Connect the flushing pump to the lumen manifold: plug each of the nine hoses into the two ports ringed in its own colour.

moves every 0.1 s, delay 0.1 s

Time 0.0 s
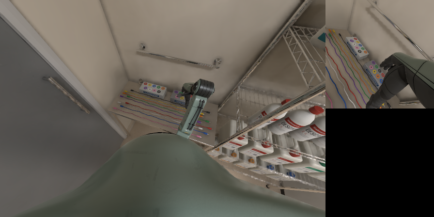C558 R538646359500600500496500600115t519487648i527625649m505626650r484626645e519655281

hold
R498504498500501500500
R494510495500502500500
R489520490500503500500
R483530486500505500500
R479537482500506500500
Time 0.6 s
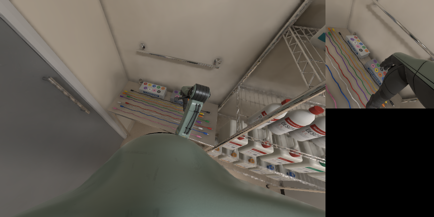C558 R533655355500600500502500600115t519487648i527625649m505626650r484626645e512660272

R477541480500507500500
R476542480500507500500
R476542480500507500500
R478541481500507500500
R479539482500507500500
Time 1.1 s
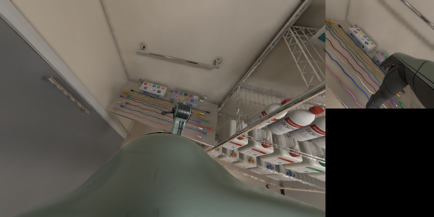C558 R520677345500600500515500599115t519487648i527625649m505626650r484626645e499665244

R482531485500505500500
R488522490501503500500
R493512495501502500500
R498504498
hold
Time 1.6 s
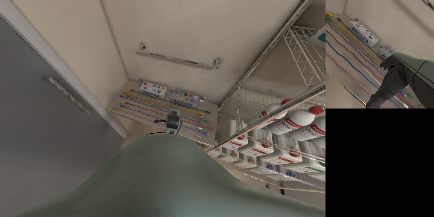C558 R514688340500600500521500598115t519487648i527625649m505626650r484626645e496665232

R500500500
hold
B500500502
B499500506
B497500512
B496500519
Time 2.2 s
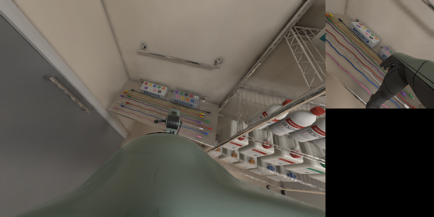C558 R514688339500600500521500598115t519487648i527625649m505626650r484626645e496665231

B495500525
B494500530
B493500535
R499500500 B492500540
B491500545
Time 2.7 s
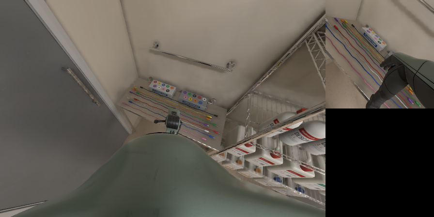C558 R514688340500600500521500598115t519487648i527625649m505626650r484626645e496665232

B490500549
B489499554
B489499557
B488499560
B487499562
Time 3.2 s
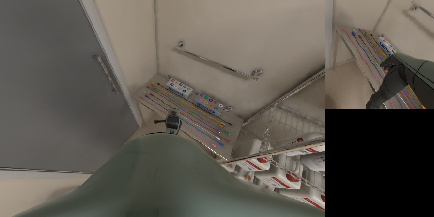C558 R514688340500600500521500598115t519487648i527625649m505626650r484626645e496665232

R500499500 B486499565
B487499566
B487499567
B486499568
B486499568
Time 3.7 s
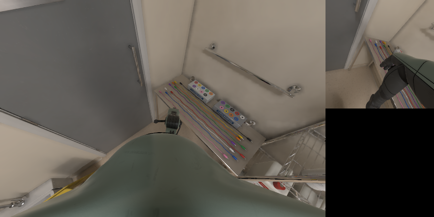C558 R514688340500600500521500598115t519487648i527625649m505626650r484626645e496665232

B486499568
B486499567
B487499565
B488499562
B488499560
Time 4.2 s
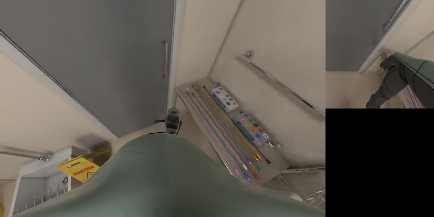C558 R514688340500600500521500598115t519487648i527625649m505626650r484626645e496665232

B488499557
B489499553
B490499549
B491499546
B492499541
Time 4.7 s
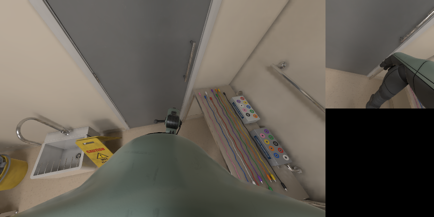C558 R514688340500600500521500598115t519487648i527625649m505626650r484626645e496665232

B493499536
B494499530
B495499525
R501500500 B496500519
B497500513
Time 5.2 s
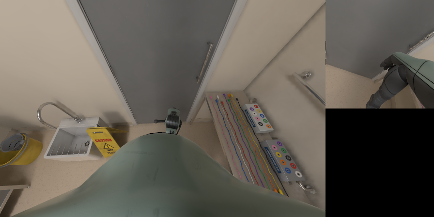C558 R514688340500600500521500598115t519487648i527625649m505626650r484626645e496665232

B499500507
B501500501
B505500494
B512499486
B519499478
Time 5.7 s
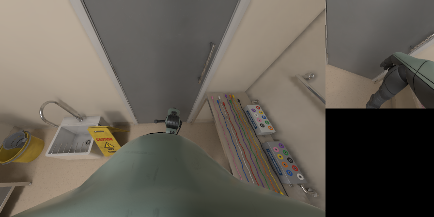C558 R514688340500600501521499598115t519487648i527625649m505626650r484626645e496665233

R501501502 B525499473
B530499467
B535499459
B540498453
B544498447
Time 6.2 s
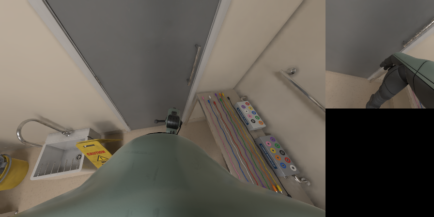C558 R515688340500600500521499598115t519487648i527625649m505626650r484626645e496665232

R501501501 B548497443
B551497439
B552497437
B553497435
R501500500 B553496435
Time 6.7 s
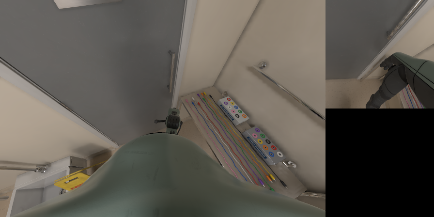C558 R515688340500600500521500598115t519487648i527625649m505626650r484626645e496665232

B553496435
B551497438
B549497441
B547497443
B543497448
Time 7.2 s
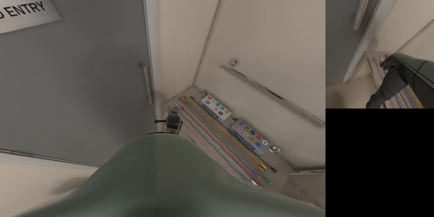C558 R515688340500600500521500598115t519487648i527625649m505626650r484626645e496665232

B538498454
B534498461
B529498467
R499499499 B523499475
B516499484
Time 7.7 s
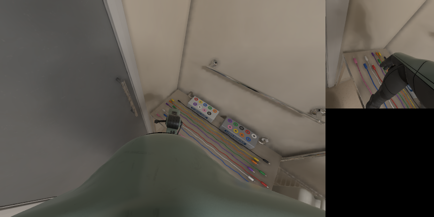C558 R515688339500600500521500598115t519487648i527625649m505626650r484626645e496665231

R499499499500500500500 B510499490
B504499494
B500499493
B499499486
B500499476
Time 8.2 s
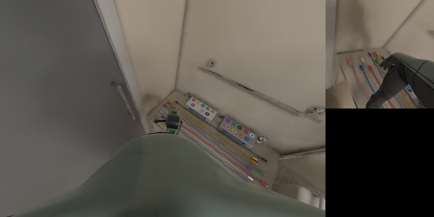C558 R515688340500600500521500598115t519487648i527625649m505626650r484626645e496665232

B500499468
B500499462
R501500500 B500499456
B500499450
B500499445
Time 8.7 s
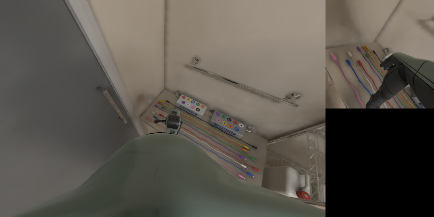C558 R515688340500600500521500598115t519487648i527625649m505626650r484626645e496665232

B500499441
B499499438
B499499436
B499499434
B499499435
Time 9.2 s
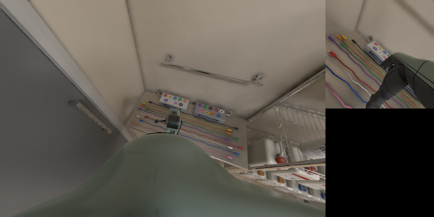C558 R515688340500600500521500598115t519487648i527625649m505626650r484626645e496665232

B499499436
B500499439
B500499443
B499499448
B499499453
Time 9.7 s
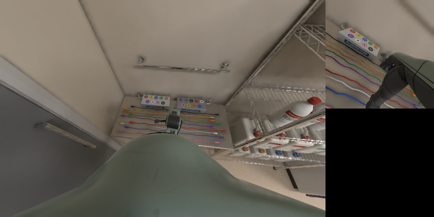C558 R515688340500600500521500598115t519487648i527625649m505626650r484626645e496665232

B499499460
B499499467
B499499474
B499499482
R499500500 B499499492
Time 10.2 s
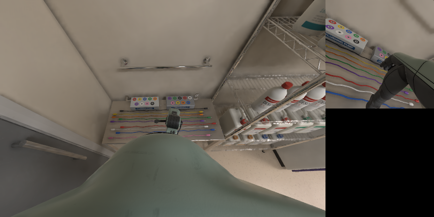C558 R515688340500600500521500598115t519487648i527625649m505626650r484626645e496665232

hold
hold
B500500500
R500503500
R500510500e500509500
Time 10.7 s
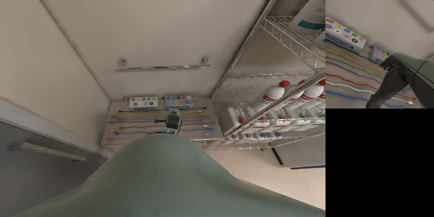C558 R514688340500600500521500598115t519487648i527625649m505626650r484626645e496665232

R500516500e500518501
R500518500e500521501
R500513500e500516501
R500506500
hold
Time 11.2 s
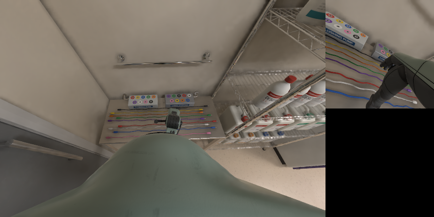C558 R514688340500600500521500598115t519487648i527625649m505626650r484626645e496665232

hold
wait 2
Rm500499500
Ri498500500m500482500r500490501
Ri495500500m500452485r500456495
Ri493500499m502437458r502427464
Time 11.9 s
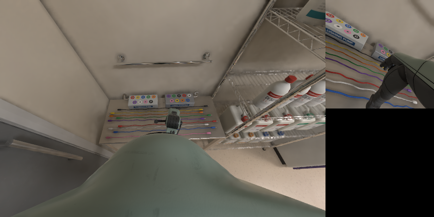C558 R514688340500600500521500598113t519487648i526625649m505612650r484618646e496665232

Rm503452445r503441441
Rm502479460r503473449
Rm501495482r501496472
Rm500499494
Rr500500495
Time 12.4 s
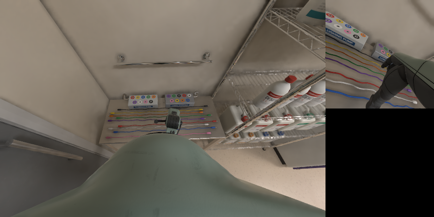C558 R514688340500600500521500598083t520487648i520625648m508553591r487548583e496665232

hold
hold
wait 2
R500495504500498499500t500502501i500492502
R500489509500496497500t500505501i500488502
R500482516501493495500t500508501i500487501
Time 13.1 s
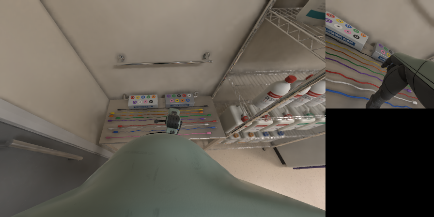C558 R515686341501600500519499598080t520488648i520620649m508553589r487548580e497665235

R501475522501489493500t500510501i500489500
R501470526501487492500t500509501i500490500
R500468528501486492500t500506500i500495500
R500472529501486491500t500504498i500496500
R501477531501486491500t500503498
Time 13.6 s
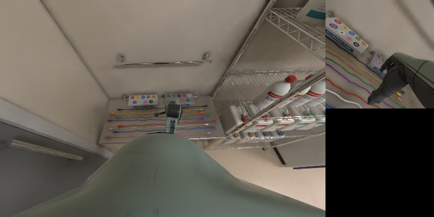C558 R515671354515599504496496600058t520501650i520604650m508553589r487548580e500665255

R501485533501486491500t500506500
R501492534502487491500
R501496534502487492500t500505500
R501497533502486492500t500504500
R501497532502487492500t500499500i500498500
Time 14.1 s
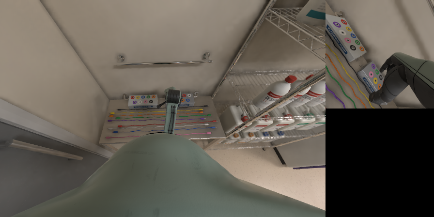C558 R517665373530595512470498595050t520509649i520602650m508553589r487548580e503661272

R501498528501488492500t500506500i500491500m500500499r500501499
R501498521501491494500t499501500i499500500m500500501r500501500
R501499513501495497500t500504500i500497500m501500500
R500499506501497499500t500499500i500504500m500500501r500500501
R500500501501499500500i500503500
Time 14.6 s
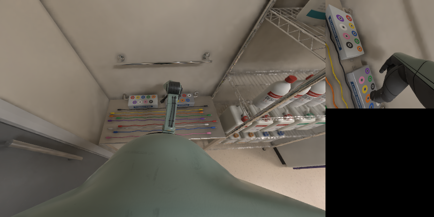C558 R518664385537591519454501589044t520512649i520598650m508553589r487549580e504658280

hold
hold
R500500500500503500500
R500499500500506500500
R499499501500510500500
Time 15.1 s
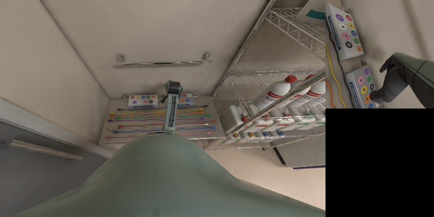C558 R518664385538591518457500590047t520511649i519601650m508553590r487549580e503658279

R499500501500514500500
R499500501500516500500
R500500501500517500500
R500500501500517499500
R499499502500517499500
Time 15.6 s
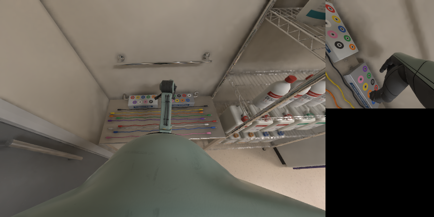C558 R518664385541591507484500599047t520511649i519601650m508553590r487549580e500658281

R499499502501518500500
R500500502500518500500
R500500501500517499500
R500499501500517499500
R500499501500516500500
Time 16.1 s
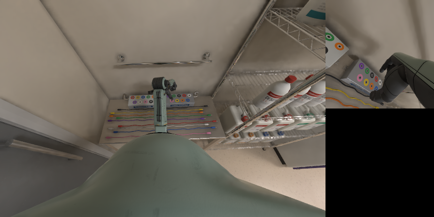C558 R518664386542591493517500598047t520511649i519601650m508553590r487549580e496655287

R500500501500515500500
R500500501500511500500
R500500501500507500500
R500500500500504500500
R500500500
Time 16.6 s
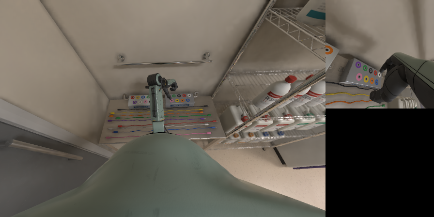C558 R518664386539591484538500592047t520511649i519602650m508553590r487549580e494653291

hold
hold
R503500500500498502500
R507499500501497505500
R513499500501496508500
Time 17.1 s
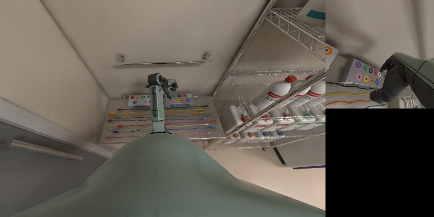C558 R519664386536592485537500593047t520511649i519601650m508553590r487549580e496653291

R517499500502495512500
R519500500502494514500
R520499500503493515500
R521499500503493515500
R522499500503493516500
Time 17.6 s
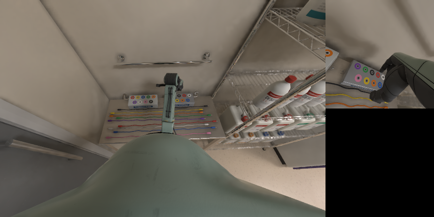C558 R528664386513599492524504597047t520511649i519602650m508553590r487549580e506653290

R522499500503493516500
R522500500503493515500
R521501500502493515500
R521500500502493516500
R521500501503493516500
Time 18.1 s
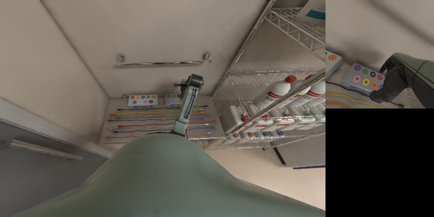C558 R539664386484599497509505599047t520511649i519602650m508553590r487549580e520651291

R521501501503493515500
R520500501503494514500
R517500500503494513500
R513500500502496510500
R508500500501498506500
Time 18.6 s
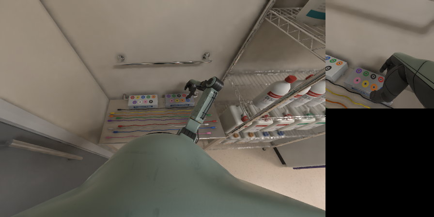C558 R547664387460592498497501600047t520511649i519601650m508553590r487549580e532646292

R504500500
hold
R499500500500500500500
hold
R501501500t500500499i500499498
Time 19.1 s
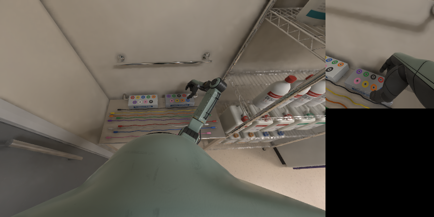C558 R548664387458591498496500600047t520511649i519601650m508553590r487549580e533646292

R504504500500500498500t500504494i500495492
R507508500501500495500t501508485i501492486
R513516500501500490500t502510482i502492484
R520523499502500485500t502508487i502492489
R523523499502500483500t501508494i502491495
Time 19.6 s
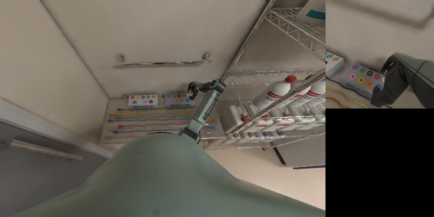C558 R555671387471596500496499600029t522523631i522589632m508553590r487549580e532647290

R524519499502500482500t500509498i501490499
R525512500502500482500t500508499i501495500
R524505500503500482500i500495500
R524500499503500482500t500501500i500497500
R524500499502500482500
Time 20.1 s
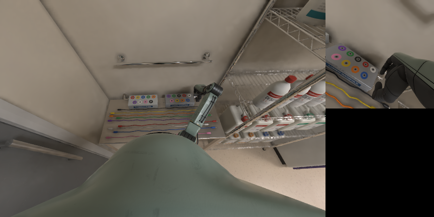C558 R570677386504600504495496600014t522533629i523579631m508553590r487549580e529650287

R524500499502501482500t500501500
R524500500502501482500t500501499i500497499m500500499r500500499
R524505500502500483500t501507497i502491496m500500497r500500497
R524512499502500484500t500502500i500499500m501500500r500499500
R525525499502500485500t500500501i499503501m500500501
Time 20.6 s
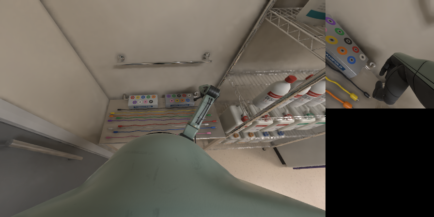C558 R585679386535593507494495600007t522537627i524573629m508552588r487549578e526652284

R526536499502500486500
R525543499502500488500
R523543499502500489500
R518534499501500491500
R511523499501500494500
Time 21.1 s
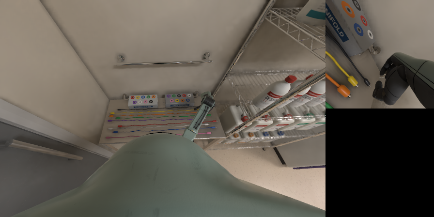C558 R599699386555583509493494600011t522535629i523578630m508553589r487548580e525654280

R505511499
R501504499
hold
hold
R499502500501500496500
R499504500501500491500
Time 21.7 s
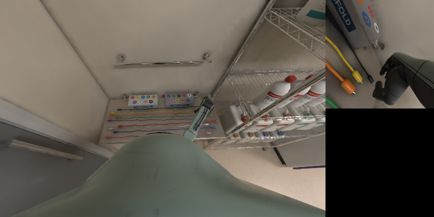C558 R601702386557581510493493599011t522535629i523578630m508553589r487548580e524655280

R498507500501500487500
R498509500502500483500
R497511499502500482500
R498510500501500484500
R498512501501500489500
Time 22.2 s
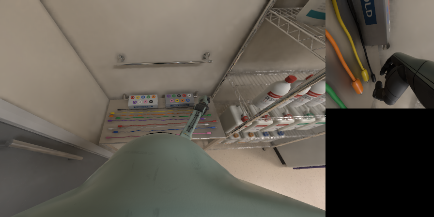C558 R600705386577562512491493599011t522535629i523578630m508553589r487548580e518658276

R499512501501500494500
R499510500
R500507500
hold
R500502499
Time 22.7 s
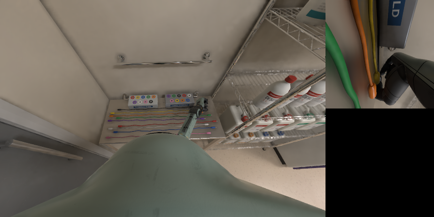C558 R600710386582556512490493599011t521535628i523578630m508553589r487548580e518658277

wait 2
Rt501503501i500497501
Rt501504500i500495500
Ri501495500
Rt502503500i501495500
Ri501495500
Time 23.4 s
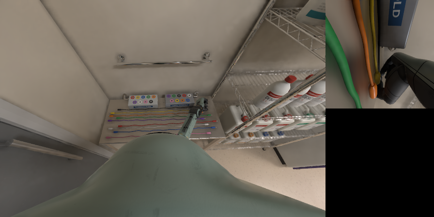C558 R600710386582556512490493599005t521539628i524573631m508552589r487548580e518658276

Ri500495500
Rt501498500i500497499
Rt501501499m500500499r500501499
Rt501504498i501495497m500500496r500500497
Rt501507497i501493496r500500496
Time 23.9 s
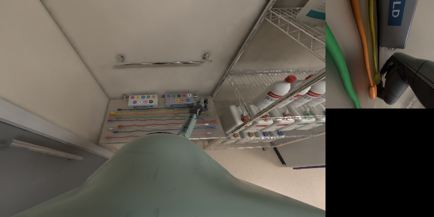C558 R600710386582556512490493599003t522539628i524570631m508552589r487548579e518658276

Rm500500496
Rt501507498i501493497m500500496r500500496
Rm500500496
Rm500500496r500500497
Ri501492497m500500496r500501497
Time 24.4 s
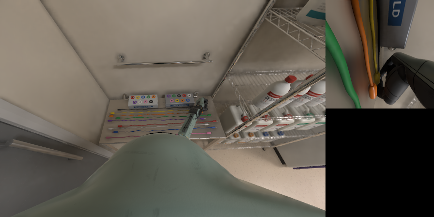C558 R600710386582556512490493599001t522541628i524569630m508553582r487548573e518658276

Rt502511495i502489494m500500496r500501497
R501499499t502512495i502488494m500501497r500501497
R499494499500501501500t502513494i503487493m500501498r500501498
R497486500502502503500t502511495i502489494r500501498
R493478500504504506500t501507497i501492496m500501499r500502498
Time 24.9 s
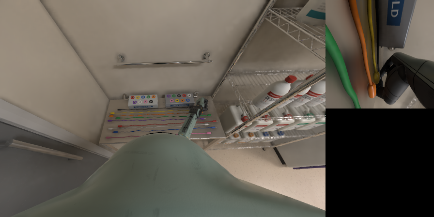C558 R600708386581557512491492599002t522541628i525569631m508554577r487550569e517658275

R488472499505506509500t501506498i500494497
R485467499507508512500
R484465499508509513500t501508497i501493497
R484465499508510514500t501509496i501491496
R484464500508510514500t502510495i502490495
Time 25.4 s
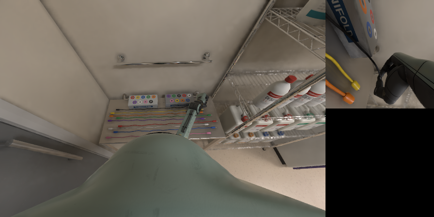C558 R592692385570571510507479598002t522540628i524569631m508555576r487552567e514659273

R483464503508510513500t502512495i502489494
R483467505508510513500t502513494i503488493
R483474507508510514500i503487493
R481484508508509514500
R481492508508509514500t501511495i500489494
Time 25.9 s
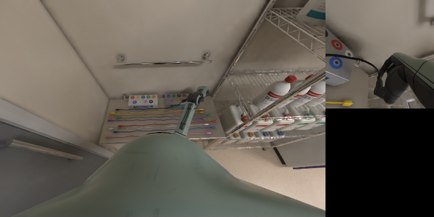C558 R582676388551585511532469590002t522541628i527569631m508555576r487552567e513658277

R480498508508510514500t501510496i499490495
R480499509508510513500t502511495i501489494
R480500508508509513500t503513494i503488493
R479500507508509514500t503513493i503487492
R479500507508509514500
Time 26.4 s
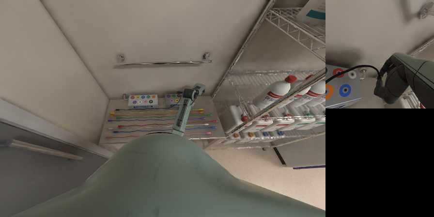C558 R570675393530594518556468576002t522541629i526569631m508555576r487552567e511658279

R479500507508509514500t501509496i500491495
R480501505508509514500t501510495i500490494
R480501503508509513500t502512494i501489493
R480501501508509513500t502513494i501487493
R480500501508509514500t502510496i501491495
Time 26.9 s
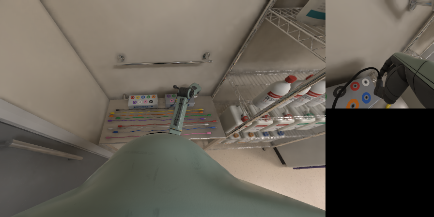C558 R557676396509595530576474560002t522541628i525569631m508555576r487552567e509658279

R479500500508509514500t502508496i502492496
R479501500507509514500t501506497i501494497
R480501500508509514500t501508496i501493496
R480500501508509513500t501506497i501494497
R480501503507509513500t501508496i501493496
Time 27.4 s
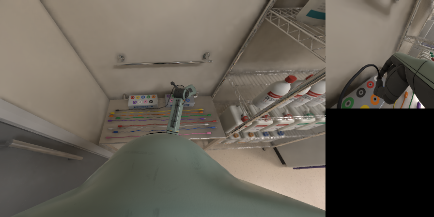C558 R545675397491589545590488542002t522540629i524569631m508555576r487552567e506659276

R483503510506507511500t501506497i501494497
R488506518504505507500
R493511519502503504500
R497519515501501502500t501507497
R499523509t501509496i502493496
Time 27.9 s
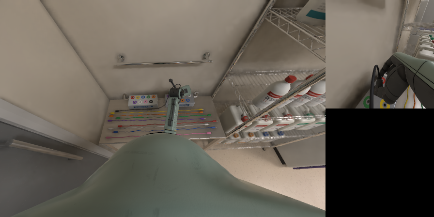C558 R538679404483583553595499531002t522540629i524569631m508555576r487552567e505658280

R500523503t501510495i502491495
R501518500t501511495i502489494
R501512499t501507497i501492496
R500506499i501493497
hold
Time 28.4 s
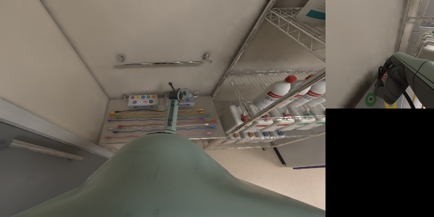C558 R538689406483583553595499532002t522540628i525569631m508555576r487552567e505658279

R500500500
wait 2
R500501500
R500503500
R500504500
R500505500
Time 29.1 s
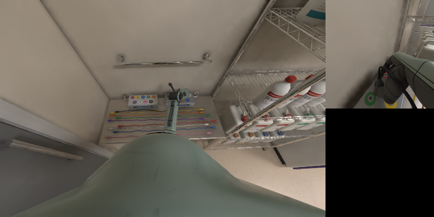C558 R538690406483583553595499532002t522540628i525569631m508555576r487552567e505659279

hold
hold
hold
R500502500
R500503500
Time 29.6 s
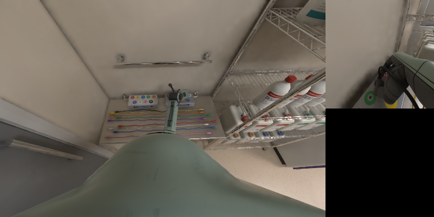C558 R538692406483583553595499532002t522540628i525569631m508555576r487552567e505659279

hold
hold
hold
R500503500
R500506500
R500507500
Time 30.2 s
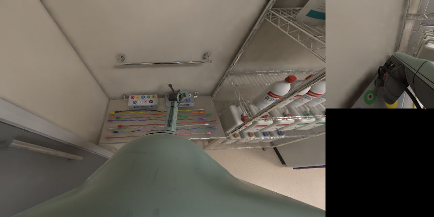C558 R538693406483583553595499532002t522540628i525569631m508555576r487552567e505659278

R500506500
R500505499500500500500
Rt501509497i502491496
Rt501510496i502490495
Rt501512495i502489494
hold
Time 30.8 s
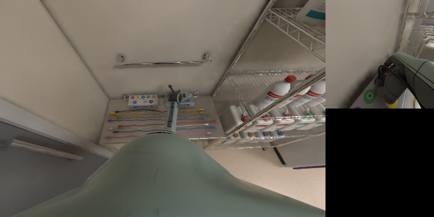C558 R538694406483583554595498532002t523540628i526568631m508555576r487552567e505659278

Rt500509497i500493496m500499503r500499503
Rt499502499i498500498m500498509r500498506
Rt499498500i498506499m500500509r500497511
R500504500t499497500i498507500m500499509r500498510
Ri499506501m500500506
R500499500t500498501i500502501r500500502
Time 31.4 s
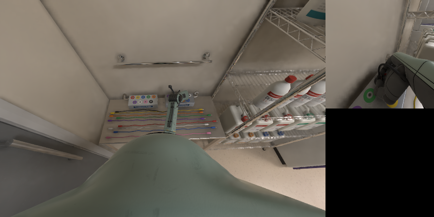C558 R538695406483583553595499532006t522538628i524575630m508553587r487548579e505659278

R500493500
R500487501t500500501i500499500
R499482501t500501500
R499482501
R499489501
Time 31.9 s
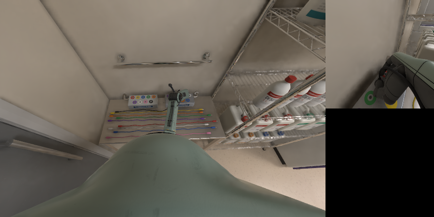C558 R538689406483583554595499532008t522538629i524575631m508553589r487548580e505658279

hold
hold
R500500500
Ri500498500
Rt500503500i501495500
Ri501495500
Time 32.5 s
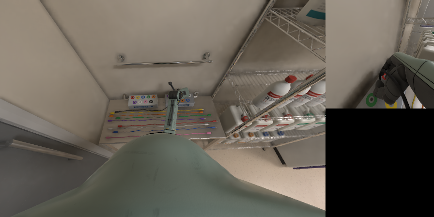C558 R537687406483583553595499532006t522538629i524574631m508553589r487548580e505658279

Rt500504500i501495500
Rt500503500i500495500
Rt500503500i500495500
Rt500503500i500495500
Rt500504500i501495500
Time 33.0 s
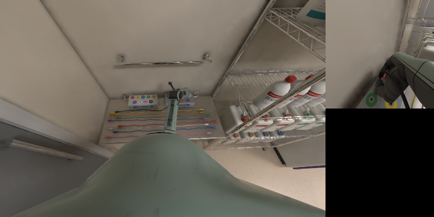C558 R537687406483583553595499532000t522543629i525566631m508553589r487548580e505658279

R500501500t500505500i501495499
R500506499t500505499i501494498
R499512499t500506496i501494496r500500499
R499518498t502515491i503485491m500500497r500500497
R499522497t503523485i505479485m500500496r500500496
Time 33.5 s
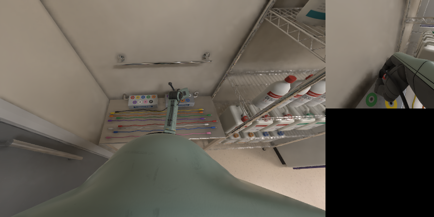C558 R537689407483582554595498532000t523545628i525563630m508553589r487548579e505658279

R499527497t503525485i505477485m500500496r500500496
R499530496498500500500i505478486m500500496r500500496
R499531496m500500496r500500497
Rt502524487m500500496r500500497
Rm500500496r500501497
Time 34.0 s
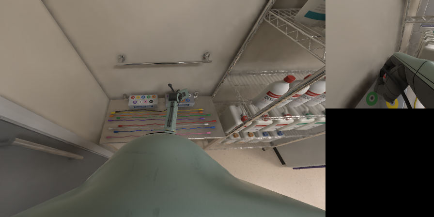C558 R538690408484581556595497532000t524546626i526562627m508553582r487548573e505659280

Rm500500496r500501497
Rt502523488i504479488r500500497
R499528497t501515500i501488500m500500501r500499501
R499524497t498490517i496514518m500500507r500499506
R499520498t495472521i493533521m500501509r500499507
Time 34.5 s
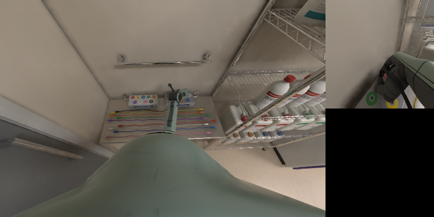C558 R538689408484581556595497532000t525547628i529563630m508553579r487548571e505659280

R498518501t493463518i492536515m500500508r500500507
R499512505t489451515i495525504m500499505r500501505
R500492505t499481502
R500487497t500487500i499503500
R502481492t498500500
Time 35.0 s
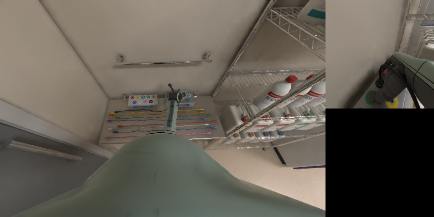C558 R537690406483583553595499532052t521507649i519603650m508552589r487549580e504659278

R505476484t498503500i500499500
R508470477t498505500
R510462476498499498500
R512457479497497495500t500502500
R515465485495494491500
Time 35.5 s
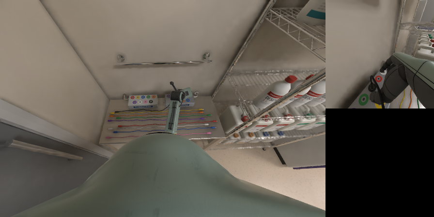C558 R541674396485584552594497533048t519510648i519602650m508552590r487549580e505660274

R517478490493492487500
R517489493492491485500
R517497493492491485500
R517499493492492486500
R516500492492492486500
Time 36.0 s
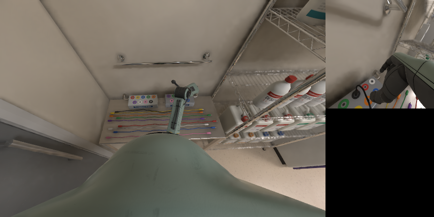C558 R551665390500592539585480548048t519510648i519602650m508552590r487549580e507659275

R516500492493491485500
R517500493493491485500
R517499493492492486500
R516500493492492486500
R516500493493491486500
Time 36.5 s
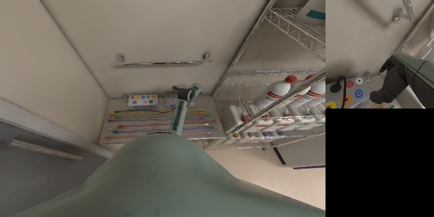C558 R561665385520594526568467565048t519510648i519602650m508552590r487549580e508660274

R516500493493491486500
R516500492492492485500
R516500492492492485500
R516500493493491486500
R516500493493491486500
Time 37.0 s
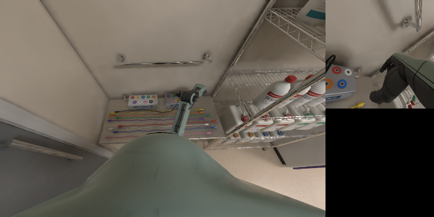C558 R571665381542589518545462581048t519510648i519602650m508552590r487549580e509661270

R516500492493492485500
R516500492492492485500
R517504492492492486500
R517511492493492486500
R520525491493492486500
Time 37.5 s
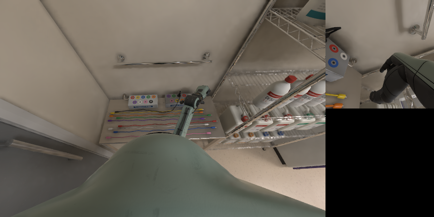C558 R581666376563577514521466592048t519510648i519602650m508552590r487549580e509662266

R522539490493492487500
R523547489493492487500
R523550489494492487500
R522549490494493488500
R519547490495494490500
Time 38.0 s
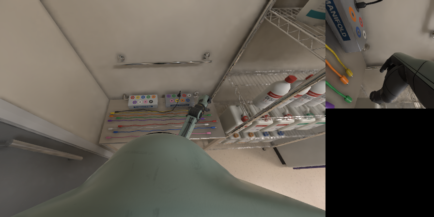C558 R594688371578561516499476597048t519510648i519602650m508552590r487549580e508664258

R512538494497496494500
R505529497498498497500
R501518500
R500510502
R499504505
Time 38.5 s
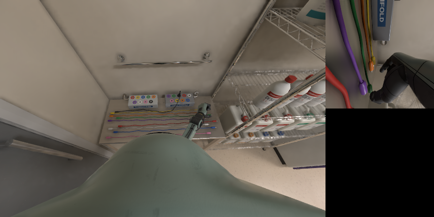C558 R599704369582554517492481598048t519510648i519602650m508552590r487549580e509663259

R499502508
R499500508
R499499506
R500500503
R500500501
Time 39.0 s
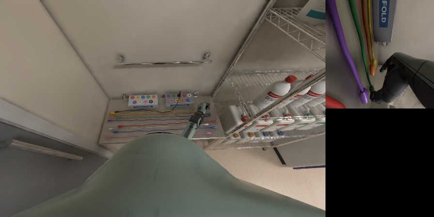C558 R599704372582555517493481598048t519510648i519602650m508552590r487549580e510663261

hold
hold
R503499497499499503500i500498497
R504497494497498507500t500504494i500494491
R505495493495496510500t501509486i501492486
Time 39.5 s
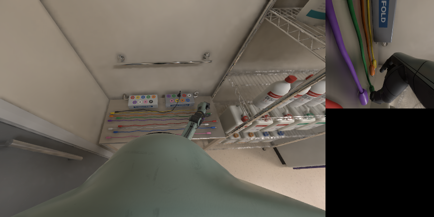C558 R599704371580558517492482598046t519511648i519599647m508552590r487549580e511663261

R506494492494494512500t502511482i502492485
R507494491494494514500t502509486i502492490
R507494491493494515500t502508494i502491496
R507495492494495513500t501508498i502490499
R505496494495496510500t500508500i500495500
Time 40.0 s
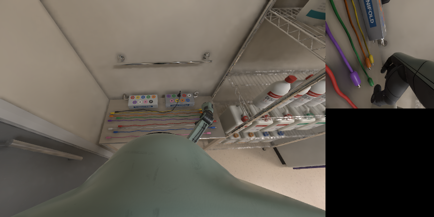C558 R602702367562577517485491598023t522527629i523584631m508552590r487549580e518661264

R503498496497498506500i500495500
Rt500501500
Rt500500499
Rt500502500
Rt500501499i500497499r500500499
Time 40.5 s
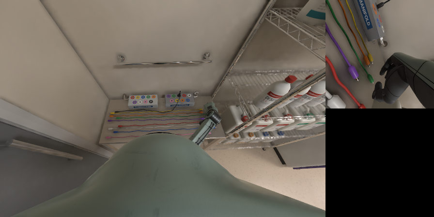C558 R603702365556581516483493598013t522533629i523578631m508552590r487549580e520660265

Rt500499500i501500500r500499500
Rt500501500i500501500
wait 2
R499501500500500498500r500501500
R499503500501501494500
R498506500502501488500
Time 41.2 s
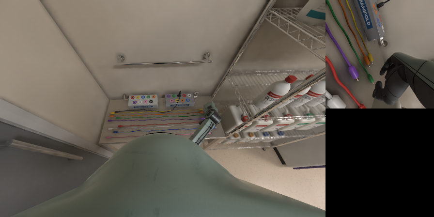C558 R602702365558580516483493598011t522535629i523578630m508552590r487548580e519661264

R497508501503501484500
R497510501503502483500
R498511500503502483500
R498512500503501487500
R498512500502500493500
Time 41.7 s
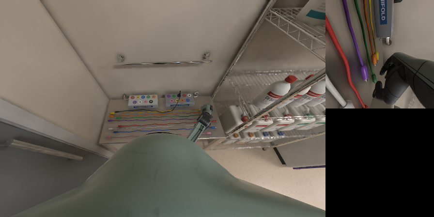C558 R602706365578560517484493598011t522535629i523578630m508552590r487549580e511663259

R500510500500500497500
R500508500
R500505500
hold
R500502500500500500500
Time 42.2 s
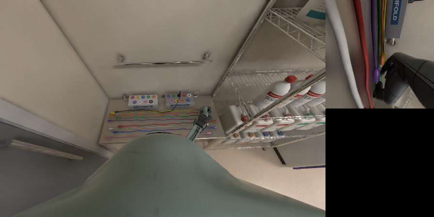C558 R602710366581556517484493598011t521535628i523578630m508552590r487549580e511663259

Rt502500501
hold
Rt501503500i500496500
Rt501504500i500495500
Ri501495500
Ri501495500
Rt501502500i500495500
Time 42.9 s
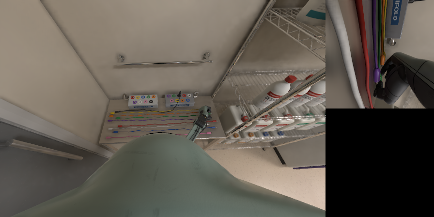C558 R602710366581556517484493598005t521538628i524573631m508552590r487549580e511663259

Ri500495500
Rt501502500i501495500
Rt501500500i500498499r500500499
Rt501503498i501496497m500500497r500500497
Rt501507497i501493496m500499496r500500496
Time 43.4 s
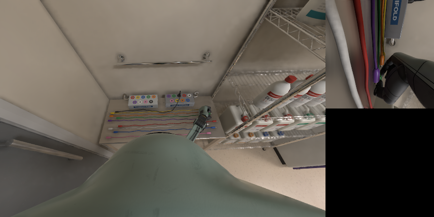C558 R602710366581556518484493598003t522539628i524570631m508552589r487549579e511663259

Rm500500496
Rt501507498i501492497m500500496r500500497
Rm500500496r500500497
Rt501508497m500500496r500500497
Ri502491496m500500496r500501497
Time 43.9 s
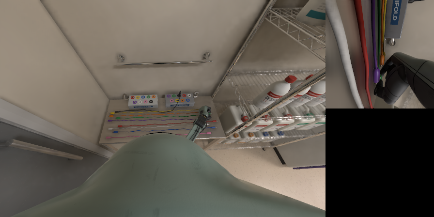C558 R602710366581556518484493598001t522540628i524569631m508552582r487549574e511663259

R500501499t502512495i502488494m500500496r500501497
R500498499t502513494i502487493m500500497r500501497
R499493499501501501500m500501498r500501497
R497485500503503503500t502511495i502489494m500501498
R492479500505506505500t501507497i501492496m500501498r500501498
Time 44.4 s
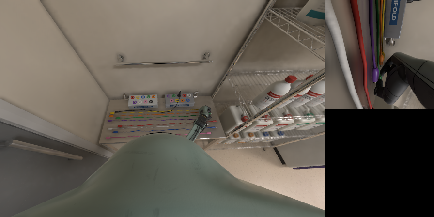C558 R602708365581557517485492599001t522541628i524569631m508553577r487551569e510663258

R489474500507509508500t501506498i501493497m500501498
R487472499509510510500m500501499
R486470499510511510500
R485469500510512510500t501507497
R485468501509512511500t502509496i502491496
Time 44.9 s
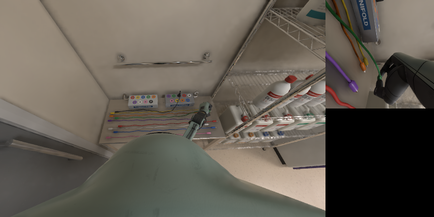C558 R595693365573567513505475597002t522540629i524569631m508554575r487551567e507664256

R485464503509511511500t502510496i502490495
R484459506510511510500t502512495i502489494
R482460509510511510500t502513494i502488493
R480465512509511511500t502514493i503487492
R479476514509512511500i503487493
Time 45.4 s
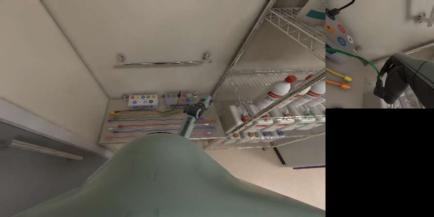C558 R585673368561578513532462587002t522540629i524568631m508554575r487551567e507663260

R478488514510512511500
R477495514510511510500
R477499514510511510500
R477500515510511511500
R477500515509511511500
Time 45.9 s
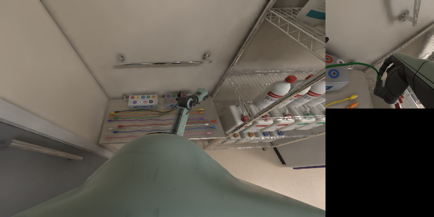C558 R572668376547587517558456569001t522541629i527568631m508554575r487551567e506662267

R477501514509511511500
R477501514510511511500
R477500514510511511500
R477500514510512511500
R477500514510512511500
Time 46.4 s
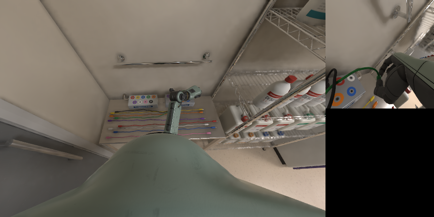C558 R559669384533591525579459545001t522541628i527568631m508554575r487551567e504660274

R476501514509511511500
R477500514509511511500
R477500512510511511500
R477500510510511511500
R477501508509511511500
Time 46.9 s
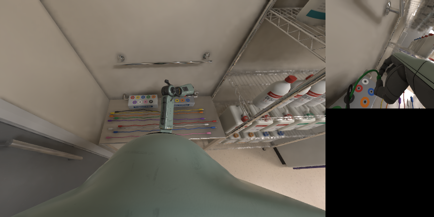C558 R545669392521591537594471519001t522541628i527568631m508554575r487551567e500658281

R477500506509511511500t503512494i500488493
R477500504510511511500
R477502505509511510500t503511495i500489494
R478505508508510510500t502510496i500491495
R482512514507508508500t501507497i500494497
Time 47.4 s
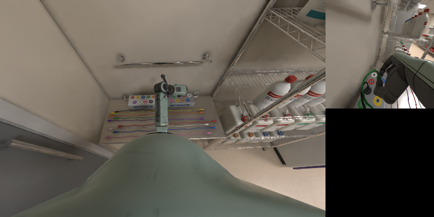C558 R532670396512586549599489494002t523541629i525568631m508554575r487551567e497656286

R485520521505506506500t501508496i501493496
R489526520503504504500t501510495i501492495
R494529514502502502500t502511495i502490495
R498528506t501513494i502489494
R499523501t501514493i502488493
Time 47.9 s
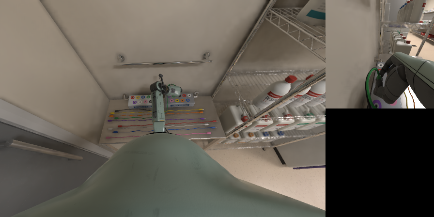C558 R526683405510583555599498485002t523540629i525568631m508554575r487551567e495653290

R500517499
R500510500t501509496i501492496
R500505500t501506497i501494497
hold
hold
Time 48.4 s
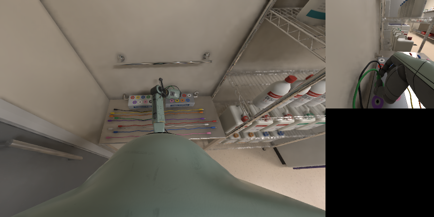C558 R526689405510583555599498485001t523541629i524568631m508554575r487551567e495654289

R501501499501500501500
R501503500
R501504500
R500505500
hold
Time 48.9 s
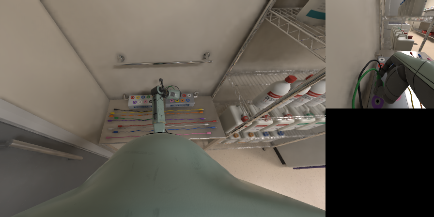C558 R526691405509583556599499485001t523541629i524568631m508554575r487551567e495654289

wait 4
R500501500
R500502500
Rt500507497
R500502500t500509496i501493496
Rt501510495i502491495
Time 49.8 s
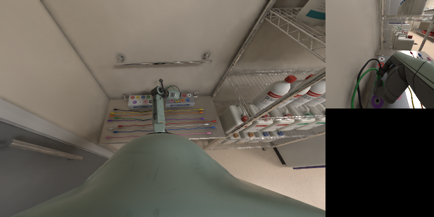C558 R526691405509583556599499485001t523541629i524568631m508554575r487551567e495654289

R500502500t501511495i502490495
Rt501512494i502489494
Rt501514493i502488493
hold
hold
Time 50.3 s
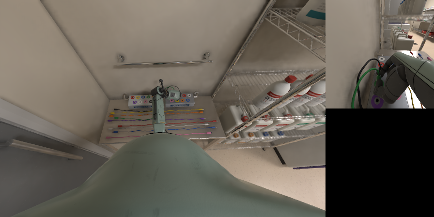C558 R526691405509583556599499485001t523541629i524568631m508554575r487551567e495654289

R500498500
R500495500
R500496501t501512494i502489495
R500498501t500508496i501493497
R500500501t500506497i501494498
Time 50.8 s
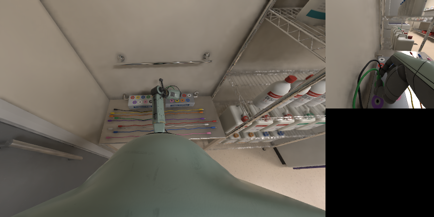C558 R526690405509583556599499485001t522541629i524568631m508554575r487551567e495654289

R500502501i501494497
R500504500
R500504500
hold
Rt501507497
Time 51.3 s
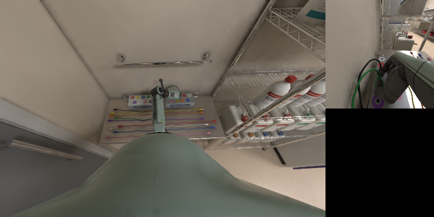C558 R526691406509583556599499485002t522541629i524568631m508554575r487551567e495654289

R500502500
Rt501508496i501493496
R500501500t501510495i502491495
R500498500t501511495i502490495
R500495500t501512494i502489494
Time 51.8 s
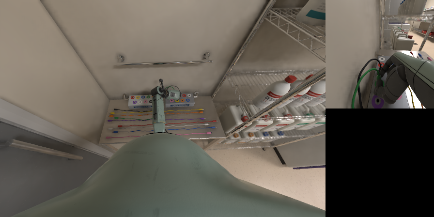C558 R526691405509583555599499485001t522541629i525568631m508554575r487551567e495654289

R500495499t501509496i501492496
R500498497t501506497i501494497
R500501498
R500502500
R500503500
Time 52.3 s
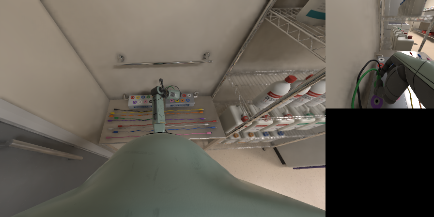C558 R526690405509583556599499485001t522541629i524568631m508554575r487551567e495654289

R500504500
R500503499
hold
R500500500
hold
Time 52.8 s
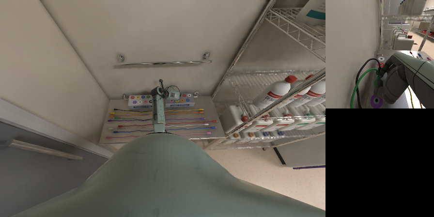C558 R526691405509583556599499485002t522541629i524568631m508554575r487551567e495654288

hold
R500501500
R500502500
hold
hold
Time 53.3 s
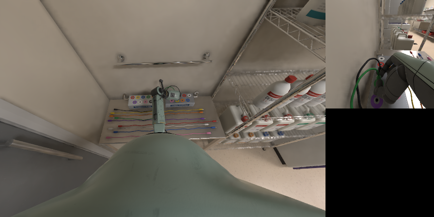C558 R526692405509583556599499485002t522540629i524568631m508554575r487551567e495654288

hold
R501503500
R501506500
R500507499
R500506499t500508496
R500504500t500507497
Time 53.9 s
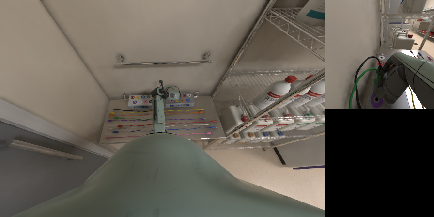C558 R526694405509583556599499485002t522540628i524568631m508554575r487551567e495655288

Rt500508496i501494497
Rt500510495i501492496
Rt501511495i502491496
Rt500509496i501493497
Rt500503499i500497499
Rt500499500i500501500
hold
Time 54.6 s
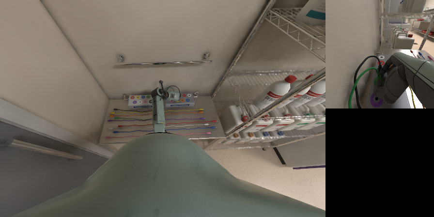C558 R526694405509582556599499485002t522540628i524568631m508554575r487551567e495655288

Rt500499500i500501500
Rt500499500i500501500
Rt500496500i499503500
Rt500495500i499504500
Rt500497500i499505500m500499503r500499503
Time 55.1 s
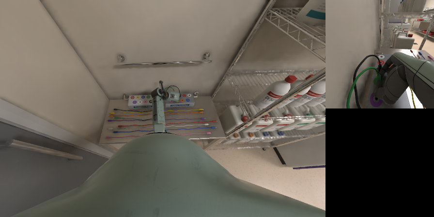C558 R526695405509583556599499485008t522536628i524572631m508554575r487551567e495655288

Rt500501500m500499507r500499506
R500499500t500503500m500501508r500499506
R500493500m500500507r500499507
R500487501m500500506r500499506
R500484502m500499505r500499505
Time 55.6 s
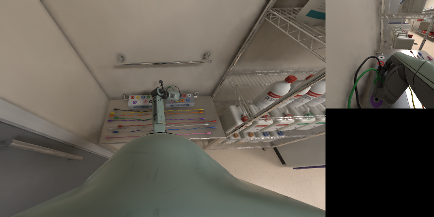C558 R526692405509583556599499485008t522537628i524575631m508553586r487549577e495654288

R500483503
R500489502
Rm499500501
hold
Rm500500501
Ri500498500
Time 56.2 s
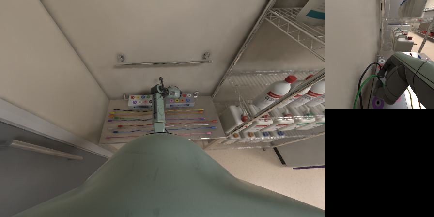C558 R526687406509583556599499485007t522538628i524575631m508552589r487549580e495654290

Rt500504501i501495500
Ri501495500
Rt500504500i501495500
Rt500503500i500495500
Rt500503500i500495500
Rt500503500i501495500
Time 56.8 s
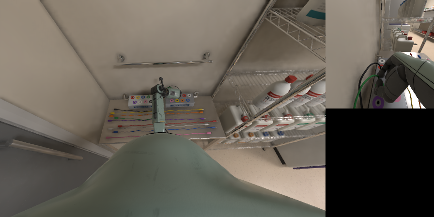C558 R526687406509583556599499485000t522543629i524567631m508552590r487549580e495654290

Rt500504499i501495499
R500501500t500505500i501495499
R500506500i501495498
R499512499t500504497
R499516499t501514491i502486491m500500497r500500497
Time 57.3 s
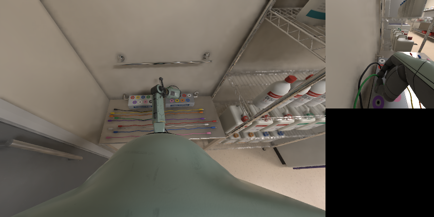C558 R526688406509582556599499485000t523546629i526564631m508552590r487549580e495654290

R500522499t503522486i504479485m500499496r500500496
R500527498t503525485i504477484m500500496
R500531498m500500496r500500497
R500531498m500500496r500500497
Rm500500496r500500497
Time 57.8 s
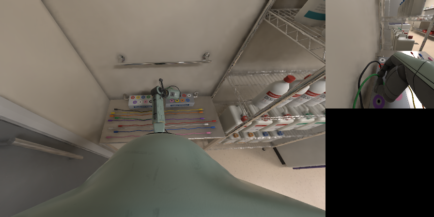C558 R526690408510581558599499485000t524546626i526563629m508552584r487549575e495654292

Rt503525487m500500496r500501497
Rm500500496r500501497
Ri505478486
R500528498t501517492i502485491m500500501r500499501
R500526498t500502499i500501499m500500507r500499506
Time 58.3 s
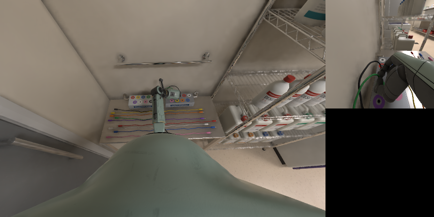C558 R526690408509581558599499485000t523546626i526563628m508552578r487550570e495654292

R500521498t499491502i498513502m500500507r500498508
R500515498t498488504i497515504m500501508r500500507
R500508499t496486506i496515505m500500505
R500501500t494485508i498507502
R499495499i499500500
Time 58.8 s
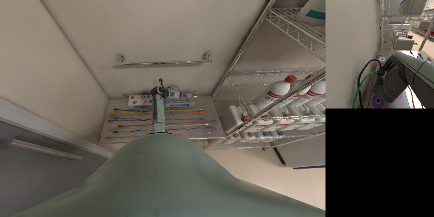C558 R525691406509583555599499485010t523537628i523579631m508552589r487549580e495654290

R499485496t499500500i500498499
R498480487t501504499i500498500
R497475480i500499500
R495468478500499500500t501502499
R492462478500497500500
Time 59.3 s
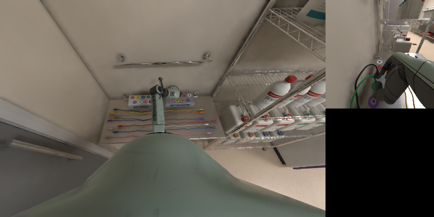C558 R524681399509583556599499485012t522535629i523578631m508552589r487549580e495656284

R485463483500494500500
R477470489499490500500
R468482493499487499500
R462493495499484499500
R459499495499482499500
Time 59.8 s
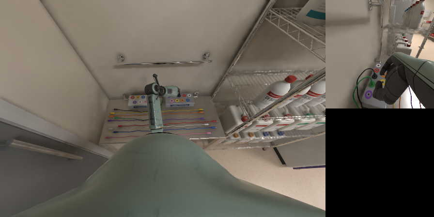C558 R511666392500583556600498503011t522535628i523578631m508552589r487549580e492659278

R458499495499482499500
R459500494499482500500
R459500495499482500500
R459501495499482500500
R459500495499482500500
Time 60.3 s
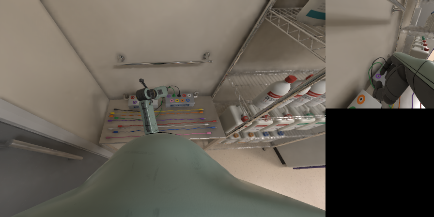C558 R488665389483584551593497536011t522535628i523578631m508552589r487549580e490661272

R459500494499482500500
R459500495499482500500
R459500495499482500500
R459500495499482499500
R459501495499482499500
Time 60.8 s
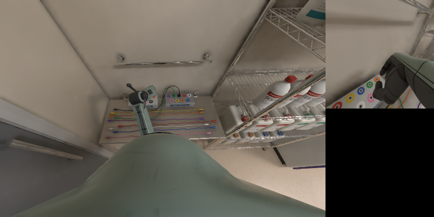C558 R464665386469586541575497566011t522535628i523578631m508552589r487549580e488661269

R459501495498482500500
R459500495498482500500
R459499496499482500500
R459500496499482500500
R459500495499482500500
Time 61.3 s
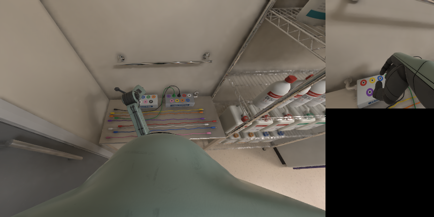C558 R440665382459587526549497587011t522535628i523578631m508552589r487549580e484660272

R459503495499483500500
R461507496499484500500
R464519496499486500500
R468530497499489500500
R471539497500491501500
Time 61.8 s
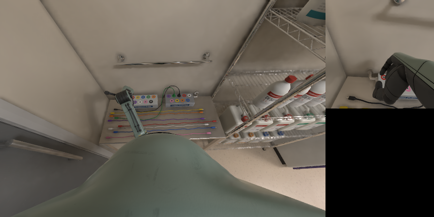C558 R419672379454588511521499598011t522535628i523578631m508552589r487549580e480659274

R473544497500492501500
R475546497500492500500
R476543497500493500500
R482534498500495500500
R488523499500497500500
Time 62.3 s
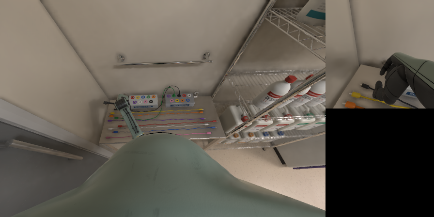C558 R404695377454589503506500600011t522535628i523578631m508552589r487549580e479659273

R495511500
R499503500500500501500
hold
R501500500500500500500
Rt504498507i503492502
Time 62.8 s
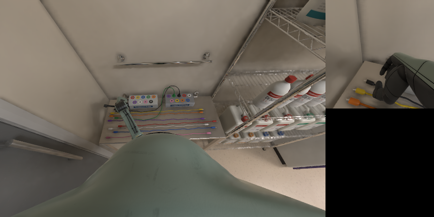C558 R402699377453588502504500600011t522535628i523578631m508552589r487549580e478658274

Rt506513507
Rt505514506i503492502
Rt503517503i502492501
Rt502512503i501492501
Rt501507504i500492501
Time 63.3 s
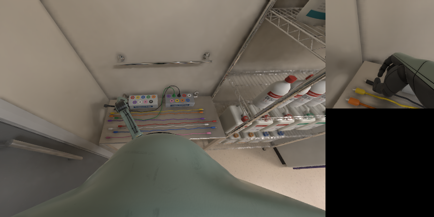C558 R402699377453588502504500600000t528550637i527566634m508552589r487549580e478658274

Rt500503503i500492500
Rt500501503i500492500
Rt500501502i500492500
Rt500501502i499492500
Rt500501502i499492500
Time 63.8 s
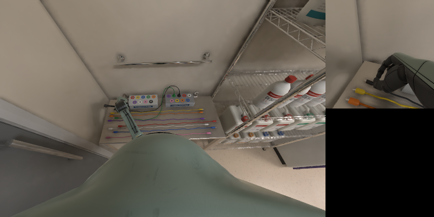C558 R402699377453588502504500600000t528548645i528563640m508552589r487549580e478658274

Rt500500502i499493500
Rt499498502i499496501
R500501500t499498502i499499502
R501508500500502500500i500501502
R502515500500503500500i501502503
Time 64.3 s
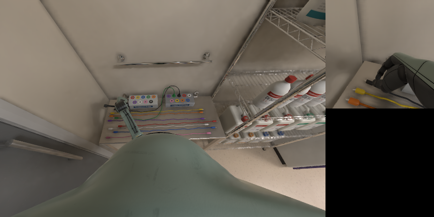C558 R402699377453588502504500600000t527544649i526561644m508552589r487549580e478658273

R502519500500503500500i500503503
R500518501i500504503
R492513501500501500500i500505503
R482506501
R476504501t500499500
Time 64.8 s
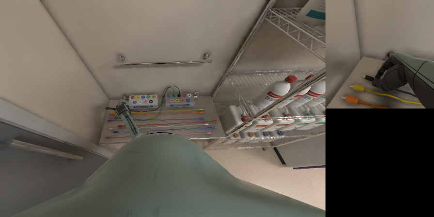C558 R400707378453588504508500600000t527545649i527567649m508552589r487549580e476658274

R473503501i500501500
R475500501t499496500
R479496501t498495500
R489490500t498495500
R498484500t499500500
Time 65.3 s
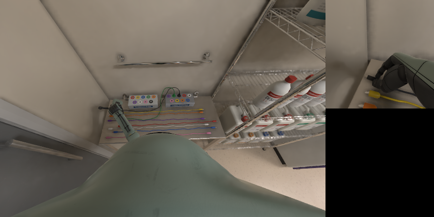C558 R388706378453588504508500600000t526541649i527569650m508552589r487549580e470654278

R502489500t501502500
Rt501503500
Rt501502500
hold
Rt497485501i497516501
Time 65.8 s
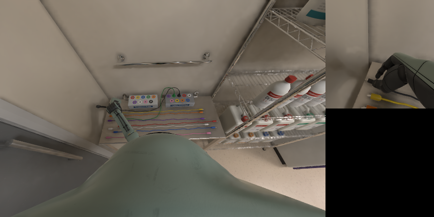C558 R388703378453588504508500600000t527543649i527569650m508552589r487549580e470655278

R502502498t494474496i492528492
R503504497t494479487i494520485
R502504498t498493480i498506482
Rt500500484i501495489
Rt501504492i502492495
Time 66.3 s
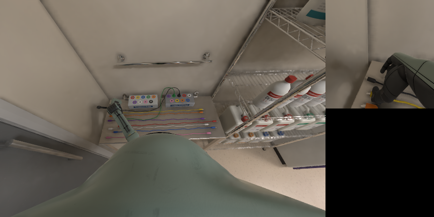C558 R389704378453588504508500600029t521523633i521590633m508552589r487549580e471655277

Rt500507498i501491499
Rt500509500i500495500
Rt500509500i500495500
Rt501500499i501497499r500500499
Rt501506497i502489496m500500497r500500497
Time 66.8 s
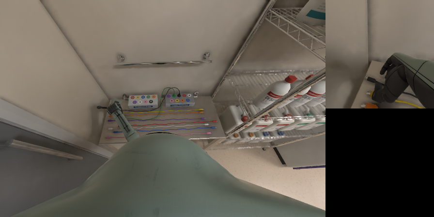C558 R389704378453588504508500600013t522533629i523579631m508552589r487549580e471655277

Rt500497500i500499500m500500501r499500500
Rt500501501m500500501r500500501
Rt500502499i500499500m500500501r500500501
Rt501511496i502489496m500500497r500500497
Rt500501501i500502501m500501500r500500501
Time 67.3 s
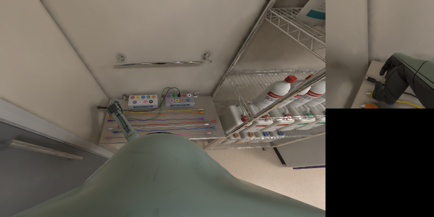C558 R389704378453588504508500600008t523536628i524574629m508552589r487549579e471655277

R496502501
R490504502500501500500t499495502r500500502
R483507502500502500500
R480510502
R484512501500501500500
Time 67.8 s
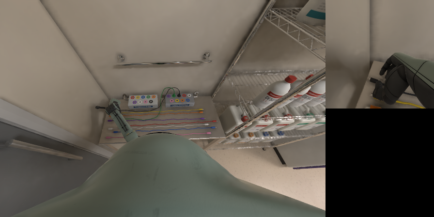C558 R383707378453588504510500600011t522535629i524578631m508553589r487549580e466652280

R492512501
R499510500
R504507499
R505505498
R504503499
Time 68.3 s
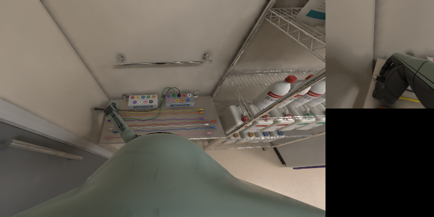C558 R381712379453588505510500599012t523535629i524578631m508553589r487549580e465652281

R502503500
hold
hold
Rt499503500i500497500
Rt499505500i500495500
hold
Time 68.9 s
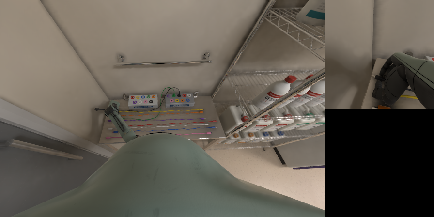C558 R381712379453588505510500599010t523536628i524576630m508553589r487549580e465652281

Ri500495500
Ri501495500
Ri501495500
Rt499498500i500499500
Rt499501499i500498498m500499498r500500498
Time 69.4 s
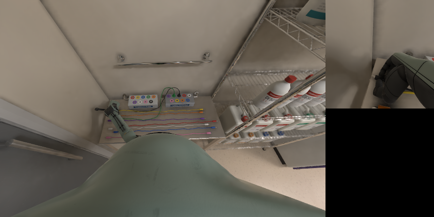C558 R381712379453588505510500599003t523539628i525569631m508553589r487549580e465652281

Rt500505498i501495497m500500496r500500496
Rt500506498m500500496
Rt500508498i501493498m500500496r500500496
Rm500500496r500500497
Rm500500496r500500497
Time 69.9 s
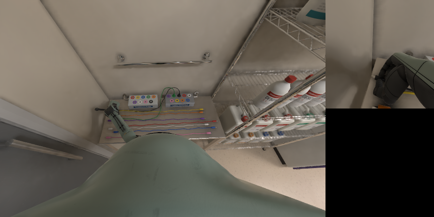C558 R381712379453588505510500599001t523540628i525568630m508553584r487549575e465652281

Ri501493497m500500496r500501497
Rm500500496r500501497
hold
R500501500t501514494i502488494m500501498r500501498
R500499500t502522489i504481488
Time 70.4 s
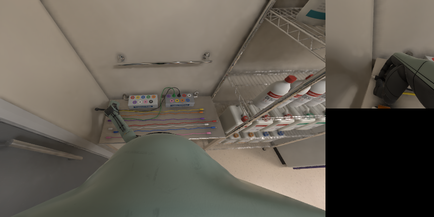C558 R381712379453588505510500599001t523540628i525568630m508553578r487550570e465652281

R503494500501500499500t503524486i505479485r500501498
R507486500501499497500t503524487i505479487m500500499r500501498
R513477501502498493500t503520490i504482490m500501498r500501498
R520469501504496489500t502515492i503486492m500501497r500501497
R526465501504495486500t502513493i503487493r500501498
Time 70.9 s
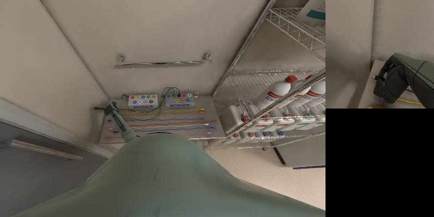C558 R386705379460591506508497600001t523541628i525568631m508555576r486552567e467653279

R529462502504495484500t502516492i503485492r500501500
R529460503505495483500t502518490i502483490m500499501r500500501
R528458502505494484500t503521488i502481488
R526457502504495485500t503523486i503479486
R524458503504495486500t504525485i504477484
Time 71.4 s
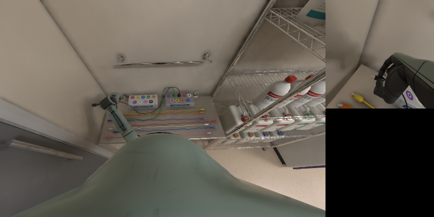C558 R403683380487598513496487599000t523541629i525568631m508554575r486552567e469654279

R525464504504495486500
R527475505504495485500
R529486505504495484500i505477485
R531494505505495483500
R532499505505495483500t504523487i505479487
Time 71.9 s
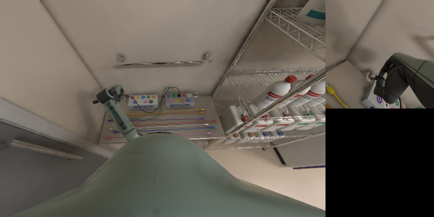C558 R419669382513597521482482597000t523542628i525567631m508554575r486552567e470654280

R532500505505495483500t503521488i504481488
R532500505505494483500t503517491i503485491m500501499
R532499505506494483500t502513494i502488494r500500499
R532500504506495483500t502513493i502488493
R532500504505495484500r499500500
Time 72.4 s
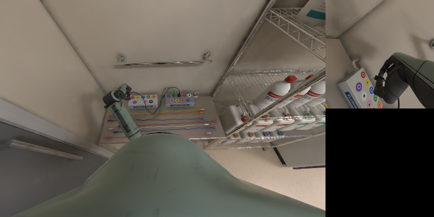C558 R438668385539586533465481592001t523541629i524567631m508555574r486552566e476657275

R532500504505494484500t502512494i502489494m500499501r500500501
R532500505505494483500
R533501505506495483500t502514493i502488493
R533501504506495484500t502512494i502489494
R532502504505495484500t503515492i503487492
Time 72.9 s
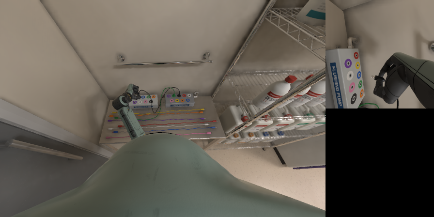C558 R457667388559566546450485586000t523541629i524567631m508554575r486552567e483661268

R531504504505495484500t502512494i502489494
R529510504505495485500
R525519504504496488500
R519527503503497492500
R511532501502498495500t502514493i502488494
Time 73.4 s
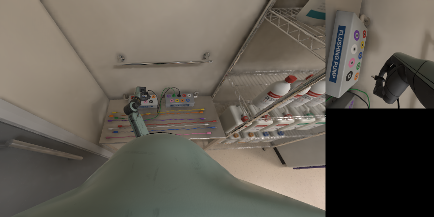C558 R473673391570545556440493580001t523541629i525567631m508554575r486552567e490664260

R504531500t502513494i502489495
R501525500
R500518500t502515492i503487492
R500511500t501512494i502489494
R500505500t502512494
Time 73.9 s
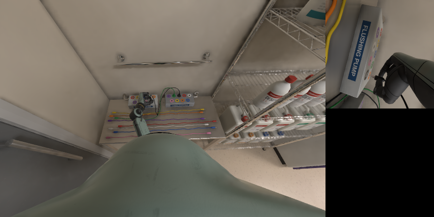C558 R475686391570542557439494579000t524541629i526568631m508554575r486552567e491664258

hold
hold
hold
hold
R499502499499500500500
R499505499
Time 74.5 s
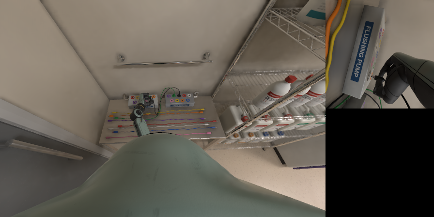C558 R475687391570542557439494579001t524541629i524567631m508554575r486552567e491664258

R500508499
R500510499
hold
R500502500
hold
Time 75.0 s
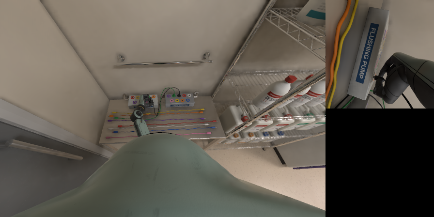C558 R475691391570543557439494579001t524541629i524567631m508554575r486552567e491664258

hold
R500504500
R500507499
R500505499
Rt503515492i503487492
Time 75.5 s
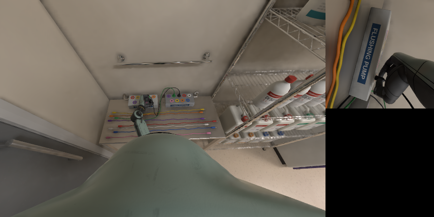C558 R475692391570543557439494579000t523541629i524568631m508554575r486552567e491664258

Rt503517491i503484491
Rt503520489i503482489
Rt503522487i502479486
Rt503518491i502483490
Rt501506497i501494497
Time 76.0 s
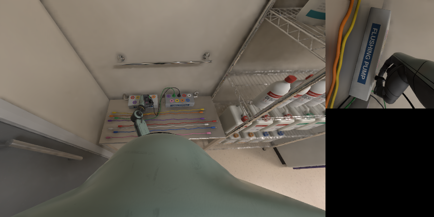C558 R475692391570543557439494579000t523541628i525568631m508554575r486552567e491664258

Rt501499500i501500500
Ri502501500
Rt501499500
R501501500500500499500t501499500i501501500
Rt500496500i500503500
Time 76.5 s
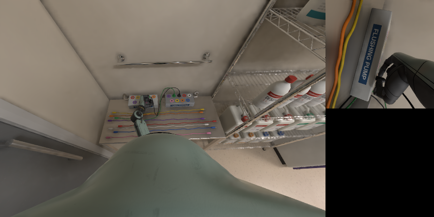C558 R475693391570543557439495579003t523540629i527570631m508554575r486552567e491664258

R500500500t500495500i499507499m500499504r500498504
Rt499497500i498506499m500498508r500497507
Rt499500500i498503499m500499510r500497508
R500499500501500499500t499502500i498500500m500500507r500499507
R500495500504500495500i499499500m499501506r500500505
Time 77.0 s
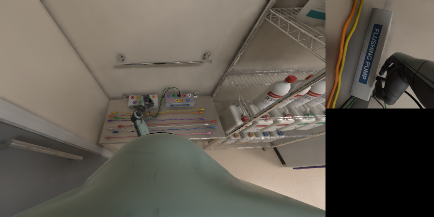C558 R475693391571542557439495579009t523537629i524576630m508552586r487549576e491664258

R500492500507500491500r500500503
R501490501510500488500r500500502
R501489501511500487500m500500501
R500489501510500488500
R500490501509500489500
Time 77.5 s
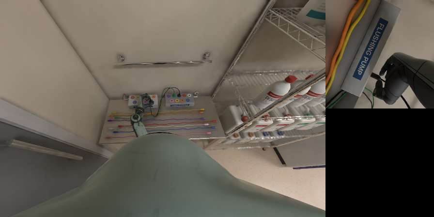C558 R475686391577516562438494578007t522538628i524576630m508553589r487549579e491664257

R501494501506500493500
R500498500
R500499500
hold
Ri500498500
Rt500504500i501495500
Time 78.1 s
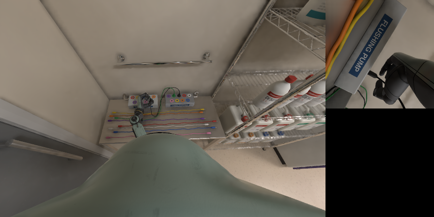C558 R475684392578508563438494578007t522538628i524575631m508552589r487549579e490664257

hold
Ri500495500
Rt500502500i500495500
Rt500502500i500495500
Rt500503500i501495500
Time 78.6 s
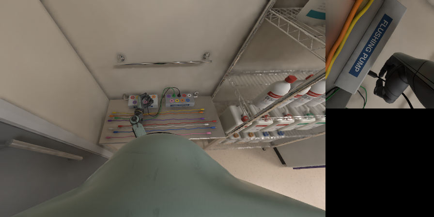C558 R475684392578508563438494578000t522542629i525567631m508553589r487549579e490664257

Rt500504500i501495500
Rt500504500i501495499
Rt500505500i501495499
Rt500500499i500499499
Rt501510495i501490494m500500499r500500499
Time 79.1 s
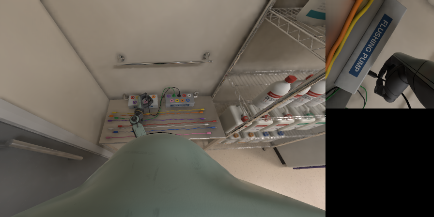C558 R475684392578508563438494578000t522544630i525564632m508553589r487549579e490664257

Rt503520488i504481487m500500496r500500496
Rt504526483i506476482
R500500500499500500500m500500496r500500496
R501500500496500505500t503524485m500500496r500500497
R501500500492500509500i505478484m500500496r500500497
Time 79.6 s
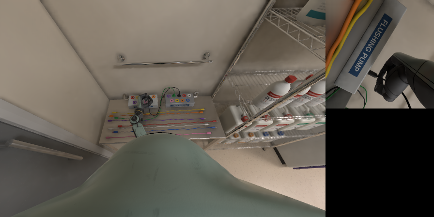C558 R476684392577512562438494578000t524548627i525562630m508553584r487549574e491664257

R500500500490500511500m500500496r500501497
R500500501490500513500m500500496r500501497
R500500501490500513500m500500496r500501497
R500501500491500511500r500501497
R500508499494500507500m500501498
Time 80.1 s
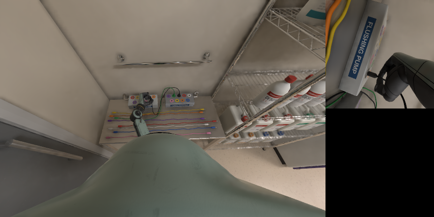C558 R476685392572539558439495579000t524548628i525562630m508553577r486550569e491664258

R501515499m500501498r500501498
R502520498r500501499
R503525497
R503525498
hold
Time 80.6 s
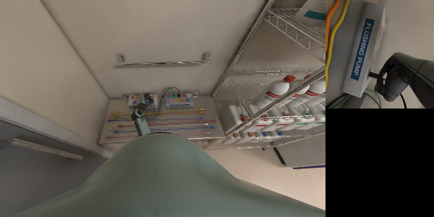C558 R476687394570542558439493579000t521550626i525562629m508554575r486552567e491664260

hold
hold
hold
hold
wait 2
R501520497t505518489i505481487m500500501r500500501
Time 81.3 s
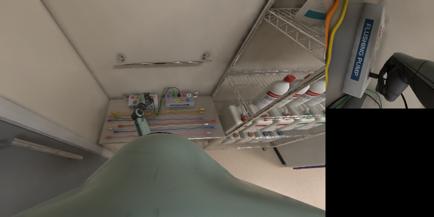C558 R476687394569543558439492579000t521550626i525562629m508554575r486552567e491664260

R500517497t503506496i502493495m500501504r500498505
R499515497t502492502i499509500m500499510r500497509
R498511497t502487502i498514501m500499508r500500508
R498506498t503486503i498513500m500500507r500499507
R498496500t502490502i498509500m500500506
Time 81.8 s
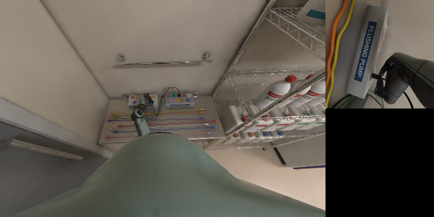C558 R476689391570543557439495579008t522537628i524576630m508553585r487549578e492664257

R498494499t500497500i499502500
R498497499t500501500i500498500
R499505500500500500500
R499511501t500502500
R500509500
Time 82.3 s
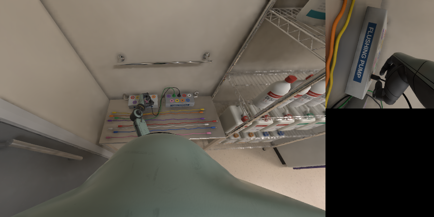C558 R475690391571542557439495579011t522535629i524577630m508553590r487548580e491664258

R500503500
hold
R500500500
hold
Ri500499500
Rt499503500i500496501
Ri500496500
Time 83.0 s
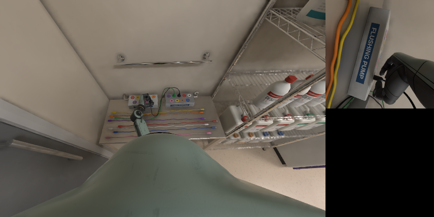C558 R475691391571542557439495579008t522537629i524575631m508553590r487548580e491664258

Rt500503500i501495500
Rt501503500i501495500
Rt500498500i500495500
Ri500495500
Rt501504498i501496498m500500499
Rt502515494i503488493m500500496r500500497
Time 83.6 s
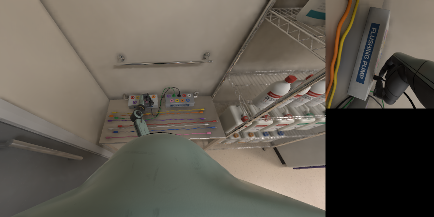C558 R475691391571542557439495579004t522537629i524568631m508553590r487548580e491664258

Rt503523488i504481487r500500496
Rt503524487i504479486m500500496
R499499500m500500496r500500497
R499497500t503521489i504480488m500500496r500500497
R499496501t504524487i505478485m500500496r500500497
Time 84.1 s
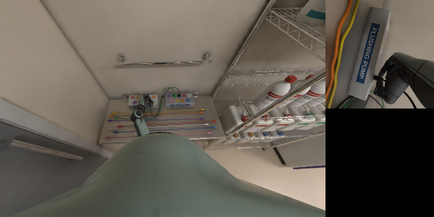C558 R475691391571542557439495579000t522541628i525567631m508553583r487548575e491664258

Rt504526485i506476483m500500496r500501497
Rm500500496r500501497
Rm500500497r500501497
Rm500501497r500501497
hold
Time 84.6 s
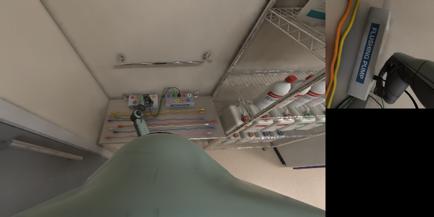C558 R475691391571542557439495579000t522541629i525567631m508553577r487550570e491664258

R500498500t503519489i504484488m500500502r500500501
R500499500t501505497i501498496m500498508r500499506
R500500500t500495500i499509499m500500509r500500509
Rt500494500i499511500m500500509r500499507
Rt499494501i498511501m500500506r500499505
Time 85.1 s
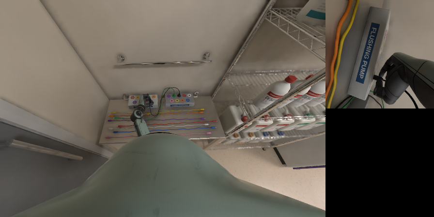C558 R475691391571542557439495579007t522537628i524574630m508553586r487549577e491664258

Ri499504500
Rt500499500
R500498499i500498500
R498492498t500501500
R495486496
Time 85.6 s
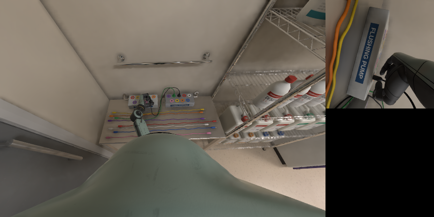C558 R474689391571542557439495579011t522535629i523578630m508552589r487548579e491664258

R489479491
R484471486
R485462485500501501500
R491457486
R508461491498503503500
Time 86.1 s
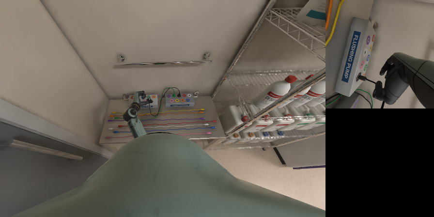C558 R468672384570543557440494579011t522535629i523577630m508552589r487548579e490664257

R526469496497505506500
R541481498496507508500
R551492498496508509500
R555498498496508509500
R555499498495508510500
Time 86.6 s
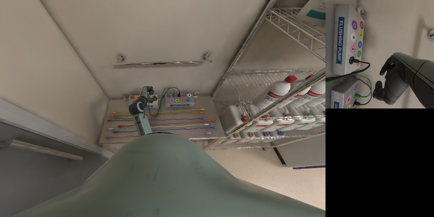C558 R490663382569557545450492586011t522535629i523577630m508552589r487548579e493664257

R555499498495508510500
R555499499496508510500
R556500499496508510500
R556500498495509509500
R556499498495509509500
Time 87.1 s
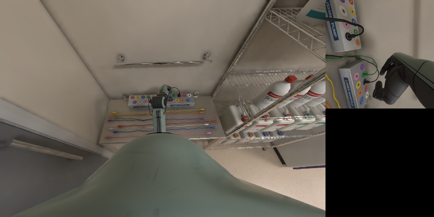C558 R521664380561574529466492594011t522535629i523577630m508552589r487548579e499664261

R556499498496508510500
R556500498496508510500
R555500498495508509500
R555501498495508509500
R553506498496508509500
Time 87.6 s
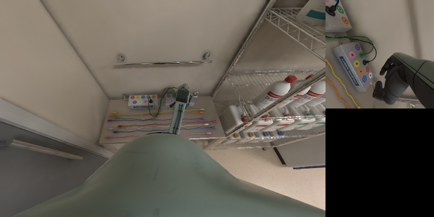C558 R551665378549586514481495598011t522535629i523577630m508552589r487548579e509660272

R546517499497506508500
R538529499497505506500
R532539499498504504500
R528545499499503503500
R527547498499503502500
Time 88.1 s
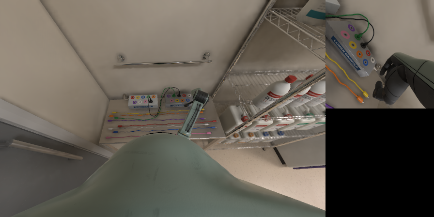C558 R572682377539592505491498600011t522535629i523577630m508552589r487548579e517658275

R525544499499502502500
R520534500499501502500
R512523499499501501500
R505511499
R501503500
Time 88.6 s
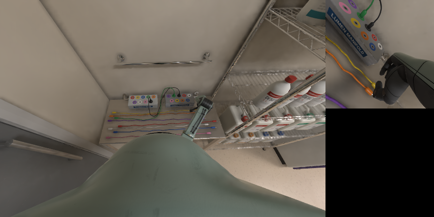C558 R581698376535593502494501600011t522535629i523577630m508552589r487548579e520658275

hold
hold
Rt507508507i503492502
Rt506512507
Rt505514506i503492502
Rt502515503i502492501
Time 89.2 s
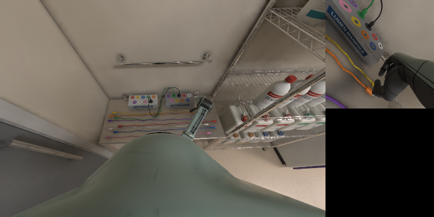C558 R581698376536593502494500600000t527544636i526570632m508552589r487548579e520658275

Rt501509503i501492501
Rt500504504i500492501
Rt500501503i500492500
Rt500501503i500492500
Rt500501502i499492500
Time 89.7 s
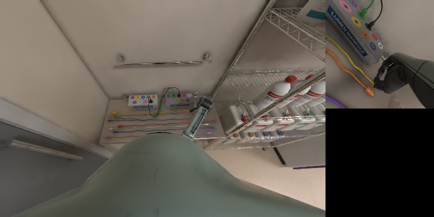C558 R581698376536593502494500600000t528550643i528564638m508552589r487548579e520658275

Rt500501502i499492500
Rt500501502i499492500
Rt500500501i500494500
R500501500t499498502i499497501
R503507502500501500500t499498502i499499502
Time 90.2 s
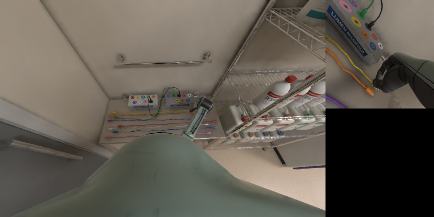C558 R581698376536593502494500600000t528545648i527560642m508552589r487548579e520658275

R505513503500502500500i500500502
R505517503i500502503
R504517502501501498500i500503503
R505511501501501493500i500504503
R507506500501500488500i500505503
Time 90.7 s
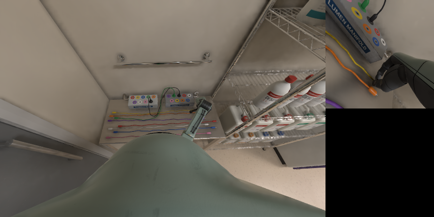C558 R584706377538593502496500600000t527544650i527563647m508552589r487548579e520658275

R510505499500500485500t501500499i501505503
R513505499500500483500
R514504500501500482500t502498499
R513504500501500482500t502497500i500503501
R510501500501500484500i500504501
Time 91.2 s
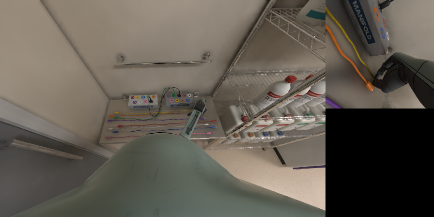C558 R591706378563577502497500600000t527544648i527568650m508552589r487548579e515660272

R507496499500500486500t501498502i500504501
R504489500500500491500i500501500
R499485500t499501501i500498500
R498490500t499502499i500498499
Rt499502499i500498499
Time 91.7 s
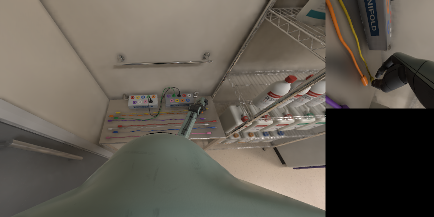C558 R594701378575566503496500600000t528542650i527570651m508552589r487548579e513660270

R500500500
hold
Rt497485501i497516501
R503500499501500504500t493474495i492528491
R506500499502500508500t494479487i494520485
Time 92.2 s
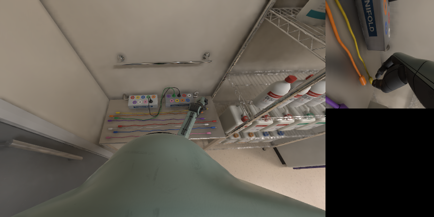C558 R594701378575566503496500600011t526536650i526578650m508552589r487548579e514660271

R510500500503499511500t497492480i498506482
R512500499503499513500i501496489
R511499499503500512500t501504492i501492496
R508500499502500509500t501507498i501491500
R504500500501500505500t501510499i501495500
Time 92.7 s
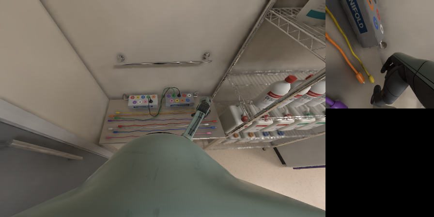C558 R598701377560580507496494600025t522525629i522585631m508552589r487548579e520658273

Rt500507500i501495500
Rt500501500
Rt500499500
Rt500501500
Rt500501500i500499500
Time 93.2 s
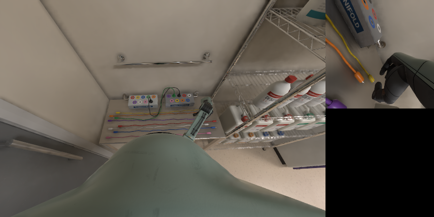C558 R599702377557582508497493600014t522532629i524578631m508552589r487548579e521658273

Rt500504498i500495498m500500499r500500499
Rt500501500i500500499m499500500r500500501
Rt500501500i500501500m500500501r500500501
R500501500501498497500m500500501
R500503500501497494500
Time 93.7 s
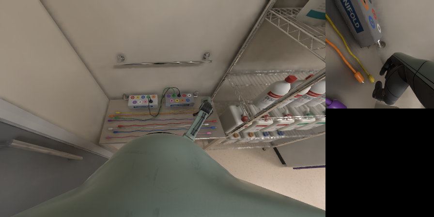C558 R599702377559580509495493600011t522535629i524577630m508552590r487548580e520658273

R500506500501496490500
R500507501502495487500
R499508501502495486500
R500509501502495485500
R501509501502495487500
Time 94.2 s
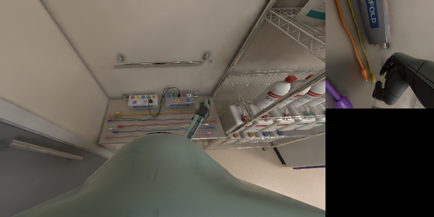C558 R600705378575564517485492599011t522535628i524577630m508552590r487548580e516660269

R500510500501495490500
R500510501501497493500
R500510500
R500508500
R500505500
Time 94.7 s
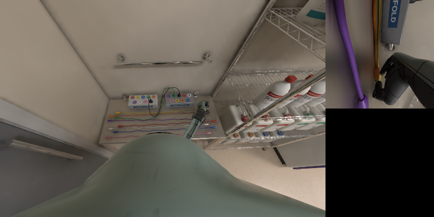C558 R600710379580556521480493598011t522535628i524577630m508552590r487548580e515661267

R500503500
Rt501500501
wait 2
Rt501503500i500497500
Rt501504500i500495500
hold
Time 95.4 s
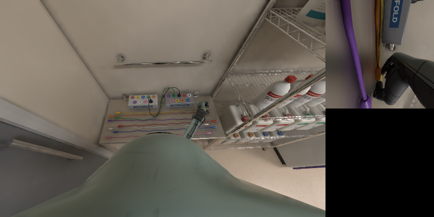C558 R600710379580556521480493598007t521537628i524575630m508552590r487548580e515661268

Rt502503501i501495500
Ri500495500
Ri500495500
Rt501498500i500499500
Rt501501498i500497498m500500498r500500498
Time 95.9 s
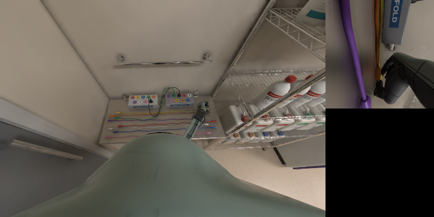C558 R600710379580556521480493598003t521539629i524570631m508552590r487548580e515661268

Rt501504497i501495496m500499496r500500496
Rt501507497i501494496
Rm500500496r500500496
Rt502507498i501493498m500500496r500500497
Rm500500496r500500497
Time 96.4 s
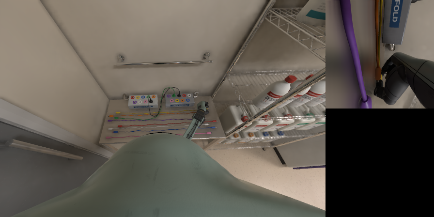C558 R600710379580556521480493598002t521540628i525569629m508552584r487548574e515661268

Rm500500496r500501497
Rt501508497m500500496r500501497
R500501500t502511495i502490495m500500496r500501497
R500499500t502513495i502489495m500501497r500501497
R499494500500501501500t502513494i502488494
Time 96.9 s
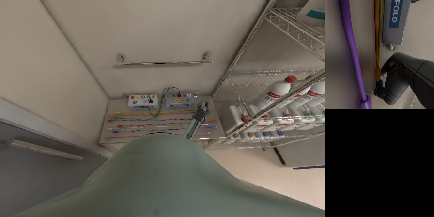C558 R600710379580556521480493598001t521540628i525568630m508552577r487550570e515661268

R497487500501502503500t502512495i502489495m500502498r500501498
R493479499503504506500t501508497i501493497r500501498
R488472499505507509500t501506498i501494498r500502499
R486469499506509511500
R485468499507509513500t501507497i501494497
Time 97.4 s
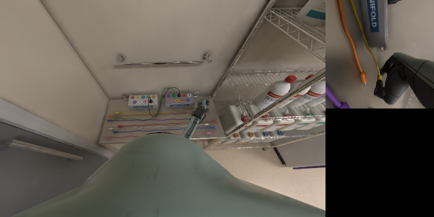C558 R595698378574565517491484598003t521540629i524568631m508554575r487552567e513662265

R484466500508510514500t502509496i502493496
R484464500507510514500t502510495i502491495
R484462501507510513500t502511495i502490495
R482459503507510513500t502513494i502489494
R481462504507510514500t502514493i502488493
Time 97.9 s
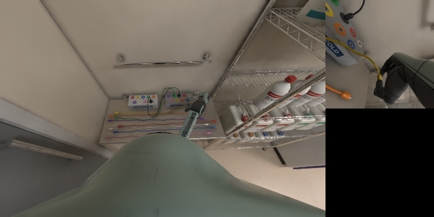C558 R585678378558580516515470594002t522540629i526568631m508554575r487552567e511662267

R481468505507510514500
R480479505507510514500
R479489505507509513500
R480496506507509513500t502512494i501489494
R479500506507510514500t502514493i501488493
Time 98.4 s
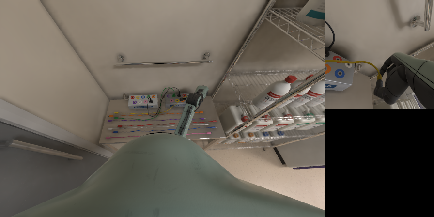C558 R573669381539590519541465584002t522540629i526568631m508554575r487552567e511661270

R479500505507510514500
R479500505507509514500t503514493
R479500505507509514500
R479501505507510514500
R479501505507510513500
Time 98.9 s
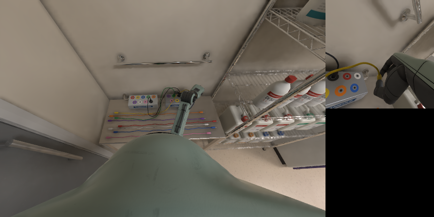C558 R560669385518595527565468569002t522540629i524568631m508554575r487552567e508661271

R478500505507509513500
R479500505507509514500
R479500505507510514500
R479500505507510514500t501513493i502489494
R478501505507509514500t502511494i502490495
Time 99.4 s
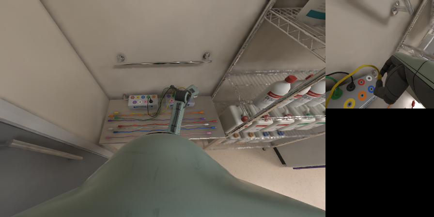C558 R548669388500592538583479552002t522540629i524568631m508554575r487552567e506661272

R478502505507509514500t502513493i502489494
R478503505507509513500t502514493i502488494
R479509505506509512500t501513493i502489494
R481518504505508511500t502514493i503488494
R485526503504505509500
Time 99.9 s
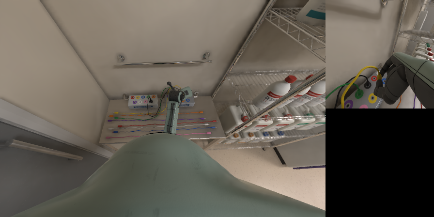C558 R535673391486585551594495535002t522540629i525568631m508554575r487552567e503662270

R491531502503503505500t502512494i502490495
R495530501t501508496i499493496
R498526500t501507497i498494497
R500518500t501506497i499495497
R500511500
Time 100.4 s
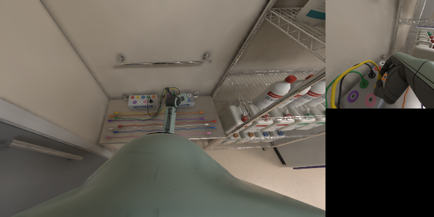C558 R532688392484583553595498532002t522540629i524568631m508554575r487552567e502663265

R500506500
hold
hold
hold
hold
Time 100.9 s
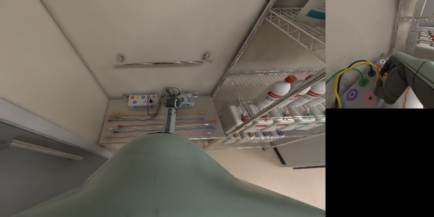C558 R532689392484583553595498532002t522540629i524568631m508554575r487552567e502663265

hold
hold
hold
hold
hold
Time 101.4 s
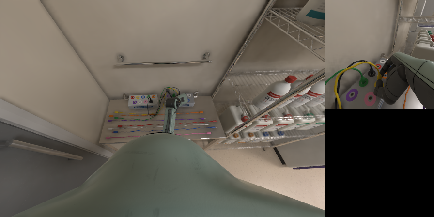C558 R532689392484583553595498532002t522540629i524568631m508554575r487552567e502663265

hold
hold
R500501500500501501500
R500503500
R500504500
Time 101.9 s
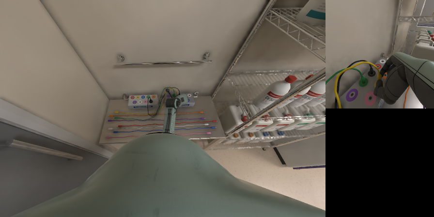C558 R532690392483583553595499531002t522540629i524568631m508554575r487552567e502663265

R500505499
hold
R500501500
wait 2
R500501500
R500502500
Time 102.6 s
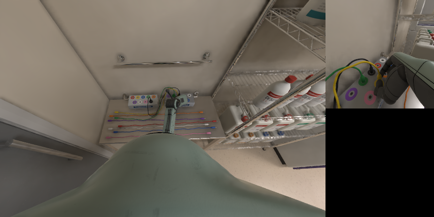C558 R532691392483583553595499531002t522540629i524568631m508554575r487552567e502663265

hold
hold
hold
R500501500
R500502500
hold
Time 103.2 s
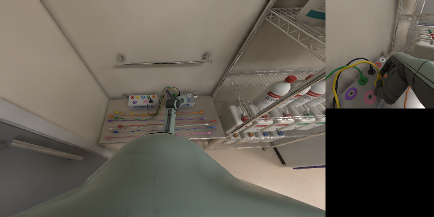C558 R532692392483583553595499531002t522540629i524568631m508554575r487552567e502663265

hold
hold
R500501500
R500502500
hold
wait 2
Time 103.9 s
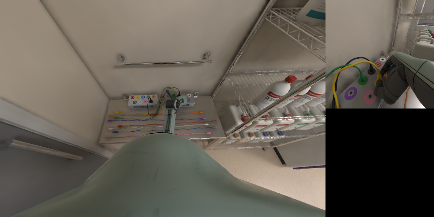C558 R532693392483583553595499531002t522540629i524568631m508554575r487552567e502663265

R500504499
R500507499
R500506500t501507497
Rt501509496i501493497
Rt501507496i501494497
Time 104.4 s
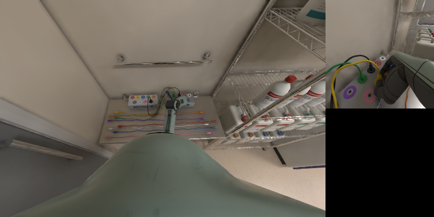C558 R533695392483583553595499531002t522540629i524568631m508554575r487552567e502663264

Rt501506497i501495498
hold
R500502500
R500504500
R500503499
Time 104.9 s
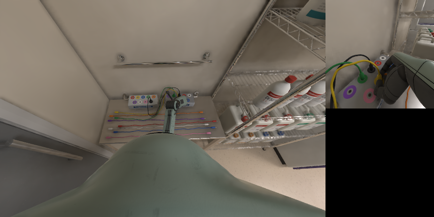C558 R533695392483583554595499531002t522540628i525568630m508554575r487552567e502663264

Rt501508496i501494497
Rt500509496i501492497
Rt500511495i501491496
Rt500509496i501493497
Rt500503499i500497499
Rt500499500i500501500
hold
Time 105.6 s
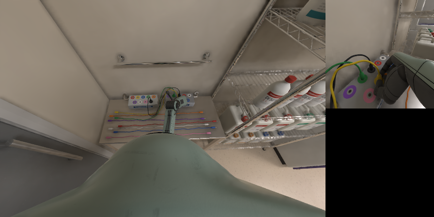C558 R533696392483583554595499531003t522539629i524569630m508554575r487552567e502663264

Rt500499500i500501500
Rt500499500i500501500
Rt501496500i500503500
Rt500494500i499508500m500499504r500498503
Rt500497500i499506500m500498508r500497507
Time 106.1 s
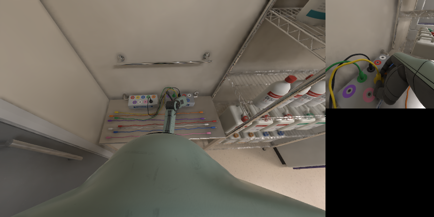C558 R533696392483583553595499531009t523535628i524573631m508554576r487552568e501663264

Rm500498509r500497508
Rt500502500m500500507r500498507
Rt500501500m500501506r500499505
hold
Rr500500502
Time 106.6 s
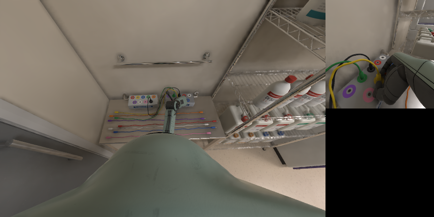C558 R532696392483583553595499531010t522535629i523577631m508553589r487548579e501663264

hold
R500499500
R499493501m500500501
R499485501
R499481501
R499482501
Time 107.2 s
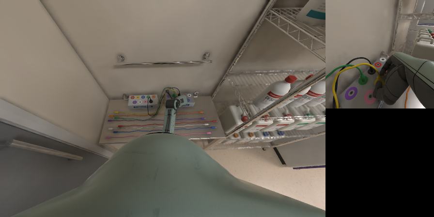C558 R532691392483583553595499531010t522535629i523577631m508553590r487548580e502663265

R499488501
hold
hold
hold
Rt500503500i501496500
Rt500505500i501495500
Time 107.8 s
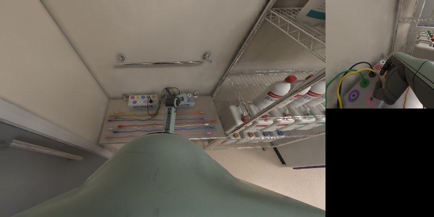C558 R532688392483583553595499531009t522536629i524576631m508553590r487548580e502663266

Ri501495500
Ri500495500
Ri500495500
Rt500501500i501495500
Rt500503500i501495500
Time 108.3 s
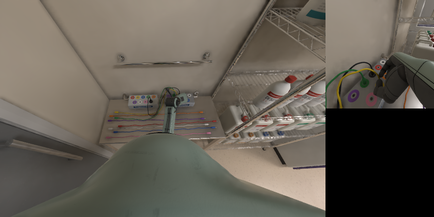C558 R532688392483583553595499531000t522541629i525567631m508553590r487548580e502663266

Rt500504500i501495500
Rt500505500i500495499
Rt500504500i501495499
R500503500t500504500i501495499
R500509499t500505499i500499499
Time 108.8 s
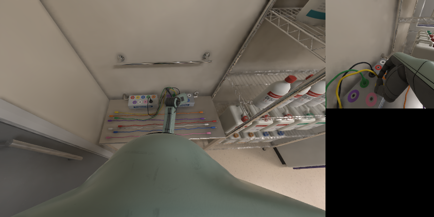C558 R532688393483583554595499531000t523545629i526563631m508553590r487548580e502663266

R499514499t500505497i500495496m500500499
R499519499t501514492i502486491m500500496r500501497
R499525498t503522487i505478485r500500496
R499529497t503525486i505476484m500500496
R499531497m500500496r500500497
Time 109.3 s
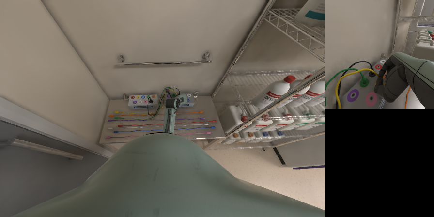C558 R532690394484581556595498531000t523546627i526563629m508553586r487548576e502663267

R499531497m500500496r500500497
Rm500500496r500500497
Rm500500496r500501497
Rm500500496r500501497
R499529498t503521492i504479490m500500499
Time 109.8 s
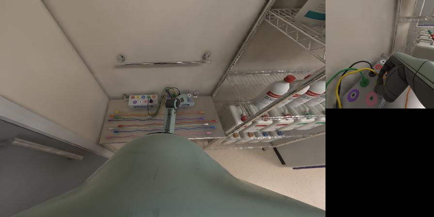C558 R532690394484581556595498531000t523546626i526564629m508553579r487549571e502663267

R499527498t501505508i499497508m500499504r500499503
R499523498t498480520i495525519m500499509r500499507
R499520499t496466520i495535518m500500509r500499507
R499518502t495459516i495542514r500500506
R500504507t498471505i497530504m500501503
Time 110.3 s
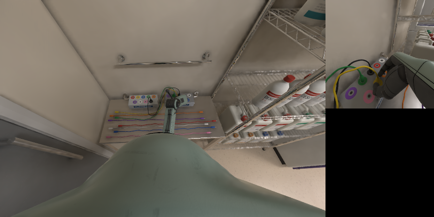C558 R532692392483583554595499531036t522519648i520595649m508552588r487548578e502663265

R500490499t500486501i499509501
R500485494t499493500i500499501
R503480488t498502500i500496500
R507475482t498505500i500497500
R506468478
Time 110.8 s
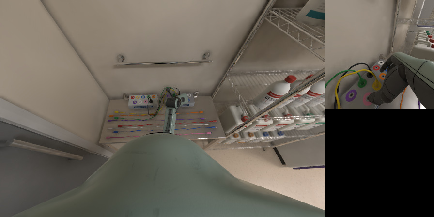C558 R534683387483583553595499531051t519508649i520602650m508553589r487548580e502663263

R502459478500499499500
R490460483500496498500
R473470492499492498500
R459483498499489497500
R450493500499487495500
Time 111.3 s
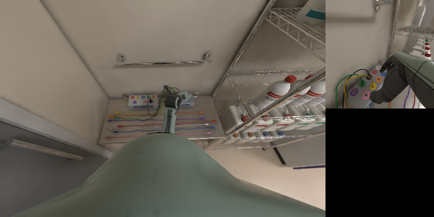C558 R524666380481584551591496541048t519510649i520602650m508553589r487548580e500664261

R446498499499486495500
R445499498499485496500
R445500498499485496500
R445500499499485496500
R445500500499485496500
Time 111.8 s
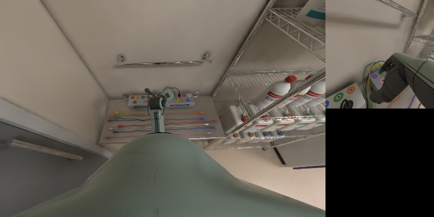C558 R494665379477587544576488564048t519510649i520602650m508553589r487548580e496664258

R445500499500486496500
R445500499500486496500
R445500499499485496500
R445500499499485496500
R445500499499486496500
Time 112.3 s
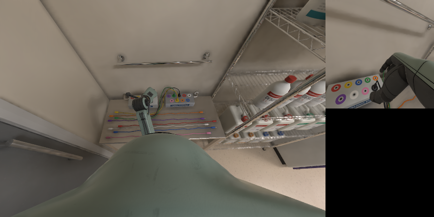C558 R463665378474590536555483582048t519510649i520602650m508553589r487548580e491663261

R445500499499486496500
R445500499499485496500
R445500499499485496500
R445499500499486496500
R447501500499486496500
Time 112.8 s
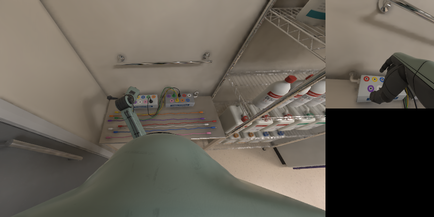C558 R432666378474593527530481593048t519510649i520602650m508553589r487548580e482661268

R449505499499487496500
R455516499499489497500
R462530499500491498500
R468541499500493499500
R472546500500495499500
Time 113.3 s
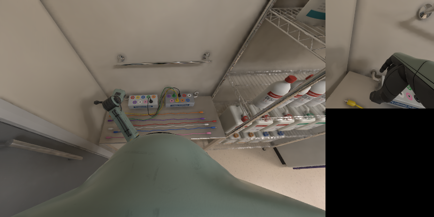C558 R409678377476595521510481598048t519510649i520602650m508553589r487548580e475658272

R475546500500496499500
R477545499500496499500
R483540500500497500500
R492531500500498501500
R499521501
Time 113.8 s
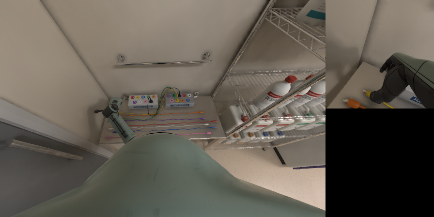C558 R398700377477595519503481598048t519510649i520602650m508553589r487548580e472657272

R502513503
R501507508
R501502516
R501500518
R501500515
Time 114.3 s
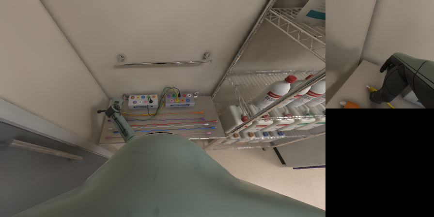C558 R398704382476595519503481598048t519510649i520602650m508553589r487548580e471656276

R501500510
hold
hold
hold
R504500495497503502500t500501499i500497494
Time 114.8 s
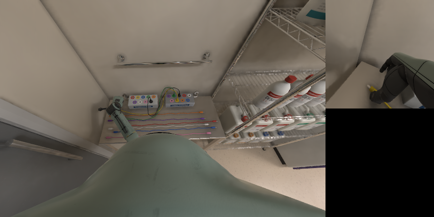C558 R398704385476595519503481598048t519510649i520602650m508553589r487548580e470655278

R508501490495507504500t500505494i500493489
R512501486493510506500t501509486i501492484
R514501483491512508500t502510482i502492487
R513501485491511507500t502508486i502491492
R510501488493508505500t501508493i501491497
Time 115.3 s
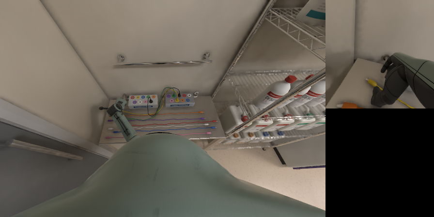C558 R404704377468594511522496597029t522523630i522588631m508553589r487548580e474658273

R505500494496505503500t501509498
Rt501508500i501495500
Rt500505500i500495500
Rt500501500
Rt500501500i500498500
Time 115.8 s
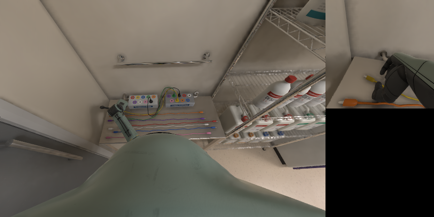C558 R405704376466593510527500596014t522533629i523578630m508553589r487548580e474658272

Rt500502500
Rt500500499i500498499r500500499
Rt500506497i501492497m500499497r500500497
Rt500501500i500500501m499500500r500500499
Rt500504499i500497499m500500499r500500499
Rt500498502i499504502m500500502r500500502
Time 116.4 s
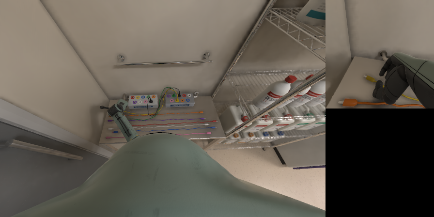C558 R405704376466593510527500596008t522536628i524575630m508553588r487548578e474658272

hold
R499501500t500498501
R496503501501501502500i500501500
R491506503502502505500
R486510505502503507500
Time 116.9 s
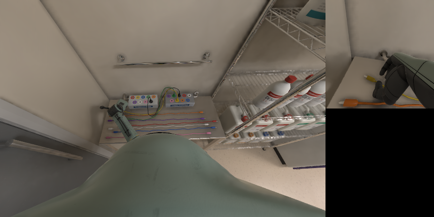C558 R404705376464593511528499596011t522535629i523577631m508552590r487548580e474658273

R484513505502504508500
R489513503502503506500
R495512501
R499509500500501501500
R500506500
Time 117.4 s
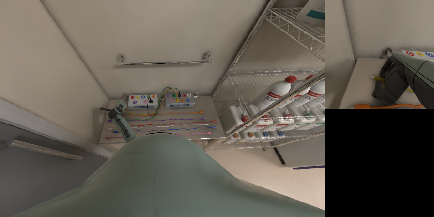C558 R398712378456588515532500595011t522535629i523577631m508552590r487548580e472657274

hold
hold
Rt499501500i500498500
Rt499505500i500495500
R501503500
Ri501495500
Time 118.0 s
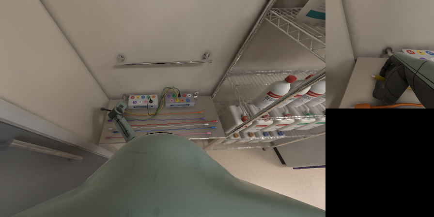C558 R398712378455588515533500595006t523538628i524574630m508552590r487548580e472657274

Rt500501501i501495500
Ri501495500
Rt500498500i500499499
Rt500502499i500497498m500500497r500500497
Rt500505497i501495496m500499496r500500496
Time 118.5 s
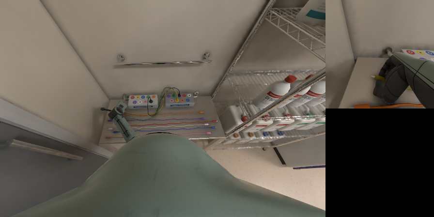C558 R398712378455588515533500595003t523539628i525570630m508552590r487548580e472657274

Ri501495497m500500496
Rt500507498i501493498m500500496r500500496
Rm500500496
Rm500500496r500500497
Rt500507498m500500496r500501497
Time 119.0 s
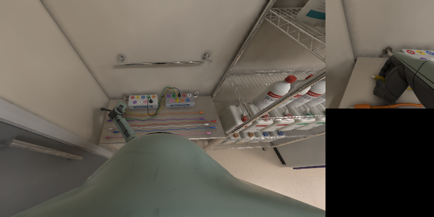C558 R398712378455588515533500595001t523540627i525568630m508552583r487548574e472657274

Rm500500496r500501497
Rt501510496i502491495r500501497
R500501500t502518492i504484491m500501498r500501498
R501498500500500499500t503524487i505478486r500502498
R504490500501499497500m500501499
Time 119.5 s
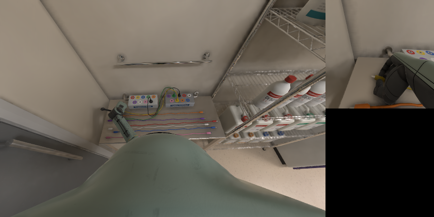C558 R398712378456588515533500595000t523541628i524568630m508553578r487550569e472657274

R509482500501497495500t502521489i504480488m500501498r500501498
R517474501501496491500t502517491i504484491m500501497r500501497
R523468501502495487500t501513494i502488494m500501497
R526465502503494485500t502514493i503487493r500501499
R527464502503493484500t502517491i503484491m500500501r500500501
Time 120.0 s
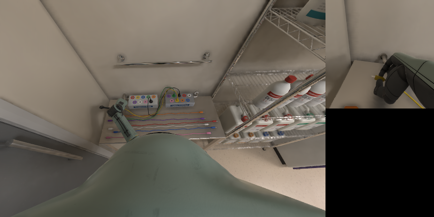C558 R407699378469594516525492596001t522541628i524568631m508554574r487552566e475658272

R526463503503493483500t502519490i503482489
R523464505503493483500t503522488i502480487
R518464508503493483500t504524486i502478485
R513465510503493483500t505525485i504477485
R511468510503493483500
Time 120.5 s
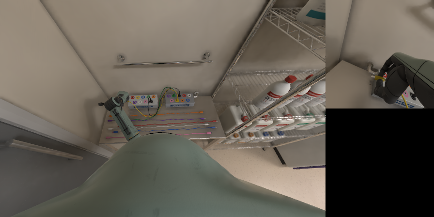C558 R420680381497598520508481598000t522542628i525568630m508554575r487552567e473656276

R510474510503493483500t504523486i504479486
R510482510503493483500t503520489i503482489m500500499r500500499
R509489510503493483500t503515492i503486492m500501498r499501498
R509495509503493484500t502513493i501488493r499500499
R509499509504493484500t502512494i501490494m500499500
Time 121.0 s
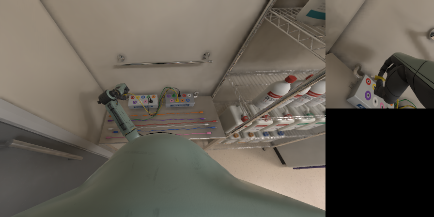C558 R427669387525593526487476596001t522541628i525568631m508555574r486553566e469654280

R509500508504493484500t502513493i502488494m500499501r500500501
R509500507503493483500
R509500506503493483500t502512494i502490495m500500501
R509500506504493484500
R509500505504493484500r500499501
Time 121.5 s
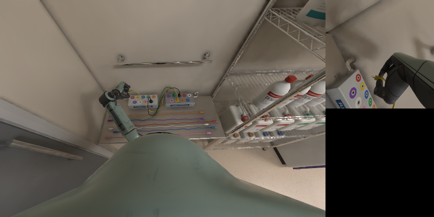C558 R433668392549579537467478592001t522541628i524568631m508554575r486552566e470654279

R510501504503493484500
R510501504503493484500
R510500505503493484500
R510503507504493484500
R510508510504493484500
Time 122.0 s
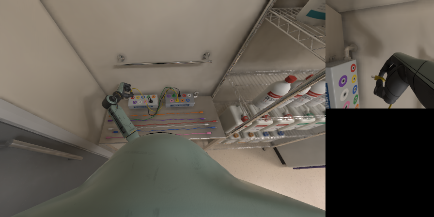C558 R439667395564559549449485585001t522541628i525568631m508554575r486552567e472656277

R510516514503494486500t502514493i502488494
R509523517502495489500t502512494i502490495
R506529514501497493500t502513493i502488494
R503530509501498497500t503516492i503486492
R501527503t503519490i503484490
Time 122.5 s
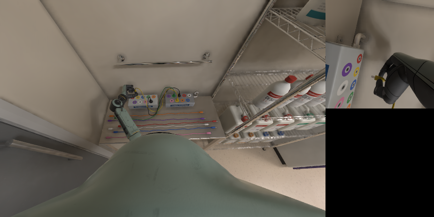C558 R444678403571543556440494580001t522541628i524568631m508554575r486552567e473656277

R501522500t503518490
R500514500t503515492i501486492
R500508500t502512494i499489494r500501499
hold
R500501500t503512494
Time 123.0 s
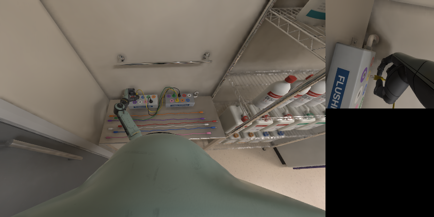C558 R444687403570542557439494579000t522541629i527568631m508554575r486552567e474656277

Ri502490495r500500501
hold
hold
hold
hold
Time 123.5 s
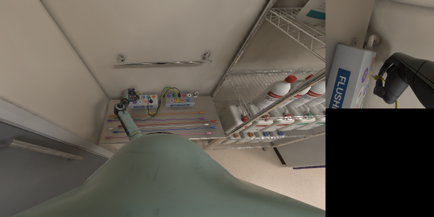C558 R444687403570542557439494579001t523541628i526568631m508554575r486552567e474656277

R502501501498500499500
R503503501497500498500
R502507501
R501511500
R500507500
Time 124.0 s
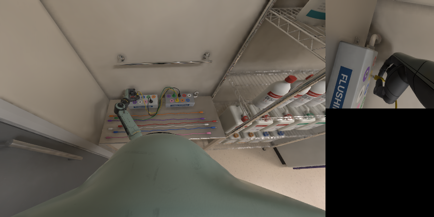C558 R445689404571543556439497579000t523541628i526568631m508554575r486552567e473656278

R500502500
Rt503515492i501487492
Rt503513493i501488493
Rt503516491i502486492
Rt503518490i503484491
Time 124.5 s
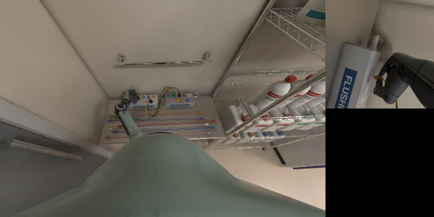C558 R445691404571543556439497579001t523541628i524568631m508554575r486552567e473656279

Rt504521488i504482489
R500501501t504524485i504479486
R500505500t504524486i504479486
R500508500
R500508500t505525485i505478485
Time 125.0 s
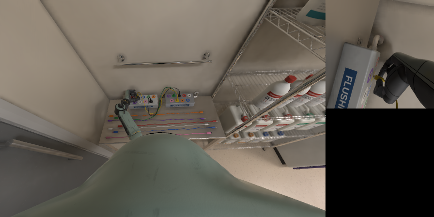C558 R445691404571543556439497579000t523542628i525568631m508554575r486552567e473655279

R501505500
hold
hold
Rt503513493i503488493
Rt499500500i500499500
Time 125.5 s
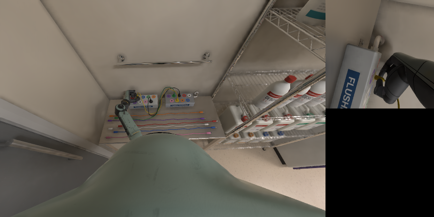C558 R444692404571542556439497579000t523542628i524568631m508554575r486552567e473656279

Rt500499500i499500500
Rt500499500i498501500
Rt501499500
R502502501t501499500i500501500
Rt501495500i500505499m500500501r500500501
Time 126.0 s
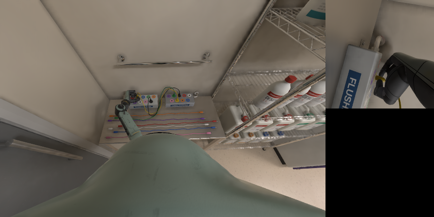C558 R445693403571543556439497579003t522540628i524570631m508554575r486552567e473656278

Rt500495500i499507499m500499506r500498505
Rm500499507r501497508
Rt500500501i500501500m500500507r501497508
R500496500t500503501m500500507r500499506
R499490500m500499506r500499504
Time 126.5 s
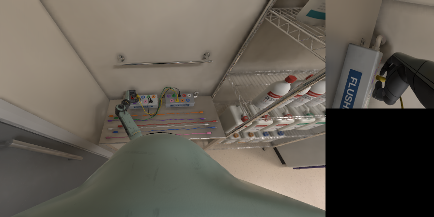C558 R445693403571543556439497579010t523535629i524576630m508553583r487549576e473656278

R500485500m500499505
R501482501
R502485502
hold
hold
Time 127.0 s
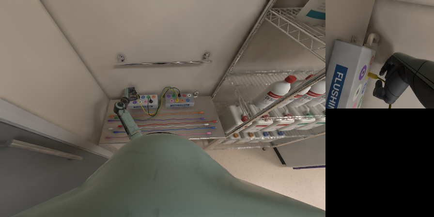C558 R445685404571543556439497579007t523538629i524576630m508552589r487548579e474656278

hold
hold
Rt499502500i500497501
Rt499503500i500496501
Ri501495500
Rt500503500i500494500
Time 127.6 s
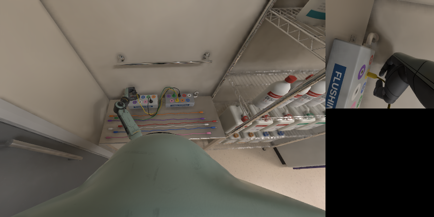C558 R445685404571543556439497579003t522540629i524572631m508552590r487548579e474656278

Rt500503500i500495500
Rt500504500i500495500
Rt500504499i501494499
Rt500504499i501495499
Rt501505499i501495499
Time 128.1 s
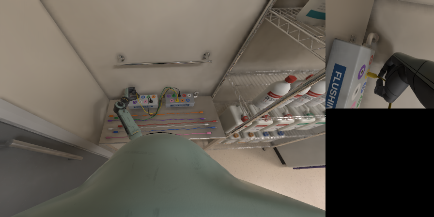C558 R445685404571543556439497579000t522544629i525565631m508552590r487548579e474656278

Rt501504498i501496498
Rt502514492i503486491m500500497r500501498
Rt504523485i505478484m500499496r500500496
R501504500t504525484i505477483
R502512500m500500496r500500497
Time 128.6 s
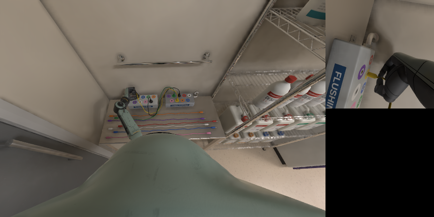C558 R445686404571543556439496579000t523546627i525562630m508552586r487548576e474656278

R502519499m500500496r500500497
R503525497t503523486m500500496r500500497
R504527497m500500496r500501497
R503526497i505478486m500500496r500501497
Rt505521488m500500496r500501497
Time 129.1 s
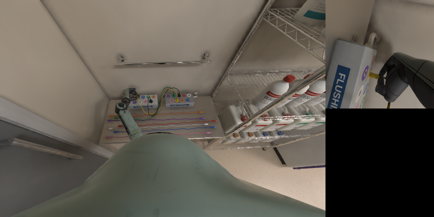C558 R445688406570543557439494579000t521548626i525562629m508552580r487549571e473655281

Rm500500497r500501497
Rm500501497
Rr500502498
R503524497t505518493i504481491m500501500r500501500
R503522497t504502509i499499509m500499506r500499505
R503519498t500477520i495526519m499501509r500500508
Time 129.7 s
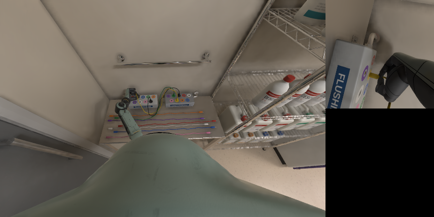C558 R445688406570544557439494579000t521548627i525563630m508553577r487551568e473656280

R504515500t499466519i495535517m500500507r500498510
R505510503t500461512i496538511m500500503r500498507
R500489504t500481503i499518502m500499505
R497486498t500494501i500506501m500500506
R494484497t500501500i499506500
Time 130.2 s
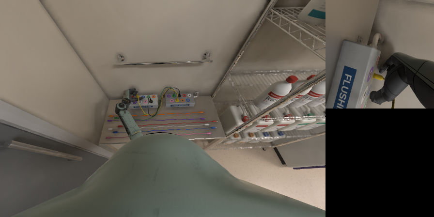C558 R446689404571543556439497579047t520509649i520599650m508552587r487548579e474656278

R489482494t499501500i499504500
R484477489
R483467483i500499500m500500499
R487459479
R501460480500502501500
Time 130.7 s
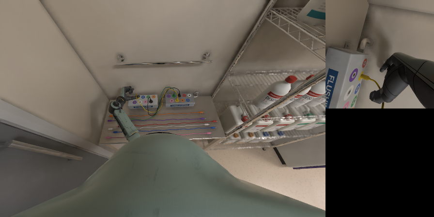C558 R439675398571543556439497579048t520510649i519603650m508553590r487548580e472656275

R520469485500504502500i500499500
R537481492500505503500
R549492498500506504500
R554497500500506504500
R555500499500506504500
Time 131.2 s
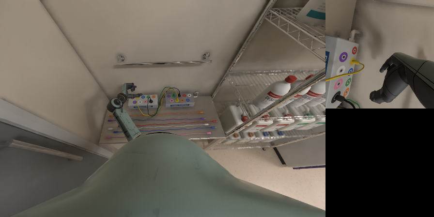C558 R455663392572547551445493583048t519510649i520602650m508553590r487548580e480660270

R555501497500506504500
R555500495500507505500
R555499494500507505500
R554500493500506504500
R554501493501506504500
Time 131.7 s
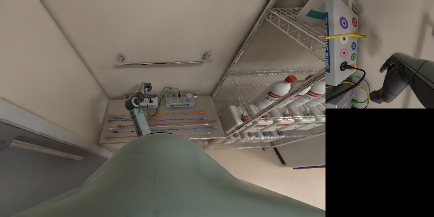C558 R486663389572554543456489589048t519510649i520602650m508553590r487548580e491663263

R554500493501506504500
R554499493500506504500
R554500493500506504500
R554500493500506504500
R554500493500506504500
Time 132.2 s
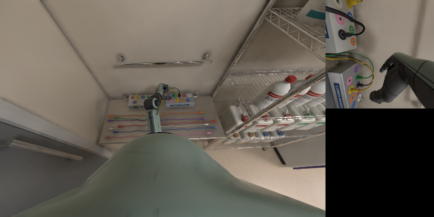C558 R516664385572560535467485593048t519510649i520602650m508553590r487548580e497664259

R555500493500507504500
R555499493500507504500
R554499493500506504500
R554500493500506505500
R552503494500506504500
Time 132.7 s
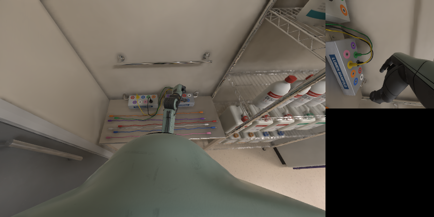C558 R547664381569567527479482596048t519510649i520602650m508553590r487548580e502664260

R549508494500505503500
R543520494500504503500
R535534495500504502500
R530543496500503502500
R527547497501502501500
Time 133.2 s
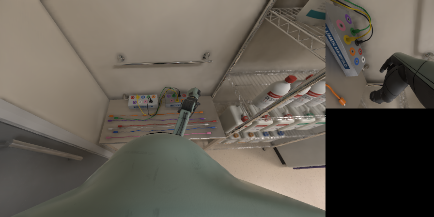C558 R571675377567571521489482598048t519510649i520602650m508553590r487548580e506663261

R525547497501502501500
R523546497500502501500
R516539498
R507531499500500500500
R502522500500500500500
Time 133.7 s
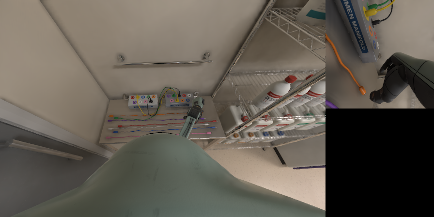C558 R583699376566573519492481598048t519510649i520602650m508553590r487548580e508663260

R500513501
R499507504
R498503507
R499500508
R499499507
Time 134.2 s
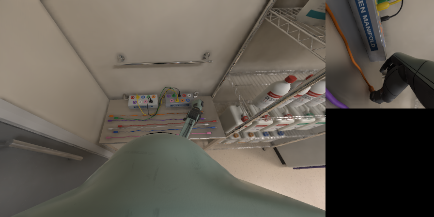C558 R583704378566573519492481598048t519510649i520602650m508553590r487548580e509663262

R499500504
hold
R500500501
hold
hold
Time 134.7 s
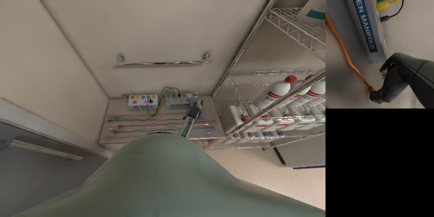C558 R583704379566573519492481598048t519510649i520602650m508553590r487548580e509663263

hold
hold
R504497493496497503500t501502497i500496494
R508494486492494506500t501506490i501493488
R510493485491493507500t502510483i502492484
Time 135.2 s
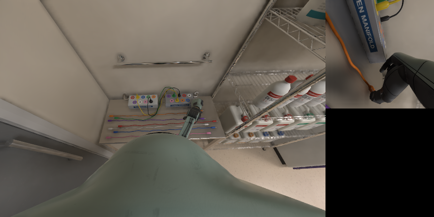C558 R584703377563575518490485598044t520512647i520598646m508553590r487548580e511662263

R509494486492493507500t502509484i502492487
R505496491495496504500t502508490i502492493
Rt500509496i501491498
R500499500t500510499i501495500
Ri501495500
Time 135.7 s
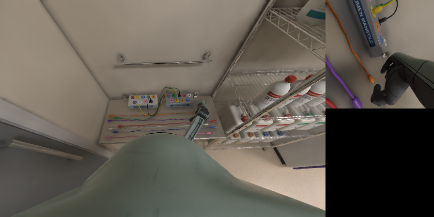C558 R586701372556581516483493598021t522528629i523583631m508553590r487548580e514662264

Ri500495500
Rt500499500i500496500
Rt500500499
Rt500502500
Rt501503498i501495498m500500499r500500499
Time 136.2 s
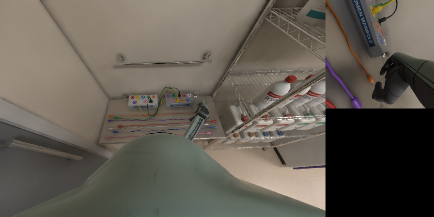C558 R586701372556581516483493598014t522533629i523578631m508553590r487548580e514662264

Rt500501500i500499500m499500500r500500501
Ri500501500r500500501
Rt500500501m500500501
hold
R500502500501500497500
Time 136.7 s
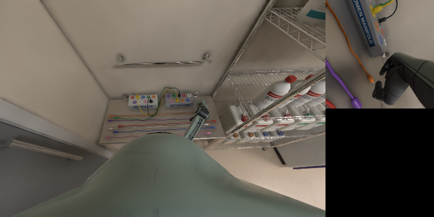C558 R586701372556581516483493598011t523535629i524578630m508553590r487548580e514662264

R499505500502500492500
R498508500502500487500
R498510500503501483500
R498511501503501482500
R498512500503500484500
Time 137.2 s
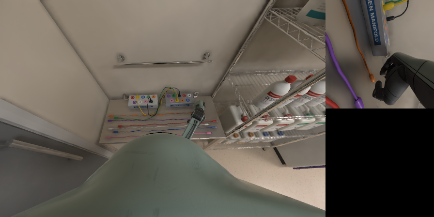C558 R586705372572567518483493598011t523535629i523578630m508553590r487548580e508663259

R499512500502500489500
R499512500501500495500
R499509501501500498500
R500507500
R500504500
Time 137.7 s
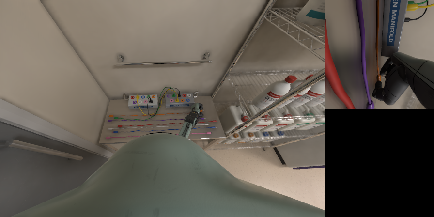C558 R586710373581556519482493598011t522535629i523578630m508553590r487548580e507664258

hold
hold
Rt501501500i500499500
Rt501504500i500495500
hold
Ri501495500
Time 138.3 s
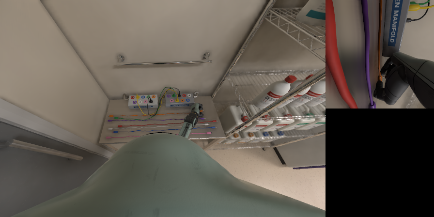C558 R586710373581555519481493598006t521538628i524574630m508553590r487548580e507664258

Ri500495500
hold
Rt501502501i501495500
Rt501499500i500499499r500500499
Rt501502499i500497498m500500498r500500498
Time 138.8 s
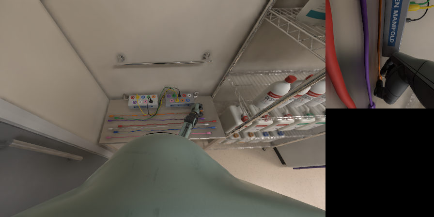C558 R586710373581555520481492598003t521540629i524570631m508553590r487548580e507664258

Rt501505497i501494496m500499496r500500496
Rt502507497i502493496
Ri501494497m500500496r500500496
Rt501507498i501493498m500500496r500500497
Rm500500496r500500497
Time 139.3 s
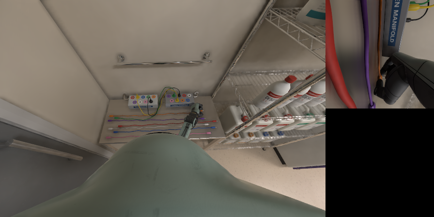C558 R586710373581555520482492598001t522541628i524569630m508552584r487548574e507664258

Ri501493497m500500496r500501497
Rt502508497i502491496m500500496r500501497
R501501499t502511495i502489494m500500496r500501497
R500498499t502512495i502488494r500501497
R498491499501501502500t502513494i502487494m500501498
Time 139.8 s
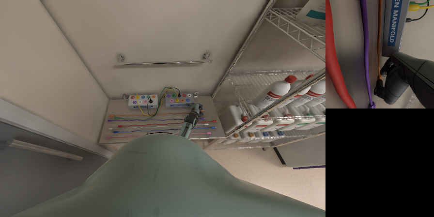C558 R586710373581556519482493598001t522541628i524569630m508552578r487550570e507664258

R495483500502503504500t502509496i502491496m500501498r500501498
R491475499504506508500t501506498i501494498m500501498r500501498
R488471499506508511500i501494497m500501499r500501499
R486469499506509512500
R485467499507509513500t501508496i501493496
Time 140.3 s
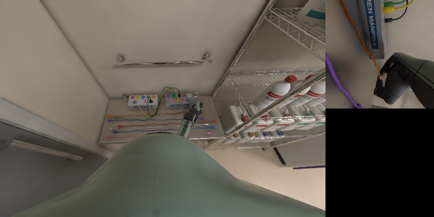C558 R581697372573567516495482598002t522540629i524569631m508554576r487551567e505664256

R485467500507509513500t501509496i501492496
R486467501507510513500t502510495i502491495
R487467504507510514500t502512494i502489494
R488469506507510514500t502513494i502488494
R489470508507510513500i503488493
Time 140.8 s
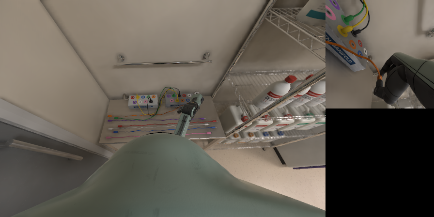C558 R572679373556581514519470594002t522540628i524569631m508554576r487551567e506664260

R489471508507509513500t501510495i502491495
R489477507507509513500t501506497i501494497
R490484508507510514500
R490492508507510514500
R490497508507509513500
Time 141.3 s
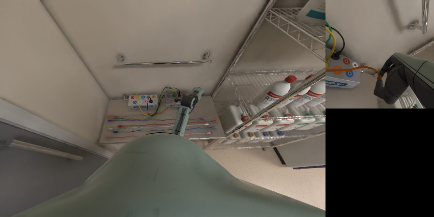C558 R565669378537591518544466583002t522540628i525569631m508554576r487551567e507662267

R490500507507509513500
R490500507508510513500
R490500507507510513500
R490500507507509514500
R490500507507509514500
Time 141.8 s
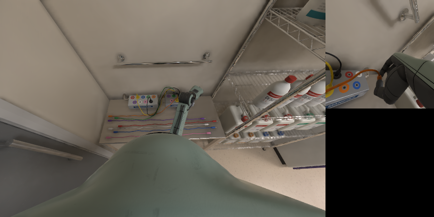C558 R559669382517595527567469568002t522540628i525569631m508554576r487551567e508661270

R490501507507509513500
R489501507508509513500
R489501507507510514500
R489500507507510514500
R490500507508509513500
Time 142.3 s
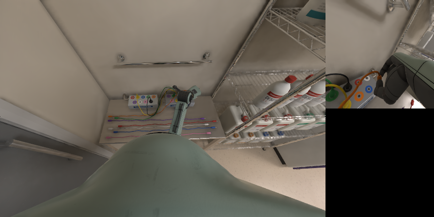C558 R552669387498592539584481550002t522540628i525569631m508554576r487551567e507661272

R490503507507509513500
R489506508507509513500
R488514508507508512500
R489523507505507510500
R492528505503505507500
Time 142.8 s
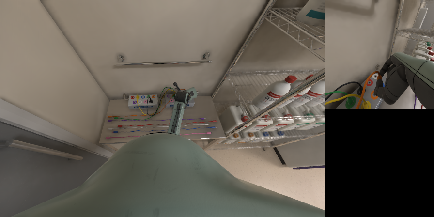C558 R546675392485584552594496534002t522540628i525569631m508554576r487551567e506661271

R496530503502502504500
R498528501
R500522499t501508497i501493497
R500514499t501507497i501494497
R500508500t501506497
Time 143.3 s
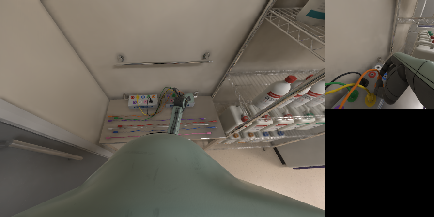C558 R544688393483583553595499532002t522540628i525569631m508554576r487551567e505662267

hold
hold
R500500500500501500500
hold
hold
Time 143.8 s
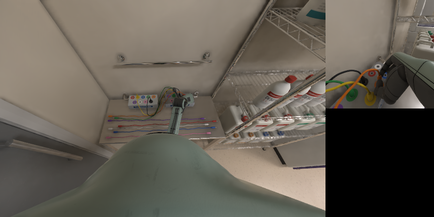C558 R544689393483583553595499531002t522540628i525569631m508554576r487551567e505662267

R500501500
R501502500
R501504499
R500505499
R500504500
hold
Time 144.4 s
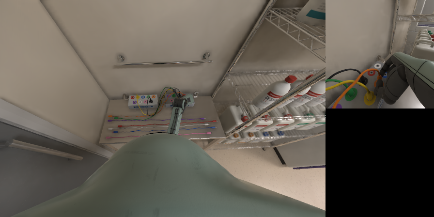C558 R545691392483583553595499531002t522540628i525569631m508554576r487551567e505662267

hold
hold
R500501500
R500502500
R500503500
Rt501508497
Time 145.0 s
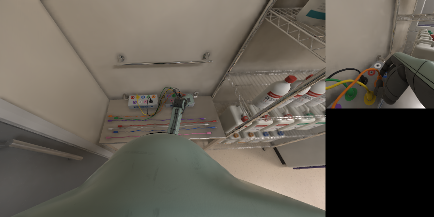C558 R545691393484583554595499531002t522540628i525568631m508554576r487551567e505662267

Rt501509496i501492496
Rt501511496i501491496
R500502500t502513495i502489495
R500499500t502514494i502488494
R500496500
R499496501t502512494i502489494
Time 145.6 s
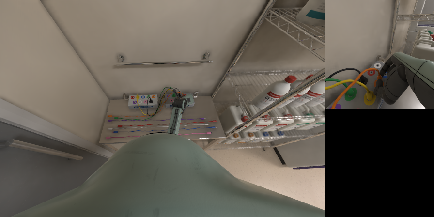C558 R545691392483583553595499531002t522541628i524569631m508554576r487551567e505662267

R499498501t501508496i501493496
R500500501t501506497i501494497
R500502501
R500503500
R500504500
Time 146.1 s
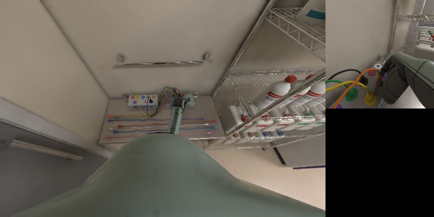C558 R544691393483583553595499531002t522540628i524569631m508554576r487551567e505662267

hold
hold
hold
R500502500
hold
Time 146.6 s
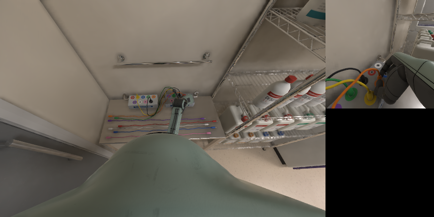C558 R545692393483583553595499531002t522540628i524569631m508554576r487551567e505662267

R500502499
hold
R500500500
hold
R500500500
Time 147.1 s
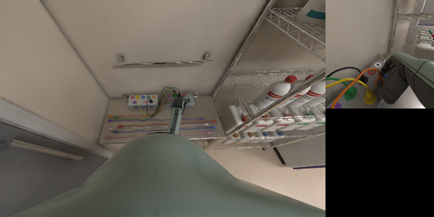C558 R544693393483583553595499531002t522540628i524569631m508554576r487551567e505662267

R500503500
R500505499
R500506499
R500506499
hold
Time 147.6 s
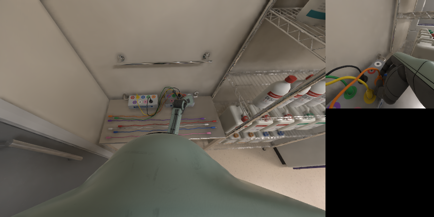C558 R544694393483583554595498532002t522540628i524568631m508554576r487551567e505662267

R500504499500500500500t500508497i501493497
Rt501509496i502492496
Rt501511496i502491496
Rt500508497i501493497
Rt500503499i500497499
Rt500499500i499500500
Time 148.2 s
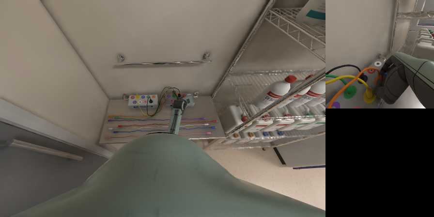C558 R545694393484583554595498532002t523540628i525569631m508554576r487551567e505662267

Ri500501500
Rt500499500i500501500
Rt500499500i500501500
Rt500496500i500503500
Ri499504500
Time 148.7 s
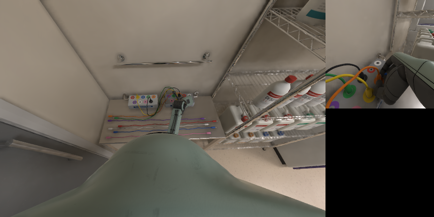C558 R544695392484583554595498532006t523538628i524571631m508554576r487551567e504662266

Ri499504500m500499503r500499502
Rt500501501m500498508r500499506
R500499500m500498509r500497508
R500493500t500502500m500500507r500498508
R499487501m500501506r500499506
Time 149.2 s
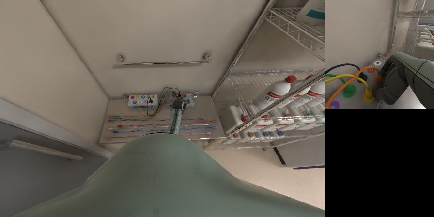C558 R544694392484583554595498532008t523537629i524575631m508552585r487548576e504662266

R498483501m500500503
R498483501m500500503r500500502
R499489501
hold
R500500500
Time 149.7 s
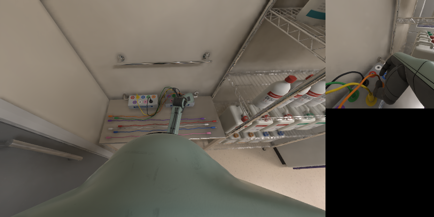C558 R544688393484583554595498532007t523537628i524575631m508552589r487548580e505662268

hold
Ri500498500
Rt500504500i501495500
Ri501495500
Ri501494500
Rt500503500i501495500
Ri500495500
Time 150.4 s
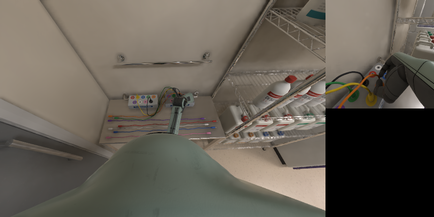C558 R544688393484583554595498532000t523542629i525567631m508552589r487548580e505662268

Rt499503500i500495500
Rt499504500i500495499
R500501500t500504500i501495499
R500506499t500505500i501495498
R499512499t500501499i500498499
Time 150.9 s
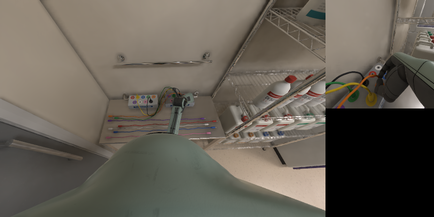C558 R544688393484583554595498532000t522545629i525563632m508552589r487548580e505662268

R499517499t501510495i502490494m500500498r500500498
R498522498t502519489i504482488m500499496r500500496
R498526498t503525485i505477483
R498531497m500500496r500500496
R498531497i505477485m500500496r500500497
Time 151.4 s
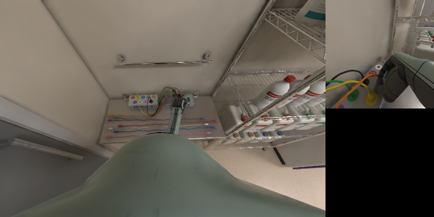C558 R544690395484581556595497532000t524546626i526563629m508552585r487548575e505662268

Rm500500496r500500497
Rt503524487m500500496r500501497
Rm500500496r500501497
Rt503524488i505477486r500500497
R499528497t502516498i502487499m500500501r500499501
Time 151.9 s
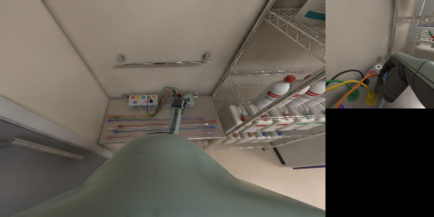C558 R544690395484581556595497532000t524546626i526563629m508552579r487549570e505662269

R499525498t499492516i496513516m500500507r500499506
R499521498t496474521i495532520r500500509
R498519500t496468518i494542517r500500507
R499518503t495461511i495548513m500500503
R500513503t499484502i494554510m500500503
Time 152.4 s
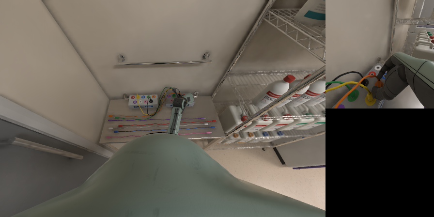C558 R545689393484582554595498531031t520521648i521592649m508552586r487548579e505662268

R499499503t499487501i498519500m500501504
R499485496t503489500i500495500
R501476485t507488500i501488501
R505470478
R505463477500499500500t501501500i500496500
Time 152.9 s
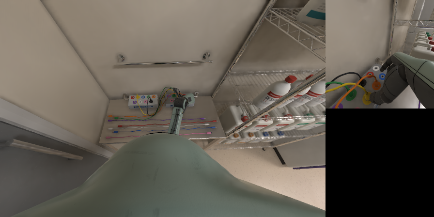C558 R546681387484583554595498532054t521505648i519603650m508553590r487548579e505663264

R499459480500498500500t499505500
R483465486500495499500
R466475492500491498500
R454488495500489498500
R449497496501488499500t500501500
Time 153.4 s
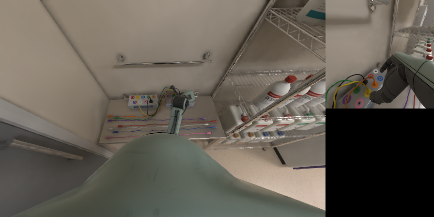C558 R533665380480583552590496543049t520510648i519602650m508553590r487548579e502664260

R447501496501487499500
R446500495501487498500
R445500495501487498500
R445501496501487499500
R446500496501487499500
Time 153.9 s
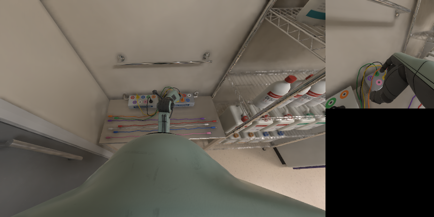C558 R503666377471583548578491562048t520510648i519602650m508553590r487548579e498665253

R446500495501487499500
R446501495501487499500
R445501496501487499500
R445500496500487499500
R446500496500486499500
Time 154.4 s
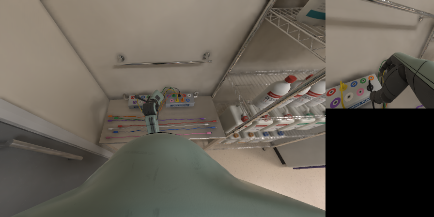C558 R472666374464584541561488579048t520510648i519602650m508553590r487548579e496665252

R446500496501486498500
R445500496501487498500
R445500495501487499500
R446500496501487499500
R446500496501487499500
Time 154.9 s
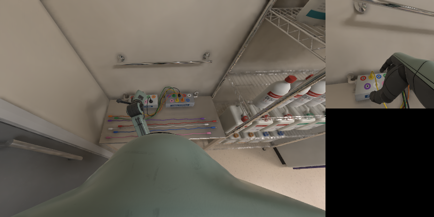C558 R442666372458585533539484591048t520510648i519602650m508553590r487548579e492664256

R446500496501487499500
R446500496500487499500
R446500496500487499500
R448504496501488499500
R451510496501489499500
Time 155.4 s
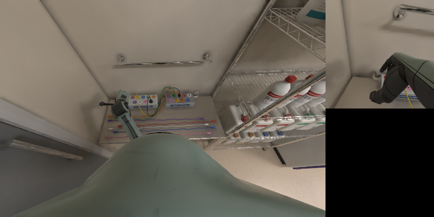C558 R412667369454586523516482597048t520510648i519602650m508553590r487548579e483662263

R459523497501491499500
R467537498501493499500
R471545498500495500500
R473546498500495500500
R476546498501496500500
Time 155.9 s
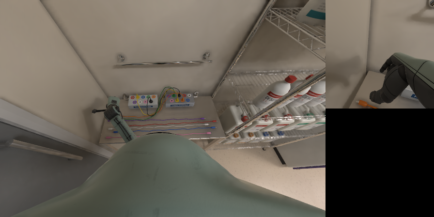C558 R393686367454587518503481598048t520510648i519602650m508553590r487548579e479661265

R479543498501497500500
R488535499500498500500
R496526501
R500517503
R500510505
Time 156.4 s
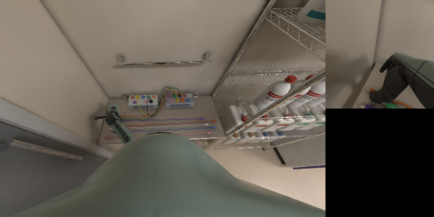C558 R387703367453587517499481598048t520510648i519602650m508553590r487548579e476660266

R500504511
R500501517
R501500513
hold
hold
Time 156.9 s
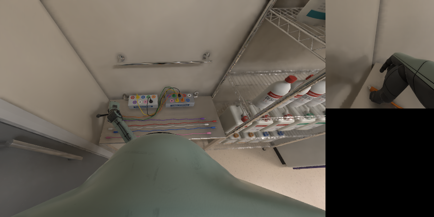C558 R387704372453587516500481598048t520510648i519602650m508553590r487548579e475659269

hold
R499500505
R499500509
R500500507
hold
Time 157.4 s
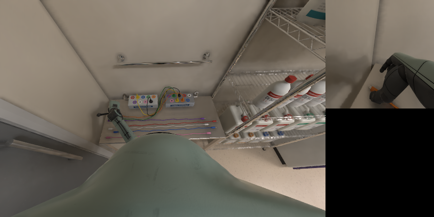C558 R387704375453587517500481598048t520510648i519602650m508553590r487548579e474658271

hold
hold
R504500495497503501500t500502497i500496494
R507500490494507501500t500507490i501493488
R510500486492511501500t501510483i502492484
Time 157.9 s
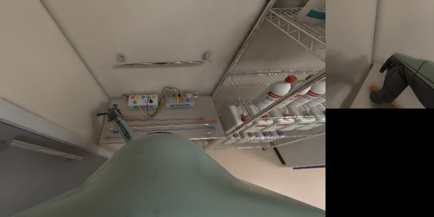C558 R388704373453587515505485599041t520514645i520596643m508553590r487548579e474659269

R512500484490512501500t502509484i503492487
R511501485491511500500t502508490i502491493
R508501488493509500500t501509497i501491498
R504500494495505500500t500510499i500495500
Rt500507500i501495500
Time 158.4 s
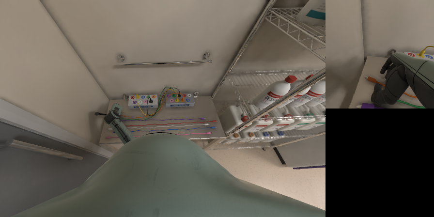C558 R393705366454588511523500597019t522530629i523582631m508553590r487548579e475660267

R500500500500500500500t500502500i501495500
hold
R500500500t500501500i500498500
Rt500502500
Rt500500499i500498499m500500499
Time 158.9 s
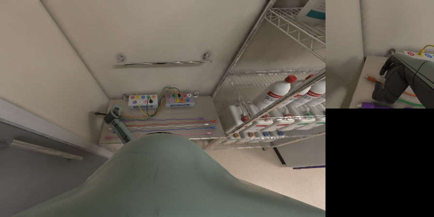C558 R393705366454588511523500597012t522534629i523578630m508553590r487548579e475660267

Rt501505497i501493497m500500497r500501498
Rt500500499i500499500m499500500r500500501
Rt500500501i500503501r500500501
R499500500i499504502
R495502502500501500500t500500501
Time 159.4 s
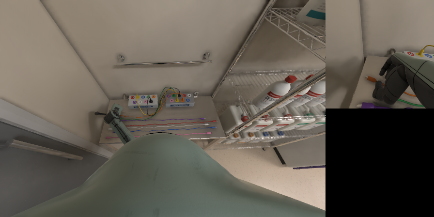C558 R393705366454588511523500597011t522535629i524577630m507553589r487548580e475660267

R490505503500502500500
R486509504500503500500
R485511505500504500500
R489511504
R495511501500501500500
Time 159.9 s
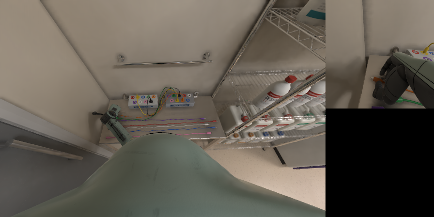C558 R387710368455588513528500596011t522535629i523577631m507553590r487548580e470657271

R500509500
R501506500
R500503500
R500503500
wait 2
Rt499503500i500497500
Rt500505500i501495500
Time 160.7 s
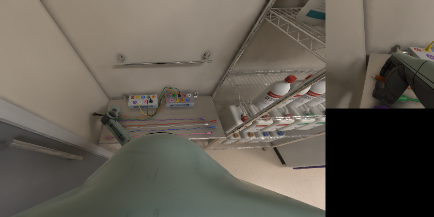C558 R386712368455588513528500596010t523536628i523577631m507553590r487548580e469657271

hold
Ri500495500
Ri500495500
Ri500495500
Rt499498500i500499499
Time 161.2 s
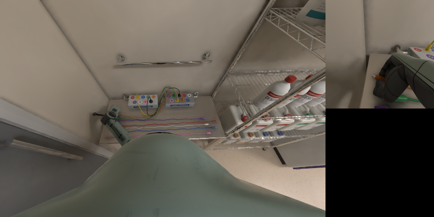C558 R386712369455588514528499596003t523540628i524570631m507553589r487548580e469657271

Rt500502498i501497497m501500497r500500497
Rt500505497i501495496m501500496r500500496
Rm500500496
Rt500507498i501494498m500500496r500500496
Rm500500496
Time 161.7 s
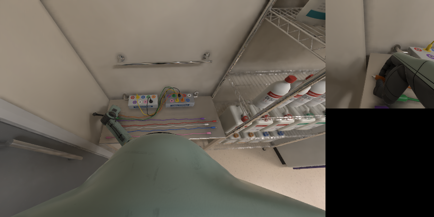C558 R386712368455588513528500596001t523540627i525569629m508553584r487548575e469657271

Rm500500496r500500497
Rt500507498i501493498m500500496r500501497
Rm500500496r500501497
R501500500t501513494i502488494m500501497r500501497
R501499500t502521489i504481488r500501498
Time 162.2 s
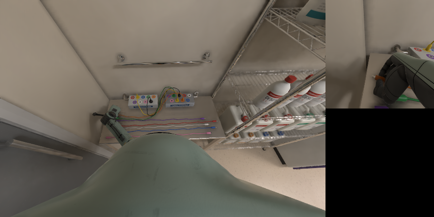C558 R386712368455588513528500596001t523541627i525568630m508553578r487550570e469657271

R502493500500500499500t503524487i505479486m500501499r500501498
R506485500501498497500t503521489i504481489m500501498r500501498
R513477501503496493500t502517492i503484492m500501497r500501497
R521470502504494489500t501512494i502488494m500501497
R525465502504493486500m500500499r499501499
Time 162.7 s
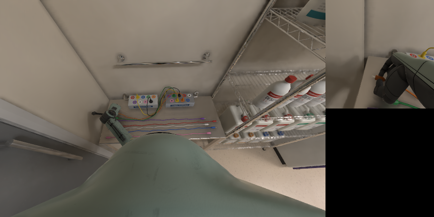C558 R392703369464592514522494597001t523541628i525568630m508555574r487551566e471658269

R527465501505492484500t502515492i503486492
R527463502505492484500t503518491i504484491m500499501r500501501
R526460504505493485500t503520489i503482489r500500501
R524457507505493486500t504523487i504480487
R523456509504493486500t504525485i505478485
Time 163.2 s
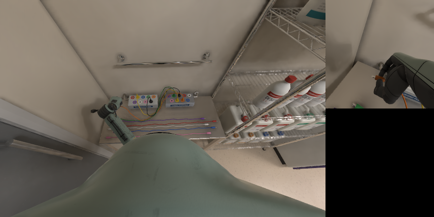C558 R408682371488597520505480598000t523542628i525568630m508554575r486552567e474659269

R523462510504493486500
R525473512504493486500
R528485514505493485500
R530493515505492484500
R530498515505492484500
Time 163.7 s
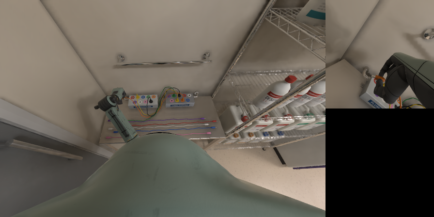C558 R424669378512595528484474595000t523542628i525568630m508554575r486552567e475658272

R531500515506492484500
R531501514506492484500
R531500515505492484500
R531499515505492484500
R531500514506492485500
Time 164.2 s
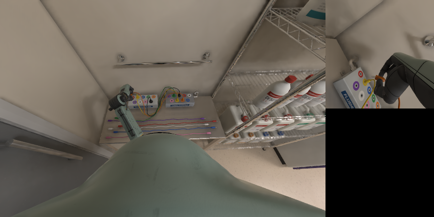C558 R442668386534585541461473588000t523542628i525568630m508554575r486552567e480660271

R531500513506492484500
R531500512506492484500
R531500509506492484500
R531500506505492484500
R531500504505492484500
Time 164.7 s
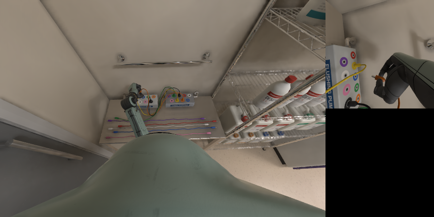C558 R460667393550567555441480578000t523542628i525568630m508554575r486552567e487662266

R532500502506492485500t504523486i505479487
R531502504505492485500t503519489i504482490
R529505508505493486500t503518490i503483491
R524512516504494488500t503514492i503487493m500501499r500501499
R518521523503496491500t502512494i502490495
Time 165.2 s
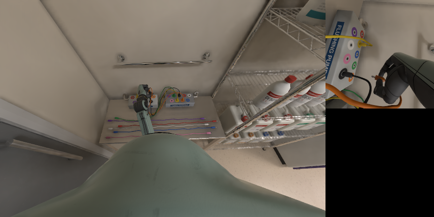C558 R476669398556547568426491567000t524541628i527568631m508554575r486552567e493664261

R511526523502498495500t500514494i500486493m500500501
R506529515501498497500t501516492i501484491r500499501
R503528508t502519490i504482489
R500525502
R499520500t502514493i503486492m500500499r500501499
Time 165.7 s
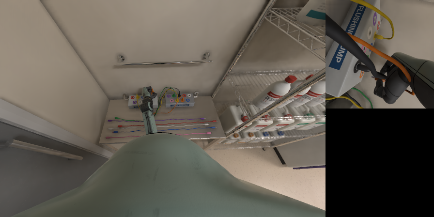C558 R480683405557542571424494565000t522541629i524567631m508554576r486552567e493663264

R499514500t501513494i502487493
R500507501
Rt502516493i503485492r500499501
Rt503518491i504483490m500500501
Rt503521489i504481488
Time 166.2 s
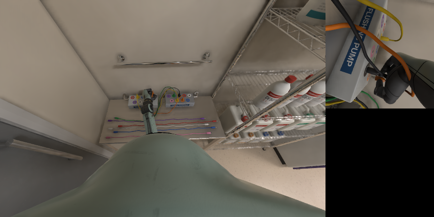C558 R480687405557542571424494565001t522541629i524567631m508554575r486552567e493663263

Rt504523487i505478486
Rt504525485i506476484
R500501501t504526484i506475483
R499504501502501501500t504527484
R499507501502501502500
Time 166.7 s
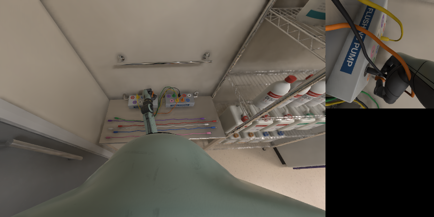C558 R480688405557542571424493565000t522541629i524567631m508554576r486552567e493663263

R500511500
R500509500
R500505501
hold
hold
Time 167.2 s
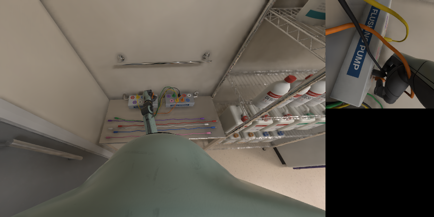C558 R479691405556542571424492565000t522541629i524567631m508554576r486552567e493663263

R500501501
R500502501
R500505501
R501506501
R501506501
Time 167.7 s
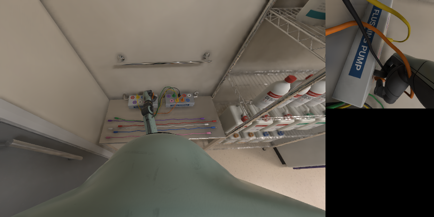C558 R480692405556542571424492565000t522541629i524567631m508554576r486552567e493663263

R501506500
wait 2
Rt504524486i505478485m500499501r500500501
Rt502513493i502490492m500499506r501498505
Rt501499498i500504498m500500507r500500508
Rt501494500i499509499m500499510r500498510
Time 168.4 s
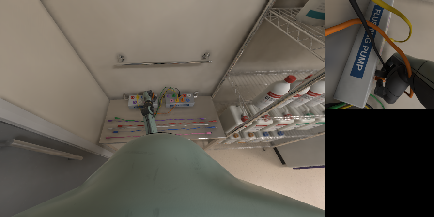C558 R480693405556542571424491565000t521542629i524568631m508553580r486550571e493663263

Rt502493501i499510500m500500504r500498508
R500501501t501494501m500500503
Rt501496500i500502500m500500504
Rt500498500i500499500
hold
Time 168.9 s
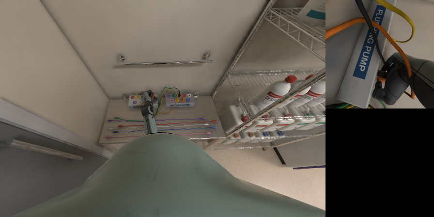C558 R480694405556542571424492565013t523533629i523578630m508553589r486548580e493663263

hold
R501496501504500496500t500501500
R501492501509500493500
R500491501510500493500t500502500
R500492501509500493500
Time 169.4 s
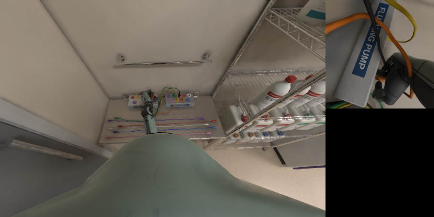C558 R480691405559533574424491564012t522534629i523577630m508553590r486548580e493663262

R500493501508500493500
R500493501508500494500t500501500
R501492501507500494500
R501493501507500494500
R500493501507500495500
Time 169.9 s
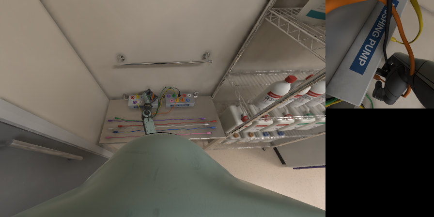C558 R480686406562514577423491563011t523535629i523577630m508553590r486548580e493663261

R500496501505500497500
R500498501t499501500
hold
hold
Rt500501500i500499501
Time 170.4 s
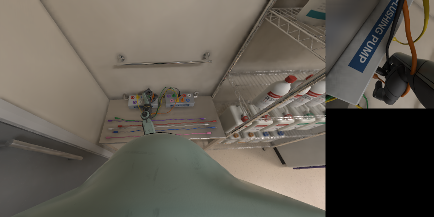C558 R480684406562507578422490562010t522536629i523577631m508553590r486548580e493663261

Rt500504500i500496501
Ri500495500
Ri501494500
Rt500502500i501494500
Ri501495500
Rt500502500i501494500
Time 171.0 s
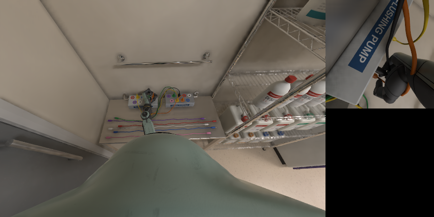C558 R480684406562507578422490562001t522540629i525568631m508553590r486548580e493663261

Rt500504500i501495500
Rt500504499i501495499
Rt500505500i500495499
Rt500500499i500495498
Rt501510495i502491495m500500498r500500498
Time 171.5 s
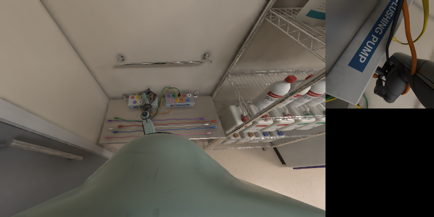C558 R480684406562507578422490562000t523543630i525563631m508553590r486548580e493663261

Rt502519489i504483488m500499496r500500496
Rt504527484i505477482
R500501500499500500500m500500496r500500496
R501501500497501501500m500500496r500500497
R501500500495500503500t503524485m500500496r500500497
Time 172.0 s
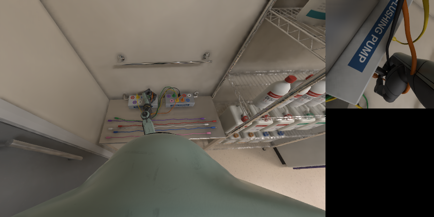C558 R481684406562509578423491563000t523546628i525562630m508552584r486548574e493663261

R500500500494500505500m500500496r500501497
R500500500494500505500m500500496r500501497
R500500501493500505500m500500496r500501497
R500500500493500505500r500501497
R500500500493500506500m500501498r500501497
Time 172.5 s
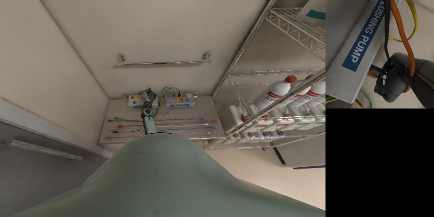C558 R481685406561523576424491564000t523546628i525562630m508552578r486550570e493663261

R500500500492500506500r500501498
R501501500490500507500m500502498r500501499
R501503500490500508500
R500510499493500505500
R502518498
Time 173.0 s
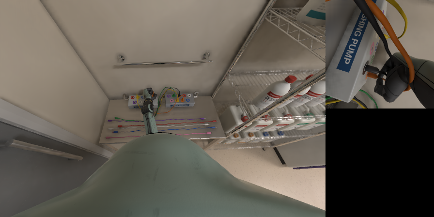C558 R481686407557541571424491565000t523546628i525562630m508554575r486551568e493663264

R503524497498500501500
R504529496
R503529496
hold
hold
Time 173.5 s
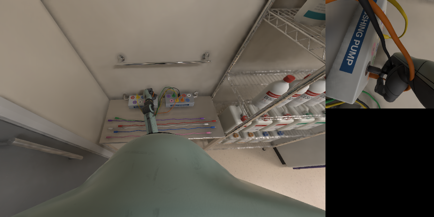C558 R480688408556541572424489564000t522547628i525563630m508554575r486551568e493663266

R503527496i505477484
R503525497t502515491i503485490m500499503r500499502
R503521497t500500498i500501498m500499507r500497507
R502516498t500490501i498513500m500498510r500497509
R502509499t503486503i498514501m500499507r500499507
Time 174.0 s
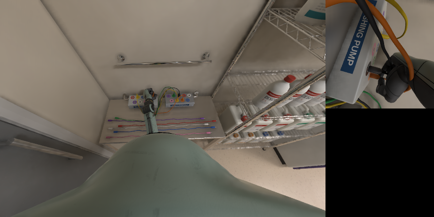C558 R481689407556543571425491565000t519544626i524569630m508553582r486548574e493663264

R500499500t504488503i498511500r500500507
R499488500t502492501i499505500m499500505r500500504
R497485498t502496501i500500501
R493482493i500498500
R489479487t500501500
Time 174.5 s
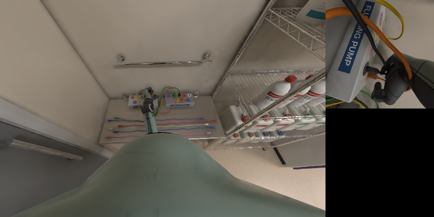C558 R480684405556542571424492565016t524531630i523579631m508552590r486548580e493663263

R485473483t499503499
R481469480t498504499
R476473479
R471480481t498503499
R466488483
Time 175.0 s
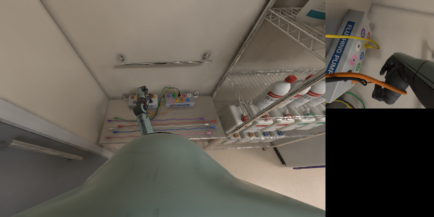C558 R468671394556542571424492565012t523534629i523578630m508552590r486548580e492664258

R463492483
R461493483t499503498
R461495483
R464497485
R469497487t500499500
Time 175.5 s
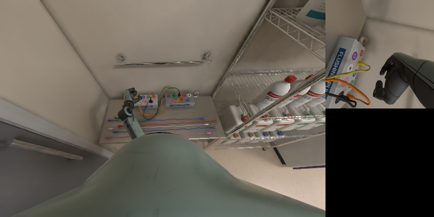C558 R448668386557542571425492565009t522537628i523578630m508552590r486548580e487663259

R477498490t500498501
R485499494
R493500497
hold
hold
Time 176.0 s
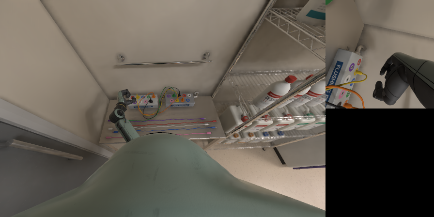C558 R440667383557542571425492565011t522535629i523578630m508552590r486548580e485663259

hold
hold
hold
R497494499499501503500t501496500i500503500
R494488497498502507500t500492501i499507500
R490489495496504512500t500490501i499510500
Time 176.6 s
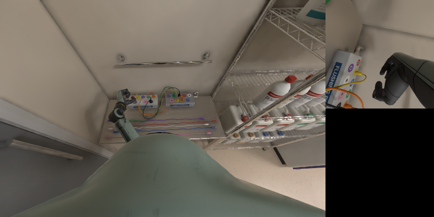C558 R439665382555546569426489566017t522531629i523581630m508552590r486548580e484663260

R488493494494505515500t499490503i498510503
R488496495494506517500t496490508i498509508
R489499495494506517500t497490513i498508512
R489500495494505516500t499492514i499509515
R488499494494505516500t502495510i499505510
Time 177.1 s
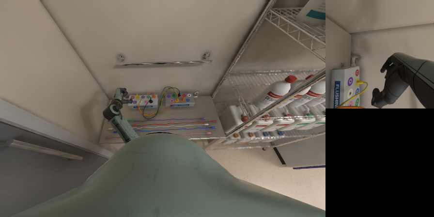C558 R432664378544569558439476575042t519514643i520599645m507552590r486548580e480661264

R488500494494505517500i500503505
R489500494494505517500
R489500495494506516500t500499501
R488500495494506516500t499498500
R488500494494505517500
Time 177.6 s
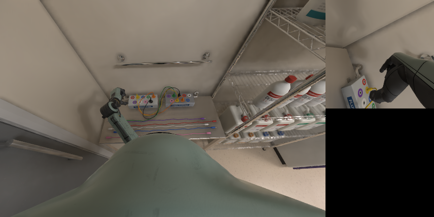C558 R424664375525586545457468584046t521511649i520602650m507552590r486548580e478661266

R489500494494505517500t499499500
R489500494494505516500
R489500494494505516500
R489501494494505516500
R489503494494506516500
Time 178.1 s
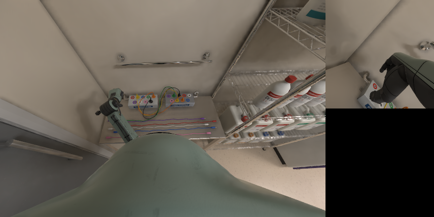C558 R417665371500594534476467591047t520510649i520602650m507552590r486548580e478660267

R488510494494506517500
R486520493494505517500
R486533493494505517500
R485543493495505516500
R485547492495505516500
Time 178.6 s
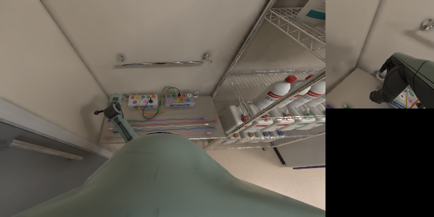C558 R408679367473593525496473596047t520510649i520602650m507552590r486548580e482662262

R485546492495505516500
R488543494495504514500
R492538495496503510500
R496529497499502506500
R498520500
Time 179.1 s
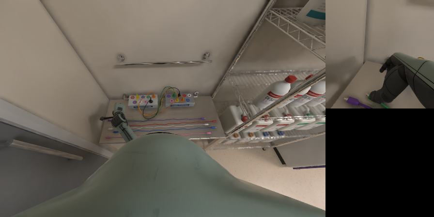C558 R402700364455587521508481598047t520510649i520602650m507552590r486548580e486663257

R500512504500500500500
R501505509
R502503516
R502503522t498501500
R502502520t497502500
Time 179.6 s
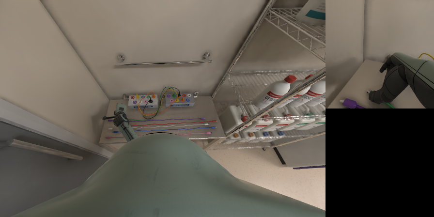C558 R402703370454586520508481598049t522509649i520602650m507552590r486548580e483662262

R502502515
R501502508t496503500
hold
Rt496504500
hold
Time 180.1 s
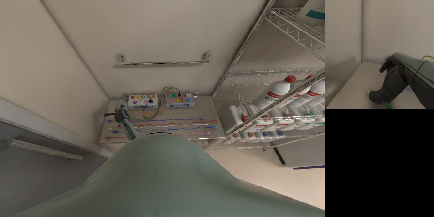C558 R402703374454587520508481598048t521509649i520602650m507552590r486548580e482662264

R501502500t497503499i500498497
R503502497499503500500t499505494i500495492
R504502494497506500500t500508486i501493487
R506501489495510501500t502509482i502492484
R508500486493513501500t502508487i502491489
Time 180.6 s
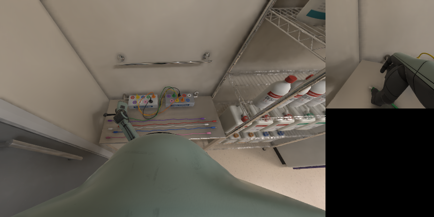C558 R404704371455587520517486598033t521520635i521592635m507552590r486548580e482662262

R510500485492514501500t501508494i501491495
R509500485492513502500t500509498i501491499
R507500488494511501500t500508499i501495500
R505500491496508501500i500495500
R503500495497504500500t500501500i500496500
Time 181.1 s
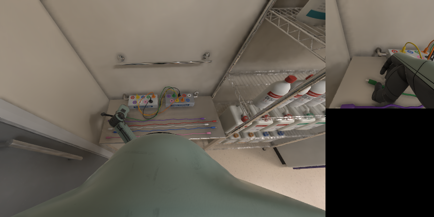C558 R408704364456588520539499592015t522532629i523580631m507552590r486548580e483663260

R501500499
Rt500501500
Rt500500499i500498499m500500499r500500499
R500500500t501507498i501492497m500500497r500501497
Rt500502500i500501500m500501500r500501500
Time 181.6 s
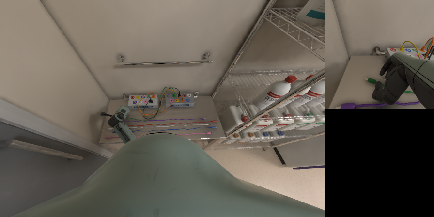C558 R408704363457588519539500592010t522534628i524575629m508552588r486548579e482663260

Rt500504499i500498499m500501500r500500499
Rt500498501i499504501m500500502r500499501
R499500500
R496503502500499500500t500498501r500500501
R491507504500498500500
R488511505500497500500
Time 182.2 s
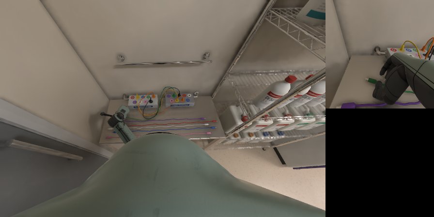C558 R407705364457588518538500592011t522535629i523578630m508552590r486548579e481662261

R487513505500497500500
R491513504
R496511502
R499509500
R500506499
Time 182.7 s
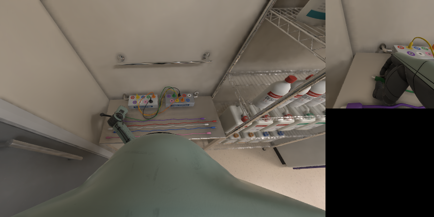C558 R403712366457589517536500593011t522535629i523578630m508552590r486548580e479661263

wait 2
R500503500
hold
Rt499501501i500499500
R500503500500500500500t500504501i501496501
hold
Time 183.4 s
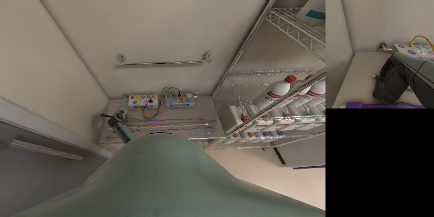C558 R402712366456588517535500594009t523537628i524577630m508552590r486548580e479661264

R501503500i500495500
Ri500495500
Rt499501500i500495500
Rt499502500i501495500
Rt499499499i500499499
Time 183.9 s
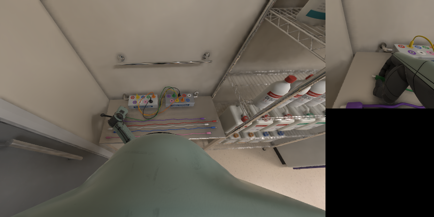C558 R402712366456588517535500594003t523539629i524570631m508552590r486548580e479661264

Rt500503499i501497498m500500498r500500498
Rt500506497i501494496m500500496r500500496
hold
Rt500508497i501493497m500500496r500500496
Rt500507498m500500496r500500497
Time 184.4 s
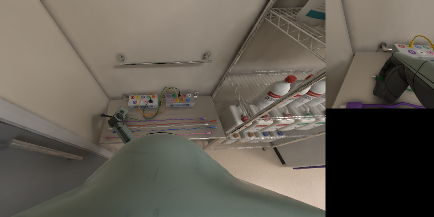C558 R402712366456588517535500594001t523540627i525568629m508552585r486548575e479661264

Rm500500496r500500497
Rm500500496r500501497
Rt500510496i501491496m500500496r500501497
R501501500t501518491i503484491
R501498500t503524487i505479486m500501498r500501498
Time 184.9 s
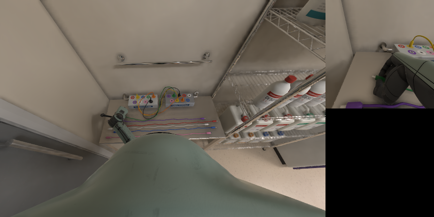C558 R402712366456588517535500594000t523541628i525568630m508552579r486549570e479661264

R504491500500499498500m500501498r500501498
R509483500501498495500t503521489i504481489m500501497r500501498
R516475501502496491500t502517492i503484492m500501497r500501497
R522469501502494488500t501513494i502488494m500501497
R525466502502493486500m500501499r500502499
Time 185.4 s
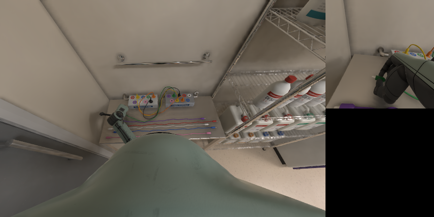C558 R410702366467593517529494595001t522541628i525568630m508554575r486551567e481662263

R527464502503493484500t502516492i503486492r500501500
R526462504503493484500t503518490i503484490m500500501
R524461506503493484500t503521489i504482489
R521458509503494484500t504523487i504480487
R518458512502494484500t504525485i504477485r500500501
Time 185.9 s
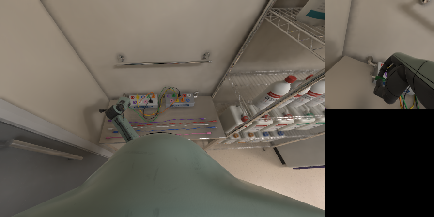C558 R424681369493598520513482597000t522542628i525568630m508555575r486552567e480661265

R517465514502493484500i505478485
R517475515503493484500
R517486515503493484500
R517495515503493484500
R518499516503493483500
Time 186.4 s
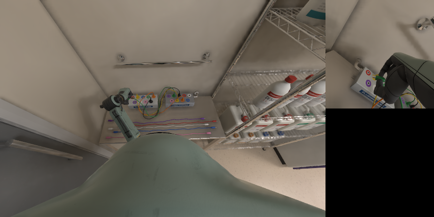C558 R435669377519595525493476597000t522542628i525568630m508555575r486552567e477659272

R518499516503493484500
R517499515504493484500
R517500515504493484500
R518501515503493484500
R518500515503493484500
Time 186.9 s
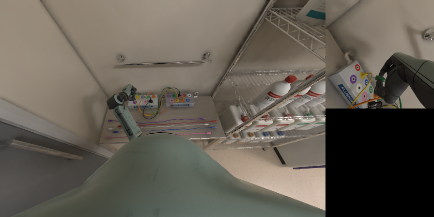C558 R446668386544583534473476593000t522542628i525568630m508555575r486552567e478659273

R518500514503493484500
R518500512503493484500
R518500509504493485500
R518500506504493485500
R518501504503493484500
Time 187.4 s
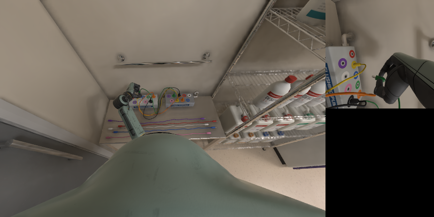C558 R457667392561565546454482587000t522542628i525568630m508555575r486552567e481660271

R518501504503493484500t505523486i505479486
R517505509503494485500t504519489i504483489m500500499r500500499
R517510515503494487500t503515492i503486492m500501498r500501498
R513517520502495490500t502512494i502490495m500500499
R509524522501497493500t502513493i502489494
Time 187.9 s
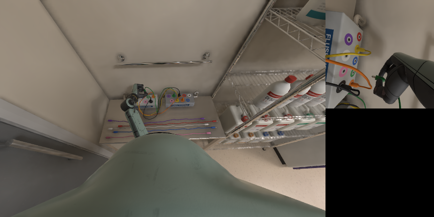C558 R466671400570545556441492580001t523541628i525568630m508555574r486553566e485661269

R505528517501498496500m500499501r500499501
R503529509t501516492i503484491
R501526503t502519491i504482490m500500501
R500521500t501516492i503484491
R500514500t501513494i502488493
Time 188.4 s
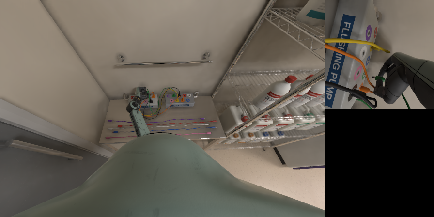C558 R468685405571542557439494579001t522541629i525567631m508554575r486552567e485660271

R500508500
R500504500
hold
hold
hold
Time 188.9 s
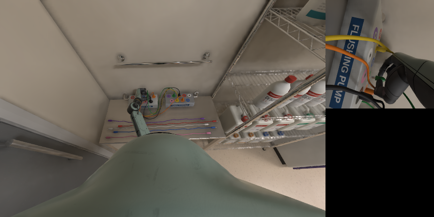C558 R468687404570543557439494579001t522541629i527567631m508554575r486552567e485660271

R501502500503500501500
R501504499505500503500
R501508499t502514493i501487493
R501510500t502517491i501484491m500500501
R501507501t503520489i500482489
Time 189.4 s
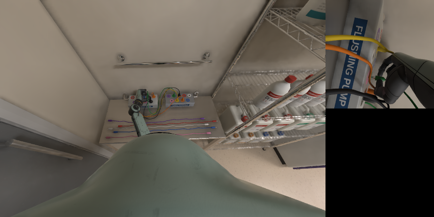C558 R468690404569542559439488579001t521541629i529567631m508554575r486552567e485661270

Rt504522488i500480488
Rt505524486i503478485
R500504501t506526484i505476483
hold
hold
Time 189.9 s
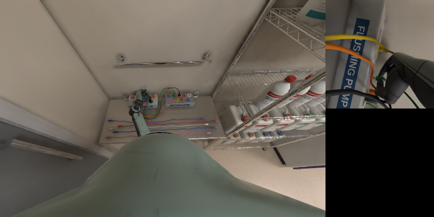C558 R468690405568542560439488578000t520542629i525567631m508554576r486552567e486661270

hold
hold
hold
hold
hold
R500504500
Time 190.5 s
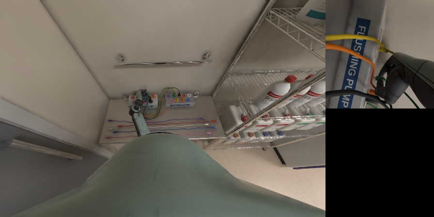C558 R468690405568542560439488578000t520542629i525567631m508554576r486552567e486661270

R500505500
hold
hold
hold
R501503500500501499500
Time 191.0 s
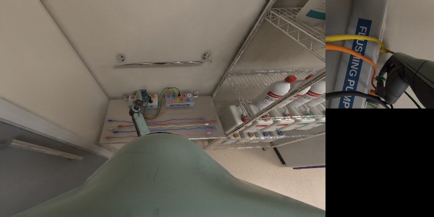C558 R468691405568542560439488578000t520542629i524567631m508554576r486552567e486661270

hold
hold
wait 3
R501506500
R501509500
R502508500
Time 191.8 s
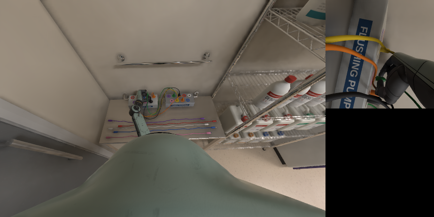C558 R468692405568543559439488578000t519542629i524567631m508554576r486552567e485661270

R502506500
Rt507527484i506475483
hold
hold
Rt507527483i506474482
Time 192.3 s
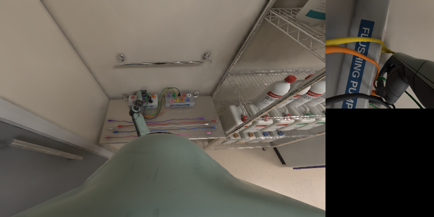C558 R468693405568543559439488579000t519543630i524568632m508554576r486552567e485661270

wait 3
R502504501t506519488i504481487m500499503r500499503
Rt504505495i501497495m500498509r500497507
Rt503494499i499508498m500501509r500499509
Rt503493500i498510500m500499509r500498508
Rt504492500i498509501r500499506
Rt504492500i499506501m500499503
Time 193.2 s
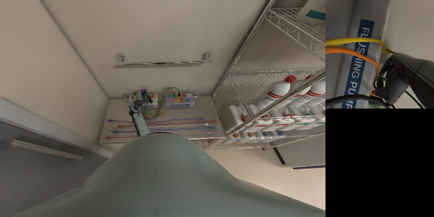C558 R468692405568543559439488579006t519540629i523576630m508553587r487549578e485661271

Rt505492500
Rt505493499
Rt506493499i500499499
Rt506493499
Ri500498500
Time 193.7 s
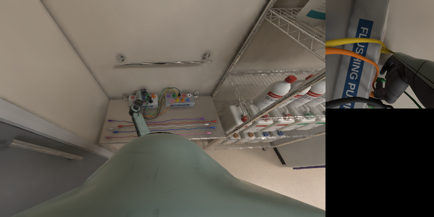C558 R468692405569543559439488579011t521537629i523580630m508552589r487548580e485660271

Ri500498500
Rt506493498i500497500
R504506496501500499500
R504502496505501495500t506494497i500498500
R505498496509501490500t506494498i500498500
R504494496511500487500t504494498
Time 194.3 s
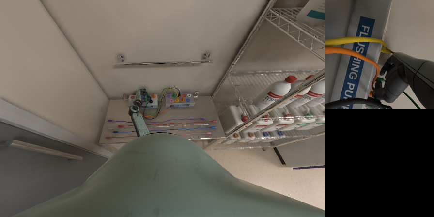C558 R468690406572534561439488578010t525536629i523577631m508552589r487548580e485660271

R504492496512500487500t502494497
R504490497512500487500t498493497
R504489497511500487500t496492498
R504492497507500490500t495491499
Rt493491500
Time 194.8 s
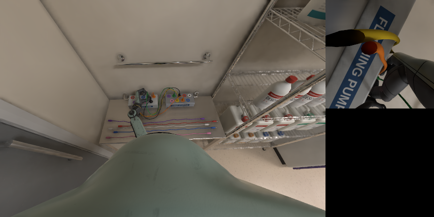C558 R468685405576509565437485576012t535533628i523576631m508552589r487548580e484660270

Rt486492500i500500499
Rt484493499
Rt488492500i500501500
Rt488494500
Rt492495500
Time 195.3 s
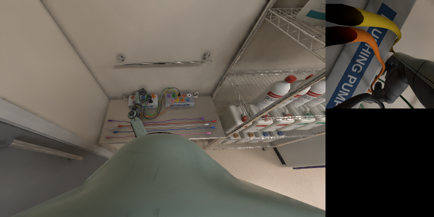C558 R468684406576508565437486576015t523531627i524577630m508552589r487548580e484660271

Rt492495500
Rt495494501
Rt500498501i500496500
Rt502500501
Rt501501501i500495500
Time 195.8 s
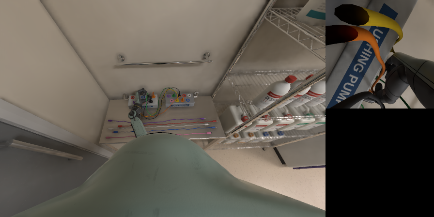C558 R469685405576508565436486576013t522531628i524574630m508552589r487548580e484660271

Rt500501501i500495500
Rt500502500i501495500
Rt499503500i500495500
Rt499504500i501495500
Rt499504500i501495500
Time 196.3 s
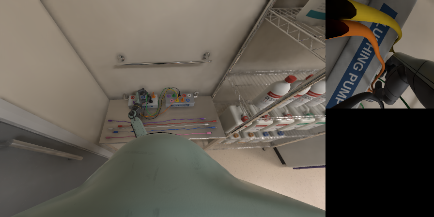C558 R469685405576508565437487576005t523536628i525567631m508552589r487548580e484660270

Rt499504500i500495500
Rt499504500i500495499
Rt500505500i501495499
Rt500505500
R500500501497500503500t500505500
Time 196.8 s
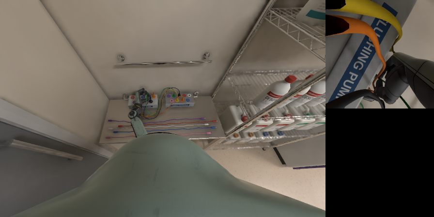C558 R469684405576508565436487576000t522541629i525562631m508552589r487548580e484660270

R501500501493500508500t500502499i500498498
R501499501490501510500t501512494i502488492m500500498r500500498
R500499501489501512500t503521488i504480485m500500496r500500496
R500500501490500512500t504526484i506476481
R501501500490500511500m500500496r500500496
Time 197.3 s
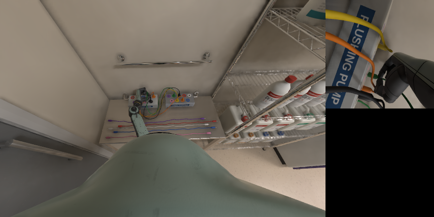C558 R469686405572533561439488578000t523545628i526561630m508552586r487548576e485661270

R502506499493500508500t503524485m500500496r500500497
R502514499t503523486i505477483m500500496r500500497
R503520498499500501500t503522487i505478484m500500496r500501497
R504526496t503523486i505477483m500500496r500501497
R504528497m500500497r500501497
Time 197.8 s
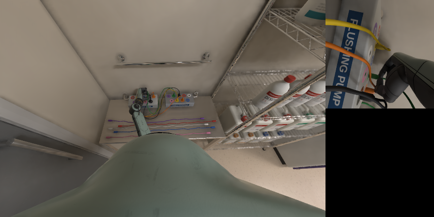C558 R469688407569541560440486579000t522546627i525562630m508553579r487549571e485661272

Rm500501497r500501497
hold
Rm500501498r500501498
Rr500502499
Rt506521488r500501499
R503522496t505517490i504481486m500500502r500500501
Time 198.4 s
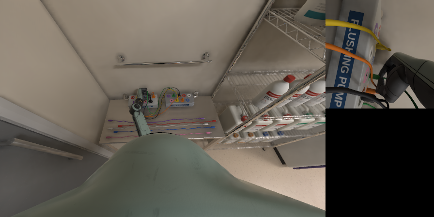C558 R469688407568542560440486579000t520547626i525562630m508554576r486552567e485661273

R502519496t503505497i501496495m500500505r500498506
R501516496t503492502i499511500m500497509r500497511
R499512496t503488504i498513501m500499506
R498505497t504487504i498512501m500500503r500499506
R498497499t505490502m500501506
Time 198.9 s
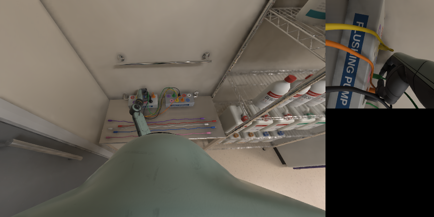C558 R469690405569543559440488579004t519540628i524574630m508552584r487548578e486661270

R499495498t505492501i500501500
R499495497t504493502
R499501498t502495501i500498500
R500510499
R501512498
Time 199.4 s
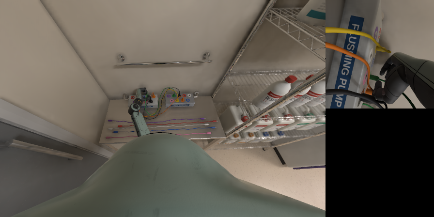C558 R468688405569542559440489579011t523535628i523577631m508553589r487548580e485660271

Rt502496501
hold
R502505498
hold
Rt503494502i500499500
Rt502496501i501496500
Rt501497501i500495500
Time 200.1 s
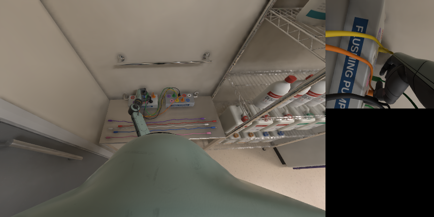C558 R468690405569542558440489579010t521535628i523576631m508553589r487548580e485660271

Ri500495500
Ri501495500
Ri501495500
Ri501495500
Ri500495500
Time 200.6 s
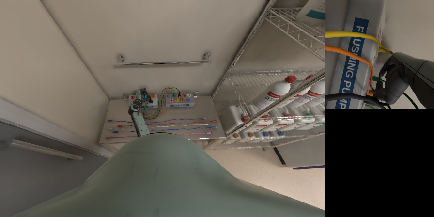C558 R468690405569542558440489579005t520536628i525568631m508553589r487548580e485660271

Ri500495500
Rt503504499i501494497m500500499r500500499
Rt504514494i503486490m500500496r500500497
Rt504523489i505478484r500500496
Rt504524487i505476483m500500496r500500496
R502502498t504524487i505475482m500500496r500500497
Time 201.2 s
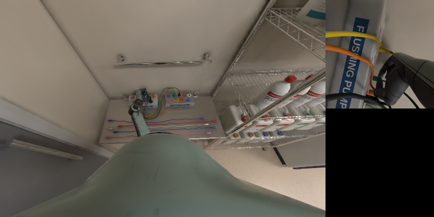C558 R468690405569542559440488579001t521539628i525565631m508553586r487548576e485661271

R502500498t505525487m500500496r500500497
R502499498t505525486i506474481m500500496r500501497
Rt505525486m500500496r500501497
Ri506473480m500500496r500501497
hold
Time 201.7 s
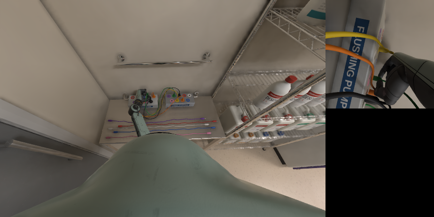C558 R468690404569542558440489579000t521540628i525565632m508553579r487549571e485661270

Rt505526485m500501497r500501497
R501498499
R500496500
Ri506472479r500501499
R500496500
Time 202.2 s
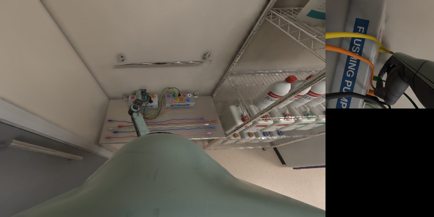C558 R468690404569542558440489579001t521540629i525565632m508554575r487551567e485661270

R500496500
hold
Ri506473479
R501497501501504500500t504523488i505477483m500500502r500500502
R502498502501510500500t503512494i502492492m500499507r500499506
R503497502501512500500t501501499i499507498m500497510r500497509
R504495502501512500500t501498500i498510499m500499510r500499507
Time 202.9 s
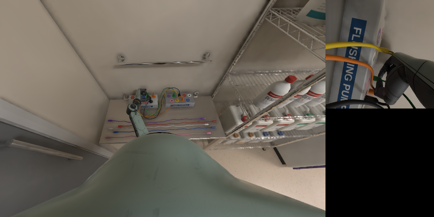C558 R469690405575542551449489585001t521540628i525567630m508552582r487550573e482659274

R503490502501509500500i498510500m500500507r500499506
R501487502t501497500i499507500m500500503r500499504
R500490501t500499500i500502500m499501502
R500495500i500499500r500500501
hold
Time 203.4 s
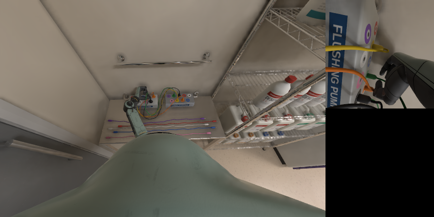C558 R469685405579542545456488589009t522537629i524577630m508553590r487548580e480658277

hold
hold
Rt500503500i500496500
Rt500504500i501495500
Ri501495500
Rt500503500i501495500
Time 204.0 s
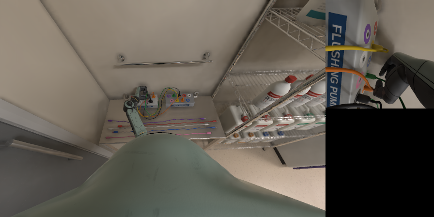C558 R469685405579542545456488589003t522540629i524572630m507553590r487548580e480658277

Ri500495500
Rt500503500i500495500
Rt500504500i500495500
Rt500504500i501495500
Rt500505499i501495499
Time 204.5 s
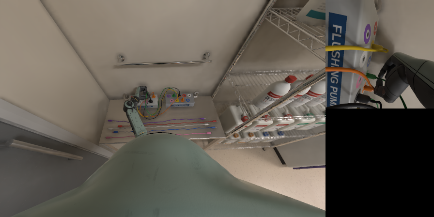C558 R469685405579542545456488589000t523543629i525565631m507553590r487548580e480658277

Rt500501499i501495499
Rt500502498i500498498
Rt501513493i502489493m500500497r500500498
Rt503522487i504481486m501499496r500500496
Rt504526484i505477483m501500496
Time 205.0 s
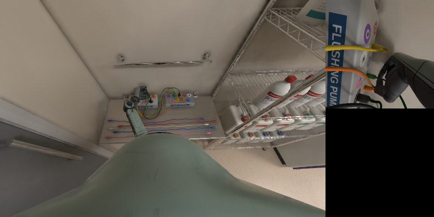C558 R469685405579542545456488589000t523547628i526561630m508553587r487548578e480658277

R500505500m500500496r500500496
R501513500m500500496r500500497
R502520499t504524485m500500496r500500497
R503526499m500500496r500501497
R504528499498500500500m500500496r500501497
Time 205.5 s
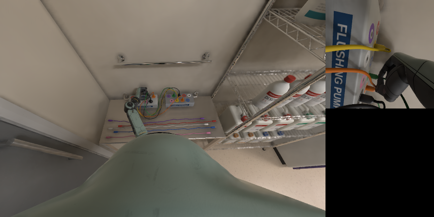C558 R469687407579541546456486589000t520548627i526560629m508553581r487549572e480658279

Rt506523486i505479485m500500496r500501497
Rr500501497
Rm500501498
Rr500501498
R503525498t505517494i503484494m500501501r500500501
R502523499t503496511i498506512m500501504r500499506
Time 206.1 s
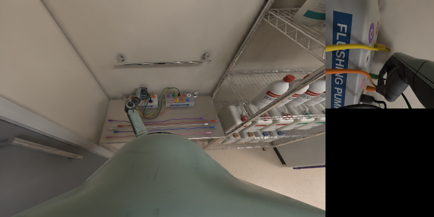C558 R469687407578542546456486588000t520549627i526561629m508554576r487551568e480658279

R502519499t494471520i495529519m500500507r500498510
R505514500t501465518i495537517m500499510r500498509
R506503503t505460512i497532507
R511499502t508459508i499518502m500499506r500500502
R512497500t510458504i499506500
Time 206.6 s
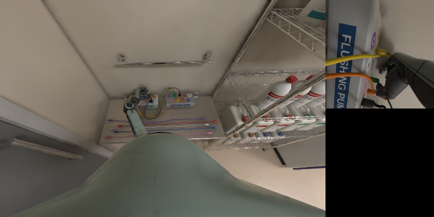C558 R468687405579542546455488588022t515534644i520598650m508553588r487548579e480657278

R509495499t509455501i499506500
R503489495t505453499i498506500
R494479488t501453497i498508500
R485465483t500480496
R485457477500501500500t494487496i500501499
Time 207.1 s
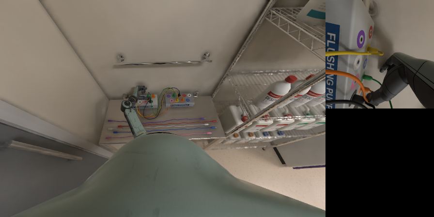C558 R464678401579542545455488589062t528497649i519605650m508552590r487548579e478658274

R499461476499502501500t493496498i501497500
R521471481499503502500t494506499
R541484489500504502500t496516502
R551495494500505503500t498517502i500499500
R554499493500506503500t499514502
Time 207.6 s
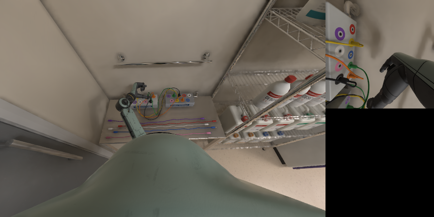C558 R474663392579545542460487590059t519499647i519602650m508552590r487548579e484661268

R555500489500506503500t500508501
R554501486500506503500
R554500485500505503500
R553500485500505503500
R553500484500506503500
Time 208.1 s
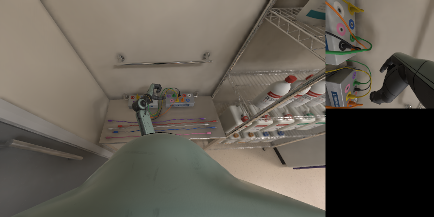C558 R504663385579551534470484594048t519510648i519602650m508552590r487548579e494664259

R552500484500505503500
R552500485500505503500
R553500485501506504500
R553500485501505504500
R553500484500505503500
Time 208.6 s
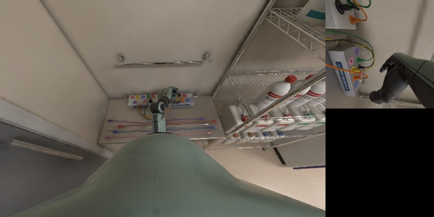C558 R533663376578557527480482596048t519510648i519602650m508552590r487548579e498665251

R553499484500505503500
R552502485500505503500
R550505486500505503500
R544516487500505502500
R536530489500504501500
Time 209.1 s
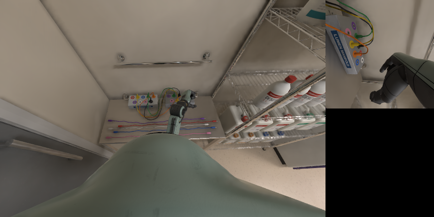C558 R562665367576562520490481598048t519510648i519602650m508552590r487548579e501665250

R530541491500502501500
R527546492500502501500
R526548492500502501500
R525548493
R518542495500501501500
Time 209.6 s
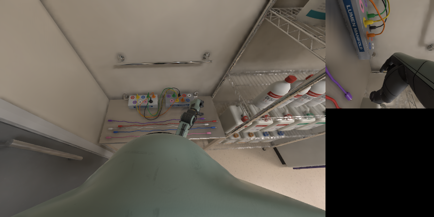C558 R579689362575564516495481598048t519510648i519602650m508552590r487548579e501665247

R510535497
R504526499
R500518501
R499510506
R499504513
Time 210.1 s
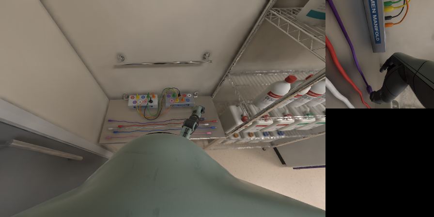C558 R583704361575564516496481598048t519510648i519602650m508552590r487548579e502665248

R498501519
R498500523
R499500521
R499500516
R499500508
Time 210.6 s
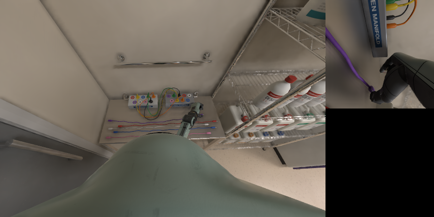C558 R583704371575564516496481598048t519510648i519602650m508552590r487548579e505664256

R499499503
hold
hold
R501500498499498501500t501501499i500498496
R502499496497495502500t501505493i501494490
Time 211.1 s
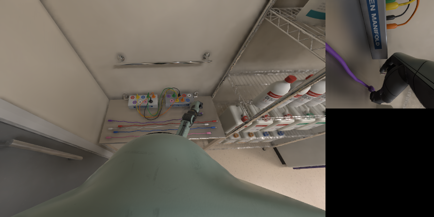C558 R582704373575565516496481598047t519510648i519601650m508552590r487548579e506664257

R502498494496493504500t501509486i501492486
R502497494496491505500t502510482i502492485
R503496493496490506500t502509488i502492491
R504496492495488507500t501508494i502491496
R504496492494486507500t500509498i501491499
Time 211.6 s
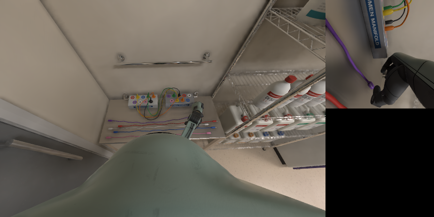C558 R583703370565572522481487597026t522524630i522587631m508552590r487548579e508664256

R504495492494486507500t500507500i501495500
R503496493494488507500t500505500i500495500
R502497495496491505500t500501500i500497500
R502498497497495503500t500500499
R501500498498498502500t500502500
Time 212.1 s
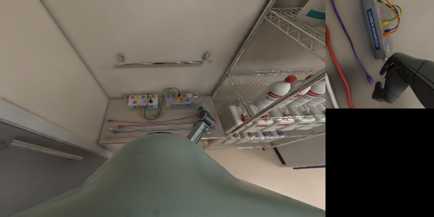C558 R584701366552581529461492592013t522533629i523578631m508552590r487548579e514663260

Rt501502499i501496499m500500499
Rt500499500i500499500
Rt500501500i500501500
Rm499500500
hold
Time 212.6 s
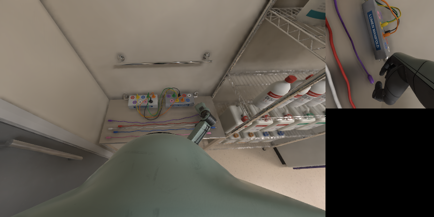C558 R584702366550582528461493592011t522534628i523577630m508552589r487548579e514663260

R500500500501500499500
R500502500502501497500
R499504500502502493500
R498506500504502489500
R497508500506503487500
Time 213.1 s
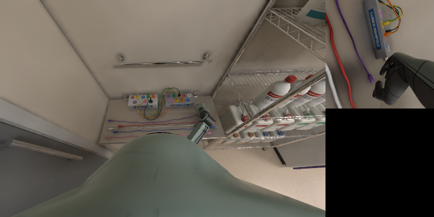C558 R584702366557577529462493592011t522535628i524578630m507552589r487548579e510664257

R498509499506504486500
R498508500505503486500
R499508500505502488500
R499509500504502491500
R499511500
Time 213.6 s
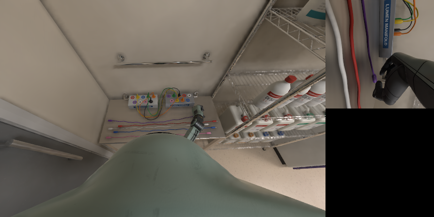C558 R584706366575558532465493594011t522535628i524578630m507552589r487548579e504665251

R499510500
R500507500500500499500
R500505500
hold
R500502500
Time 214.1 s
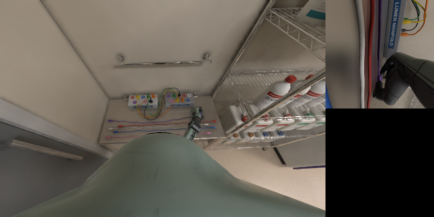C558 R584710366577555532466493594010t521536628i524578630m507552589r487548579e504665251

hold
Rt502499501
Rt502502501i500497500
Rt501504501i500495500
hold
Ri500495500
Ri501495500
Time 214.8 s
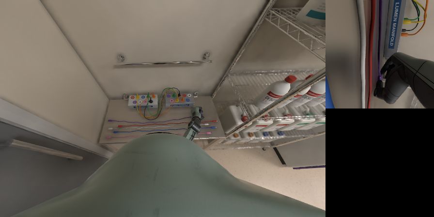C558 R584710366577555532466493594005t521539629i524573631m507552589r487548579e504665251

Rt502502500i501495500
Rt501502500i500495500
Rt501500499i500498499
Rt501503498i501496497m500500498r500500498
Rt501506497i501494496m501500496r500500496
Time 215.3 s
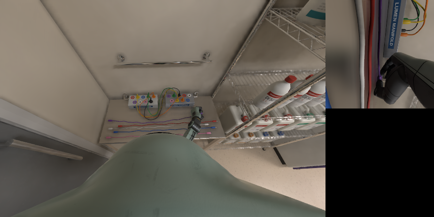C558 R585710367577555532466493594002t521540628i524570631m507552589r487548579e504665251

Rt501507497i501493496
Rt501508497i501492497m500500496r500500496
Rm500500496r500500497
Rm500500496r500500497
Rt502507497m500500496r500501497
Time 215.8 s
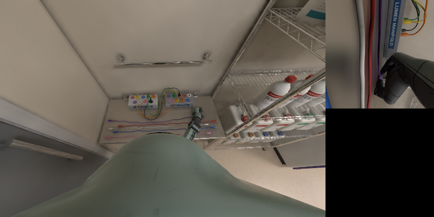C558 R585710367577555532466493594001t521541628i524569630m508552582r487548573e504665251

R500501499t502510496i502490495m500500496r500501497
R500499499t502512495i502488494m500500497r500501497
R499496499500501501500t502513494i502487493m500501497r500501497
R498489500502502502500t502510496i502490495r500501498
R495483500504504504500t501506497i501493497m500501498r500501498
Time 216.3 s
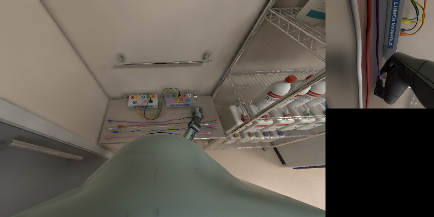C558 R584708366576556532467491594001t522541628i524569631m508553576r487550568e504665250

R491477499505507507500i501494497m500501499r500502499
R488474499507510510500
R488473500508511510500t501506498
R488473499508511510500
R487472499509512511500
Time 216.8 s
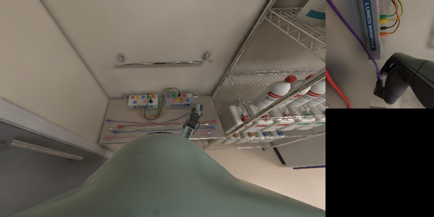C558 R578694365571565526487475596002t522540628i524569631m508554575r487552567e501665247

R486470500509512512500
R485466503508512511500t501507497i501493497
R485463506508512511500t501509496i501492496
R484462509509512511500t502510495i502491495
R482465511509512511500t502511495i502489494
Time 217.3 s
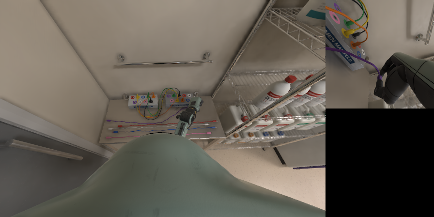C558 R569676368562575523516460590002t522540628i524569631m508554575r487552567e501665249

R481475512508511512500t502513494i503488493
R481485513508511512500i503487493
R481494514509512511500
R481499514509512511500t502513494
R481500513508512511500
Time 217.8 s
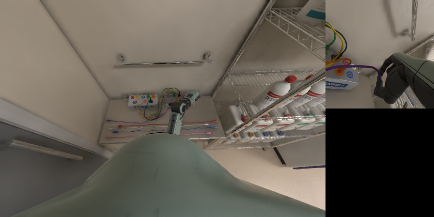C558 R558668375549584524544452576002t522541628i527569631m508554575r487552567e502664257

R480500513508511511500
R480501513508511511500
R481500513508512511500
R480500513508512512500
R480500513509511512500
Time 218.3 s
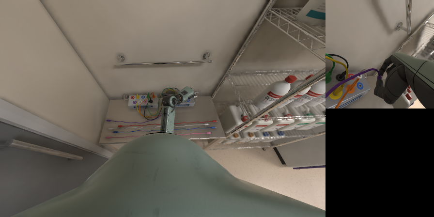C558 R547669382537589528570454555001t522541628i527569631m508554575r487552567e500663266

R480500513509511511500
R480500513508512511500
R480500513508512512500
R480500512508511511500
R480501511508511511500
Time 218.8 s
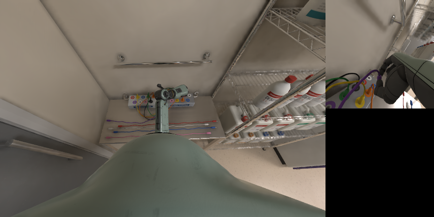C558 R535669389525590536588463530001t522541628i527569631m508554575r487552567e497660275

R481500510508512512500
R481500508508511512500
R480500506508511511500t503513494i500488493
R480500504508512511500t503511495i500489494
R481501504508511511500t502507497i499493496
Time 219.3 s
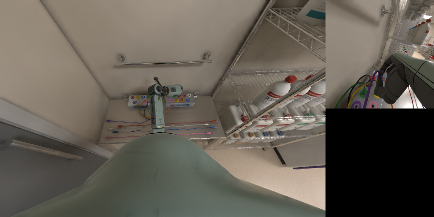C558 R524669394515587546598481504002t522541629i526569631m508554575r487552567e494657282

R481504506508510511500t502506498i500494497
R482509511507510510500
R485516518505508507500t501507497
R488523521503505505500
R492528516502502503500t501508496i501493496
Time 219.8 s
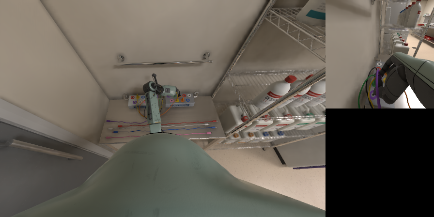C558 R515676402510583554599497486002t523540629i525569631m508554575r487552567e491654289

R496528509501501502500t501510495i502491495
R499525503t501512495i502489495
R500520500t501513494i502488494
R501514500t501511495i502490495
R500507500t500507497i501493497
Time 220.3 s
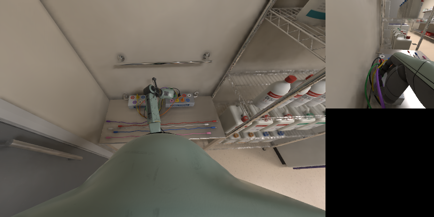C558 R514688404509583555599499485002t522540629i525568631m508554575r487552567e491654290

R500502500
Rt501507497
hold
hold
hold
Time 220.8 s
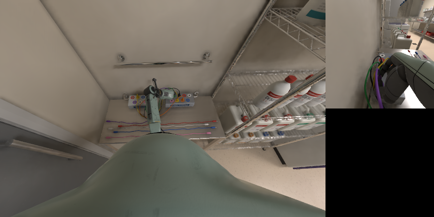C558 R514689404509583555599499485002t522540629i524569631m508554575r487552567e491654289

R500502500
R501504500
R501505500
R501505500501500500500
R500503500
hold
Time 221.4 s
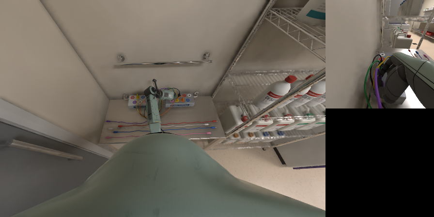C558 R514691404509583556599499485002t522540629i524569631m508554575r487552567e491654289

hold
R500502500
R500503500
hold
hold
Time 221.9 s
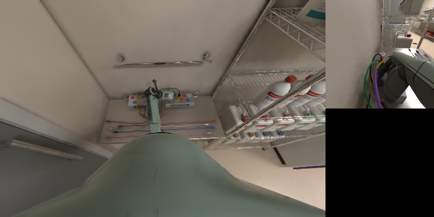C558 R514692405509582556599499485002t522540629i524569631m508554575r487552567e491654289

hold
R500503500
R500506500
R500507500
R500506500
hold
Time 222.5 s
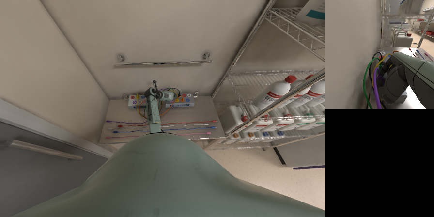C558 R514694405509582556599499485002t522540629i524568631m508554575r487552567e491654289

Rt501509496i502492496
Rt501510496i502491495
Rt501511495i502489494
Rt501512495
Rt501509496i501493496m500499503r500498503
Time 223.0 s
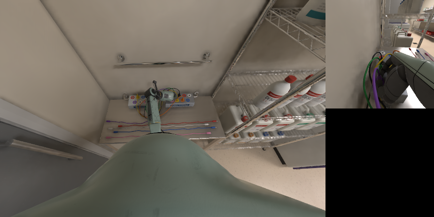C558 R514694405509582556599499485002t522540629i524568631m508554575r487552567e491654289

Rt500502498i500501498m500498509r500497508
Rt500498500i499506500m500501509r500498507
Rt500497500i499506500m500500510r500498508
Rt500497501i499505501r500499506
Ri500502500
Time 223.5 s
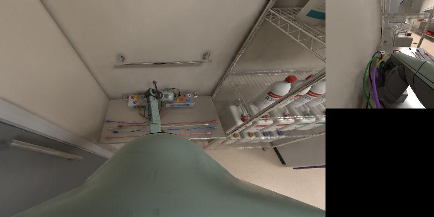C558 R514695405509583556599499485007t522538629i524575631m508553588r487548578e491654289

hold
R500499500
R500494500t500501500
R500488501
R499483501
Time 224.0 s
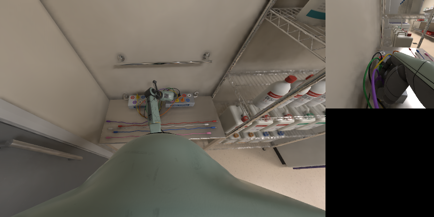C558 R514692405509582556599499485008t522538629i524576630m508553589r487548580e491654289

R499483501
R499490501
R500497501i500499500
hold
hold
Rt500501500i500498500
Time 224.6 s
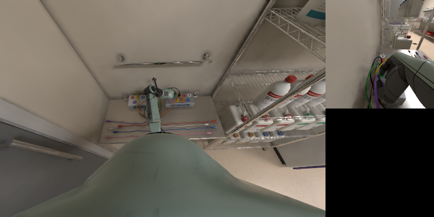C558 R514688405509582556599499485007t522538629i524575630m508553589r487548580e491653290

Rt500504500i501495500
hold
Rt500504500i501495500
Rt500503500i500495500
Rt500503499i500495500
Rt500504499i500495500
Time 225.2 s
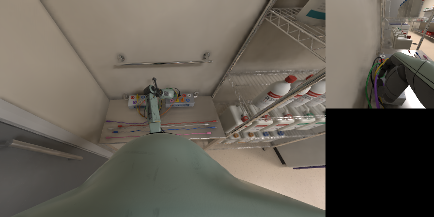C558 R514688405509582556599499485000t522543629i525567631m508553589r487548580e491653290

Rt500504500i501495500
Rt500504500i501495499
Rt500502499i500499499
Rt501510494i502490494m500500499r500500498
Rt502519488i504482487m500500496r500500496
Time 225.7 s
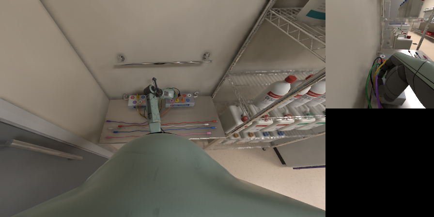C558 R514688405509582556599499485000t523545629i525564631m508553589r487548580e491653290

R500501500t503525483i505476482
R500505500t503525484m500500496r500500496
R500510500m500500496r500500497
R500515499m500500496r500500497
R501521499m500500496r500501497
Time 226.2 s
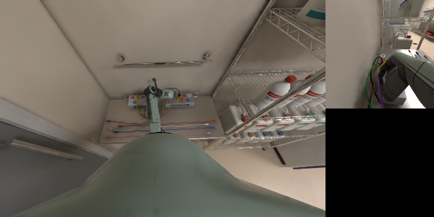C558 R514689406509582557599499485000t523546628i525563630m508553583r487548574e491654290

R501527499498500500500m500500496r500501497
R501530499i505477484m500500496r500501497
R501531499r500501497
Rm500501498
Rt503525487i505477486m500501498r500501498
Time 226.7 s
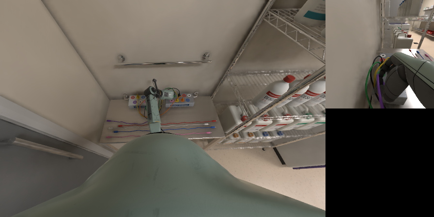C558 R514690407509581558599499486000t524546626i526563628m508553577r487550568e491654292

Rr500502499
Rt503524487i505478486
R501528499t501517492i503486491m500499503r500500502
R500525499t500502499i500502499m500499507r500499506
R500520499t499491503i498513503m500499512r500497510
R501513499t498488504i497514504m499500511r500497508
R501506499t497486507i497515506r500499506
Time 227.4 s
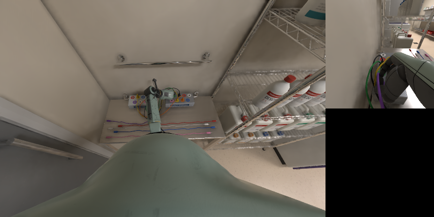C558 R514690406509582556599499485000t525545623i525568626m508552586r487549576e491654291

R500499500t495486507i499508502m500500502r500500503
R499493498i500501500
R499484493t500500499i501498499
R498477484t501509497i501492497m500500498r500500498
R496470477t502516494i502487494m500499496r500500496
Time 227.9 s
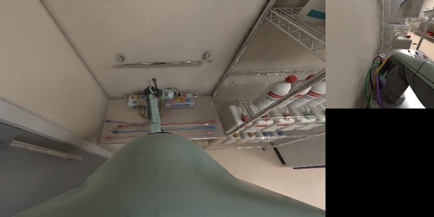C558 R513686403509583556599499486014t522533629i524578630m508552589r487549580e491655287

R493463476500499499500t502517493i503485493
R489459477499497499500t500495502i499506503m500500502r500500502
R480466481499492500500m500500503
R470477484499487500500
R462488484499484499500m500501501
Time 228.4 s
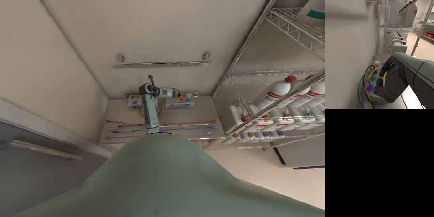C558 R506667391505583556600498494007t523537628i524576630m508552589r487549579e489658280

R457496483499483499500
R455500483498482500500
R455501483498481500500
R456501483499481499500
R456501483499481499500
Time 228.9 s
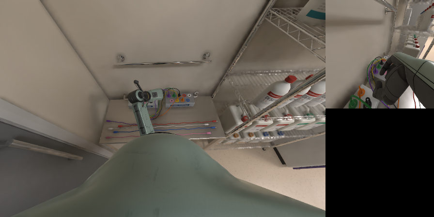C558 R481665382488584552596497528011t522535629i523578631m508552589r487549580e488661268

R455501483498481500500
R455500484498481500500
R456501484499481500500
R456501484499481500500
R455500483498481500500
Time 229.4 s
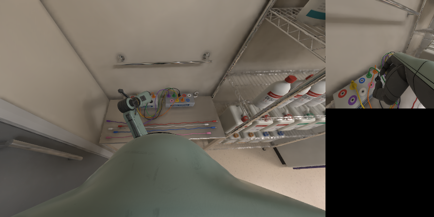C558 R456665372472586543580496560011t522535629i523578631m508552589r487549580e487663261

R455500483498481500500
R455500484499481500500
R455500484499481501500
R455500484498481501500
R455501485498481500500
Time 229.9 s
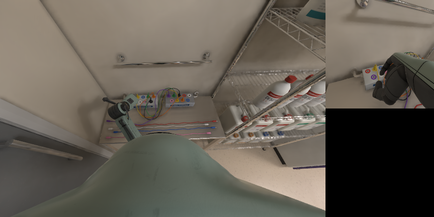C558 R430665362460587529554497584011t522535629i523578631m508552589r487549580e484663260

R457507485499482500500
R460515486499484500500
R466528488499488500500
R470540490499490500500
R473547490499492501500
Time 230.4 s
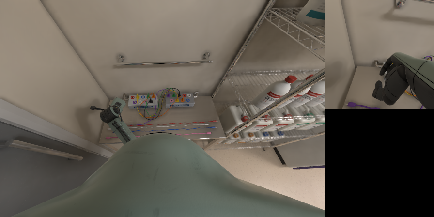C558 R408674354455588515528498596011t523535629i523578631m508552589r487549580e483663259

R474549490499493501500
R474548491499493500500
R475545492500493500500
R481536493500494501500
R488524496500496501500
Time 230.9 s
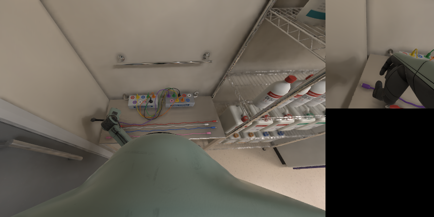C558 R394700348454589507514499599011t523535629i523578631m508552589r487549580e483663256

R494512498
hold
hold
hold
R496503502
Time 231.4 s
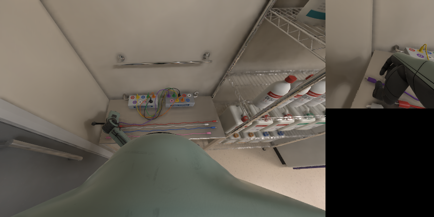C558 R391704347453588506512499599011t522535629i523578631m508552589r487549580e483663257

R490507502
R486511503500501500500
R485513503
R490512502
R496512500
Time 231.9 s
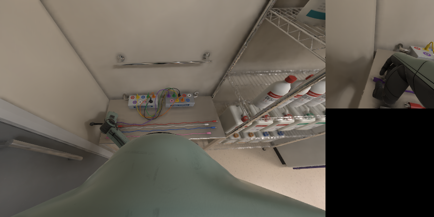C558 R385710349453588506513500599011t523535629i523578631m508552589r487549580e478662260

R499509500
R500505500
R501504500
hold
Rt499499501
hold
Rt499501501i500498500
Rt499504500i500495500
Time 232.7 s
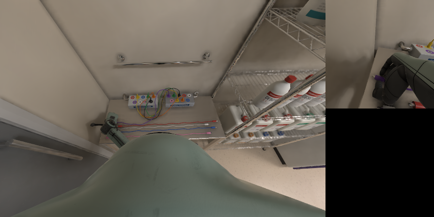C558 R384712349453588506512499599011t523535628i524577630m508552589r487549580e477662260

hold
Ri501495500
R500503500t499502501i501495501
hold
Rt499497501i499500500
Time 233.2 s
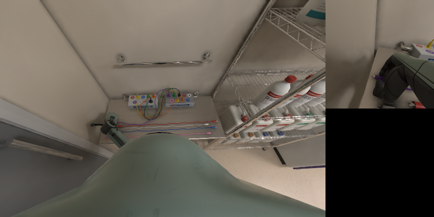C558 R384712349453588506513499599003t523539628i525570631m508552589r487549580e477662260

Rt499501499i500498498m500500499r500500499
Rt500504498i501495497m500500496r500500496
Rt500506498i501493497
Ri501495497m500500496r500500496
Rt500507498i501493497m500500496r500500497
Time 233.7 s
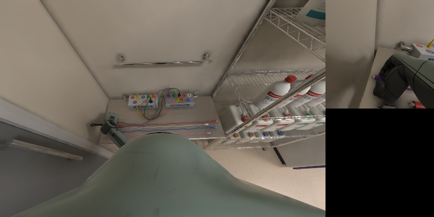C558 R384712349453588506513499599002t523540627i525568630m508553586r487549576e477662260

Rm500500496r500500497
Ri501494498m500500496r500501497
Rm500500496r500501497
Rt501510496i502491496m500500496r500501497
R501501500t501518492i503484491m500501498r500501498
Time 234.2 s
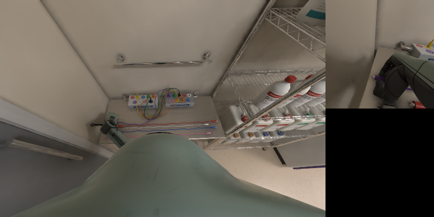C558 R384712349453588506513499599001t523540627i525568630m508553579r487550571e477662260

R501497500500500499500t502524487i504479486m500501499r500501498
R505489501500499497500t503524487m500501499r500501498
R510480502501498495500t503521489i503480488m500501498r500501498
R518472503503497490500t502517491i502484491m500501497r500501498
R525466504504495486500t502513494i502488494m500501497r499501498
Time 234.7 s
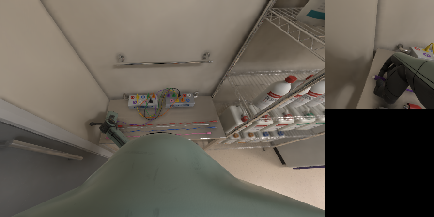C558 R388706349459591507511498599001t522541628i525567630m508554576r487551567e478662259

R529462505505494484500t502516492i502486492m500500499
R529460506505494483500t503518491i502483490r500500501
R526458508505494483500t503521489i502481488m500499501
R523456511505494482500t504523487i504479487
R519457514505494482500t504525485i505477485m500500501
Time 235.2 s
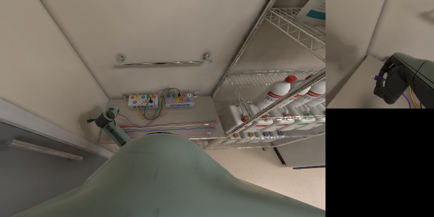C558 R404685353486598513497487599000t522541628i525567630m508554575r486552567e477661262

R516461516505494482500
R514472517505495482500
R514483517505495483500t504523487i505479486
R514493517505494483500t504524486
R514498517506494483500t503521488i504480488
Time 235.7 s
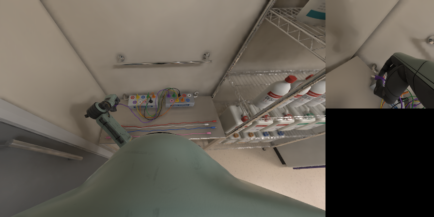C558 R414669362517596522481481596000t522541628i525567631m508554575r486552567e470658269

R514500517506494483500t504524486i505478486
R514500516505494483500t504525485i505477485
R514500516505494483500
R514500517506494483500
R514499517506494483500
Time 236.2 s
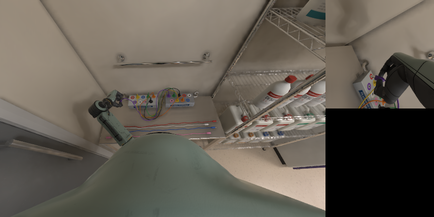C558 R423668372543583535463481591000t522541628i525567631m508554575r486552567e470657270

R514500516506494483500
R514500516506494483500t504523486i505479486
R515501516505494483500t504524486
R515502517505494484500
R514505517506494484500
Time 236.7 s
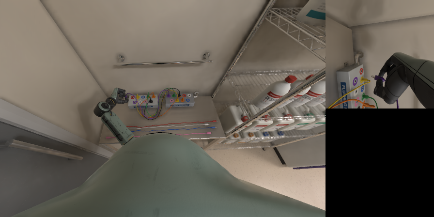C558 R432668382563562548448487584000t522541628i525567631m508554575r486552567e472658271

R513513515505495485500t504525485i505477485
R512522513504496488500
R509530510503497492500
R506533506502498496500
R502529502
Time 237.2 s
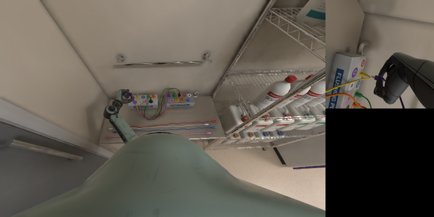C558 R438678390571543557440494580000t522541628i525567631m508554575r486552567e475659270

R500523500
R500515500
R500508500t504522487i504481487r500500499
R500504500t503518490i503484490m500501498r500501498
Rt503514493i502488493
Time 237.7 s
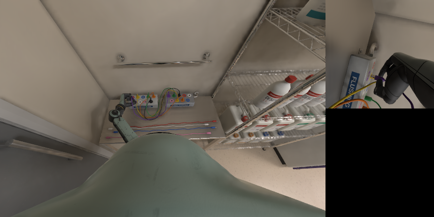C558 R439687390570542557439493579000t523541628i525567631m508554575r486552567e475659269

Rt503512494i502489494m500500499
Rm500499501r500500501
hold
hold
hold
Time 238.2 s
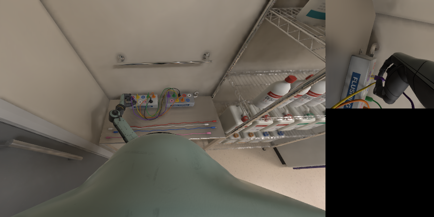C558 R439687390570542557439493579001t524541629i526567631m508554575r486553567e475659269

R500501499499500499500
R501503498498500499500
R500507499
R500509500
R500506500
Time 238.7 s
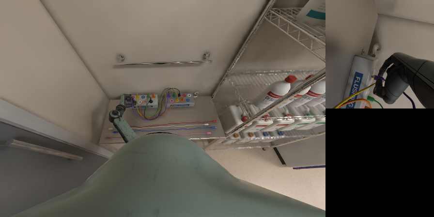C558 R439690390571543557439495579001t524541628i526567631m508554575r486553567e475659269

Rt502515492i501487492m500500501r500499501
Rr500499500
Rt502512494i500489494
R500501499t502515492i501487492
R501504500
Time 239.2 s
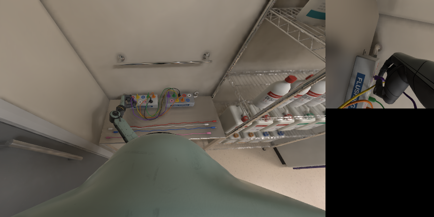C558 R439691389571543557439495579001t524541628i525567631m508554576r486552567e475659269

R501507500t502512494i502490494
R501506500t502515492i501486492
Rt503517491i501484491
Rt504519489i503482489
Rt504522488i503480487
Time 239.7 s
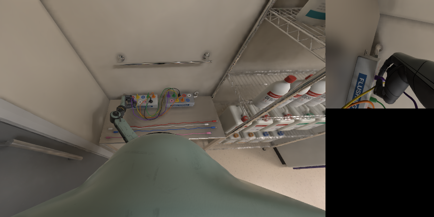C558 R439692390570543557439495579000t523541628i526568631m508554576r486552567e475659270

R500503499500500499500t503518491i502484490
Rt502506497i502494497
Rt501499500i501500500
hold
Rt500499500i500501500
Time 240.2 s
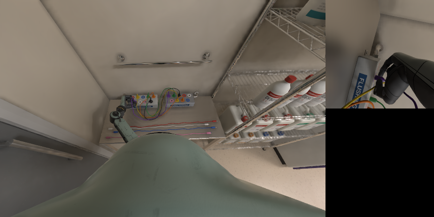C558 R439692390571542557439495579003t523540628i526569631m508554576r486552567e475659270

R501502500t500499500
Rt500497500i500502500
Rt500494500i500504499
Rt500496500
Rt500499500i500503500m500499502r500499502
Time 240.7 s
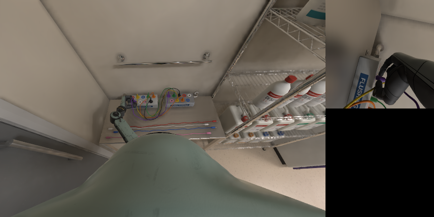C558 R439693389571542557439496579010t523535628i526573630m508554576r486552567e475659269

R500499500t500502500i499502500m500499507r500498506
R500494501r500499507
R501488501i498501500m500500507r500499507
R502484502i499500500m500500507r500499506
R502484502t499501500m500499506r500499505
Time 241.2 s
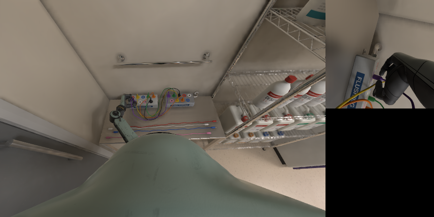C558 R440688390571542557439495579008t523537628i524575631m508553586r486549576e475659269

R501489501r500499503
hold
hold
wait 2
Rt500502500i500497500
Rt500504500i500495500
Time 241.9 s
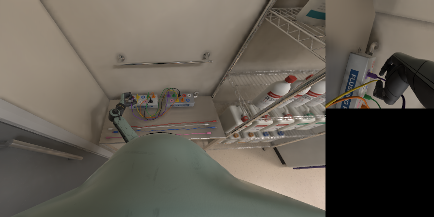C558 R440686390571542557439495579006t522538628i524574631m508552589r486548579e475659269

Ri500495500
Rt500503500i500495500
Ri500495500
Rt500503500i500495500
Rt500503500i500495500
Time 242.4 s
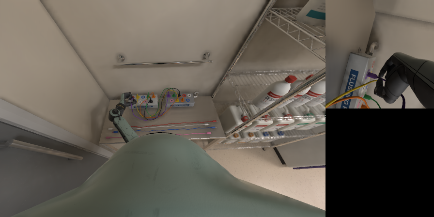C558 R440686390571542557439495579000t522543628i525566631m508552589r486548579e475659269

Rt500504500i501495499
Rt500504500i501495499
Rt500505500i501494499
Rt501505498i501495497
Rt502515491i503485490m500500497r500501497
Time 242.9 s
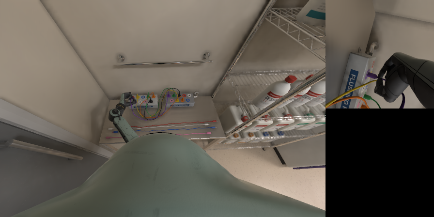C558 R440685390571542557439495579000t522545630i525564632m508552589r486548579e475659269

Rt504524485i505478483m500500496r500500496
Rt504525483i506476481m500500496
R501504500i505477483m500500496r500500497
R502512500t503523485i505478484m500500496r500500497
R502519499t503523486m500500496r500500497
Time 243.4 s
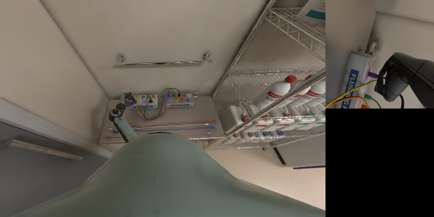C558 R440686391571542557439495579000t523548627i526560629m508552583r486549574e475659270

R503526499m500500496r500501497
R504529499m500500496r500501497
R503528499m500500497r500501497
Rm500501497r500501497
hold
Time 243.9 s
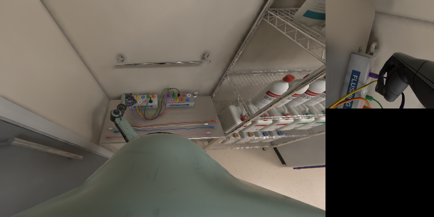C558 R439687393569543558439492579000t522549627i526561628m509553577r486550569e474659272

Rm500501499r500501498
Rr500501499
R503526498t504519492i503482491m500500501r500501500
R503524499t502503508i499500509m500498504r500499505
R502521499t499476520i495528520m500499507r500500508
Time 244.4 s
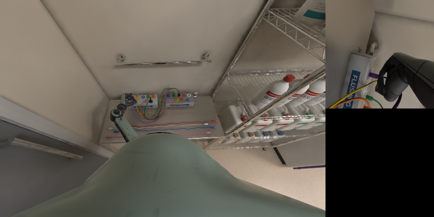C558 R439687392569543558439492579000t520549630i525562632m509553578r486551569e475659272

R503516500t495466518i495536517m500498510r500498510
R504504503t501461512i496534509m499500509r500498507
R501488501t502472503m499501506r500498504
R498486497t503484501i499505501
R494486496t501500500m500501502
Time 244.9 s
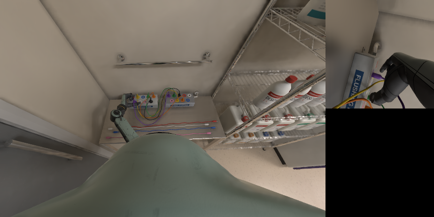C558 R440688391571542557439495579055t520503649i519603650m508552589r486548579e475659270

R489482493t500507500i500499500
R483474488
R483465484t500504500
R490457484500501500500m500500499
R505460487500502501500
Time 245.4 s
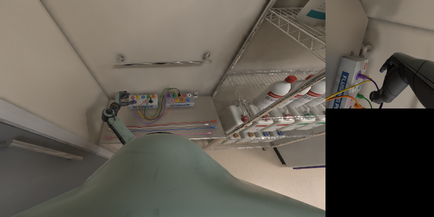C558 R434671384571542557439495579048t520510649i519602650m508553590r486548580e473659268

R526472491500504501500
R543484493501505501500
R552493493501506501500
R555499492501506501500t498499500
R555501492501506501500t499499500
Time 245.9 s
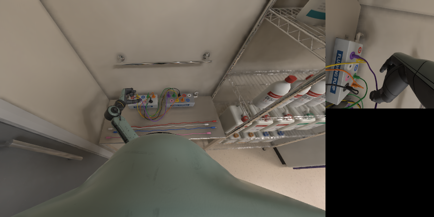C558 R456663379574544551446493584047t520511649i519602650m508553589r486548580e483662261

R555501492501506501500t499499500
R554500492501506501500
R555500492501506501500
R555500492501506502500
R555501491501506502500
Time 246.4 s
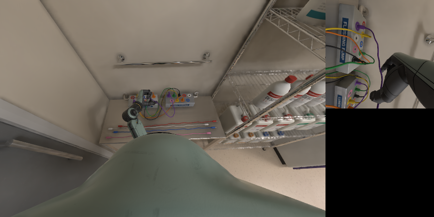C558 R487663374577546544456489589048t519511649i519602650m508553589r486548580e494665250

R554500492501506501500
R554500492501506501500
R555500492501506501500
R555500492501506501500
R554500492501506501500
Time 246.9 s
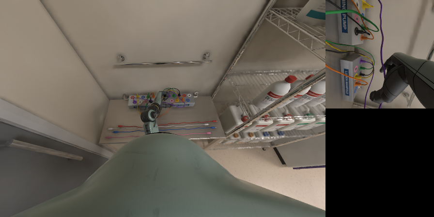C558 R517663369580548536466487593048t519510649i519602650m508553589r486548580e499665241

R554500492501505501500
R554500492501505501500
R555500491501506501500
R555500492501506502500
R555500492501506502500
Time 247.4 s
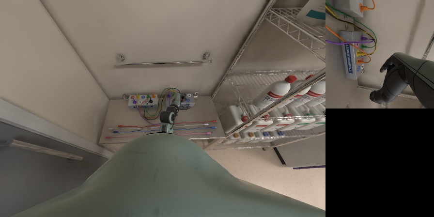C558 R548663364581551529476484596048t519510649i519602650m508553589r486548580e498665239

R554500492500506501500
R554500492500506501500
R555500493501506501500
R553503493501505501500
R550508493501505501500
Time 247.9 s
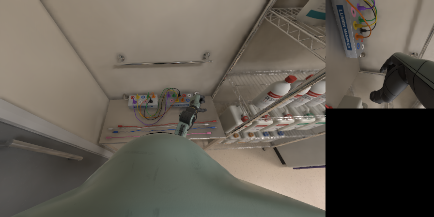C558 R578664359582553521487482597048t519510649i519602650m508553589r486548580e500665246

R544520494500505501500
R536534496500503501500
R530544496500502501500
R527548496501502500500
R526548497501502500500
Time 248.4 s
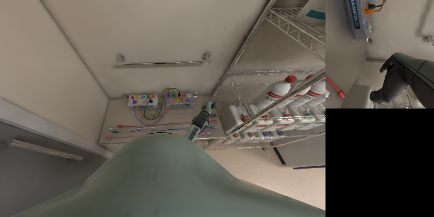C558 R599682355582554516493481598048t519510649i519602650m508553589r486548580e503665249

R524547497500502500500
R517542498
R508534500
R502523502500500501500
R500514502
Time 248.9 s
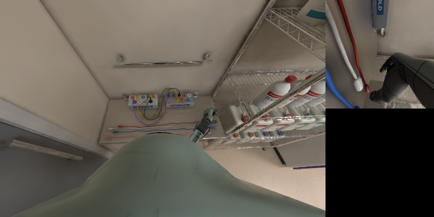C558 R607702354582555515496480598048t519510649i519602650m508553589r486548580e507665252

R499508502
hold
R499501501
Rt501500500
hold
R500500504
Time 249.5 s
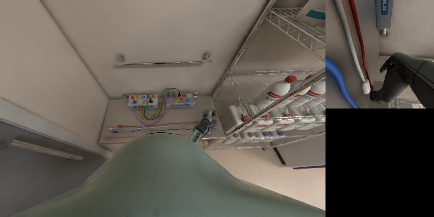C558 R607705355582555514496481598048t519510649i519602650m508553589r486548580e507664252

R500500511t501501500
R499500515
R499499514
R499500508
hold
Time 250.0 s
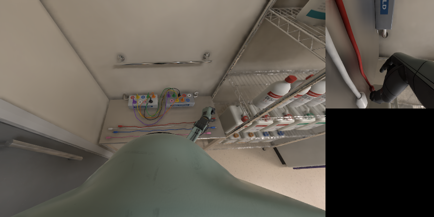C558 R606705360582555514496481598048t519510649i519602650m508553589r486548580e509664256

hold
hold
R500500501
hold
hold
hold
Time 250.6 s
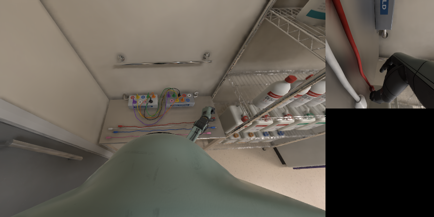C558 R606705361582555514496481598048t520511649i519602650m508553589r486548580e509664256

R502499498499499502500t500502497i500497495
R503498496497497504500t501506490i501493489
R504497494496495507500t502510483i502492485
R504496492495493510500t502509484i503492486
R505495492495492511500t501508490i502492492
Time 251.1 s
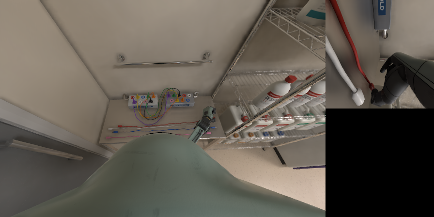C558 R607704359577562516492485598033t521520635i521592636m508553589r486548580e512663257

R505495492494492512500t500509496i501491497
R506495492494492512500t500510499i500494499
R506495492494493512500t500507500i500495500
R505496493495494510500i500495500
R503498495497496507500t500499500
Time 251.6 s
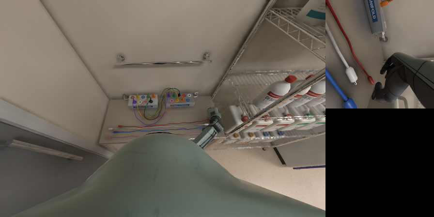C558 R609702355559579519479492597015t522533629i523581631m508553589r486548580e521661261

Rt500500499i500497500
R500500500499500501500t500502500i500499500
R500500500t501503499i501495498m500500499r500500499
Rt501500500i500499500m500500501r500500501
Rt500501500i500501500m500500501
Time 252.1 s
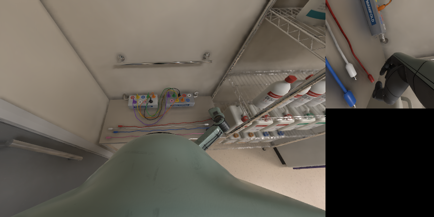C558 R610702354555582519477493597010t522535628i524576630m508553589r486548579e522661261

hold
hold
R499501500501500497500r500500499
R499504501502500492500
R498507501503500487500
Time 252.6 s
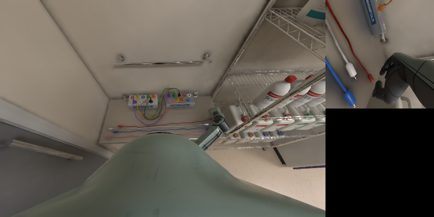C558 R610702354557580520477493597011t522535629i523578630m508553590r486548580e520661260

R497509500504499484500
R497510500505499483500
R498510501505500484500
R499511501503500489500
R499512500501500494500
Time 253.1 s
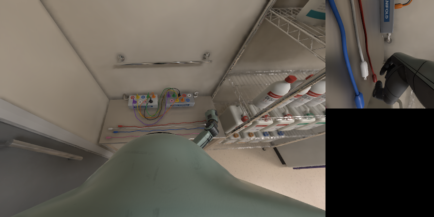C558 R610706355577559525474493596011t522536629i523578630m508553590r486548579e512664255

R499511500
R499508500
R500504500
hold
Rt502499501
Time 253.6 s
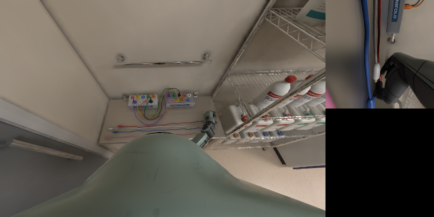C558 R610710355579556525474493596010t521536628i523578630m508553590r486548579e512664255

hold
Rt502500501i500499500
Rt501504501i500495500
hold
Ri500495500
Ri501495500
Ri501495500
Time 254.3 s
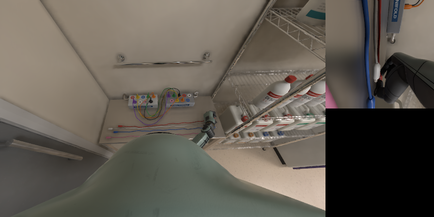C558 R610710355579556525474493596004t521540629i524572631m508553590r486548579e512664255

Rt502502500i501495500
Rt501500499i500499499
Rt501503498i500497498m500500498r500500498
Rt502506497i501494496m500499496r500500496
Rt502507497i502493496
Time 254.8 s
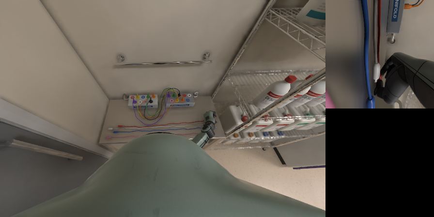C558 R610710355579556525474493596002t522541628i524570630m508552588r486548577e512664255

Ri501492497m500500496r500500496
Rm500500496r500500497
Rt501507498m500500496r500500497
Rm500500496r500501497
Rt502508497i502492496m500500496r500501497
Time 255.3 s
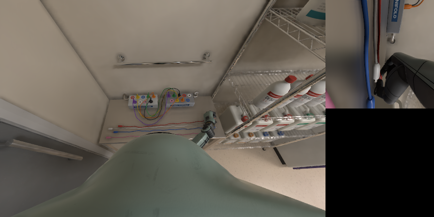C558 R610710355579556525474493596001t522541628i524570630m508552581r486549572e512664255

R500500500t502511495i502489494m500500496r500501497
R499498500t502512495i502488494m500501497
R497491500500500502500t502511495m500501498r500501498
R495482501501501504500t501507497i501492497m500501498
R491473503501503509500t501506498i501494498m500501498r500502499
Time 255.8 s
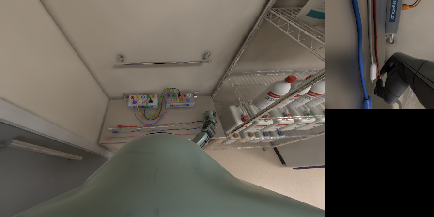C558 R608706355577558525475492596001t522541628i524569631m508553576r486550568e511664254

R486467504501504513500i501494497m500501499r500502499
R484462504501505515500t501507497i501493496
R482461505501505517500t501509496i502492495
R483458507501505517500t501510496i502490495
R484456510500505516500t501511495i502489494
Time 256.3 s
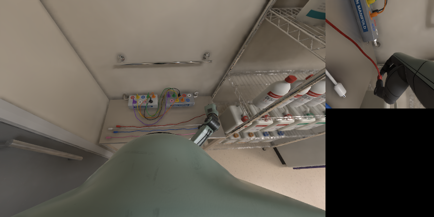C558 R599686357560577521487484598002t522541628i525569631m508554575r486552567e513663257

R484457514500505515500t502513494i502488493
R484460517501505515500
R483471520501505516500
R481482522501505517500
R481492523501505517500t502512495
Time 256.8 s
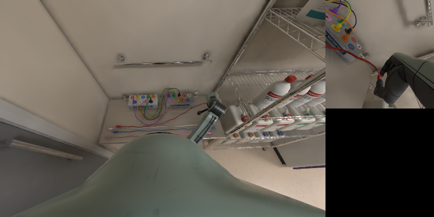C558 R588669367536592517502481598002t522541628i524569631m508554575r486552567e521659269

R480498524501505517500t502513494
R479500524501505517500
R479500523502505517500
R479500523502505517500
R479500524501505517500
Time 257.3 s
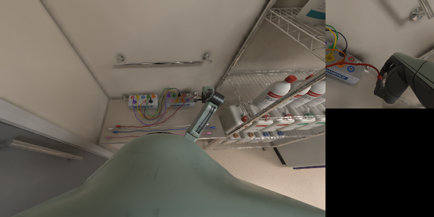C558 R575669380507598517518482597002t522541629i524569631m508554575r486552567e524655278

R479500523501505518500
R479500523502506518500
R479500521502506517500
R480500519502505517500t501512495i502489494
R479501515501505517500t501511495
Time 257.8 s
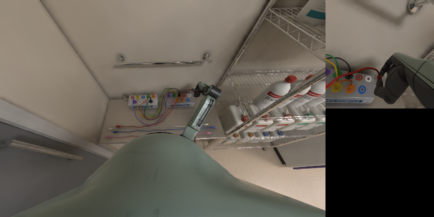C558 R562669392476595520533488594002t521541629i524569631m508554575r486552567e526652285

R480501512501505517500t501509496i502491495
R481503512502505515500t501505498i501494497
R483508514502505514500
R486516519501504511500
R489522523501502507500t501506497i501493496
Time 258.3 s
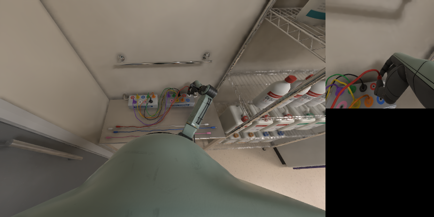C558 R552673401453585525544497590002t521541629i524569631m508554575r486552567e526651287

R493527519500501503500
R497528511500501501500t501508497i501492496
R499525504t502509496i502491495
R500522500t502511495i502490494
R500515500t502512495i503489494
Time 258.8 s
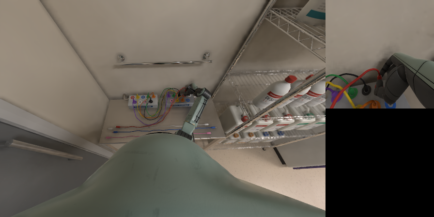C558 R549687407450583526544499590002t522541628i524569631m508554575r486552567e525650289

R500509500t501508496i502492495
Rt501505498i501494497
hold
Ri500494497
R500500500
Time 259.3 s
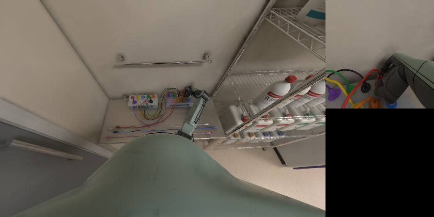C558 R549689407451583526545499589002t522541628i525569631m508554575r486552567e525650289

hold
hold
hold
R500502500
R501504501
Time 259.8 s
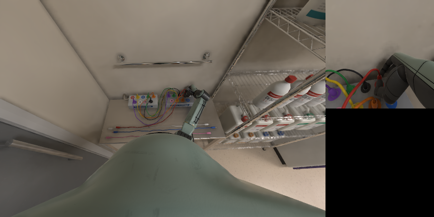C558 R549689407451583526545499589002t522541629i524569631m508554575r486552567e525650289

R500505501
R500505500
R500504499
hold
hold
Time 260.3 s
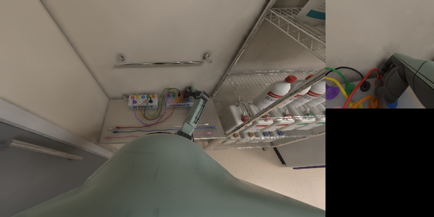C558 R550692407451583526545499589002t522541629i524569631m508554575r486552567e525650289

hold
hold
R500501500
R500503500
hold
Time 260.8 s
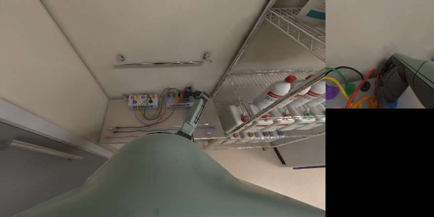C558 R550692407451583526545499589002t522541629i524569631m508554575r486552567e525650289

hold
hold
hold
R500503500
R500505500
R499506500
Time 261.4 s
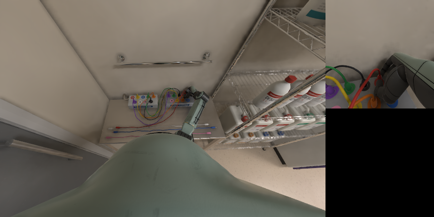C558 R550693407451583526545499589002t522541629i524569631m508554575r486552567e525650289

R499506500
R500504500
R500503499t500507497i501494497
Rt500508497i501492496
Rt501509496i502491495
Rt500508497i501493496
Rt500503499i500497499
Rt500499500i500501500
hold
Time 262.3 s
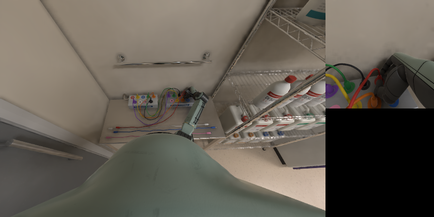C558 R549695407451583526545498589003t522540628i524569630m508554575r486552567e525650289

Rt500499500i500501500
Rt500499500i500501500
Rt500496500i499503500
Rt500494500i499507500m500499504r500498503
Rt500493501m500498508r500497507
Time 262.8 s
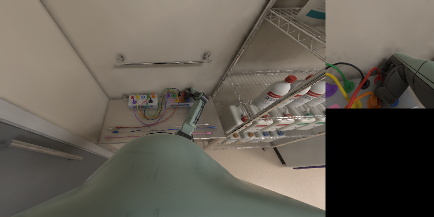C558 R550695407451583526545499589007t522538627i524574630m508554576r486551568e525650288

Rt500493501m500498509r500497508
Rt500493502m500500507r500499507
Rt500492502m500500506r500500505
Ri500499500
Rt500492502r500500502
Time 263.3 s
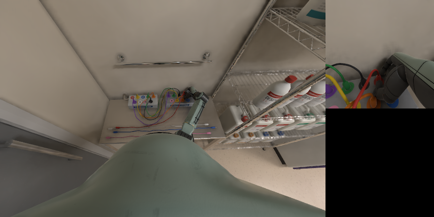C558 R550695407451583526545499589010t522536628i523578631m508552588r486549578e525650289

Rt500492501
R498499497t500492501
R498494498t500491501
R497487498t500491502m500501501
R496482498t501491502
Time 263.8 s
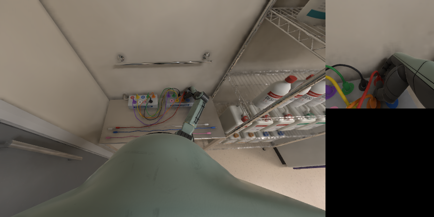C558 R550693407451583526544498590011t521535627i523577631m508552589r486549579e525650289

R496483497
R497490498t502495501
Rt502498500
Rt502500500
Rt502501499
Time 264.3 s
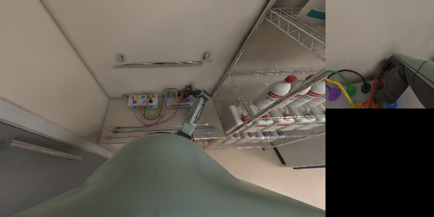C558 R549688407451583526544498590015t521531628i523577631m508553590r486549579e524650288

hold
Rt502499500
Rt501497502i500498500
Rt501502502i501495500
Rt501503501
R499499500t501504500i501495500
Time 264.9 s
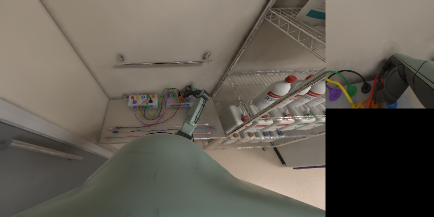C558 R549688407451583526544498590012t521532629i524574631m508553590r486549579e525650289

Rt501505500i500495500
Ri500495500
Rt500504500i500495500
Rt500504500i501495500
Rt500504500i501495500
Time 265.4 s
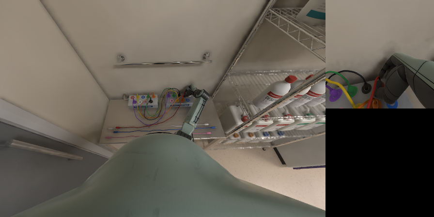C558 R549688407451583526545499589002t522539629i525566631m508553590r486549579e525650289

Rt500505500
Rt500505499i500497499
Rt500505499i501495498
Rt500506499
Rt500505497i501495497m500500499
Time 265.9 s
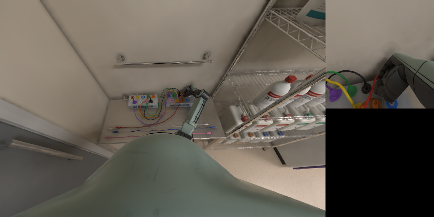C558 R549688407451583526545499589000t523543629i525563631m508553590r486549579e525650289

Rt501515492i502486491m500500496r500500497
Rt503523485i504478483
R500501500t503526484i505477482m500500496r500500496
R499505499i505477482m500500496r500500497
R498510499t503524485i505478484m500500496r500500497
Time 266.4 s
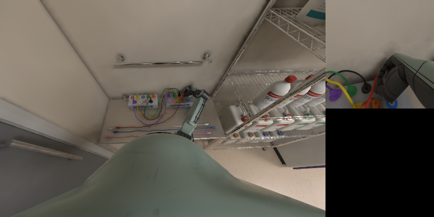C558 R549688407451583526545498589000t523545629i526562631m508553585r486549575e525650289

R496516498t502520488i504481487m500500496r500500497
R495522497t503522487i505480486m500500496r500501497
R495527497t503524485i505478484m500500496r500501497
R494531496t503525485i505477484m500500497r500501497
R494531495t503525486m500501497r500501497
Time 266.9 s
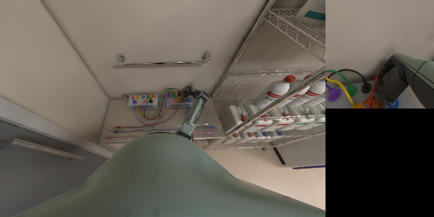C558 R549690409451583528545496589000t523545626i526562628m508553578r486550571e525651290

R494530496
Rt503524488r500501498
Rr500501499
Ri504478487
R494527496t501516500i501487500m500499503r500499503
R495524497t498490517i496514517m500499507r500499506
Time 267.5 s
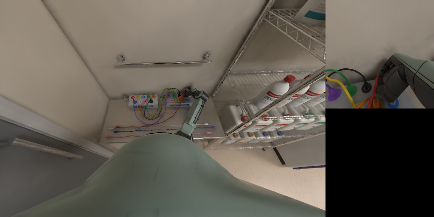C558 R549689409452583528545496589000t524546627i526562629m508554577r486551568e525651290

R495521498t496473521i494533520m500497510r500496509
R494519499t496466517i492542517m500499509r500497508
R492515502t491454515m500500507r500499506
R491509503t493457507i499509501
R498493499t499475501
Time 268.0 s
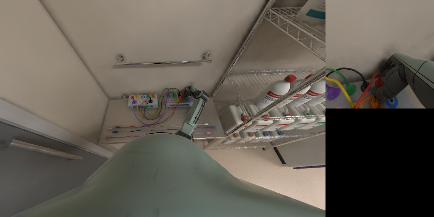C558 R549690406451583525545499590042t518516650i518602650m508552590r486548579e524650288

R503486493t501481498i501500500
R512478489t500484498
R519471486
R520463482t496489498
R515457479t497493498
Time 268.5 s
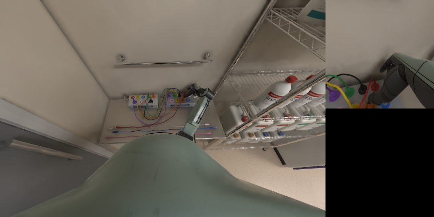C558 R555677402451583526545498589059t520498648i519602650m508552590r486548580e527650287

R495463480501498500500t499507500
R473474482501496500500t500512501
R457487484501496499500t501511501
R449496486501496499500
R446500485501495499500
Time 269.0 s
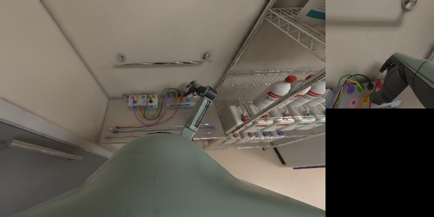C558 R541665392451583526541495591048t519509649i519602650m508552590r486548580e520656280

R447500484501495499500
R448501482501495499500
R448501481501495499500
R448500480501495499500
R449500480501495500500
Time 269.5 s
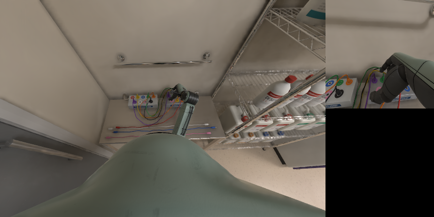C558 R512665382452584524533492594048t519510649i519602650m508552590r486548580e507662268

R450500480502495500500
R449500480502496499500
R449501480501496499500
R449501480501495499500
R450500480501495499500
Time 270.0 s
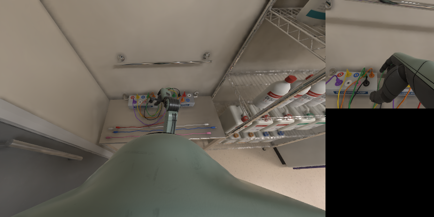C558 R484665371452585523525488596048t519510649i519602650m508552590r486548580e500665254

R450500480501496499500
R449500480502496499500
R449500480502495500500
R449500480501495500500
R449500481501495499500
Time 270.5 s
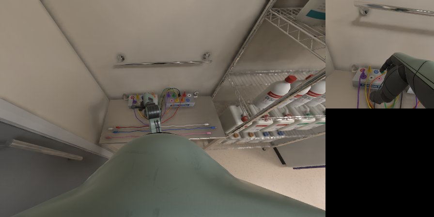C558 R455665360453586521517485597048t519510649i519602650m508552590r486548580e498665245

R449500481501495499500
R450501480501496499500
R452504481501496499500
R455510482501496500500
R462523485501497500500
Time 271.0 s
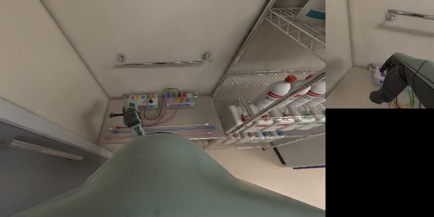C558 R428667350454586520510482598048t519510649i519602650m508552590r486548580e497665245

R469537488501497500500
R473544490
R475547490500498500500
R477546491500498500500
R481543492
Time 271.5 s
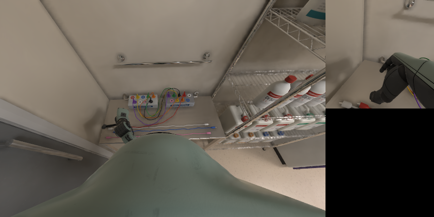C558 R412690344454587519505481598048t519510649i519602650m508552590r486548580e499665242

R489535495500499500500
R496527499
R499517502
R501510505
R501504512
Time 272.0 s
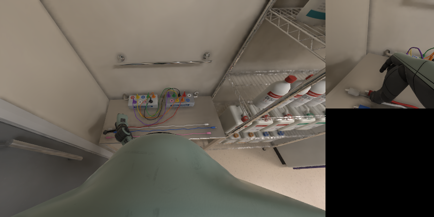C558 R409703343454587519504481598049t520509649i519602650m508552590r486548580e499665242

R501503516
R501503513t498502500
Rt497503500
hold
Rt496503500
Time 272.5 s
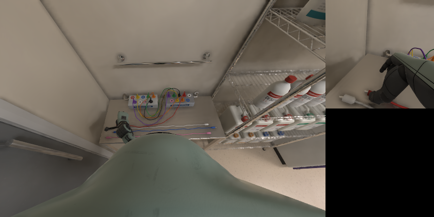C558 R409703348453587518504482598048t521509649i519602650m508552590r486548580e496665245

R501503503t496503500
R502502511t496503500
R502502520t496503500
R502503520t496503500
R501503515
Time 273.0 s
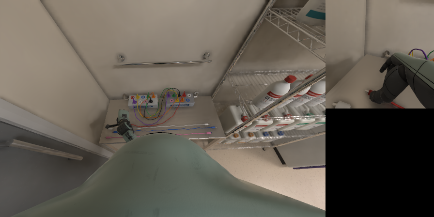C558 R409703354453587518504482598047t520510649i519602650m508552590r486548580e494665248

R501503508
hold
hold
R503503499500503500500t498502500i500499499
R504503496499506500500t500504494i500496493
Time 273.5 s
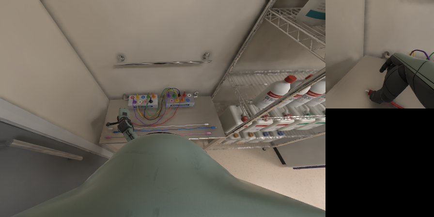C558 R410703356454587519506482598046t520511649i519601650m508552590r486548580e493665249

R506503491497510500500t501508486i501493488
R508502488495514501500t502510481i502492484
R509500487494515502500t502508486i502492487
R509500487493515502500t501508493i502491493
R509500487493515501500t500509498i501491498
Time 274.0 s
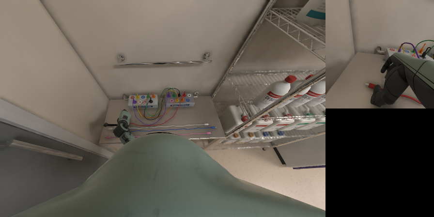C558 R414704349456587521531492595025t522525629i522587630m508552590r486548580e494665247

R508500487494515501500t500508500i501495500
R507501490495511501500i500495500
R504500493497507501500t500500501i500496500
R502500497498504500500t500499500
Rt500501500i500498500
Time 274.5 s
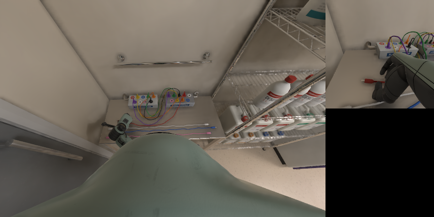C558 R417704345458588523548500588014t522532629i523579630m508552590r486548580e494665246

Rt500501499i500498499m500500499
Rt501508497i502491497m500500497r500500498
Rt500502500i500500501m500501500r500500501
Rt500504499i500497499m500500499r500500499
Rt500498501i499504501m500500502r500500501
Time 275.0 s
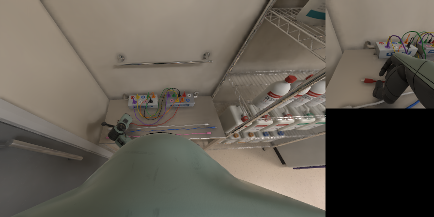C558 R417704345459588523548500588008t522537628i524575630m508552589r486548579e494665247

Rt500498501
hold
R497501501500497500500
R493503503500494500500
R488506506500490500500
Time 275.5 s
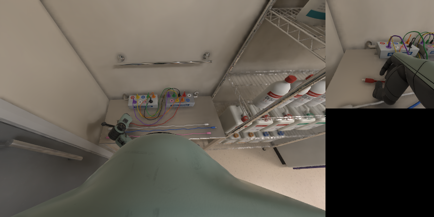C558 R416705345458588521544500590010t522535629i523577630m508552590r486548580e493665247

R485508507500487500500
R486509507500487500500
R488509506500489500500
R493510503500494500500
R497511501500498501500
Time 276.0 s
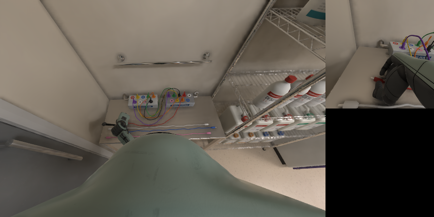C558 R409710348455589511525500597010t522535629i523577630m508552590r486548580e491665250

R499508500
R500505500500500500500
R501503500
hold
hold
Rt499501500i500499500
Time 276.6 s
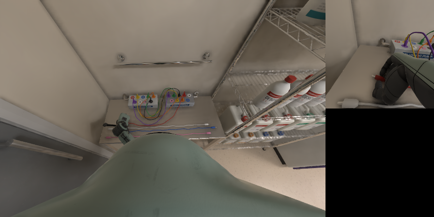C558 R408712348454588511524500597010t523535628i523577630m508552590r486548580e491665250

Rt499505500i500496500
hold
Ri500496501
Ri500496501
Ri500495501
Rt500497500i501495500
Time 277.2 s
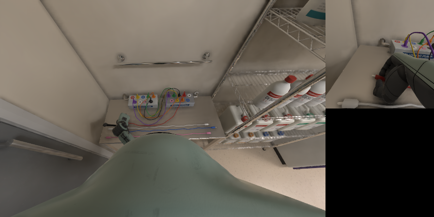C558 R408712348454588511524500597003t523540628i524571631m508552590r486548580e491665250

R500503499t500500499i501498498m500500499r500500499
Rt500504498i501497497m500500496r500500497
Rt500508497i500495497r500500496
Rt500507498m500500496r500500496
Rt500507498i501494498m500500496r500500497
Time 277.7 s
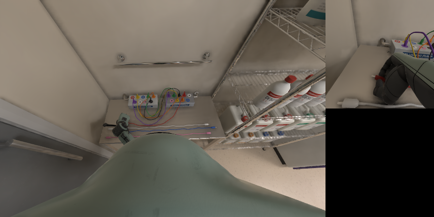C558 R408712348454588511524500597001t523540627i525569629m508552586r486548576e491665250

Rm500500496r500500497
Ri501493498m500500496r500501497
Rt500507498m500500496r500501497
Rt501510496i502491496m500500496r500501497
R500500500t502518492i503484491m500501497r500501498
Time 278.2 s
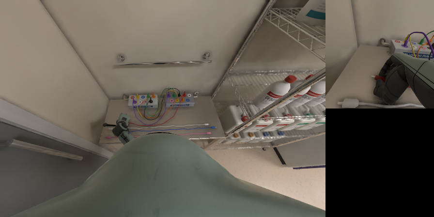C558 R408712348454588511524500597001t523540628i524568630m508552580r486549571e491665250

R501497500t503524487i505478486r500501498
R505489501501499497500t503523488i503480487m500501498r500501498
R511480502501498494500t503520490i502482490m500501497r500501498
R519471504501497490500t503515493i503486493m500501497r500501497
R525464505501496486500t503513494i502488494r500501498
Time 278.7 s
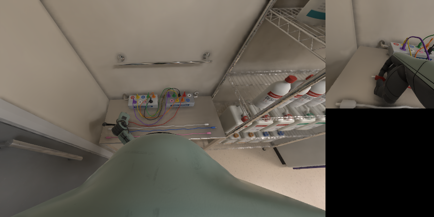C558 R412706349460591511522498597000t522542628i526568631m508554575r486551568e492665250

R528461506502496483500t503516491i498486491
R528459508502495481500t504519489i496485490m500500501
R522456512502495481500t505521487i498482488r500500501
R515454515502495481500t506524486i499480487
R507456519501495481500t507526484i503478485
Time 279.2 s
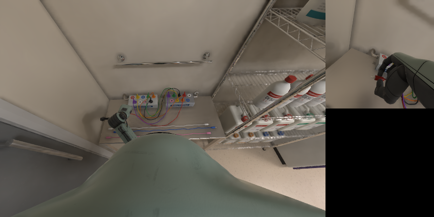C558 R427684353490599513511488599000t521542628i526567630m508554575r486552567e485663257

R502462522501496481500i504478485
R500474524502496481500
R499486524502495482500t505524486i505479487
R499494524502495482500t505520489i504483490m500500499r500501499
R500498524502495482500t504517491i503485492
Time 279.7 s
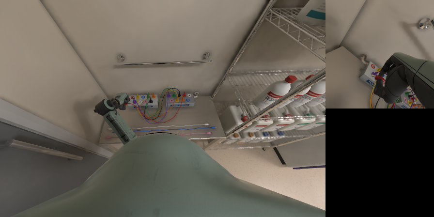C558 R430669366523596516497484599000t522542628i525567631m508554575r486552567e472658271

R500499524503495482500t504520489i504483490
R500500524503495482500t504522487i504481488m500500501r500499501
R499500524502495482500t504525485i505479486
R499500523502495482500t504526484i505478485
R500500523503495482500
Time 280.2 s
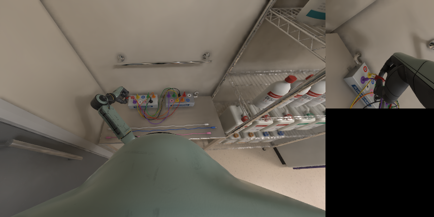C558 R431668380553582522483485597000t523542628i524567631m508554575r486552567e464652279

R500500522503495483500
R500500520502495483500
R500501517502494483500
R500503515502494483500
R500506515502495484500
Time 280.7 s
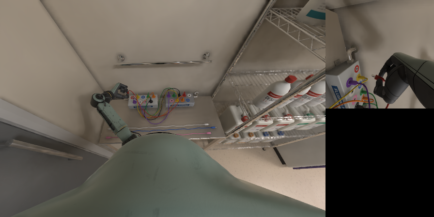C558 R432668391574559531469490594000t523542628i524567631m508555575r486552567e459648284

R500514520502496487500t504522487i504481487
R500523523502497490500t504521488i504482488
R500528519501498494500t503518490i503484490
R500531512t504521488i504482488
R500528506500499500500t504523486i504480486
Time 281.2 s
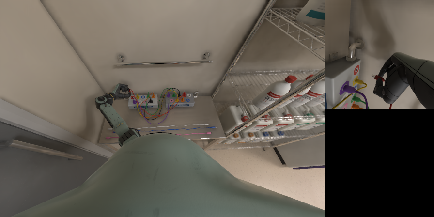C558 R433678401583542536463494593000t523542629i525567631m508555575r486552567e455643290

R500523502t504525484i504478484
R500515500i505478485
R500509500
R500504500t504524486i504479486
Rt504520489i504483489m500500499r500501499
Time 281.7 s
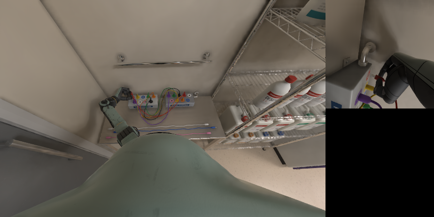C558 R433687402583542537462494592000t523542628i525567631m508555575r486552567e454641291

Rt503516491i503486492m500501498r500501498
Rt502512494i502490495m500500498
Rm500499500r499500500
Ri501489494m500499501r500500501
hold
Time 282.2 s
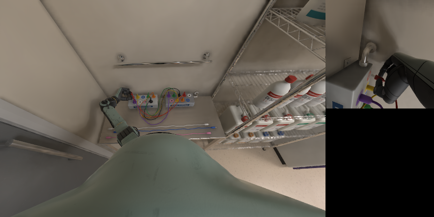C558 R433687402583542537462494592000t524542629i525568631m508554574r486552566e455642291

hold
R503502500
R505505500
R504508500
R501510500
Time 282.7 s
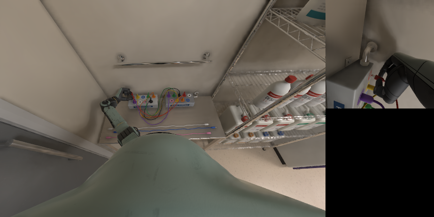C558 R434689402583542537462494592000t524542629i525568631m508554574r486552567e455642291

R500507500
Rt504515492i502487492m500500501r500499501
Rt505517491i503484491
Rt505520489i504482489
R501505500t505523487i504479487
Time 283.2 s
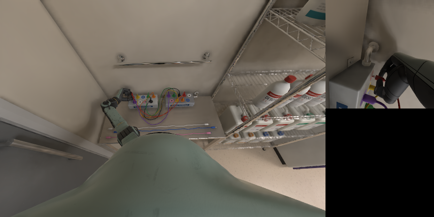C558 R434689403583543537462494592000t522542628i524568631m508554575r486552567e455642292

R501500500t505525485i505477485
R500496500t506525485
R500495501
R499497502t504522488i504480488r500501499
R500504501t503518491i503484491m500501498r500501498
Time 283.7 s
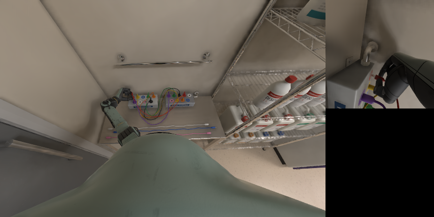C558 R434688403583543537462494592000t524542628i525568631m508554575r486552567e455642291

R500509501t502514493i502488493
R500508501t502512494i502489494m500500499
Rt504514493i503487493m500499501r500500501
Rt505517491i503484491
Rt505519489i503482489m500500501
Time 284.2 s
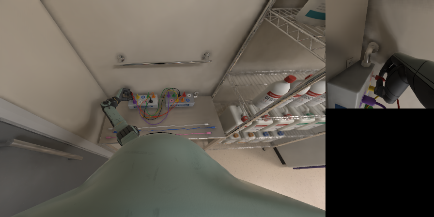C558 R433689404583542537462494592000t522542628i526568631m508554574r486552566e454641293

Rt505521488i502479487m500500501
Rt506524486i503477485
R501506499t506525485i504477484
Ri505477485
hold
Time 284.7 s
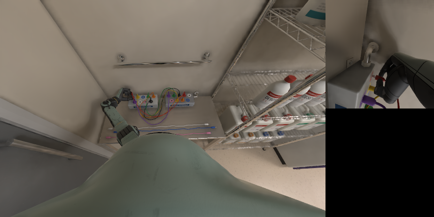C558 R433689404583543537462494592000t522542628i524568631m508554575r486553567e454641293

R501502500
R500496500
R500494500
R500496498t505523486i505479486
R501502497t504519489i504483489m500501499r500500499
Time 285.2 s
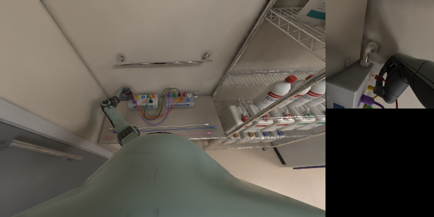C558 R434688403583543537462494592000t524542628i524568631m508554575r486553567e455642291

R501508498t503515492i503486493m500501498
R500509500t502512494i502489495
Rt503513494i502488494m500499500
Rt503516492i501485491m500499501r500500501
Rt504518490i503483489
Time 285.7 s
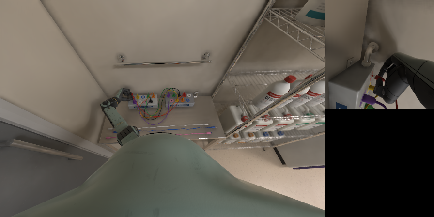C558 R433689403583542537462494592000t524542628i526568631m508554574r486552566e454641292

Rt504521488i502480487m500500501
Rt504523487i502478486r500499501
Rt505525484i505478485
Rt505525485
Rt504521488i504481488r500501499
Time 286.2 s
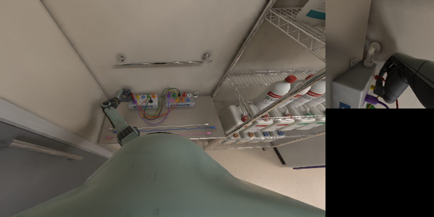C558 R434691402583542537462495592000t524542628i525568631m508554575r486552567e455641292

hold
Rt505524485i505479486
R499500500t505525485i505478485r500499500
Rr500499501
R499504500
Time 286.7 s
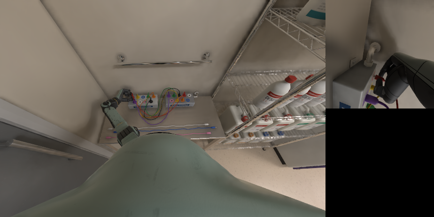C558 R433691402583542537462495592000t524542628i524568631m508554575r486552567e454641292

R499507500
R499507499
R500505500
hold
hold
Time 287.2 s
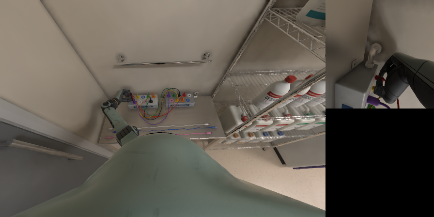C558 R433692402583542537462494592000t523542628i524568631m508554575r486552567e454641293

Rt504518490i504483490
Rt501506498i501495498
Rt500499500i500500501
Ri500501500
Rt501499500
Rt501499500i500501499
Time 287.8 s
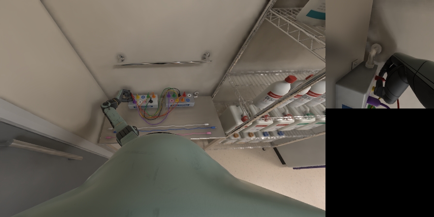C558 R433692402583543537462494592003t522540629i524570631m508554575r486552567e454641292

Rt501497500i500503500
Rt500495500i499506499m500499505r500498504
Ri499506499m500499507r500497507
Rt499499500i499503500m500500507r500497508
R500499500i500500501m500500507r500499507
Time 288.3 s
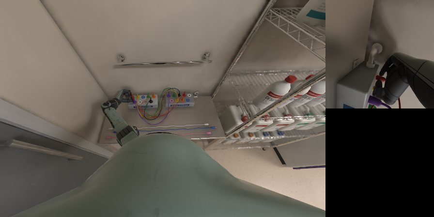C558 R433693402583542537462494592009t523537628i523576630m508553581r486549573e454641292

R501493500i500499500m500500506r500500505
R501487500m500499505
R502484501
R502484502r500500501
R501490501t500501500
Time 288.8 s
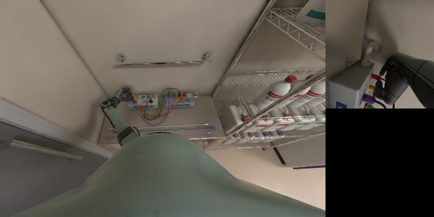C558 R434687403583543537462494592008t522537628i524576630m508552589r486548579e456642291

hold
R500500500
hold
Ri500498500
Rt500504500i501495500
hold
Ri501495500
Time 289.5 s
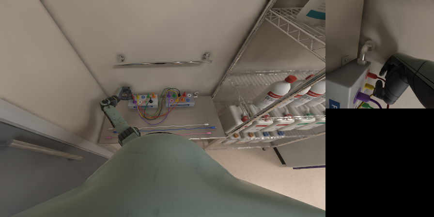C558 R434686403583542537462494592004t523540629i524572630m508552589r486548580e456642291

Rt500502500i500495500
Rt500502500i500495500
Rt499503500i500495500
Rt500504500i501495500
Rt500504500i501495500
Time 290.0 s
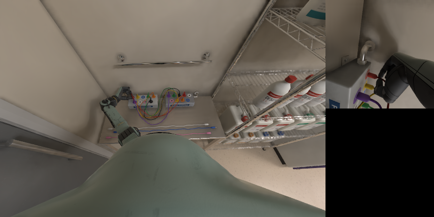C558 R434686403583542537462494592000t522543629i525565631m508552589r486548580e456642291

Rt500505500i501495499
Rt500501499i500498499
Rt501512494i502489493m500500499r500500498
Rt502521487i504480486m500500496r500500496
Rt503526483i505476482
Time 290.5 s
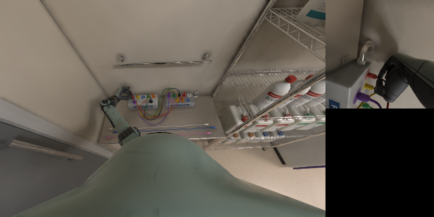C558 R434686403583543537462494592000t523546629i526562631m508552588r486548579e456642291

R501502500t503524484m500500496r500500496
R501509500t503524485m500500496r500500497
R502517500t503522486i504480485m500500496r500500497
R503524499m500500496r500501497
R504529498t504523485i505478484m500500496r500501497
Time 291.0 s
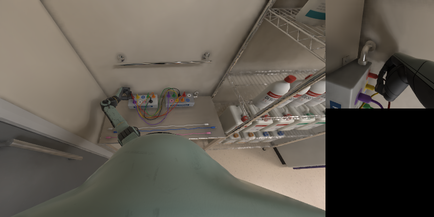C558 R434687404583542537462493592000t522548627i526560629m508552581r486548573e454641293

R504530498m500500496r500501497
Rm500501497r500501497
hold
Rm500501499r500501498
R498505505499500499500r500502499
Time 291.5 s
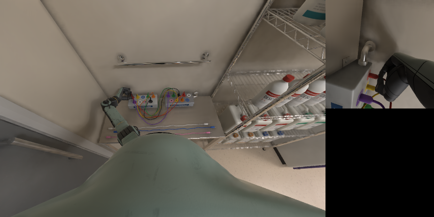C557 R433687405582544538462491592000t522549627i526561629m508553576r486550568e454642295

hold
hold
hold
R500506501
hold
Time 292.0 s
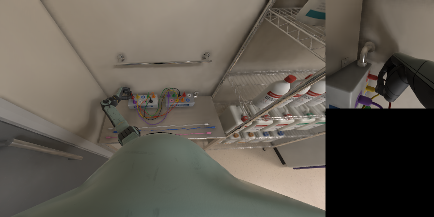C558 R433687405581544538462492592000t521547628i526559629m509554576r486552567e455642293

R500504501
R500503500500500500500
R500503500
R501502500
R501501500
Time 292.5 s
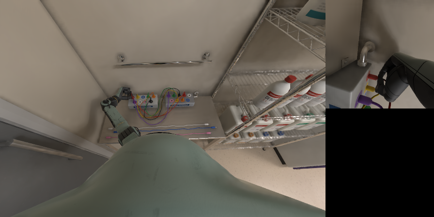C558 R433687404581544538462492592000t521547628i526559629m509554576r486552567e456642291

R501501500
hold
R501505500
R502511499
R503518498
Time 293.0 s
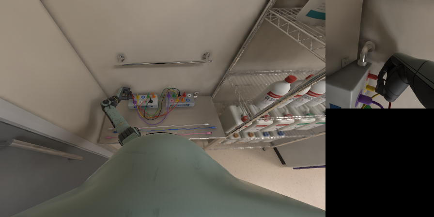C558 R434687404582543538462491592000t521547628i526560629m509554576r486552567e456642292

R504524498
R505527497
Rt506524485
hold
hold
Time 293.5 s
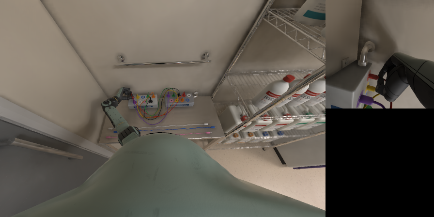C558 R433688405581544539462489592000t520548627i526560629m509554576r486552567e455642294

R504524498t505520490i504481489m500500501r500499501
R504522498t504504506i499500508m500498504r500498505
R504518498t500477519i495528519m499500507r500499506
R505513499t496468518i495537518m499499508r500497509
R507505502t501459514i497534509m500500505r500498508
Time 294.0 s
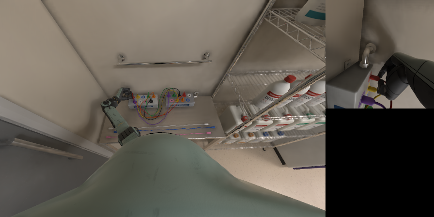C558 R433689404581544539461491592009t513541640i521586648m508553583r486550575e456642292

R509499502t505457508i499517502m500500507
R510496500t508456505
R506493498t509455502i498509500
R499486494t507453500i498510500
R492476489t503452497i498511499
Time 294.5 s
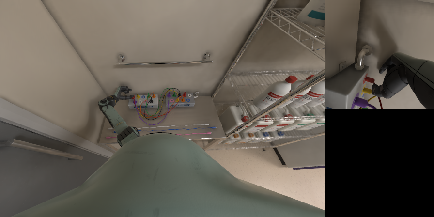C558 R431683402582544538461492592055t524503649i520600650m508553590r486548580e455642290

R483462484t499495498
R482455477t490499498
R498463476500502500500t492511500i500498500
R518474479t496512501i500496501
R538486487500503500500t499510501
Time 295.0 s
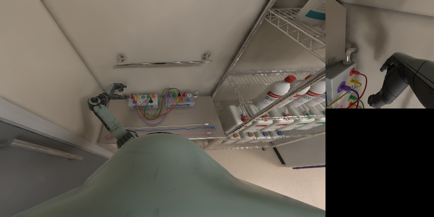C558 R429665392581544538462491592055t520504648i519604650m508553590r486548580e457647283

R552495494500504501500
R556498495501504501500
R555499493501504501500
R554500490501504501500
R553500487501504501500
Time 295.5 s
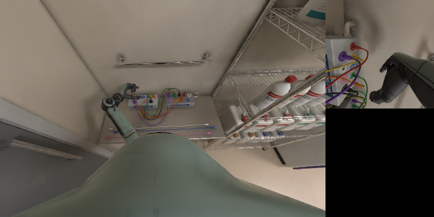C558 R458663387582546533468489594049t520510648i519602650m508553590r486548580e474657274

R552500484501504500500
R553500484501504500500
R553500484501503501500
R552500484501503501500
R552500485501504501500
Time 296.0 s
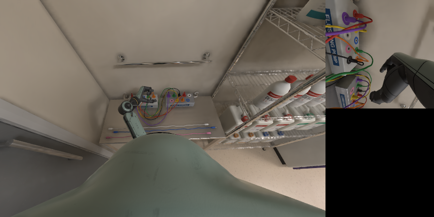C558 R487663378583548530474487596048t520510648i519602650m508553590r486548580e488663261

R552500485501504501500
R552500484500503501500
R552500484500503500500
R552500484501503501500
R552500484501503501500
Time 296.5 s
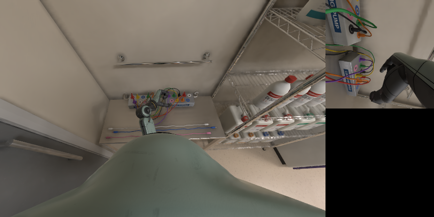C558 R516663369583550525480485597048t520510648i519602650m508553590r486548580e497665247

R552500484501504501500
R552500484501504501500
R552500485501503501500
R552500485501503500500
R553499484501503500500
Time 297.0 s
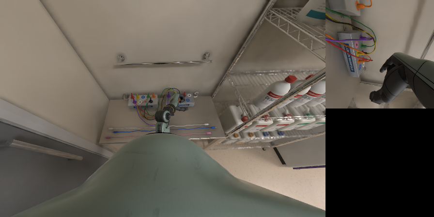C558 R545663360583552521486483597048t520510648i519602650m508553590r486548580e498665238

R552500484501503501500
R550503485501503501500
R548508486500503501500
R541521488500503501500
R533534491
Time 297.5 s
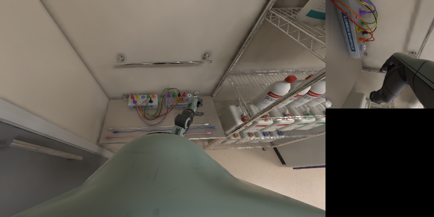C558 R572667352582554518491482598048t520510648i519602650m508553590r486548580e496665237

R529543492500501500500i501499500
R527547492500501500500
R525548492500502500500
R523547493
R517541495
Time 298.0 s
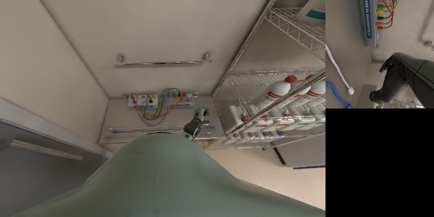C558 R587692347583554516494481598048t520510648i520602650m508553590r486548580e495665238

R509534498500500500500
R503524500
R500515501
R499508501
hold
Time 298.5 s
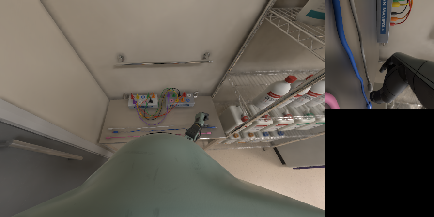C558 R590704346583554516494481598048t520510648i520602650m508553590r486548580e495665239

hold
hold
R499500508
R499500517
R499500522
R498500522
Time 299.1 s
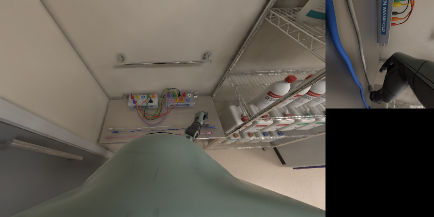C558 R589704351583554515494481598048t520510648i520602650m508553590r486548580e498665243

R498500518
R499500513
R499500507
hold
hold
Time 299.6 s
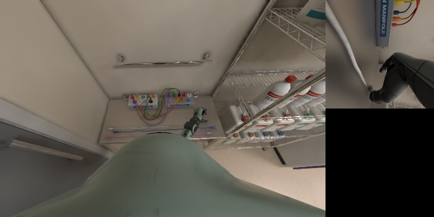C558 R589704359583554515494481598048t520510648i520602650m508553590r486548580e501665247

hold
R501500498499498502500t500502497i500497495
R501499497498497503500t500507490i500494489
R502498496498495504500t501510483i501492485
R502497496497494505500t502509484i502492486
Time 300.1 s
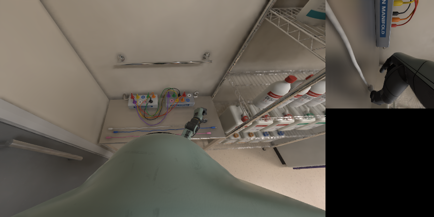C558 R589704358580557517491483598039t520516642i520595642m508553590r486548580e501665247

R502497496497493506500t502508490i502492491
R503497495496492507500t501509497i502491497
R504497493494490508500t500510499i501494499
R503495493494488509500t500507500i500495500
R503495493494488510500i500495500
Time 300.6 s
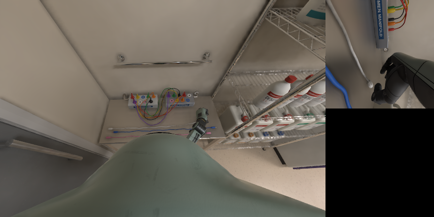C558 R590703355569568524477489597017t522531629i523582630m508553590r486548580e504665249

R504496494494489510500t500499500
R504497494494489509500t500500499
R503497495495492507500t500502500i500499500
R502498496497495505500t501502499i501496499m500500499r500500499
R501500497498497503500t500499500i500499500m500500499r501500500
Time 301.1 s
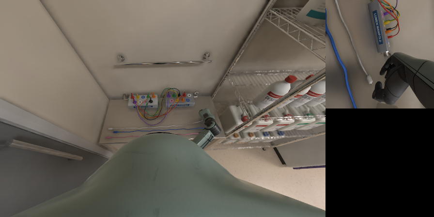C558 R591701352552580529460493591012t522534629i523578631m508553590r486548580e512664254

Rt500501500i500501500m500499500r501500500
R500500500m500500501r500500501
Ri500501500r499500500
hold
R499502500501501498500
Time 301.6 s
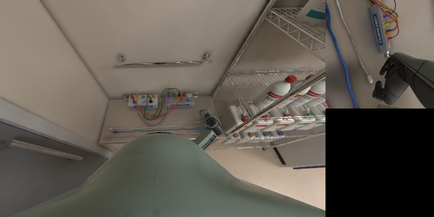C558 R591701352550581529459493591011t522535628i524578630m508552590r486548580e513664255

R499504500502502495500
R498506500504503492500
R498507500505504488500
R497509499505505486500
R497509499506505486500
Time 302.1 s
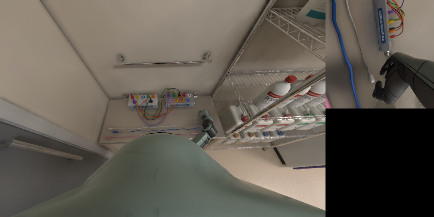C558 R591704352565569530463494593011t522535628i524578630m508552590r486548580e505665249

R498509499506505487500
R498510499504504489500
R499510500503502493500
R499511500
R500509500500500499500
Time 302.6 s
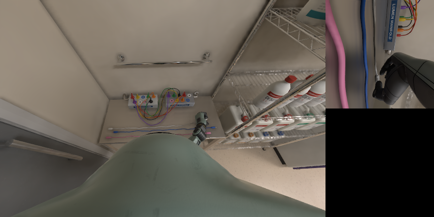C558 R590709351577556531468493594011t522535628i524578630m508552590r486548580e500665244

R500506500
R500504500
hold
Rt502499501
R500502500
Ri500499500
Rt502503501i500496500
Rt501504501i500495500
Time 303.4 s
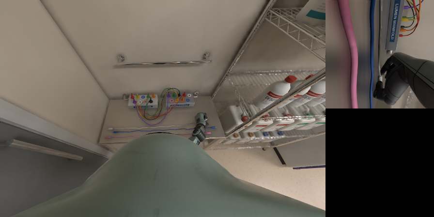C558 R591710351577555531468493594010t521536628i524578630m508552590r486548580e500665244

Ri500495500
Ri501495500
Ri501495500
Rt502502500i501495500
Rt501503500i500494500
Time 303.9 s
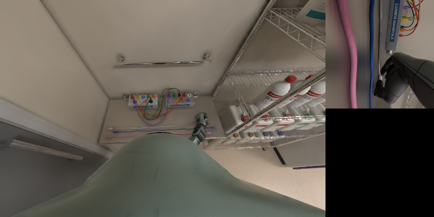C558 R591710352577555531468493594003t521540629i524572631m508552590r486548580e500665245

Rt501500499i500498499
Rt501503498i501497497m500500498r500500498
Rt501506497i501494496m500499496r500500496
Rt502507497i502493496
Ri501492497m500500496r500500496
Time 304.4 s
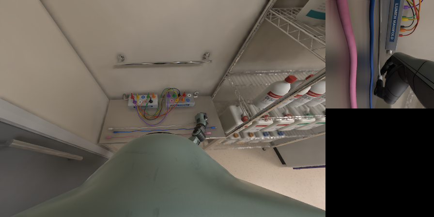C558 R591710352577555531468493594001t522541628i524570630m508552587r486548577e500665245

Rt501507498m500500496r500500497
Rm500500496r500500497
Rm500500496r500501497
hold
Rt502507497i502491496m500500496r500501497
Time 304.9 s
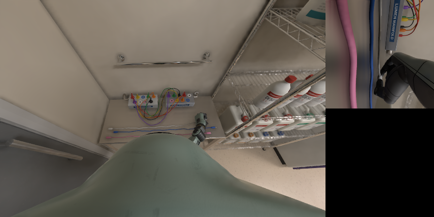C558 R591710352577555531468493594001t521541628i524570631m508552581r486549572e500665245

R500501500t502511495i502488494r500501497
R500499500t502512494m500501497
R498493500501501502500t502513494i503487493r500501498
R496485501502503504500t501510496i502489495m500502498r500502499
R492478502503505507500t501506498i501493497
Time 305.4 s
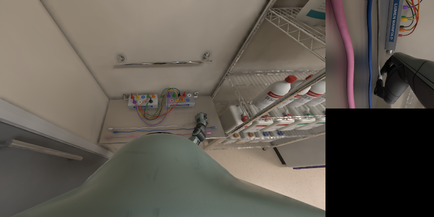C558 R590708351577557530469491595001t522541628i525569631m508553577r486551568e499665244

R488472503504507510500
R486469504505509512500i501494497
R485469505506510513500
R486468505507511514500
R487466506507510514500
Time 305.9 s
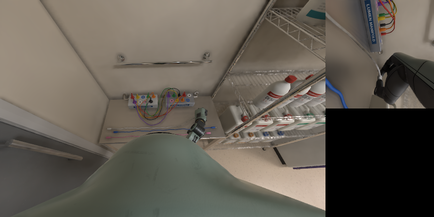C558 R582693353568569525487478597002t522541629i524569631m508554575r486552568e498665243

R489463510506510514500
R491461514506510514500
R494463517506510513500
R495469518506510513500
R495478520507510514500
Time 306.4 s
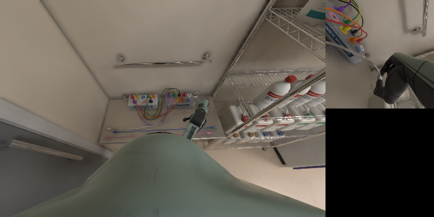C558 R577673360552582522513466593002t522541629i524569631m508554575r486552568e504665252

R495488520506510514500t501507497i501493496
R495495520506510514500t502509496i502491495
R495498520507510514500t502510496i502490495
R494500520506510513500t501511495i502489494
R494500520506510513500t501513494i502488493
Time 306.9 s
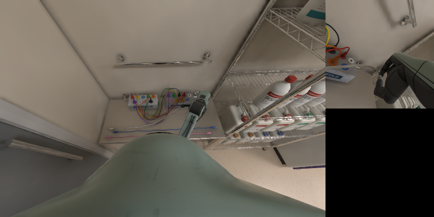C558 R573669371533591524541463583002t522541629i525569631m508554575r486552568e509663262

R495500520506510514500t502513494i503487493
R495500520507510514500
R494501520507510513500
R494500519506510513500
R495500519506510514500
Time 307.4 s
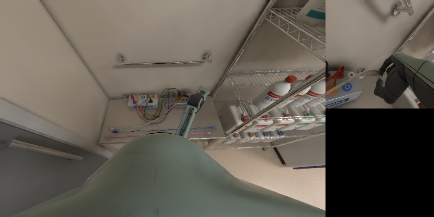C558 R569669383515594531565467569001t521541628i527569631m508554575r486552568e511660271

R495500520506510514500t502512494i500488493
R494500519506510513500
R494500519506510513500t502513494
R495500516507510514500t502512494
R495500512507510514500t502510496i501490495
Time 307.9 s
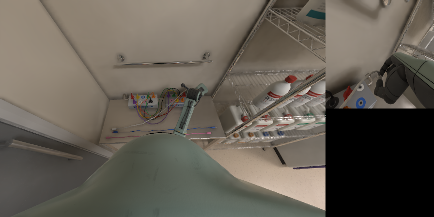C558 R566669394497591541584480551002t521541629i525569631m508554575r486552568e514657279

R495503511506510513500
R495506513505509512500t502506498i500494497r500500499
R495514517504507510500
R495521521504506507500t502506497
R496526518503504505500i501494496
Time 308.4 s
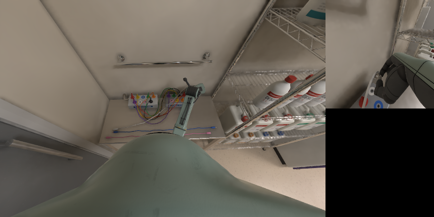C558 R563674402485584551594496534002t522541629i524569631m508554575r486552567e514655283

R498529511t502508496i502492496r500500501
R500527505t502510495i502491495
R500523501t502511495i502490495
R500516499t501511495
R500509499t501507497i501494496r500500499
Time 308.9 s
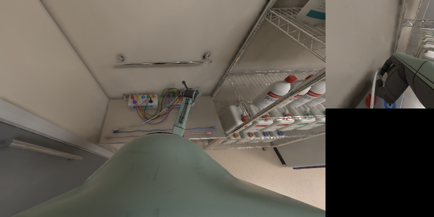C558 R562688407483583553595498532002t522541629i525569631m508554575r486552568e514656283

R500504499t501506498i501494497
R500501500500501500500
R500500500
hold
hold
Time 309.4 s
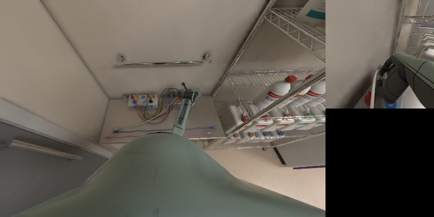C558 R562689407484583554595498531002t522541629i525569631m508554575r486552567e513656283

R500501500
R500503500500499501500
R500505499
R501505499
R500504500
hold
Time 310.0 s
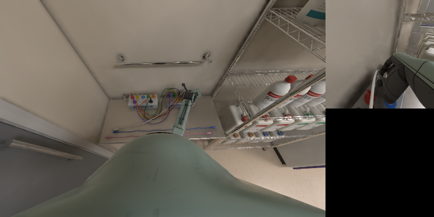C558 R562691407483583553595499532002t522541629i525569631m508554575r486552567e514656283

hold
R500501500
R500502500
R500502500
hold
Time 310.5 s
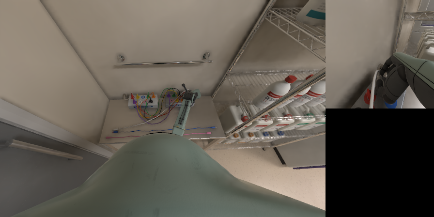C558 R562692407483583554595499532002t522541629i525569631m508554575r486552567e514656283

hold
hold
R500503499
R500506499
R499507500
R499506500
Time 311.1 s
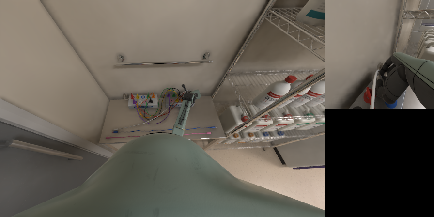C558 R562694407483583554595499532002t522541629i525569631m508554575r486552567e513656283

hold
Rt501507496i501493496r500500501
Rt501509496i501491496
Rt501510495i501490495
R500503499t501508496i501492496
Rt501503499i501497499
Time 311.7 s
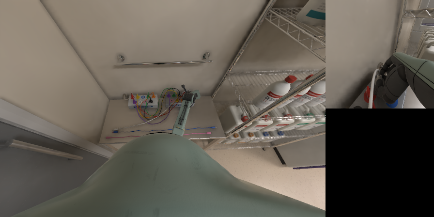C558 R562695407483583554595499532002t522541628i524569631m508554575r486552568e513656283

Rt500499500i501500500
Ri500501500
Rt500499500i500501500
Rt500499500i500501500
Rt500497500i500503500
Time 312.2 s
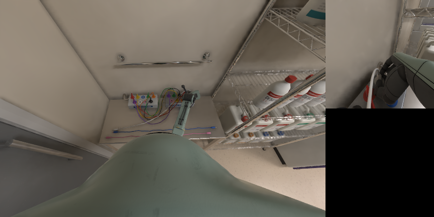C558 R562695407483583553595499532004t523539628i525571631m508554575r486552568e513656282

Rt500496500i500504500
Rt500498500m500500501r500499501
Rt500501500i499502500m500499506r500498505
R500498500m500498509r500497508
R500493501m500498509r500497508
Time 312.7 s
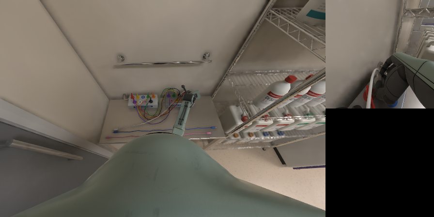C558 R562695407483583553595499532008t522537628i524575631m508553581r486550573e513656282

R499488501m500500507r500499506
R499483501m500500505r500500504
R499483501
R499489501
hold
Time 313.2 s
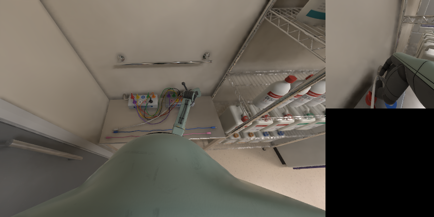C558 R561688407483583554595499532007t522538628i524575631m508552589r486549579e514655284

hold
Ri500498500
Rt500504501i500495500
Ri501495500
Rt500504500i501494500
Rt500503500i501495500
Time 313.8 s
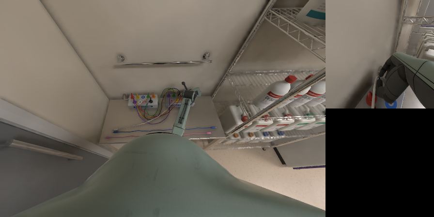C558 R561688407483583553595499532000t523541629i525570631m508552589r486549579e514655284

Rt500503500i500495500
Rt500503500i500495500
Rt500504499i501495499
Rt500505499i501494498
hold
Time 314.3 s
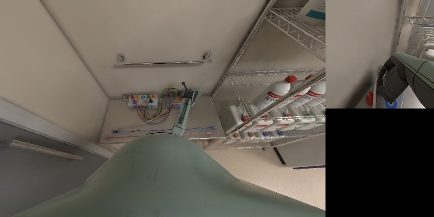C558 R561688407483583554595499532000t523545630i525564632m508552589r486549579e514655284

Rt500505497i501494497
Rt501515491i503485490m500500497r500500497
Rt503524484i505478483m500500496
R500500500t503526483i505476482m500500496r500500496
R500501500m500500496r500500497
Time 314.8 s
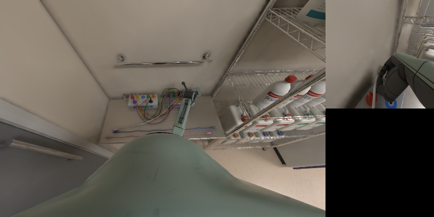C558 R561688407483583553595499532000t523546629i525563631m508552585r486549576e514655283

R500506499m500500496r500500497
R499512499m500500496r500501497
R498518498m500500496r500501497
R498525498m500500496r500501497
R498530497m500500497r500501497
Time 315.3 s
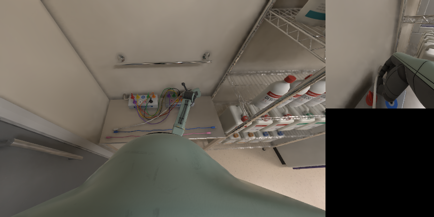C558 R562689409483581555595498532000t523546627i526563629m508552579r486550571e514656285

R498535497t503524485m500501497r500501497
R497536497i505477485
Rt503525487m500501499r500501498
hold
R497534496
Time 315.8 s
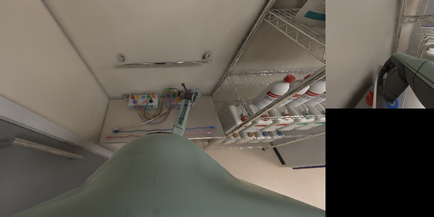C558 R562690410483581556595497532000t524546626i526563628m508554576r486551567e514656285

hold
Rt502524488i504478487
R497532497t501517493i503486493m500500503r500499503
R498529497t499502500i500502500m500498508r500499506
R498524497t498491503i498513503m500499508r500497511
R499518498t498488504i498515504m500500506
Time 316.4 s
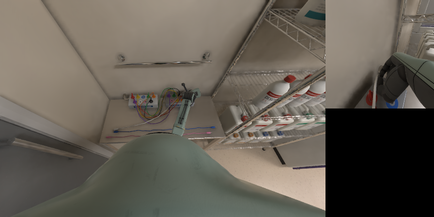C558 R562690409483582555595498532000t525546624i526566626m508552583r486549574e514656284

R500510499t497486506i497515505m500501507r500499506
R500503499t495485507i497512504
R501491500t497494503i499501500
R502483496t500501500
R504479488t501504499i501497500
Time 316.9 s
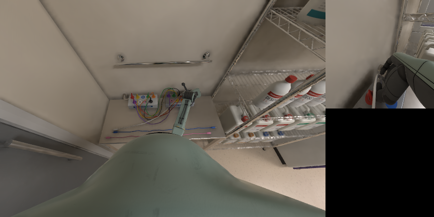C558 R562688406483583553595499532015t521532630i523580631m508553590r486548580e514656283

R507475481i500498500
R508467477499499499500
R509461476498498498500
R510462476497495495500
R510469479495492492500
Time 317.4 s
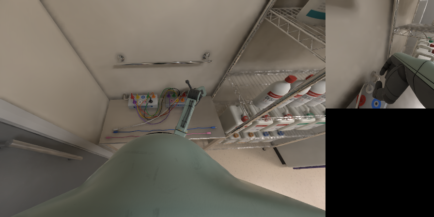C558 R566670394485585551593496536011t522535629i523578631m508553590r486548580e515658278

R512482481493490490500
R512492481493489489500
R512498481493488489500
R512500480493488489500
R512500480493488488500
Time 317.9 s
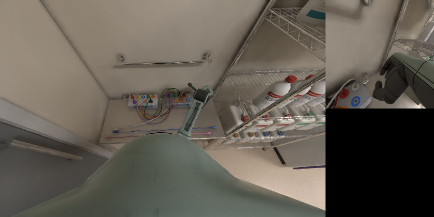C558 R573665383493593537582484555011t522535629i523578631m508553590r486548580e517658275

R512500481493489488500
R511499481493489489500
R512500480493489489500
R512500481493488488500
R512500481492488488500
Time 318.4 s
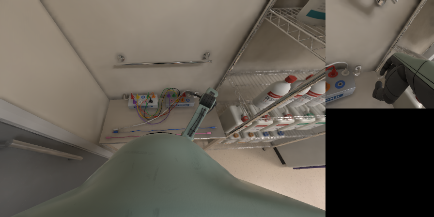C558 R580666371508597524562476574011t522535629i523578631m508553590r486548580e517660270

R511499481493489489500
R511500481493489489500
R511500481493489488500
R512500480493488488500
R512500480492488489500
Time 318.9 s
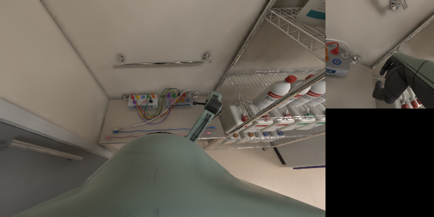C558 R587665360526595515538475589011t522535629i523578631m508553590r486548580e518661266

R511501481493489489500
R511506481493490489500
R512514479493490489500
R513526478494490490500
R513538478495491492500
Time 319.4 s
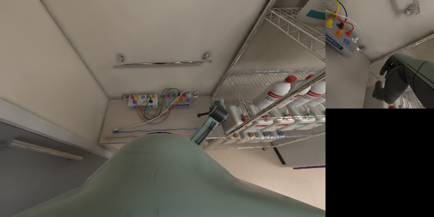C558 R595671348543590510514482597011t522535629i523578631m508553590r486548580e515663259

R513545477495492492500
R513546477495492492500
R513546478495492492500
R512543479496493492500
R509534483497495494500
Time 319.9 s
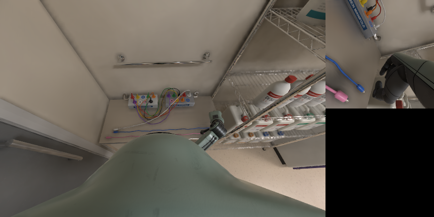C558 R602696336554584510497490599011t522535629i523578631m508553590r486548580e509665250

R506522489498497496500
R503510495498498498500
hold
hold
hold
hold
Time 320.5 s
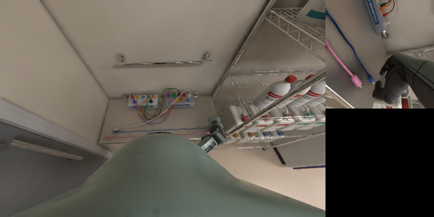C558 R604702333557582509493493600011t522535629i523578631m508553590r486548580e508665249

R499502500501500496500
R499504500501501491500
R497507500501501487500
R497509500501500483500
R497511500501500482500
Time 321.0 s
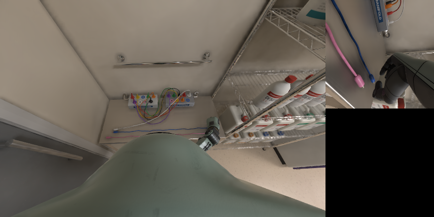C558 R604704333571570510493493600011t522535629i523578631m508553590r486548580e501665245

R498511501502501484500
R499512501501500489500
R499512500500500494500
R499510500
R500508500
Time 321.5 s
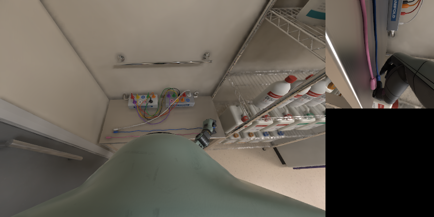C558 R604709333582556510493493599011t522535629i523578631m508553590r486548580e497665242

R500504500
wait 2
Rt502501501i501496500
Rt502502501i501495500
Ri501495500
Rt501503500i500495500
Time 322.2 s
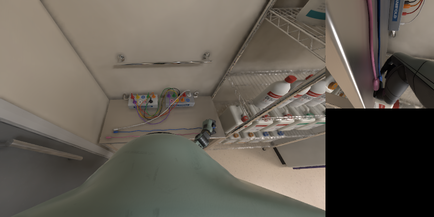C558 R604710333583556510493493599008t521537629i524574631m508553590r486548580e497665242

Ri500495500
Rt501503500i500494500
Rt501503500i501494500
Rt501499500i500499499
Rt501502498i501497497m500500498r500500499
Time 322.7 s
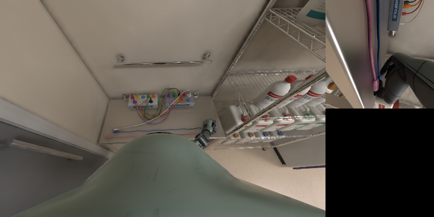C558 R604710334583556510493493599003t521539629i524569632m508553590r486548580e498665242

Rt501506497i501494496m500499496r500500496
Rt502507497i502492496
Rm500500496r500500496
Rt501507498i501492497m500500496r500500497
Rm500500496r500500497
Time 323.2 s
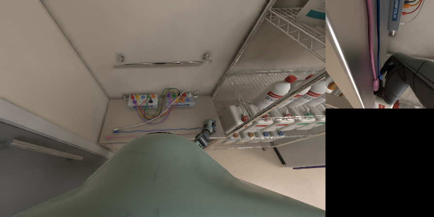C558 R604710334583555510493493599001t522540628i525569630m508552585r486548575e498665242

Rm500500496r500501497
Rm500500496r500501497
hold
R500502499t502511495i502488494m500501497r500501497
R500500499t502512494
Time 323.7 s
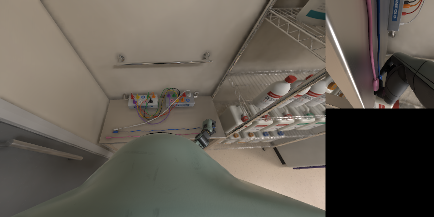C558 R604710334582556510493493599001t522540628i524569631m508552579r486550571e497665242

R499495500500501501500t502513494i503486493m500501498r500501498
R497487502502502503500r500502498
R493479505504503505500t502509496i502490495m500501499
R489473507505506508500t501506498i499494497
R486469509507508511500
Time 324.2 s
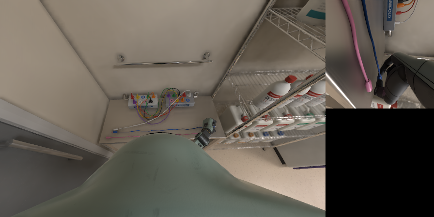C558 R601703335579560509497489599002t522540628i526568631m508554576r486552567e496665241

R484467511508509513500
R484465512508509514500
R485463513508509513500
R486460514508509513500t501507497i501493496
R487458516508508513500t501506497i501494497
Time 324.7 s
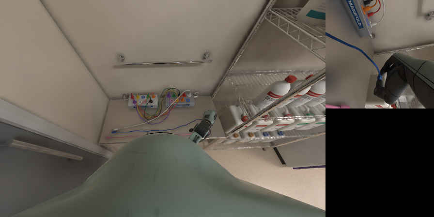C558 R592685341564576507518476595002t522540629i524568631m508554576r486552567e500665244

R488460518508508513500t501508496i501492496
R487469519508509514500t501507497i501494497
R487480520508509514500t501508497i501493496
R487491521508509513500t502509496i502491495
R487498521508509513500t502510495i502490494
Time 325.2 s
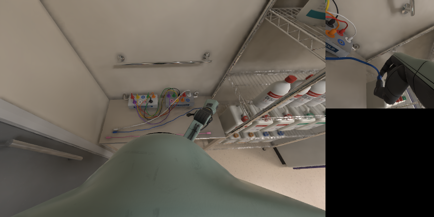C558 R584669351544589511541469586002t522540629i524568631m508554576r486552567e507664255

R487500520508509513500t502512495i502489494
R487500520508509513500t501513494i502488493
R487500521509508513500t502514494i503487493
R487500521509508513500
R486501521508509514500
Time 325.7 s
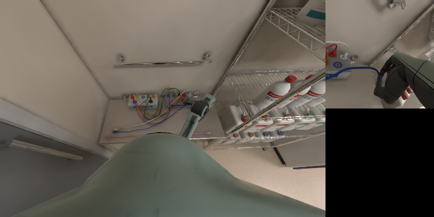C558 R576669363524595520562469572002t522540629i526568631m508554576r486552567e509663261

R487500521508509514500
R487500520508509513500
R486500520509509513500
R486501520508508513500
R487500521508508513500
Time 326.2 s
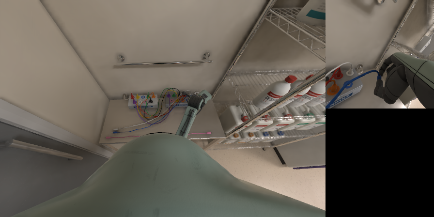C558 R568669375504594533580478555002t522541629i527568631m508554576r486552567e510661268

R487500521508509513500t502511494i499488493
R486502521508509513500t502512494
R486504520508509513500t502513493i501487492
R487510519508508512500t503514493
R489518517507506510500
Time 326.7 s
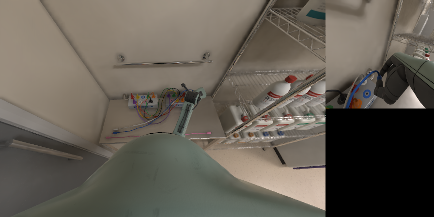C558 R560670388488587548592492538002t522540629i524568631m508554576r486552567e510660273

R491526513505504507500t502512494i502489494
R495530507502503503500t502513493i503488493
R498529503501501501500t502514493i503487493
R499525500
R500518499
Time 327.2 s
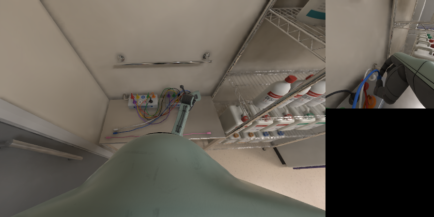C558 R556685393483583554595498532002t522540628i527568631m508554576r486552567e509661271

R500511500t502512495i500489494
R500505500t501507497i499492496m500500499
Rt501506498i499494497
R500500500500501500500
Rt501506497
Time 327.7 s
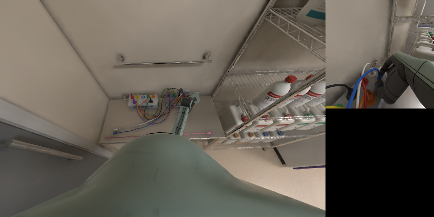C558 R556689393483583554595498532002t522540629i525568631m508554575r486552567e508661270

Rm500500501
R500500500
R501502500499500500500
R501504500
R501505500
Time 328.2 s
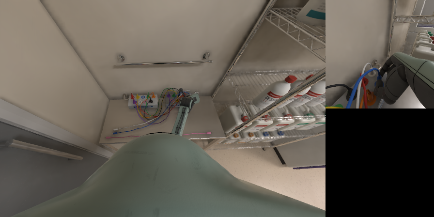C558 R556690393484583553595499531002t522540629i525568631m508554576r486552567e509661270

R500504500
R500502500
hold
hold
R500501500
R500503500
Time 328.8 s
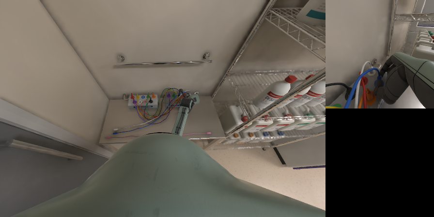C558 R557691393484583553595498531002t522540629i525568631m508554576r486552567e509661270

hold
hold
hold
R500502500
R500505500
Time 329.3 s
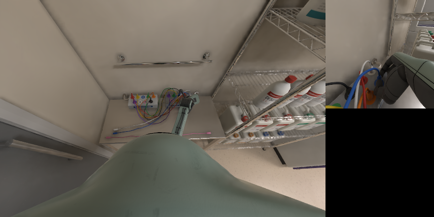C558 R557692393484583553595498531002t522540629i525568631m508554576r486552567e508661270

R500507499
R500506499
R500504500
Rt501508496i501493496
Rt501510496i501492496
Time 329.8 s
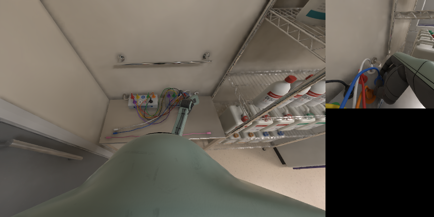C558 R557694393484583553595498531003t523540629i525568631m508554576r486552567e509661270

Rt501511495i501491495
Rt501509496i501493496
Rt500503499i500497499
Rt500499500i501500500
Ri500501500
Rt500499500
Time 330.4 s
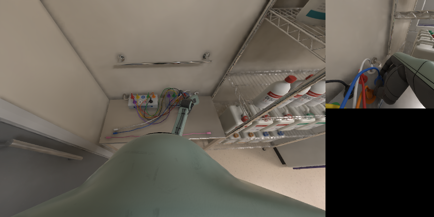C558 R557694393484583553595498531004t523538628i525568631m508554576r486552567e508661270

Rt500499500i500501500
Rt500497500i500503500
Rt500496500i499504500
Rt500498500i499504500m500499502r500499502
Rt500501500i499503500m500499506r500497507
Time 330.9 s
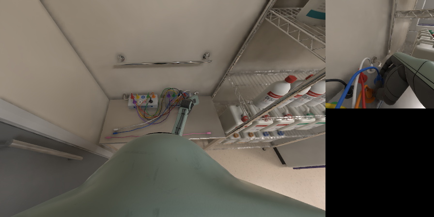C558 R557695393484583553595499531010t522535628i524573631m508554576r486552567e508661270

R500499500t500503500i500502500m500500507r500497508
R499493500m500500507r500498508
R499487501m500500506r500499505
R499484501m500499505r500500504
R499484501m500499504
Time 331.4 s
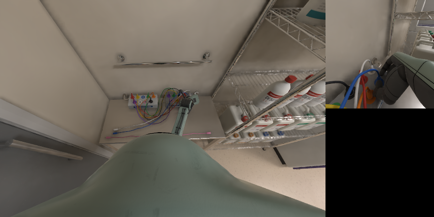C558 R556691393484583553595498531008t522537628i524575631m508553586r486548578e508661270

R499490501
hold
hold
R500500500t500501500i500498500
Rt500504500i501495500
hold
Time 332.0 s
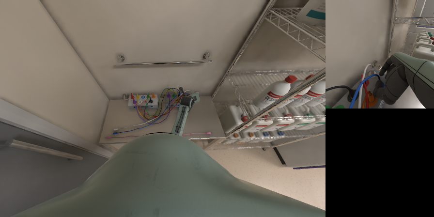C558 R556688394484583553595498531006t522538628i524574631m508552589r486549580e509661271

Rt500503500i501495500
Rt500502500i500495500
Rt500502500i500495500
Rt500503500i500495500
Rt500504500
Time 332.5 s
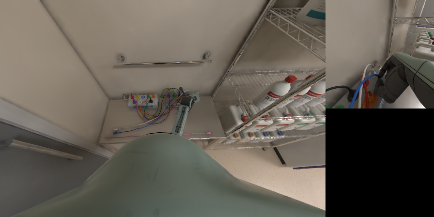C558 R556688394484583553595498531000t522542629i525566631m508552589r486549580e509661271

R500501500t500504500i501496499
R499506499t500505500i501495498
R499512499
R498517499t500504497i501495497
R498523498t501514492i503486491m500500497r500500497
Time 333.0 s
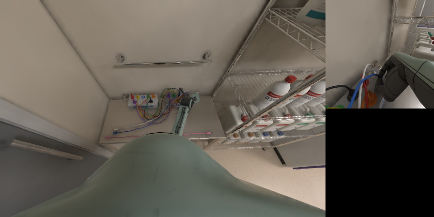C558 R556689394484582554595498531000t523546629i525564631m508552589r486549580e509661271

R498528498t502522487i504479485m500499496
R497531497t503524487i505477485m500500496r500500496
R498531497i505477486m500500496r500500497
R498531497m500500496r500500497
Rm500500496r500501497
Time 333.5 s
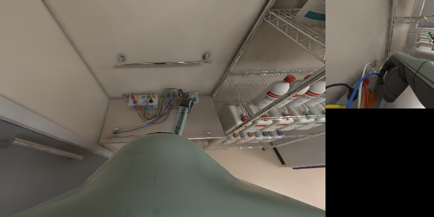C558 R556690396484582556595497531000t524546625i526563628m508552584r486549575e509661272

Rm500500496r500501497
Rt502523489i504478488r500500497
R498528497t501515500i501487500m500500501r500499500
R498525498t498490517i496513517m500500507r500499505
R498520499t495473521i494532520m499500507r500499507
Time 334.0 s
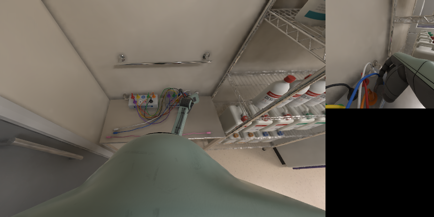C558 R556689395484582555595497531000t526546628i529563630m508552581r486549572e509661272

R498518502t492465518i492537517m499501507r500500507
R498515504t491455514i493532507
R500498507t496473504i497511501
R498489499t500482501i499502500m500500501
R498484493t503483500
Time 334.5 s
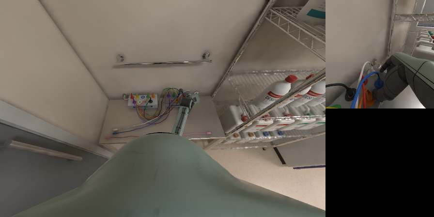C558 R556690393483583553595499532043t514516649i519603650m508553589r486549580e508661270

R501476485t507486500
R506470478t504498500
R504462476500499501500t501506500
R497457478500497500500t500508500
R482465481500493499500
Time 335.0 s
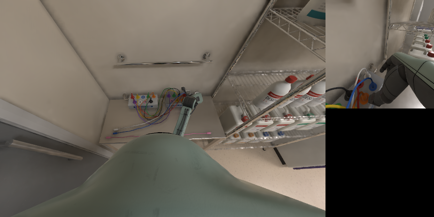C558 R557674383483583553595499532053t520506649i519602650m508553590r486549580e508662266

R466477485501490499500t500503500
R455489487501487498500
R449497486501485498500
R446500485501485499500
R446500484501485499500
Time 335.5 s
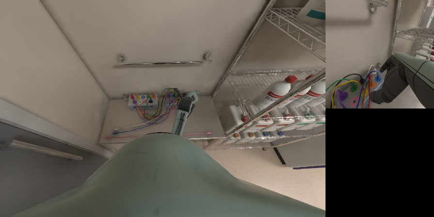C558 R536665375475583550585495552048t520510649i519602650m508553590r486549580e502665255

R447500484501484499500
R446500485501484499500
R446500485501485499500
R447500485501485499500
R446500485501484499500
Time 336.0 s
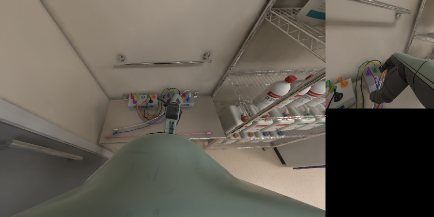C558 R506665366465583543568491573048t520510649i519602650m508553590r486549580e498665242

R446500484501484499500
R447500485502485499500
R447500485502485499500
R446500485501484498500
R446500485501484498500
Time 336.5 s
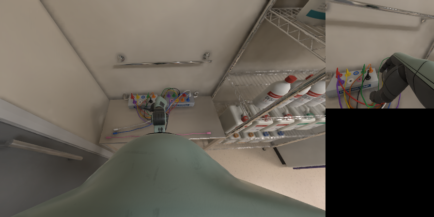C558 R476666358458584534545486588048t520510649i519602650m508553590r486549580e499665235

R447500485501485499500
R446499484501485499500
R446499484501484499500
R446499485501484499500
R446500486501485499500
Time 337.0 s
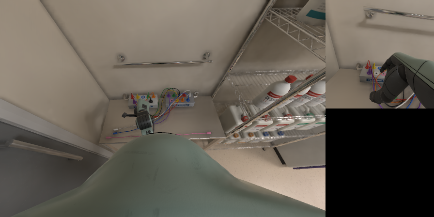C558 R447666349453585523518483597048t520510649i519602650m508553590r486549580e501665237

R447501485501485499500
R449505485501485499500
R453512487501487499500
R460526489500490500500
R467539491500492500500
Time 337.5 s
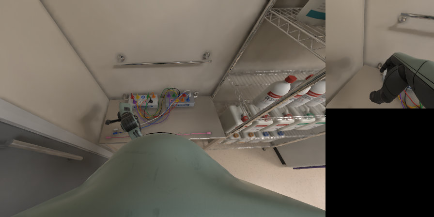C558 R420670342451586513493481598048t520510649i519602650m508553590r486549580e499665242

R471546492501493500500
R473547492501494500500
R476545493500495500500
R481541494500496501500
R489533496
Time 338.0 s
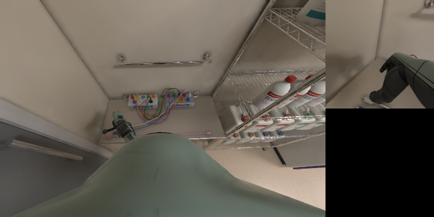C558 R405694337451587508482481596048t520510649i519602650m508553590r486549580e499665242

R496524499
R499514503
R500507507
R499503514
R498501518
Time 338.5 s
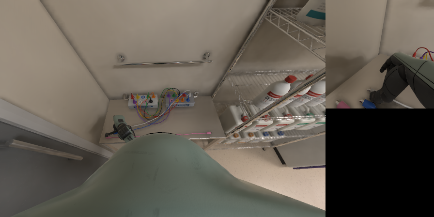C558 R403704339450587507481481596048t520510649i519602650m508553590r486549580e498665243

R498501513
Rt499501500
hold
R501499499
hold
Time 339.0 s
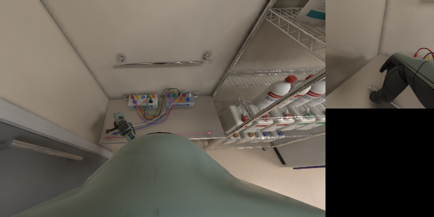C558 R402704343450587507481481596048t519510649i519602650m508553590r486549580e496665245

hold
R499500510
R498500521
R497500525
R497500524
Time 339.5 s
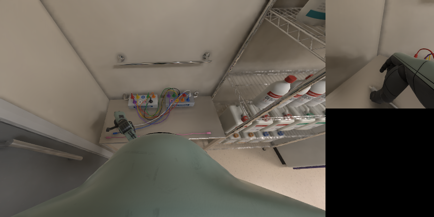C558 R402704349450586507481481596048t519511649i519602650m508553590r486549580e492665250

R498500519
R499499513
R500500506
hold
R500500500
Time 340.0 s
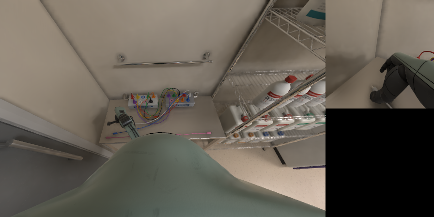C558 R401704357450587507481481596048t519511649i519602650m508553590r486549580e490664255

hold
hold
R500499495
R501497489
R503495481500501499500
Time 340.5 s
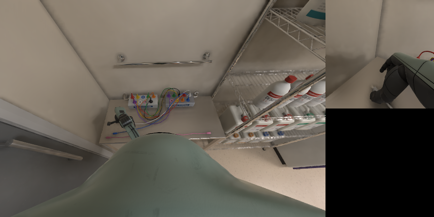C558 R401704355450587507481481596048t519511649i519602650m508553590r486549580e491664253

R504493476
R504493474500501500500
R503493474500502500500
R503494474
R503494474500501500500
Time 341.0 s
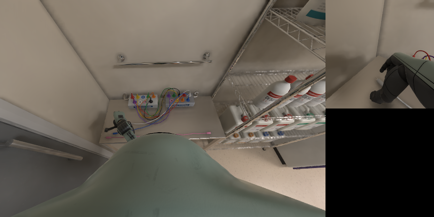C558 R403700342451587509484481597048t519511649i519602650m508553590r486549580e498665243

R503494474500501501500
R503495475500501500500
R503502481
R502510488
R500514495
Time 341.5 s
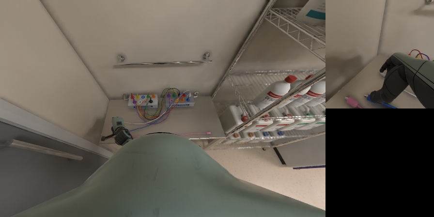C558 R405699329452587511485480597048t519511649i519602650m508553590r486549580e504665237

R500514500
R499510504
R499505509
R498501516
R497500520t501500500
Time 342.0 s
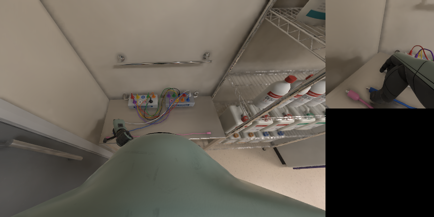C558 R404704332451587510485480597048t519511649i519602650m508553590r486549580e502665239

R497500517500501500500
R498500512
R500500506500500500500
hold
hold
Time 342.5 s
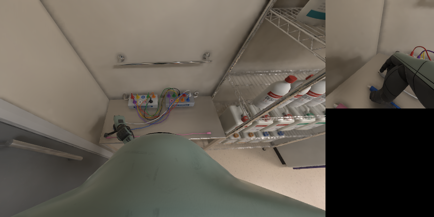C558 R403704338451587510486481597048t520511649i519602650m508553590r486549580e499665242

hold
hold
R502500497498503500500t500500499i500498498
R505500494496506500500t500504494i500495492
R509500491494508500500t501508486i501493487
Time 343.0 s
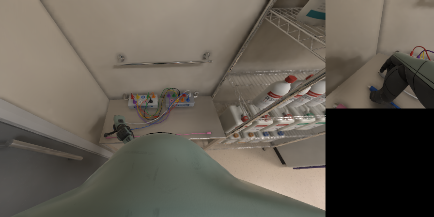C558 R404704337452587510489483598046t520511648i519600648m508553590r486549580e500665241

R511501489492511500500t502510482i502492484
R512501488492512500500t502509487i503492489
R512501488492512500500t501509494i502491495
R509500490494509500500t500509498i501490499
R506500493495506499500t500508499i500495499
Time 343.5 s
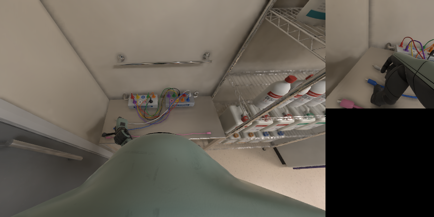C558 R410704331453588508509497599023t522527629i523585631m508553590r486549580e502665239

R503500496497503499500i501495500
R501500499t500501500i500496500
R500500500500500500500
Rt500501500
Rt500500499i500498499
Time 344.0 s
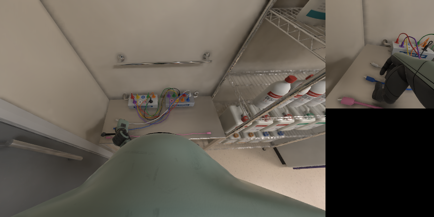C558 R411704330453588507514500599014t522533629i523578631m508553589r486549580e502665239

Rt501506498i502492497m500500497r500500497
Rt500502500i500499500m501500500r501500500
Rt500504499i500498499m500500499r500500499
R499501500t500499501i499504501m500500502r500500502
R495503501r500500501
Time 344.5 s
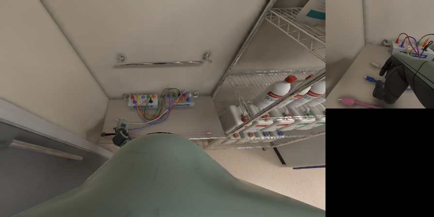C558 R411705330453588507513500599008t522537627i524575629m508553588r487549579e502665239

R489505503500501500500
R483509504
R481512504500501500500
R487512503
R495512501
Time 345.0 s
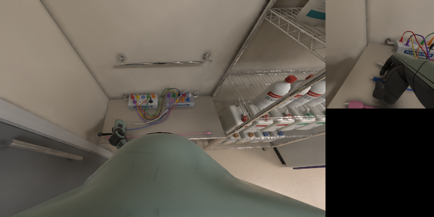C558 R404710331454588507515500599010t522536628i523577630m508553590r487549580e497665243

R499509500
R500506500
R500504500
Rt499499501
hold
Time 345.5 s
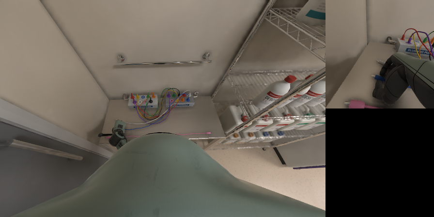C558 R403712332453588507515500599010t523536628i523577630m508553590r487549580e497665244

hold
Ri500501501
Rt499499502
Rt499503501i500497501
Rt499504501i500495501
Ri500495500
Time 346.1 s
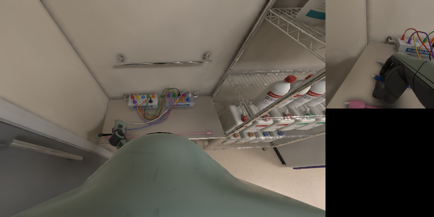C558 R403712332453588507515500599009t523537628i524576631m508553590r487549580e497665244

Ri501495500
Rt499502500i500495500
Ri500495500
Rt499498500i500499499
Rt500502499i501497498m500500498r500500498
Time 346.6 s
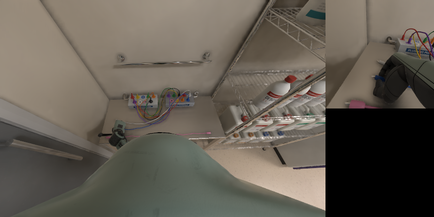C558 R403712332453588507515500599003t523539628i524569631m508553590r487549580e497665244

Rt500505498i501494497m500499496r500500496
Rt500508498i501492497
Rm500500496r500500496
Ri501493497m500500496r500500497
Rm500500496r500500497
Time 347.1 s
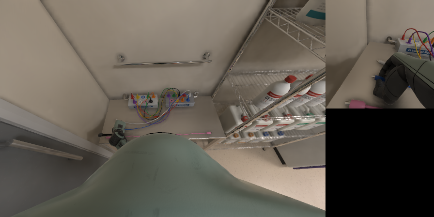C558 R403712332453588507515500599001t523540628i525568630m508552585r487549574e497665244

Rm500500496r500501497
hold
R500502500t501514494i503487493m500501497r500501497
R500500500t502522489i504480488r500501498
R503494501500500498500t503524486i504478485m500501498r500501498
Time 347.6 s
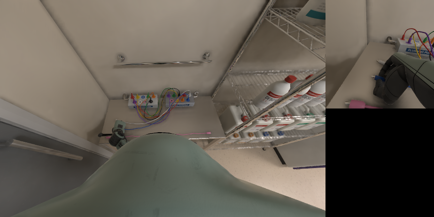C558 R403712332453588507515500599001t523540628i527567630m508553579r487550570e497665244

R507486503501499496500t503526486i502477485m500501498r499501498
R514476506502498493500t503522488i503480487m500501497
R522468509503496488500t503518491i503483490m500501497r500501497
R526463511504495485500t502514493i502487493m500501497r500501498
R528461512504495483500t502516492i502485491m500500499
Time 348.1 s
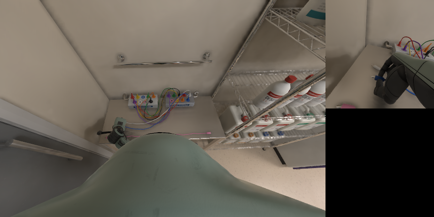C558 R411700335466594509510494599001t522541629i526567631m508554575r486552566e496665245

R527459514504495483500t503519490i502483489r500500501
R523457516504494484500t503521488i502481487m500500501
R518456518504495484500t504523487i503479486m500500501
R514458521504495485500t504525485i504477484
R512466524504495485500
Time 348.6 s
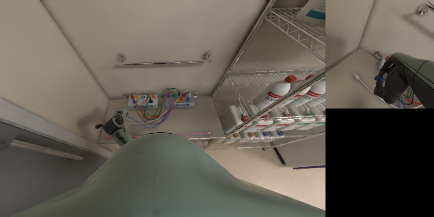C558 R425677343494599514497485599000t522541628i525567631m508555575r486552567e488664253

R512478526504495484500
R512489528504495483500
R514496529505495483500
R514499530505495483500
R514500530505495483500
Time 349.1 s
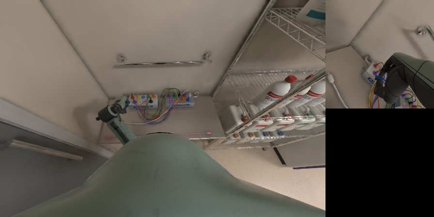C558 R433669359522595523482481597000t522541628i525567631m508554575r486552567e480662263

R514499530505494483500
R513500529505494483500
R513500529505494483500
R514500529505494483500
R514500530505494483500
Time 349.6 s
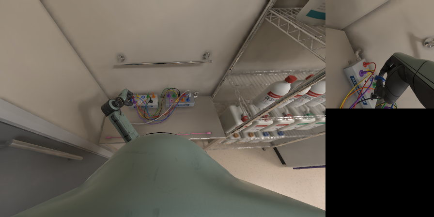C558 R442668376548581533466483592000t522541628i525567631m508554575r486552567e478660269

R514500529506494483500
R514500526506494483500
R514500522505494483500
R513502518505494484500
R513506517504494485500
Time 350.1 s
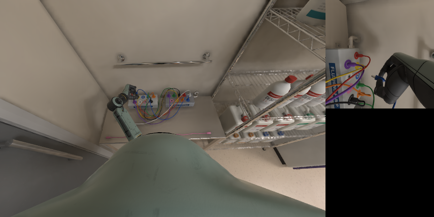C558 R451667391567558546451489586000t522541628i525567631m508554575r486552567e478659272

R511512519504495488500
R508519524503497491500
R505526523502498494500
R503530516
R501529508
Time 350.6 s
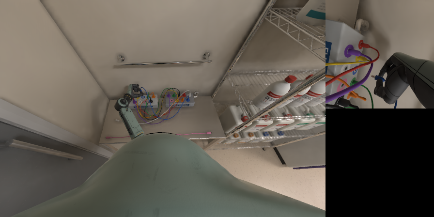C558 R456676402574542552444494583000t522541628i525567631m508554575r486552567e478658276

R500525503500499500500
R500519500
R500513499t503522488i505479486
R500507500t503518491i504482490m500500499r500501499
Ri504482489
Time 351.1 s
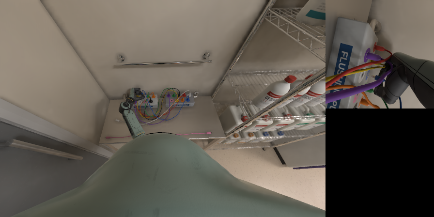C558 R456687404573543553443494582000t522541628i525567631m508554575r486552567e478658276

Rt503521489i505479487m500500501
Rt503524487i505477485m500500501r500499501
Rt504526485i506475483
hold
Rt504527484
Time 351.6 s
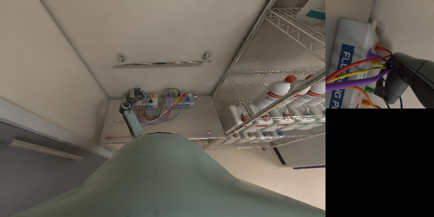C558 R456687404573543554443494582000t522541629i525567631m508554575r486552567e478658276

hold
hold
hold
hold
hold
R500503501501501500500
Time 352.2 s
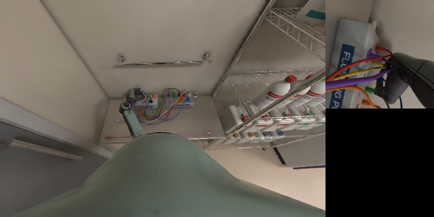C558 R456687404573543554443494582000t522541629i524567631m508554575r486552567e478658276

R499506501502501500500
R499510501
R500512500
R500509500
R499505500500501498500
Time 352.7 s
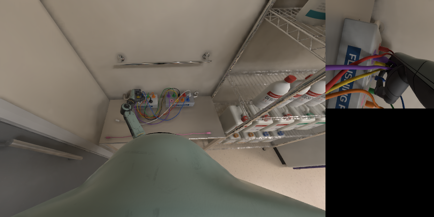C558 R456690404572543554443492582000t522542629i524567631m508554575r486552567e478658276

hold
hold
R499505500
R500507500
R500509500
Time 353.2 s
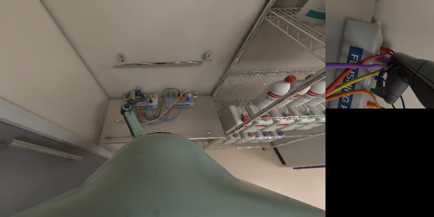C558 R456691404572543554444492582000t521542629i524567631m508554575r486552567e478658276

R501510500
hold
hold
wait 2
Rt505524486i505477484m500499501r500500501
Rt503513493i502490492m500499506r500498505
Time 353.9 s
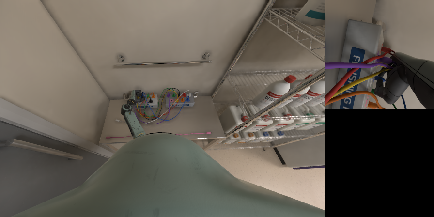C558 R456692405572544554444491582000t521542629i524567631m508554576r486552567e478658277

Rt502499499i500504498m500499510r500497509
Rt501494500i499510499m500501508r500500508
Rt502493502i499510501m500500507r500499507
Rt501494501i499509501m500499505
Rt500496501
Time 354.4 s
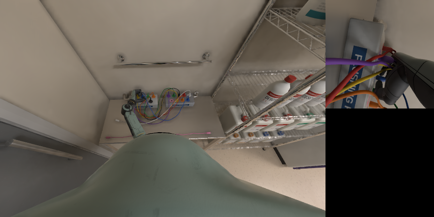C558 R457693404572544554444492582012t523535629i523578630m508553588r486549579e478658276

Rt500498500
hold
Ri500500501
Rt500501500i500499501
Ri500498500
Rt500502500
R498500500i500498499
R498494500
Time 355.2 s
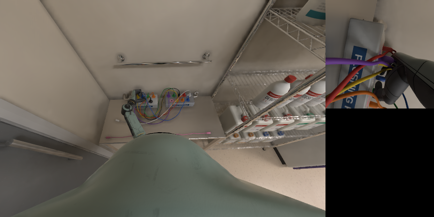C558 R457693404572544553444492582012t522535629i523578631m508552589r486548579e478658276

R498488501t500501499
R500482502t500501499
R500483502
R500491501
R500498500
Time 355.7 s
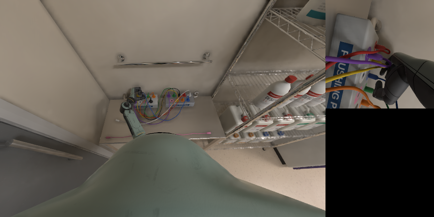C558 R457686405573542554444493582010t522536628i523577630m508552589r486548579e478658276

hold
hold
Rt500502500i501497500
Rt500504500i501495500
hold
Ri500495500
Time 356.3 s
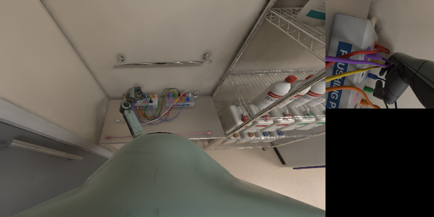C558 R457686405574542554444493583005t522539628i524573630m508552589r486548579e478658276

Ri500495500
Rt500501500i501495500
Rt500503500i501495500
Rt500504500i501495500
Rt500504500i500495500
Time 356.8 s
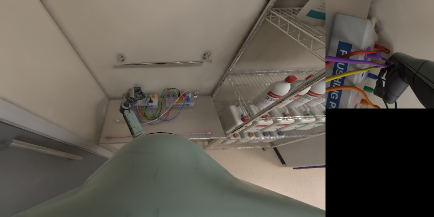C558 R457686405574542554444493583000t523542628i525565631m508552589r486548579e478658276

Rt500504501i500495500
Rt500504500
Rt500502499i500499499
Rt501510495i502490494m500500499r500500499
Rt502519488i504481487m500500496r500500496
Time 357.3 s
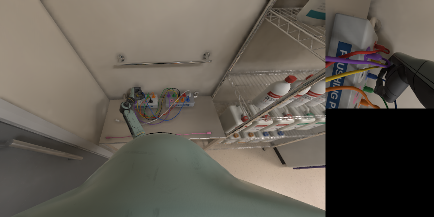C558 R457686405573542554444493583000t523544629i525563631m508552589r486548579e478658276

Rt504526484i506476482
Rm500500496r500500496
R501504499t503522487i505480485m500500496r500500497
R502512499t502518489i504483488m500500496r500501497
R503518498t502514492i503486491m500500496r500501497
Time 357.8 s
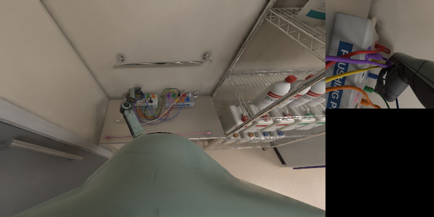C558 R457687405573541554444492582000t523548627i526560629m508552582r486549573e478658277

R504525497m500500496r500501497
R505528498t503517491i504484489m500500496r500501497
R505528497t503519489i504481487m500500497r500501497
Rt505520488i505479486m500501498
Rt505522486i505477484r500501498
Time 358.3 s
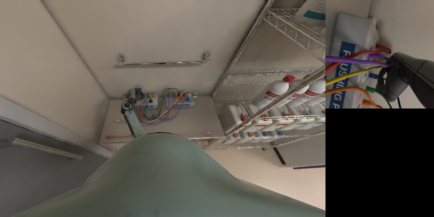C558 R457688407572542555444490582000t520549626i525562629m508553577r486550568e478658278

Rt506521487m500501499
hold
Rr500501500
hold
hold
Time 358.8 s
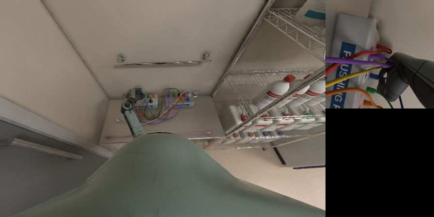C558 R457688407572542554444490582000t518551625i525562629m508554576r486552567e478658278

hold
R504523497t508517490i505479486m500500501r500499501
R504521497t506505497i502493494m500500502r500498505
R503517497t504490502i499509500m500499507r500499506
R503512497t503485504i498515501m499499511r500497509
R501505498t504484505i498514502m499499510r500498508
R499493501t504488503i498509501m500500506
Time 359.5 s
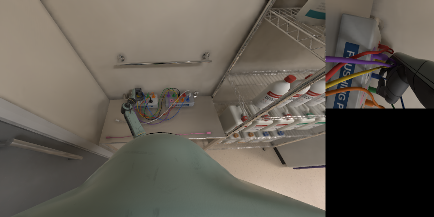C558 R458690404573543553444493583006t520539628i524575630m508552585r486549576e479658276

R497488499t502496501i498505500m500500503
R494486497t501500500i499501500
R488481492t500503499i501497499
R483475488
R481466483500501501500
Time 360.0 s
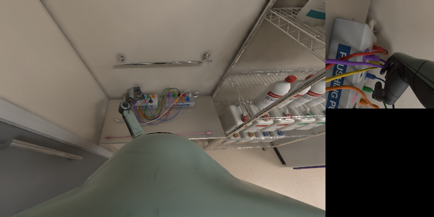C558 R454682402573542554444493582013t523534629i523580630m508552590r486548580e477658274

R481460481499502503500i500499500
R483463480498503508500
R486470481498505512500
R488481485497507515500
R489492488496507516500
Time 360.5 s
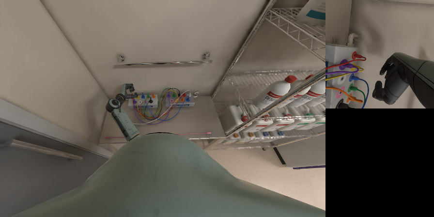C558 R445664392569553549450487585011t523535629i524578630m508552590r486548580e473657274

R490498489497507517500
R490500488497507517500
R490500486497507516500
R490500485496506516500
R490500485496506517500
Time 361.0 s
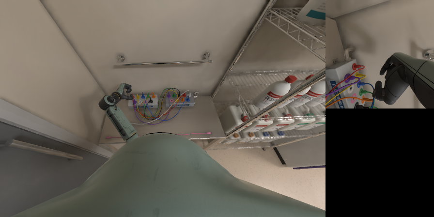C558 R438664384554576537467479592011t523535629i524578630m508552590r486548580e472657274

R490500486497507517500
R490501486497507516500
R491500485497506516500
R491500485496506517500
R490501485496506517500
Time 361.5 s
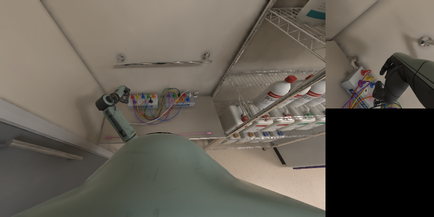C558 R432665375531591527485476596011t523535629i524578630m508552590r486548580e473657273

R490500486497507516500
R490500485497507516500
R490501485496506517500
R491502485496506517500
R490506485497506516500
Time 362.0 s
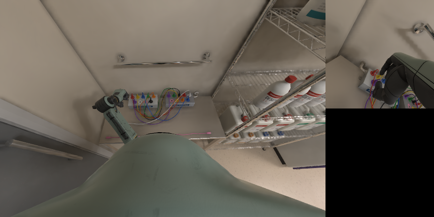C558 R425665367502598519504481598011t523535629i524578630m508552590r486548580e475659269

R489514484497506515500
R489528483497506515500
R488540483497505514500
R488547482497505514500
R488549482498505514500
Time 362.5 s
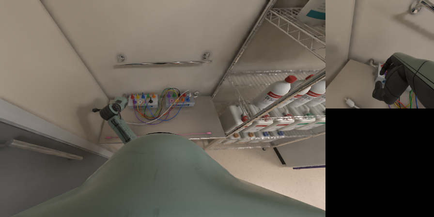C558 R417680357477596515520490598011t523535629i524578630m508552590r486548580e483663259

R488549482498505514500
R488546483498505513500
R491535487498504510500
R494523492499502507500
R497512496
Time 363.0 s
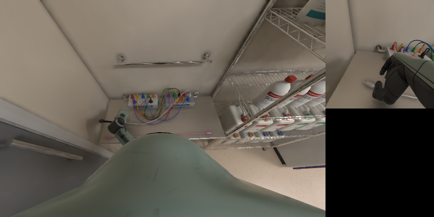C558 R410702349457589514530499596011t523535629i524578630m508552590r486548580e491665250

hold
hold
hold
R496503501500501500500
R491507503
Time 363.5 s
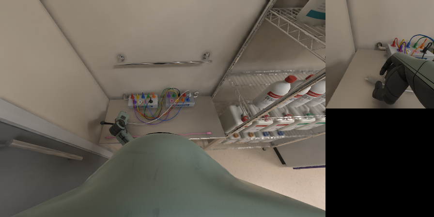C558 R409705348455588514530500595011t523535629i524578630m508552590r486548580e490665250

R487510504500501500500
R486512504500502500500
R490513502
R496511501
R500508500
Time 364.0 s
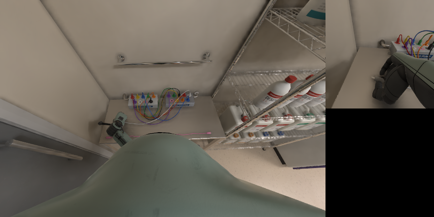C558 R404711350456588515532500595011t523535629i524578630m508552590r486548580e487664253

R501506500
hold
hold
R500503500t499502499i500498499m500500499
Rt500506498i501494498m500500497r500500497
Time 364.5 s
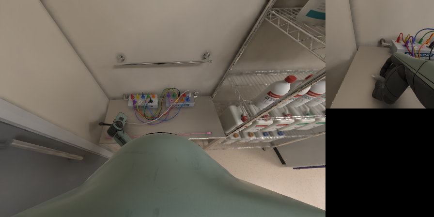C558 R403712350455588515532500595011t523535628i524578630m508552589r486548580e486664253

Rt500509497i501491497m500500496r500500496
Rm500500496
Rm500500496r500500497
Rt499503500m500500496r500500497
Rt500503500i501496499m500500496r500500497
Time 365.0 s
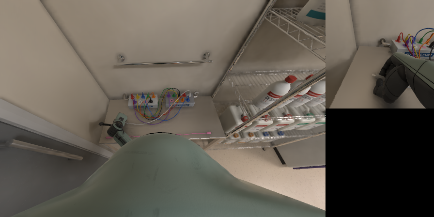C558 R403712350456588515532500595001t523542626i524571628m508552583r486548574e486664253

Rt500504499i501495499m500500496r500501497
Rt500505499m500500496r500501497
Rt500506499i501493498r500501497
R500500500t500509497i501491496m500501498r500501497
R500499500i501490496
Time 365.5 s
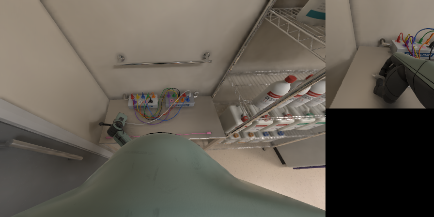C558 R403712350456588515532500595000t523543627i524571629m508553577r486550569e486664253

Rt501511496i502489495m500501498r500502498
Rt500507498i501492497
Rt500504499i501496498m500501499
hold
hold
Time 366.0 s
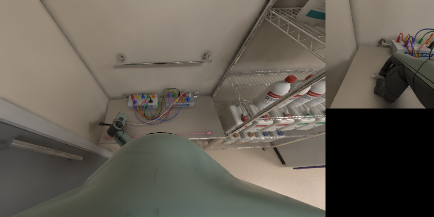C558 R403712350456588515532500595001t523543627i524571630m508554575r486552567e486664253

R500498500t501507497i501492496m500500501
R501495500t501509496i501490495
R504489501500499498500t501510496i502490495
R508483502501498495500i502490495
R515476503501497491500
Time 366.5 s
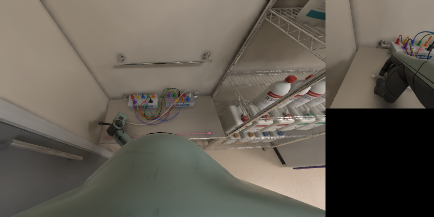C558 R406707350459590515531498595000t523543627i524570630m508554576r486552567e487664253

R522470504502496488500m500500499
R526465504502494485500t502511495i502488495
R527464505502494483500t502514493i503486493
R525463507502494483500t502516492i503484491
R522462509502494483500t502519490i503482489
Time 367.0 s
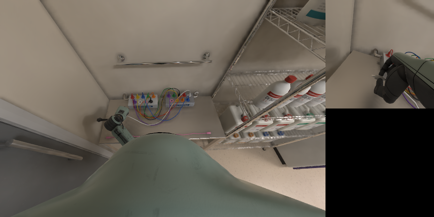C558 R420689353483597516519488597000t523543628i526570630m508554575r486552567e486664255

R518460512502494483500t503521488i503480487
R514460514502493483500t504523486i503478485
R511467515503493483500
R510475515503494483500
R510486515502494483500
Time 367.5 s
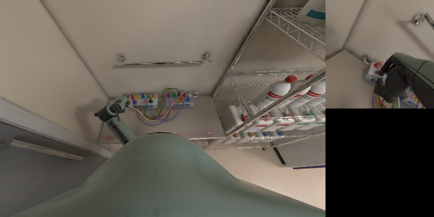C558 R430670360512597520501480598000t523544627i525570630m508554575r486552567e479661264

R510493516502494483500t503519489i504481488
R510498516503494483500t503518490i504482489
R510500515503494484500t503520488i504480487
R510500515503494484500t504523486i505478485
R510499515503494484500t503520488i504480487
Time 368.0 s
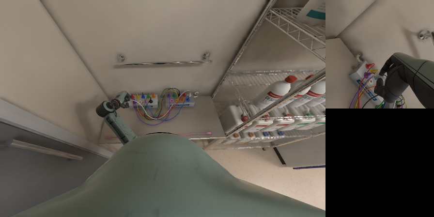C558 R436668369539588527483478596000t523544627i525570630m508554575r486552567e476660268

R510500515502494484500t504523486i505478485
R510500515502493484500
R510500515503493483500
R511500515503494483500
R510500514503494484500
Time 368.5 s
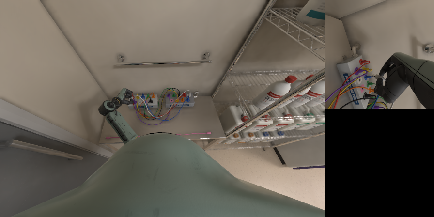C558 R443668378561570536465483592000t523544627i524570630m508554575r486552567e475659269

R510501514503494484500
R511504515503493484500
R511507516502493484500t503521488i504479487
R511516515502495486500i505479486
R509524513502496489500t504523486i505478485
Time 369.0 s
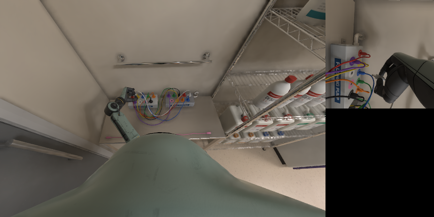C558 R449670387574548546451492587000t523544627i525570630m508554575r486552567e477659270

R506530508502497493500t503520488i504480487
R503531504501498497500t504522486i505478485
R502527501
R500521500
R500514500
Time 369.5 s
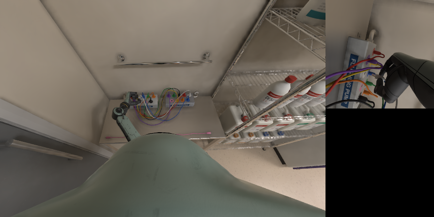C558 R452685389576542549448494585000t523544627i524570630m508554575r486552567e478660268

R500508500t503519489i504481488
Rt502515492i503484491r500500499
Rt501511495i502488494m500500499r500501499
Ri500488494
hold
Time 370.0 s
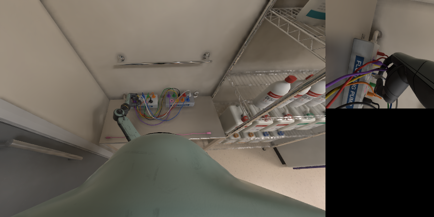C558 R452687390576542549448494585000t523544628i525570630m508554575r486553566e478660268

Rm500500501r500499501
hold
hold
hold
R499502500501500501500
R499504500503500501500
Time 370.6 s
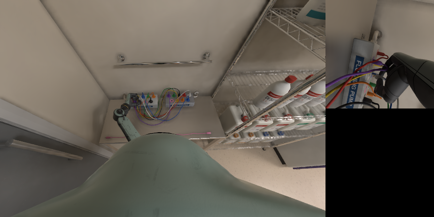C558 R451687390576543549448494585000t523544628i524570631m508554575r486552567e478660268

R500508500
R500510499
R500507499t501512494i502487493
Rt502515493i503485492
R501506500t503517491i504482490
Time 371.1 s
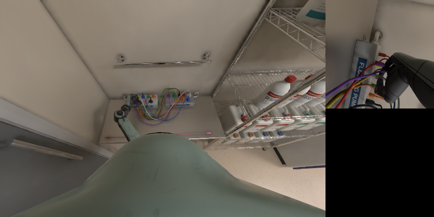C558 R451690390575542551448490585000t522544628i524570631m508554575r486552567e478660268

Rt503519489i504480488
R501505500499500500500t504522488i505478486
R501504500t505524486i505476484
R500500500
R500495500
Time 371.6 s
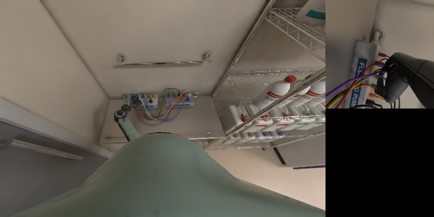C558 R451689390575542551448491585000t521544628i524570631m508554575r486552567e478660268

R500495500
R501498500t503520488i504479487r500500499
R501505500t503516491i503482490m500501498r500501498
R500510501t502512494i502486493
R500508501t502511495i502488494r500501500
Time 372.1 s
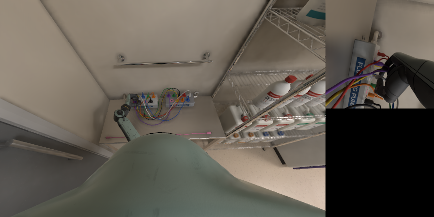C558 R451689390575542551448491585000t522544628i524570631m508555574r486552566e478660268

Rt503514493i503486492m500499501r500500501
Rt504516492i504483491
Rt504518490i504481489
Rt505521488i505479487
R501505500t505524486i505476485m500500501r500499501
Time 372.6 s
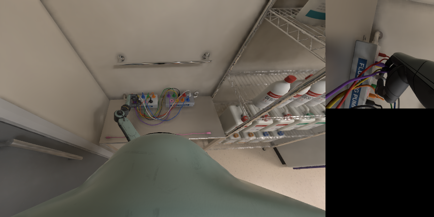C558 R451690390575542551448490585000t521544628i524570631m508554575r486552567e478660269

R500500500
R500496500
R501495500t505524485i505476484
R503498500t504521488i504479487m500500499r500501499
R503505500t503517491i503482490m500501498r500501498
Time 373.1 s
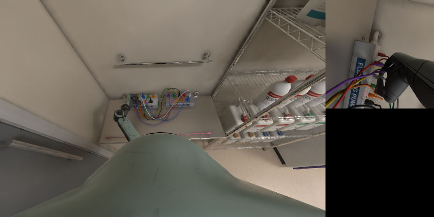C558 R451688390575542550448491585000t522544628i525570631m508554576r486552567e479660268

R501510500t502513493i502486492r500501498
R500508500t502513494i502486493
Rt503516492i503484491m500499501r500500501
Rt504518490i504482489
Rt504521488i504480487
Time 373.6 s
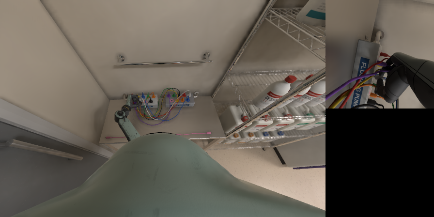C558 R452691390575542551448491585000t521544628i525570631m508554574r486552566e479660268

Rt504523487i504478486r500499501
Rt505525485i506476484m500500501
hold
R500504500
R500508500
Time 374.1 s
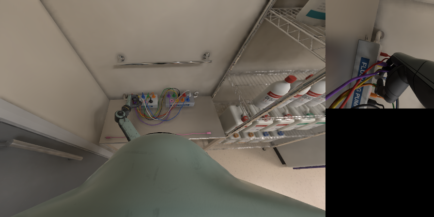C558 R452691390575542551448491585000t521544628i524570631m508554576r486552567e479660268

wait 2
R501504500
hold
Ri505476484
Rt504518490i504482489m500499503r500499503
Rt502505497i501495496m500499507r500499506
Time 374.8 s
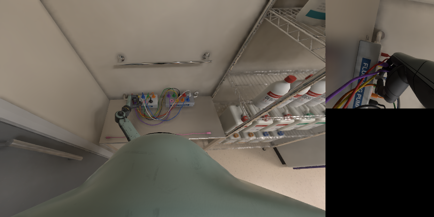C558 R451692390575542551448490585000t521544628i524570631m508554576r486551567e479660268

Rt501495500i499504499m500498510r501496509
R501504500t501493501i499505500m500497507r500497508
Rt501493501i499505500m500499507r500499506
Rm500501505
Rt501499500i500502500m500502505
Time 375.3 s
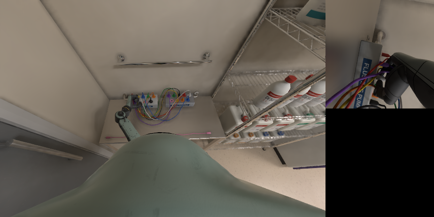C558 R452693389575543551448491585007t522537629i524575630m508551588r486548579e479660268

R500500500t500501500m500502504
R500495501
R500488502i500500501m500500499
R500483503m500500498
R501483503m500500497
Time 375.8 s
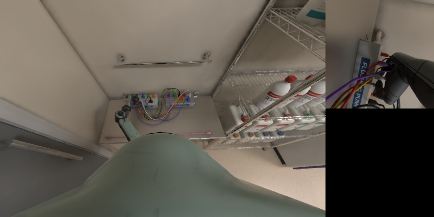C558 R452690390575542551448491585008t522538629i524576631m508553592r487548580e479660268

R501489502
R501496501i500499500
hold
hold
Ri500498499
Rt500504500i501494500
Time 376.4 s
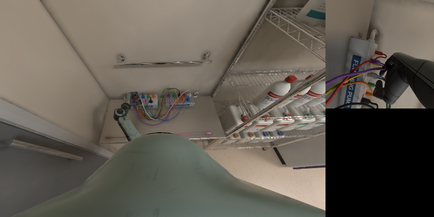C558 R452686390575542550448491585007t522538629i524575631m508553589r487548580e479660268

hold
Ri500495500
Rt500502500i500494500
Rt500503500
Rt500503500i501494500
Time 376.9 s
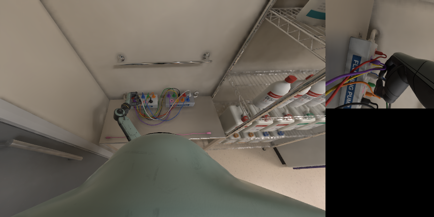C558 R452686390575542550448491585000t522542629i525566631m508553589r487548580e479660268

Rt500504500i501495499
Rt500505500i501494499
Rt500505499i500498499
Rt500505497i501494496
Rt502515491i503485490m500500497r500501497
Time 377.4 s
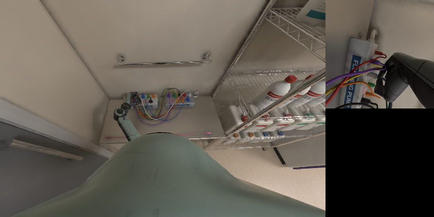C558 R452686390575542550448491585000t522545630i525564632m508553589r487548580e479660268

Rt503523485i505477483m500500496r500500496
Rt504525484i506476482m500500496
R500501500m500500496r500500497
R501508500t503523485m500500496r500500497
R502515499t503522487i505480486m500500496r500500497
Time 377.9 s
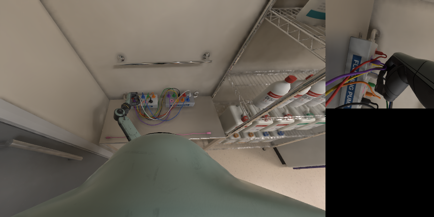C558 R452686391575542551448491585000t523548627i526560629m508553583r486549574e479660269

R503522499t503522486i505480485m500500496r500501497
R503528499t504523485i505479484m500500496r500501497
R504528499m500500497r500501497
Rm500501497r500501497
Ri505478485
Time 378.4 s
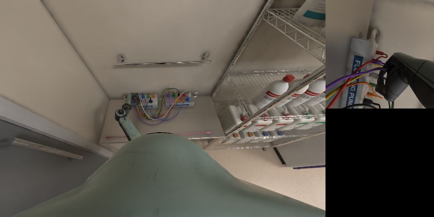C558 R452687393574543552448488585000t522549627i526561628m508553577r486550569e478660271

Rr500501498
Rt505522486r500501499
R503525499t503514491i503486491m500500502r500500502
R503523499t501499499i500503499m500499509r500498507
R502519499t501488502i498515502m500499507r500498510
R500514499t501485503i498517503m500499509r500499507
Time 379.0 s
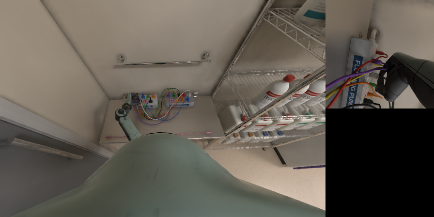C558 R452688392574544551448489585000t520548626i525566628m508553582r487549573e478660270

R500501501t503487503i498512502m500500506r500499505
R500490500t501494501i499508501
R497487499t500499500m499500502r500500502
R493485498t500502500
R487480494m500500501
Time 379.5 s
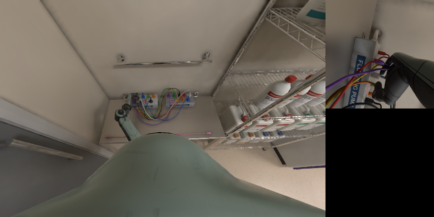C558 R452687390575542551448491585014t522533629i523580630m508552589r487548580e478660268

R482473488i500498500
R483463485i500496500
R489458485500501501500
R506463486499502502500i500498500
R524471486499503503500
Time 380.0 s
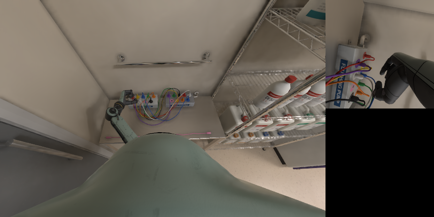C558 R445669383575543550448490585012t523535629i523579631m508553590r487549580e477660267

R539484484499504504500
R548494481499505504500
R552499480498505504500
R551500480498505504500
R551500481498506504500
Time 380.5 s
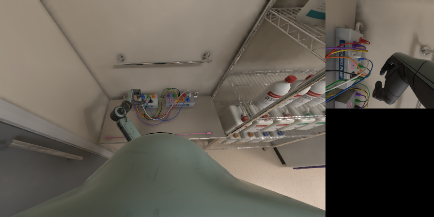C558 R468663373574551544455489589011t523535629i523578631m508553590r487549580e490664255

R551500480498506505500
R551500480499505505500
R551500480499505504500
R551500480498505504500
R550500480498505504500
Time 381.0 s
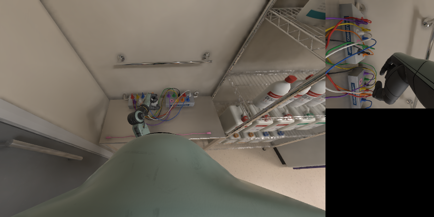C558 R497663361572559535465488593011t523535629i523578631m508553590r487549580e499665240

R550500481498505504500
R551500481498506504500
R548500481498505504500
R545500482499505504500
R544500483499505504500
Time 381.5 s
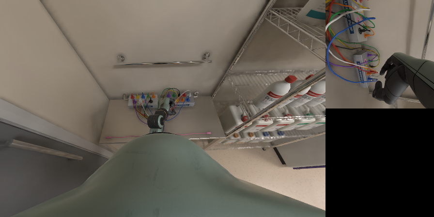C558 R524664350569567527474489596011t523535629i523578631m508553590r487549580e498664229

R543501483498504503500
R542500484498504503500
R542500484499504504500
R541499484499504504500
R541500484498505503500
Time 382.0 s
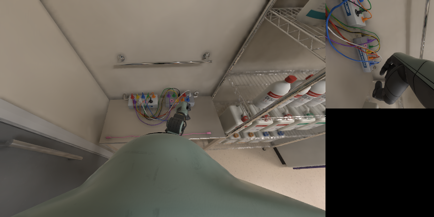C558 R547664340565573520482489598011t523535629i523578631m508553590r487549580e493664230

R542500484498505503500
R543503483498504504500
R544508483498504504500
R540518484498504503500
R534531486499503502500
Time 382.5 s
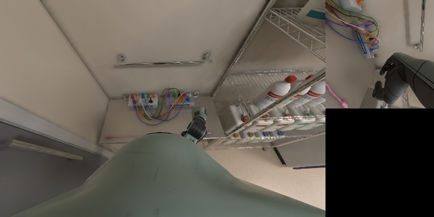C558 R571667331561578513490491599011t523535629i523578631m508553590r487549580e494665238

R529541488499503502500
R526546489
R525547490499502501500
R525547490499502501500
R522540492499502501500
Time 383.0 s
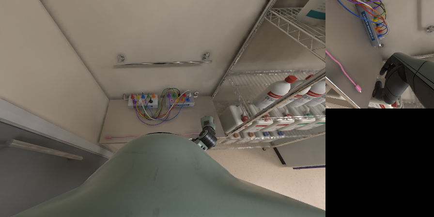C558 R587690324558581509495492600011t523535629i523578631m508553590r487549580e493665239

R515530494
R508518496
R503507499500500500500
hold
R500500500
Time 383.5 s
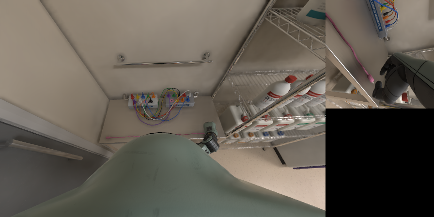C558 R593702321557582508496493600011t523535629i523578631m508553590r487549580e494665240

hold
R499501500500500498500
R498503500500500494500
R498505500501500490500
R497508500501499486500
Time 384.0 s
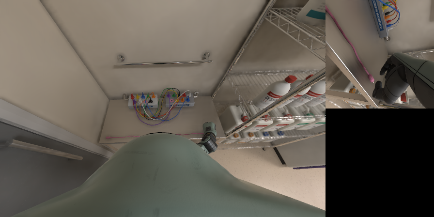C558 R593703321564577508495493600011t523535629i523578631m508553590r487549580e491665238

R497510501501498483500
R497511501501498482500
R498511501501499485500
R499512500501499491500
R499512500501499496500
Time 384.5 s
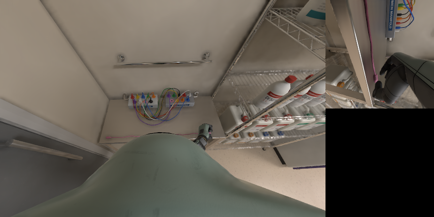C558 R592708322581557511491493599011t523535629i523578631m508553590r487549580e485664232

R500509500
R500506500
hold
Rt502500500
Rt502499500
Rt503499501
Rt502501501i500496500
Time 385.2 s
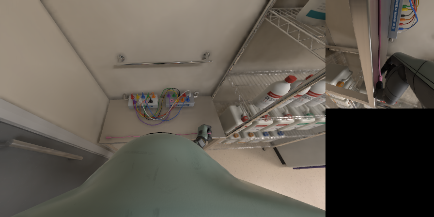C558 R592710322582556512491493599011t520535628i523578631m508553590r487549580e485664232

Rt502504501i501495500
Ri501495500
Ri501494499
hold
Rt501502500i500495500
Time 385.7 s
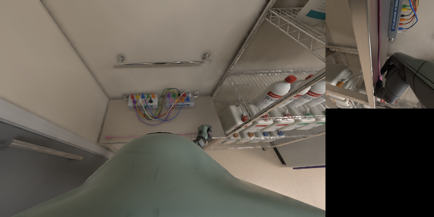C558 R593710322582556512491492599004t521539629i524572631m508553590r487549580e485664232

Ri500495500
Rt501498500i500499500
Rt502501498i501497497m500500498r500500498
Rt502505497i501494496m500499496r500500496
Rt502506497
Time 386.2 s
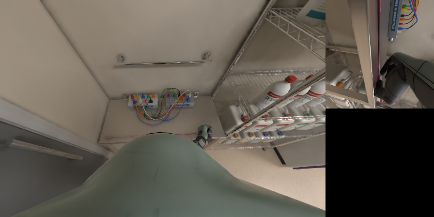C558 R593710322582556512491492599002t521539627i524569629m508552588r487549578e485664232

Rt501507498i501493498m500500496r500500496
Rm500500496r500500497
Rm500500496r500500497
Rt501507498i501492497m500500496r500501497
R500502500t502511496i502489495m500500496r500501497
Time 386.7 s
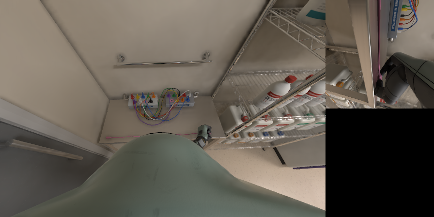C558 R593710322582556512491492599001t521540628i524569630m508552581r487549572e485664232

R500500500t502512495i502488494m500500496r500501497
R499496501500501501500t502513494i502487493r500501497
R498489503501503502500t502512495i502488494m500501498
R495483505504504504500t502508497i502492496m500501498r500501498
R492479508506506505500t501506498i501494497m500501498r500501498
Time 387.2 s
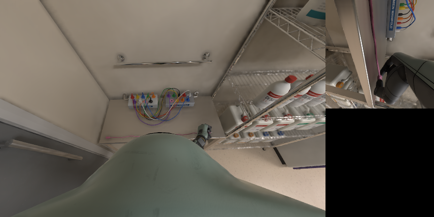C558 R591706323581558511495489599002t522540629i524568631m508553577r486551568e485664231

R491478510507507506500m500501499
R490477512507508508500r500501500
R489475513508509509500
R488473514509509509500
R487470515510510509500
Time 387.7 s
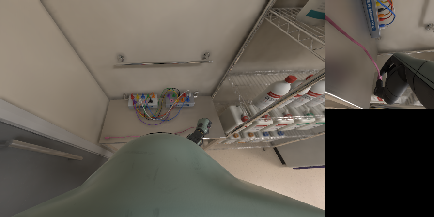C558 R585693330573568508513476596002t522540629i524569631m508554576r486552567e487664230

R486466515510511510500t501507497i501493497
R486461515510510510500t501508496i502492496
R485460516510510510500t501510495i502490495
R483463517509510510500t501511495i502489494
R482472518509510510500t502512495i502488494
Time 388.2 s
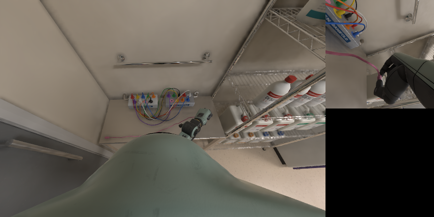C558 R576673338561579508537463585002t522540629i525568631m508554576r486552567e494665235

R480484519510510510500t502514494i502487493
R479493520510511510500
R479498520510511510500
R479500520510511510500
R479500521510511510500
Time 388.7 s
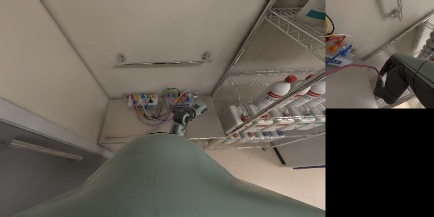C558 R564669349547587513560457567002t522540629i524568631m508554576r486552567e498665243

R478500521510510511500
R478501521510510511500
R478501520510511511500
R478500520510511510500
R479500520510510510500
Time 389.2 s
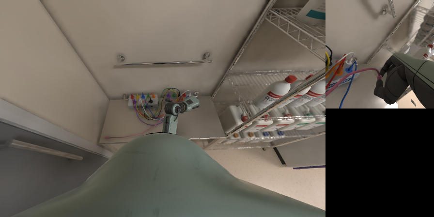C558 R551669361533592522580460544002t522540629i524568631m508554576r486552567e500665254

R479500520510510511500
R478500521510511511500
R478500521510511510500
R478500520510510510500
R478500520510510511500
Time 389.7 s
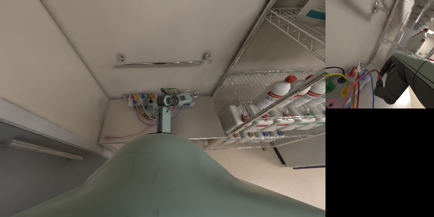C558 R539669373521591535594471519002t521540629i524568631m508554576r486552567e499663265

R479500520510511511500
R478500521509511511500
R478502521509510510500
R478504520510510510500
R480509518509509510500
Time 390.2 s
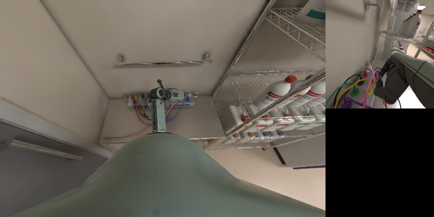C558 R526670385512586549599489495002t521540629i524568631m508554576r486552567e495660276

R483517516507508508500
R487526512505506505500
R492530508503503503500
R497529503
R499525500501500501500
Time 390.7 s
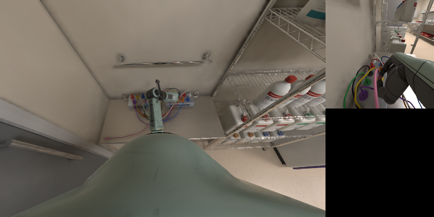C558 R520684391510583555599498485002t521540629i524568631m508554576r486552567e494659278

R500518499t502513494i502488493
R500511500t502509496i502491496
R500506500t501507497i501493497
hold
hold
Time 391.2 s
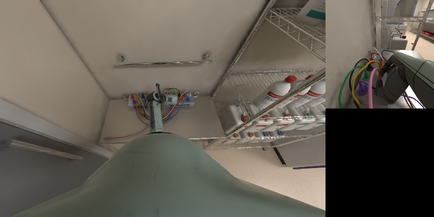C558 R520689391509583555599499485002t522540629i524568631m508554576r486552567e494659277

hold
R500501500
R501503500
R501505500
R500505500
R500503500
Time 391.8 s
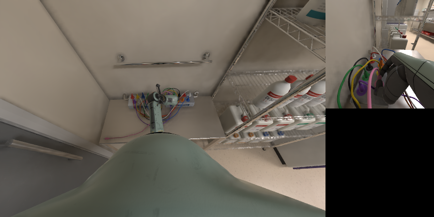C558 R520691391509583555599499485002t522540629i524568631m508554576r486552567e494660276

hold
hold
R500502500
hold
R500502500
hold
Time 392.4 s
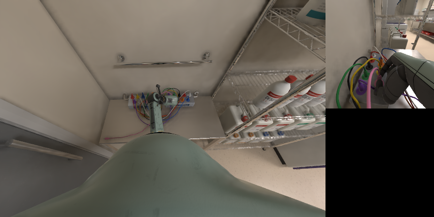C558 R520692391509583555599499485002t522540629i524568631m508554576r486552567e494660276

R500500500
hold
R500500500
R500503500
R500506500
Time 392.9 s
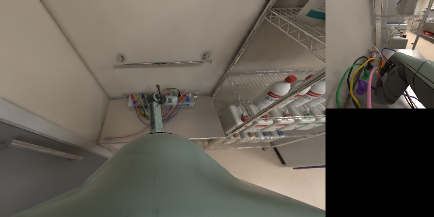C558 R521692391509583555599499485002t522540629i524568631m508554576r486552567e494660276

R500507500
R500506499
R500504499
Rt501508497i501492496
Rt501509496i502491495
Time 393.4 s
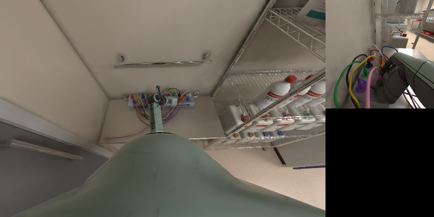C558 R521694391509583555599499485002t522540629i524568631m508554576r486552567e494660276

Rt501511496i502490495
Rt501511495i502489494
Rt501508496i501493496m500499503r500499503
Rt500502498i500501498m500499507r500497508
Rt500498500i499506500m500499512r500499508
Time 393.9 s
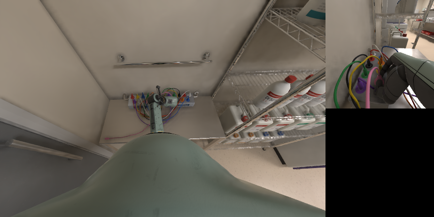C558 R521694391509583555599499485002t523540628i524569630m508553579r487550571e494660276

Ri499507500m500500511r500498508
Rt499497501i499506501r500499505
hold
Ri500502500
R500499501t499499500
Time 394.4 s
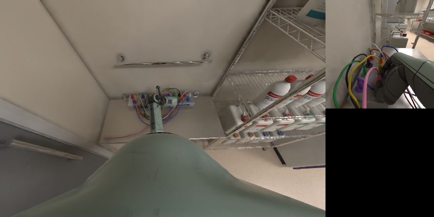C558 R521695391509583555599499485009t522537629i523577631m508553590r487549579e494660276

R500494501
R500488501
R499484502i500499500
R499484502t500501500
R500490501
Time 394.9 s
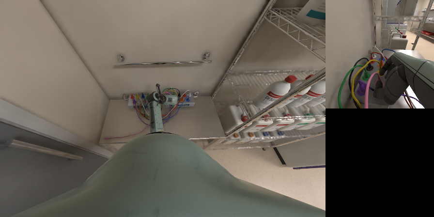C558 R520689392509583555599499485009t522537629i524576631m508553590r487549579e494659277

Ri500499500
hold
hold
Rt500502500i500497500
Rt500504500i500495500
Ri501495500
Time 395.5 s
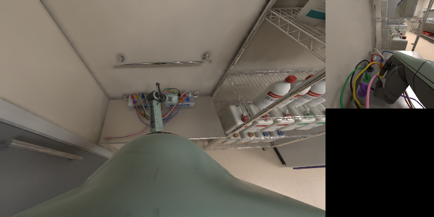C558 R520688392509583555599499485005t522539629i524573631m508553590r487549579e494659277

Ri501495500
Rt501502500i501495500
Rt500503500i500495500
Rt500504500i500495500
Rt500504500i501495500
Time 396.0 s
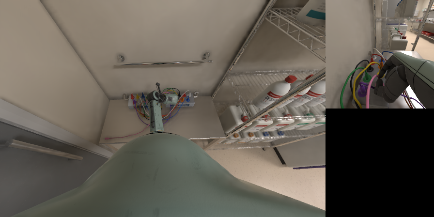C558 R520688392509583555599499485000t522544629i525565631m508553590r487549579e494659277

Rt500505500i501495499
Rt500505499i501494498
Rt501505497i501495497m500500499
Rt502514491i503486490m500500496r500500497
Rt503523485i505478484
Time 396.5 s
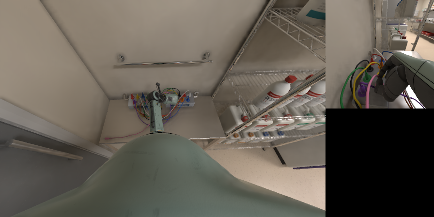C558 R520688392509583555599499485000t523546629i525563631m508553588r487549579e494659277

Rt504526483i506476482m500500496r500500496
R500503500i506476482m500500496r500500497
R500508500m500500496r500500497
R500513500m500500496r500500497
R500519500m500500496r500501497
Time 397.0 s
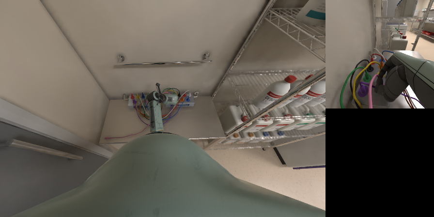C558 R520689393510582556599499485000t523546629i525563631m508553582r487549573e494659278

R500524500m500500496r500501497
R500528499m500500497r500501497
R500531499m500501497r500501497
Ri505477484
Rt503526486i505477485r500501498
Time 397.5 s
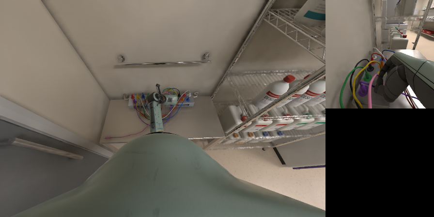C558 R520690394509581558599499485000t524545626i526563628m508554576r486551568e494659279

Rr500501499
hold
R500528499496500499500t502523489i504480488m500500501r500500501
R500526499t500510496i501493496m500499506r500498505
R500523500t499495501i499509501m500498509r500497509
R500518500t499489503i498514503m499499507r500500508
R500511499t498488505i497515505r500499507
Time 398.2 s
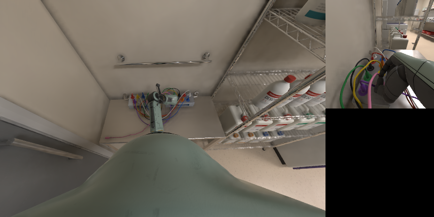C558 R520690393509582556599499485000t525545623i526567626m508552584r487549576e494659278

R500504500t496486507i497516506m500500503
R500497499t495486507i499504501m500500503
R499487497t497493503i500499500m500500504
R498481489t499499500
R497475480t501504499i500498499
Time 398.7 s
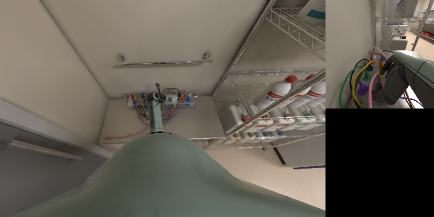C558 R520686390510583555599498485017t520530630i523579631m508552589r487548580e494660276

R495468476500499500500
R493460476500498500500t501503499
R487461477499495500500t501502499
R477470479499490500500
R469481479499486499500
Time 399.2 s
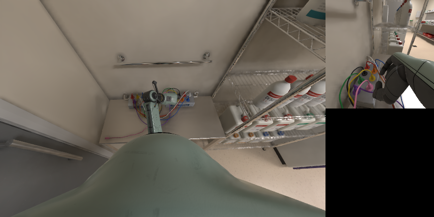C558 R513668377505583555600498494011t522535629i523578630m508552589r487548580e493662268

R463492478499483499500
R460499477499482500500
R459500477499481500500
R459500477499481499500
R459501477499481499500
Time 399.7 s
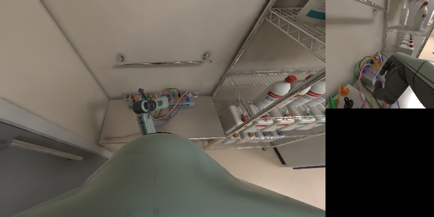C558 R491665364489584553596496527011t522535628i523578630m508552589r487548580e494665253

R458501477499481500500
R458501476498481500500
R459500477498481500500
R459500477499481500500
R458501477499480500500
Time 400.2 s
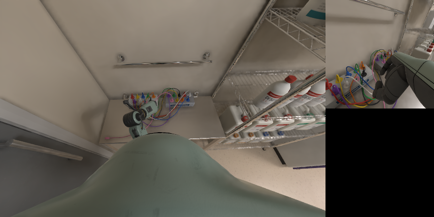C558 R467665351473586544581496559011t522535628i523578630m508552589r487548580e498665243

R458501477498480500500
R458500477498481501500
R458500477499481501500
R458501477499481500500
R458500477498481500500
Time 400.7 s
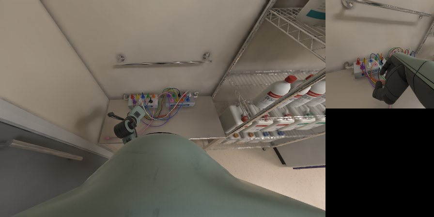C558 R444666338461587530556496583011t522535628i523578630m508552589r487548580e501665239

R457499478498480500500
R457500478499480500500
R459504478499482500500
R462511479498483500500
R465522481498485501500
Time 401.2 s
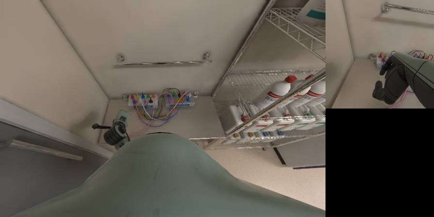C558 R421668325455588513524498597011t522535628i523578630m508552589r487548580e500665241

R469535484499489501500
R473544485499491500500
R475547486499492500500
R475548487500492501500
R475548486500492501500
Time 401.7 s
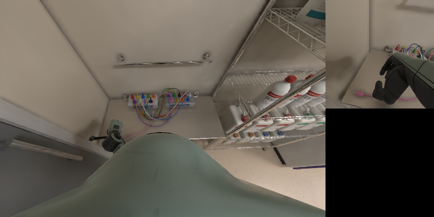C558 R406690316454588504507499600011t522535628i523578630m508552589r487548580e504665239

R479541488499494501500
R485530492499495500500
R491518495
hold
hold
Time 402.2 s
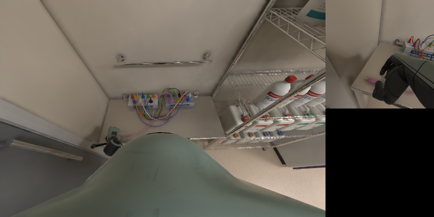C558 R399704312454589500499500600011t522535628i523578630m508552589r487548580e504665240

R500500500
hold
R497502500500499500500
R493505500
R488508500500498500500
R484511500500497500500
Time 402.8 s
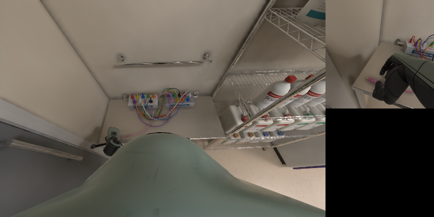C558 R396706312453588499498500600011t522535628i523578630m508552589r487548580e502665241

R486513500
R492513500
R497510500
R500507500
R501505500
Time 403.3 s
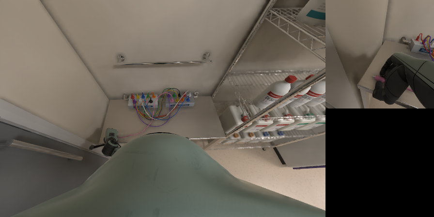C558 R391712312453588498496500600011t523535628i523578630m508552589r487548580e499665242

R501504500500499500500
Rt499501500i500498500
Rt500504499i501495499m500500497r500501497
Rt500508497i502492497m500500496r500500496
Rm500500496
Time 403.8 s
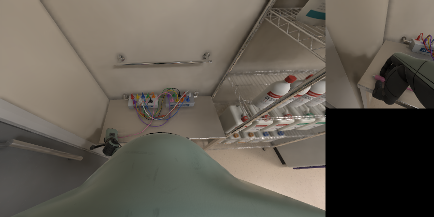C558 R391712312453588498495500600007t524538627i524574629m508552588r487549578e499665242

Rt499505499i500495499m500500496r500500497
Rm500500496r500500497
Rt499504500m500500496r500500497
Rt500505499i501495499m500500496r500501497
Rm500500496r500501497
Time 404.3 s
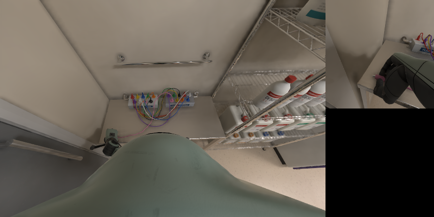C558 R391712312453588498495500600001t523542626i524571629m508552581r487548573e499665242

Rt500506499i501494498m500500497r500501497
R500502500t500509497i501491496m500501498r500501497
R500501500t501511496i502490495m500501498
R500500500m500501498r500502498
Rt501511496i502489496
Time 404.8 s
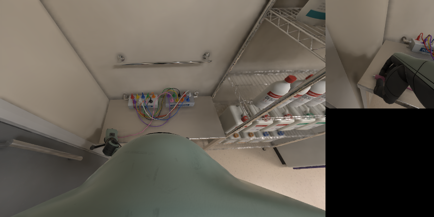C558 R391712312453588498495500600000t523543627i525570629m508553576r487550568e499665242

Rt501509496i501491496
Rt501508497i501492497
Rt501510496i501491496
Rt501508497i501493497
Rt501510496i502491496
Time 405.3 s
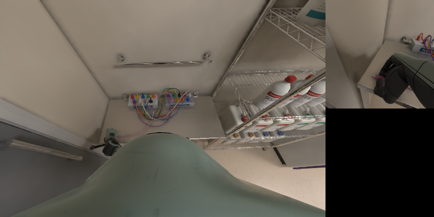C558 R391712312453588498495500600000t523542628i524570629m508554575r487552567e499665242

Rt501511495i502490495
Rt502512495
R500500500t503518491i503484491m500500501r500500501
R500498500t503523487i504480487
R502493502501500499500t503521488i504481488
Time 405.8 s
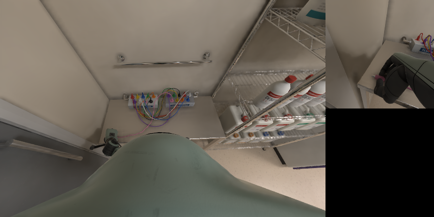C558 R392712312453588498495500600000t523543628i524570629m508554576r487552568e499665242

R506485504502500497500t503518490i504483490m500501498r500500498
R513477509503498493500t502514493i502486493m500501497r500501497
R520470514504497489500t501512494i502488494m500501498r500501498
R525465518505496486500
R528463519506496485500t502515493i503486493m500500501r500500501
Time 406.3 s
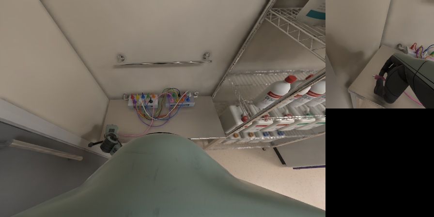C558 R401698318467594502490495599000t523543628i524570630m508555574r487553566e498665243

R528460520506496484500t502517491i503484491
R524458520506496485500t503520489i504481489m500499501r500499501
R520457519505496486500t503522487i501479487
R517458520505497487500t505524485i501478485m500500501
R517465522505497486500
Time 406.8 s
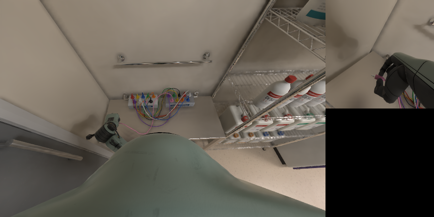C558 R414676329492599511481488597000t523544628i525570630m508554575r487552567e489665249

R518476524506496485500
R520487527506496485500
R522494530507496484500
R523498531507496483500
R523500530507496483500
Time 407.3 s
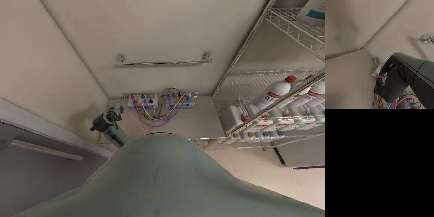C558 R427669345520595522469485594000t523544628i524569630m508554576r487552567e483663256

R522500529507496484500
R522499530507495484500
R523500530507495484500
R523501530507496484500
R522500530508496484500
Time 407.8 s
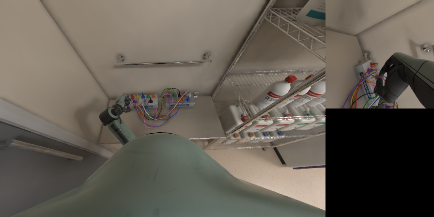C558 R441668362546582536457485589000t523544628i524569630m508554576r487552567e483663259

R522500530508495484500
R523500529507495484500
R523500530507495484500
R522502530507495484500
R522504529507496484500
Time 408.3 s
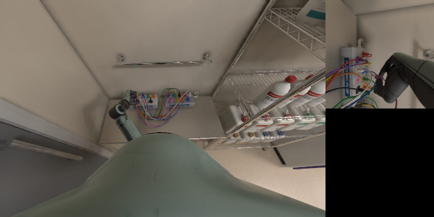C558 R455668379564559549445490583000t523544628i524569630m508554576r487552567e484663262

R520511526507496486500
R516521522505496490500
R511528515503497493500
R506532508502498496500
R502531503t503525485i505477485
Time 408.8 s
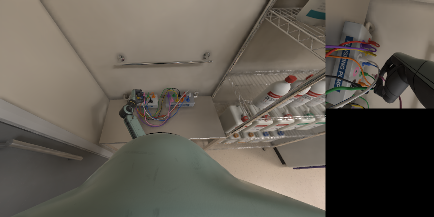C558 R463678390571542557440495579000t523544628i524569630m508554576r487552567e487663262

R501526500t502521488i504480488m500500499
R500519500t501517491i503483491r500501500
R500512500t501513493i502486493m500500499r500501499
R500506500t501512494i500488494
hold
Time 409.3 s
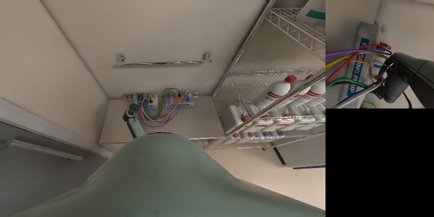C558 R463687390570542557439494579000t522543629i524570631m508554575r487553566e487663261

Rm500500501r500499501
hold
hold
R501498499502501501500
R502496497503501502500
R504498496
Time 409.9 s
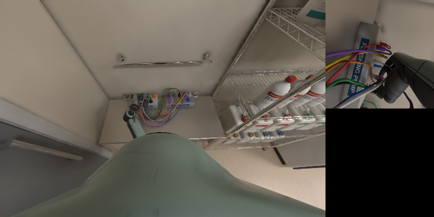C558 R464687390570542558440492579000t522543629i524570631m508554575r487552567e488663260

R505502497
R504506498
R502507499t502514493i503487493
R501506500t502516492i503484491
R500503500t503519490i504482489
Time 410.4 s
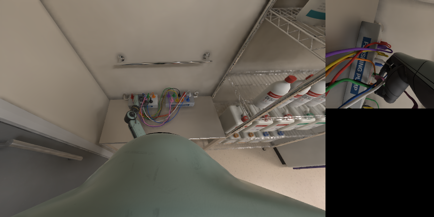C558 R465688389570542558440491579000t522543629i527570631m508554575r487552567e489664259

Rt503521488i501480487
Rt504523485i502477485
Rt505525484i505475483
hold
hold
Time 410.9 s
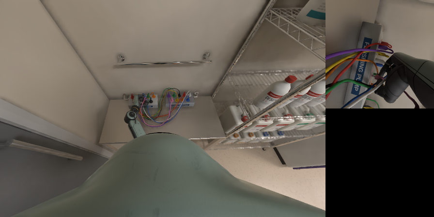C558 R465689389570542558440491579000t521544629i524570631m508554575r487552567e489664259

hold
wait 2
R497499503
R494500505
R495505504t504524485i505477484
R498509502t503520489i504480488m500500499r500501499
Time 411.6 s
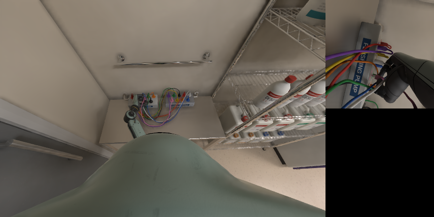C558 R463689390570542558440491580000t522544629i524570631m508554575r487552567e487663261

R500508501t503517491i504483490
Rt504520489i504480488
Rt504522487i505478486m500500501r500500501
Rt505524485i506476484
Rt505525484i506475483r500499501
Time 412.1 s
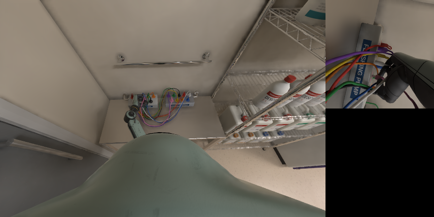C558 R463689391569543558440490579000t521544629i524570631m508554575r486552567e487663261

hold
hold
hold
R500501500
R499495500
R499494502
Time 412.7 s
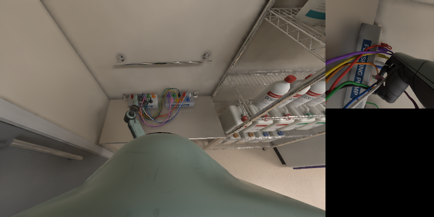C558 R463689390569543558440490579000t521544629i524570631m508554575r487552567e488663260

R499498503
R499505502t505522487i505478486r500500499
R500509500t504518490i504482489m500501498r500501498
R500507500t503514493i503486492
R500506500t503516492i503484491m500500499
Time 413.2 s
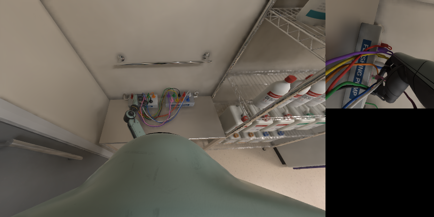C558 R463689391569542558440490579000t521544629i524570631m508555574r486552566e487663261

Rt504519490i504481489m500499501r500500501
Rt504521488i504479487
Rt504523486i504477485
Rt505525484i505475483m500500501
hold
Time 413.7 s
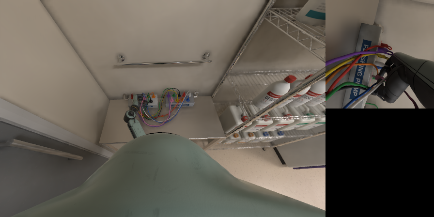C558 R462689391569543558440490579000t521544629i524570631m508554574r486552567e487663261

Ri505475483r500499501
Ri505475483
R499501500
R499495500
R501494501
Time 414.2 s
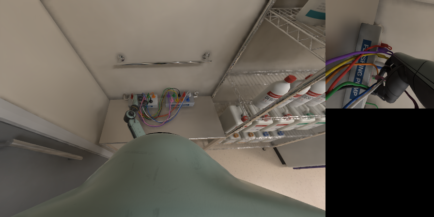C558 R462689391569543558440490579000t521544629i524570631m508554575r486552568e487663261

R503497500
R503504500t504524485i505476484
R501510500t504521488i504480487m500501499r500501499
R500508500t503517491i503483490m500501498r500501498
Rt503515492i502485491
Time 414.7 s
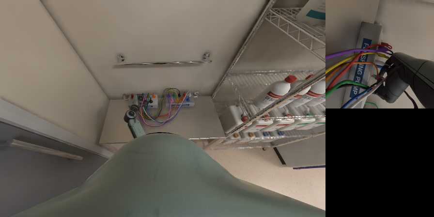C558 R463689391570542558440490579000t521544629i525570631m508555575r486552567e487663261

Rt504517490i502482489m500500501
Rt504520489i503480488r500500501
Rt505522487i505478486
Rt505525485i505476484
Rt505526484i505475483r500499501
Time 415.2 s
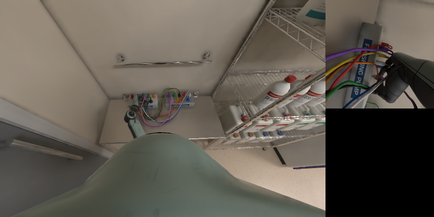C558 R463690391569543558440490579000t521544629i525569631m508555575r486552567e487663261

hold
Rm500499501
R500505501
R500506501
R500506500
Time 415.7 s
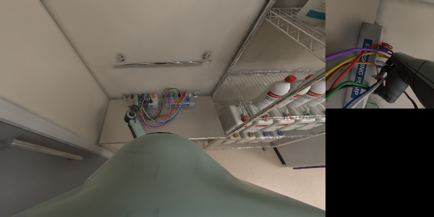C558 R463690391569543558440490579000t520544629i524569631m508554576r486552567e488663261

hold
R499505501
hold
hold
hold
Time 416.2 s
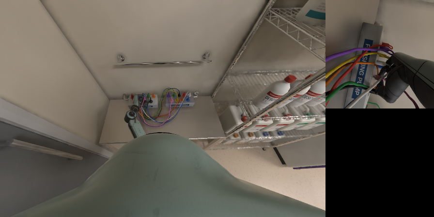C558 R463691391569543558440490579000t520544629i524569631m508554576r486552567e487663261

hold
hold
R500507500
R501510500
R501510500
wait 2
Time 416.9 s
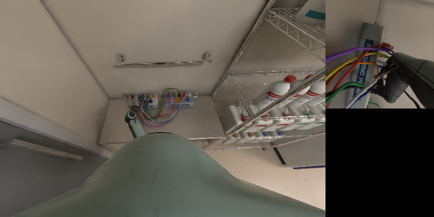C558 R463691391569543558440489579000t520544629i524569631m508554576r486552567e488663261

hold
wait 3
R501508500
R502509500
R502510500
hold
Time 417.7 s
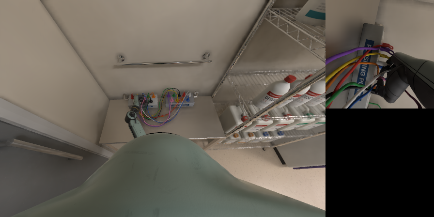C558 R463692391568544558440489579000t520544629i524569631m508554576r486552567e488663261

hold
Rt506523486i505478485m500500501r500500501
Rt504511493i503489492m500499506r500498505
Rt503497499i500502498m500498509r500497509
Rt502492500i499507499m500500507r500500508
Rt502491502i498508501m500501509r500499507
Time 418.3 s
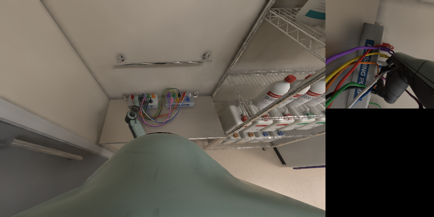C558 R463692391568544558440489579002t522541627i524573629m508552584r487549576e488663261

Rt501491501i498507501m499501509
Rt501494501i499504501m499501508
hold
hold
hold
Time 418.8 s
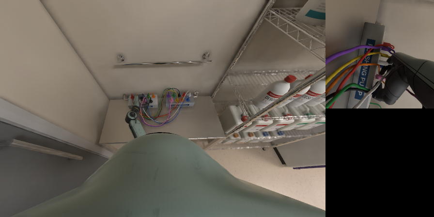C558 R464692391569544558440489579014t523534628i523580631m508553593r487548580e488663261

Rt500499501i500499500m499500500
R499503500502500494500m500500499
R499498500506500489500i500498500
R498494500509500485500t500500501m500499498
R498492500510500484500
R498490501510500485500t500501500i500499499m500500498
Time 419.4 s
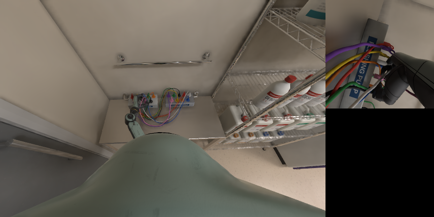C558 R464688391574526562438489578012t522534630i523577631m508552591r487548580e487663260

R497489502510500485500
R497491501508501488500t500501499
Rt500501499
hold
hold
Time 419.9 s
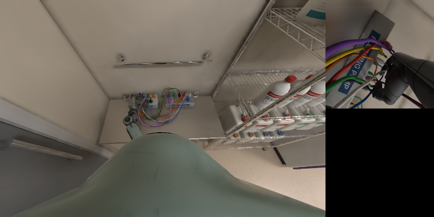C558 R464684391577509564437490577011t523535629i523577630m508553590r487548580e486663261

hold
hold
Rt500503500i500497500
Rt500504500i501496500
Rt500504500i501496500
Ri501496500
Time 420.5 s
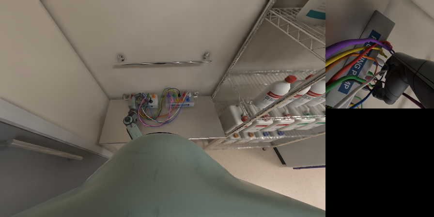C558 R464684391577509564437490577006t523538629i524573630m508553590r487548580e486663261

Rt500502500i500496501
Ri500496501
Rt499503500i500495500
Rt499504500i500495500
Rt500504500i501495500
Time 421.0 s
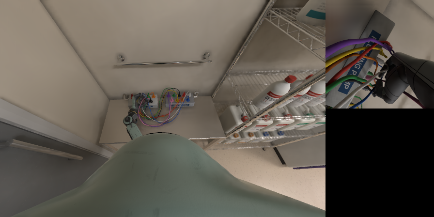C558 R464684391577508563437490577000t522541629i525566631m508553590r487548580e486663261

Rt500504500i501495500
R500501500498500502500t500505500i501495499
R500501501494500506500
R500500501491500510500t501505497i501495496m500500499
R500499501490500512500t502515491i503485490m500500496r500501497
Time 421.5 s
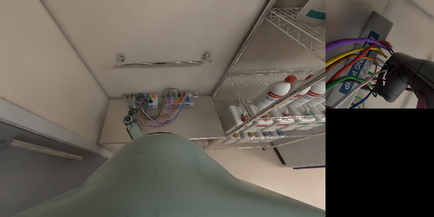C558 R464684391576517563438490578000t522545630i525563632m508553590r487548580e487663260

R501500501490500512500t504523485i505478483r500500496
R501501500490500512500t504526483i505476481m500500496
R501505500492500509500m500500496r500500497
R502513500m500500496r500500497
R503518500m500500496r500500497
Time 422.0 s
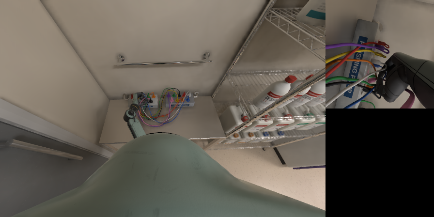C558 R464687391570542558439491579000t523546629i525562631m508553584r487549575e488663261

R503519499m500500496r500501497
R503516499m500500496r500501497
Rm500500497r500501497
Rm500500497r500501497
Rm500501497
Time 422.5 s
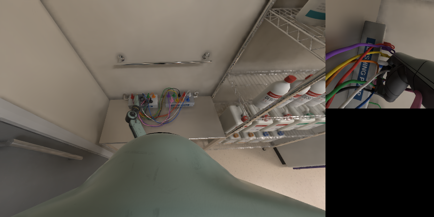C558 R464692392569543558440490579000t523546629i525562631m508553578r487550570e488663261

Rr500501498
Rr500501499
hold
hold
hold
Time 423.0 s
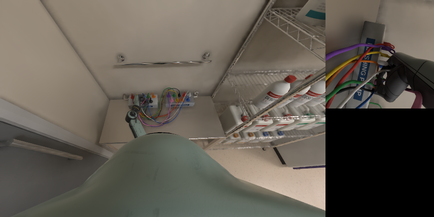C558 R464692392569544558440490579000t523546629i525562631m508554576r487551567e488663261

hold
R502504500
R501501500
R500498500
R499495500
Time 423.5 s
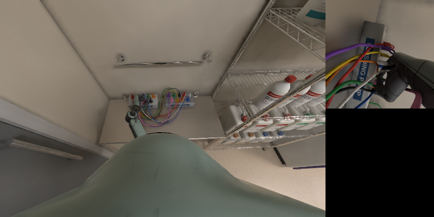C558 R464691392569543558440490579000t523546629i525562631m508554576r487551567e488663261

R500491500
R500487500
R500486500
R500485500
R500487500
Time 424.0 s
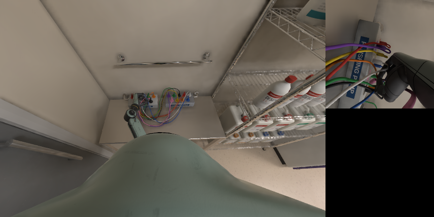C558 R464686391570542558439491579000t523546629i526562631m508554576r487551567e488663261

R500488501
hold
R500498500
hold
hold
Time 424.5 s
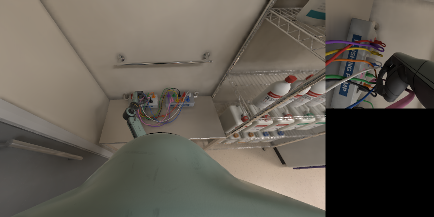C558 R464682392570542558439491579000t523546629i526562631m508554576r487551567e487663261

hold
hold
hold
hold
hold
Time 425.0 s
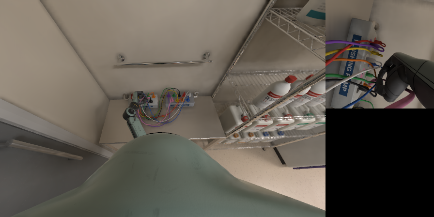C558 R464682392570542558439491579000t523546629i526562631m508554576r487551567e487663261

hold
hold
hold
hold
hold
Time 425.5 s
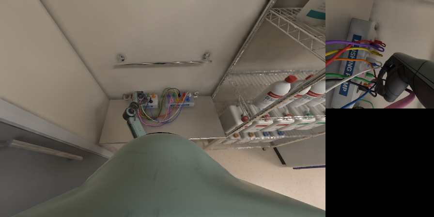C558 R464682392570542558439491579000t523546629i526562631m508554576r487551567e487663261

hold
R499498498
R497497497
R493496495
R490494492
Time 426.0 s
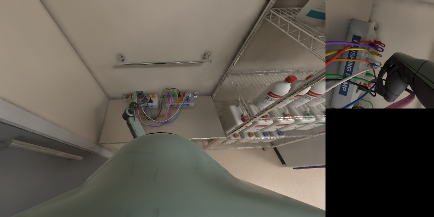C558 R463681391570542558439491579000t523546629i526562631m508554576r487551567e487663261

R489491491
R489488490
R488485490
R487483489
R486482488
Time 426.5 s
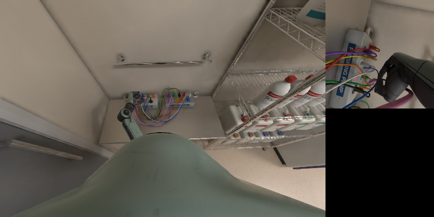C558 R457675385570542558439491579000t523546629i526562631m508554576r487551567e486663260

R484482487
R482484485500501500500
R479487483
R477491481
R475496479
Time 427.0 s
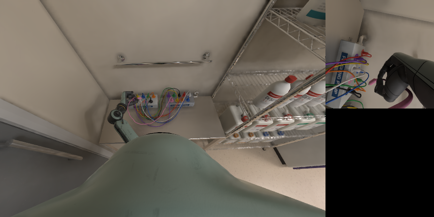C558 R446666377570542558440491579000t523546629i526562631m508554576r487551567e482663259

R473499478
R473499478
R474500479
R477500481
R483500486
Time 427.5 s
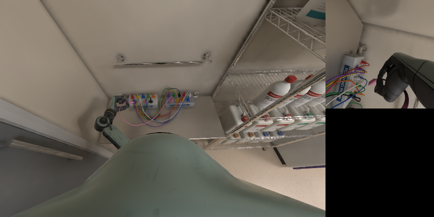C558 R432665365570542558440491579000t523546629i526562631m508554576r487551567e477662258

R489500491
R495500496
hold
hold
hold
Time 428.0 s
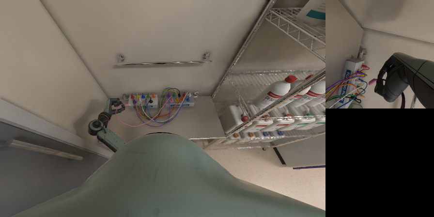C558 R428666362570542558440491579000t523546629i526562631m508554576r487551567e476662258

hold
R498500499499500503500
R497501498498501506500
R495503496496503509500
R492504494494504512500
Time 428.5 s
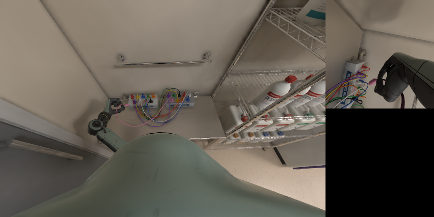C558 R427666361568547556441489580000t523546629i526562631m508554576r487551567e475661259

R490504494493504515500
R491505494493504516500
R491505493493504516500
R491505493493504517500
R491505494493504517500
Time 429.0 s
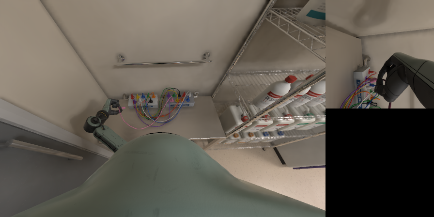C558 R421670357554572544452484586000t523546629i526562631m508554576r487551567e473661260

R491506494493504516500
R491508494494505516500
R492509494494505516500
R492510494493504516500
R492511494493504516500
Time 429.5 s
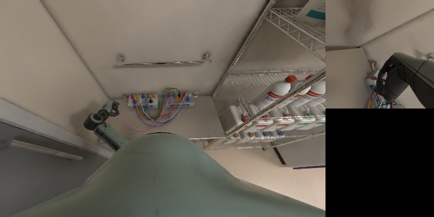C558 R415675353532590530465482592000t523546629i526562631m508554576r487551567e475661261

R492511494493504517500
R491512494493504517500
R492512494493504516500
R492512494493504516500
R492513494494504516500
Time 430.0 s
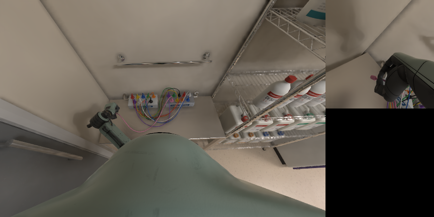C558 R409682349504599516478485596000t523546629i526562631m508554576r487551567e479662259

R493515494494504516500
R494517494493504517500
R495518495493504517500
R496520495493504516500
R496520496494504516500
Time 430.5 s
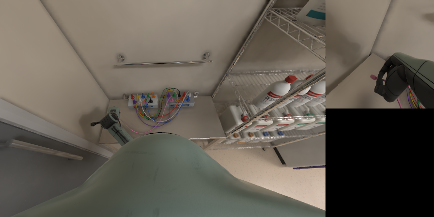C558 R404691345474596504489493599000t523546629i526562631m508554576r487551567e486664255

R497520496495504514500
R500519496495503512500
R503518498497502508500
R507518499499501504500
R509516500
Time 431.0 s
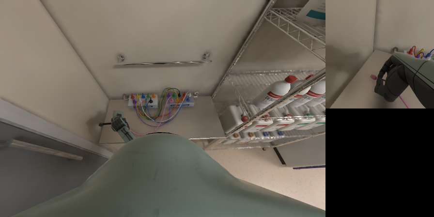C558 R403702343454589498496500600000t523546629i526562631m508554576r487551567e492665250

R510515500
R511513500
R512512501
R511510501
R510509500
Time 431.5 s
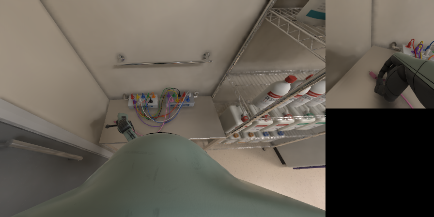C558 R409709344453588498495500600000t523546629i526562631m508554576r487551567e495665247

R508506500
R505504500
hold
hold
hold
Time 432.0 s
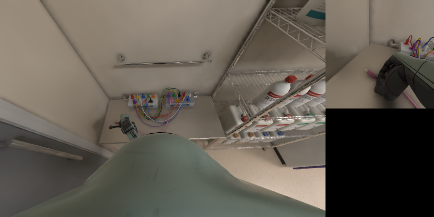C558 R412712344453588498496500600000t523546629i526562631m508554576r487551567e496665246

R501500500
hold
hold
hold
hold
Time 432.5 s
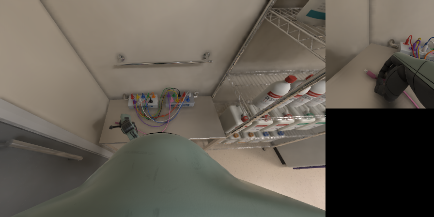C558 R412712344453588498496500600000t523546629i526562631m508554576r487551567e496665246

Rt503522486i504479484m500499501r500500501
Rt502510493i502493492m500499506r500498505
Rt500495498i499509498m500500507r500500508
Rt499489501i497515500m500499510r500498510
Rt499487502i496515502m500499509r500499506
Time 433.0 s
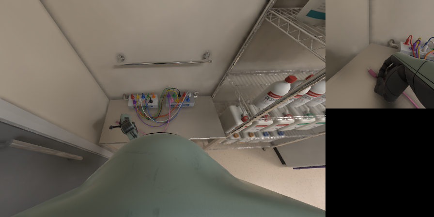C558 R412712344453588498496500600001t523542627i525571629m508553584r487550576e496665246

Rt500492501i498508501r500499504
Rt500498500
Ri500499500
Rt500501500
hold
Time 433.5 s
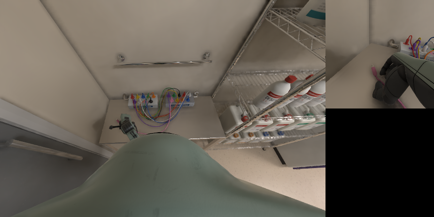C558 R412712344453588498496500600012t522535629i523578631m508552590r487549580e496665246

hold
hold
R500495500
R500491500500501500500
R499488500500503500500
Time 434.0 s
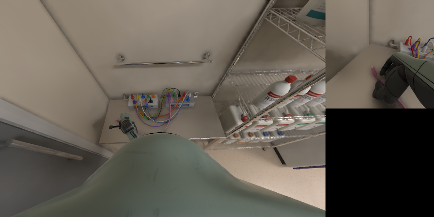C558 R412710344453588499496499600011t522535629i523578631m508552590r487549580e496665246

R499487499500506500500
R498489497500511500500
R498494496499515500500
R497497496499517500500
R497498496500516500500
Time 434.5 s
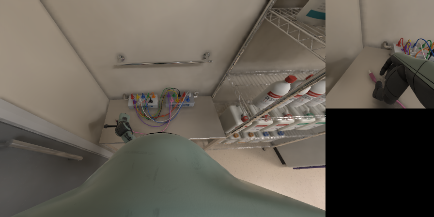C558 R411705343454588509519500598011t522535629i523578631m508552590r487549580e495665246

R497498497500513500500
R498498499500509500500
hold
R500500499500501500500
hold
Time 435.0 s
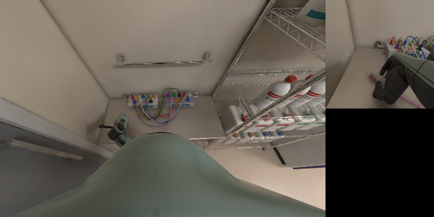C558 R410704342455588516533500594011t522535629i523578631m508552590r487549580e494665247

hold
R499501501500503500500
R498502502500507500500
R496504502500511500500
R495505503500515500500
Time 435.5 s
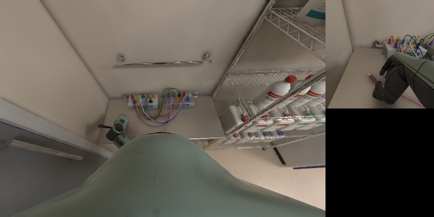C558 R409705343457588520542500591011t522535629i523578631m508552590r487549580e491665248

R494504503500516499500
R494504503500516499500
R494504503500517500500
R494504504500517500500
R494505503500515500500
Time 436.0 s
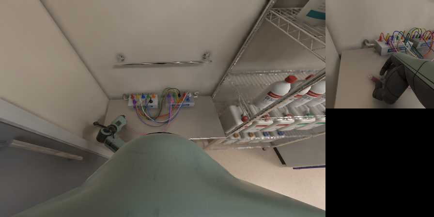C558 R407708345466588533569500573011t522535629i523578631m508552590r487549580e480663255

R495506503500512500500
R497508502499508500500
R499510500
R500509500
R501506500500500500500
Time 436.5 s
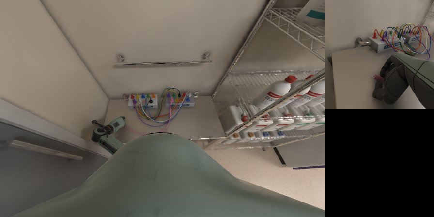C558 R405712346470588537577500563011t522535628i523577631m508552590r487549580e474661258

R501504500
hold
hold
hold
Rt499502500i500497500
Rt500504500i501495500
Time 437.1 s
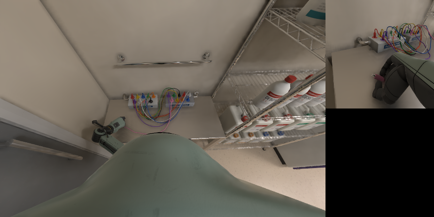C558 R405712346470588537578500563010t523535628i523577630m508552590r487549580e474661258

hold
Ri500496501
Rt499502501i500496501
Ri500495501
Rt499498500i500499500
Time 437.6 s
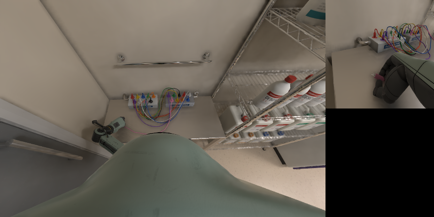C558 R405712346470588537578500563003t523539629i524570631m508552590r487549580e474661258

Rt500502499i501496498m500500499r500500499
Rt500506498i501493497m500499496r500500496
Rt500508497i501492496
Rm500500496r500500496
Rt500508497m500500496r500500497
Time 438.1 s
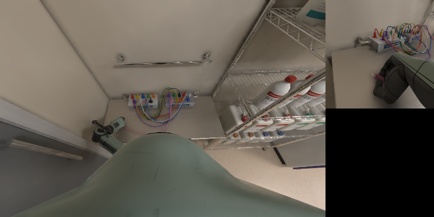C558 R405712346470588537578500563001t523540628i525568630m508552586r487549576e474661258

Ri501493497m500500496r500500497
Rm500500496r500501497
hold
R501502500t501514494i503487493m500500497r500501497
R501500500t502522489i504480488m500501497
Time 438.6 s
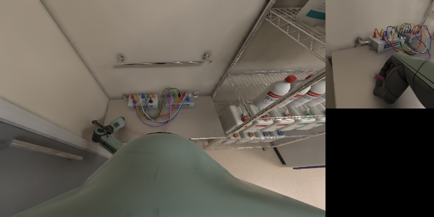C558 R405712346470588537578500563001t523540628i525568630m508552580r487550571e474661258

R503494501500499498500t502524487i504477485r500501497
R506487501500498496500t503522488i503478486m500501498
R512479502500495493500t503518491i503482489m500501497r500501498
R519473504499493489500t502514494i502486493m500501497r500501497
R523469506499491486500t502512495i503488494
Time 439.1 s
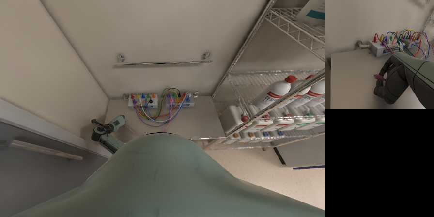C558 R411704347477591534573492568001t522541628i524568630m508554575r487552567e476662257

R525467506499490485500t502515493i503485492r500501500
R525467506499490485500t502518491i503483489
R524466507499490484500t503520490i502480488m500500501r500500501
R521463509499491484500t504522488i503478485
R517461511499491484500t504524487i504477484
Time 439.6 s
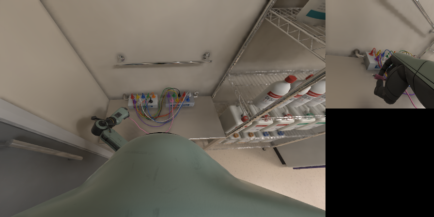C558 R425685351499596529553476581000t522542628i525568631m508554575r487552567e479662257

R515462513499490484500t504524486
R515467514499490484500
R514476515499490484500
R514487515499490484500
R514495515500490484500
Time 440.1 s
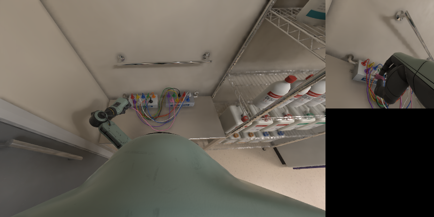C558 R434669358522593529528466590000t521542627i525568631m508554576r487552567e476661262

R515499515500490484500
R515500515499490484500
R515500515499490485500
R514500515499490485500
R515500515499490484500
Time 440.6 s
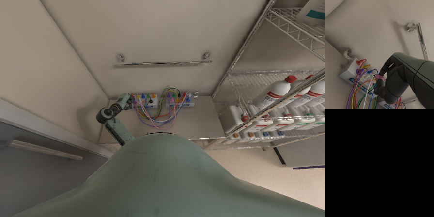C558 R443668367543584533499464593000t521542627i525568631m508554576r487552567e479662262

R514500515500490485500
R514500515500490485500
R515500514499489485500
R515500514499489485500
R515500515499490485500
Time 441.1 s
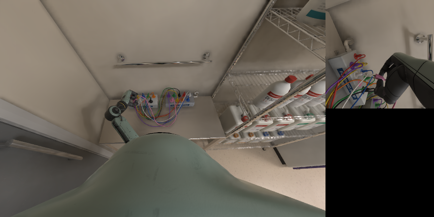C558 R452668376559570542470471591000t521542627i525568631m508554576r487552567e483662262

R514500515499490484500
R514500515500490484500
R514500515500490485500
R515502514499490485500
R515505514499490486500
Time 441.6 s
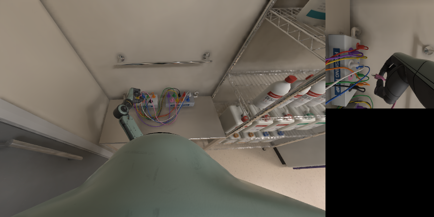C558 R461667384568551552447485583000t521542627i525568631m508554576r487552567e486663261

R512508512499492489500
R509509509500495492500t505523487
R506507505500497495500t505522488i505478485
Rt504518491i504481488m500501499r500500499
Rt503514494i503485492m500501498r500501498
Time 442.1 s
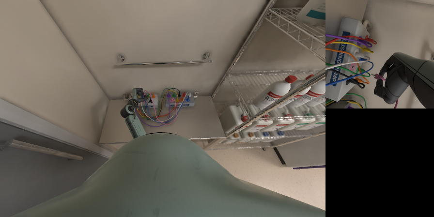C558 R465670389570542558438494578000t522542628i524568631m508554575r487552567e488663261

Rt502510496i502488494r500501499
hold
Rt502511495m500499501r500500501
hold
hold
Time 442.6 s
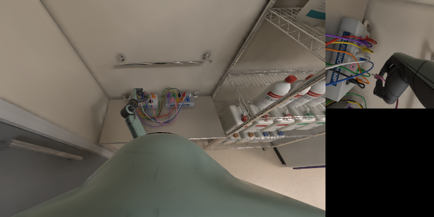C558 R465670389570542558438494578001t523541628i524568631m508554575r487553566e488663261

hold
hold
R496508501
R493517502500499500500
R495521502
R499522500
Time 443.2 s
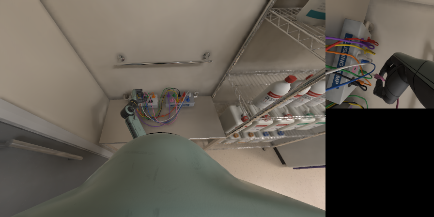C558 R463675389569542558438494578001t523541628i524568631m508554575r487553567e488663261

R503520499
R506517499
R505515499
R503514499t501512495m500500501r500499501
R501512499
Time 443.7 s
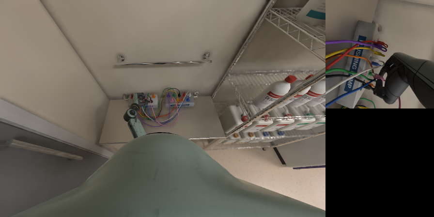C558 R465685389569542559438494578001t523541628i524568631m508554575r487553567e489664259

R501512500t501514494i503486492
R500509502t501516492i503484490
R499506504t502519491i504482489
R499506505t503521489i503480487
R499506505t503523487i503478485
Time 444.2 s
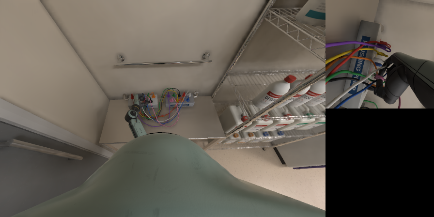C558 R465688391568543559438492578000t522541628i525568631m508554576r487552567e488663260

R499503504t504525486i506476484
hold
hold
hold
R500500500
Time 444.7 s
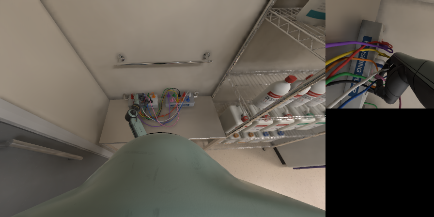C558 R465689392569543559438494578000t521542628i524568631m508554576r487552567e488663261

R500501500t504523487i505478485m500500499r500500499
R500504500t503519490i504481488m500501497r499501498
R500507500t502515493i503485491
Rt503515493i503484491m500500499
Rt504518491i503482489m500500501
Rt505520490i502480487m500499502r500500501
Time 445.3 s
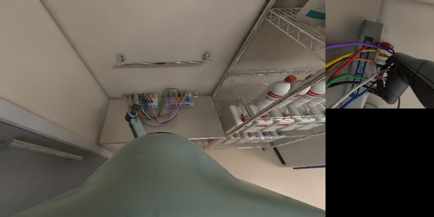C558 R464690392569543559438494578000t520542628i526568631m508555573r486552566e488663261

Rt506522488i504478485
Rt506524486i505476483
Rm500500501
Ri505476484
Rt507524487
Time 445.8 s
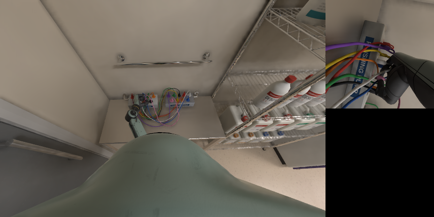C558 R464690392569543559438494578000t519542627i525568631m508554575r486552567e488663261

R499503499
R498503498
R497504497
R497505497
R497505498
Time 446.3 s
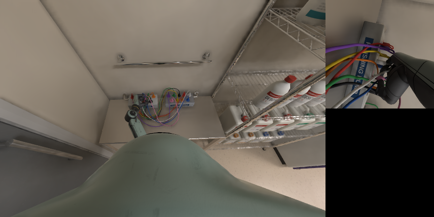C558 R463690391569543559438494578000t518543627i525568631m508554575r486552567e488663261

hold
hold
hold
hold
R500504500
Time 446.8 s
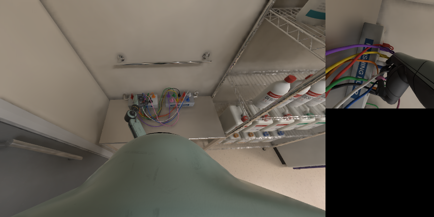C558 R463690391569543559438493578000t518543627i525568631m508554575r486552567e487663261

R501504500
R500505500
R500505500
R500505500
hold
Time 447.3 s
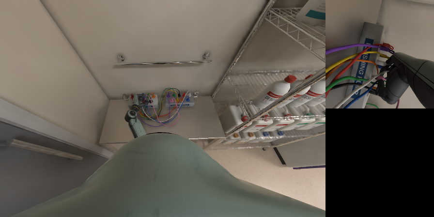C558 R463690392569543559438493578000t518543627i525568631m508554575r486552567e488663261

hold
R500500500
R500495499
R500495500
Rt507523488i505477485
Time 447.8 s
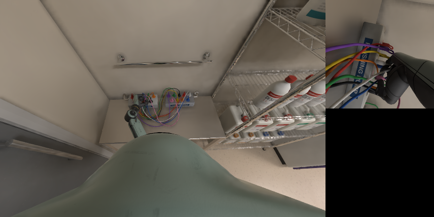C558 R464689391569543558438494578000t519542627i525568631m508554575r486552567e488663260

Rt506519491i504480488m500501499
R500499500t505515493i503484491m500501498r500501498
Rt504511495i503487493r500500499
Rm500499500
Rr500500501
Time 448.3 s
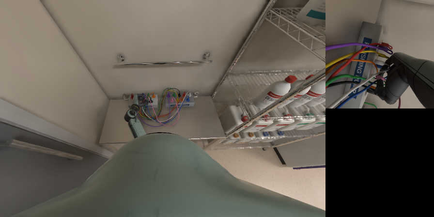C558 R464689391569542559438494578001t521542628i527568631m508555574r486552566e488663261

hold
hold
R500497500
R500493500
R500488500
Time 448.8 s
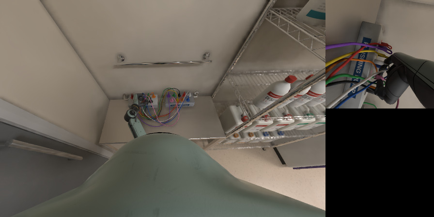C558 R464687391569542559437494578000t521542628i528568631m508554574r486553567e488663261

R500481500
R499474499500501501500
R497469497499501502500
R492467493497501505500
R488469488496502509500t503513495i500486492m500500501r501499501
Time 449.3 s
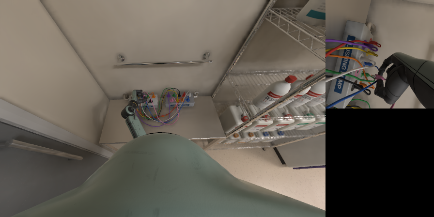C558 R462673389568546557439493579000t521542628i528568631m508554574r486553567e487663262

R483478483494503512500
R480488480493504514500t503516493i498484490
R478495478492505516500t504518491i496483489
R478499478492505516500t505520489i497481487
R478501478492504516500t506522488i501478485
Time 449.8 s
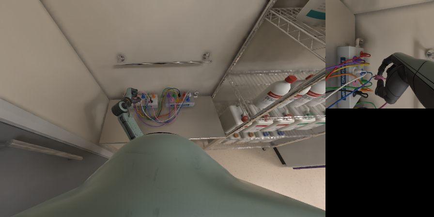C558 R450667378555570546447487584000t520542628i527568631m508554575r487552568e483662264

R479501478492504516500t506524486i503475482
R478500477492504517500i505475482
R478500477492504517500
R478500478492504516500
R478501478491504516500
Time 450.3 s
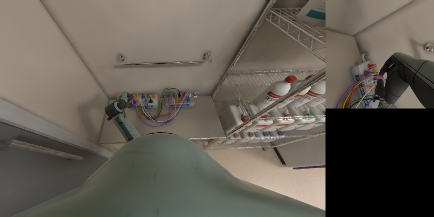C558 R437668365533589531458485589000t520542628i525568631m508554575r487552568e482662263

R478501478491504516500
R479500478492504517500t504524487
R479500477492504517500t504522488i505476483
R478500477492504516500t503520490i504478485r500500499
R478501478492504516500t503516492i504481488
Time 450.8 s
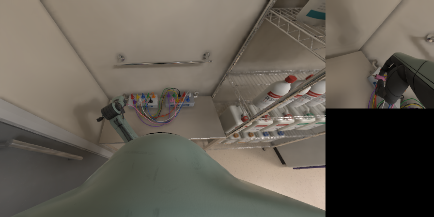C558 R424669352505599515469487594000t519542628i525568631m508554575r487552567e482662261

R478501478492504516500t503513494i503484490
R478504478492504516500t503512495i503485491
R479508478492504515500t503511496i503486492
R480519479493503514500t503514494i504484490
R480530479495502512500t502514494
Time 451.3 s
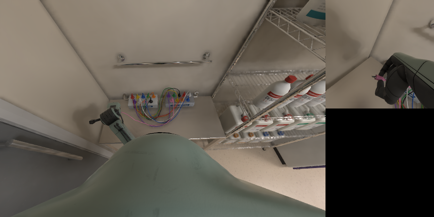C558 R410674339476597502480493598000t519541628i524567631m508554575r487552567e486664256

R480540479496502510500
R480546480496502510500t503517492i504482488
R481548481496502510500t504519490i504480486
R482547481496502509500t505521489i505478485r500500501
R485543483497502508500t506523487i505477483
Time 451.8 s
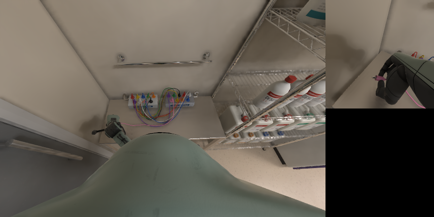C558 R398697328459591495484498599000t516542628i525567630m508554575r487552567e494665246

R488537487497501506500t506524487i504476483
R493528493i505476483
R497520497500501502500t510525486i505477484
R500512499t510524487i504478485
R501507500500500500500t509520491i503482489m500501499r499501499
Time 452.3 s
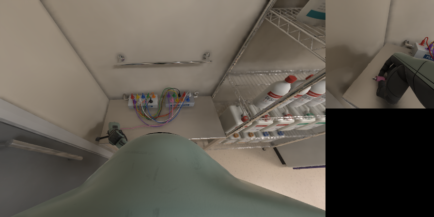C558 R394711324453588494486500599000t516542628i525566630m508554575r487552568e497665244

R500503500t508516493i503485492m500501498r499501498
R500503500t507515494i502486492m500501499
Rt507518492i503483490
Rt506520490i504481487m500499501r500500501
Rt506523488i503479485
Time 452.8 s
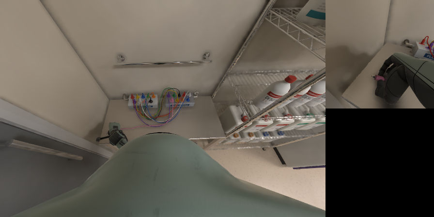C558 R394712324453588494486500599000t519541628i526567631m508555574r486552566e496665244

Ri504478485m500499501r501499501
Rt506517492i503485489m500499504r501498503
Rt504504498i500499496m500499510r501496508
Rt504495501i499509499m500500510r500499509
Rt503493502i499510500m500500507r500500508
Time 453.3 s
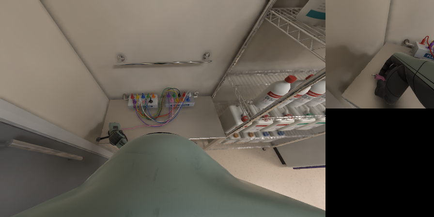C558 R394712324454588493486500599002t521541627i524571630m508553584r487549574e496665244

Rt502492502i499509501r500499506
Rt500494501i499504500m499500504
Ri499500500
Rt499499500i500499500m500500502
Rt500505499i501495499m500500499r500501498
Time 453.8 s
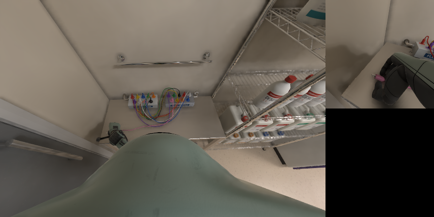C558 R394712324454588494486500599013t523534628i523578630m508553589r487548580e496665244

Rt500511496i502491496m500500496r500500496
Rt500514495i502488495
Rt499496502i499504502m500500502r500500502
Rt499492503i498507503m500500503
Rt499491503i498508503
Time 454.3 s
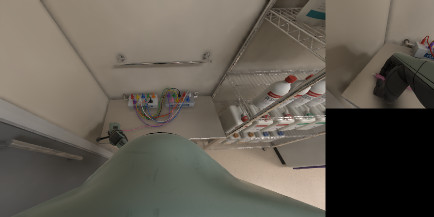C558 R394712324454588494486500599008t522538628i524576630m508553588r487548579e496665244

Ri500503501m500500501
Rm500500501
R500501500i500499500
R500496500
R501490500
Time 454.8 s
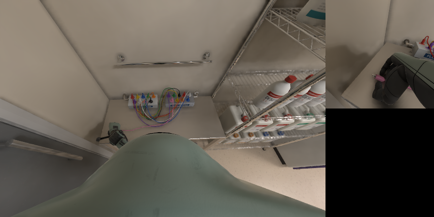C558 R394711324454588493486500599013t522533629i523578631m508553589r487549580e496665244

R505485501t500501500
R510484501t500502500
R514488502
R516493502
R511497502
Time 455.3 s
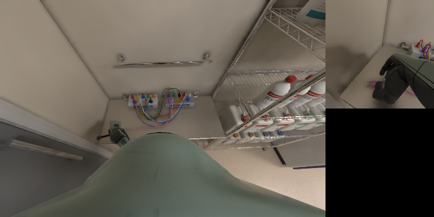C558 R400705324454588494486500599012t522534629i523578631m508553589r487549580e499665242

R504499501
hold
hold
hold
R498501499500496500500
R496503498500492500500
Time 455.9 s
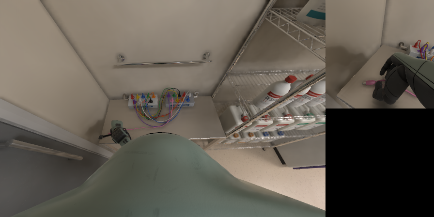C558 R401704325454588493485500599012t522534629i523578631m508553589r487549580e499665242

R493504498500488500500
R491505498500485500500
R491505498500483500500
R491505497500483500500
R492505497500484500500
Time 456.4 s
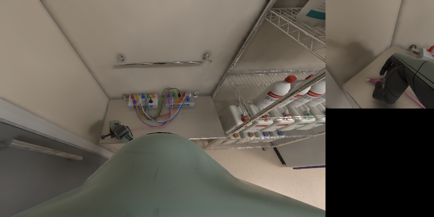C558 R397707323457589481460500591012t522534629i523578631m508553589r487549580e496665245

R493507497500486500500
R495508499500491501500
R498510499499496500500
R500509500
R500507500500500500500
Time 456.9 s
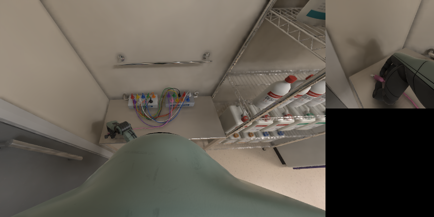C558 R395712321462588473444500583012t522534629i523578631m508553589r487549580e493665249

Rt500501500
hold
R500504500
hold
Rt499500500
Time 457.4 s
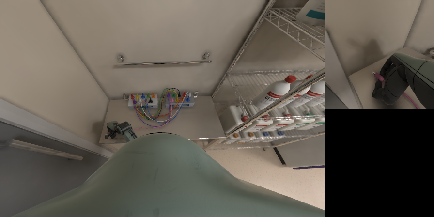C558 R394712322461588474444500583011t523535629i523577630m508553589r487549580e493665249

Rt499501500i500498500
Rt499504500i501495500
hold
Ri500495500
Ri500495500
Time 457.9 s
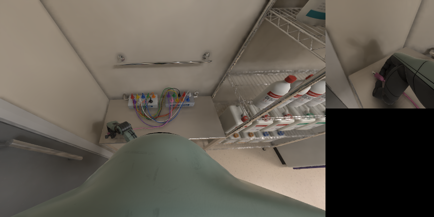C558 R394712322461588474444500583006t523538628i524573630m508553589r487549580e493665249

Rt499502500i500495500
Ri500498500
Ri500498499r500500499
Rt500505498i501494497m500500496r500500497
Rt500508497i502492496r500500496
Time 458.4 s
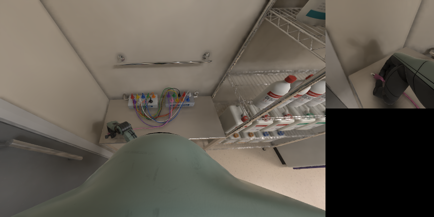C558 R394712322461588474444500583003t523539628i524570630m508553589r487549579e493665249

Rm500500496r500500496
Ri501493497m500500496r500500497
Rm500500496r500500497
Rm500500496r500500497
Rm500500496r500501497
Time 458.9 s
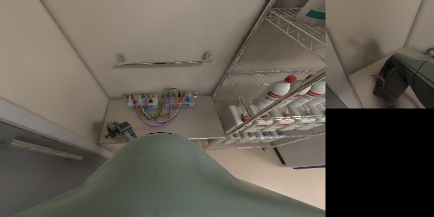C558 R394712322461588474444500583002t523540628i525568630m508553582r487549573e493665249

Rt500510497i502491496m500500496r500501497
R500501500t501517492i503484491m500501498
R501498500t502524487i504478485m500501499r500501498
R504490502502500498500i504478485m500501499
R509481505504500496500t503520490i502480488m500501498r500501498
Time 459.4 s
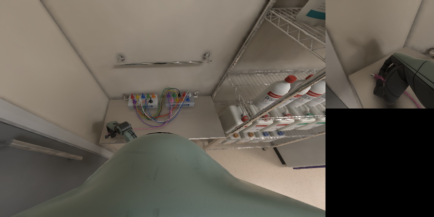C558 R395711321462589474444500583000t521542627i526568630m508554578r487550569e493665248

R517473509506500493500t504516493i503484491m500501497r500501497
R524466513508500490500t504512495i502487494m500501497
R528462515509500487500t504515493i503485492m500500499r499501499
R529460515510500486500t503518491i503483490
R526458516510500487500t503520489i503481487m500499501
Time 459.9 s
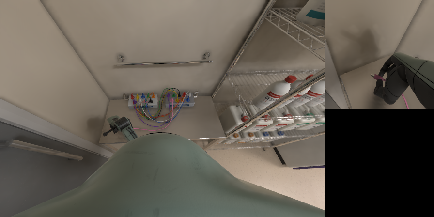C558 R407694328478597487444498583001t522541628i526568631m508555574r486552566e493665249

R523456516509500487500t504522488i503479486r500500501
R520457517509500487500t505524486i503477484
R517460519509499488500
R517471521509499487500
R520482524509500486500
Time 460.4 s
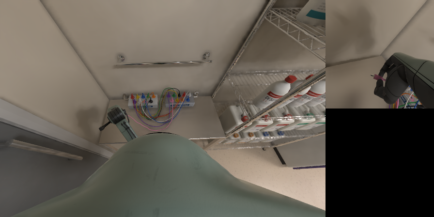C558 R420672339500600505443496582000t521541628i525567630m508554575r486552567e485663259

R522491525510500486500
R523497527511500486500t505523488i504479486
R524499527512500485500t505523487i504478485
R523500527512500485500t506524486i505477484
R523500527512500486500
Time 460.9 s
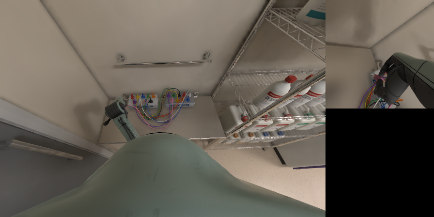C558 R434669354527593524442495581000t522541628i525567630m508554575r486552567e484663261

R523500527512500486500t505524486
R523500527512500485500
R523500527512500485500
R523500527512500486500
R523501527512500486500
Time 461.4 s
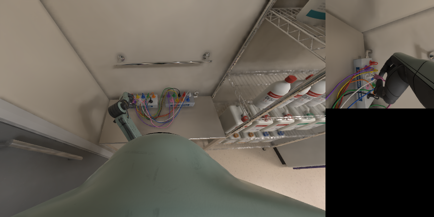C558 R448668370550576542440495580000t523541628i525567630m508554575r486552567e485663261

R523501527511499486500
R523501527511499486500
R522503525511500486500
R520506522510500488500
R514507516508499492500
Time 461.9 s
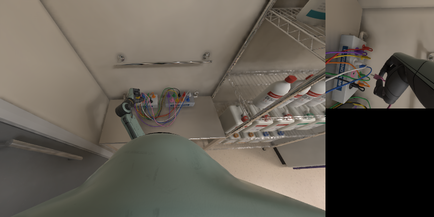C558 R461667385567550555439495579000t523541628i525567630m508554575r486552567e487663261

R509507510505499495500
R504505505502499497500
Rt504521489i504481488
Rt503517492i503484491m500501498r500501498
Rt503513494i502488493
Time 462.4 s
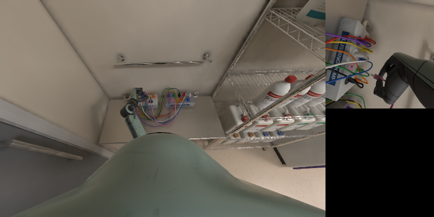C558 R465669389569542558438494578000t523541628i525567630m508554575r486552567e488663261

Rt503511495i502489494m500500499r500500499
Ri502489494m500500501r500500501
hold
hold
hold
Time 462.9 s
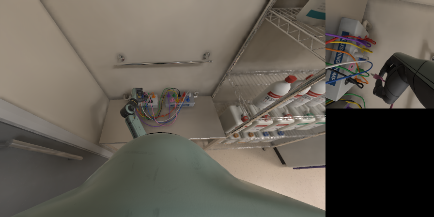C558 R465669389569542558438494578002t524540629i525567631m508555574r486553567e488663261

R495508499497502496500
R490517498495503492500m500499501r500499500
R491521499496502494500
R497521500
R504518500
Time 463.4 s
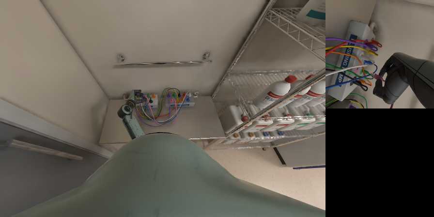C558 R462676388574539554440503580001t524540629i525567630m508554575r486552567e486662263

R508516500
R506514500
R503513500
R502513500
R501512500
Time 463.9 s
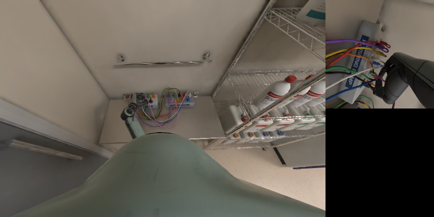C558 R465685388574540554440503580001t524540629i525567630m508554575r486552567e487663261

R500509501t500515493i503486492
R499506502t500518491i503483490
R496504503t501520490i504481489
R495504504t503523488i504479487
Rt504525486i504477485
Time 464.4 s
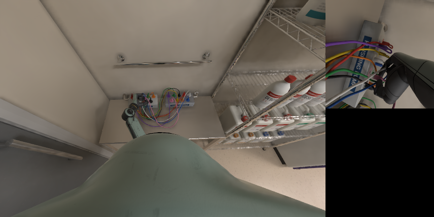C558 R464687390574541554440502580000t522541628i525567631m508554575r486552567e486662263

Rt504526485i505476484
R500505499
R500508499
hold
hold
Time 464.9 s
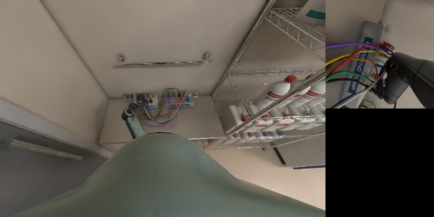C558 R463688391574541554440502580000t521541628i525567631m508554575r486552567e485662263

R499504499
hold
R499503499
R499500499
R499497499
R498497500
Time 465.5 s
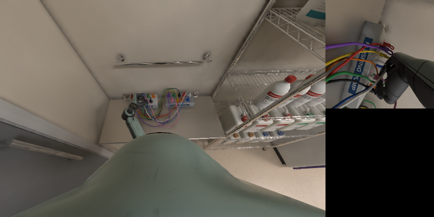C558 R463687391574541554440502580000t521541628i525567631m508554575r486552567e485662263

R498499501
hold
Rt504523487i504479486
Rt504519490i504482489m500501498r500501499
Rt503515493i502486492
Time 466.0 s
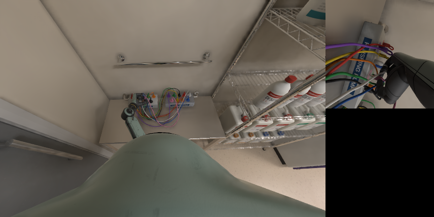C558 R463687391574540554440503580000t521541629i525567631m508554575r486552566e485662264

Rt503513494i502487493m500500499
Rt503514493i500486492m500500501
Rt504517492i499484491r500500501
Rt503517492i503485491
Rt503514494i503487493
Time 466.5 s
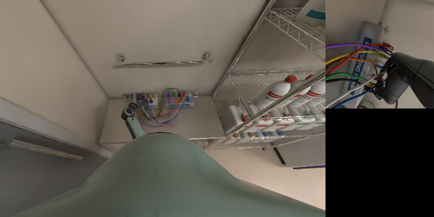C558 R463687391574540554440503580001t521541629i525567631m508555575r486553567e485662264

hold
Rt504515493i500486492m500499501r500499500
Rt504517491i498485490
Rt505520489i499482488
Rt505522487i503479486
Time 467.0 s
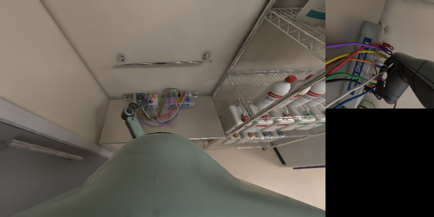C558 R463687391574540554440503580000t520541629i525567631m508554575r486552567e485662264

Rt504519490i503482489m500501499
Rt503515493i502486492r500501499
Rt503514494i502487493r500501500
Rt504516492i499485491
Rt505519490i497483489m500499501r500500501
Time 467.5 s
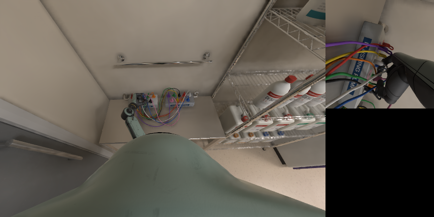C558 R463687391574540554440503580000t520541629i526566632m508555575r486553567e485662264

R499500500t505521489i503480487
R498500501t504517491i503484490m500500499r500500499
R499503501t504514493i502487492m500501499r500500499
R499506500
R500505500t504516492i502485491m500500501r500499501
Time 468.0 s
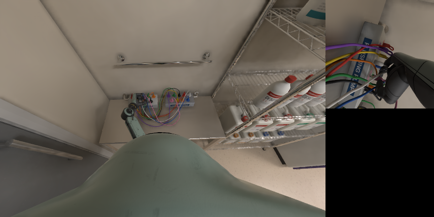C558 R463688391574540554440503580000t521541629i529566632m508555574r486552566e485662264

Rt504519490i500483489
Rt504521489i502480487
R499502500t505524487i505478485
Rt505526484i505476482
Rt506527483i506475481
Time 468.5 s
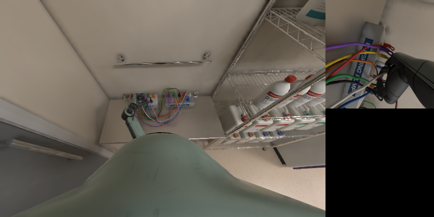C558 R463688391574541554440502580000t520541629i525566632m508555575r486552567e485662264

Rt506527484
hold
hold
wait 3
R499499501
R499496501
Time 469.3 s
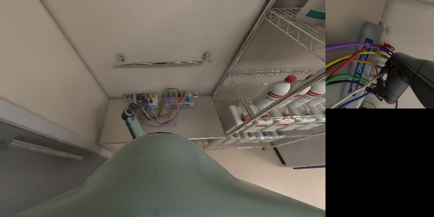C558 R463688391574541554440503580000t520541629i525566632m508555575r486552567e485662264

R500497502
hold
R500503502
R500505501
R500504501
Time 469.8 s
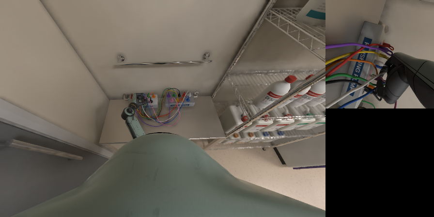C558 R463688392574540554440503580000t520541629i525566632m508555575r486552567e485662264

hold
hold
R499499500
R499496500
R498497498
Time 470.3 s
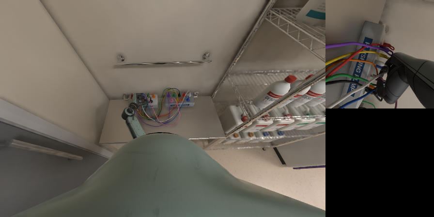C558 R463688392574540554440503580000t520541629i525566632m508555575r486552567e485662264

R498500496
R498503496
R499505498
hold
hold
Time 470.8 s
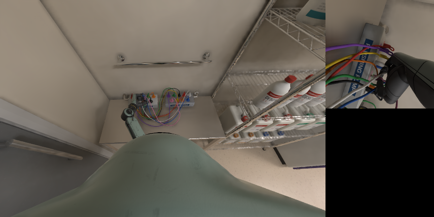C558 R462688390574540554440503580000t520541629i525566632m508555575r486552567e485662263

hold
R499499500
R500497501
R501497504
R502499507
R501503505
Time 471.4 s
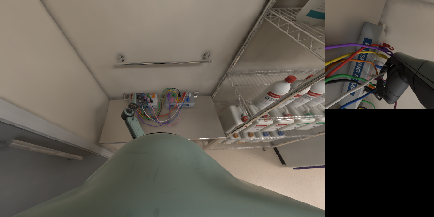C558 R463687392574540554440503580000t520541629i525566632m508555575r486552567e485662264

R500507502
hold
R499503500
hold
hold
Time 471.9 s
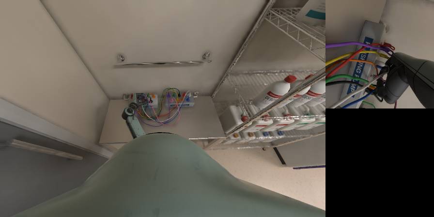C558 R463689392574540554440502580000t520541629i524566632m508555575r486552567e485662265

hold
R500503501
R500504501
R499505500
R499505500
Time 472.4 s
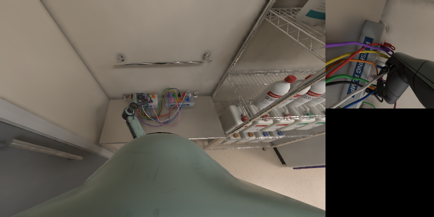C558 R463689393574540554440502580000t520542629i524566632m508555575r486552567e485662265

hold
hold
hold
hold
hold
R500501500
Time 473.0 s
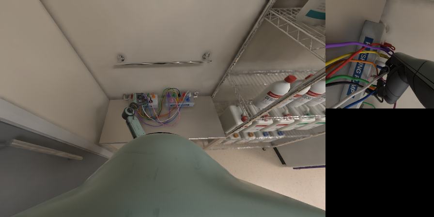C558 R463689393573541554440502580000t519542629i524566632m508555575r486552567e485662265

R500497499
R499495500502500500500
R499494500505499503500
R500496499508499506500
R501497499509499508500t506526485i505476483
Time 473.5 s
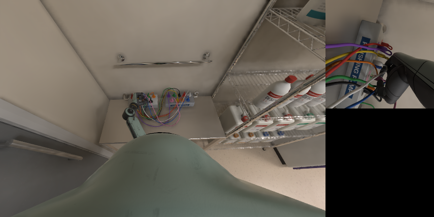C558 R463687392571541558439494579000t520542629i525566632m508555575r486552567e487663262

R500499500506499505500t505522488i504480486m500500499r500501499
R500500500t505518491i504483489m500500498r500501498
R500500500501500500500t504514494i502487492
Rm501500500r501500500
Rm500500501r500500501
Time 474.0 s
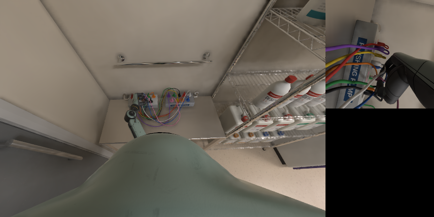C558 R463686392568540561439487578001t520541629i524567632m508555574r486552566e488663260

hold
hold
R501500501
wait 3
R502501499
R503503498
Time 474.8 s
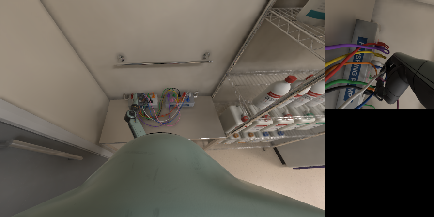C558 R463686393568540561439487578001t520541629i525567632m508555574r486552567e488663260

R503506499
R501508500
R500506500
hold
hold
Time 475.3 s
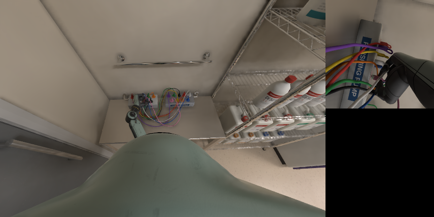C558 R464689392568540561439487578001t520541629i525567632m508555574r486552567e488663260

hold
R500502499
R499503499
R498504498
R498504497t504517491i503484490m500499501r500499501
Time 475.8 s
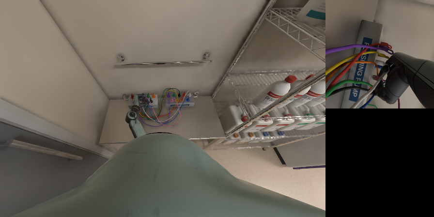C558 R463690392568540561439486578001t520541629i525567632m508555574r486552567e488663260

R499504498t505519490i504482488
Rt505522488i504479486m500500501
Rt506524486i505477484
Rt506526484i505475482
Rt507527483i506475481
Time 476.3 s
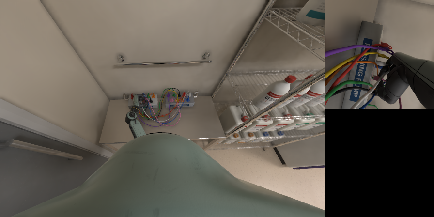C558 R463690392568540561439486578000t519541629i525567632m508554576r486551567e488663260

hold
R498503498
R497503497
R497503497
R497503497
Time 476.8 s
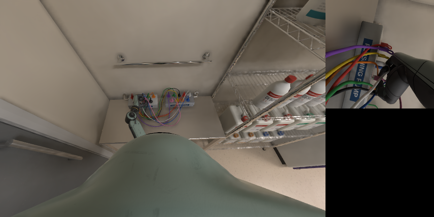C558 R463690391568540561439486578000t519542629i524567632m508554576r486551567e488663260

hold
R497503497
hold
hold
hold
R498503498
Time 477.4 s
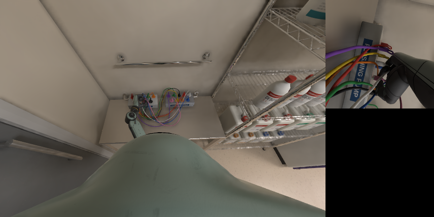C558 R463690391568540561439486578000t519542629i524567632m508554576r486551567e488663260

R499503499
R500503500
R500504500
R500504500
hold
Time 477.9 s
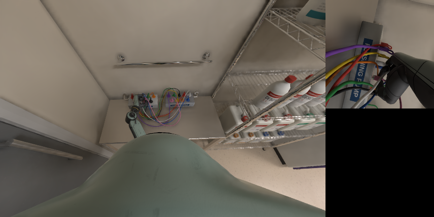C558 R463690392568540561439486578000t519542629i524567632m508554576r486551567e488663260

hold
R500504502
R500504503
R501505503
R502505503
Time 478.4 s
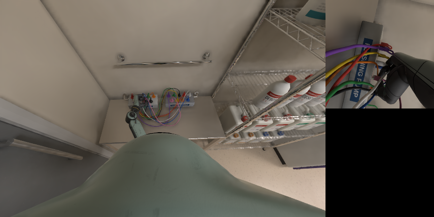C558 R463690393568540561439486578000t519542629i525567631m508554576r486551567e488663261

R503505501
R503505500
R501505499
R500505498
R500506499
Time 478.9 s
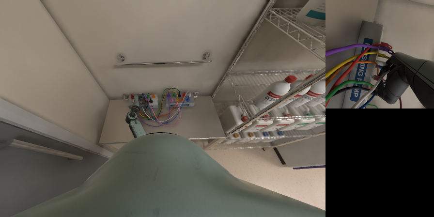C558 R463690392568540561439486578000t519542629i525567631m508554576r486551567e488663260

R500506500
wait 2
R500505500t506524487i505477485
R500504500t505520490i504481488
R500503500t505517491i503483490
R501502500t505515493i503485492
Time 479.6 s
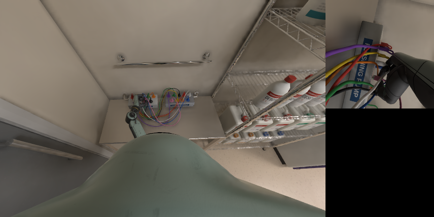C558 R463690392568540561439486578000t519542629i525567632m508554576r486551567e488663260

R500502500t504514493i502486492
Rt504513494i502487493
R499502499t504512494i502488493
R498502498
R498504498t503512495i500489494
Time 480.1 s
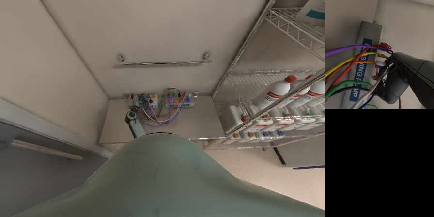C558 R463690392568540561439486578000t520541629i526567632m508554576r486551567e488663260

hold
R499505499t503511495
R500507499
hold
hold
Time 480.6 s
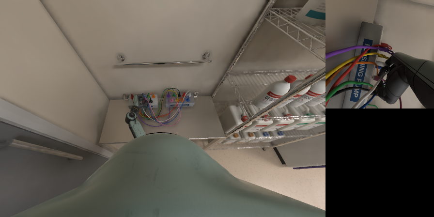C558 R463690392568540561439486578000t519541629i525567632m508554576r486551567e488663260

R500503500
R501501500
R501501500
hold
R500501500
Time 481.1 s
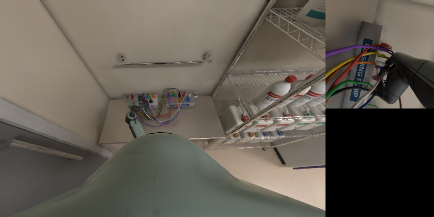C558 R463690392568541561439486578000t520541629i525567632m508554576r486551567e488663260

hold
hold
R500501500501500499500
R499501499503500497500
R499501499503500496500
R499502499503500496500
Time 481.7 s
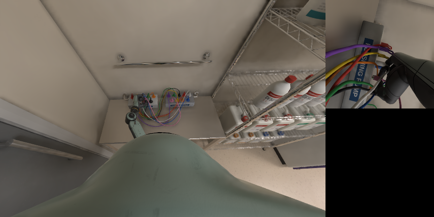C558 R463690391570537562438486578001t521541629i525567632m508554576r486551567e488663260

R499502499503500496500
R498502498503499496500
R498503499503499496500
R499504499
R499506499501500497500
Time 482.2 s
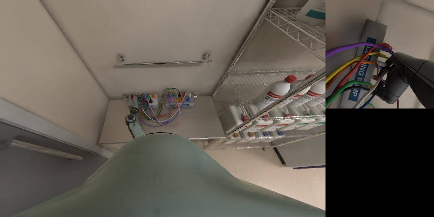C558 R463689391571531564438485577001t520541629i525567632m508554576r486551567e488663259

R500508499
hold
hold
R500505499498500499500
R500503500498500500500
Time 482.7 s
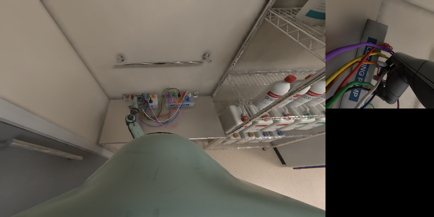C558 R463690392571531563438484577000t520541629i525567632m508554576r486551567e488663260

R501502501498500500500
R502502501498499500500
hold
R502502501499500499500
R502503501498500500500
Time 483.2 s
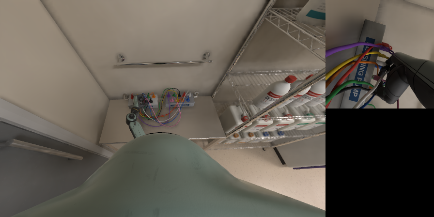C558 R464690392570535563438485577000t520541629i525567632m508554576r486551567e488663260

R502503501
R503503501499500500500
R503503502499501500500
R503504502499501500500
hold
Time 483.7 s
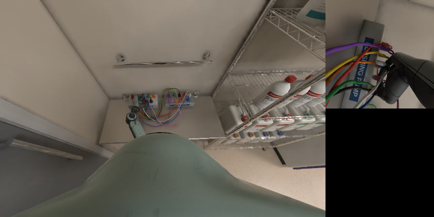C558 R464690392569537562439486578000t520541629i525567632m508554576r486551567e488663260

R503503501
hold
R502503501
R501502501
R501500500
R501498500
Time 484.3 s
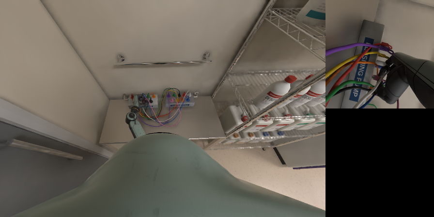C558 R464690392569537562439486578000t520541629i525567632m508554576r486551567e488663260

R501497501
hold
hold
R500497501
R500496501
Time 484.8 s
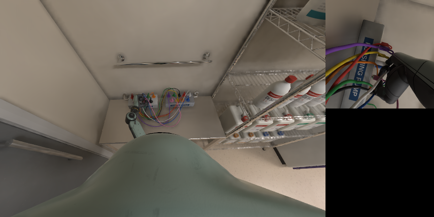C558 R464689391570537561439487578001t521541629i526567632m508554576r486551567e488663260

R501495500
R501495500
R500495501
hold
hold
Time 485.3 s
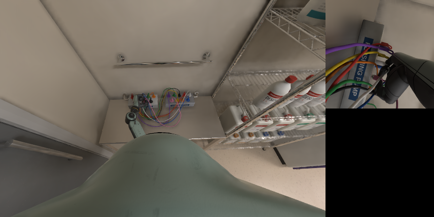C558 R464689391570537561439487578001t522541630i526567632m508554576r486551567e488663259

R500496500t502517491i502484490m500499501r500500501
R500498500t504526485i504477484
R500499500t504528483i504475481m500500501
R500504499t505526485i505476483m500501499r500500499
R499504500t504522488i504479486m500501498r500501498
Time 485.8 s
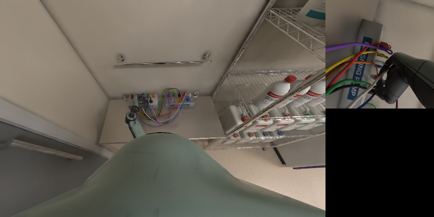C558 R464689392570537562439486578000t521541629i525567632m508554577r486551568e488663260

R498504499t503518491i503483490m500501497r500501497
R497503499i504483489m500500499r500501499
R496502498t505521489i504480487
R496502498500499500500t505523487i504478485r500500501
R496502498t506526485i506476483m500500501
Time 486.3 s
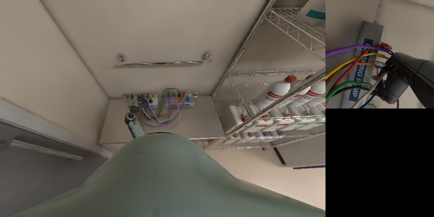C558 R462689391569537562438486578000t520541630i525567632m508554575r486553566e488663260

R496504498t507528483i506474481r500499501
R497505498
R497506498t507528483
R498507498
hold
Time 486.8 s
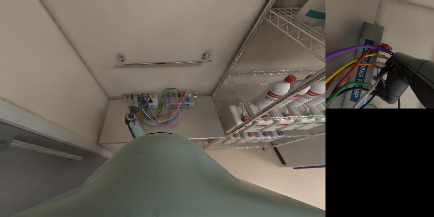C558 R462690391569538562438485577000t519541630i524566632m508555575r486552567e488663260

R497506498
hold
hold
hold
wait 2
R498506498
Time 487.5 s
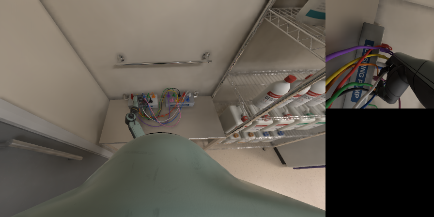C558 R462690391569538562439485578000t519541630i524566632m508555575r486552567e488663260

R499506499
R499506499
R500507500
R501507500
R501507500
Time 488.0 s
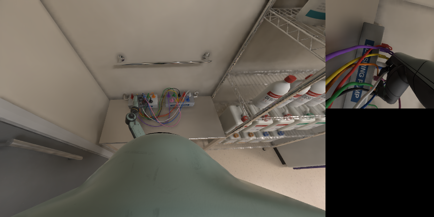C558 R463691392569538562439485577000t519541629i524566632m508555575r486552567e488663260

R502508501
R503508501
R503508501
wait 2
R503506501
R502503501
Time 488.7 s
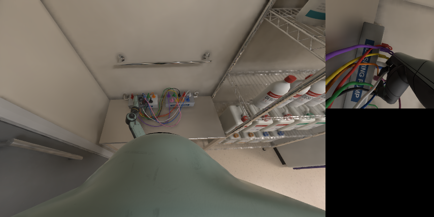C558 R463691392569538562439485577000t519541629i524566632m508555575r486552567e488663260

R502501501
R502499501500500498500
R501499501
hold
hold
Rt505525485i505477484m500499501r500500501
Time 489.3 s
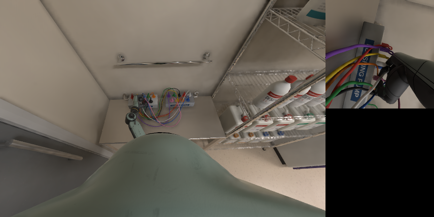C558 R463690391569538561439486578000t520541629i525566632m508554575r486552567e488663259

Rt504514492i503489491m500499506r500498505
Rt503501498i500504498m500499510r501497509
Rt502496499i499510499m499501509r500500508
Rt501495500i498510500m499500509r500499507
Rt500495500i497508500m500499506
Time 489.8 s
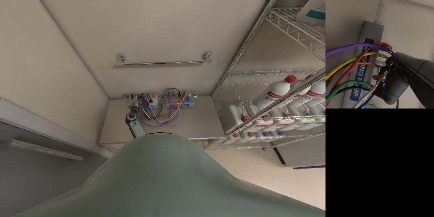C558 R463690391569538562439486578007t523538628i525575630m508554587r486550577e488663260

Ri497505500m500499503
Rt500497501i498502500r500500501
Rt500498501m500500499
Rt500499501i499499500r500500501
Ri499498500
Ri499498500
Rt500501500i499498500
R500498500i499498500r501500501
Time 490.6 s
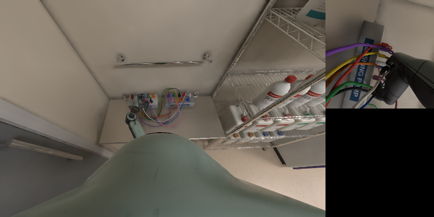C558 R463690391569538562438486577011t522535629i523578631m508552589r486548580e488663260

R501492500
R501487501
R502485501i500499500r500500499
R502489501t500501500r499500499
R501495500
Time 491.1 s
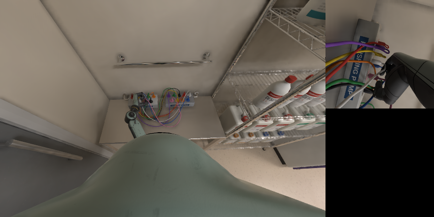C558 R464685392569537562438486578009t522536629i523576631m508552589r487548580e488663259

hold
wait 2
Ri500498500
Rt500504500i501495500
Ri501495500
Ri501494500
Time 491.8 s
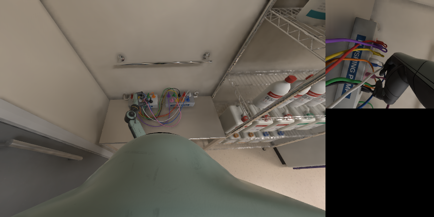C558 R464684391569537562438486578005t522539629i524573631m508552589r486548580e488663259

Rt500502500i501495500
Rt500502500i501494500
Rt499503500i500494500
Rt500504500i500495500
Rt500505500i501495499
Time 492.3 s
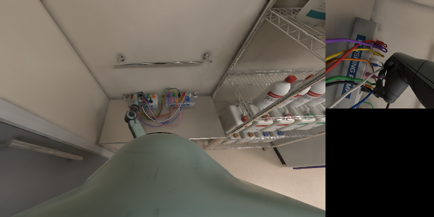C558 R464684391569537562438486578000t522543629i525564631m508552589r486548580e488663259

Rt500505499i501495498
Rt500505499
R500505500t500500499i500499499
R501511500t502509495i502491494m500500498r500500498
R501515499t503518489i504483488m500500496r500500496
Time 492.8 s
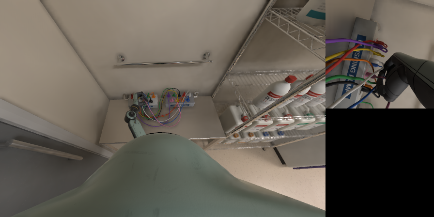C558 R464685392569537562438486577000t522546629i526561630m508552589r486548580e488663259

R502519499t504524484i503478483
R503523498t505522486i503479485m500500496r500500496
R504525498m500500496r500500497
R503525499t506521487m500500496r500500497
Rm500500496r500501497
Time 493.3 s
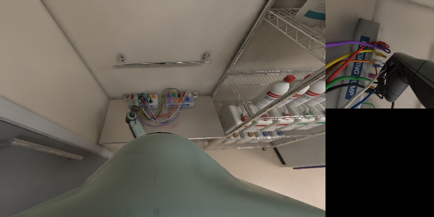C558 R463687393569537563438484577000t520550626i526560629m508553583r486548574e488663262

Rm500500496r500501497
Rm500500496r500501497
R504525498m500501497r500501497
R504527498m500501498
R505530498r500501498
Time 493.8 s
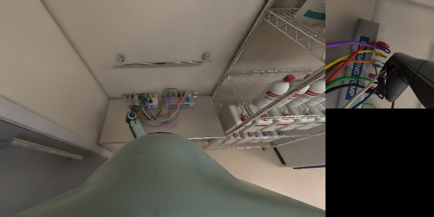C558 R463687393568538563438484577000t519550626i526560629m508553577r486550569e488663262

Rr500502499
hold
hold
R504528498t506517491i504482488m500500501r500499501
R504526498t503500504i500500502m500498504r500498505
R503522499t500478511i495525510m500500507r500499506
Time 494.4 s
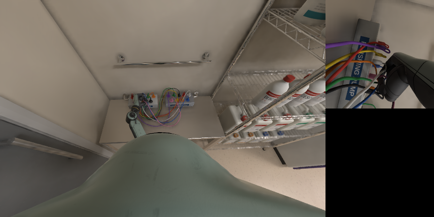C558 R463687394568538563438483577000t519550626i526561629m508553577r486551568e488664262

R503517500t500468512i494534511m500499507r500497509
R502511502t499466508i494536509m500500505r500498508
R500494504t499474503i497521502m500501509
R501489500t501482500i499511500m500501510
R500487500t499490500m500501509
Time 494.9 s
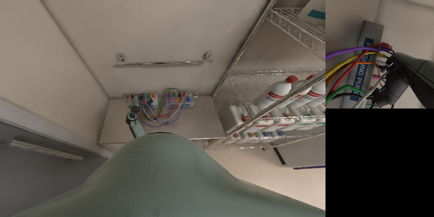C558 R464688391569538562438486577046t519512639i519601640m508552587r486548580e489664259

R496485498t500496499i500501499
R491481494t500500499i500498500
R486474488t500503500i499497500m500500498
R484465484t500505500i498497500m500500497
R489466481499501503500t500506500i500495500m500500497
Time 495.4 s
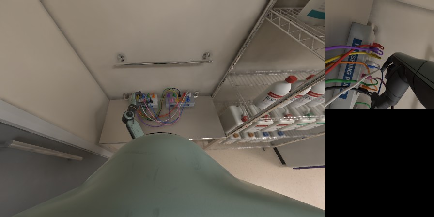C558 R459677387569537562438486577049t520509638i519601640m508553592r486548580e488664258

R496468482497503506500t500505500
R506476482495505509500t499505500i500497500
R514485480494506512500t498504499
R520492479493506513500t498503499
R523497479493507514500t499502499
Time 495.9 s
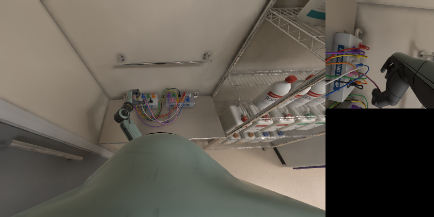C558 R461665376566553554446483583038t519517638i520596640m508553590r486548580e490664255

R524500480493507514500
R523501480492507514500
R523501480492507515500t501498501
R522500480492507515500
R523500480492507514500
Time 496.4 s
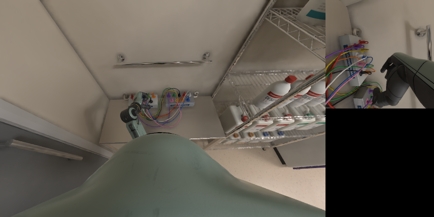C558 R473665364553576537462482591038t519518638i520596640m508553590r486548580e495665249

R523500480493507514500
R523500480493507514500
R523500479492507514500
R523500479492507514500
R523501480492507514500
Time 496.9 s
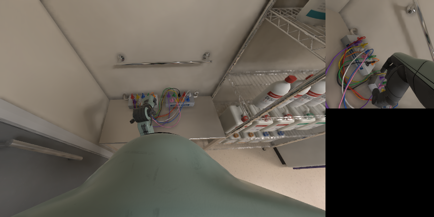C558 R485666352532593520478487597038t520517638i520596640m508553590r486548580e498665245

R523501480492506514500
R523500480492506514500
R522501481493507513500
R520503483493506512500
R514503487495504509500
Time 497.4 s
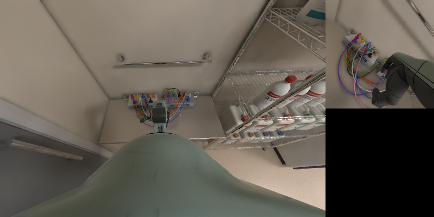C558 R496667340507600505492496600038t520517638i520596640m508553590r486548580e498665241

R509502492497503505500
R504502496
hold
R500500500500500500500
hold
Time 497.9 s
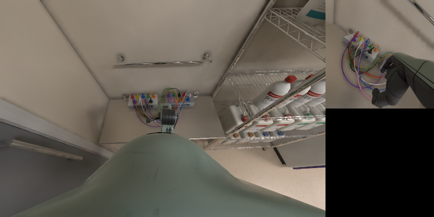C558 R499668337500600500496500600038t520517638i520596640m508553590r486548580e498665241

hold
hold
hold
hold
hold
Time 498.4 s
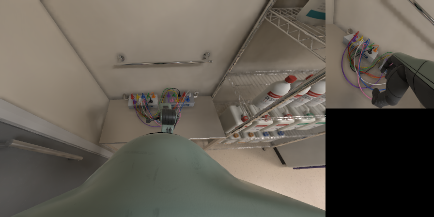C558 R499668337500600500496500600038t520517638i520596640m508553590r486548580e498665241

hold
hold
hold
hold
hold
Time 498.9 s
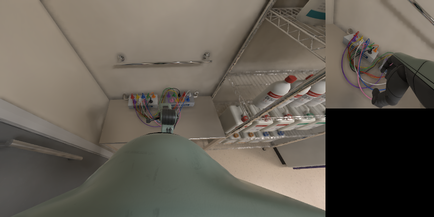C558 R499668337500600501496500600038t520517638i520596640m508553590r486548580e498665241

done
